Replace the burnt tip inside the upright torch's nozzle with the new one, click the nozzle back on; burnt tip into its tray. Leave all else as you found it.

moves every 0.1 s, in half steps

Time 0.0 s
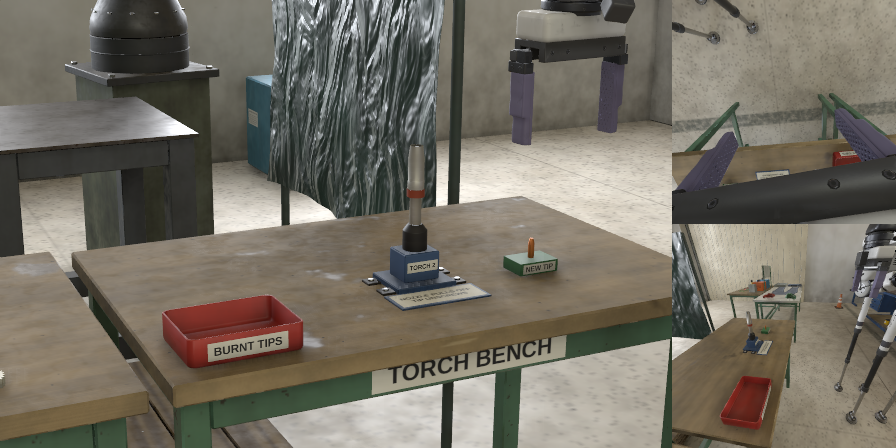C516 R560558536500600499415499447110e613531471

hold
Re492512500
Re480530500
Re472544503
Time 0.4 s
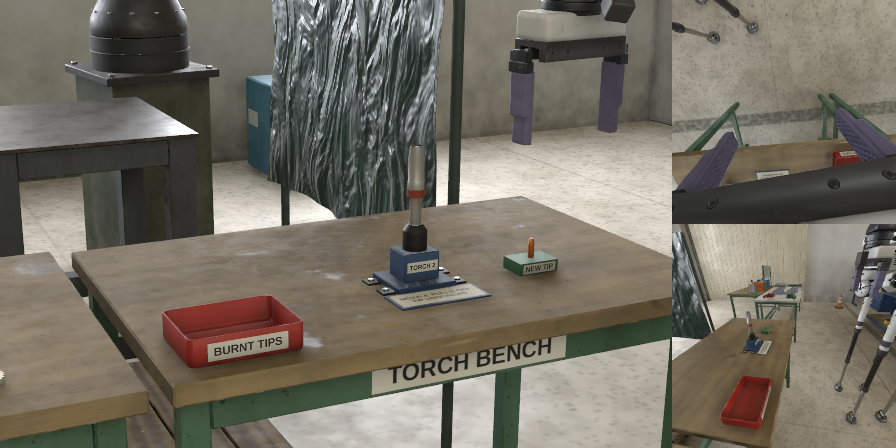C516 R560558536500600499415499447110e611534471

Re477536503
hold
hold
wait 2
B501500500
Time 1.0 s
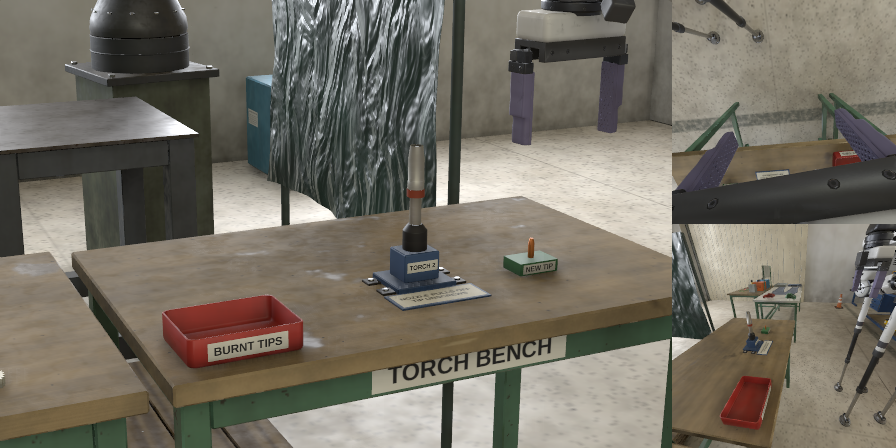C516 R560558536500600499415499447110e608539472

B507503498
B518509495
B530515491
B541519489
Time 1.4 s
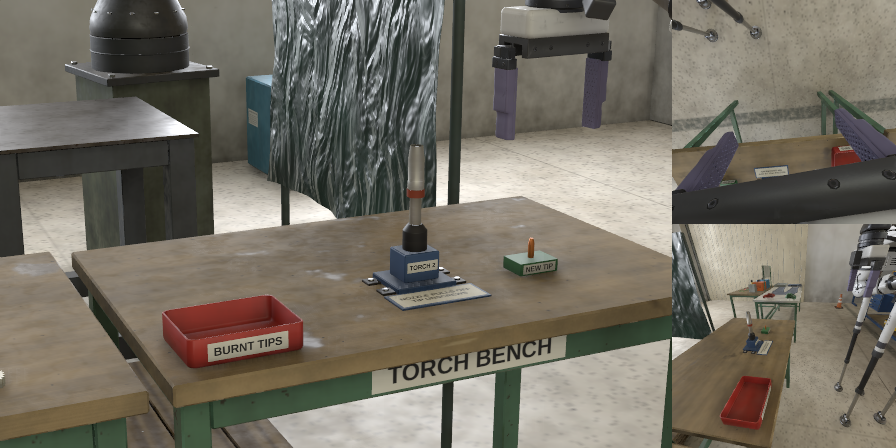C516 R555557542499600499415499448110e601539477

B549522487
B555525485
B557526484
R499502501 B557526484
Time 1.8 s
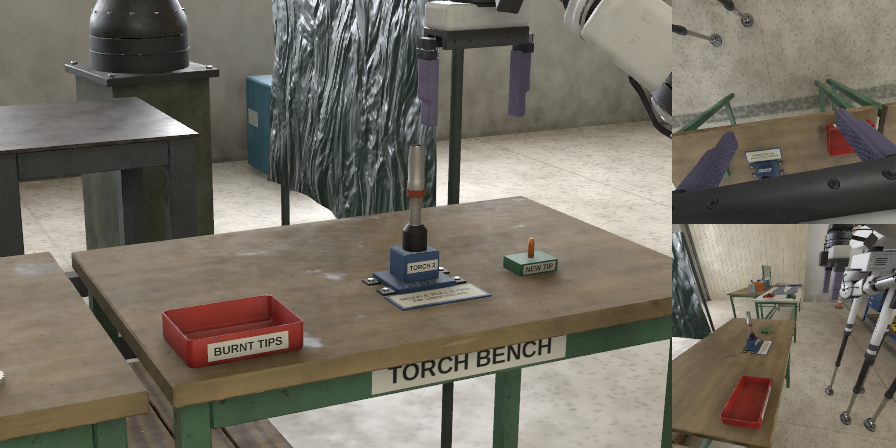C516 R536558562499600499412499452110e580539495

B553524485
B547522486
B539518489
B529514492
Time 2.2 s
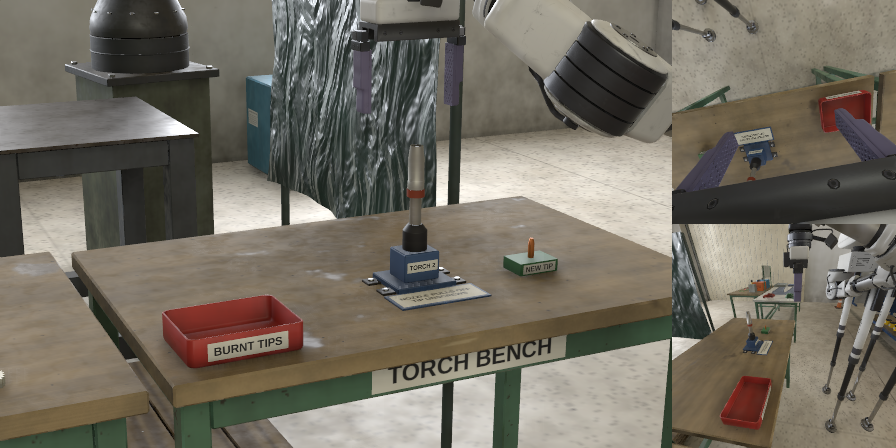C516 R520558582500600499411499455110e561539513

B517508495
hold
hold
hold
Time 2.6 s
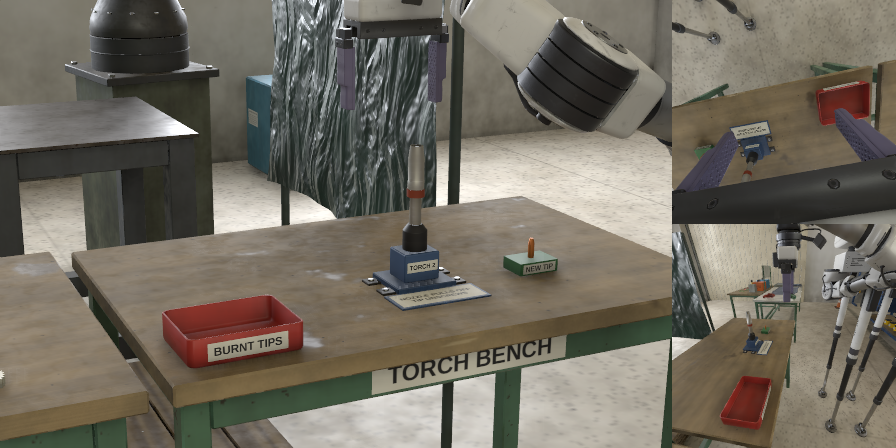C516 R517558586499600499410499456110e558539517

hold
hold
hold
hold
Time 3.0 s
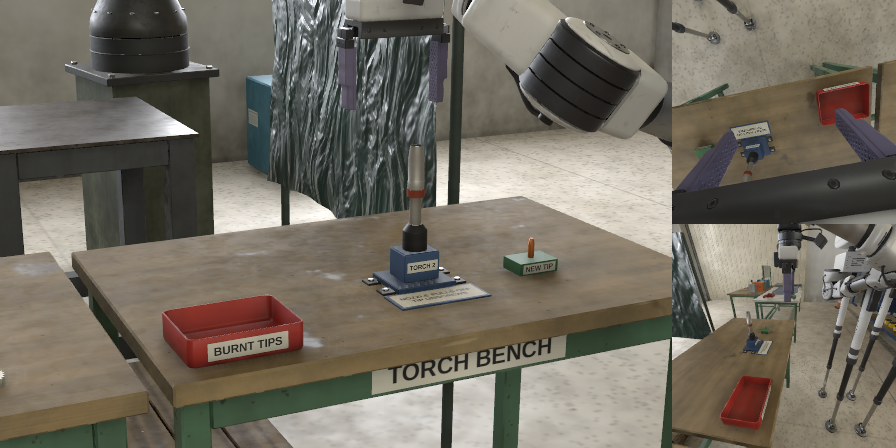C516 R517558586499600499410499456110e558539516

R507506530501516499485e499482510
R511514562501532499470e496462524
R517520588500538500500e476474541
R521524600501540501460e458494557
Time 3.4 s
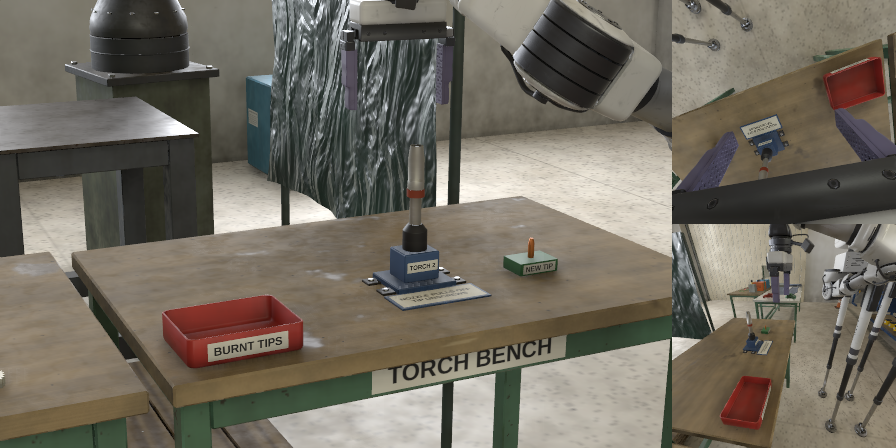C516 R519560597500600499404500474104e555534522

R521526609501540501460e449504565
R521526609500538500460e449504574
R523528607501538499473e452506579
R523528607501538499485e455510582
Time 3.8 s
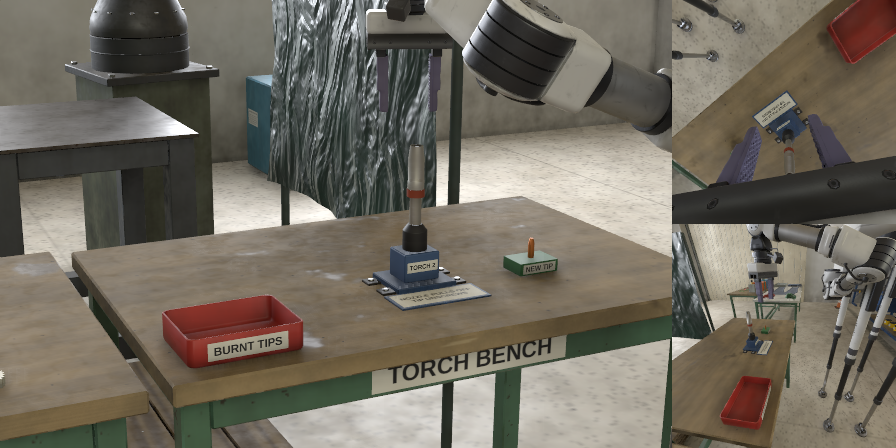C516 R524566621500600500400500503048e544535538

R521528606501538501500e459510586
R521530606501538501500e465512589
R521532606501538501500e470512592
R521532600500540500500e475516591
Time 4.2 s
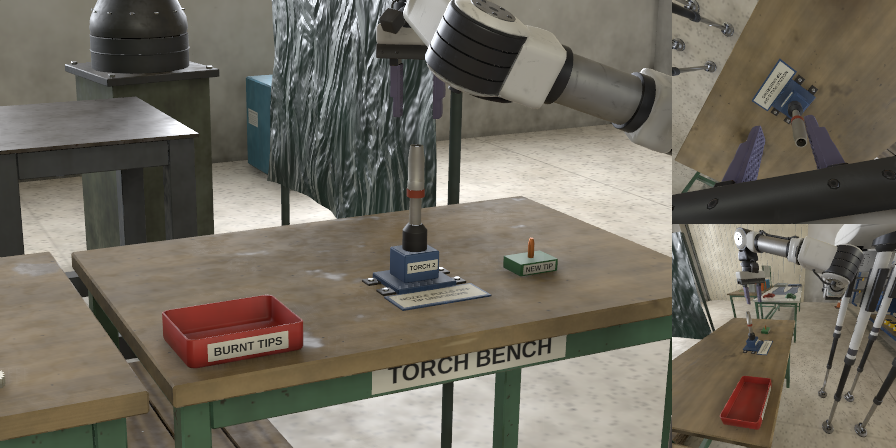C516 R528572641500600500404500528046e537537557

R517530579500540500500e482518572
R511526557501536501500
R506514528501522501500
hold
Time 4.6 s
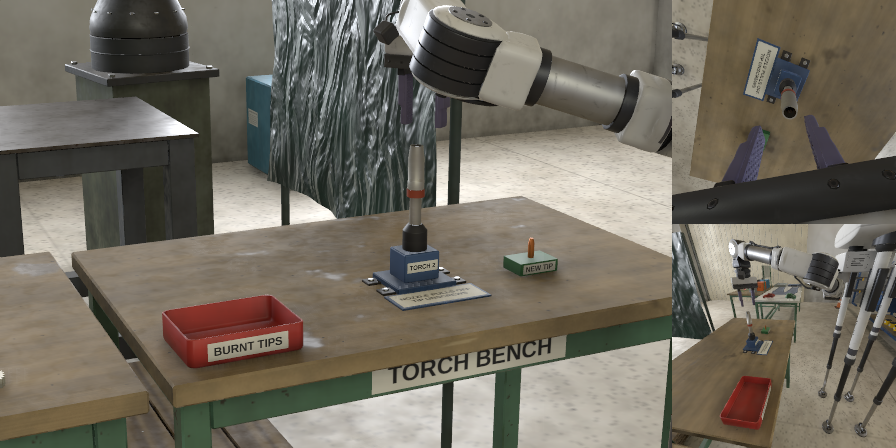C516 R531578657500600500416500554046e534540570

hold
hold
R499500501
R494508500500508500500
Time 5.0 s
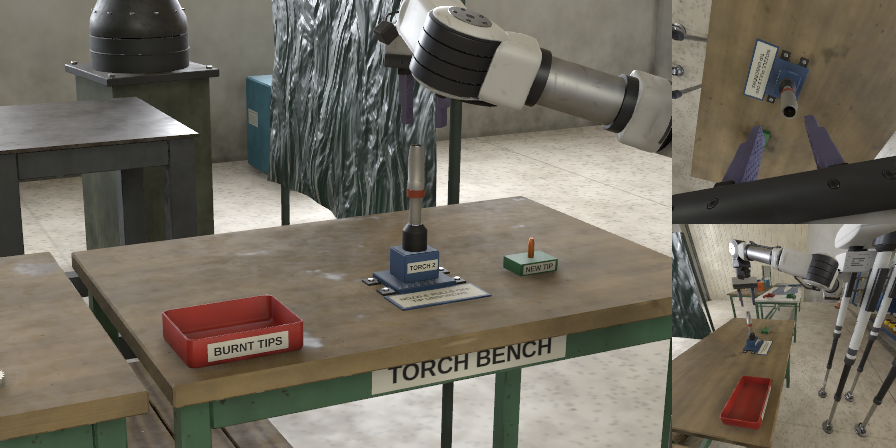C516 R531578657500600500416500554046e534540570

R486522500500524500500
R484542499500534500500
R492560500501538499500e492536494
R497566500500540500500
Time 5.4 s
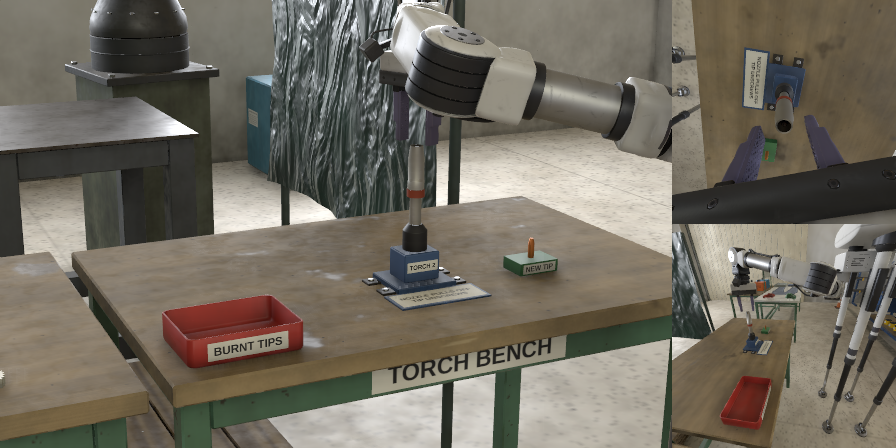C516 R529584657500600500427500569046e532546569

R500560500500540500500
R501552501500538500500
R500542500501538501500
R500526500501530501500e499514496
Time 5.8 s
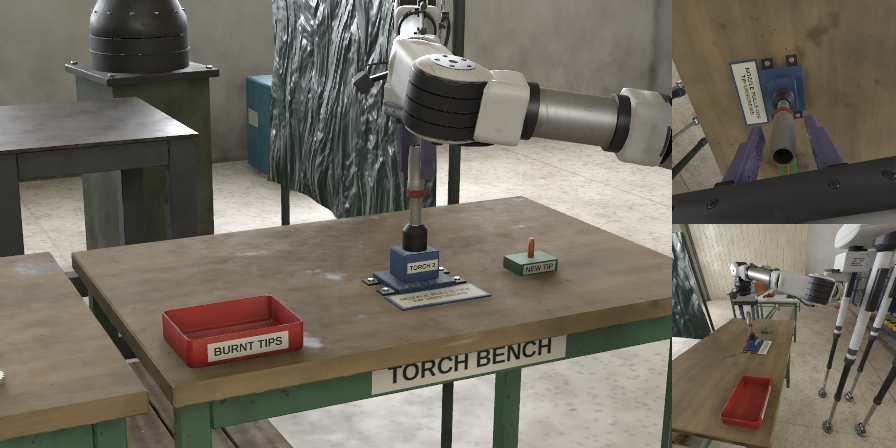C516 R528598657500600500454500589046e531554568

R501512499500514500500
R500502500
hold
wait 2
R501498501500500500460
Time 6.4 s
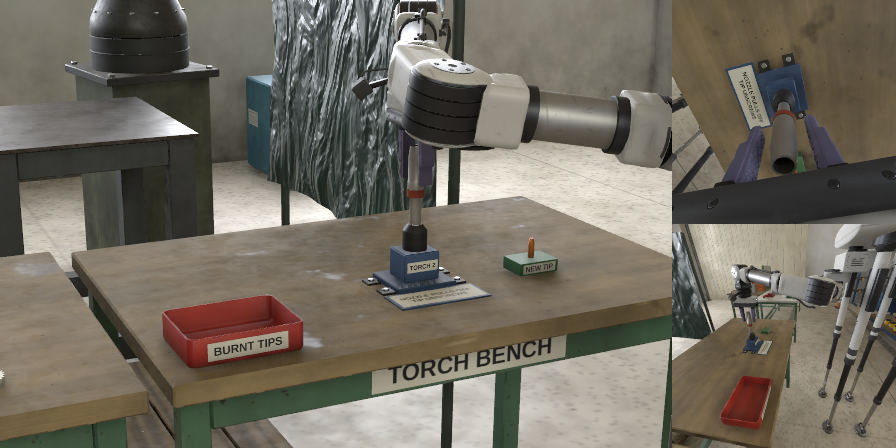C516 R529599657500600500459500591046e531555568

R501500501500500500460
R500500500500500500460
hold
hold
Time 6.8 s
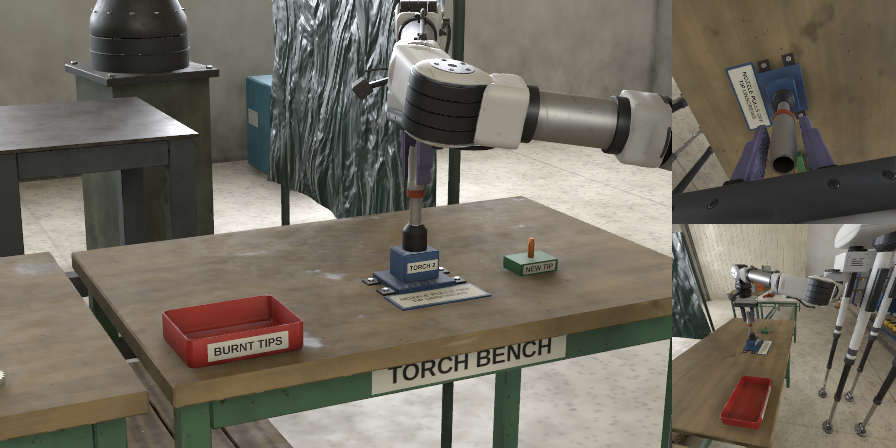C516 R529599657500600500459500591027e531555568

R500500500500500500465
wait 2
R500498500
R500492500
R500484500
R500476500
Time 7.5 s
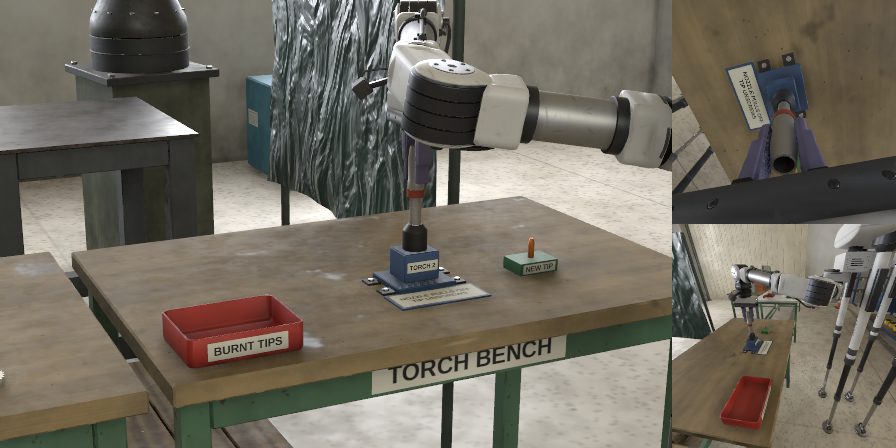C516 R529599657500600500459500591024e531555568

R500468500
R500454500
R500448500
R500472500
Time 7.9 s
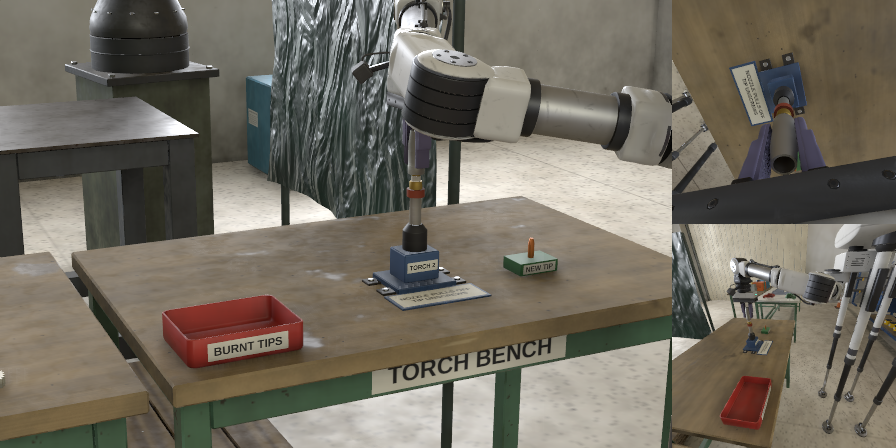C516 R529592657500600500459500591024e531552569

R499496501
hold
hold
hold
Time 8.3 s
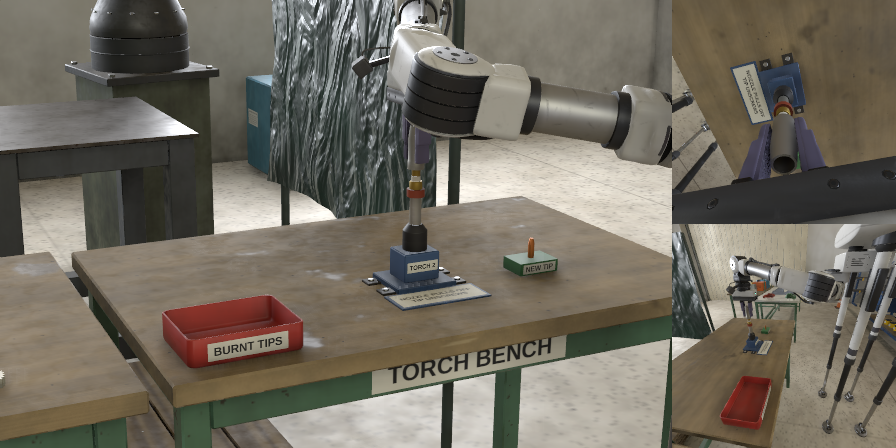C516 R529591657500600500459500591024e531551569

hold
R500472500e506470500
R499442499e514436497
R490432496e516436496
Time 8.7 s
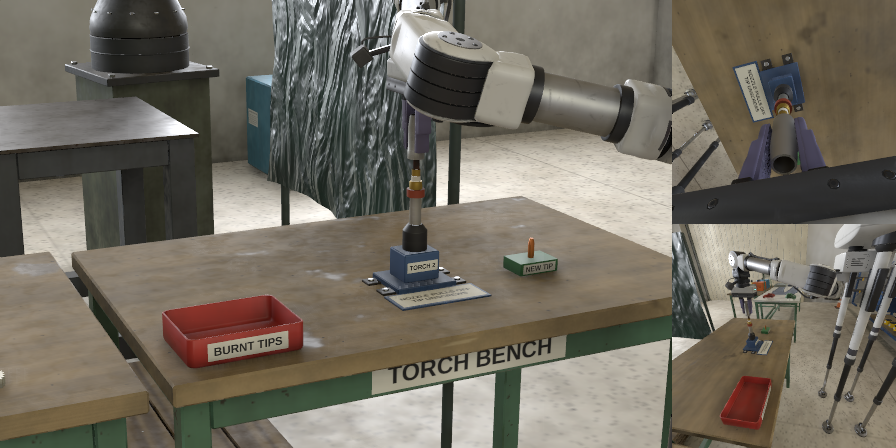C516 R529585657500600500459500591024e533545569

R477444489
R450470479
R425494468
R415524461e497518477
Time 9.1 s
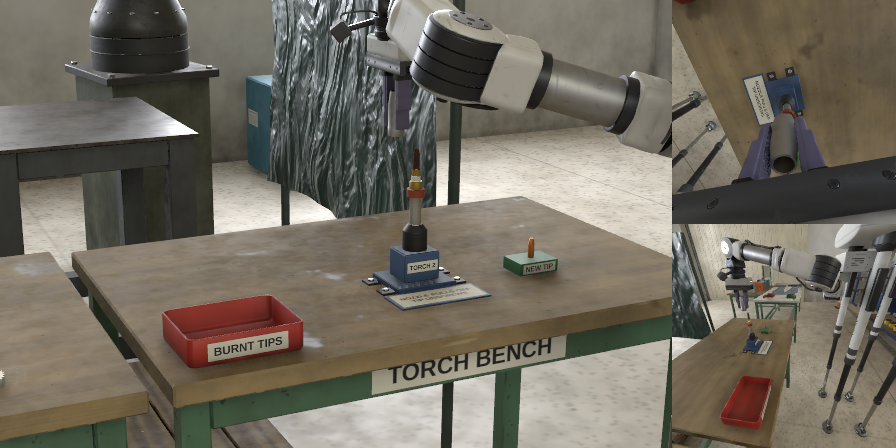C516 R519578652500600500459500591024e534542567

R415550461e497526472
R425572465e494536477
R433584470e494546477
R448594476e493550484
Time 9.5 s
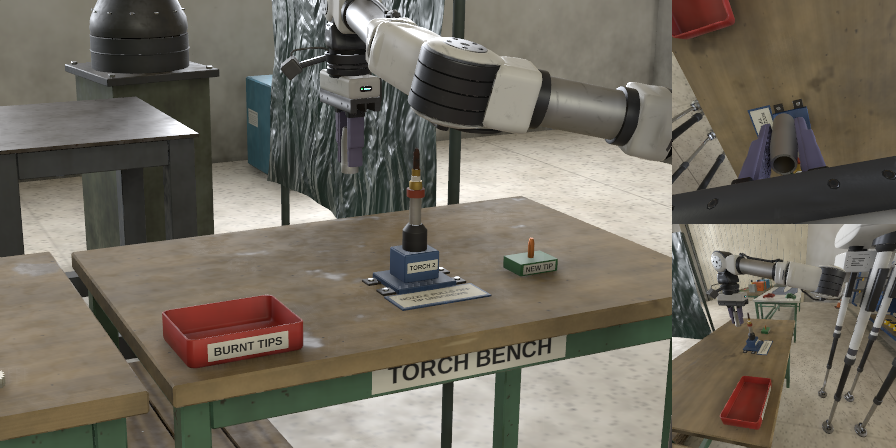C516 R502592645501600500459500591024e532549562

R458600480e494552486
R467604484e494552492
R476606490e497554492
R486608494e499564493
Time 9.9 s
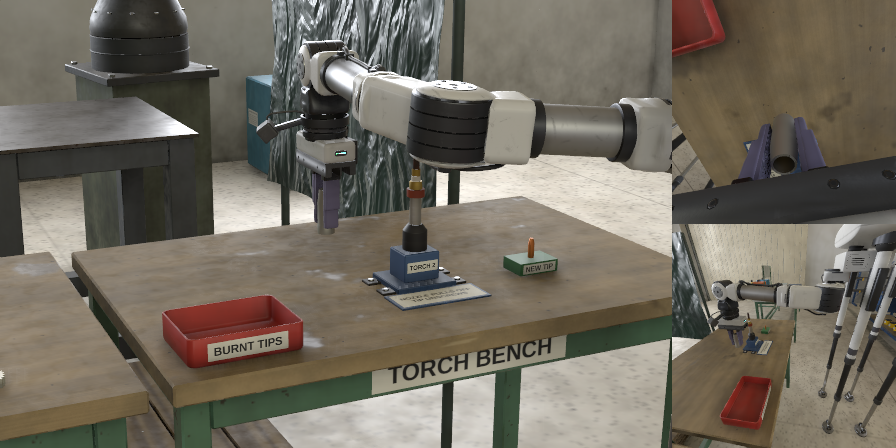C516 R495615641501600500459500591024e531561560

R493604496
R497586497
R499562499
R500540500
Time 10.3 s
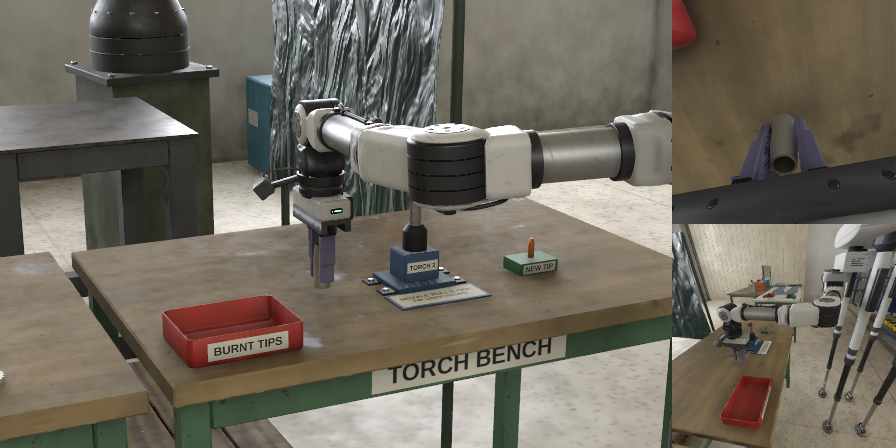C516 R493632641501600500459500591024e531572560

R501524501
hold
hold
R500504500500500500515
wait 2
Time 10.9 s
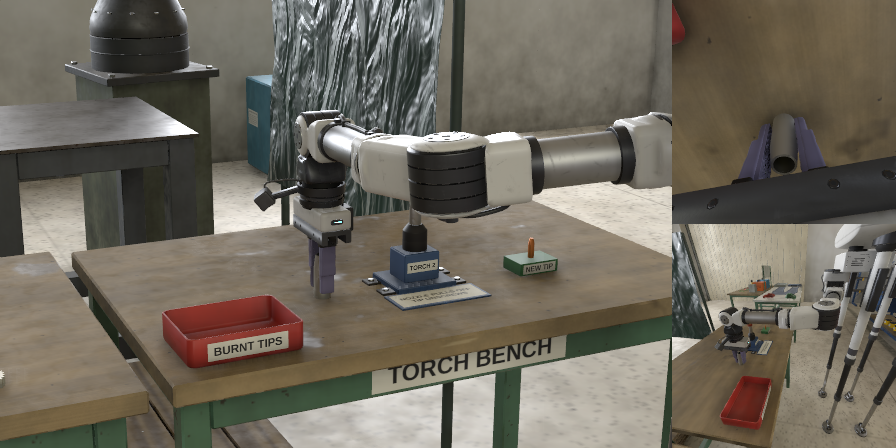C516 R493636641500600500459500591024e531574560

hold
hold
R500498500
hold
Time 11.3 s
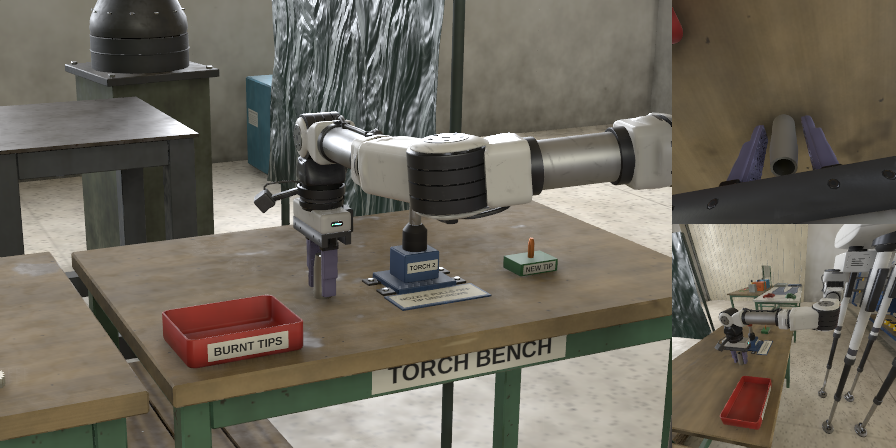C516 R493637641500600500459500591039e531574560

hold
hold
R500470500500516500500
R500436500500532500500
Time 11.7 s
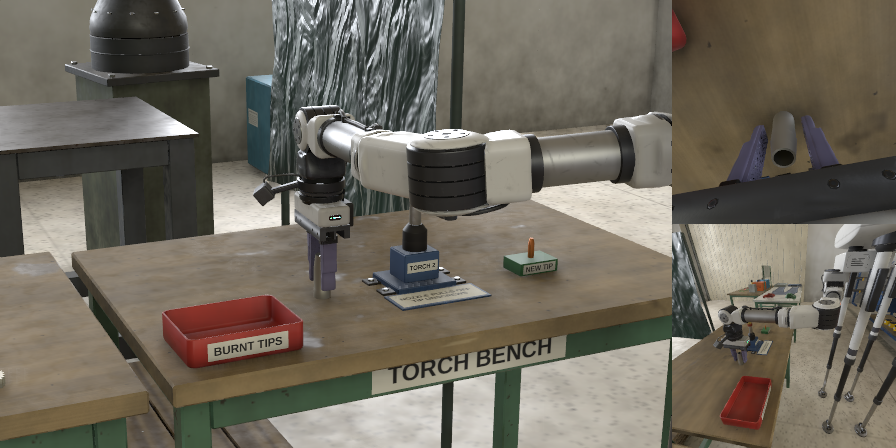C516 R493635641500600500463500593039e531573560

R500408500500538500500e497448500
R501396501500540500500e500442500
R508390506500540500500e500444506
R517392508500538500497e501446507
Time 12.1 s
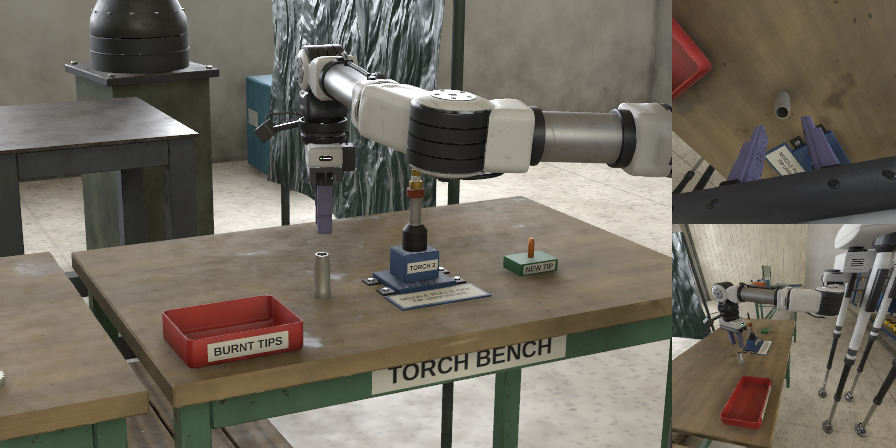C516 R495610641500600500496500600039e531562560

R528394514500538500500e503448508
R540400517500538500492e504452510
R552408524500538500500e504456516
R564416530500538500486e507448516
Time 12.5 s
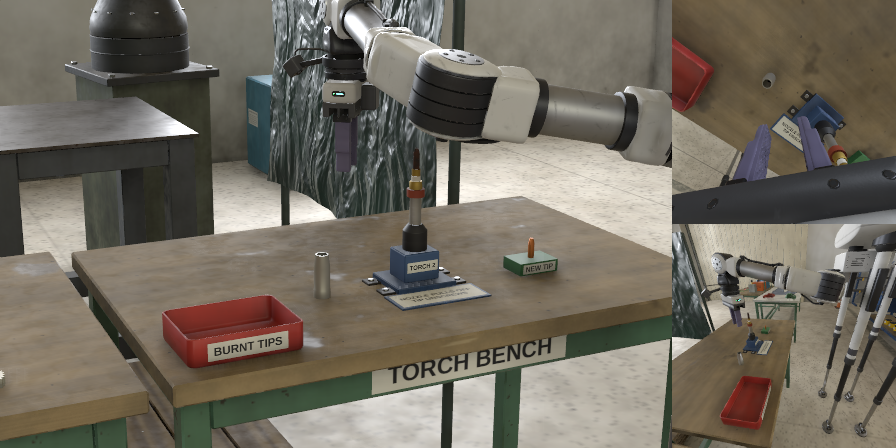C516 R504589646499600500524500597026e532551562

R576430534500538500500e507452518
R586448538499538499500e504466524
R588476539500538497500e500486528
R581500538501538499500e497500525
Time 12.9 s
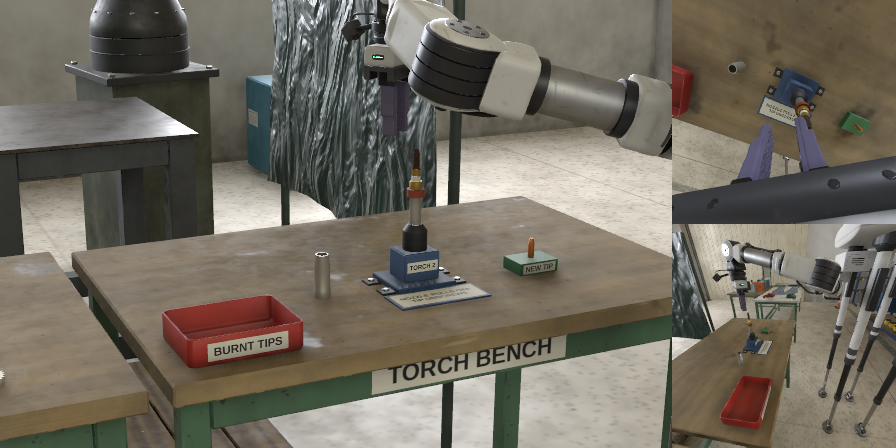C516 R523580654500600500551500586025e533543567

R558528527500538500500e494518517
R531546514500538500500e493528507
R511554506501538499500
R503546503501536499500
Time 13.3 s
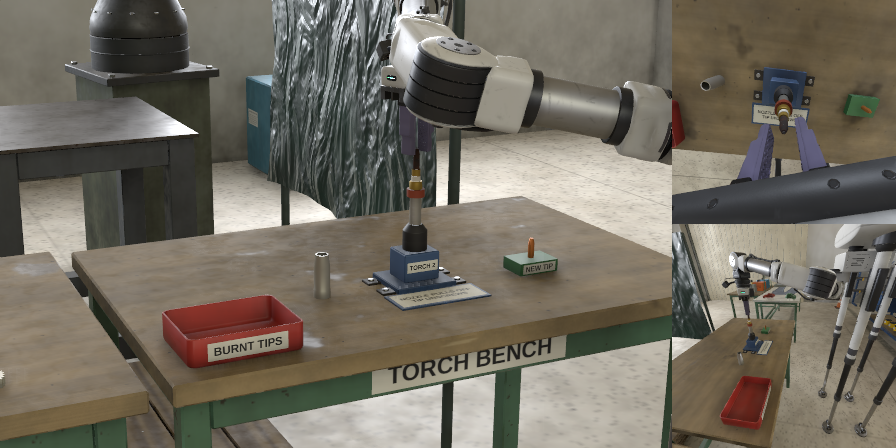C516 R529590657500600500573500568025e532549569

R500526500500524500500
R500508500
hold
hold
R499500499
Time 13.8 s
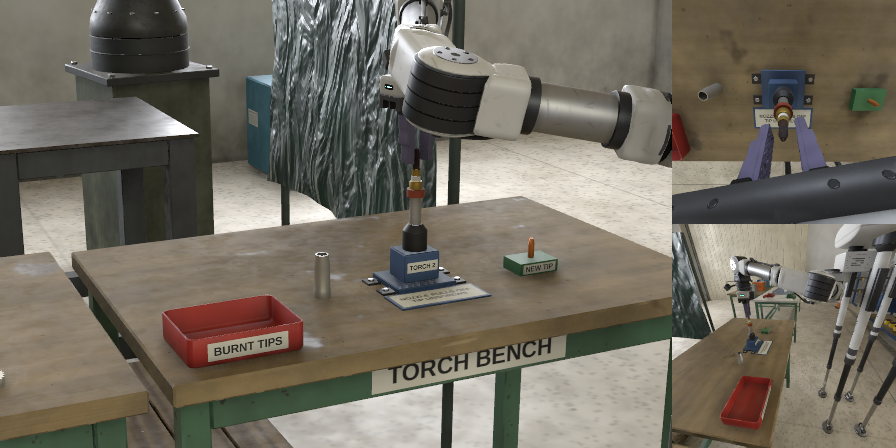C516 R529592657500600500578500562025e531551569

R499500499500500500474
hold
hold
hold
hold
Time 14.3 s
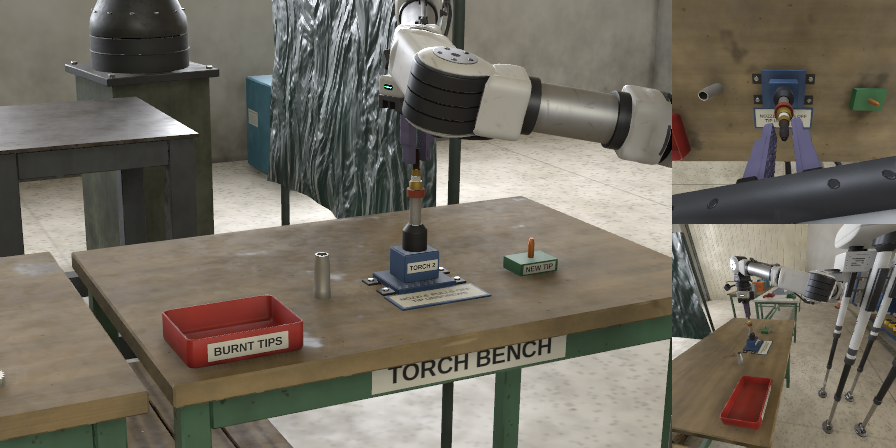C516 R529592657500600500578500562011e531551569

hold
R500500500500492500500
R500500500500454500500e503486497
R500500500499414499500
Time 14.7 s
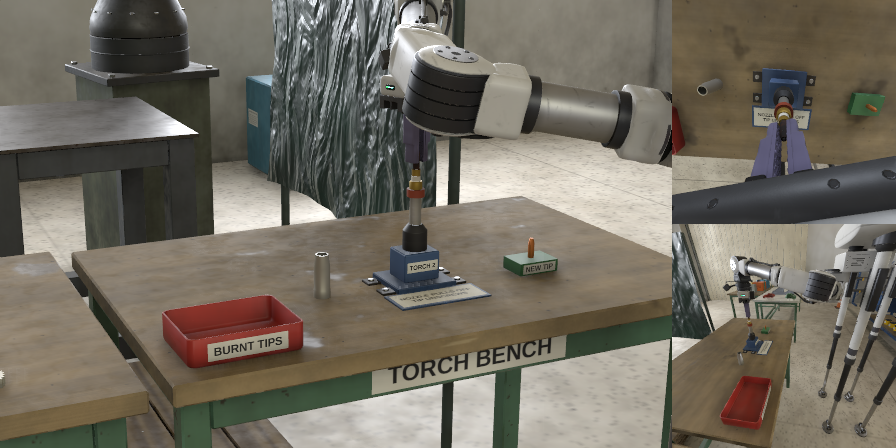C516 R529592657500600500569500573008e531550569

R500500500499396499500e504480496
R500500500500392500500
R500500500500392500500e506478494
R500500500499392499500
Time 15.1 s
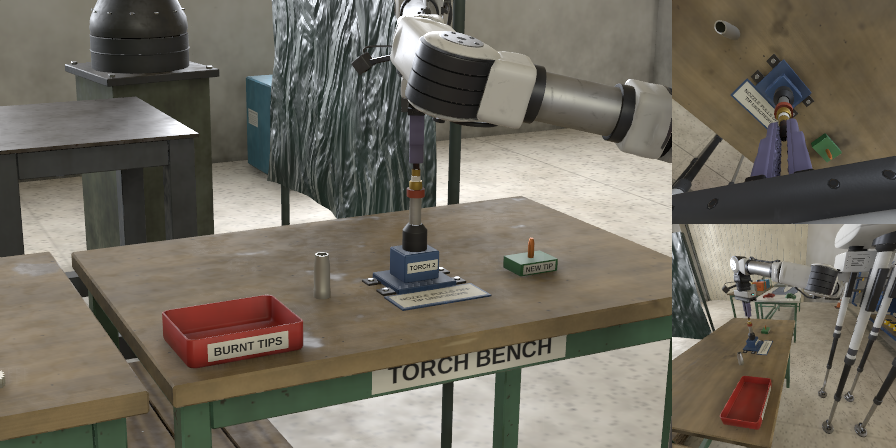C516 R529592657499600500497500600008e532546568

R500500500499392499500e507474496
R500500500500392500500
R500500500500392500500e508470497
R500500500500392497500
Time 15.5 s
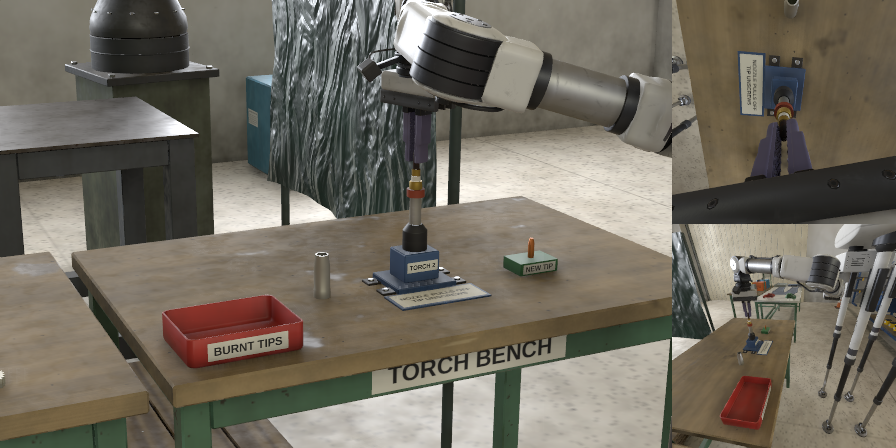C516 R529592657499600500426500567008e534540567

R500500500500392497500e510470496
R500500500500392500500e504486499
R500500500500392500500e500502500
R500500500499392499500
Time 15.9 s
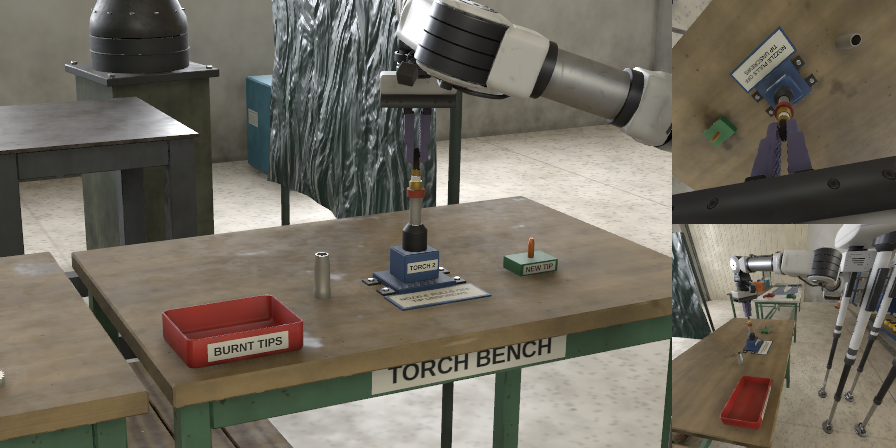C516 R529592657500600500400500493008e535537567

R500500500499392499500e499504501
R500500500500392500500
R499500499501392499500
R500500500500390497500e499504499
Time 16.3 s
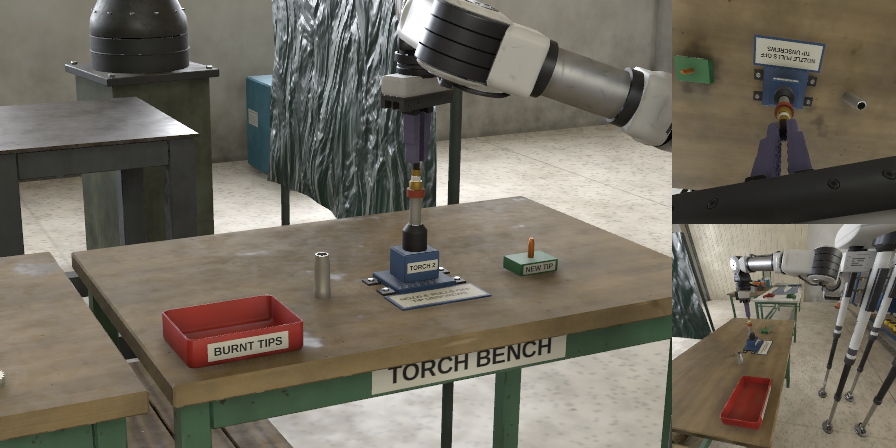C516 R529592657500600501436500423008e535536567

R500500500499390499500
R500500500499392499500
R499500499500392497500e497508500
R499500499500392497500
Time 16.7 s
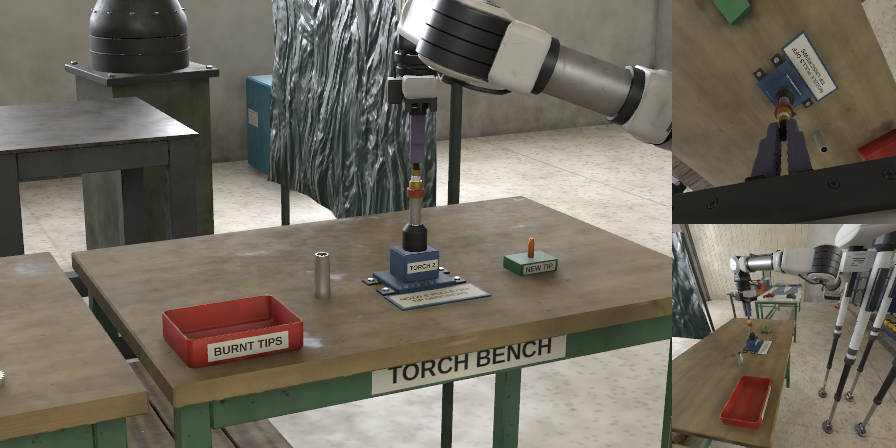C516 R529592657500600500512500401008e535536567

R499500499499392499500e499506499
R499500499500392500500e499504501
R499500499500392500500
R499500499500398500500
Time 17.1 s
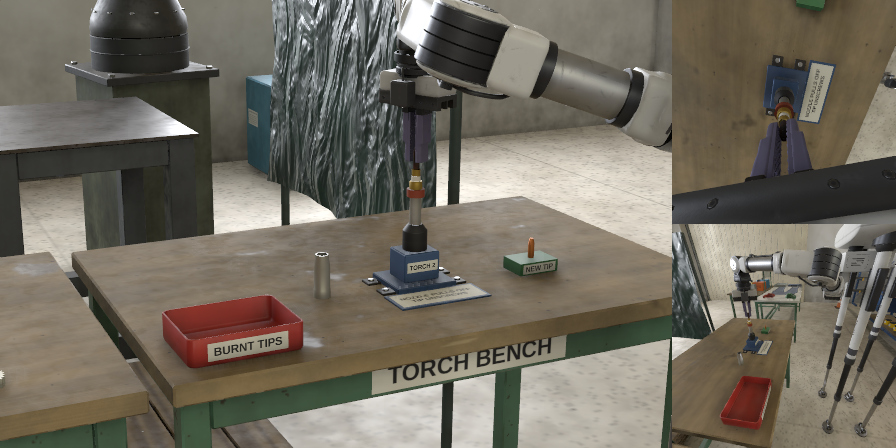C516 R529592657500600500580500440008e535537567

R499500499500436500500
R499500499500476500500
hold
hold
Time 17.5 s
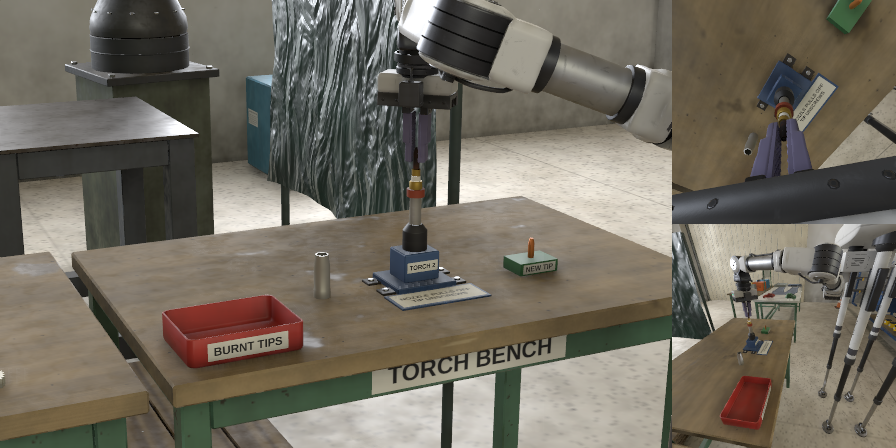C516 R529592657500600500594500466008e536535567

R499500499500502500511
hold
hold
hold
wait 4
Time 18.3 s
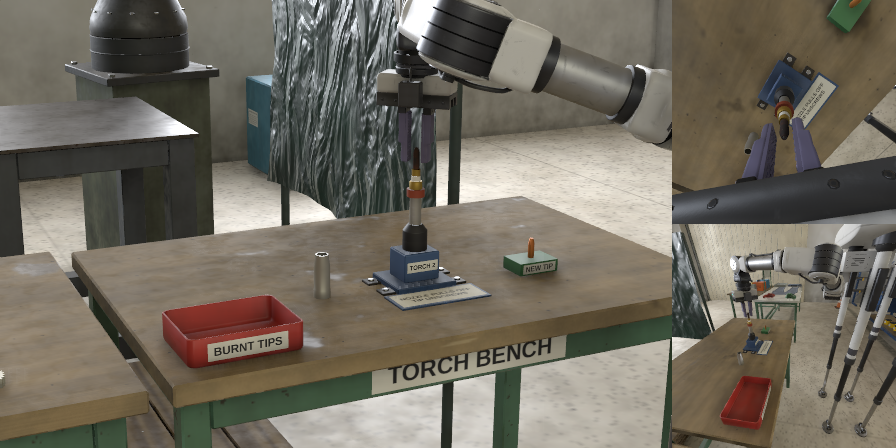C516 R529592657500600500594500466019e536535567

R501500501500508500500
R501500501500544500500e497506503
R500500500500582500500
R500500500500600500500e492526500
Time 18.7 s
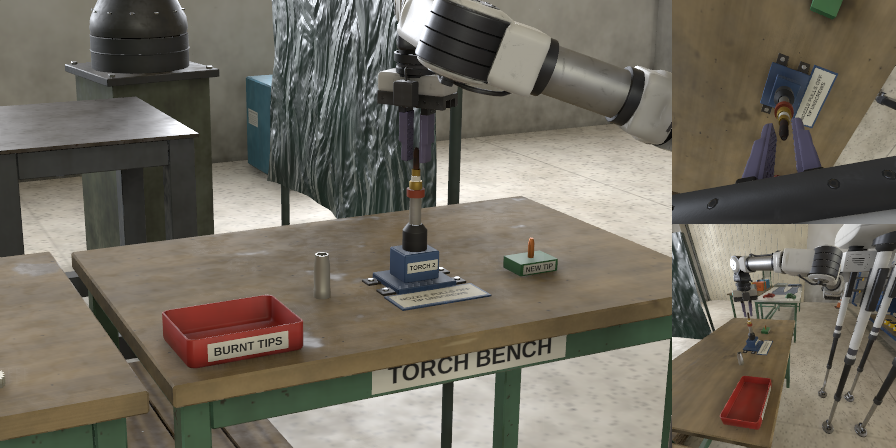C516 R529591657500600500578500438019e535537567

R500500500500604500500
R500500500500604500500e492526503
R500500500500604500500
R500500500500604500500e494522503
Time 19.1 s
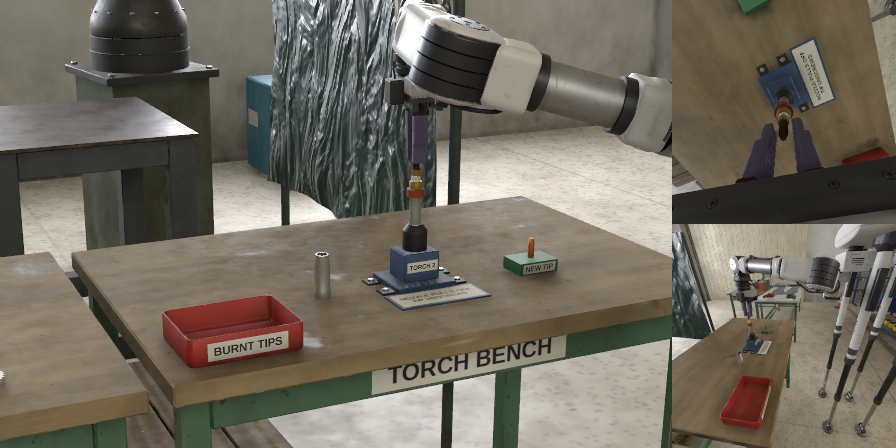C516 R529591657500600500513500401019e533543568

R500502500501604501500
R500500500501604501500e494522503
R501500501500604500500
R500500500500604500500e496518504
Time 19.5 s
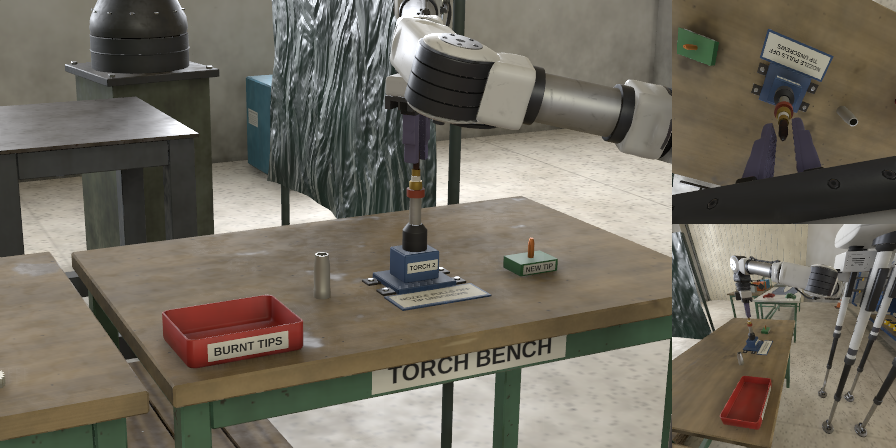C516 R529591657500600500440500420019e532548568

R500502500500604500500
R500500500501604501500e497516503
R501500501501604501500e499506501
R500500500501604501500e503486497
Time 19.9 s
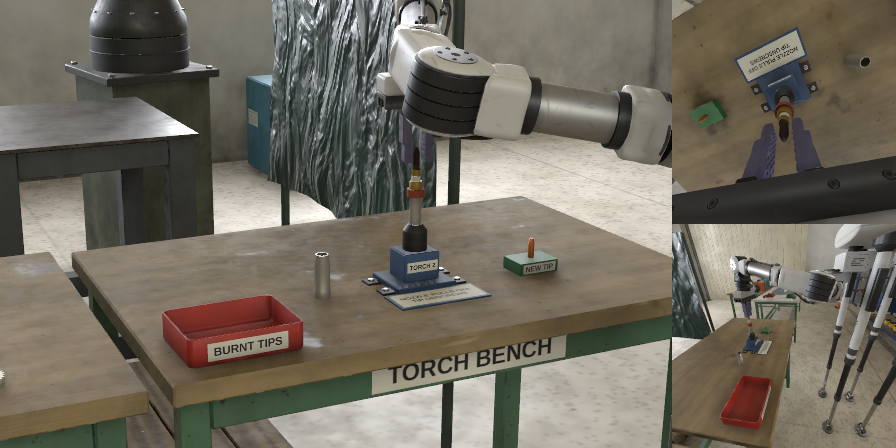C516 R529591657500600500401500486019e531551569

R500500500500604500500e501492499
R500500500500604500500
R500500500501604501500e497514503
R500500500501604501500e503486497
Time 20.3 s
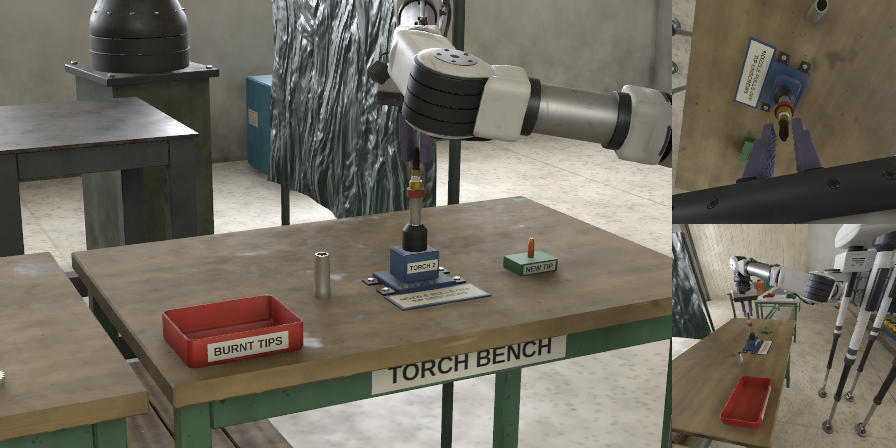C516 R529592657500600500419500559019e531552569

R500498500501604501500e504480496
R500500500500604500500
R500502500500604500500e497516503
R500500500500604500500e499508501
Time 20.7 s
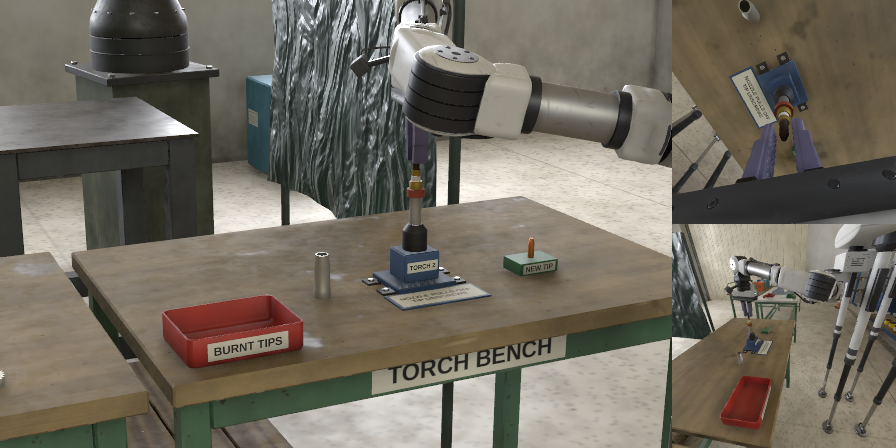C516 R529592657500600500484500599019e531551569

R500498500501604501500e503486497
R500500500501604501500e501492496
R500500500500598500500
R500500500500562500500e499508501
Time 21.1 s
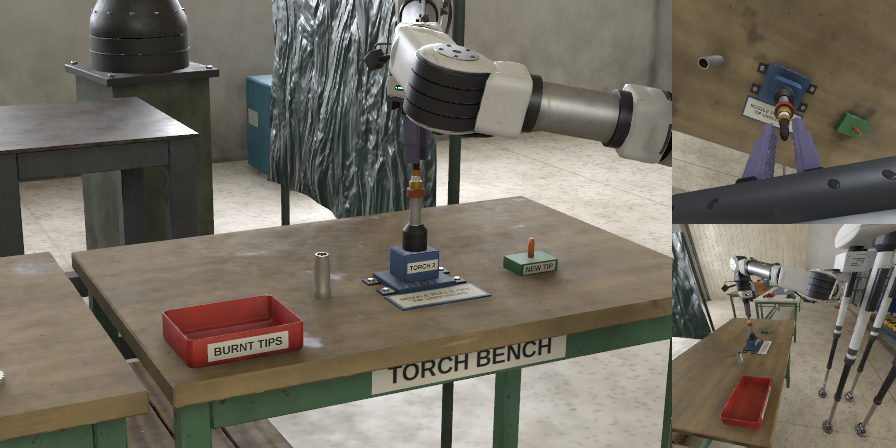C516 R529591657500600500556500583019e531551569

R500502500500522500500
hold
R500500500500500500481
hold
hold
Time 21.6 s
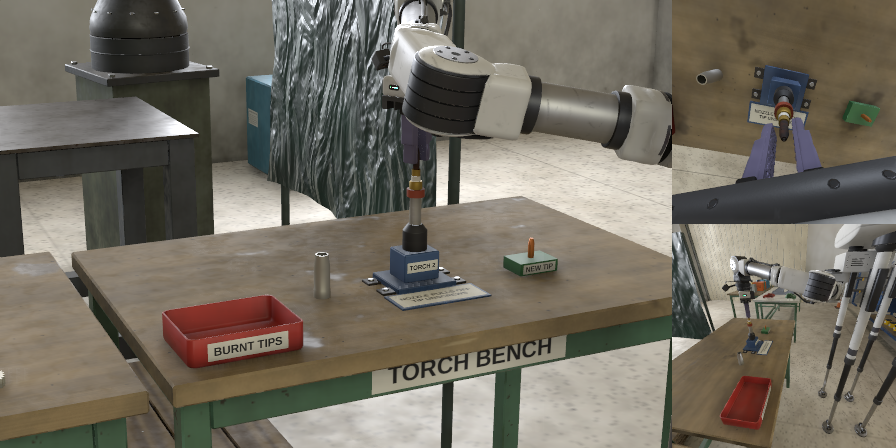C516 R529592657500600500565500576019e531551569

hold
hold
hold
R500500500500492500500
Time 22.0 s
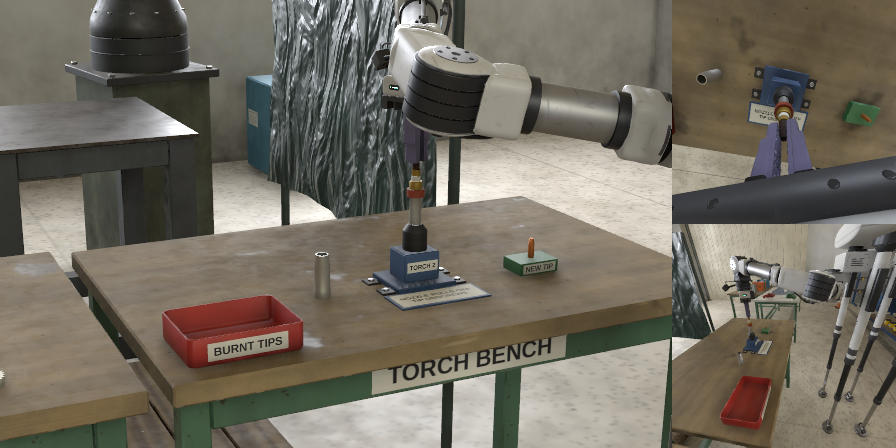C516 R529591657500600500564500576008e531551569

R500500500500456500500
R500500500500418500500e503484497
R500500500500400500500
R500500500500396500500e506474494
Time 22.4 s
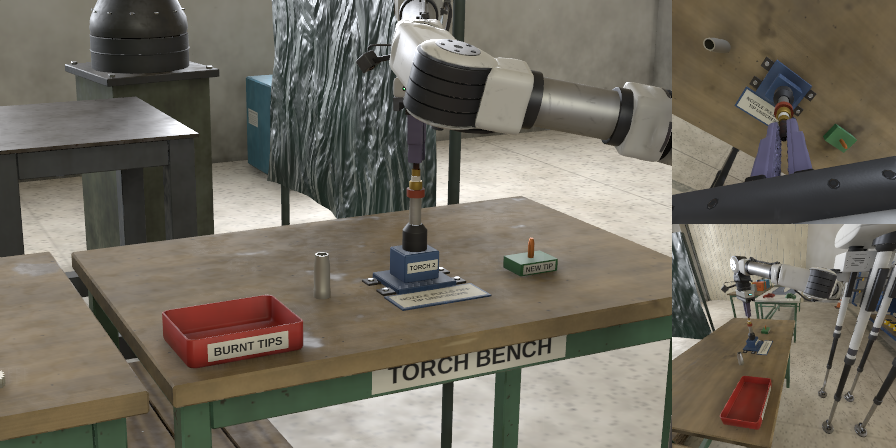C516 R529591657500600500519500598008e532549568

R500500500499394499500
R500500500499394499500e506478497
R500500500500396500500
R500500500500396500500e507476496
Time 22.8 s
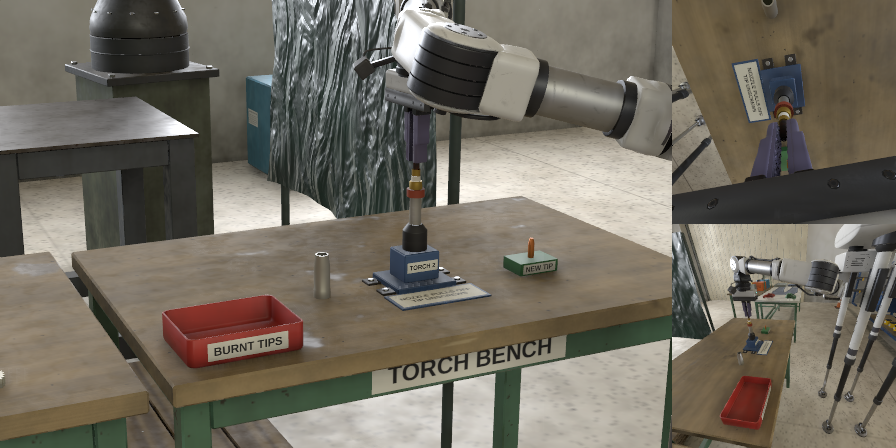C516 R529591657500600500444500583008e533544568

R499500499499394499500
R499498499499394499500e508472497
R499498499500394500500
R499498499500396500500e510470499
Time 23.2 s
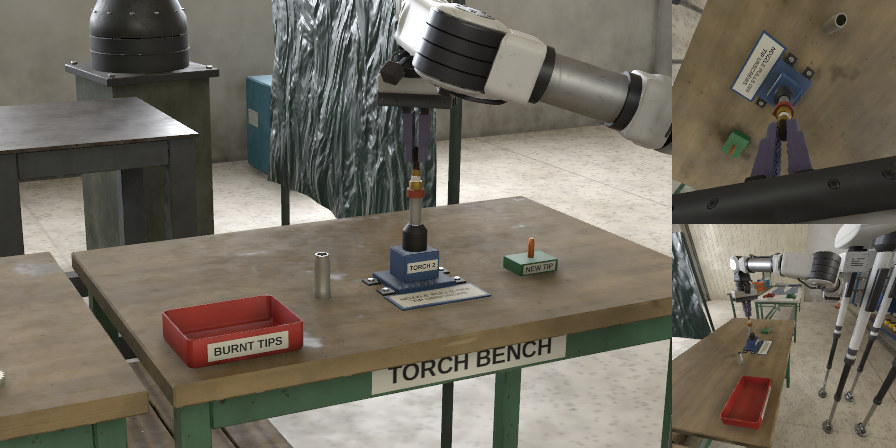C516 R529591657500600500402500519008e535538567

R500498500499396499500e501494501
R500498500499394499500
R500498500501394499500
R499498499500394500500e499506499
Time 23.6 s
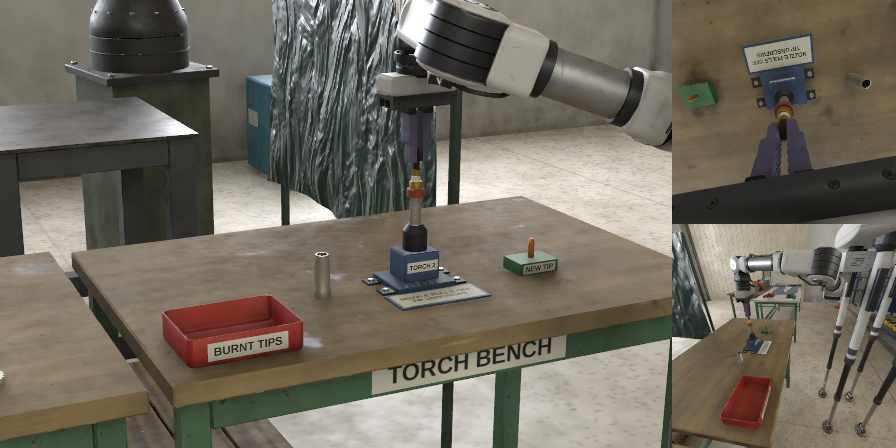C516 R529591657500600500417500444008e535536567

R499498499499396499500
R499498499500396497500
R500498500500394500500e499502499
R500498500499394499500
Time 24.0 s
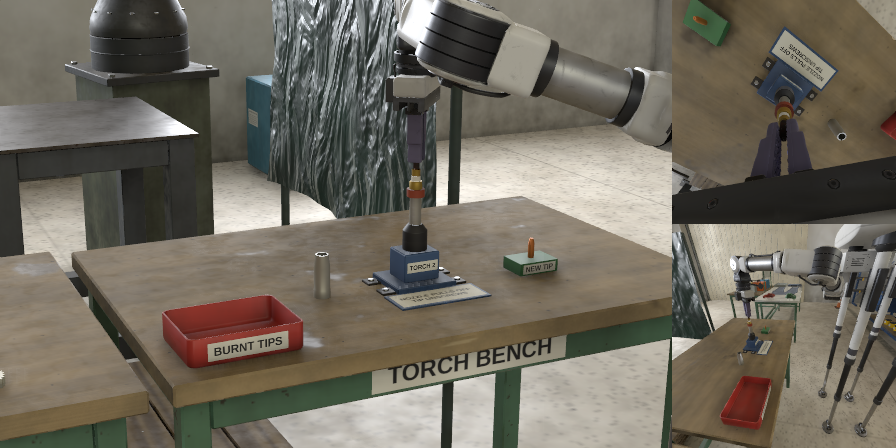C516 R529591657499600500481500402008e535537567

R500498500500396497500e500500500
R499498499500396500500e499504499
R499498499500394500500
R499498499500394500500e508478500
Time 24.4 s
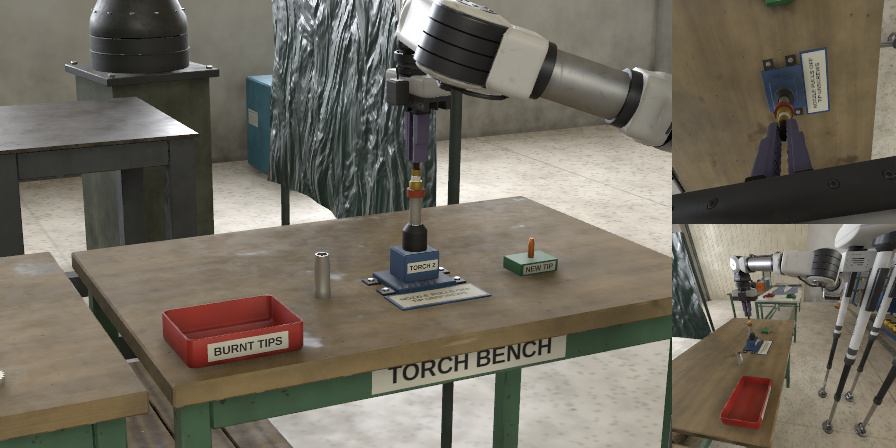C516 R529591657500600500556500417008e535537567

R500498500500396500500e506486500
R500498500499402499500e500502500
R499498499500438500500
R499498499500478500500
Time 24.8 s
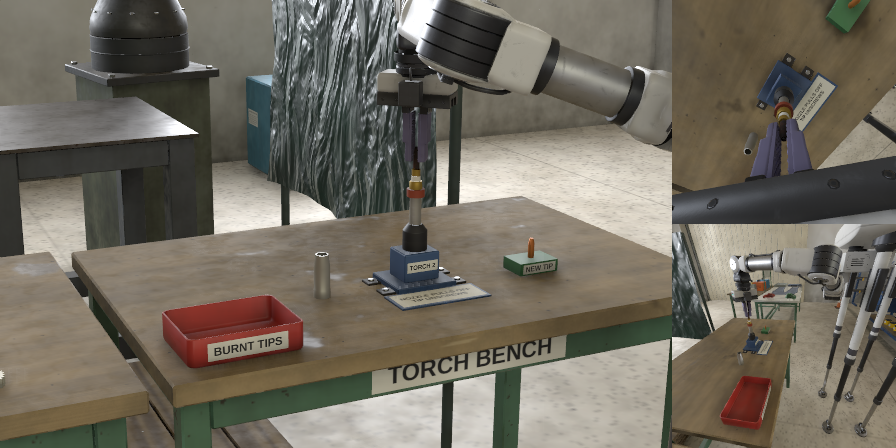C516 R529591657500600500595500468008e536535567

hold
hold
R500498500500500500511
hold
hold
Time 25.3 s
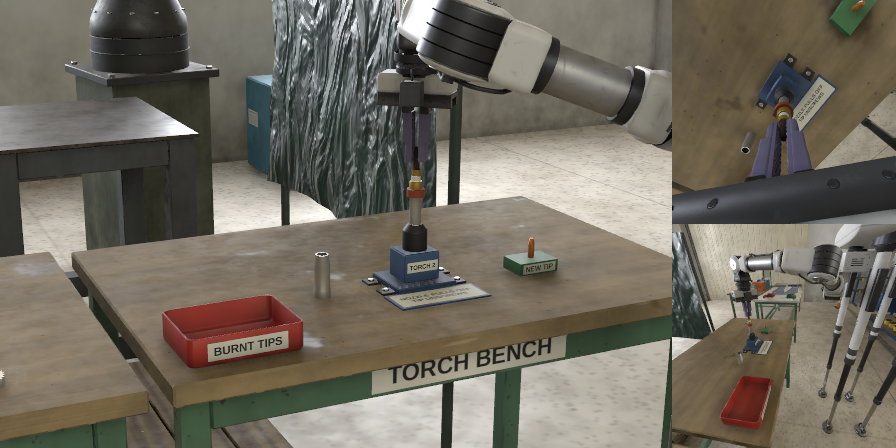C516 R529591657500600500595500469011e536535567

hold
R500500500
hold
R500502500500524500500
R500500500500566500500
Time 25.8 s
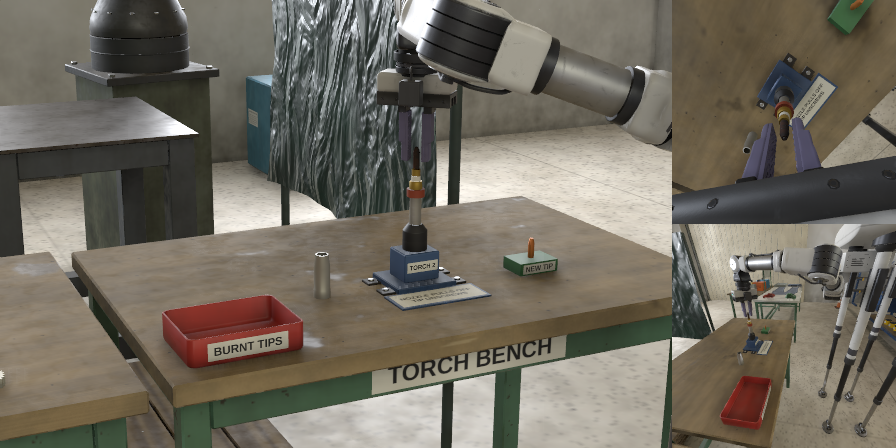C516 R529591657500600500593500463019e535536567

R500500500500594500500e490528499
R500500500500604500500
R500500500500604500500e493524499
R500502500500604500500
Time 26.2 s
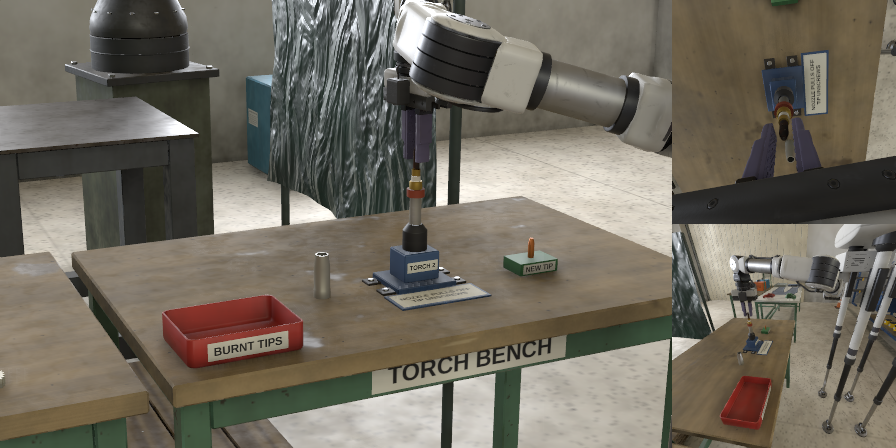C516 R529591657500600500544500410019e533542568

R500500500501606501500e494522500
R500500500500606500500
R500500500500604500500e494522503
R501502501500604500500
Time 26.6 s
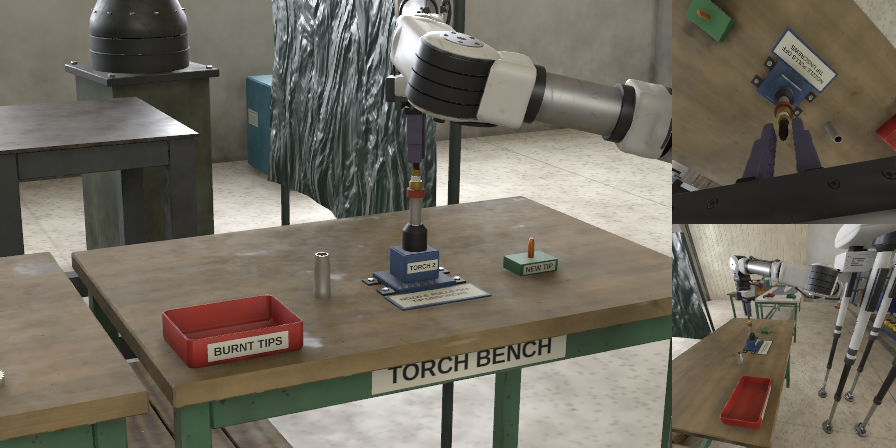C516 R529591657500600500468500405019e532547568

R501500501500604500500e496520501
R500500500500606500500
R500500500501606501500e497516503
R500502500501604501500e503488497
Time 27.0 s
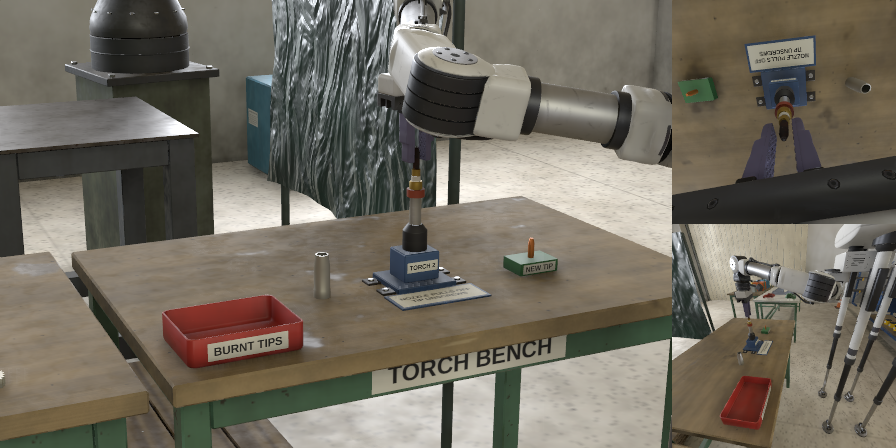C516 R529591657500600500410500456019e531552569

R499500499500604500500e503484497
R501498499500604500500e500500500
R501500501500604500500
R500502500501606501500e500502500
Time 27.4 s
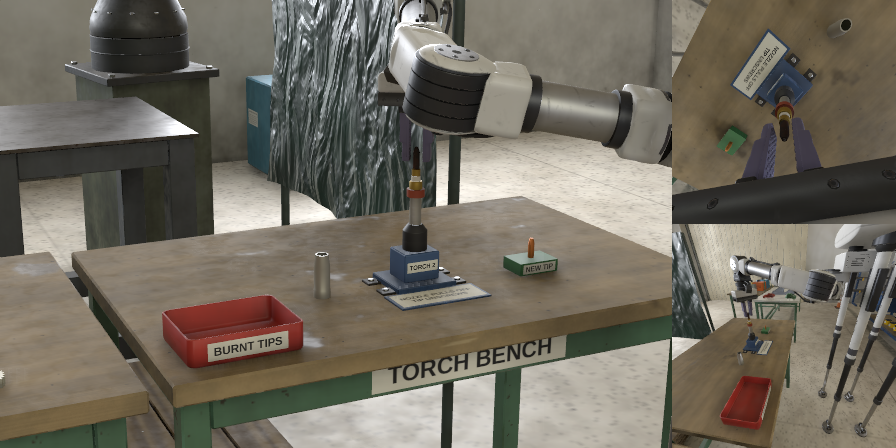C516 R529591657500600500402500522019e531551569

R500500500501606501500e503484494
R499498499500604500500e501490499
R500500500500604500500
R500502500500604500500e497516503
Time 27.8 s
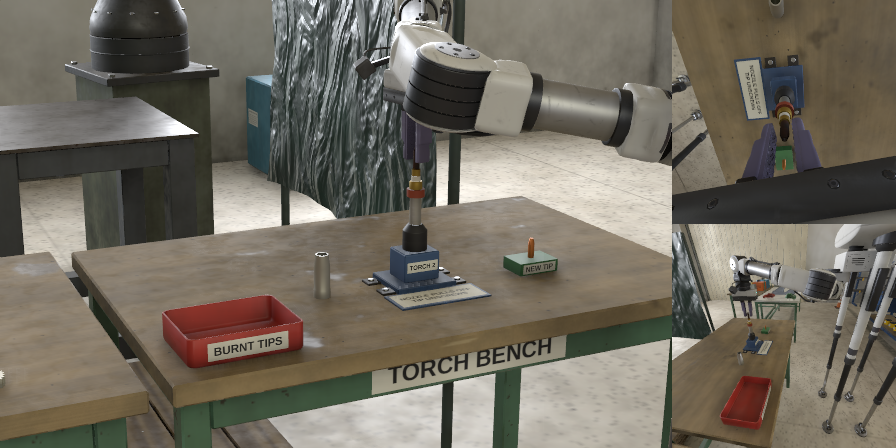C516 R529591657500600500455500589019e531551569

R500500500500606500500e503488497
R500498500501606501500e503484497
R500498500503604500500
R500500500501604499500e497516503
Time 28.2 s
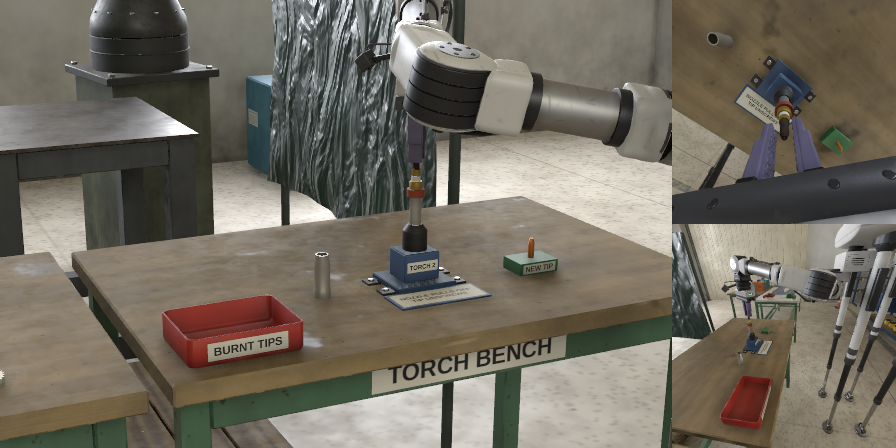C516 R529591657500600500522500598019e531551569

R500502500500582500500
R500500500500540500500
R500500500500510500500
hold
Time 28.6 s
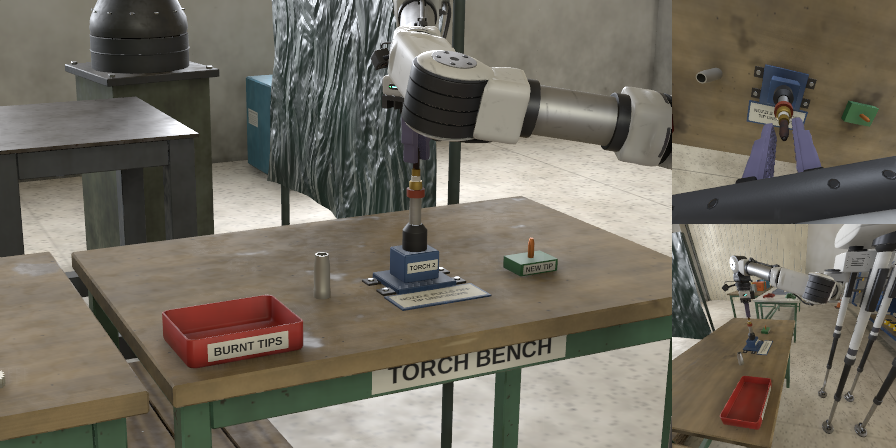C516 R529591657500600500564500577019e531553569

R500500500500500500481
hold
hold
hold
hold
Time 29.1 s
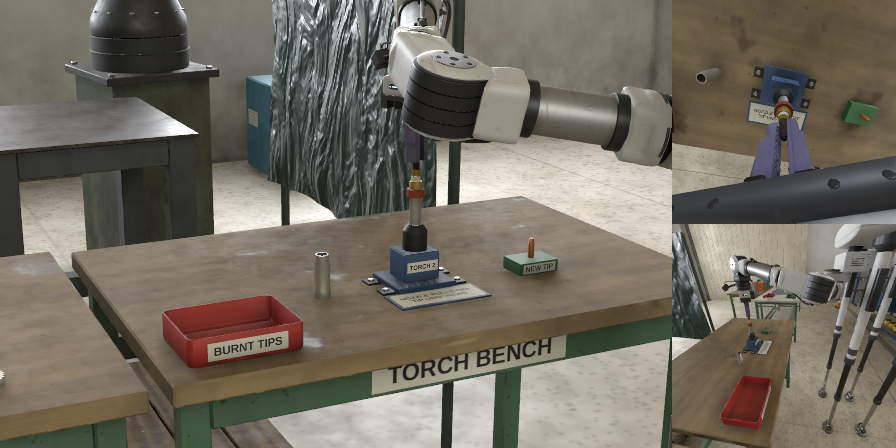C516 R529591657500600500564500577008e531553569

hold
R500500500500476500500
R500500500500434500500e503484497
R500500500500406500500
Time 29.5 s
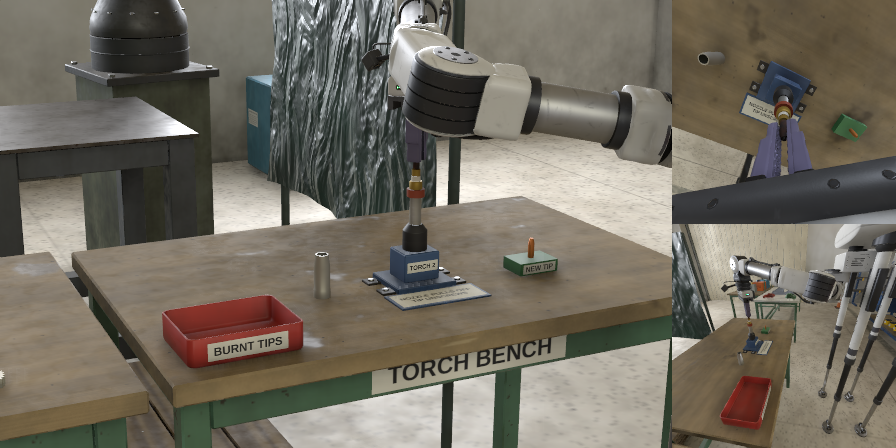C516 R529591657500600500545500589008e531551569

R500500500500396500500e504480496
R500500500499394499500
R499500499499396499500e506474497
R499500499499396499500
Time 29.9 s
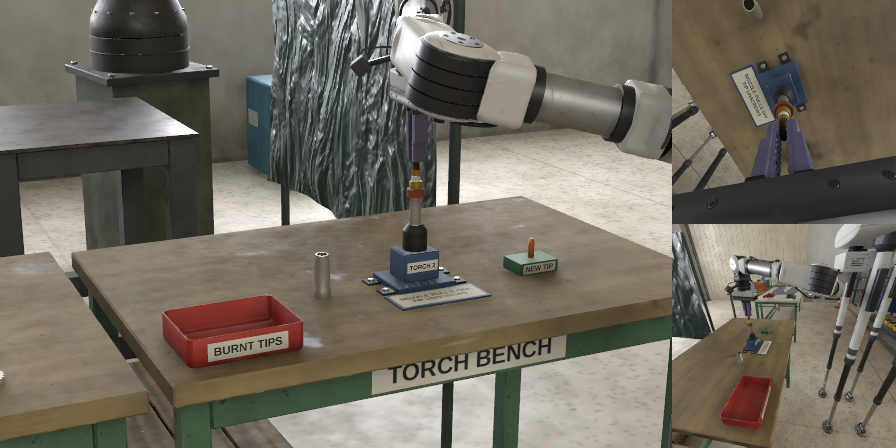C516 R529591657500600501461500592008e532547568

R499500499497394500500
R499500499499394499500e506478497
R499500499500394500500
R499500499497396500500e508470500
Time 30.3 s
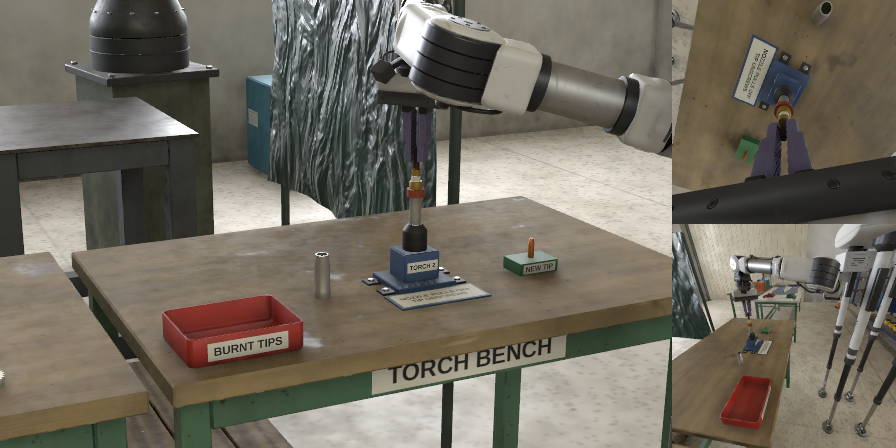C516 R529591657500600501407500537008e533542567

R499500499499396499500
R499500499499394499500e510470499
R499500499499394499500e507478501
R499500499499394499500e500500500
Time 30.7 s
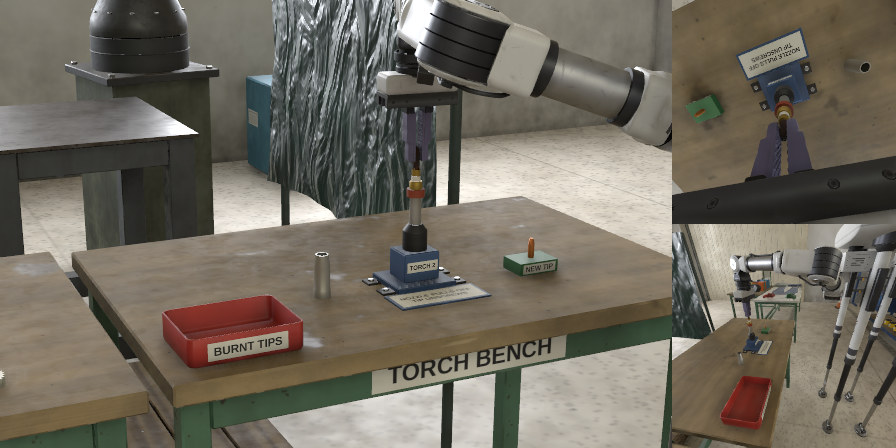C516 R529591657500600501408500460008e535537567

R499500499499396499500
R499500499499396499500
R500500500499394499500e499502501
R500500500499394499500
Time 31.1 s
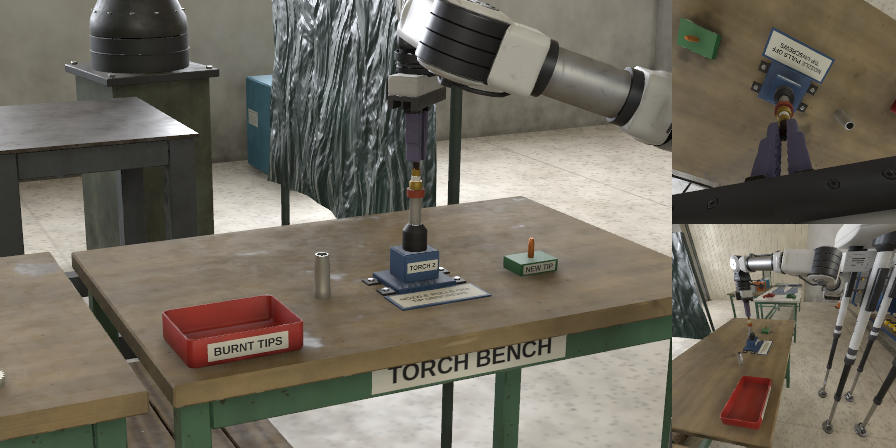C516 R529591657499600500463500407008e535536567

R500500500500396497500e497508500
R500500500500396497500
R500500500500394497500
R500500500500394500500e499504499
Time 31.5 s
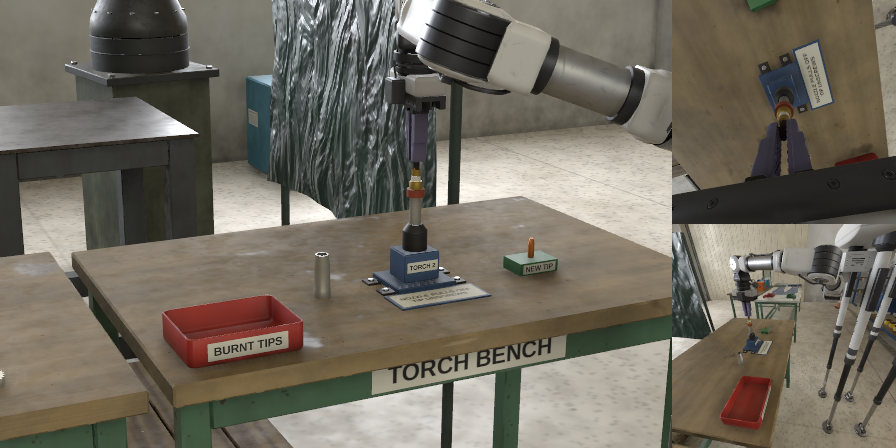C516 R529591657500600500539500408008e535536567

R500500500500396500500
R500500500500396497500
R500500500501394499500
R500500500500418500500
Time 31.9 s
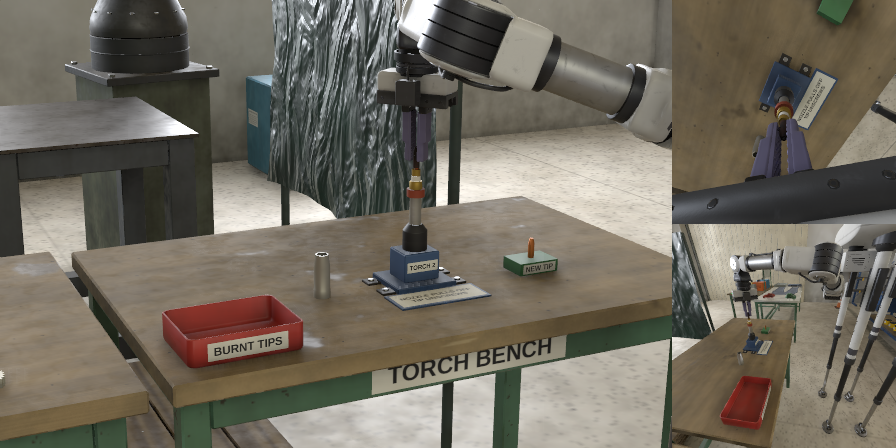C516 R529591657500600500592500461008e536534567

R500500500500460500500
hold
hold
R500500500500500500511
hold
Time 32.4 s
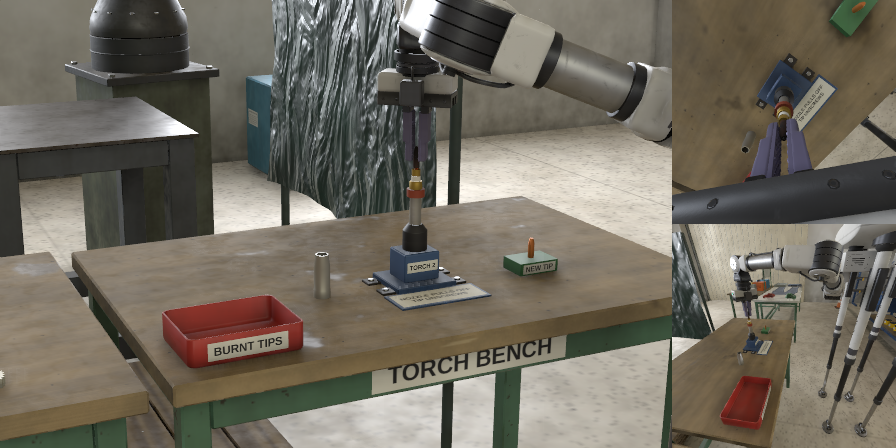C516 R529591657500600500595500470008e536533567

hold
hold
R500500500500508500500
R500500500500544500500e497510500
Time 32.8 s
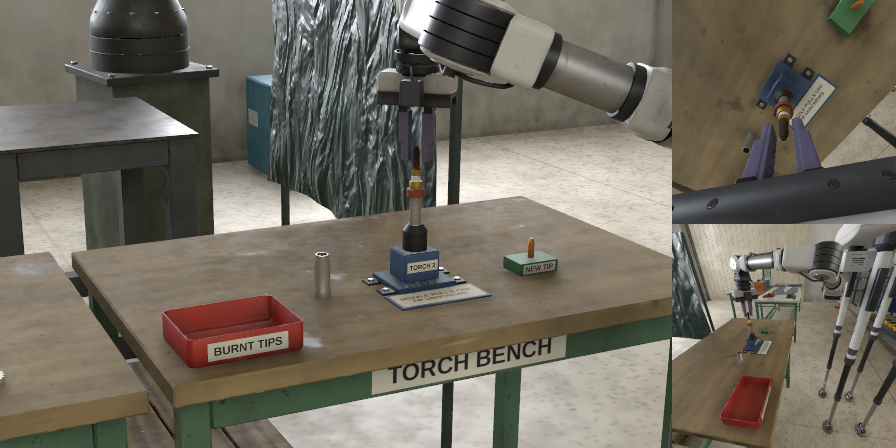C516 R529591657500600500593500464019e536534567

R500500500500582500500
R500500500500600500500e490528501
R500500500500604500500
R500500500500606500500e492524503
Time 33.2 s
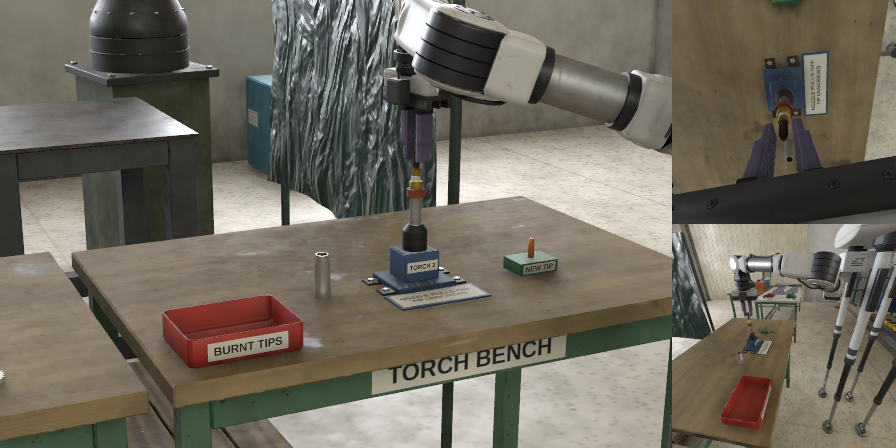C516 R529591657500600500545500411019e534539567

R500500500500606500500
R500500500501606501500e493524501
R500502500501604501500
R500502500500604500500e494522503
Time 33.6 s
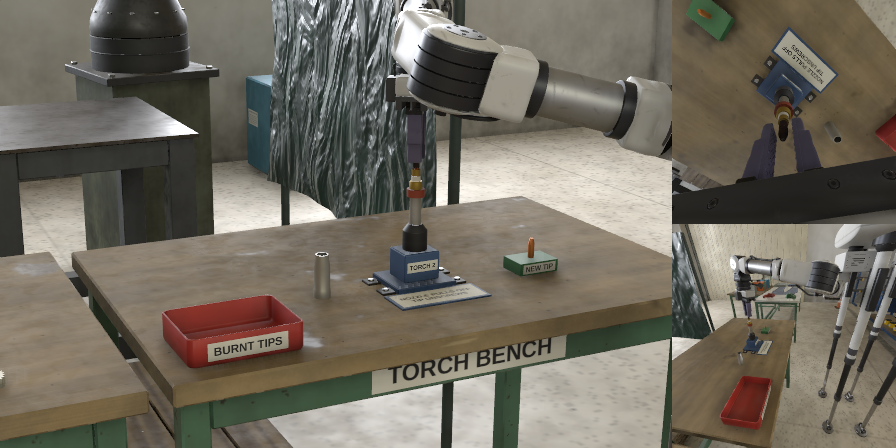C516 R529591657500600500478500402019e533545567

R501500501500604500500
R500500500500606500500e496518504
R500500500500606500500
R500500500501604501500
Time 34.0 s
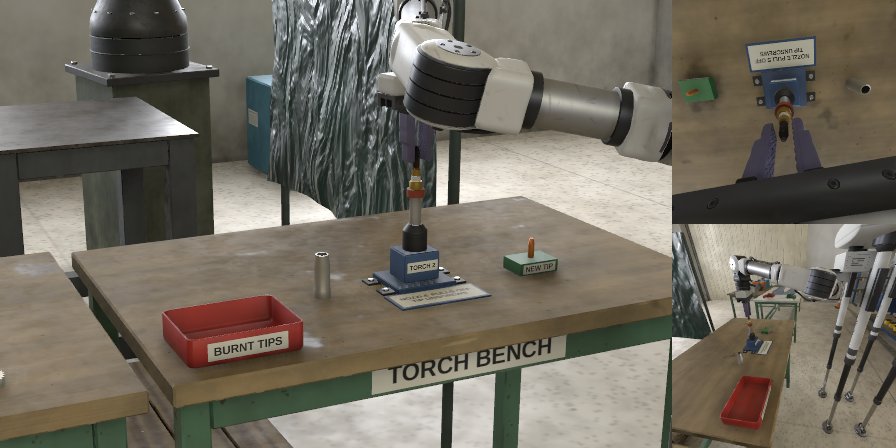C516 R529591657500600500411500455019e532549568

R500500500501604501500e497514503
R500500500500606500500e503486500
R500498500500606500500e503484500
R500500500501604501500
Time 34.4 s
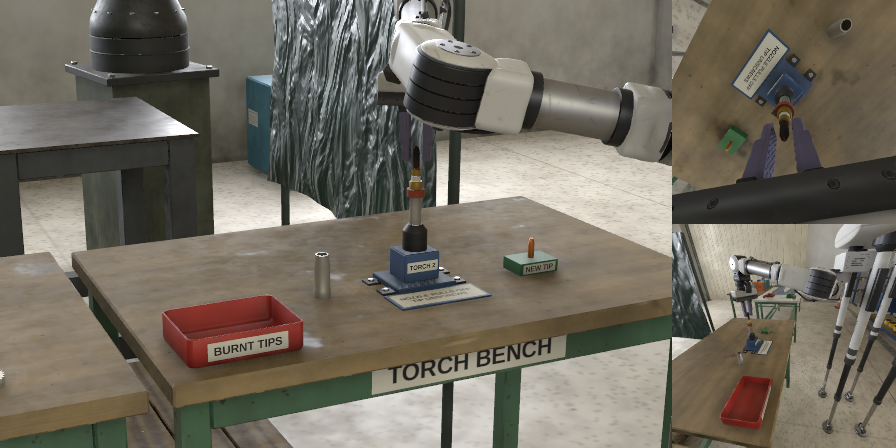C516 R529591657500600500405500531019e532549569

R500502500501604501500e497514503
R500502500500604500500e501492501
R500498500500604500500e503484497
R500498500501606501500e500500500
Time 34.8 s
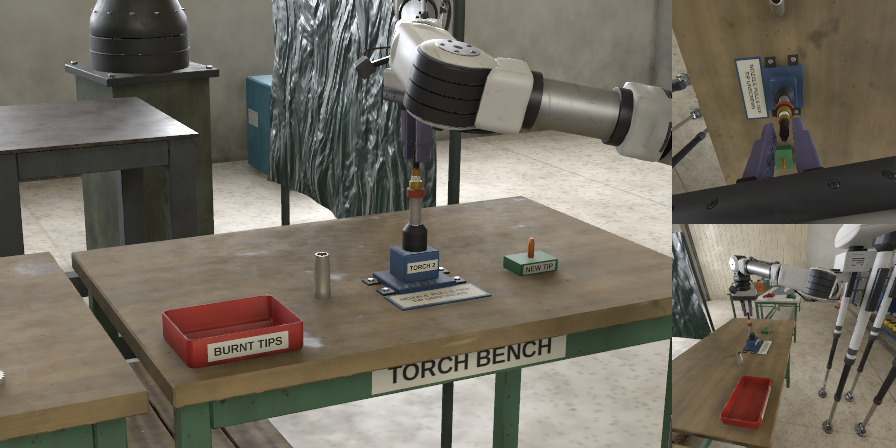C516 R529591657500600500454500589019e532549569

R500500500501606501500
R500502500500604500500e499508501
R500500500500604500500e503484497
R500498500501606501500e503486497
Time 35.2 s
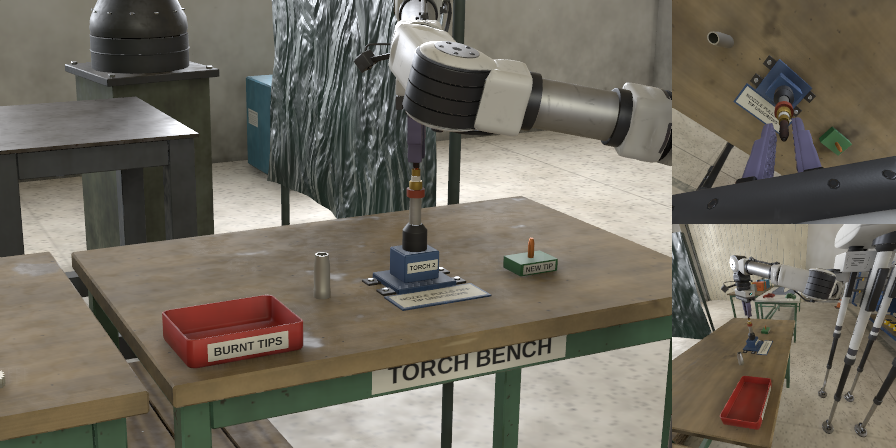C516 R529591657500600500521500598019e531550569

R500500500501598501500
R500502500500562500500
hold
hold
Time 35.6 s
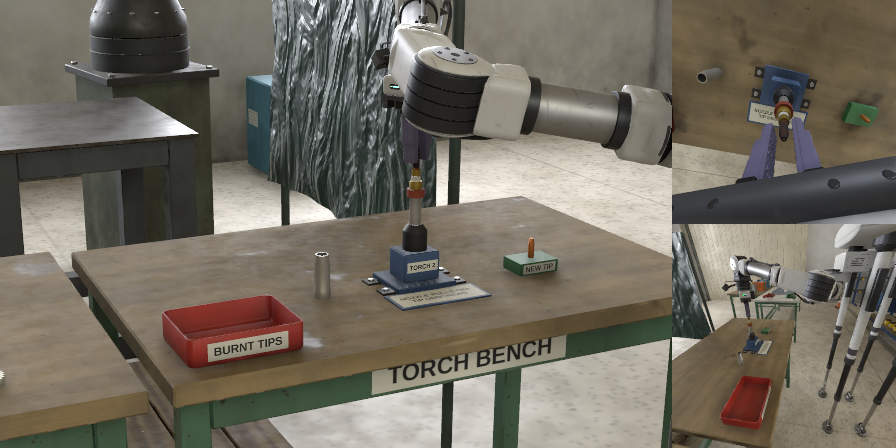C516 R529591657500600500563500577019e531551569

R500498500500500500480
hold
hold
hold
hold
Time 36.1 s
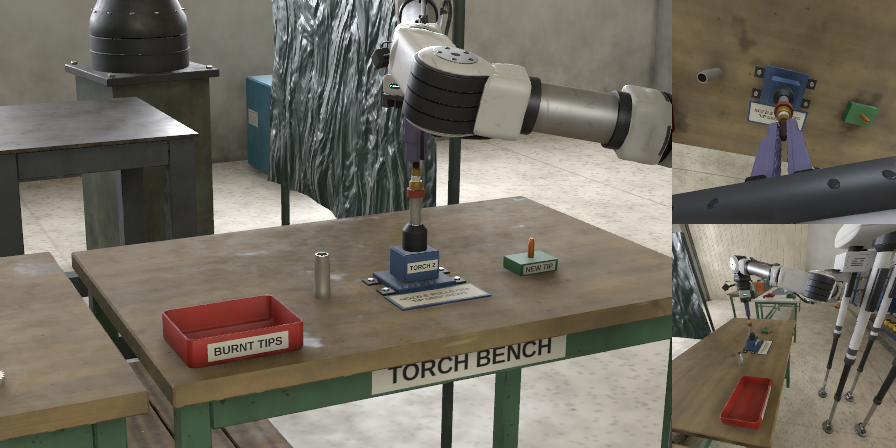C516 R529591657500600500563500577008e531551569

hold
R500500500500492500500
R500500500500456500500e503486494
R500500500500418500500
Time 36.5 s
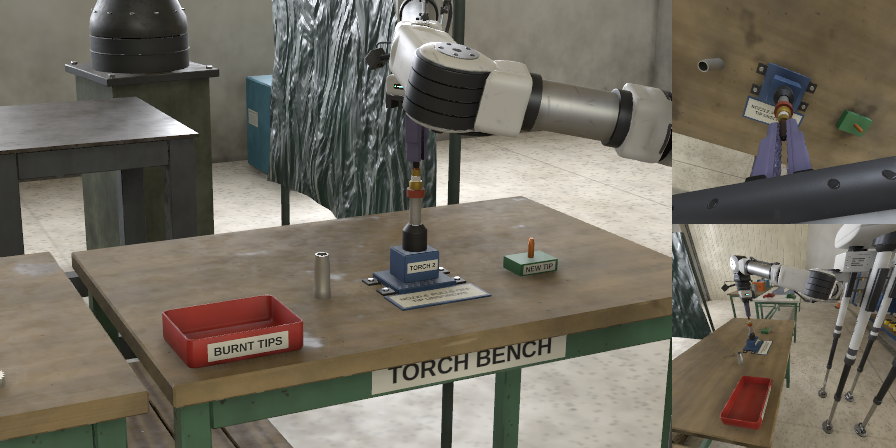C516 R529591657500600500545500589008e531550569

R500500500500398500500e504480496
R500500500500396500500
R499500499500396500500e506478494
R499500499499394499500e507472496
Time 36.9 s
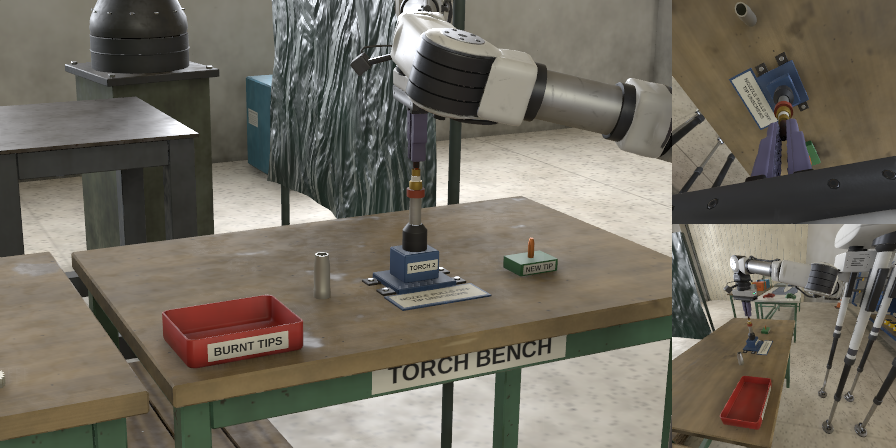C516 R529591657500600500469500595008e532546568

R499500499499394499500
R499500499500394500500e507476496
R499500499500396500500
R499500499499396499500e508472497
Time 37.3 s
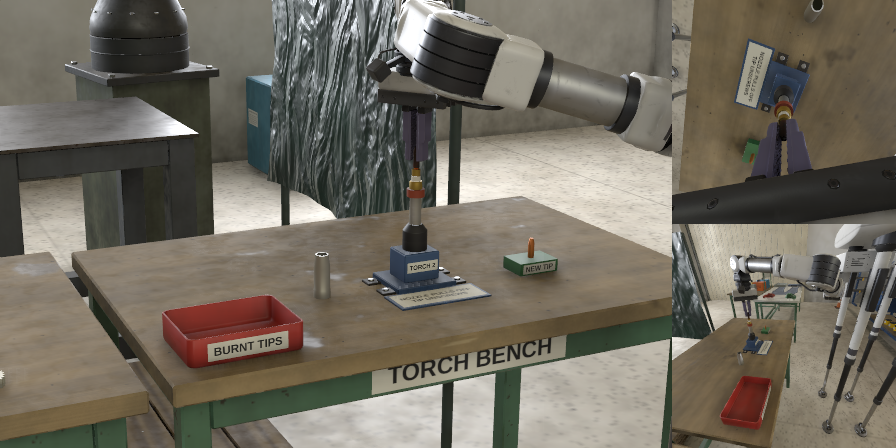C516 R529591657500600500411500546008e534541567

R499500499499394499500
R499500499500394500500
R499500499499394499500e501498499
R499500499499396499500
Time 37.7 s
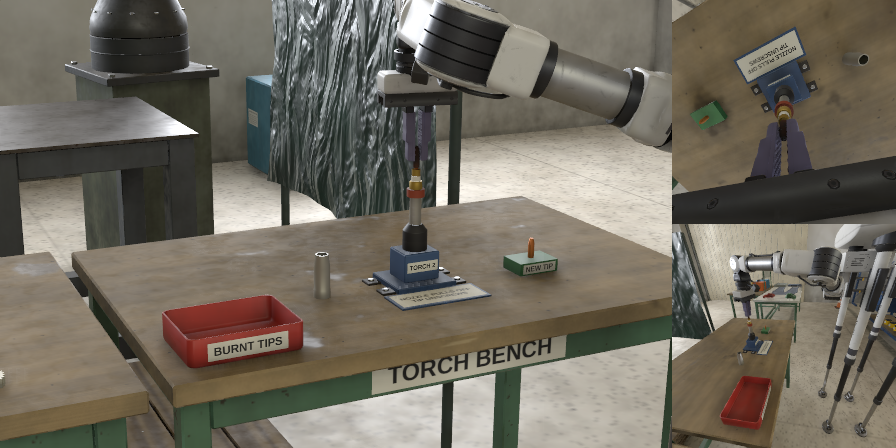C516 R529591657500600500402500479008e535537567

R499500499499396499500e499504499
R499500499499394499500
R499500499499394499500
R500500500499396499500e500500500
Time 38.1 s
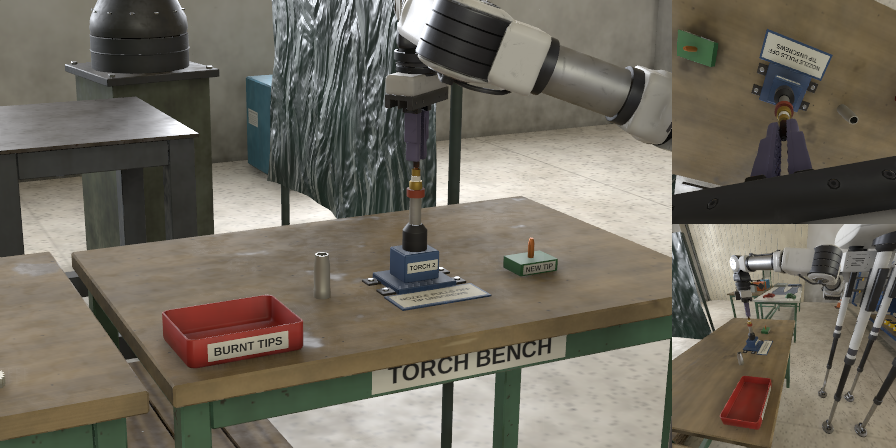C516 R529591657500600500446500416008e535536567

R500500500499396499500e496512499
R500500500500394497500
R500500500501394499500e499506499
R500500500500394500500
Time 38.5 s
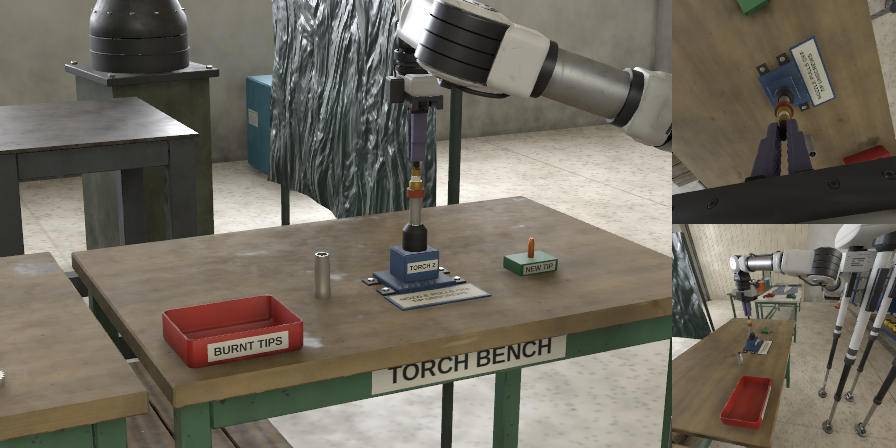C516 R529591657499600500531500405008e535537567

R500500500499396499500
R500500500501396499500e499504499
R500500500500394500500
R500500500499402499500
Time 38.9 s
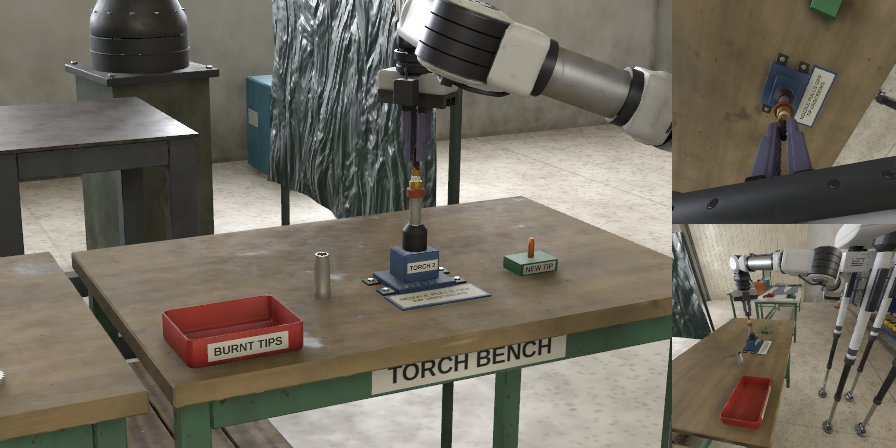C516 R529591657500600500589500454008e535536567

R500500500501438499500
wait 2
R500500500500500500500
hold
R500500500500500500511
hold
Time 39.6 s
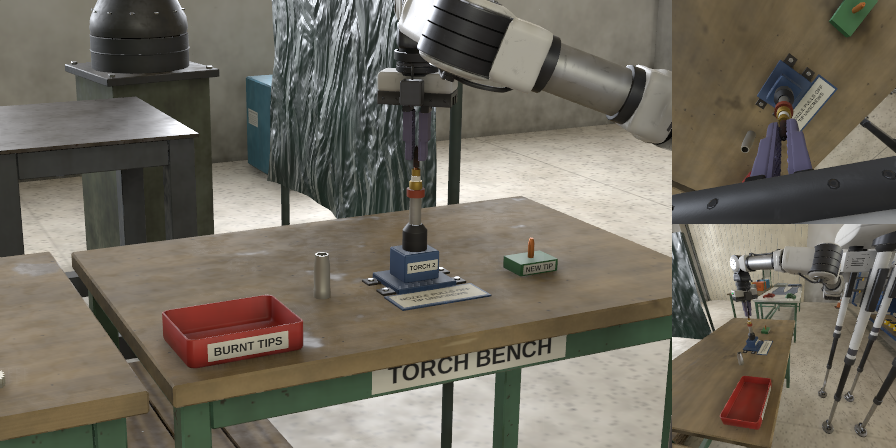C516 R529591657500600500596500471008e536535567

hold
hold
hold
hold
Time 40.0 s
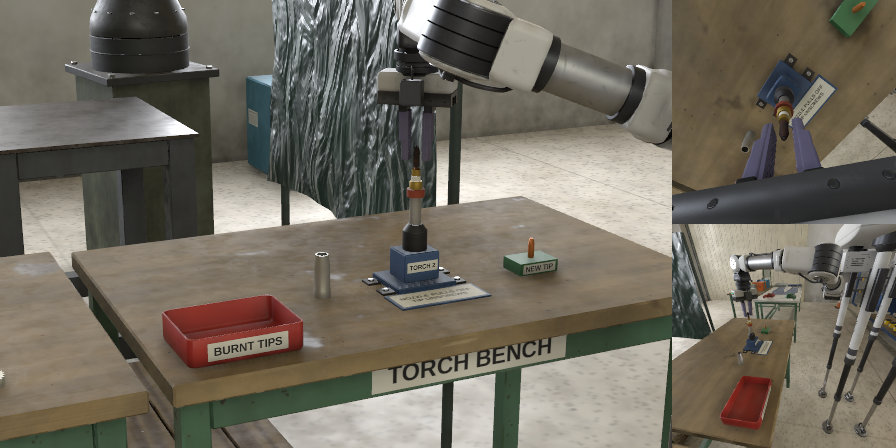C516 R529591657500600500596500471019e536535567

R500500500500508500500
R500500500500544500500
R500500500500582500500
R500500500500600500500e490528501
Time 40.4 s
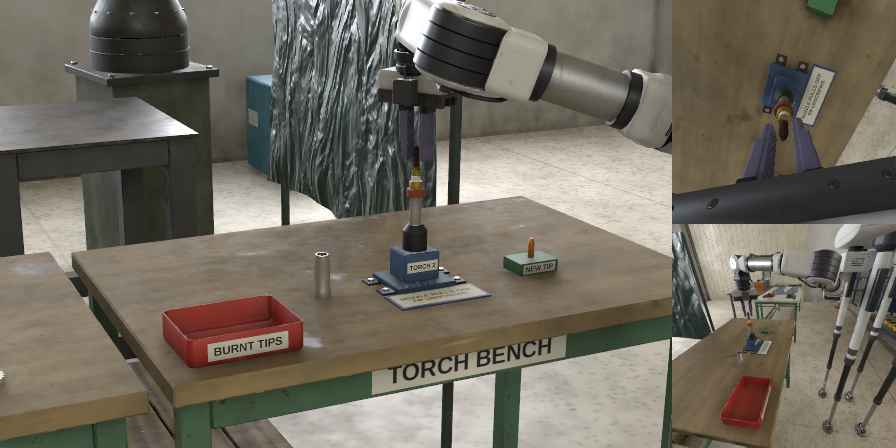C516 R529591657500600500576500435019e535538567

R500500500500604500500
R500500500501606501500e493524501
R500502500500606500500
R500500500500606500500e494522503
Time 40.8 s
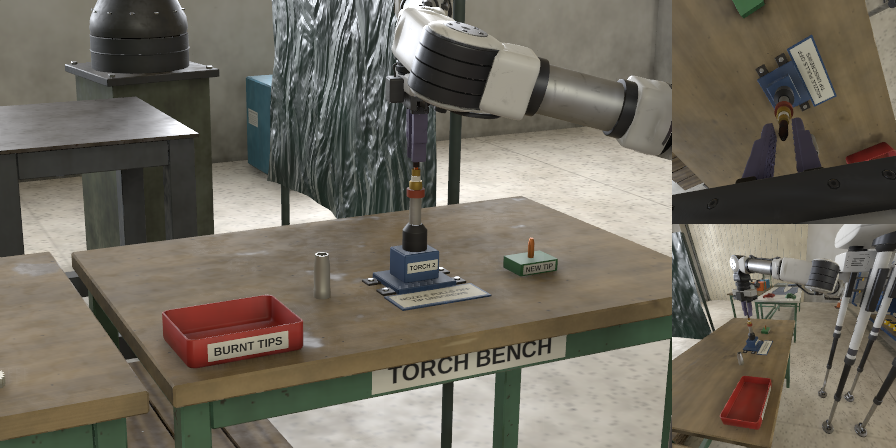C516 R529591657500600500507500400019e533544568

R500500500500604500500
R500500500501604501500e494522503
R500502500501606501500
R501500501500606500500e496518504
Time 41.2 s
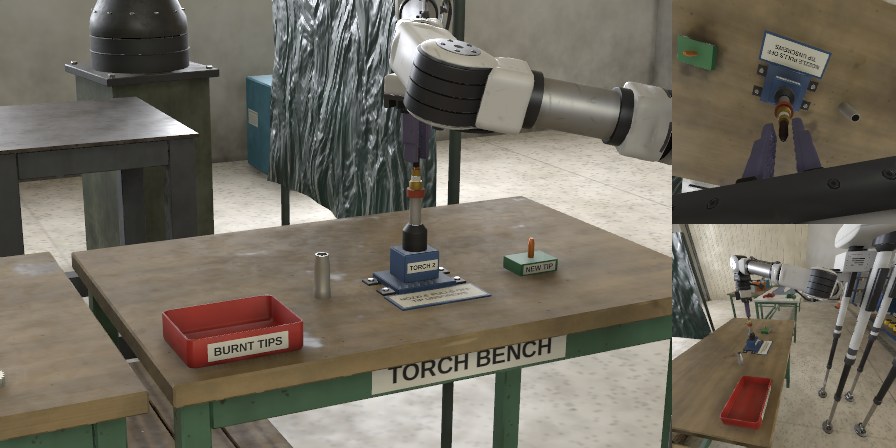C516 R529591657500600501435500424019e532549568

R500500500500604500500
R500500500500604500500e499508501
R500500500501606501500e503486497
R500500500501606501500e503486497
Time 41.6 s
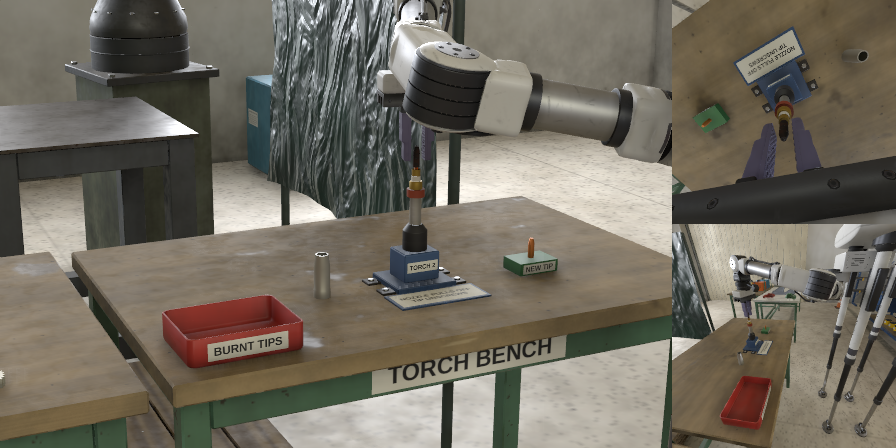C516 R529591657500600500400500493019e531550569

R500500500500604500500
R500500500500604500500e497514506
R500500500501606501500e503488497
R500500500501606501500e503486494
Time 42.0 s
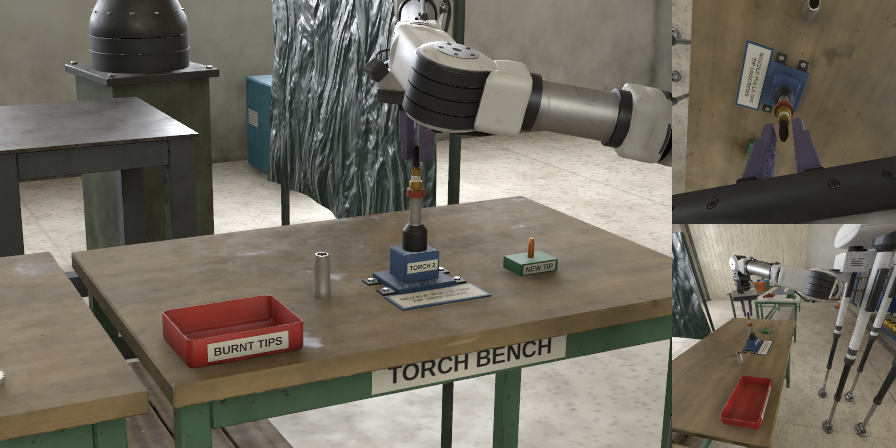C516 R529591657500600500418500557019e531550569

R500500500501604501500
R500500500500604500500e497514503
R500502500500606500500e501494499
R500498500501606501500e503484497
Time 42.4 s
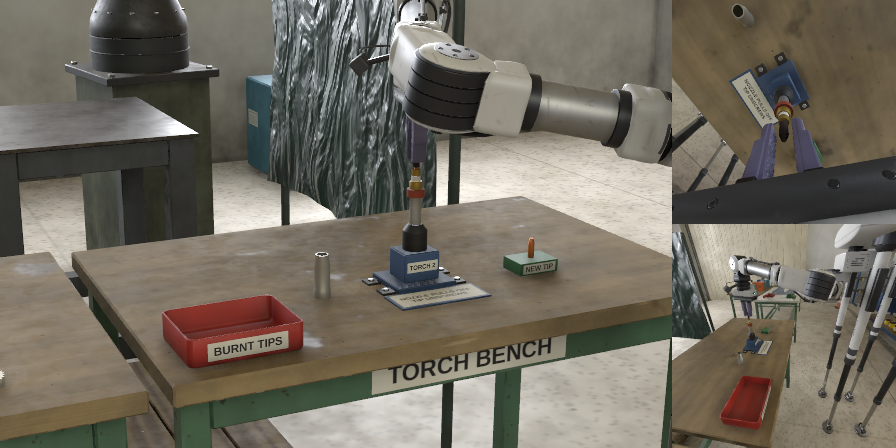C516 R529591657500600500483500598019e531550569

R500498500501604501500e500500497
R500500500500604500500e497514503
R500502500500598500500e500502500
R500500500500562500500
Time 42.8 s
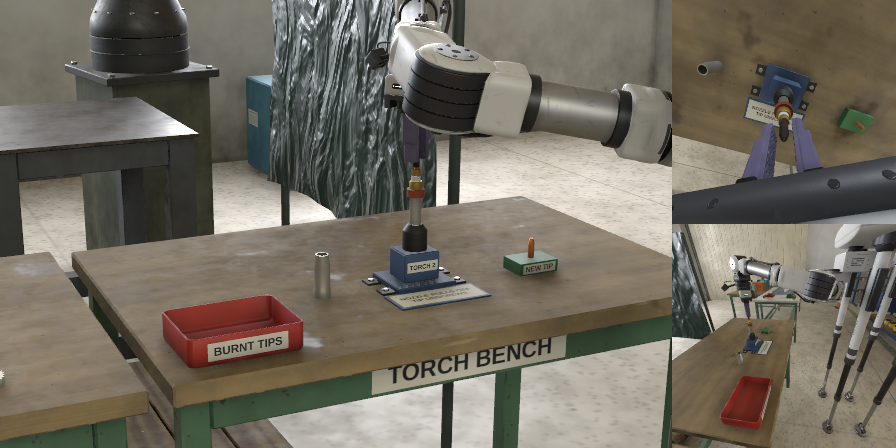C516 R529591657500600500560500580019e531550569

R500500500500522500500
hold
R500500500500500500481
hold
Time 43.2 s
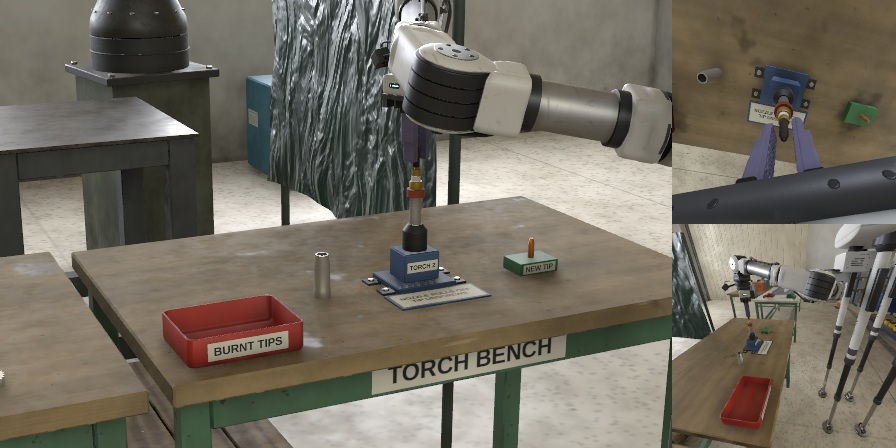C516 R529591657500600500564500577019e531550569

hold
hold
hold
hold
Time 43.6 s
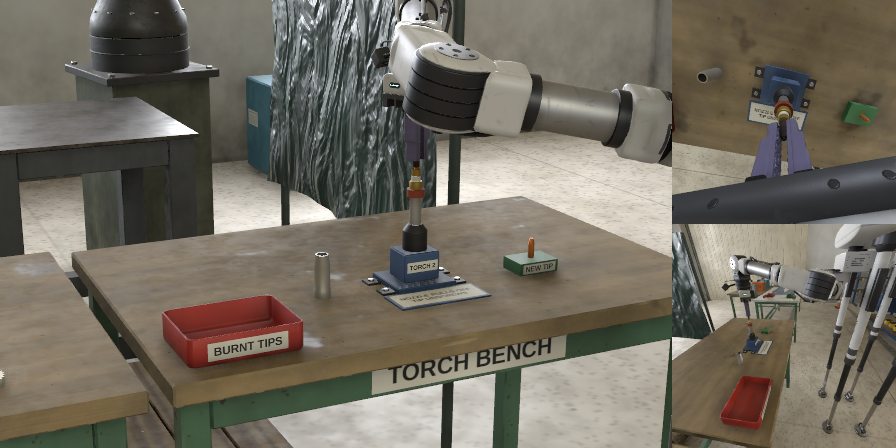C516 R529591657500600500563500577008e531550569

R500502500500492500500
R500500500500456500500e503486497
R500500500500418500500
R500500500500400500500e504480496
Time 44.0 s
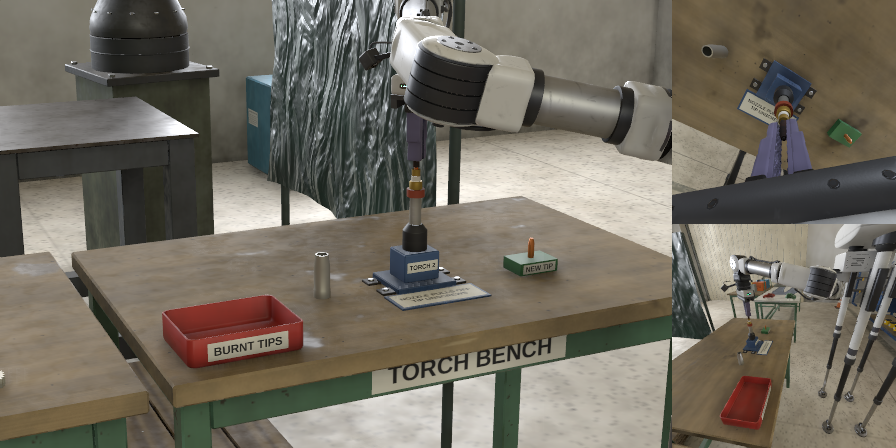C516 R529591657500600500536500593008e532548568

R499500499500396500500e506476494
R499500499500394500500
R499498499499394499500e507474499
R499498499499394499500
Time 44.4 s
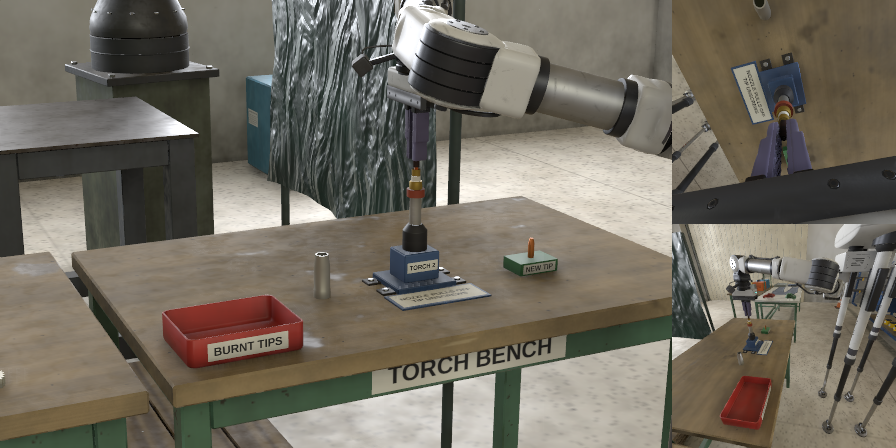C516 R529591657500600500451500587008e533543568

R499498499500394500500e508472497
R499498499500396500500
R499498499499396499500e510470499
R499498499499394499500
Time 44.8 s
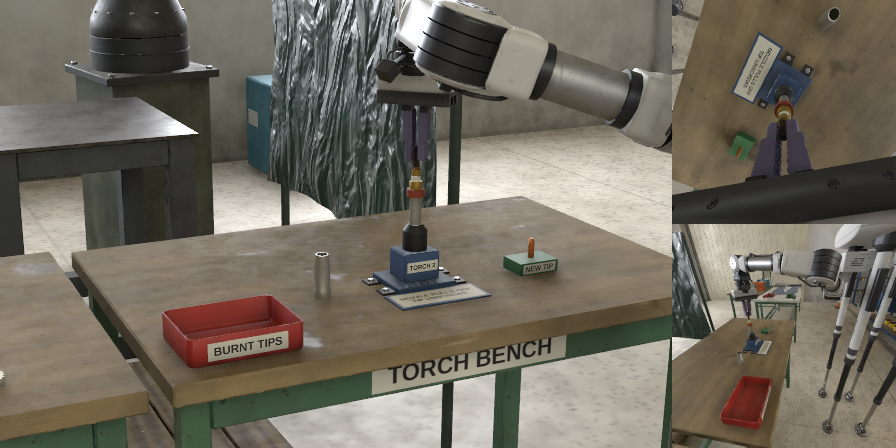C516 R529591657500600500404500528008e535538567

R499498499500394500500e500498500
R499496499499396499500
R499496499499396499500e499502501
R499496499499394499500e500502500
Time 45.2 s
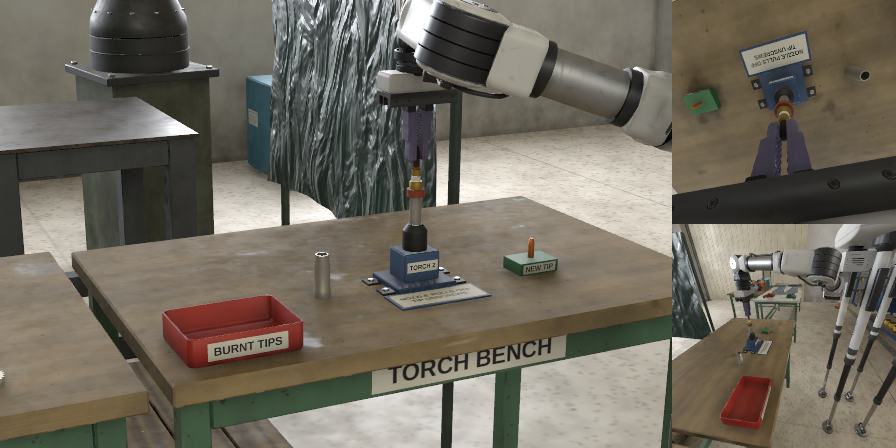C516 R529591657500600500412500452008e535537567

R499496499499394499500
R499496499499394499500e501496501
R499496499500394500500e499502499
R499496499500396500500
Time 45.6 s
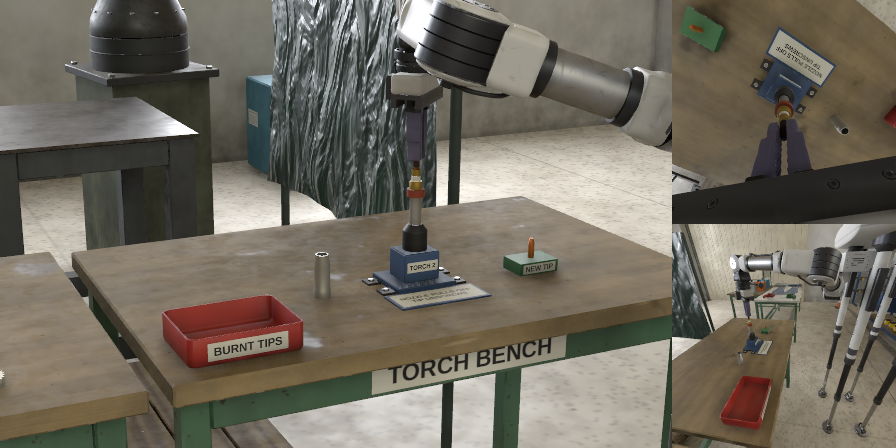C516 R529591657499600500472500404008e535537567

R500494500500396497500e499504499
R500494500500394497500
R500494500500394500500e503494497
R500494500500396500500e499504499
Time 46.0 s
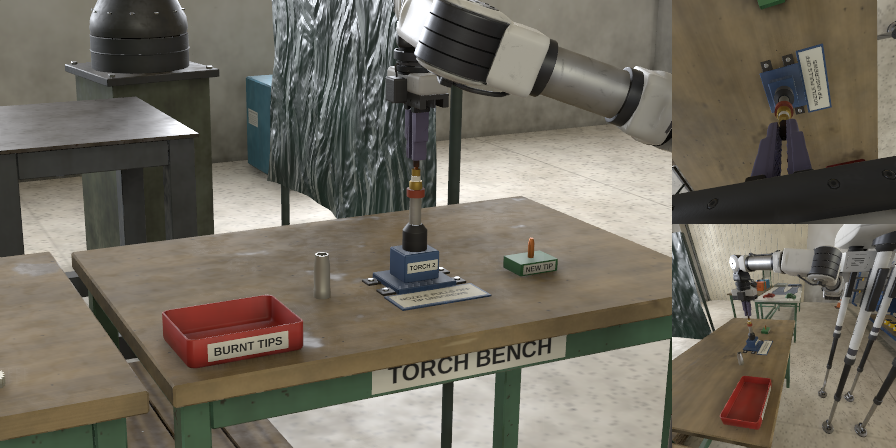C516 R529591657500600500548500412008e535536567

R500494500500396500500
R500494500500394500500
R499494499500402500500
R500500500500438500500
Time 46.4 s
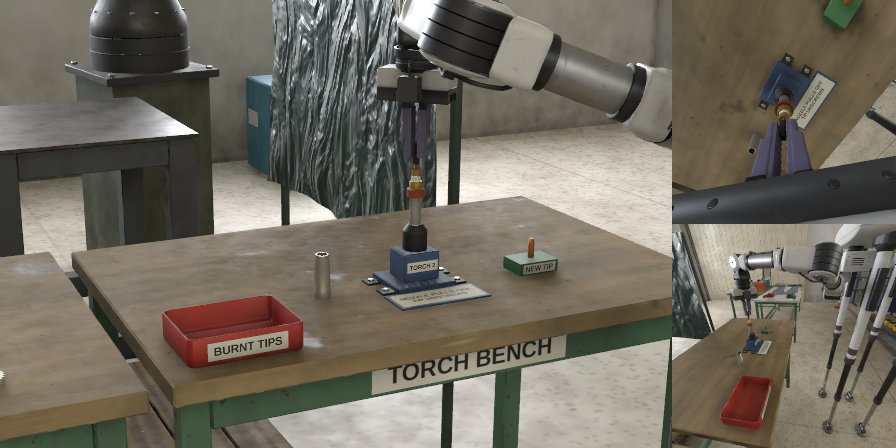C516 R529590657500600500594500466008e536534567

R500500500e506488500
R500500500
R500500500500500500500
hold
R500498500
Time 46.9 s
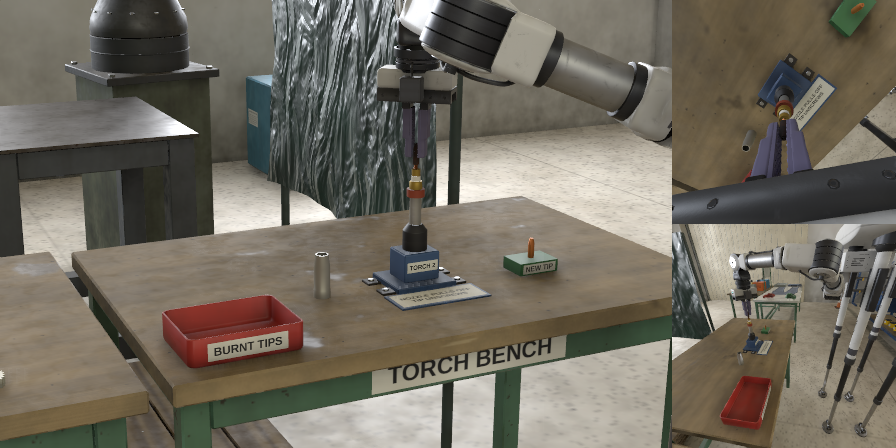C516 R529590657500600500596500470008e537533567

R497484497500504500500
R490470490500508500500
R469474469500504500500
R448486448500498500500
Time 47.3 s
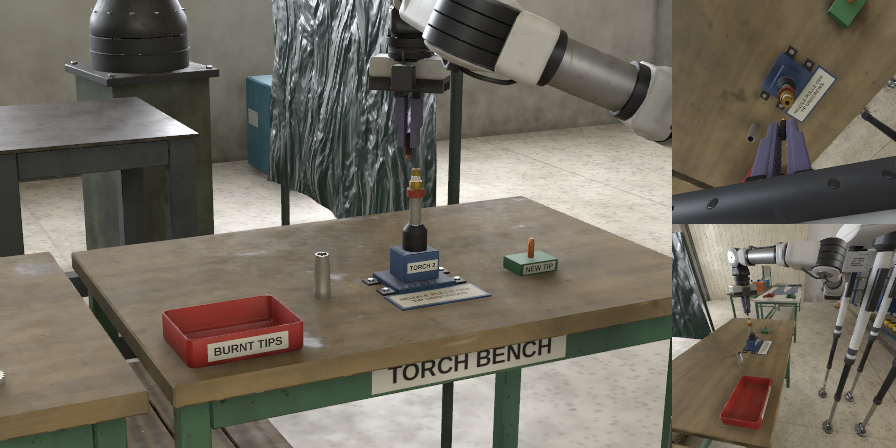C516 R524585652500600500595500468008e537532565

R431502434500494500500e506508449
R424514427e506512446
R424522424500498500500e506518449
R424528424e504522453
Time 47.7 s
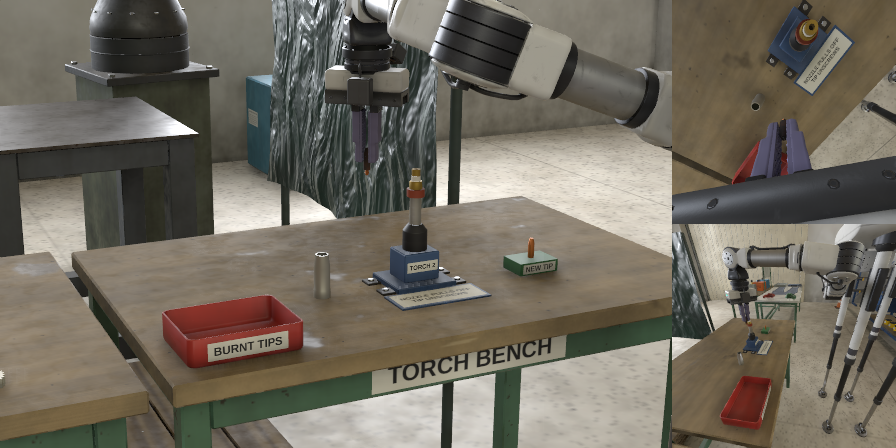C516 R508588636500600500595500470008e538535553

R425532425e504524459
R425534428e503526463
R425536428e503526469
R426538429
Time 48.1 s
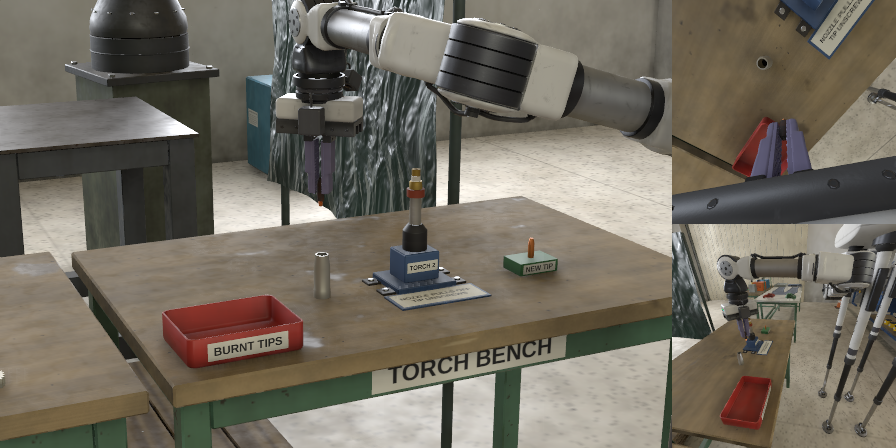C516 R492596621500600500595500470008e539541545

R428542428
R429546429499500501500
R431550431e499528487
R432554435e497526494
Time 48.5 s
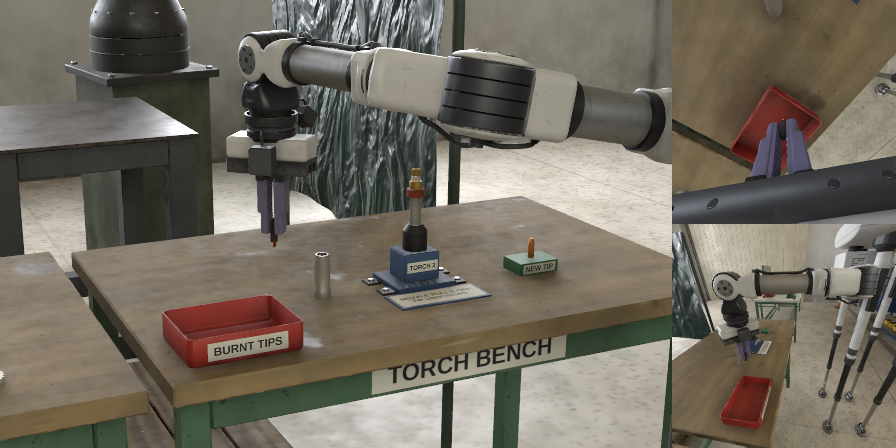C516 R476606605501600500595500470008e539548541

R436562439
R443566446
R462562462
R479550479
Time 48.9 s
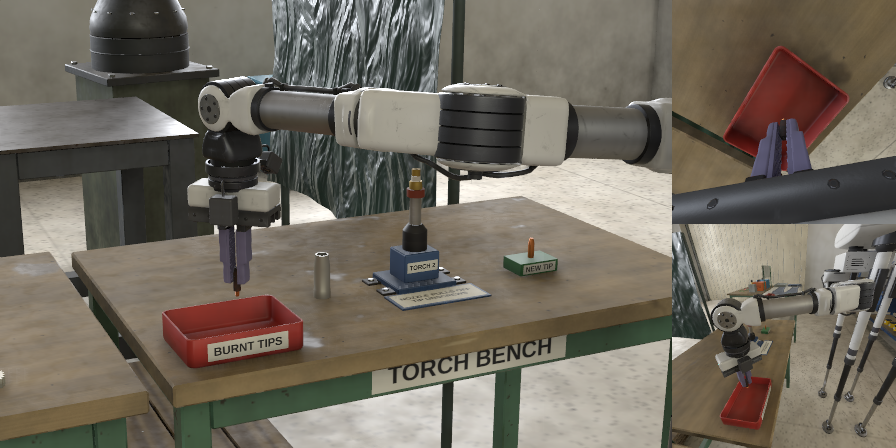C516 R467618596501600500596499470008e537556541

R492530492
hold
hold
hold
hold
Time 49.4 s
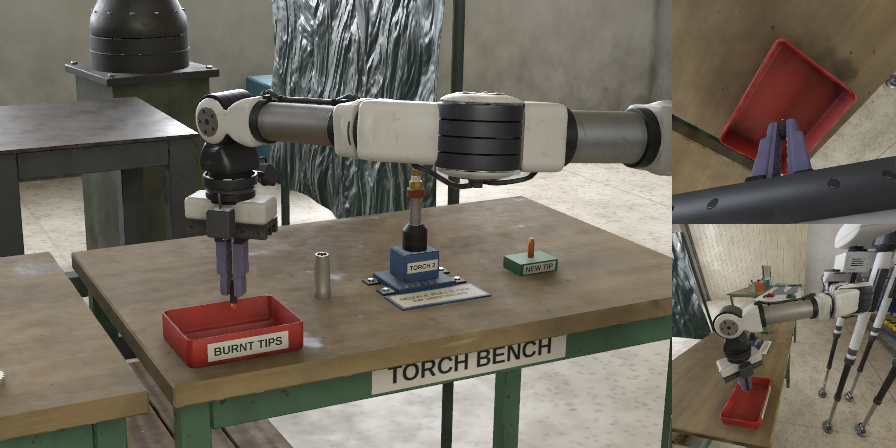C516 R465622595500600500596500470008e537559541

R500518500
R501538501e500512500
R501548501
R500544500
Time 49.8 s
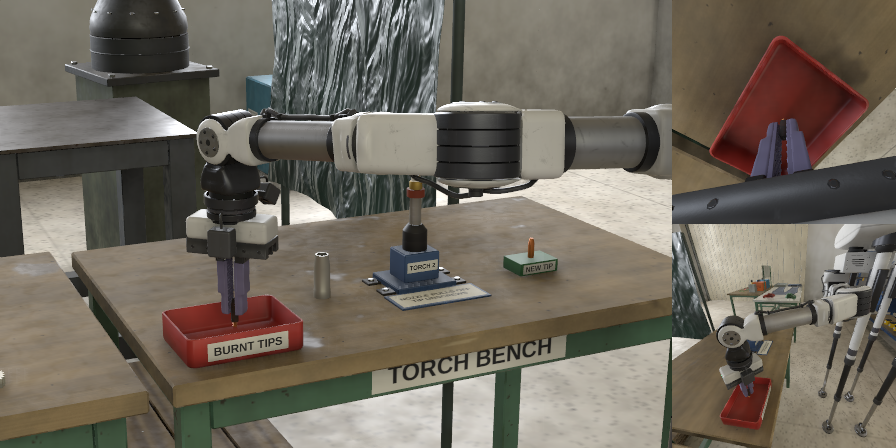C516 R466630595500600500596500470008e537561541

R500534500
R500520500
R501510499
hold
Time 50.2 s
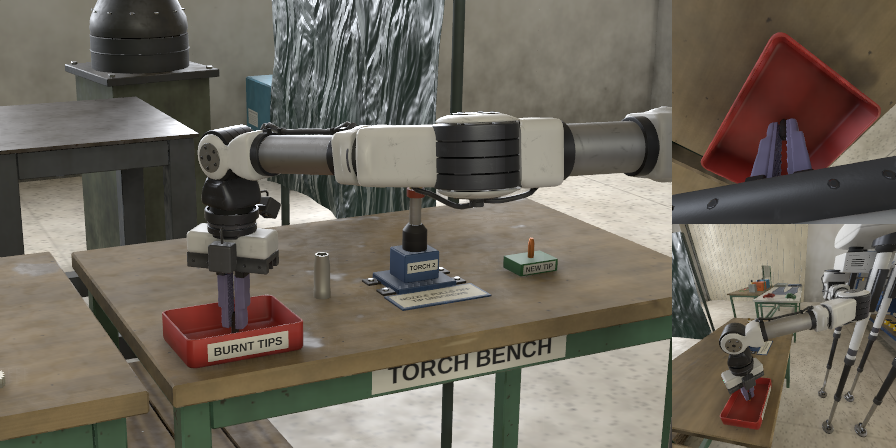C516 R466633595500600500596500470008e537564541

hold
R500502500500500500516
hold
hold
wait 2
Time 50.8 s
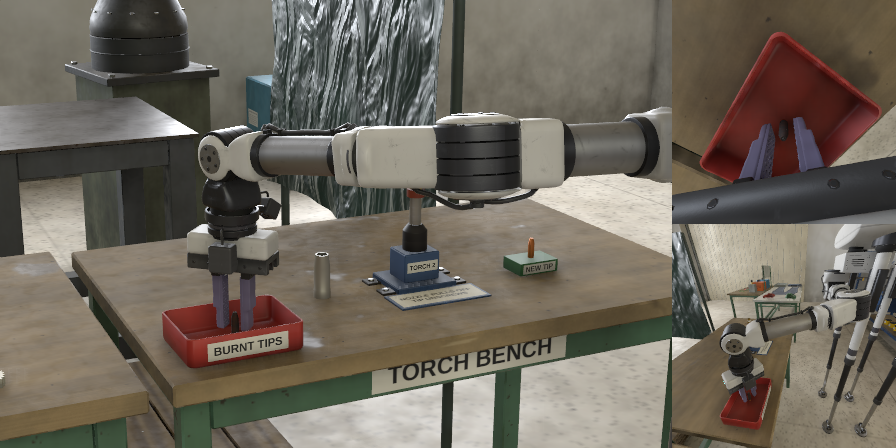C516 R466634595500600501596500470024e537564541

hold
hold
hold
hold
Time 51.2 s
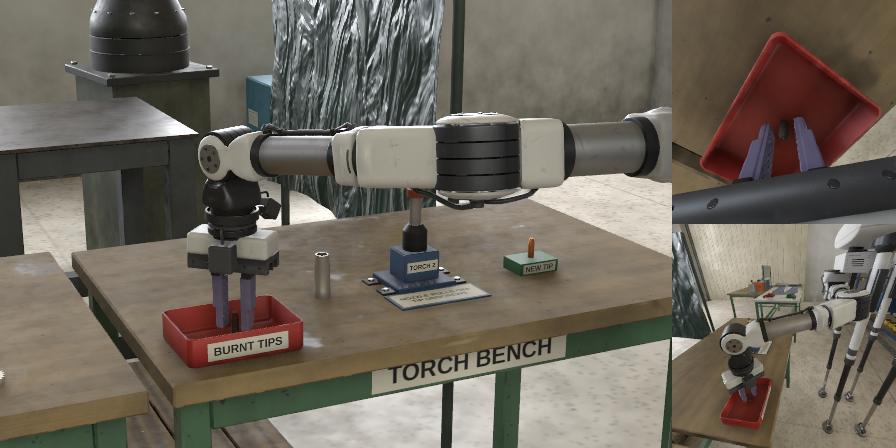C516 R466634595500600500596500470024e537564541

hold
hold
hold
hold
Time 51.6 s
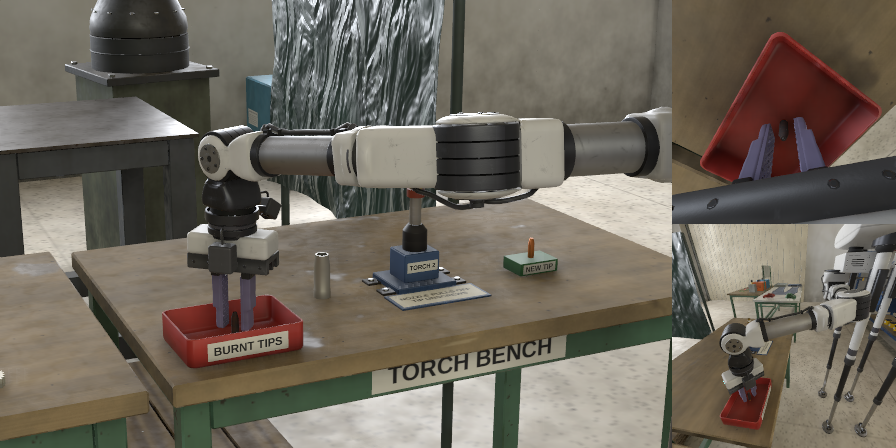C516 R466633595500600500596500470024e537564541

hold
R500474500
R503446503
R517426511e504454496
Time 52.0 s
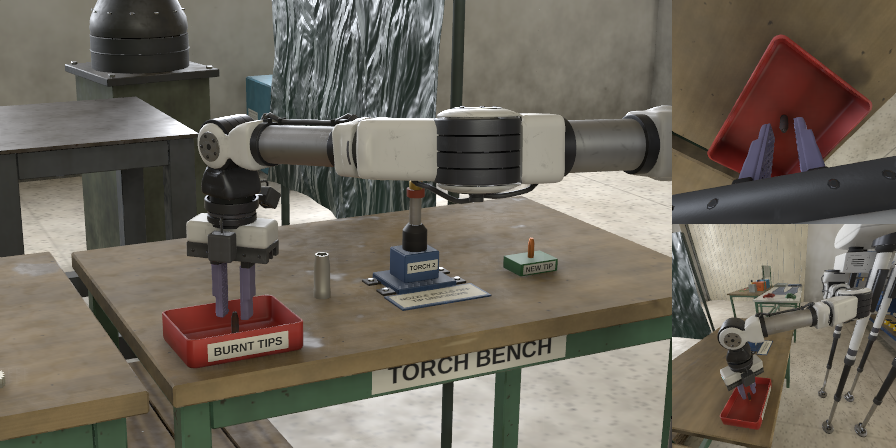C516 R466628595500600500596500470024e537561540

R534422523
R550426535
R561434544
R569440549
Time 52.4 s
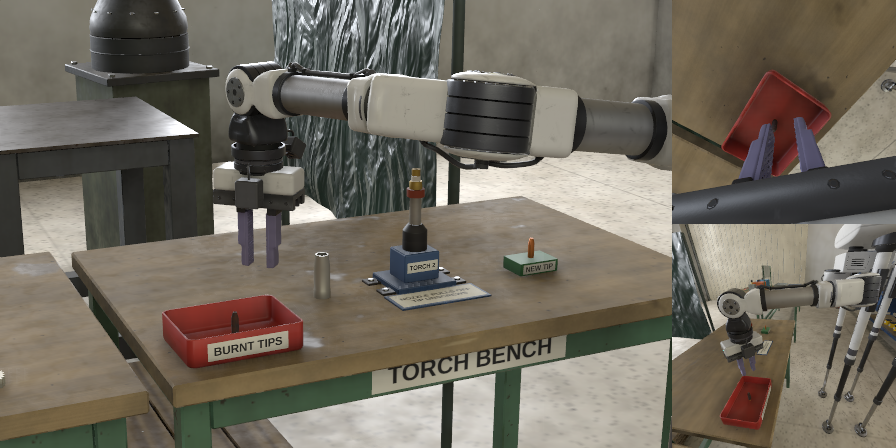C516 R476612602499600500595501470024e539552538

R575446552e508460497
R578452555500502497500e508462500
R579454556e506468506
R579460559e504470510
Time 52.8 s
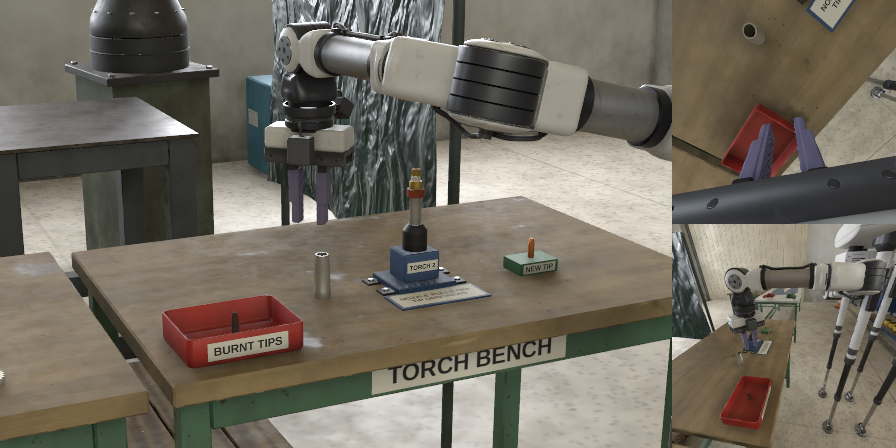C516 R493601614500600500595500469024e541544538

R581462558e503470514
R582466559e500472520
R582470559e499474524
R584474561e497474528
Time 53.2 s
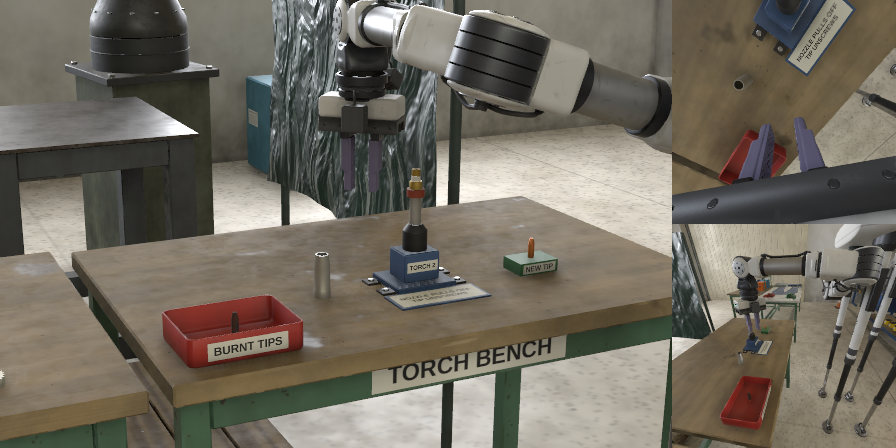C516 R508594625500600500595500469024e541537542

R586476561e496478533
R586480561e494478537
R586484561501502499503e494478542
R585488562
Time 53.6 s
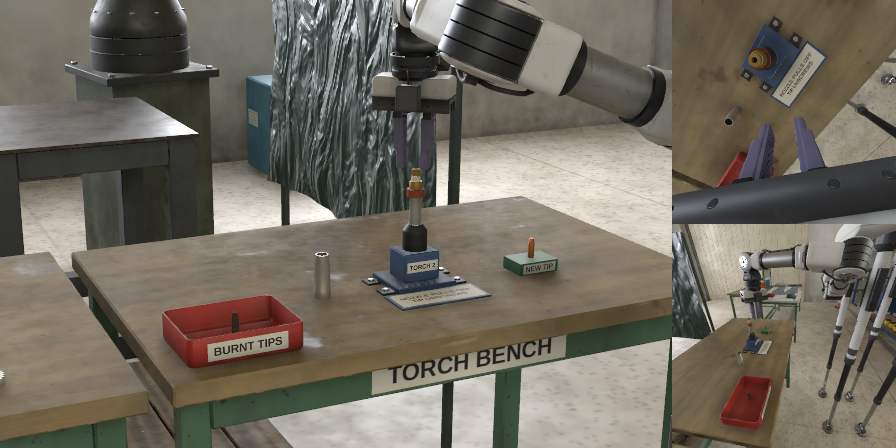C516 R527590638500600500595500469024e540532550

R586494561
R586500561500502500500
R586504561500504500500e496482566
R586512561500514500500e497482571
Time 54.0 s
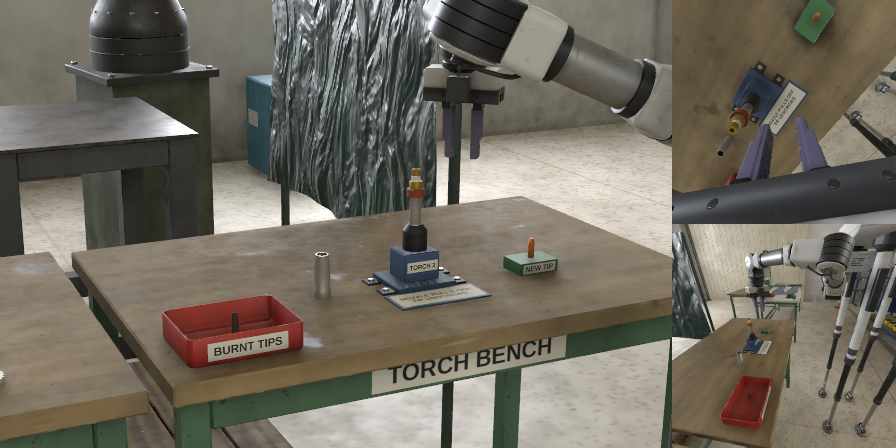C516 R545589651499600500595501468027e539529563

R584522561500524500500e497490574
R581536558501526499500e499496578
R576548554501526499500e502498578
R568560548500524500500e504500575
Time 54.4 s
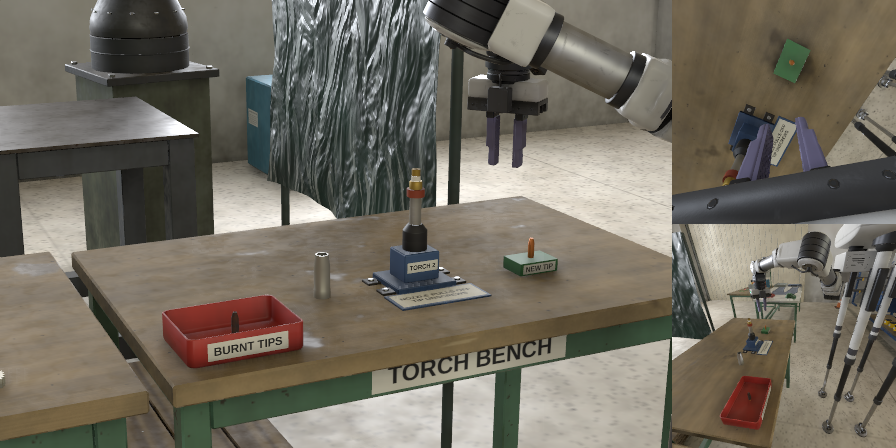C516 R565596665500600500587500451027e539527580

R558574541500520500500e509500571
R544586530501514499500e513494564
R530590521501510499500e516488555
R516576510e517486542
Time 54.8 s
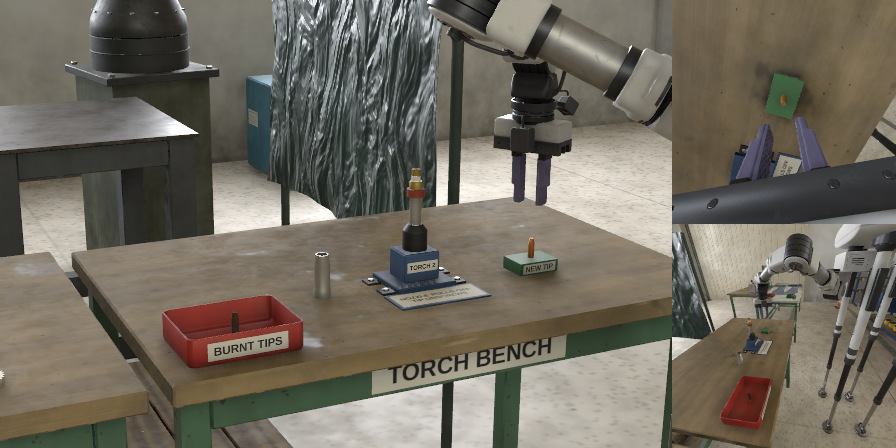C516 R574612672500600500581500441027e541526595

R506556503e516488530
R500530500e509492514
hold
hold
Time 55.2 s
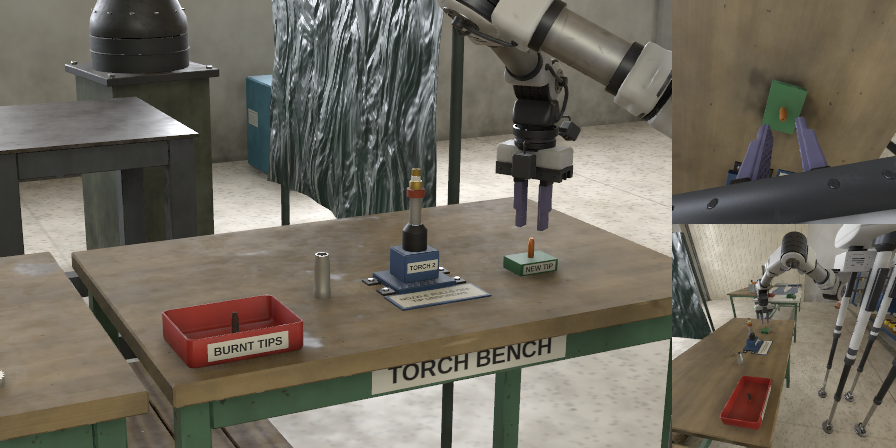C516 R576622673500600500580500440027e543524599

hold
R503522503e510492516
R504542504e518486532
R501544504e520486534
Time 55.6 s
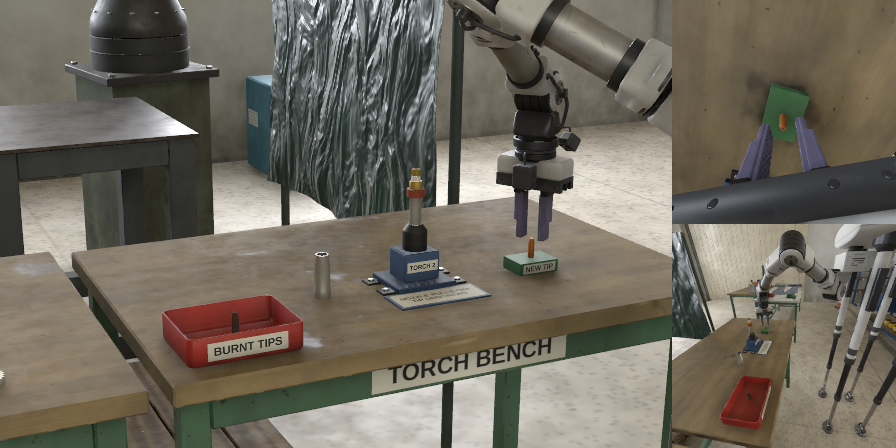C516 R576628673500600500580500440027e545523602

R499536501e516490527
R499520499
R500506500
hold
hold
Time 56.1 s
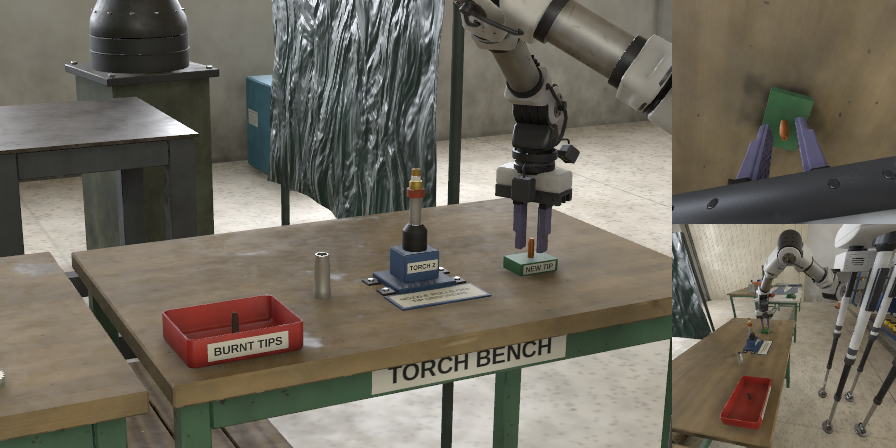C516 R576632674500600500580500440027e547522606

hold
hold
hold
R501500499
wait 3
R500500500500500500473
hold
hold
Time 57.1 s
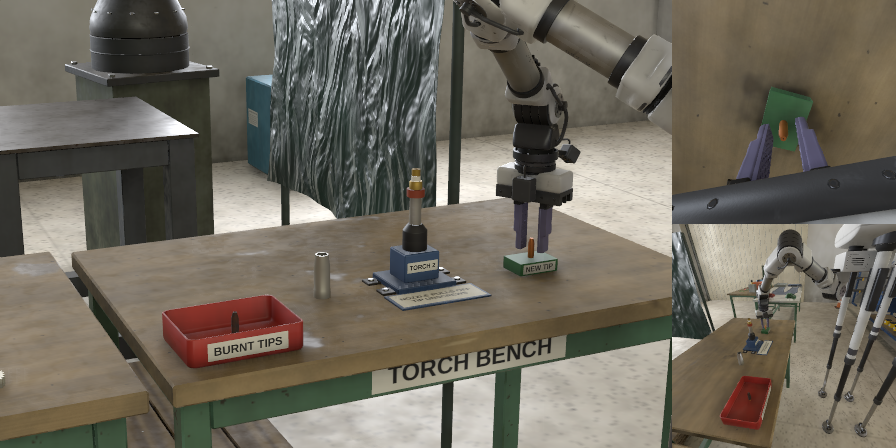C516 R576632673500600500580500440027e547522605

hold
hold
hold
hold
hold
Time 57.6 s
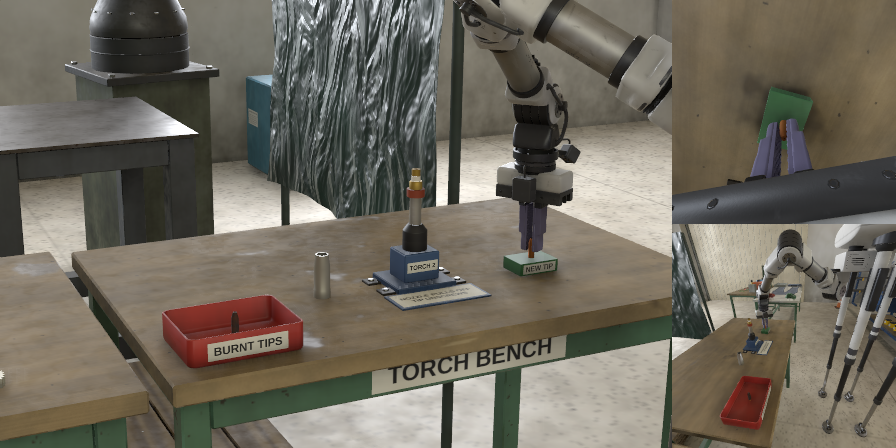C516 R576632673500600500580500440008e547522605

R501492501500504500500
R501476501500510500500e493504484
R497454500500512500500e482512468
R490436496500510500500e476518456
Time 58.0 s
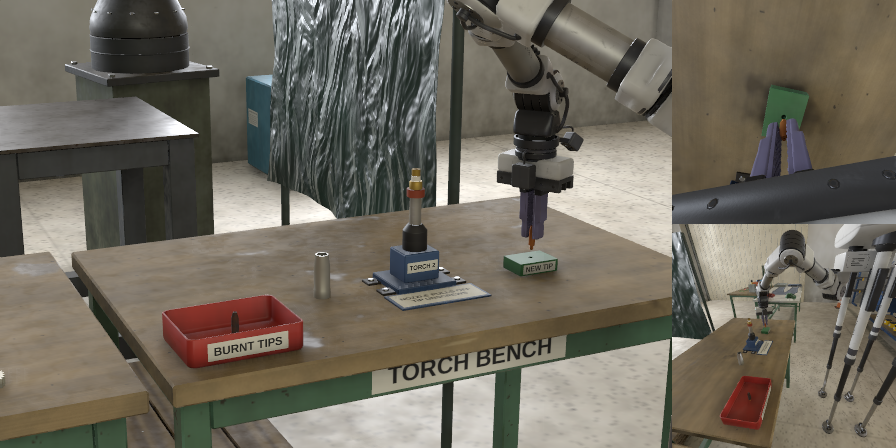C516 R576624673500600500576500435008e545523602

R477422492500506500500e472522443
R463414486e467534436
R448412482e466544432
R436416479500496500500e470546439
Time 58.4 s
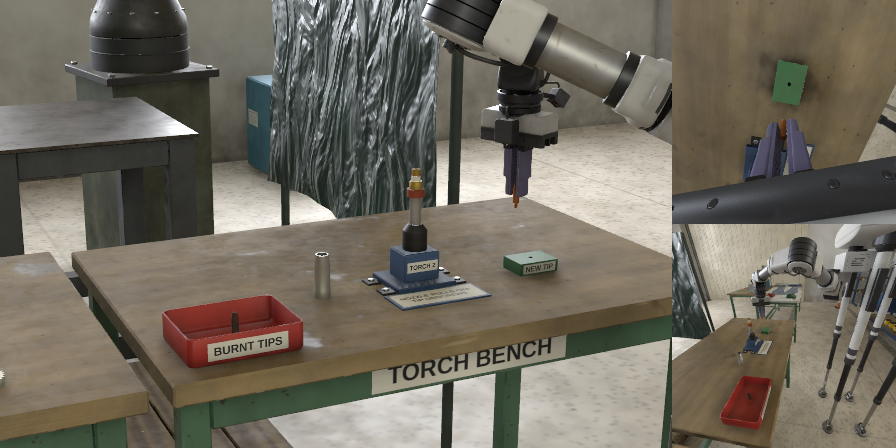C516 R567606670500600501575500434008e539529588

R428422476500494500500e482530445
R424428475499492501500e486526449
R421434472499490501500e493514456
R417440470499486499500e501496459
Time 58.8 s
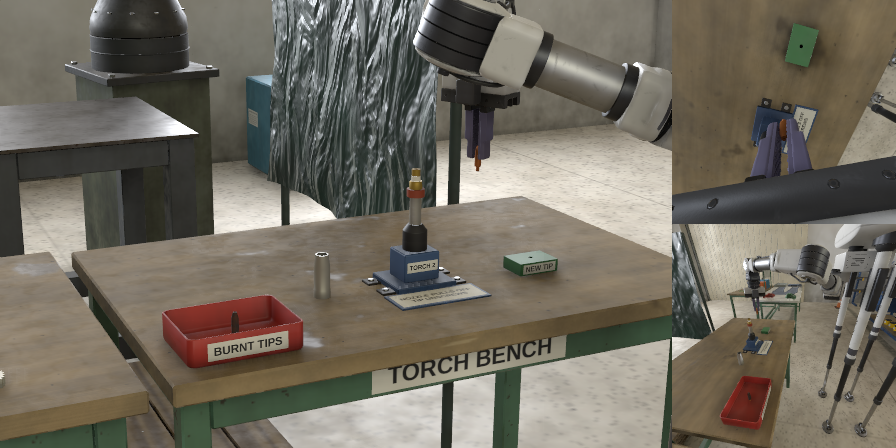C516 R551591664500600500579500439008e535535577

R412448469499482499500e506486460
R409456469499480501500e507488465
R418472472500482503500e504494473
R436496479500488500500e500502480
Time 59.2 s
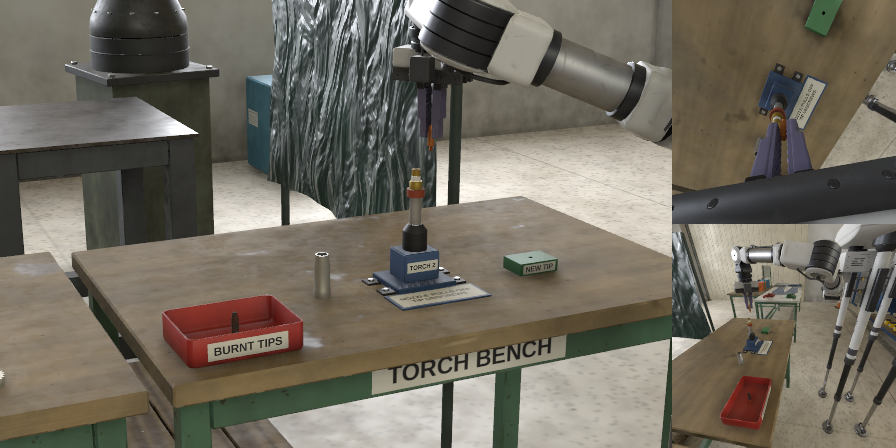C516 R533583658500600500587500450008e536533569

R459516487500492500500e497508489
R482528493499494501500
R496524499
R500512500
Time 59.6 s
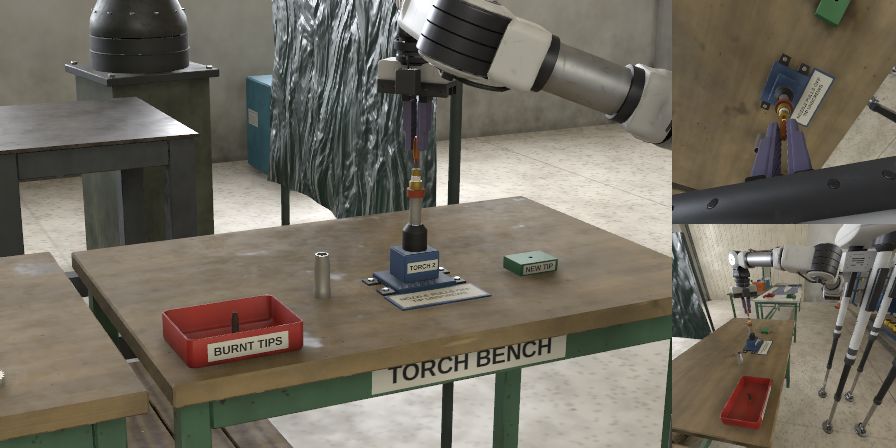C516 R529587657500600500588500453008e536535568

hold
hold
hold
R500506500
R500512500
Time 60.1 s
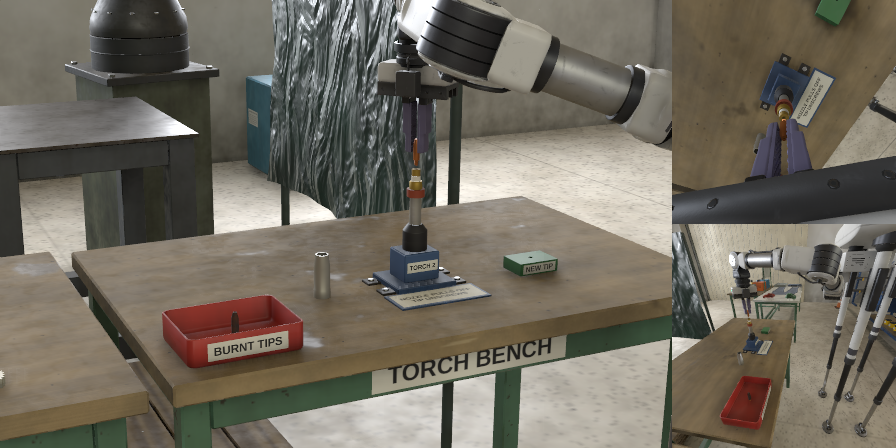C516 R529588657500600500588500453008e536535568

R500514500
R500510500
R500508500
R500508500
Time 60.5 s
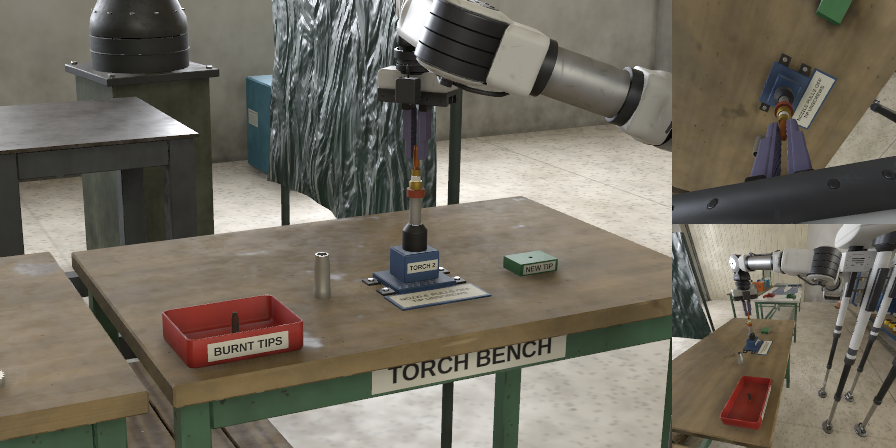C516 R529590657500600500588500453008e535536568

hold
hold
R501506499500542500500
R501506499500586500500e493524499
R501506499500606500500
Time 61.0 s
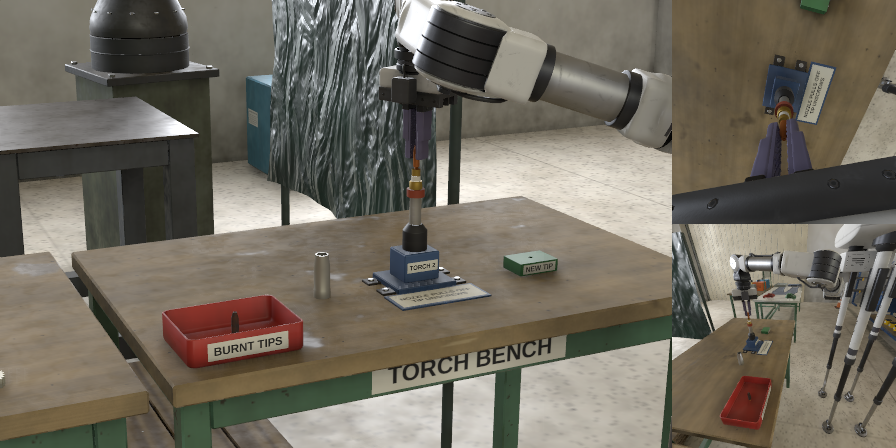C516 R529590657500600500570500429008e534539567

R501506501500608500500e492528503
R501506501500606500500
R501506501500606500500e493526501
R501506501500608500500
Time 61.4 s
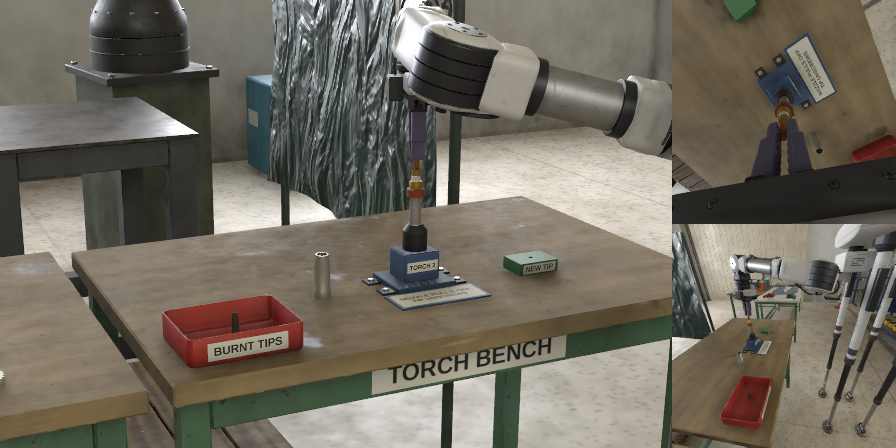C516 R529590657500600500499500400008e533544568

R501506501500608500500e494524500
R501506501503608500500
R501506501503608500500e496522499
R501506501500608500500
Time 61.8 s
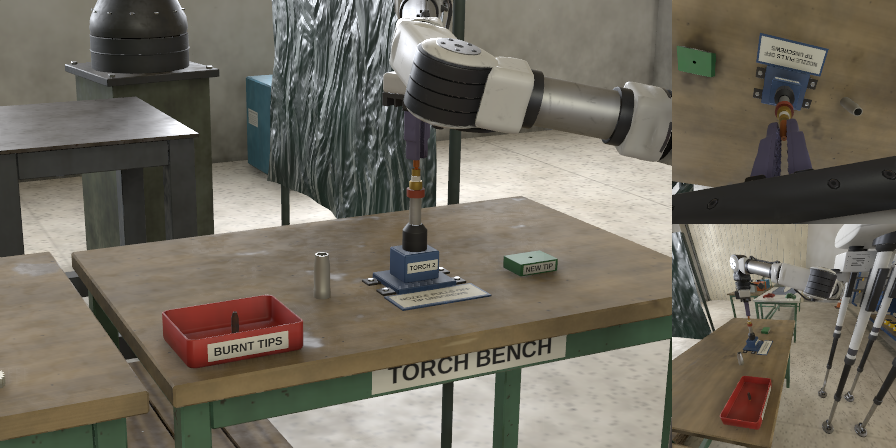C516 R529590657500600500428500430008e532549569

R501506501500608500500e497514503
R501506501501606499500e501492496
R501506501501606499500e501494496
R501506501501608501500
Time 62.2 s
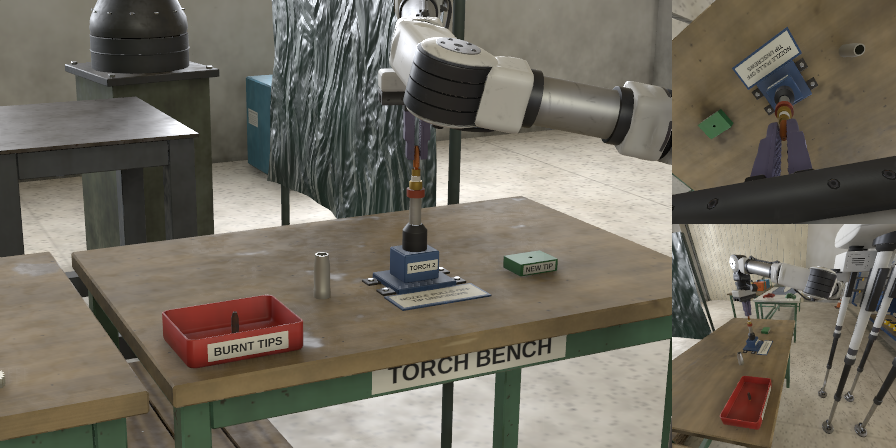C516 R529590657500600500400500501008e532549569

R501506501503608500500e496522501
R501506501501608499500e501492496
R501506501501608499500e503488497
R503506500500606500500
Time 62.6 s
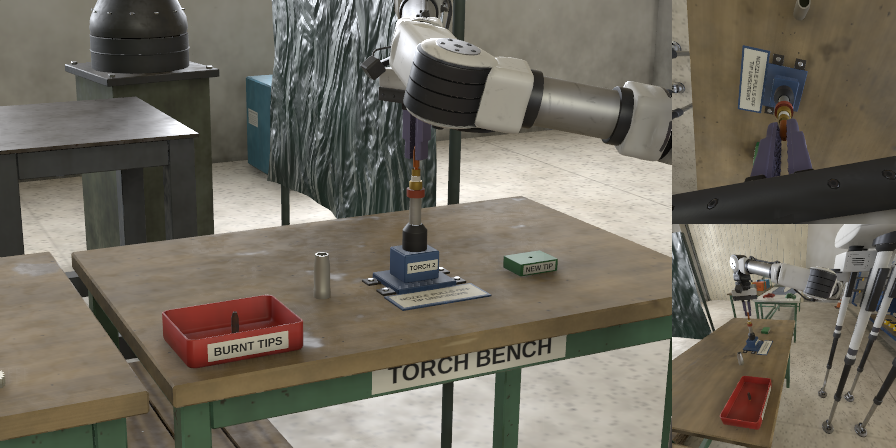C516 R529590657500600500431500572008e532549569

R503506500500606500500e497516503
R503506500501608499500e500500497
R503506500501608499500e501492496
R503506500500608500500e500500500
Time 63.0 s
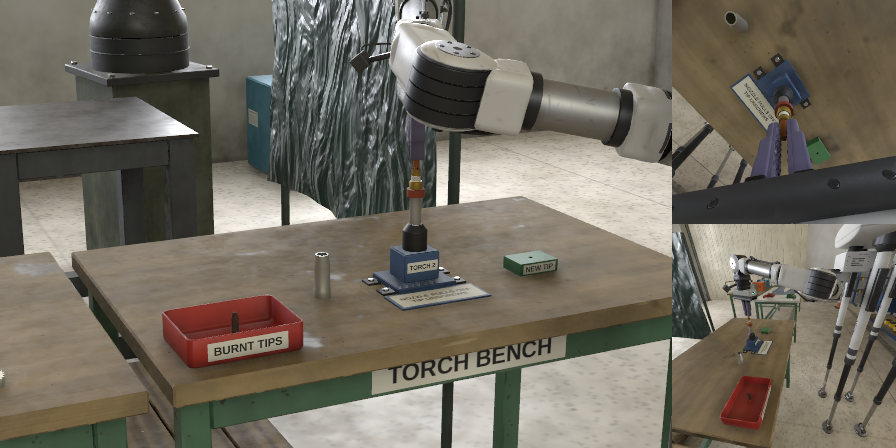C516 R529590657500600500502500600008e532549569

R503506500500608500500
R503506500501608499500e497514500
R503506500501606499500e503486494
R503506500500606500500
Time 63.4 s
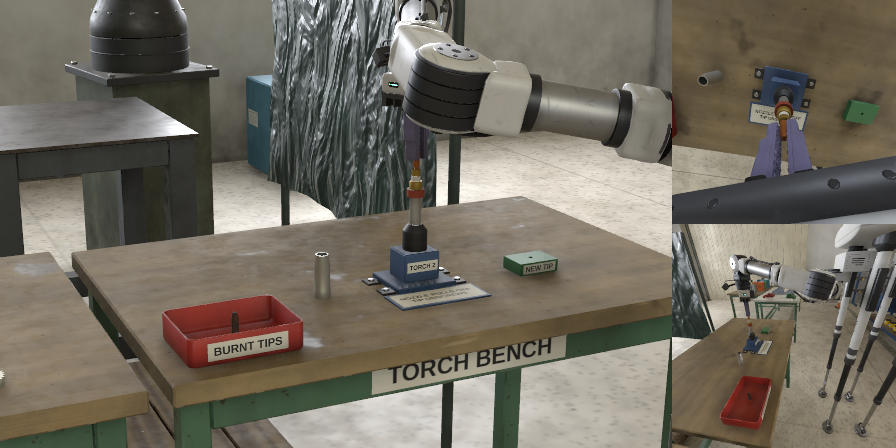C516 R529590657500600500573500569008e532549569

R501506499500600500500e499510499
R501506499501564499500
R501506499501524499500
hold
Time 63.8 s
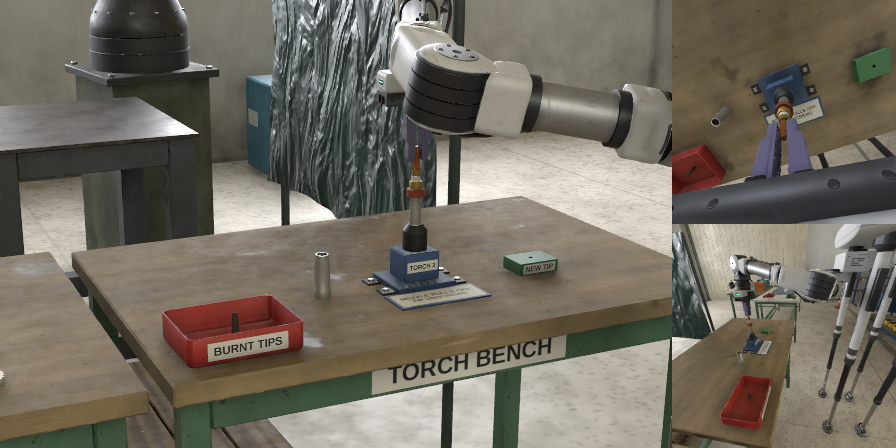C516 R529591657500600501596500528008e531551569

hold
R501506499499502499511
hold
R501506499500500500500
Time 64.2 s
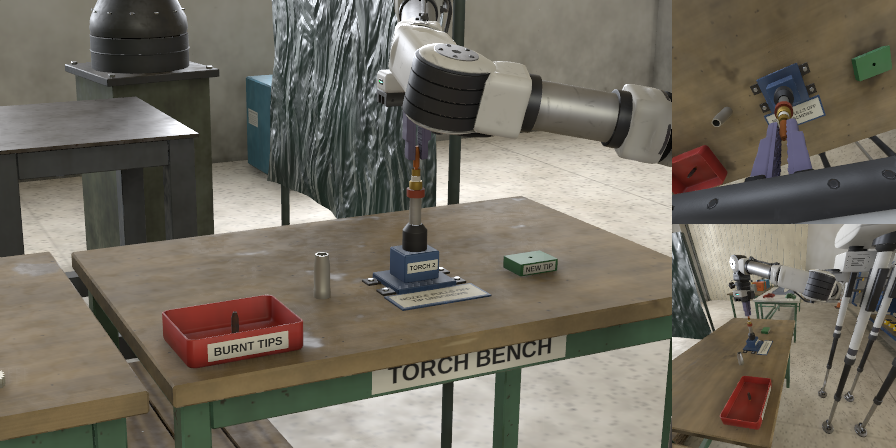C516 R529591657500600500596500527008e531551569

hold
hold
hold
R501498501500492500500
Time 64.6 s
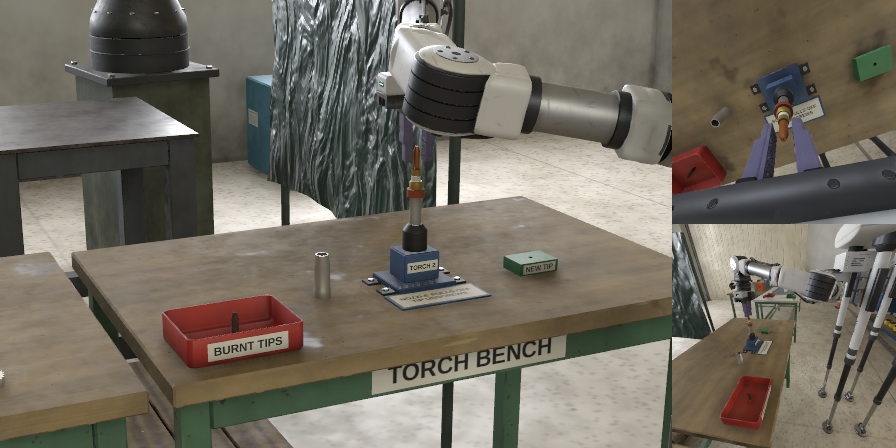C516 R529591657500600500596500527019e531551569

R500498500500454500500
R500500500499412499500e503484497
R500500500499392499500
R500500500500390500500e506474494
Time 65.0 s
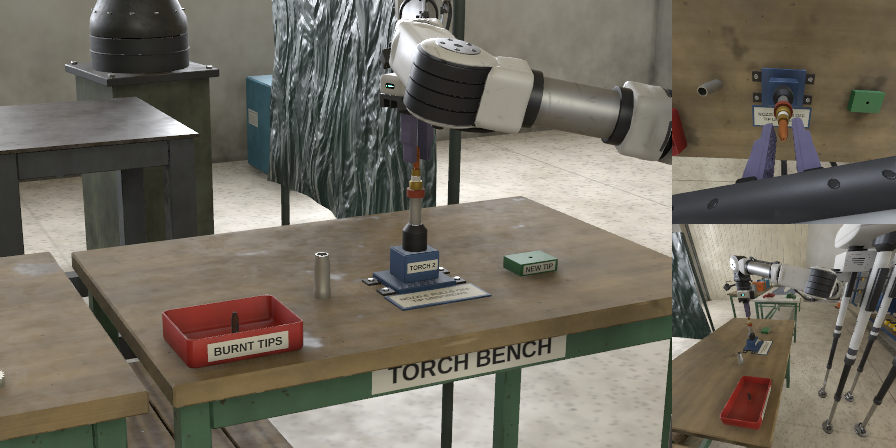C516 R529591657500600500568500573019e532548569

R500500500500388500500
R500500500500388500500e507474496
R499500501500388500500
R500498500500388500500e508472497
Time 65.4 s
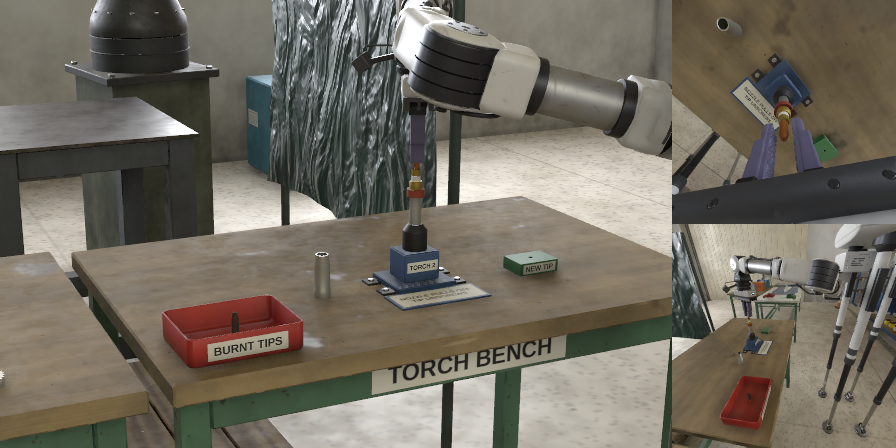C516 R529591657500600500492500600019e533543568

R499498499499388499500e508470497
R499500499499388499500e510468499
R500500500500388500500
R500500500500390500500e501496499
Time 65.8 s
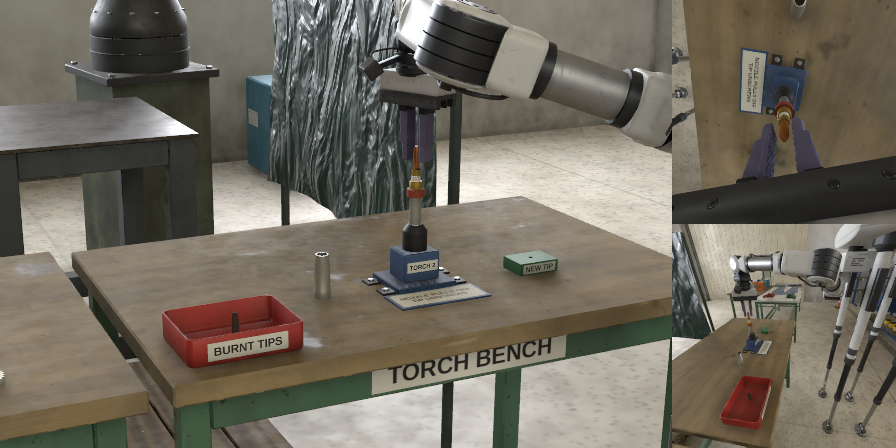C516 R529591657500600500421500561019e535537567

R500500500500390500500
R500500500499388499500
R500500500499388499500e499504501
R499500501500388500500
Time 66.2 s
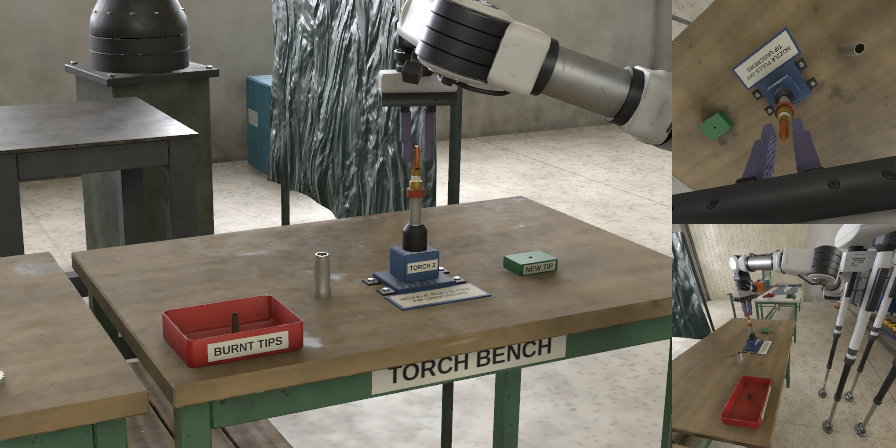C516 R529591657500600500401500483019e535537567

R499500501500388500500e499504499
R500500500500388500500
R500500500500388500500
R500500500499388499500e499506499
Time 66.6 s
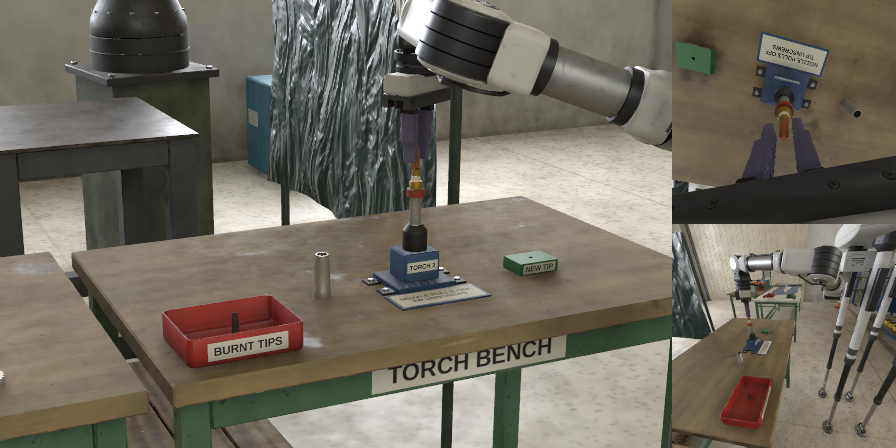C516 R529591657500600500447500415019e535535567

R500500500500390497500
R500500500500390500500e501498499
R500498500500388500500e499504499
R500500500500396500500
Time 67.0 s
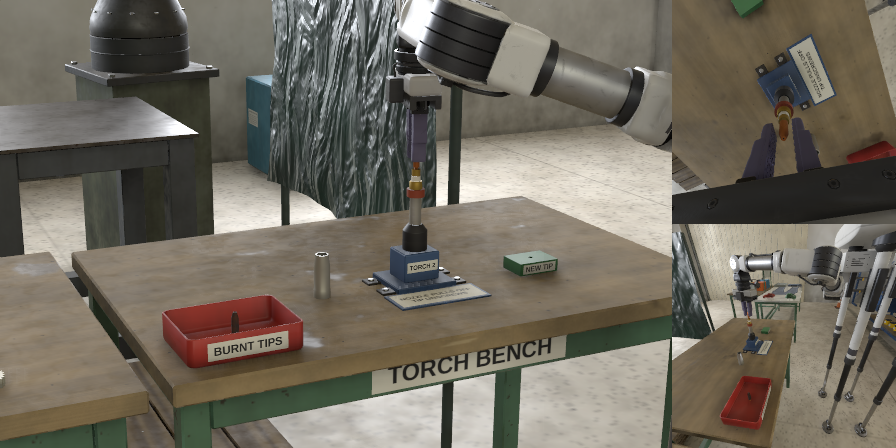C516 R529591657500600500526500404019e535537567

R500502500499434499500
R500500500500476500500
hold
R500500500500500500480
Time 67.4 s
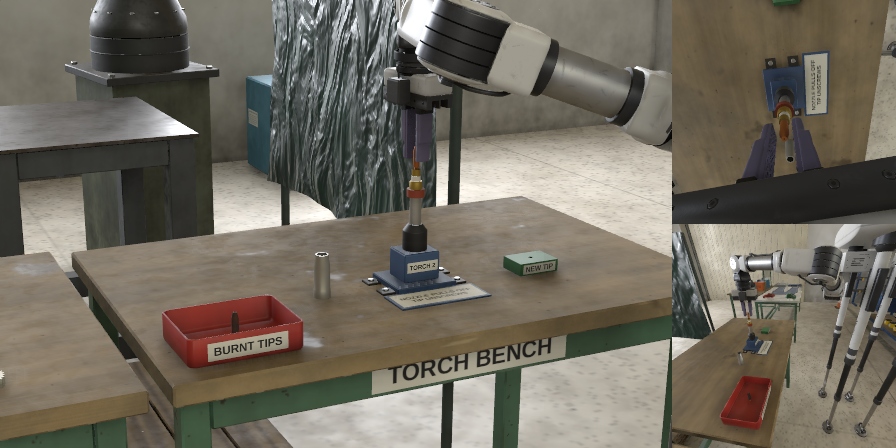C516 R529591657500600500553500415019e535536567

R500500500
hold
hold
hold
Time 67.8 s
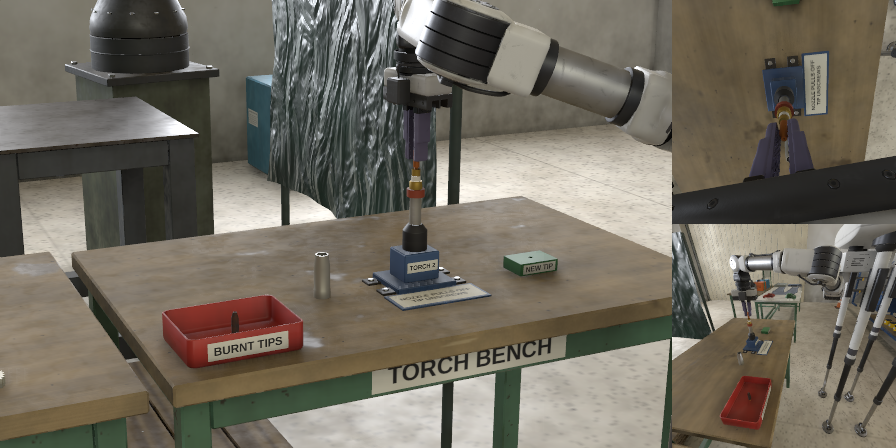C516 R529591657500600500553500415009e535536567

hold
R500500500500508500500
R500500500500544500500
R500500500500582500500e493520501
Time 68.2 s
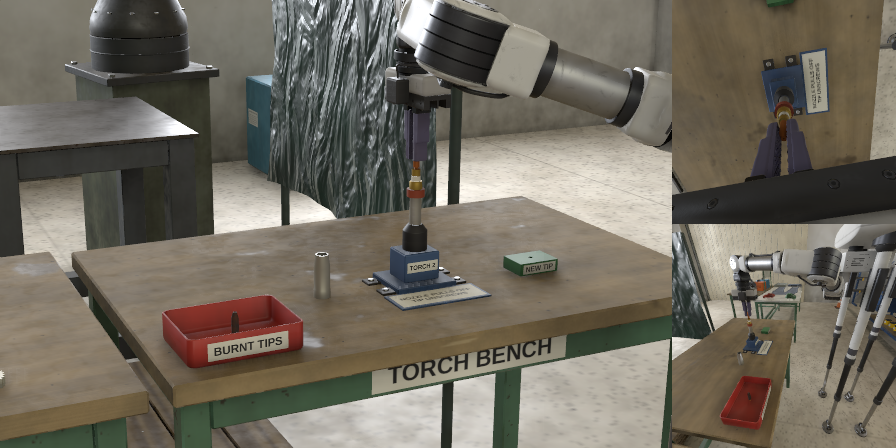C516 R529591657500600500541500409008e535538567

R500500500500600500500
R500500500501604501500e492528500
R500500500501604501500
R500500500500604500500e494520503
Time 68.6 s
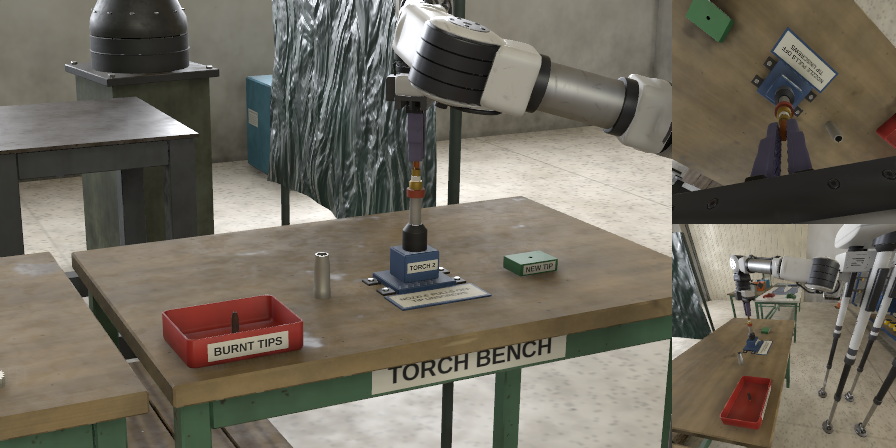C516 R529591657500600500476500403008e533543568

R500500500500604500500
R500500500503604500500e494524500
R500500500503604500500
R500500500501604501500e496520501
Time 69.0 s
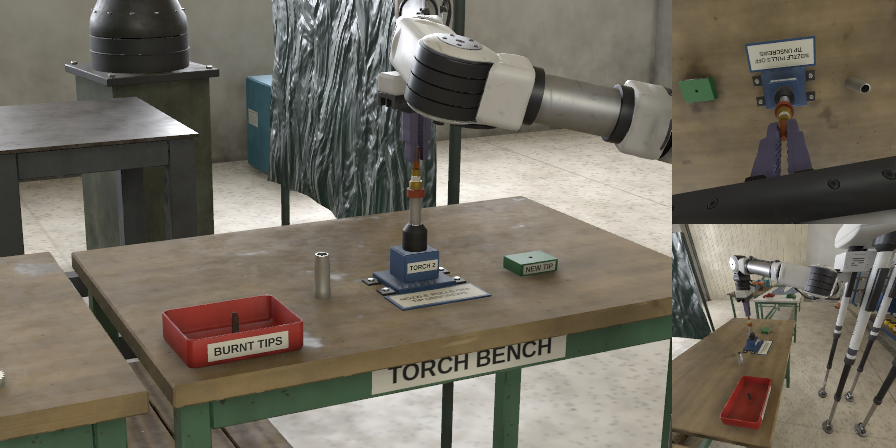C516 R529591657500600500415500447008e532548568

R500500500501604501500
R500500500501604499500e497516503
R500500500501604499500e503488497
R500500500503604500500e503486494
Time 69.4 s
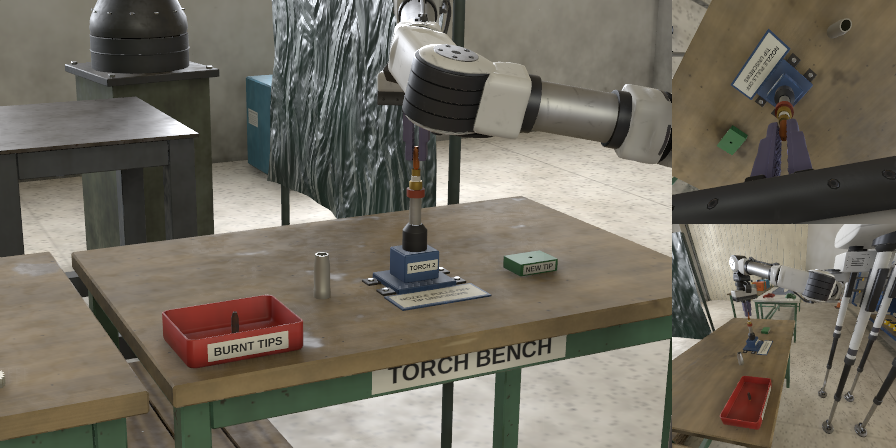C516 R529591657500600500405500531008e532550569

R500500500501604501500
R500502500500604500500e497514503
R500500500501604499500e501494499
R500500500503604500500e503488494
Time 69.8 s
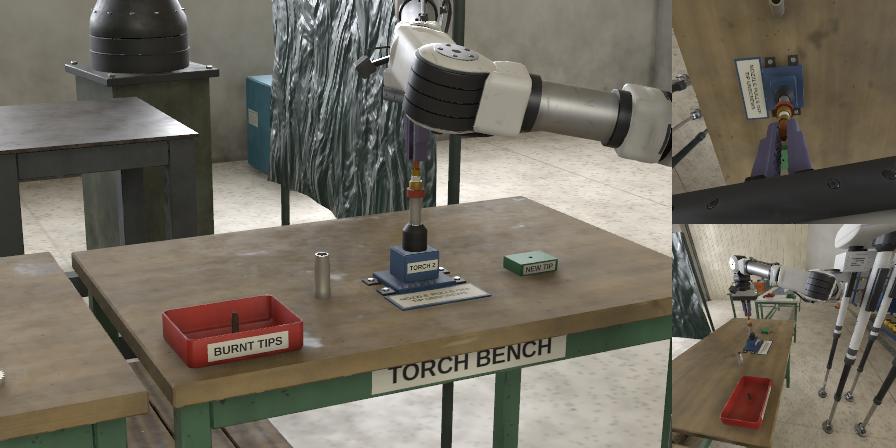C516 R529591657500600500454500589008e531550569

R500500500501604501500e500500497
R500500500500604500500
R500500500501604499500e499508501
R500500500503604500500e503488494
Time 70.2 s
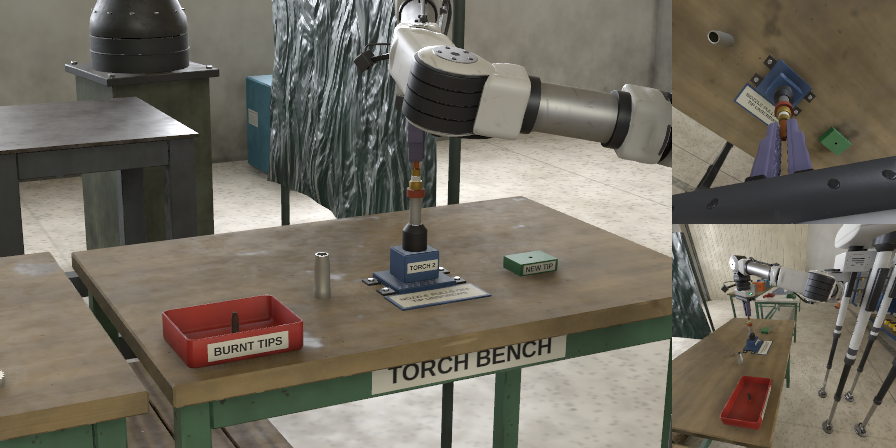C516 R529591657500600500530500596008e531551569

R500500500501604501500e503488494
R500500500500604500500
R500500500501604499500e496522504
R500502500503598500500
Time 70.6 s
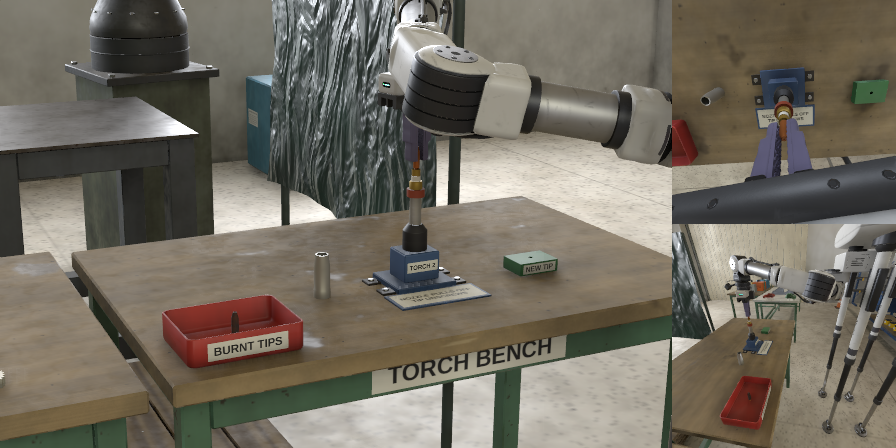C516 R529591657500600500588500548008e531551569

R500502500501562501500e499508499
hold
hold
hold
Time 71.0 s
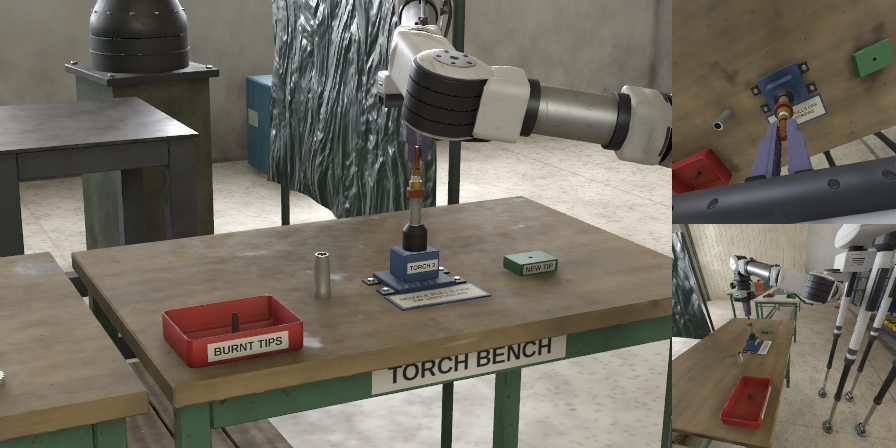C516 R529591657500600500598500522008e531552569

R500500500501500499511
hold
R500500500500500500500
hold
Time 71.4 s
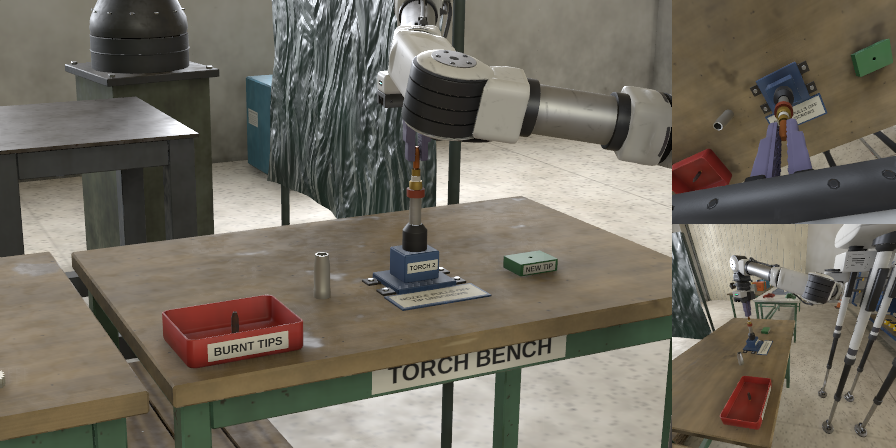C516 R529591657500600500598500522012e531552569

hold
hold
R500500500500476500500
R500500500500436500500e501492499
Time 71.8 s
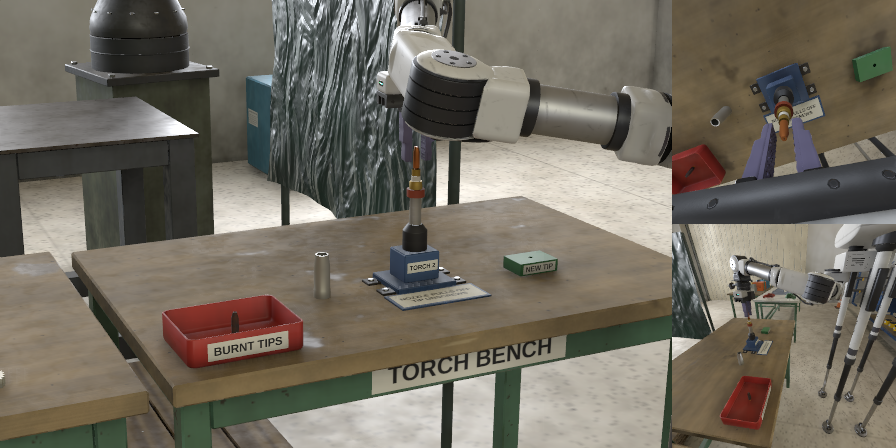C516 R529591657500600500594500534019e531552569

R500500500500406500500e503484497
R500500500500396500500e504480496
R500500500500396500500
R500500500499396499500e504480496
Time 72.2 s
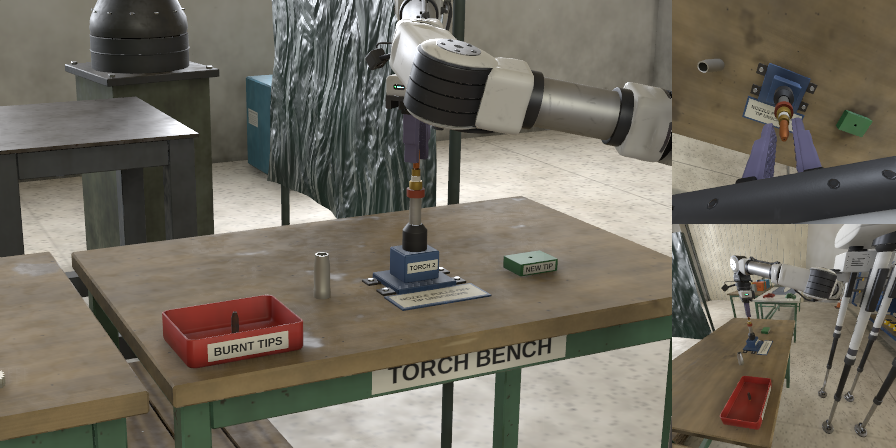C516 R529591657500600500553500585019e532549568

R500500500499396499500
R500500500500396500500e506476497
R500500500500396500500
R500498500500396500500e507474496
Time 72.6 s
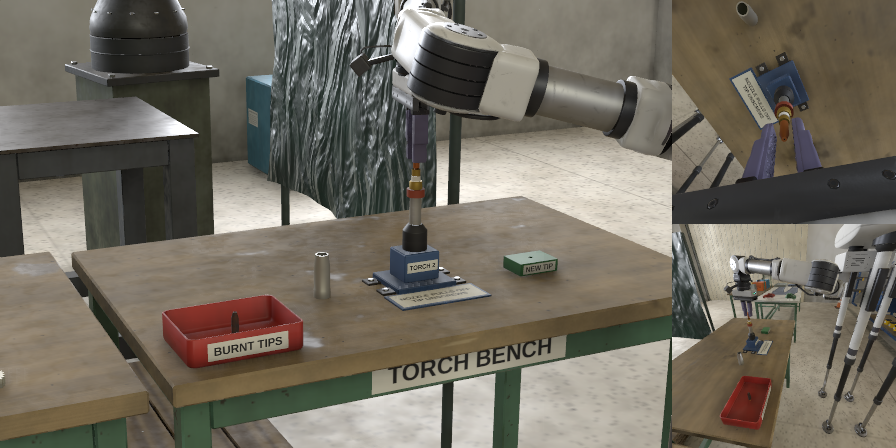C516 R529591657500600500468500595019e533544568

R500500500500396500500e508470497
R500500500499396499500
R500500500499396499500e508474497
R500500500500396500500
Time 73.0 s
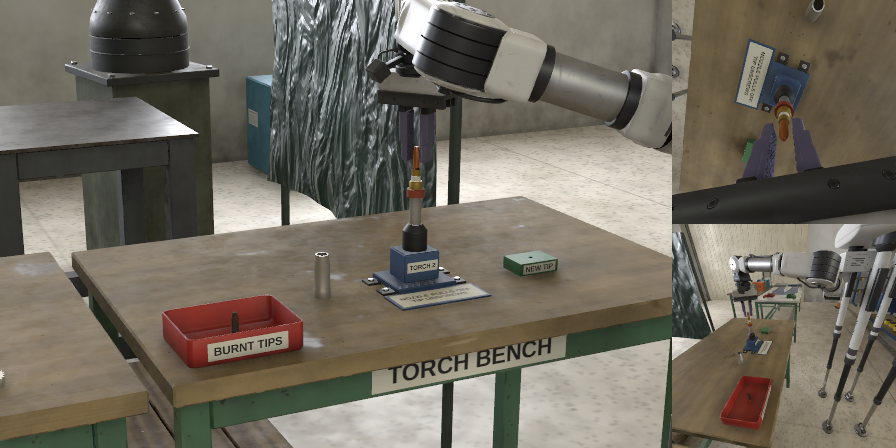C516 R529591657500600500411500546019e534538567

R500498500500396500500e503492497
R500500500500396500500
R500500500499396499500
R500500500499396499500e500502500
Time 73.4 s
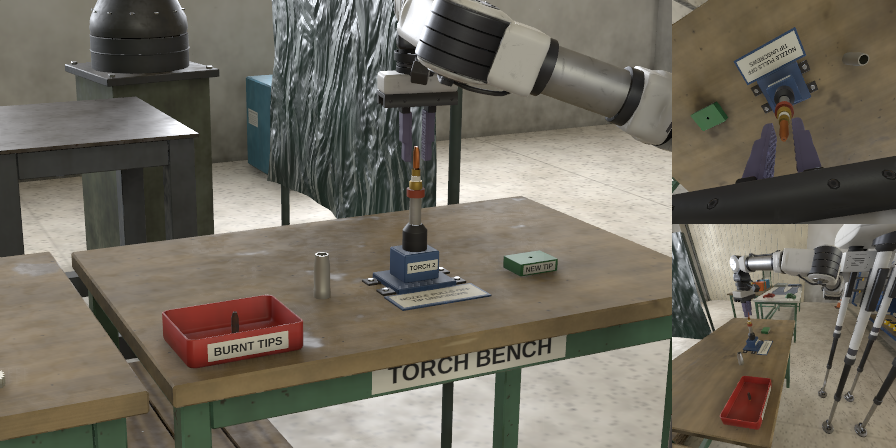C516 R529591657500600500405500470019e535536567

R500500500500396500500
R500500500500396500500
R500500500500396500500e497508500
R500500500499396499500
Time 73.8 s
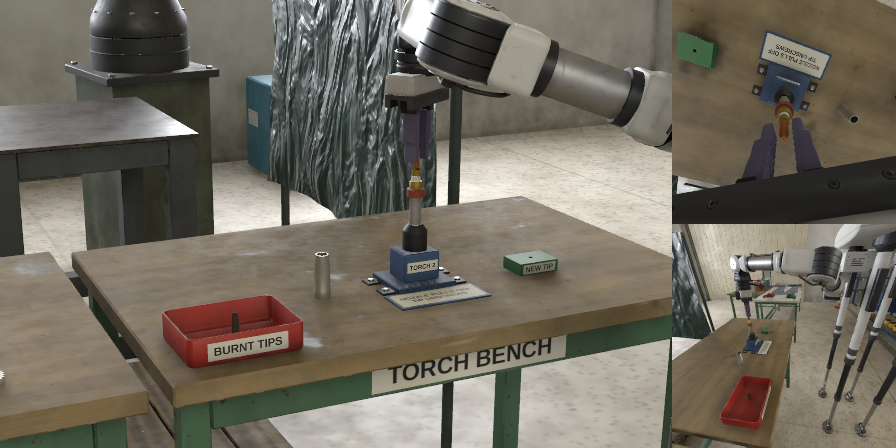C516 R529591657500600500453500412019e535536567

R500502500499396499500
R500500500500396500500e499502499
R500498500500396500500
R500500500500396500500e500500497
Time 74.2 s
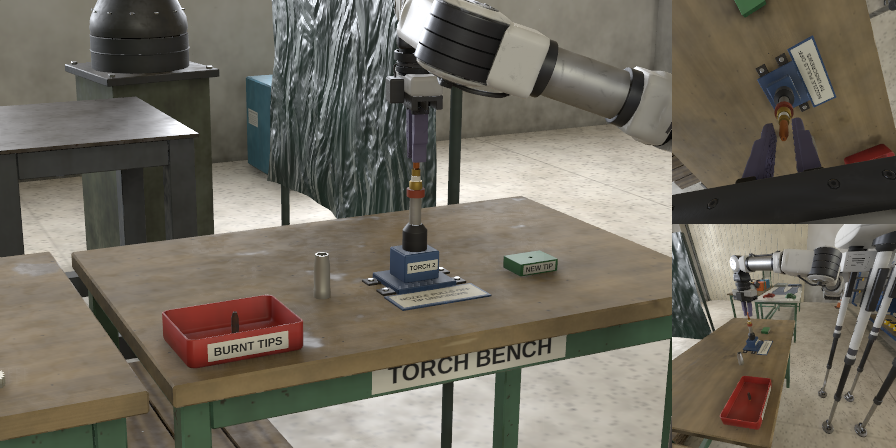C516 R529591657500600500519500402019e535537567

R500500500500420500500e496512499
R500500500500460500500
hold
hold
R500500500500502500480
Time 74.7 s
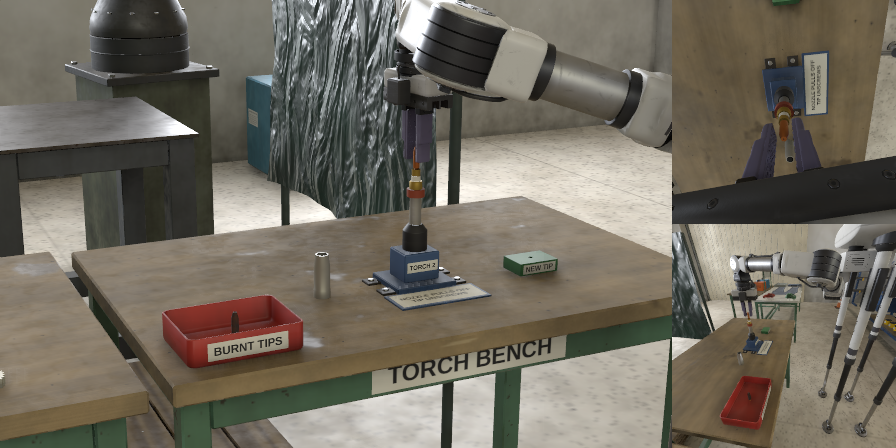C516 R529591657500600500553500415019e535538567

hold
hold
hold
hold
hold
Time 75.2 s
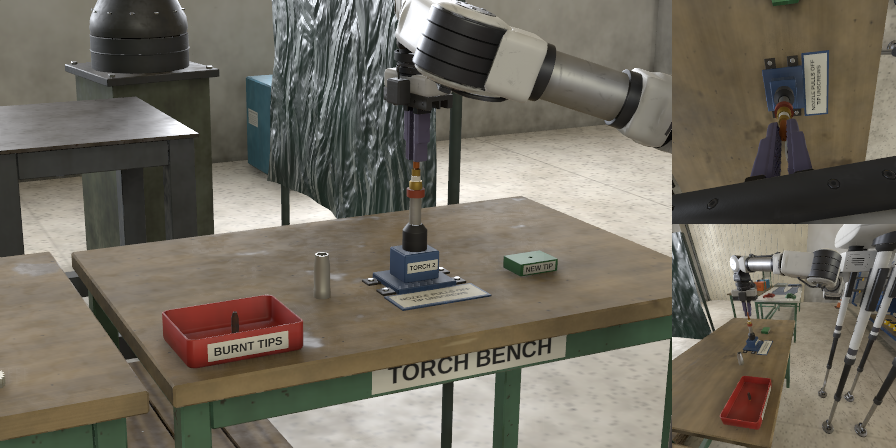C516 R529591657500600500553500415008e535538567

R500500500500522500500
R500500500500564500500
R500500500500594500500e493526501
R500500500500602500500
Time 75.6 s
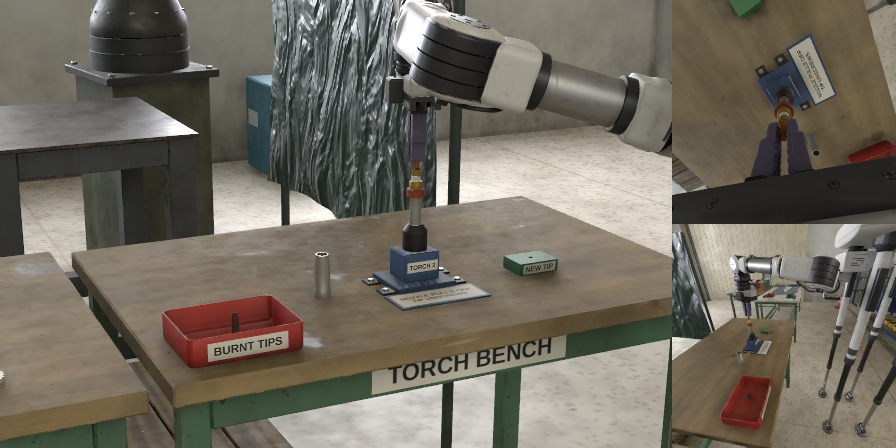C516 R529591657500600500505500400008e533542568

R500500500500604500500e493526501
R500500500501604499500
R500500500501604499500e494522503
R500500500501604501500
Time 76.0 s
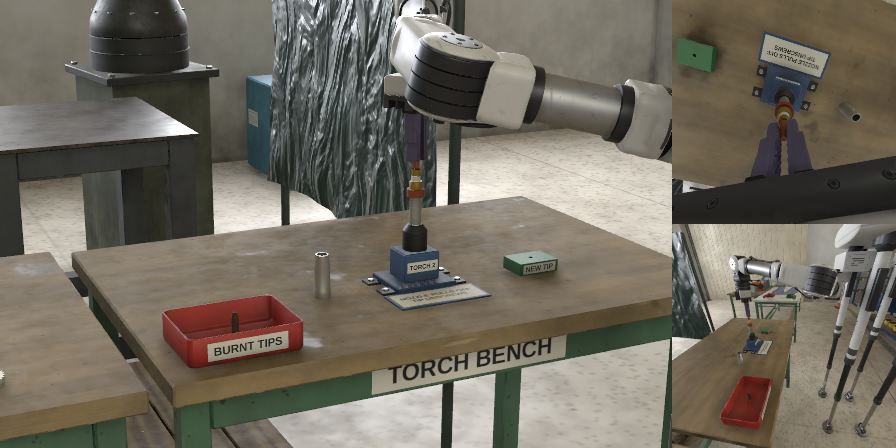C516 R529591657500600500441500419008e532547568

R500500500501604501500e496520501
R500500500500604500500e497516503
R500500500501604499500
R500500500503604500500e501494496
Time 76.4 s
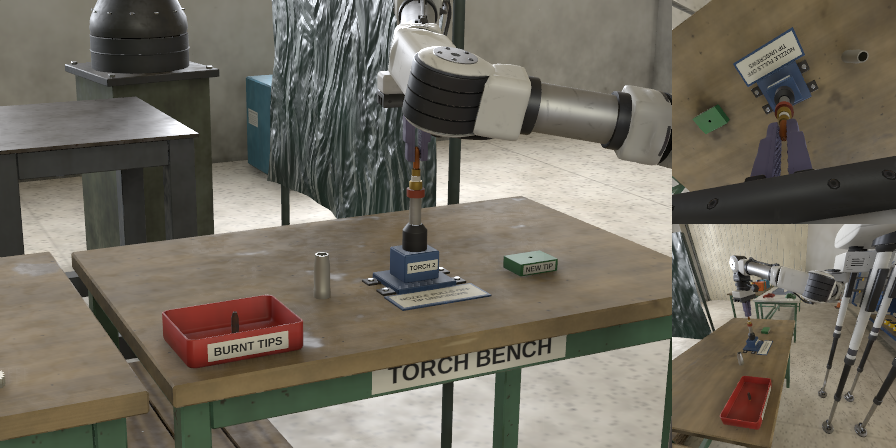C516 R529591657500600500401500483008e531551569

R500500500503604500500e503484494
R500500500501604501500
R500500500500604500500e497514503
R500500500501604499500e500502497
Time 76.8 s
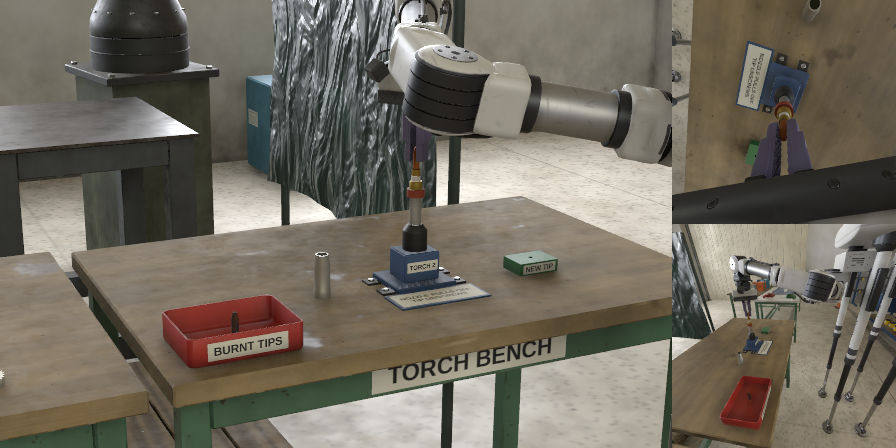C516 R529591657500600500424500565008e531551569

R500500500503604500500e503486494
R500500500501604501500e501494499
R500500500500604500500
R500500500501604499500e497516503
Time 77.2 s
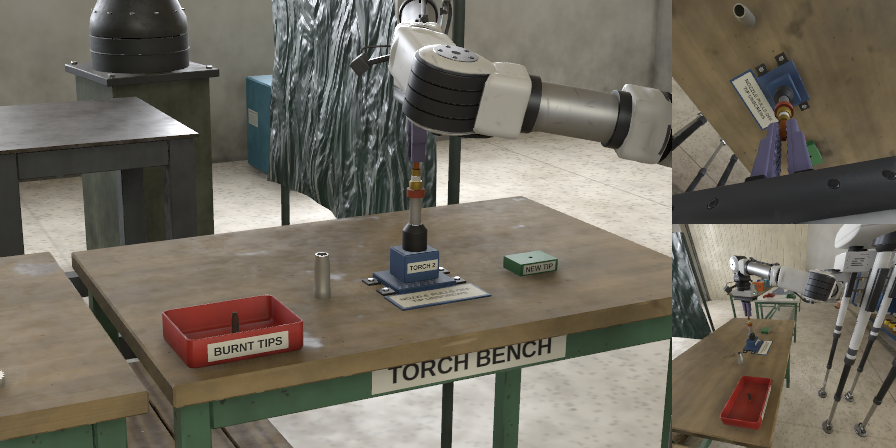C516 R529591657500600500491500600008e531551569

R500500500503604500500e501492496
R500500500501604501500e503486494
R500500500500604500500e500500500
R500500500500606500500
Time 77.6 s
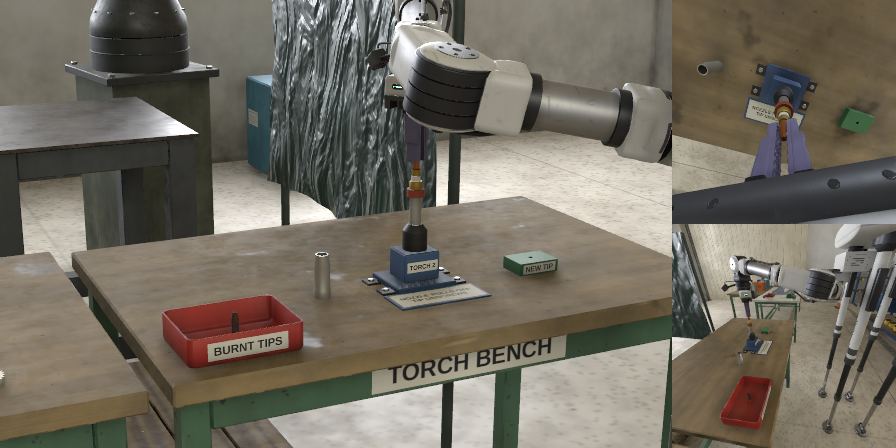C516 R529591657500600500564500577008e531550569

R500500500503606500500e497516503
R500500500503604500500
R500500500500580500500
R500500500500540500500
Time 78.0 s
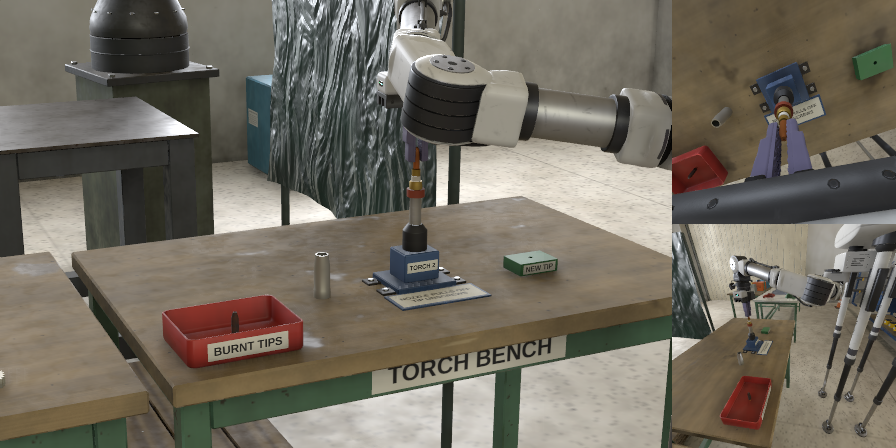C516 R529591657500600499597500523008e531554570

hold
hold
R500500500501500499511
hold
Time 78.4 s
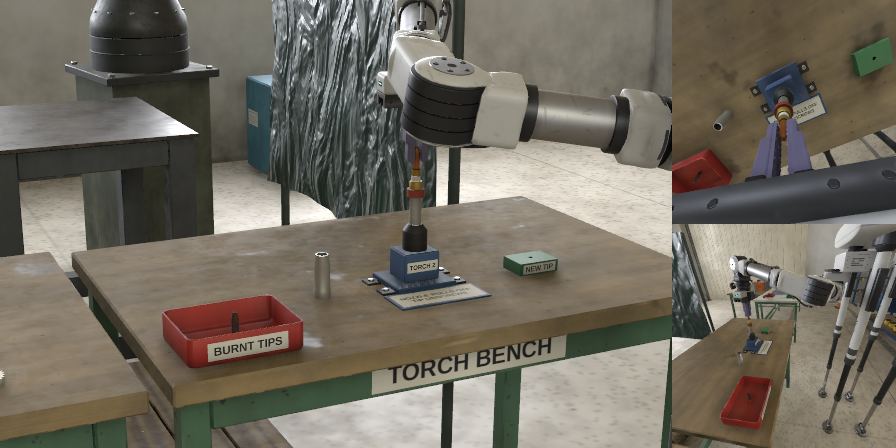C516 R529591657500600500598500521008e531554570

hold
hold
hold
hold
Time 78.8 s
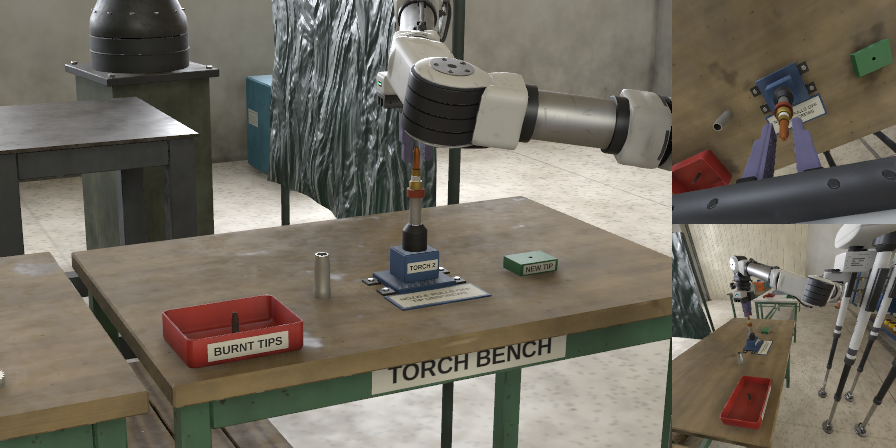C516 R529591657500600500598500521019e531555570

R501500501500492500500
R500500500500456500500e501488499
R500500500500418500500
R501500499499400499500e504478496
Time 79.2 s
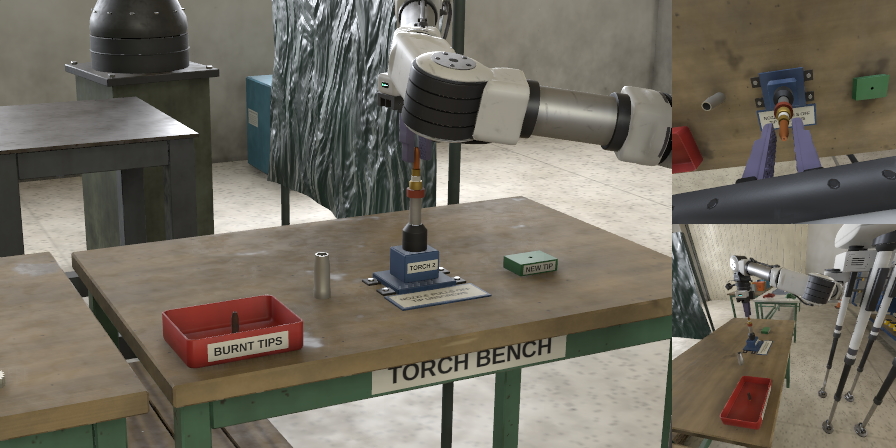C516 R529591657500600501581500558019e531553569

R500502500499396499500
R500500500499396501500e504480496
R500500500500396500500
R500500500500396500500e504478496
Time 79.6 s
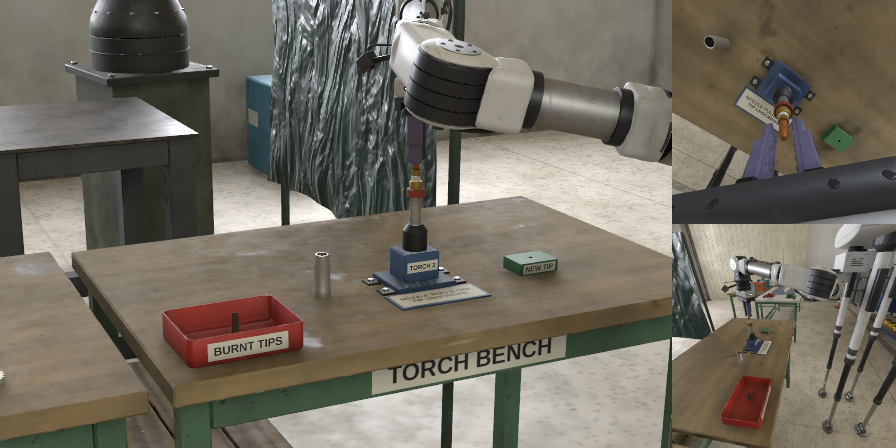C516 R529591657500600500517500599019e532549568

R500500500499396499500
R500498500499396499500e506476497
R500500500500396500500
R500498500500396500500e507474499
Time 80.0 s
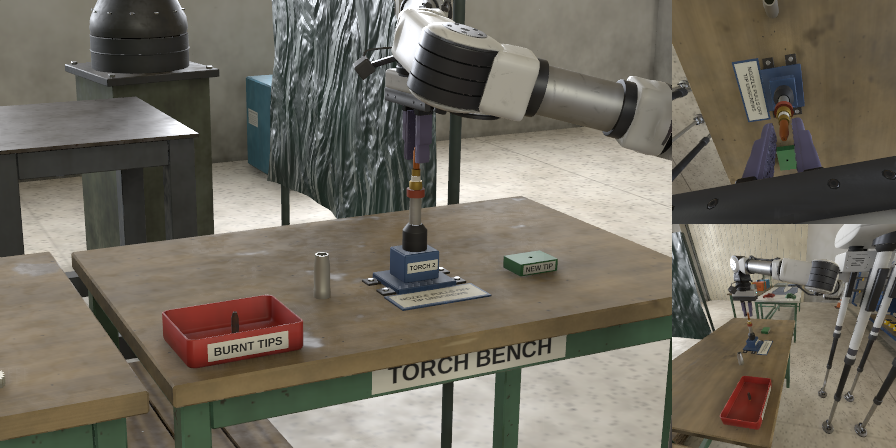C516 R529591657500600500443500582019e533544568

R500500500499396499500e508470497
R497500500499396499500
R499500499500396500500e508472497
R500500500500396500500
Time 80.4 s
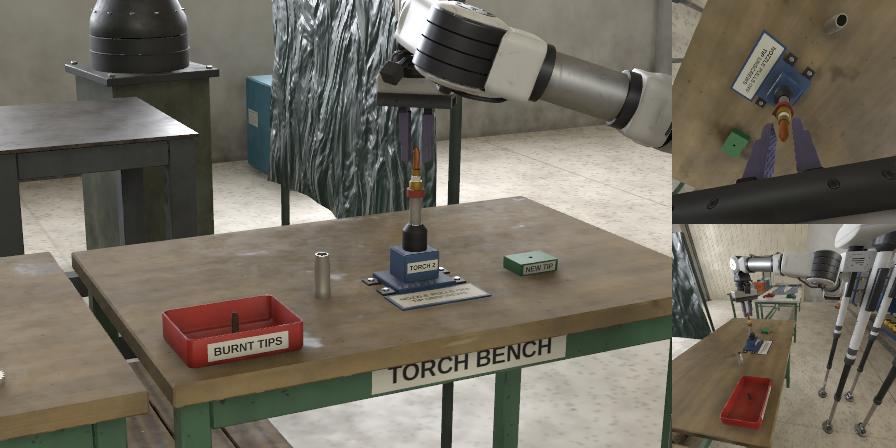C516 R529591657500600500402500518019e535538567

R500498500500396500500e501496501
R500500500499396499500
R500500500499396499500
R500500500500396500500e500502500
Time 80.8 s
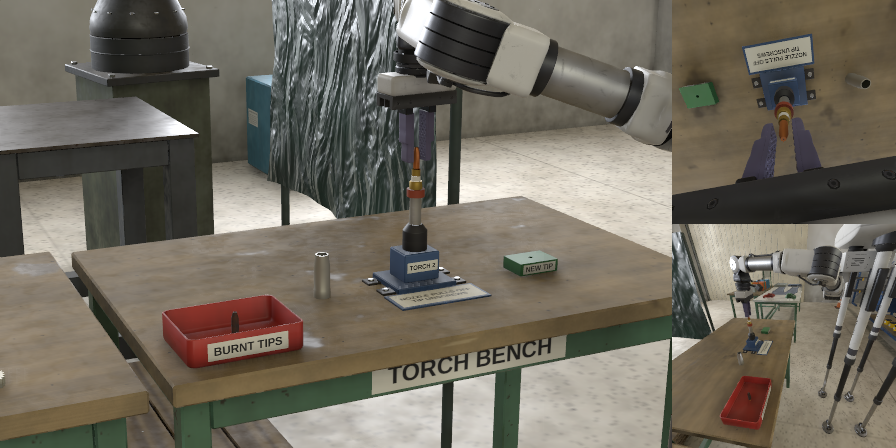C516 R529591657500600500417500444019e535536567

R500500500500396500500
R500500500500396500500
R500500500499396499500e497506500
R500500500499396499500
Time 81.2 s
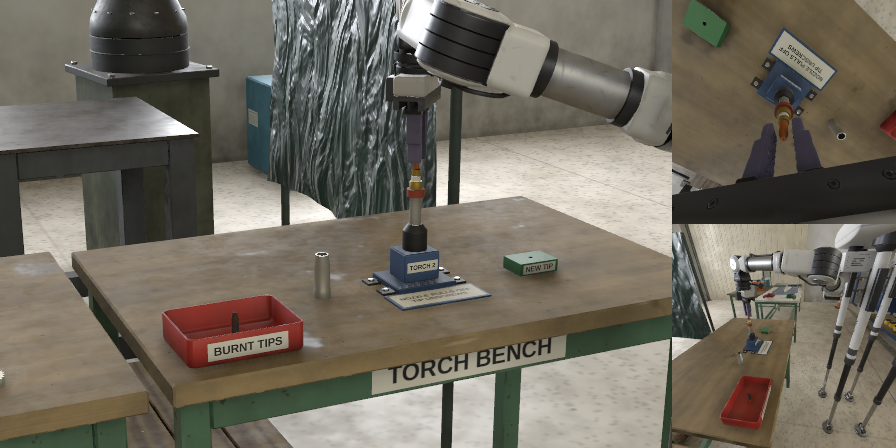C516 R529591657500600500480500402019e535537567

R499502501500396500500
R500500500500396500500e500500500
R501498499500402500500
R500500500500438500500
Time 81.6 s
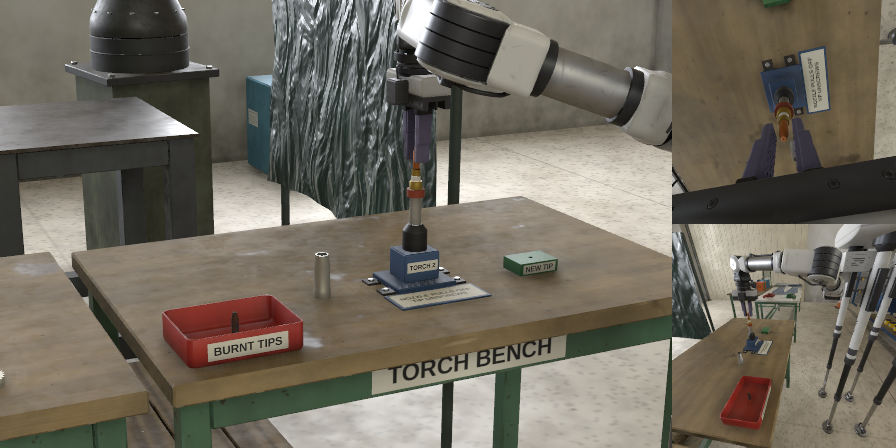C516 R529591657500600500550500413019e535536567

R500500500500478500500
hold
R500500500500500500480
hold
hold
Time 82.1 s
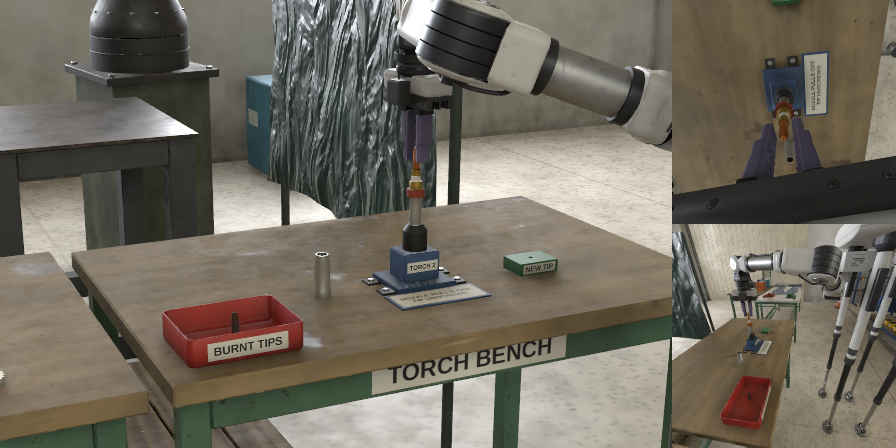C516 R529591657500600500553500415015e535536567

hold
hold
hold
R500500500500508500500
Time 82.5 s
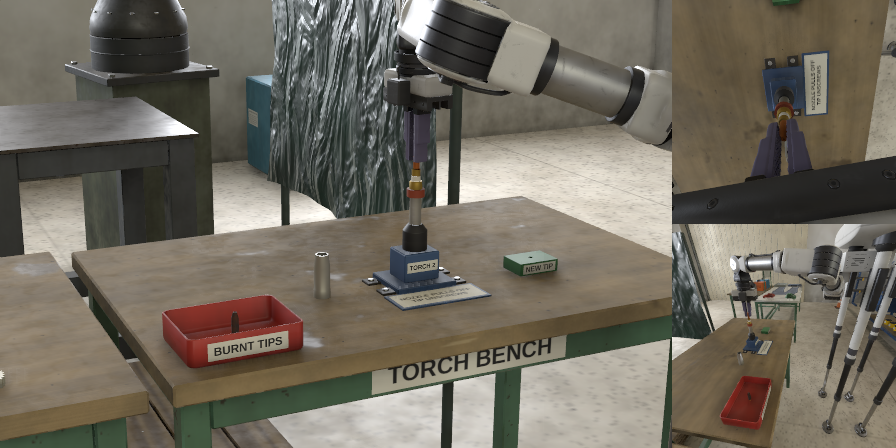C516 R529591657500600500553500415008e535536567

R500500500500544500500
R500500500500582500500
R500500500501600499500e492528500
R500500500501604499500
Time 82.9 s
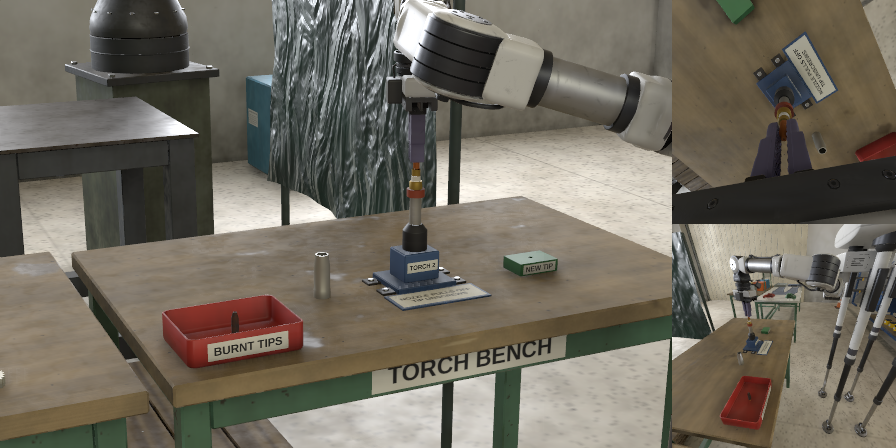C516 R529591657500600500496500400008e534540567

R500500500501604501500e493524501
R500500500501604501500
R500500500500604500500e494522503
R500500500500604500500
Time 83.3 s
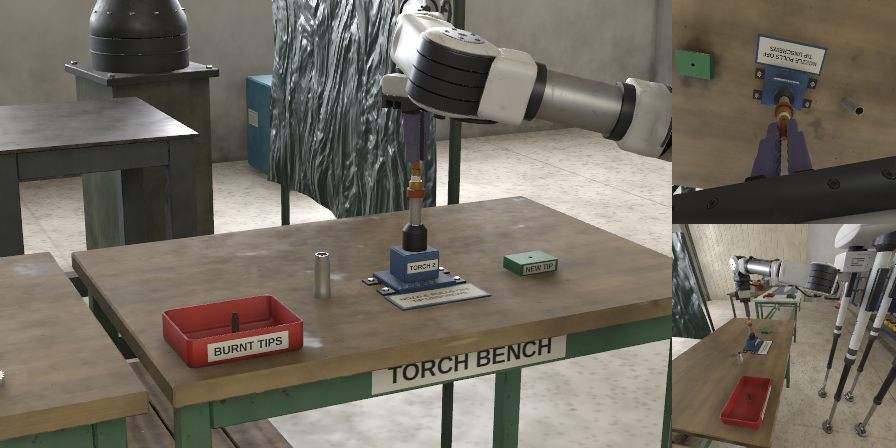C516 R529591657500600499427500432008e532546568

R500500500503604500500e496520501
R500500500503604500500
R500500500501604501500e496520501
R500500500500604500500
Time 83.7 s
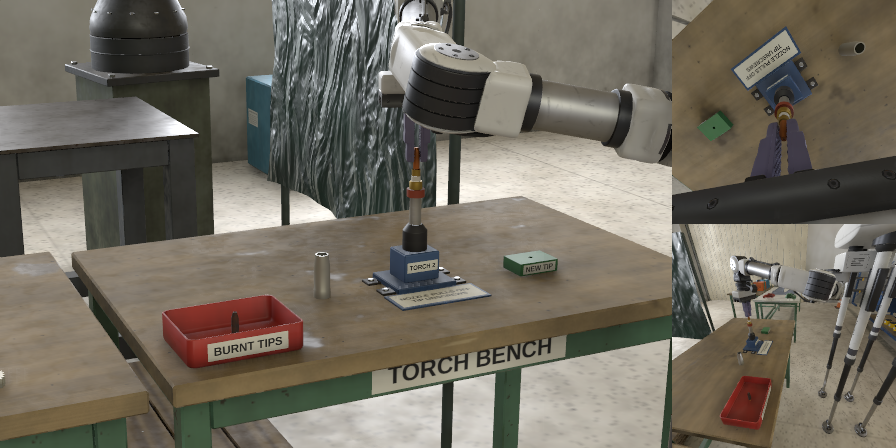C516 R529591657500600500400500493008e531550569

R500500500501604499500e500500500
R500500500503604500500e504480493
R500500500503604500500
R500500500500604500500e497514503
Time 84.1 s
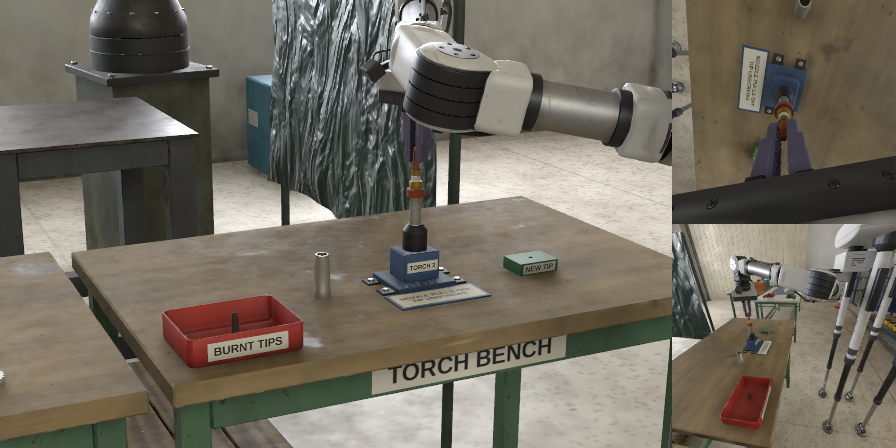C516 R529591657500600500431500572008e531550569

R500500500500604500500e499508501
R500500500503604500500e503488494
R500500500503604500500e503488494
R500500500500604500500
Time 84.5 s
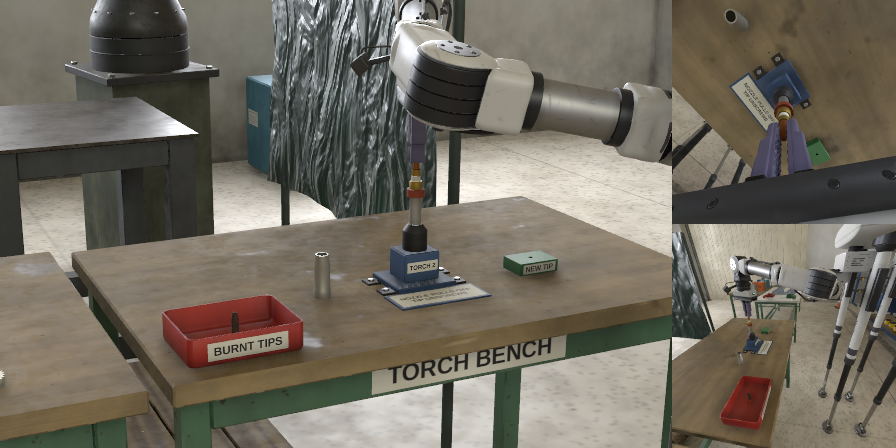C516 R529591657500600500491500600008e532549568

R500500500500604500500e496520504
R500500500501604499500e500500497
R500500500501604501500e503486494
R500500500501604501500e501494499
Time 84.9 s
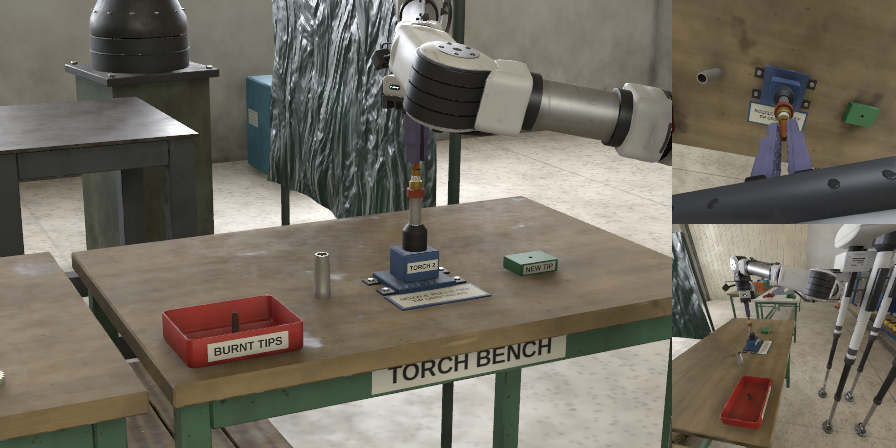C516 R529591657499600500571500571008e531550569

R500500500501604499500
R500500500501598499500e497516503
R500500500500562500500
hold
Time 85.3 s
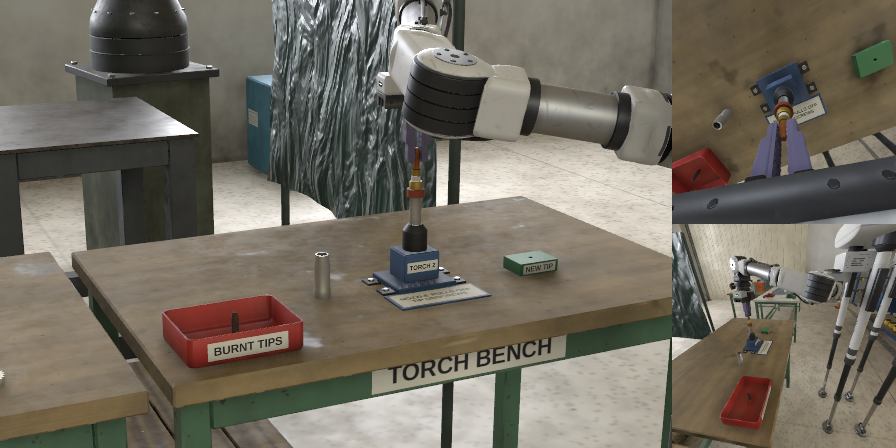C516 R529591657500600499598500522008e531552569

hold
R500500500501500499500
hold
R500500500500500500511
hold
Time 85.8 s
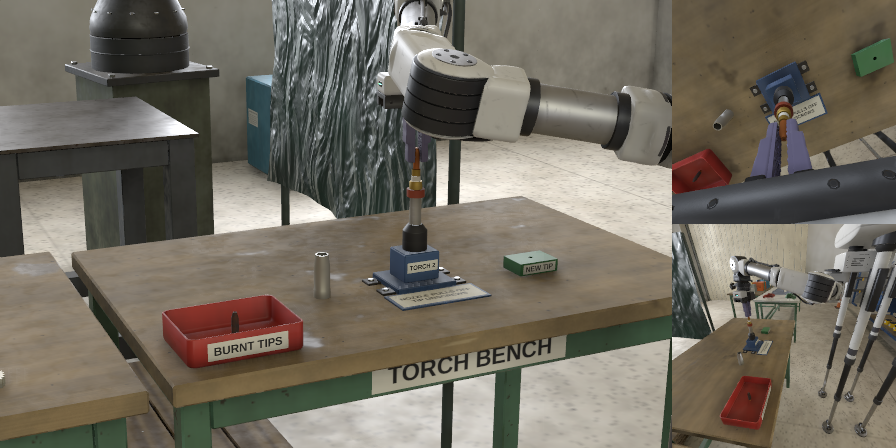C516 R529591657500600499598500522008e531552569

hold
hold
hold
hold
R500500500500492500500
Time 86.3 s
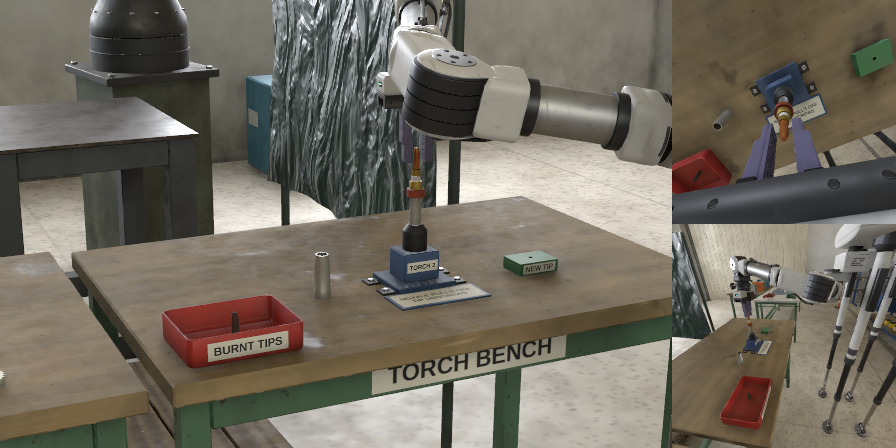C516 R529591657500600500598500522019e531552569

R500500500500456500500
R500500500500418500500e503486494
R500500500500400500500
R501500499500398500500e504480496
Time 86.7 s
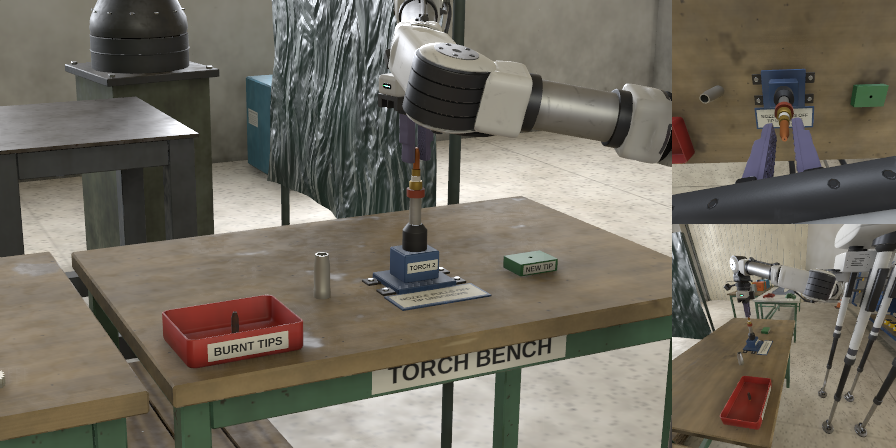C516 R529591657500600500575500566019e531550569

R501502501500396500500
R500500500500396500500e504480499
R500500500499396499500e506476497
R500500500499396499500
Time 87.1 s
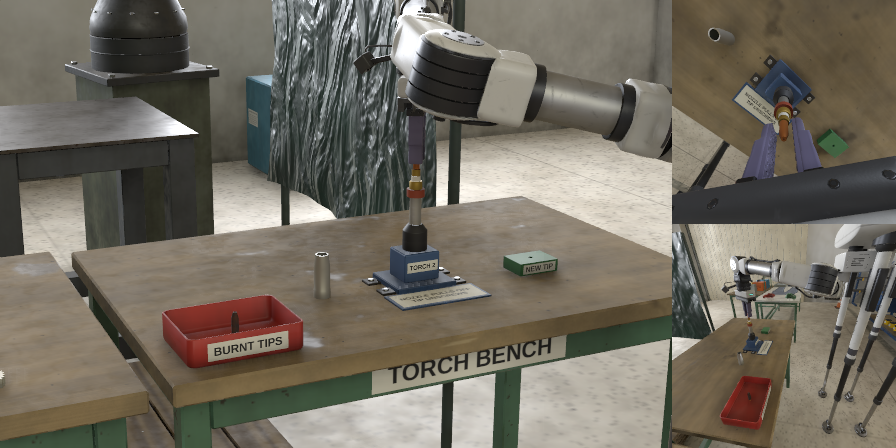C516 R529592657500600500507500600019e532546568

R500498500500396500500e506478497
R500500500500396500500e507472496
R499500499500396500500
R500500500500396500500e508474497
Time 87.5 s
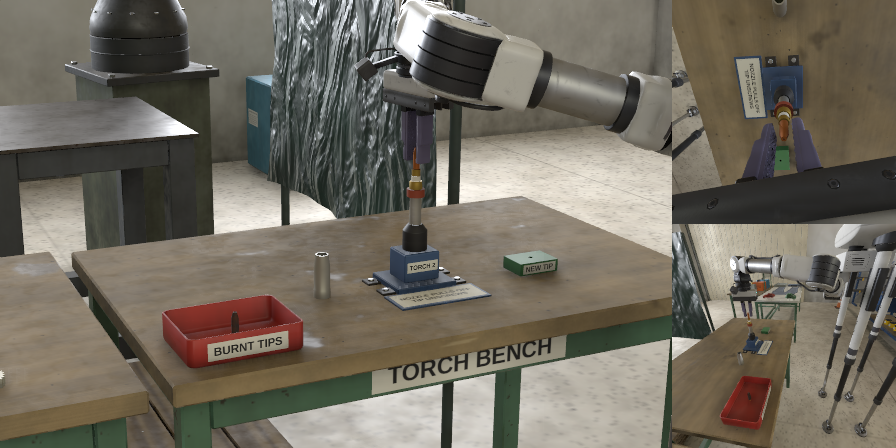C516 R529592657500600500443500582019e534541567

R500500500499396499500e511468497
R500498500499396499500e504488499
R500498500500396500500
R500500500500396500500
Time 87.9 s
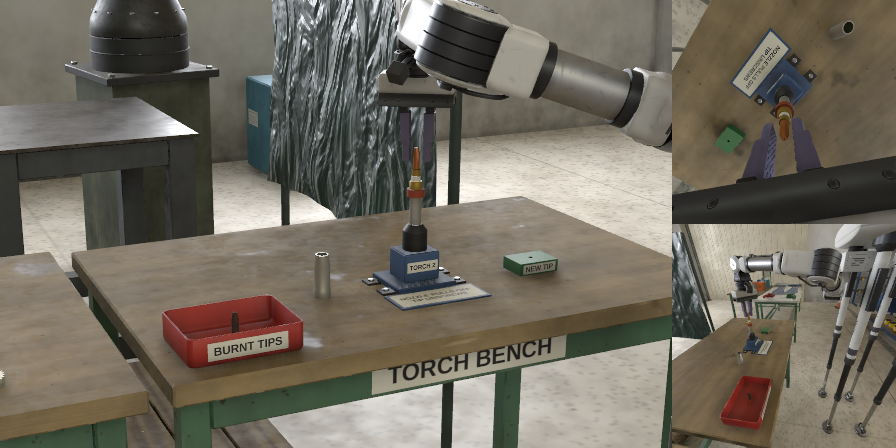C516 R529591657500600500400500509019e535537567

R500502500499396499500e500502500
R500500500499396499500e496512501
R499500501500396500500
R500500500500396500500e501496499
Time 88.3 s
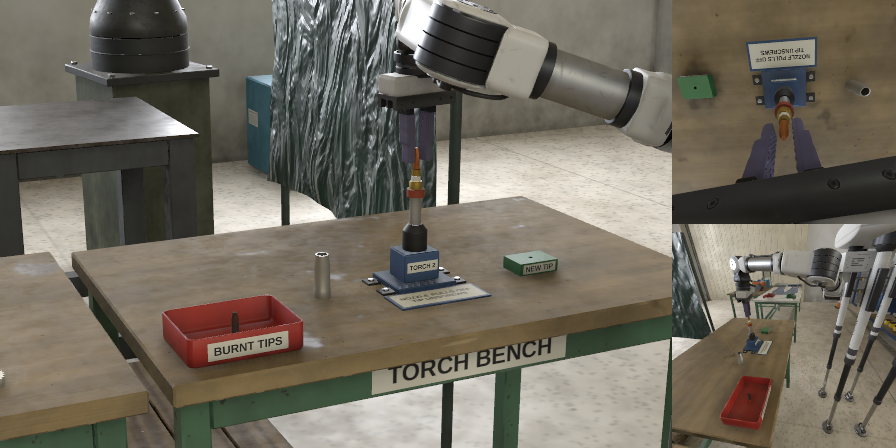C516 R529592657500600500423500436019e535537567

R501500499500396500500e500500500
R500500500500396500500
R500500500499396499500e497506500
R500500500499396499500
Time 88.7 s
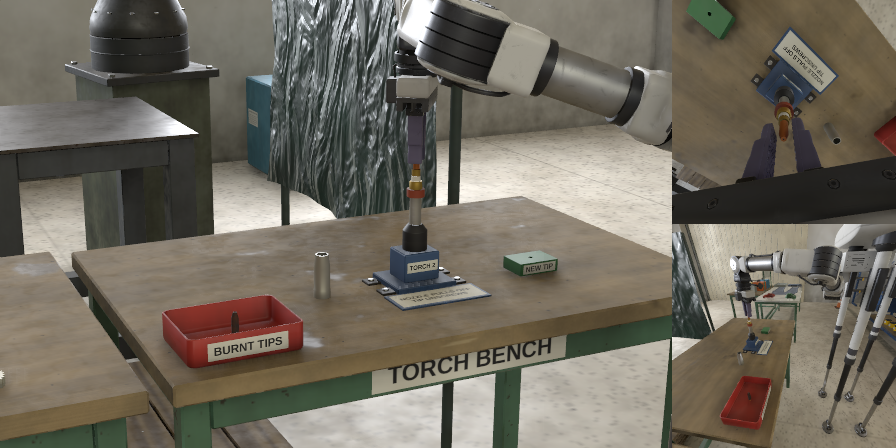C516 R529591657500600500490500401019e535537567

R499500501500396500500
R500500500500402500500e499506499
R501500499500438500500
R500500500
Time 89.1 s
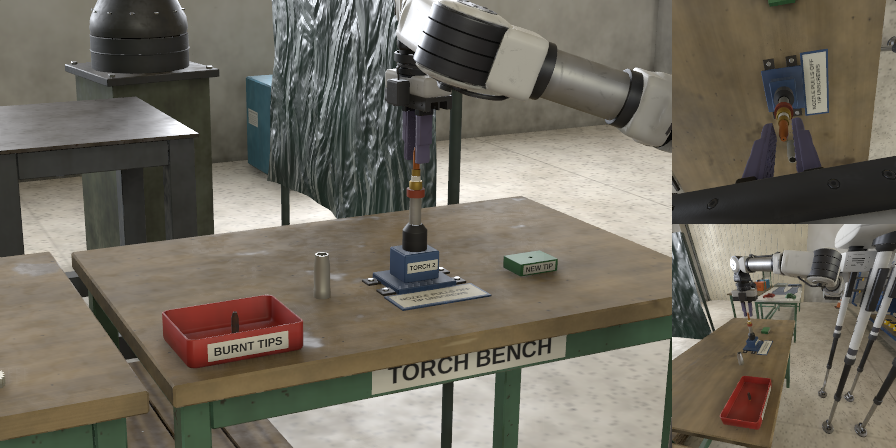C516 R529592657500600500552500415019e535538567

hold
R500500500500500500481
hold
hold
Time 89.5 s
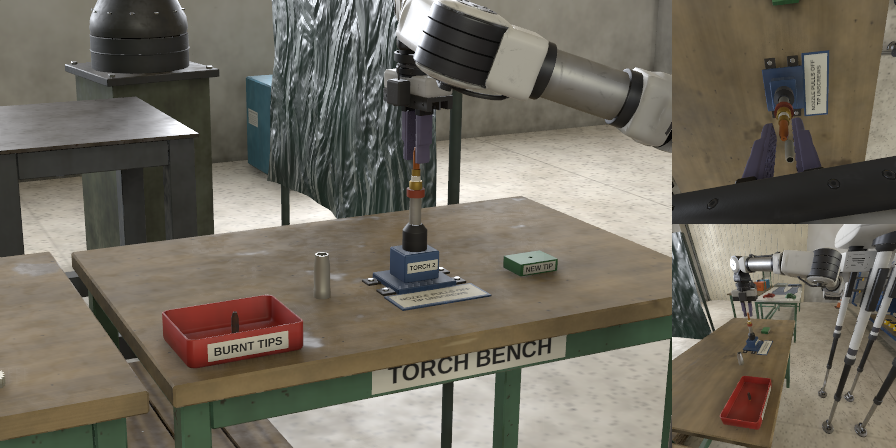C516 R529591657500600500553500415019e535537567

hold
hold
hold
R500500500500508500500
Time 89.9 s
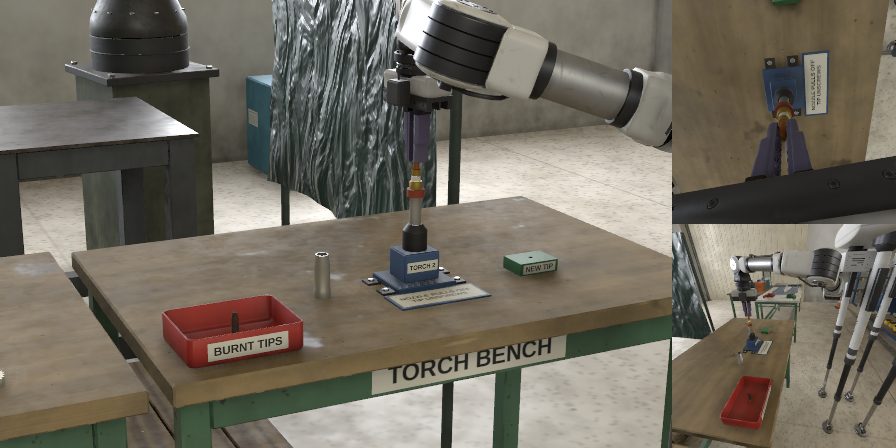C516 R529592657500600500553500415008e535537567

R500500500500544500500
R500500500500582500500
R500500500501600499500
R500500500501602499500e493526501
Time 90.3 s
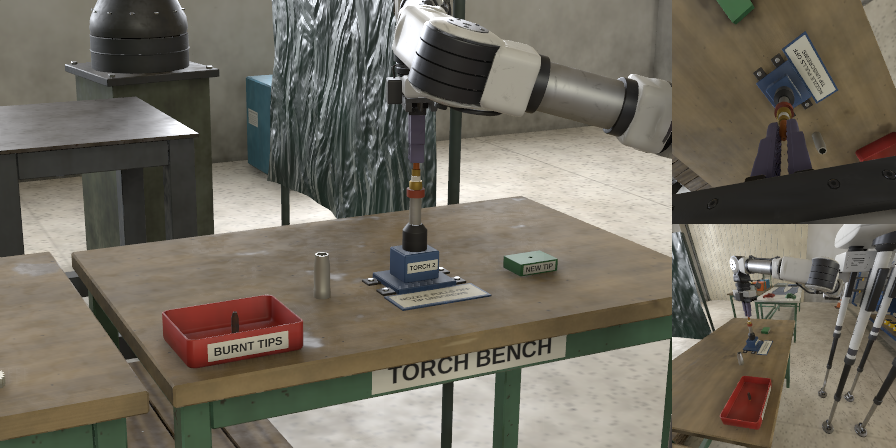C516 R529591657500600500496500400008e533543568

R500500500501604501500
R500500500501604501500e494522503
R500500500500604500500
R500500500500604500500e496520501
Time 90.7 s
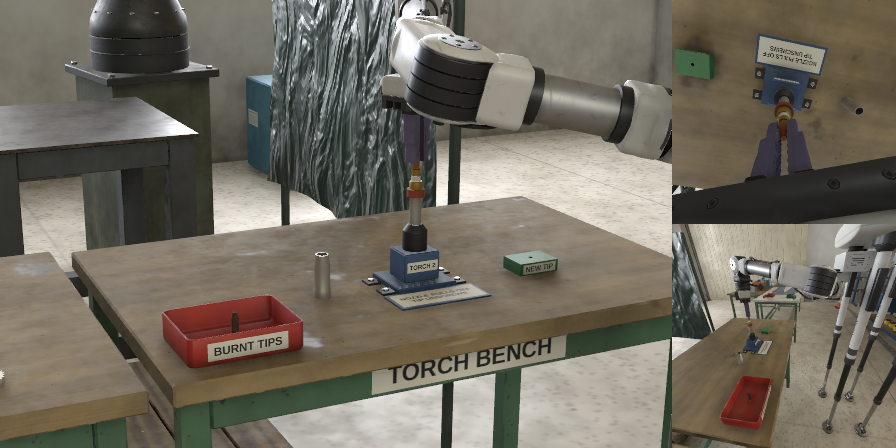C516 R529591657500600500427500432008e532548568

R500500500503604500500
R501500499503604500500e497516500
R501500499500604500500
R500500500500604500500e500498500
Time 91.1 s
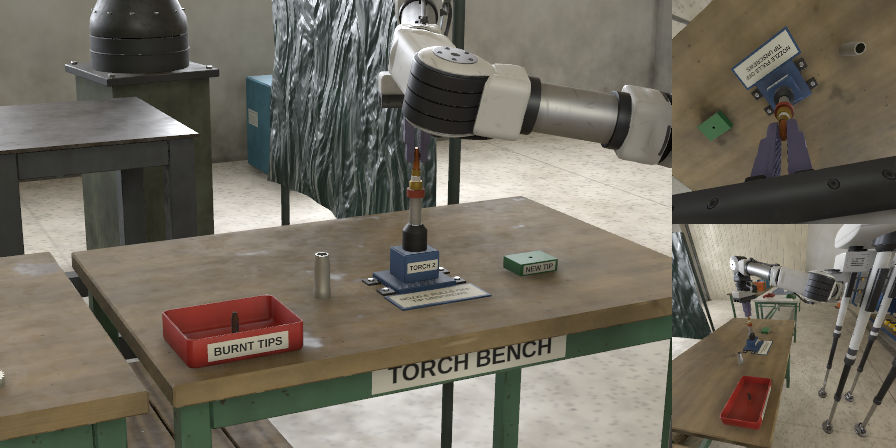C516 R529591657500600500400500502008e531551569

R500500500501604499500e503486494
R500500500503604500500
R500500500501604501500e499510499
R500500500500604500500e499508499
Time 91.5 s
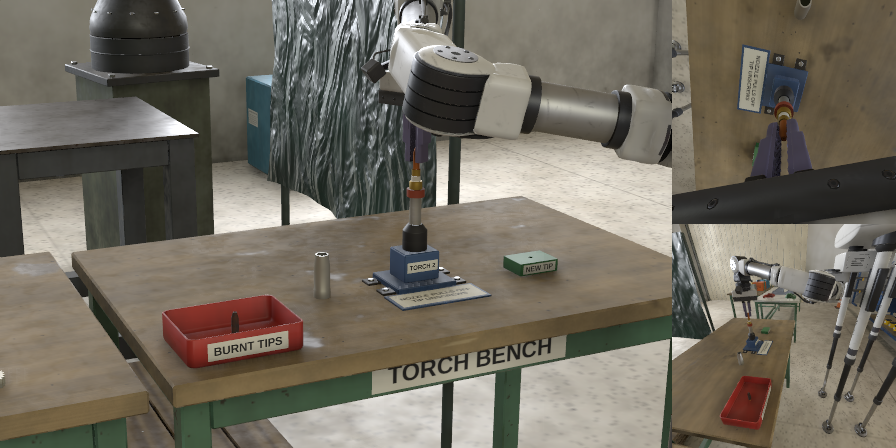C516 R529592657500600500430500572008e531551569

R500500500500604500500e503486497
R500500500501604499500e501492496
R500500500501604499500
R500500500501604501500e497516503
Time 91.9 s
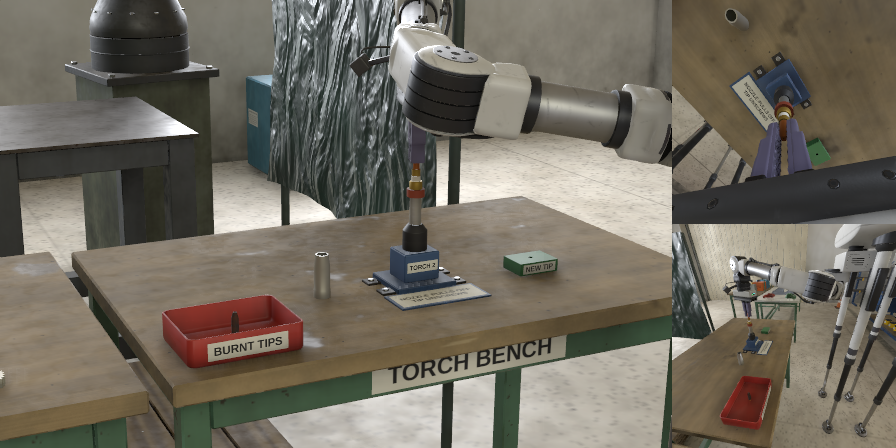C516 R529592657500600500501500600008e531551569

R500500500503604500500e501496496
R500500500501604499500e503486494
R500500500500604500500e500498500
R500500500501604501500e497514503
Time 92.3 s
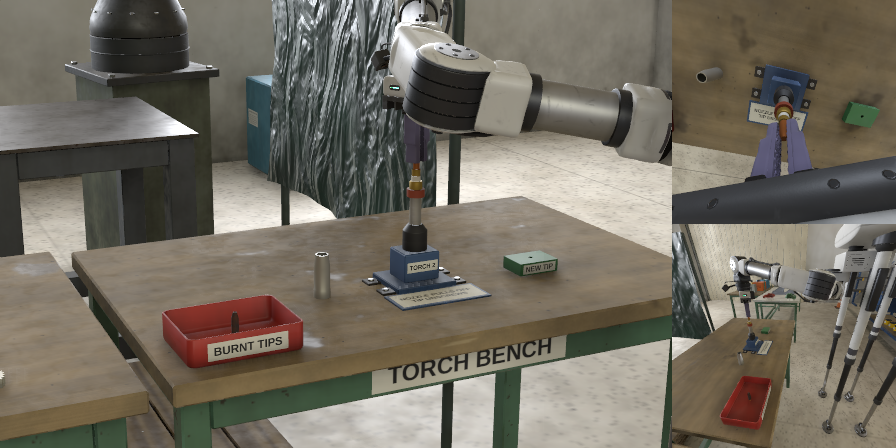C516 R529592657500600500570500571008e531550569

R500500500503606500500e497518500
R500502500501598499500
R500502500500562500500
hold
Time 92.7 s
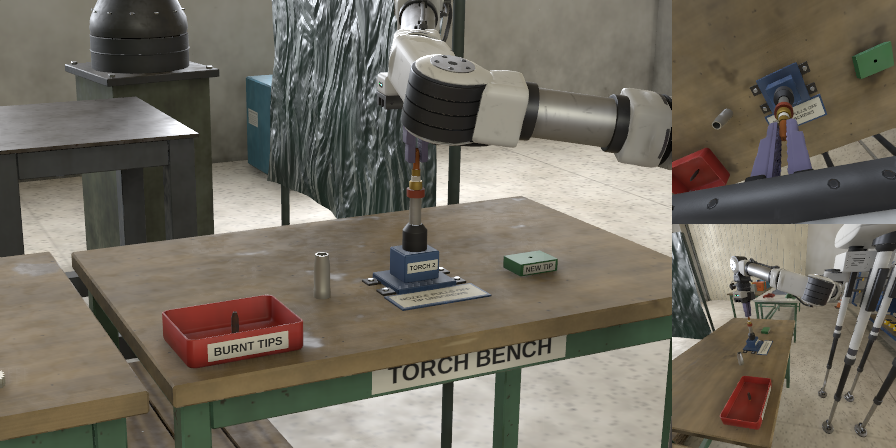C516 R529592657499600500597501522008e531554569

hold
hold
R500502500501500499518
hold
hold
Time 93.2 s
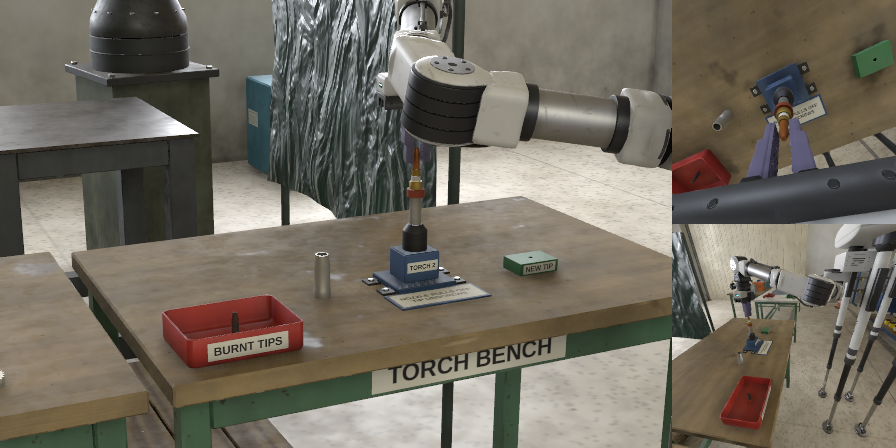C516 R529592657500600500597500522020e531554569

hold
hold
hold
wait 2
R500474500500494500504e503478503
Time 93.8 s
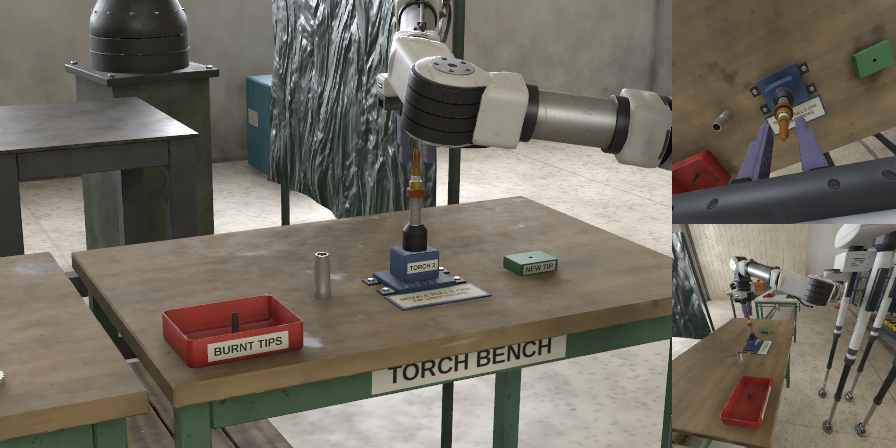C516 R529591657500600501597500523026e531554569

R499448499500486500508
R489442494500482500500e508456500
R472452489500480500512e513446490
R445468476500478500500e511458483
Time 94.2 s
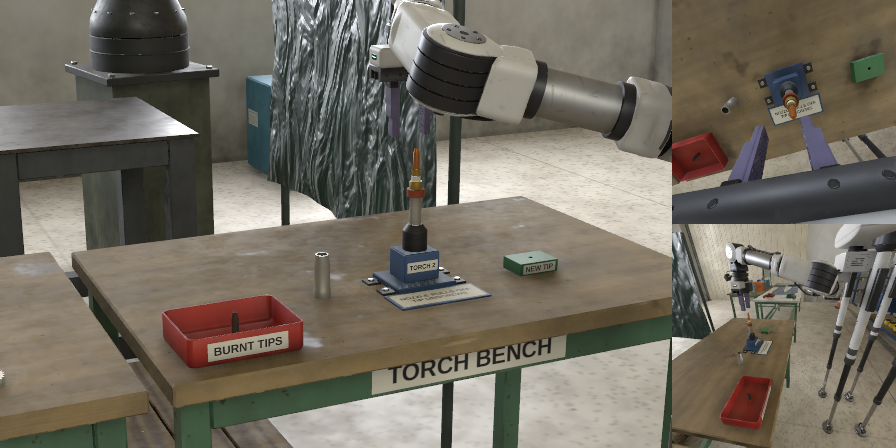C516 R524580655500600501593500536038e533545568

R424488466500476500505e507482476
R415514461500476500500e500506480
R414536462499480501503e497520480
R424558466499484501500e496530482
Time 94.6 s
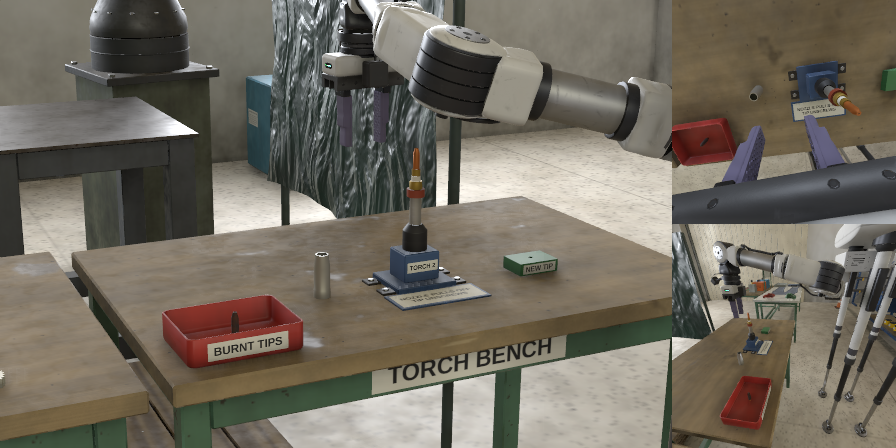C516 R506584647500600500586500551046e533545564

R433572470500488500500e494538483
R445582476500488500500e494542486
R458590480500486500500e494544489
R470596484499484501500e496546490
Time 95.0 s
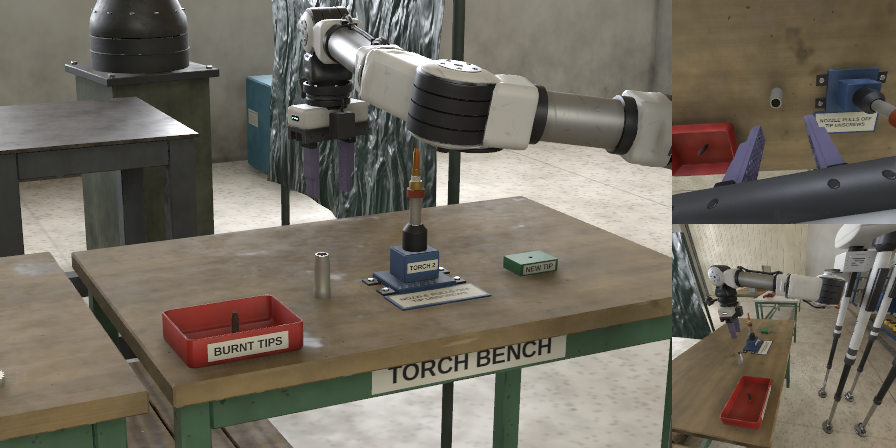C516 R496603642501600500581499559046e532554561

R480594492500482503500e496548493
R490578496501482501500e497536494
R497556497500484500500e500524494
R500530500500490500500
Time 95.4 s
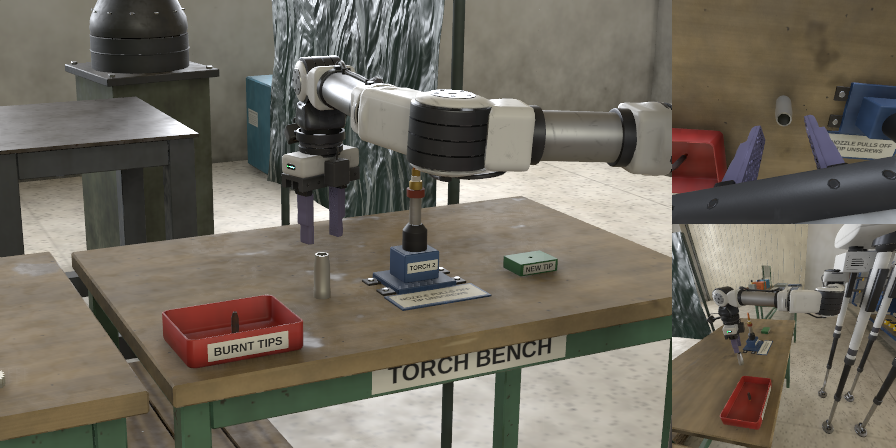C516 R493617641500600500573500568046e531562560

hold
hold
hold
hold
hold
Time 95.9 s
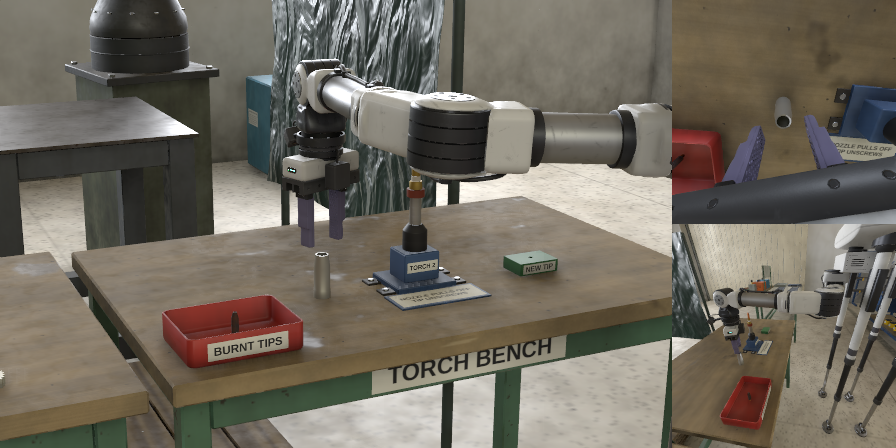C516 R494618641500600500572500569046e531562560

R500524500
R500550497
R501566499
R500568500
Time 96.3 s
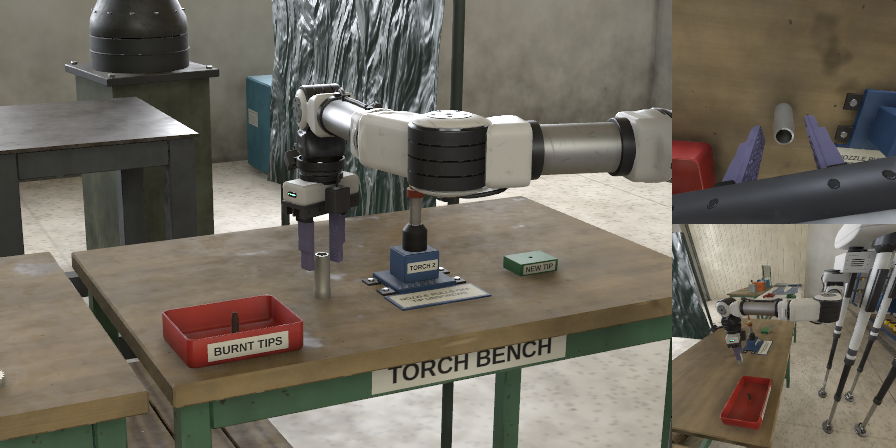C516 R494629641500600500572500569046e531567559

R500558500e500524503
R500540500
R500520500
hold
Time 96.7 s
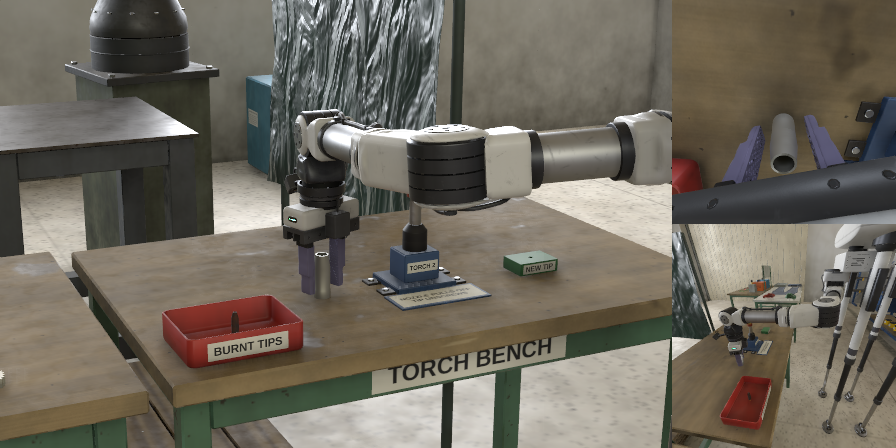C516 R493636641500600500572500569046e531572560

hold
R501498499500500500460
R500500497500500500460
R499500499500500500460
R500500500500500500461
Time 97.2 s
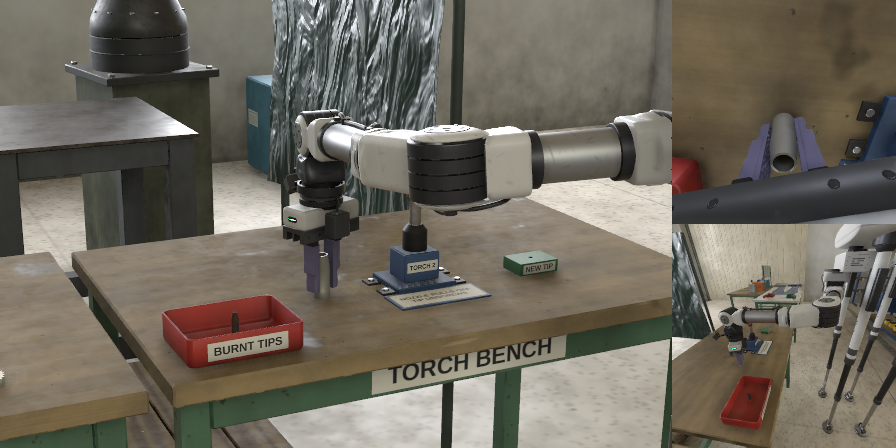C516 R493636641500600500572500569024e531572559

hold
hold
R500496500
R500474500500498500500
R500448500500496500500
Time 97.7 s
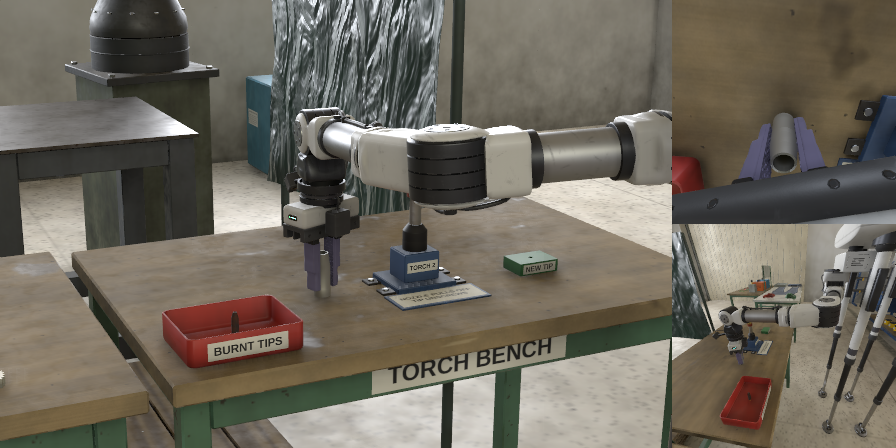C516 R494634641500600500572500569024e531571559

R501426501
R503412503500500500500
R507402504500502500500e501442501
R511400506
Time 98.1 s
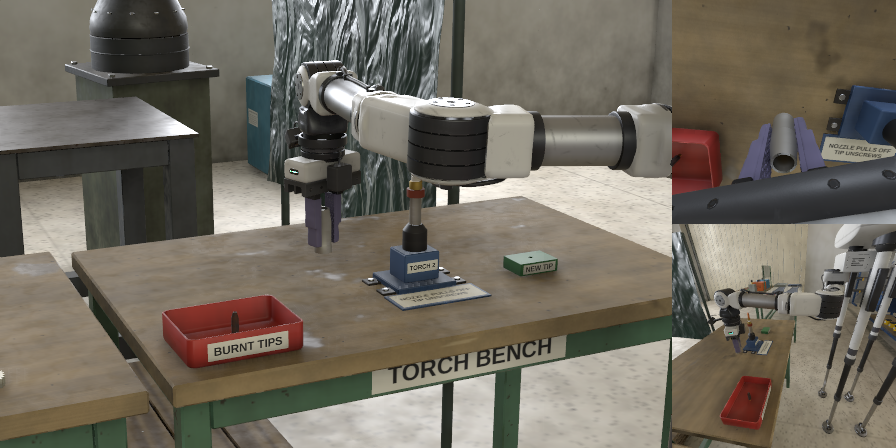C516 R494619641500600500571500570024e531562559

R517400508500502500500
R523404511e503454511
R528406514e506448511
R537408517e507450513
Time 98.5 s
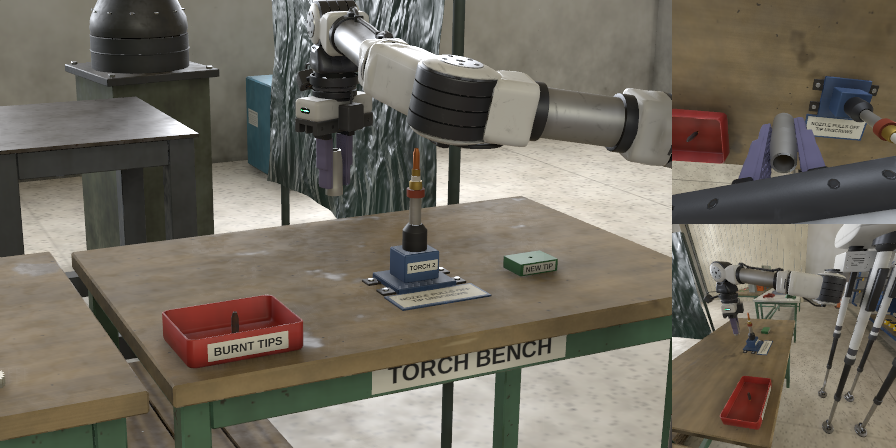C516 R499595643500600500572500569024e532551561

R545414520e507454516
R555422524e507458518
R565432531e507462521
R574444534e506468523
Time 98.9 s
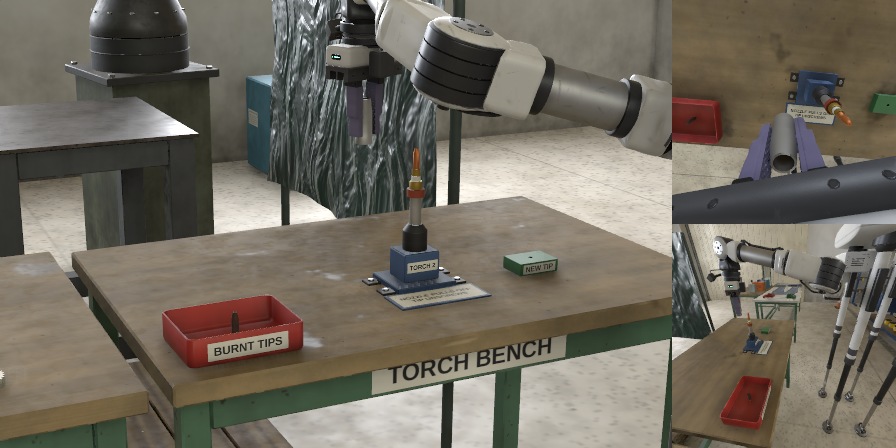C516 R511578649499600500572500569024e534542564

R581466535e504476524
R578486535e503484523
R559508528e499500516
R537520517e497506508
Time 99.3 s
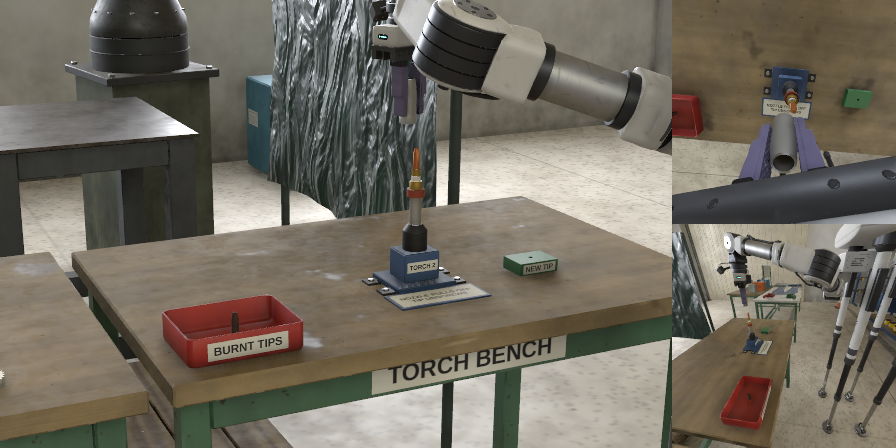C516 R527574656499600500572501569024e534538569

R518516507
hold
R500500500
hold
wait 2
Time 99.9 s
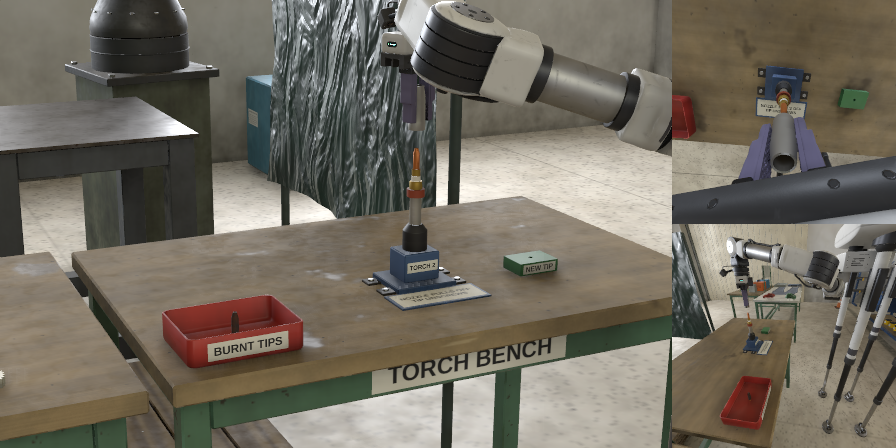C516 R529576656500600500572500569024e534539569

hold
R497500500
hold
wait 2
R501520501
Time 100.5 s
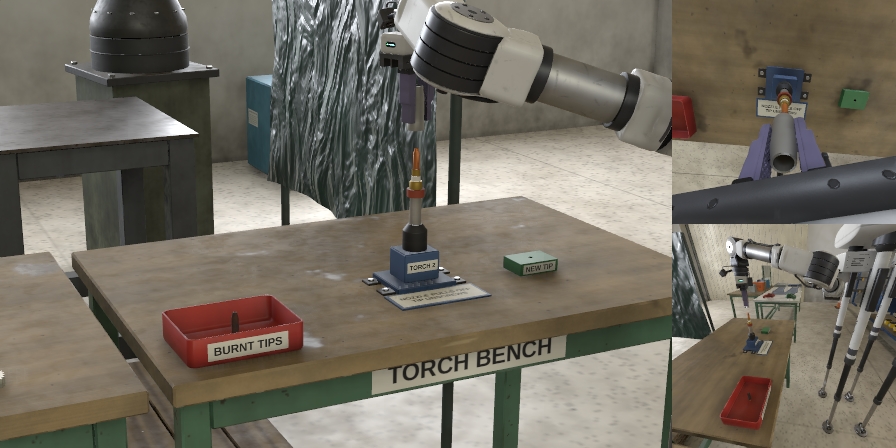C516 R528576657500600500572500569024e534539569

R503542500
R500556500e493526493
R500556500e494522494
R500554500e494524494
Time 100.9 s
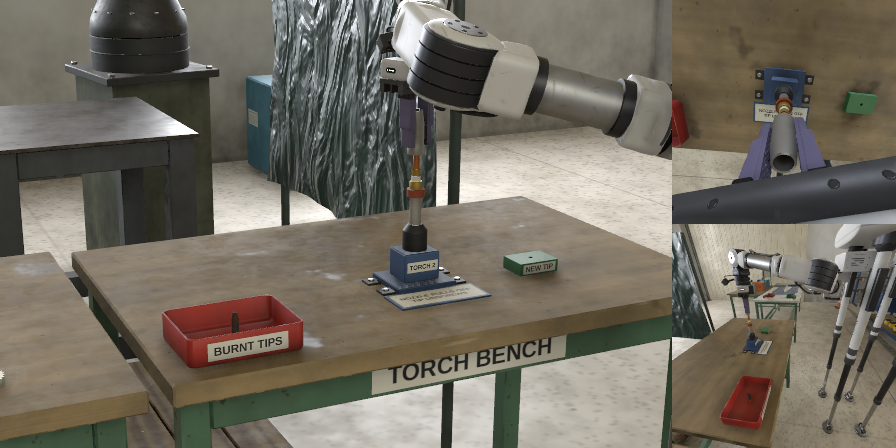C516 R529587657500600500572500569024e533544568

R501548499e494526497
R500536500e496520499
R500524500e499508499
R500518500
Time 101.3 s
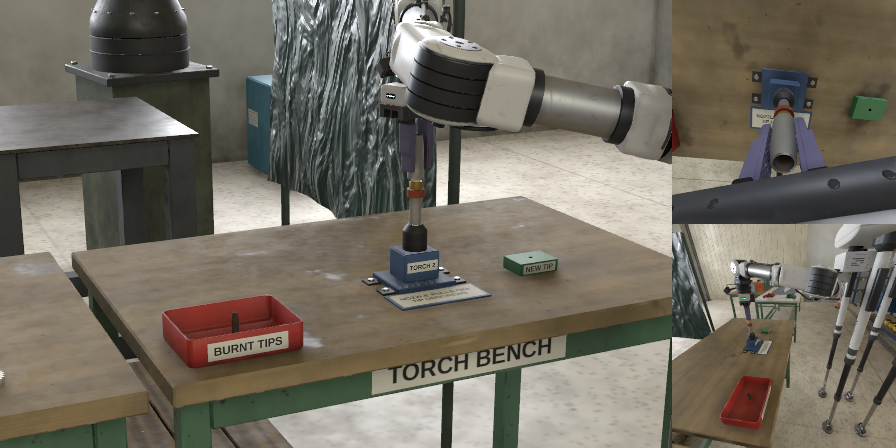C516 R529595657500600500572500569024e532548568

R500516500
R500512500
hold
hold
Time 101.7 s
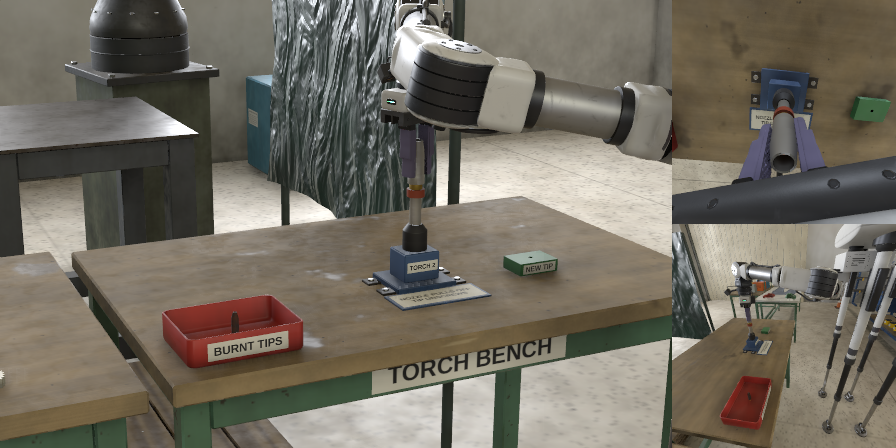C516 R529597657499600500572500569024e532549567

R500516500
R500524500
R500530500
R499534501
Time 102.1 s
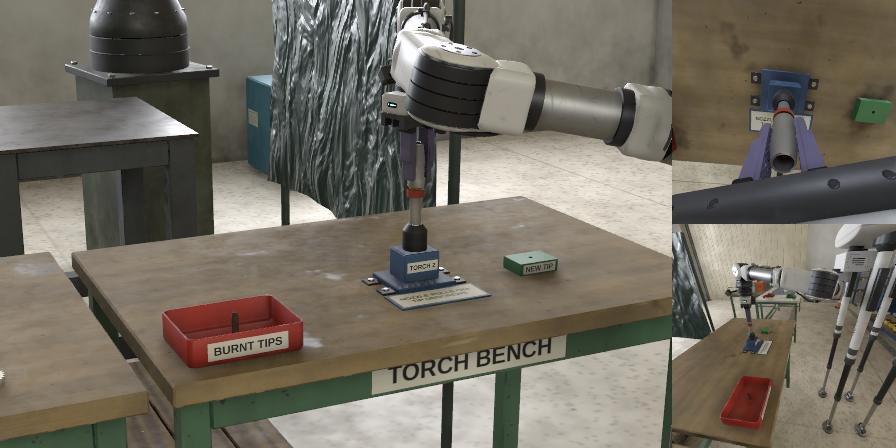C516 R529598657499600501572500569024e532550567

R499534501
hold
R500526500
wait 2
R500518500
R500512500
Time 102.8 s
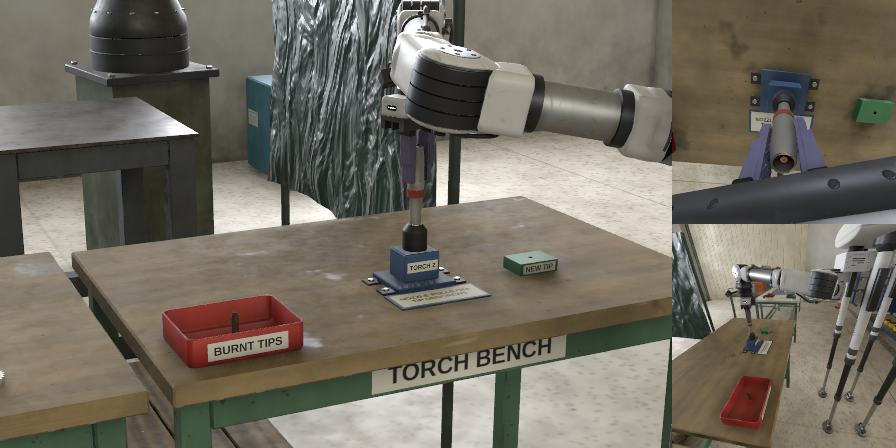C516 R529599657499600501572500569024e531551567

R500504500
R500498500
hold
R500496500
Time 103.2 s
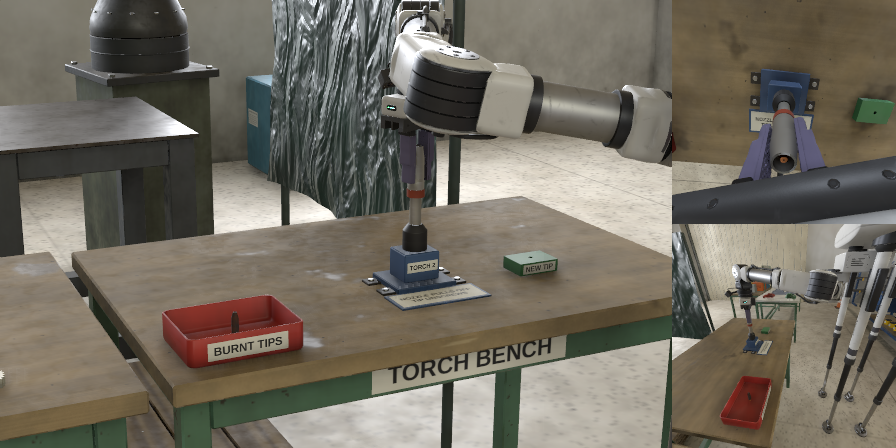C516 R529599657499600500572500569024e531551567

Re501492501
hold
hold
R500498500500500497510
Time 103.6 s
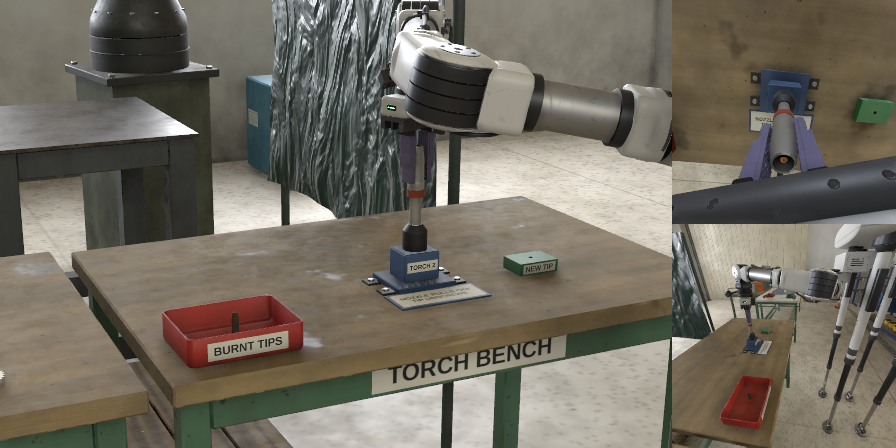C516 R529599657499600500572500569024e532550567

R500500500500500497518
hold
hold
hold
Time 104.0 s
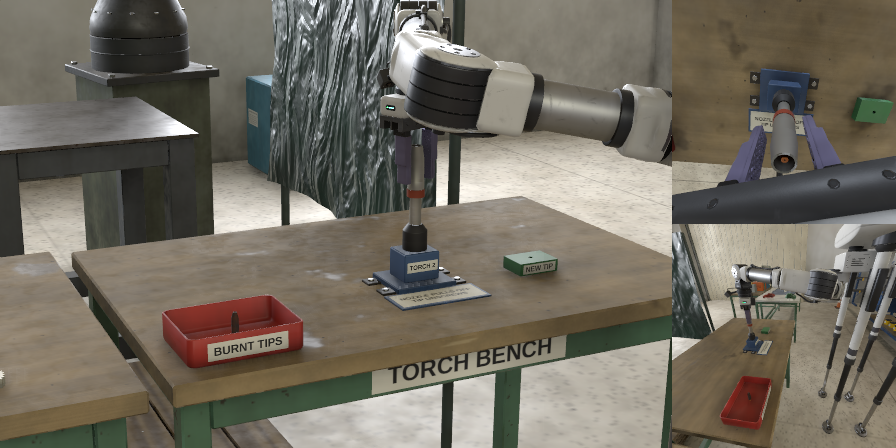C516 R529599657500600500572500569042e532550567

R500496500500500500523
R500478500
R500456500500500500531
R500436500e507464504
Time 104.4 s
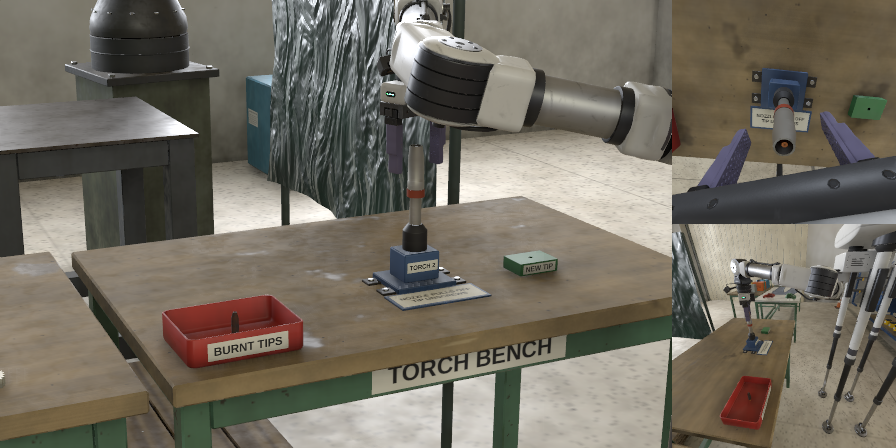C516 R529592657500600500572500569086e532548568

R501424499500500500531e508460506
R507416493e511456503
R516416487e513458496
R527424476e514462486
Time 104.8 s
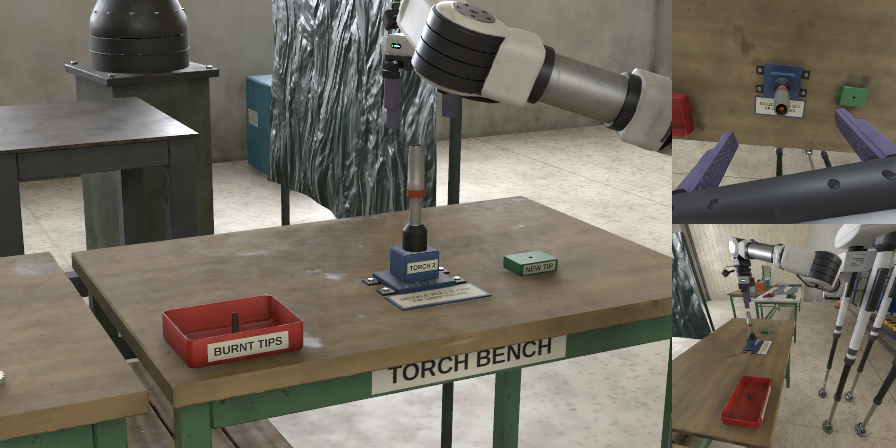C516 R531574655500600501572500569110e534539568

R535436467e514468477
R534454469
R527472476
R516488487
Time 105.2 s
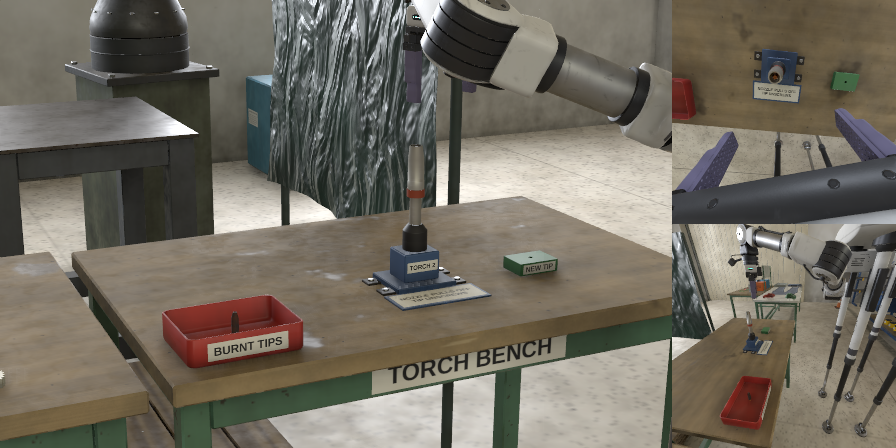C516 R537566649499600501572500569110e537534563

hold
hold
hold
hold
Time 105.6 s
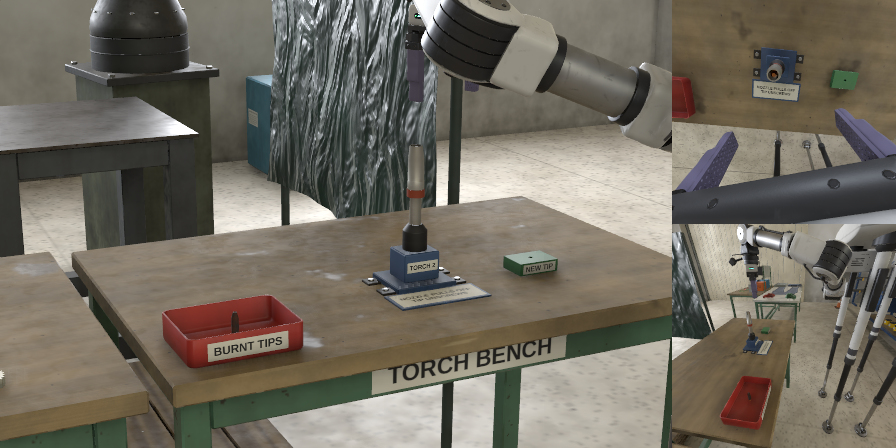C516 R538566648500600500572500569110e537534562

R500500500
hold
hold
hold
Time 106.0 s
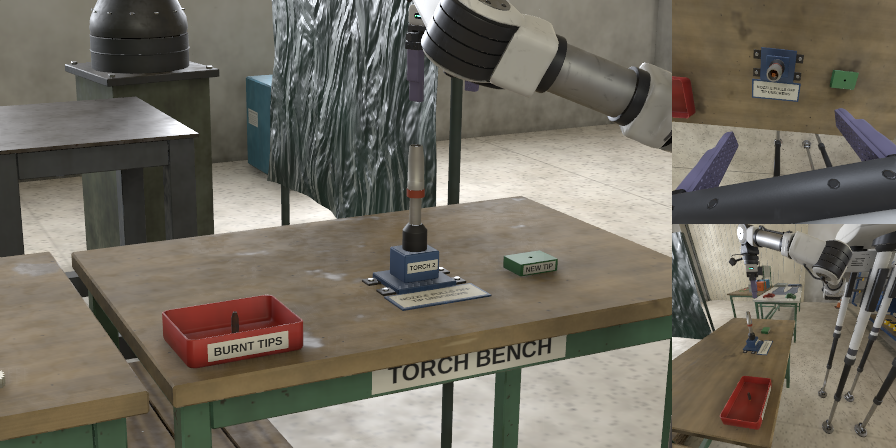C516 R538566648500600500572500569110e537534563

done
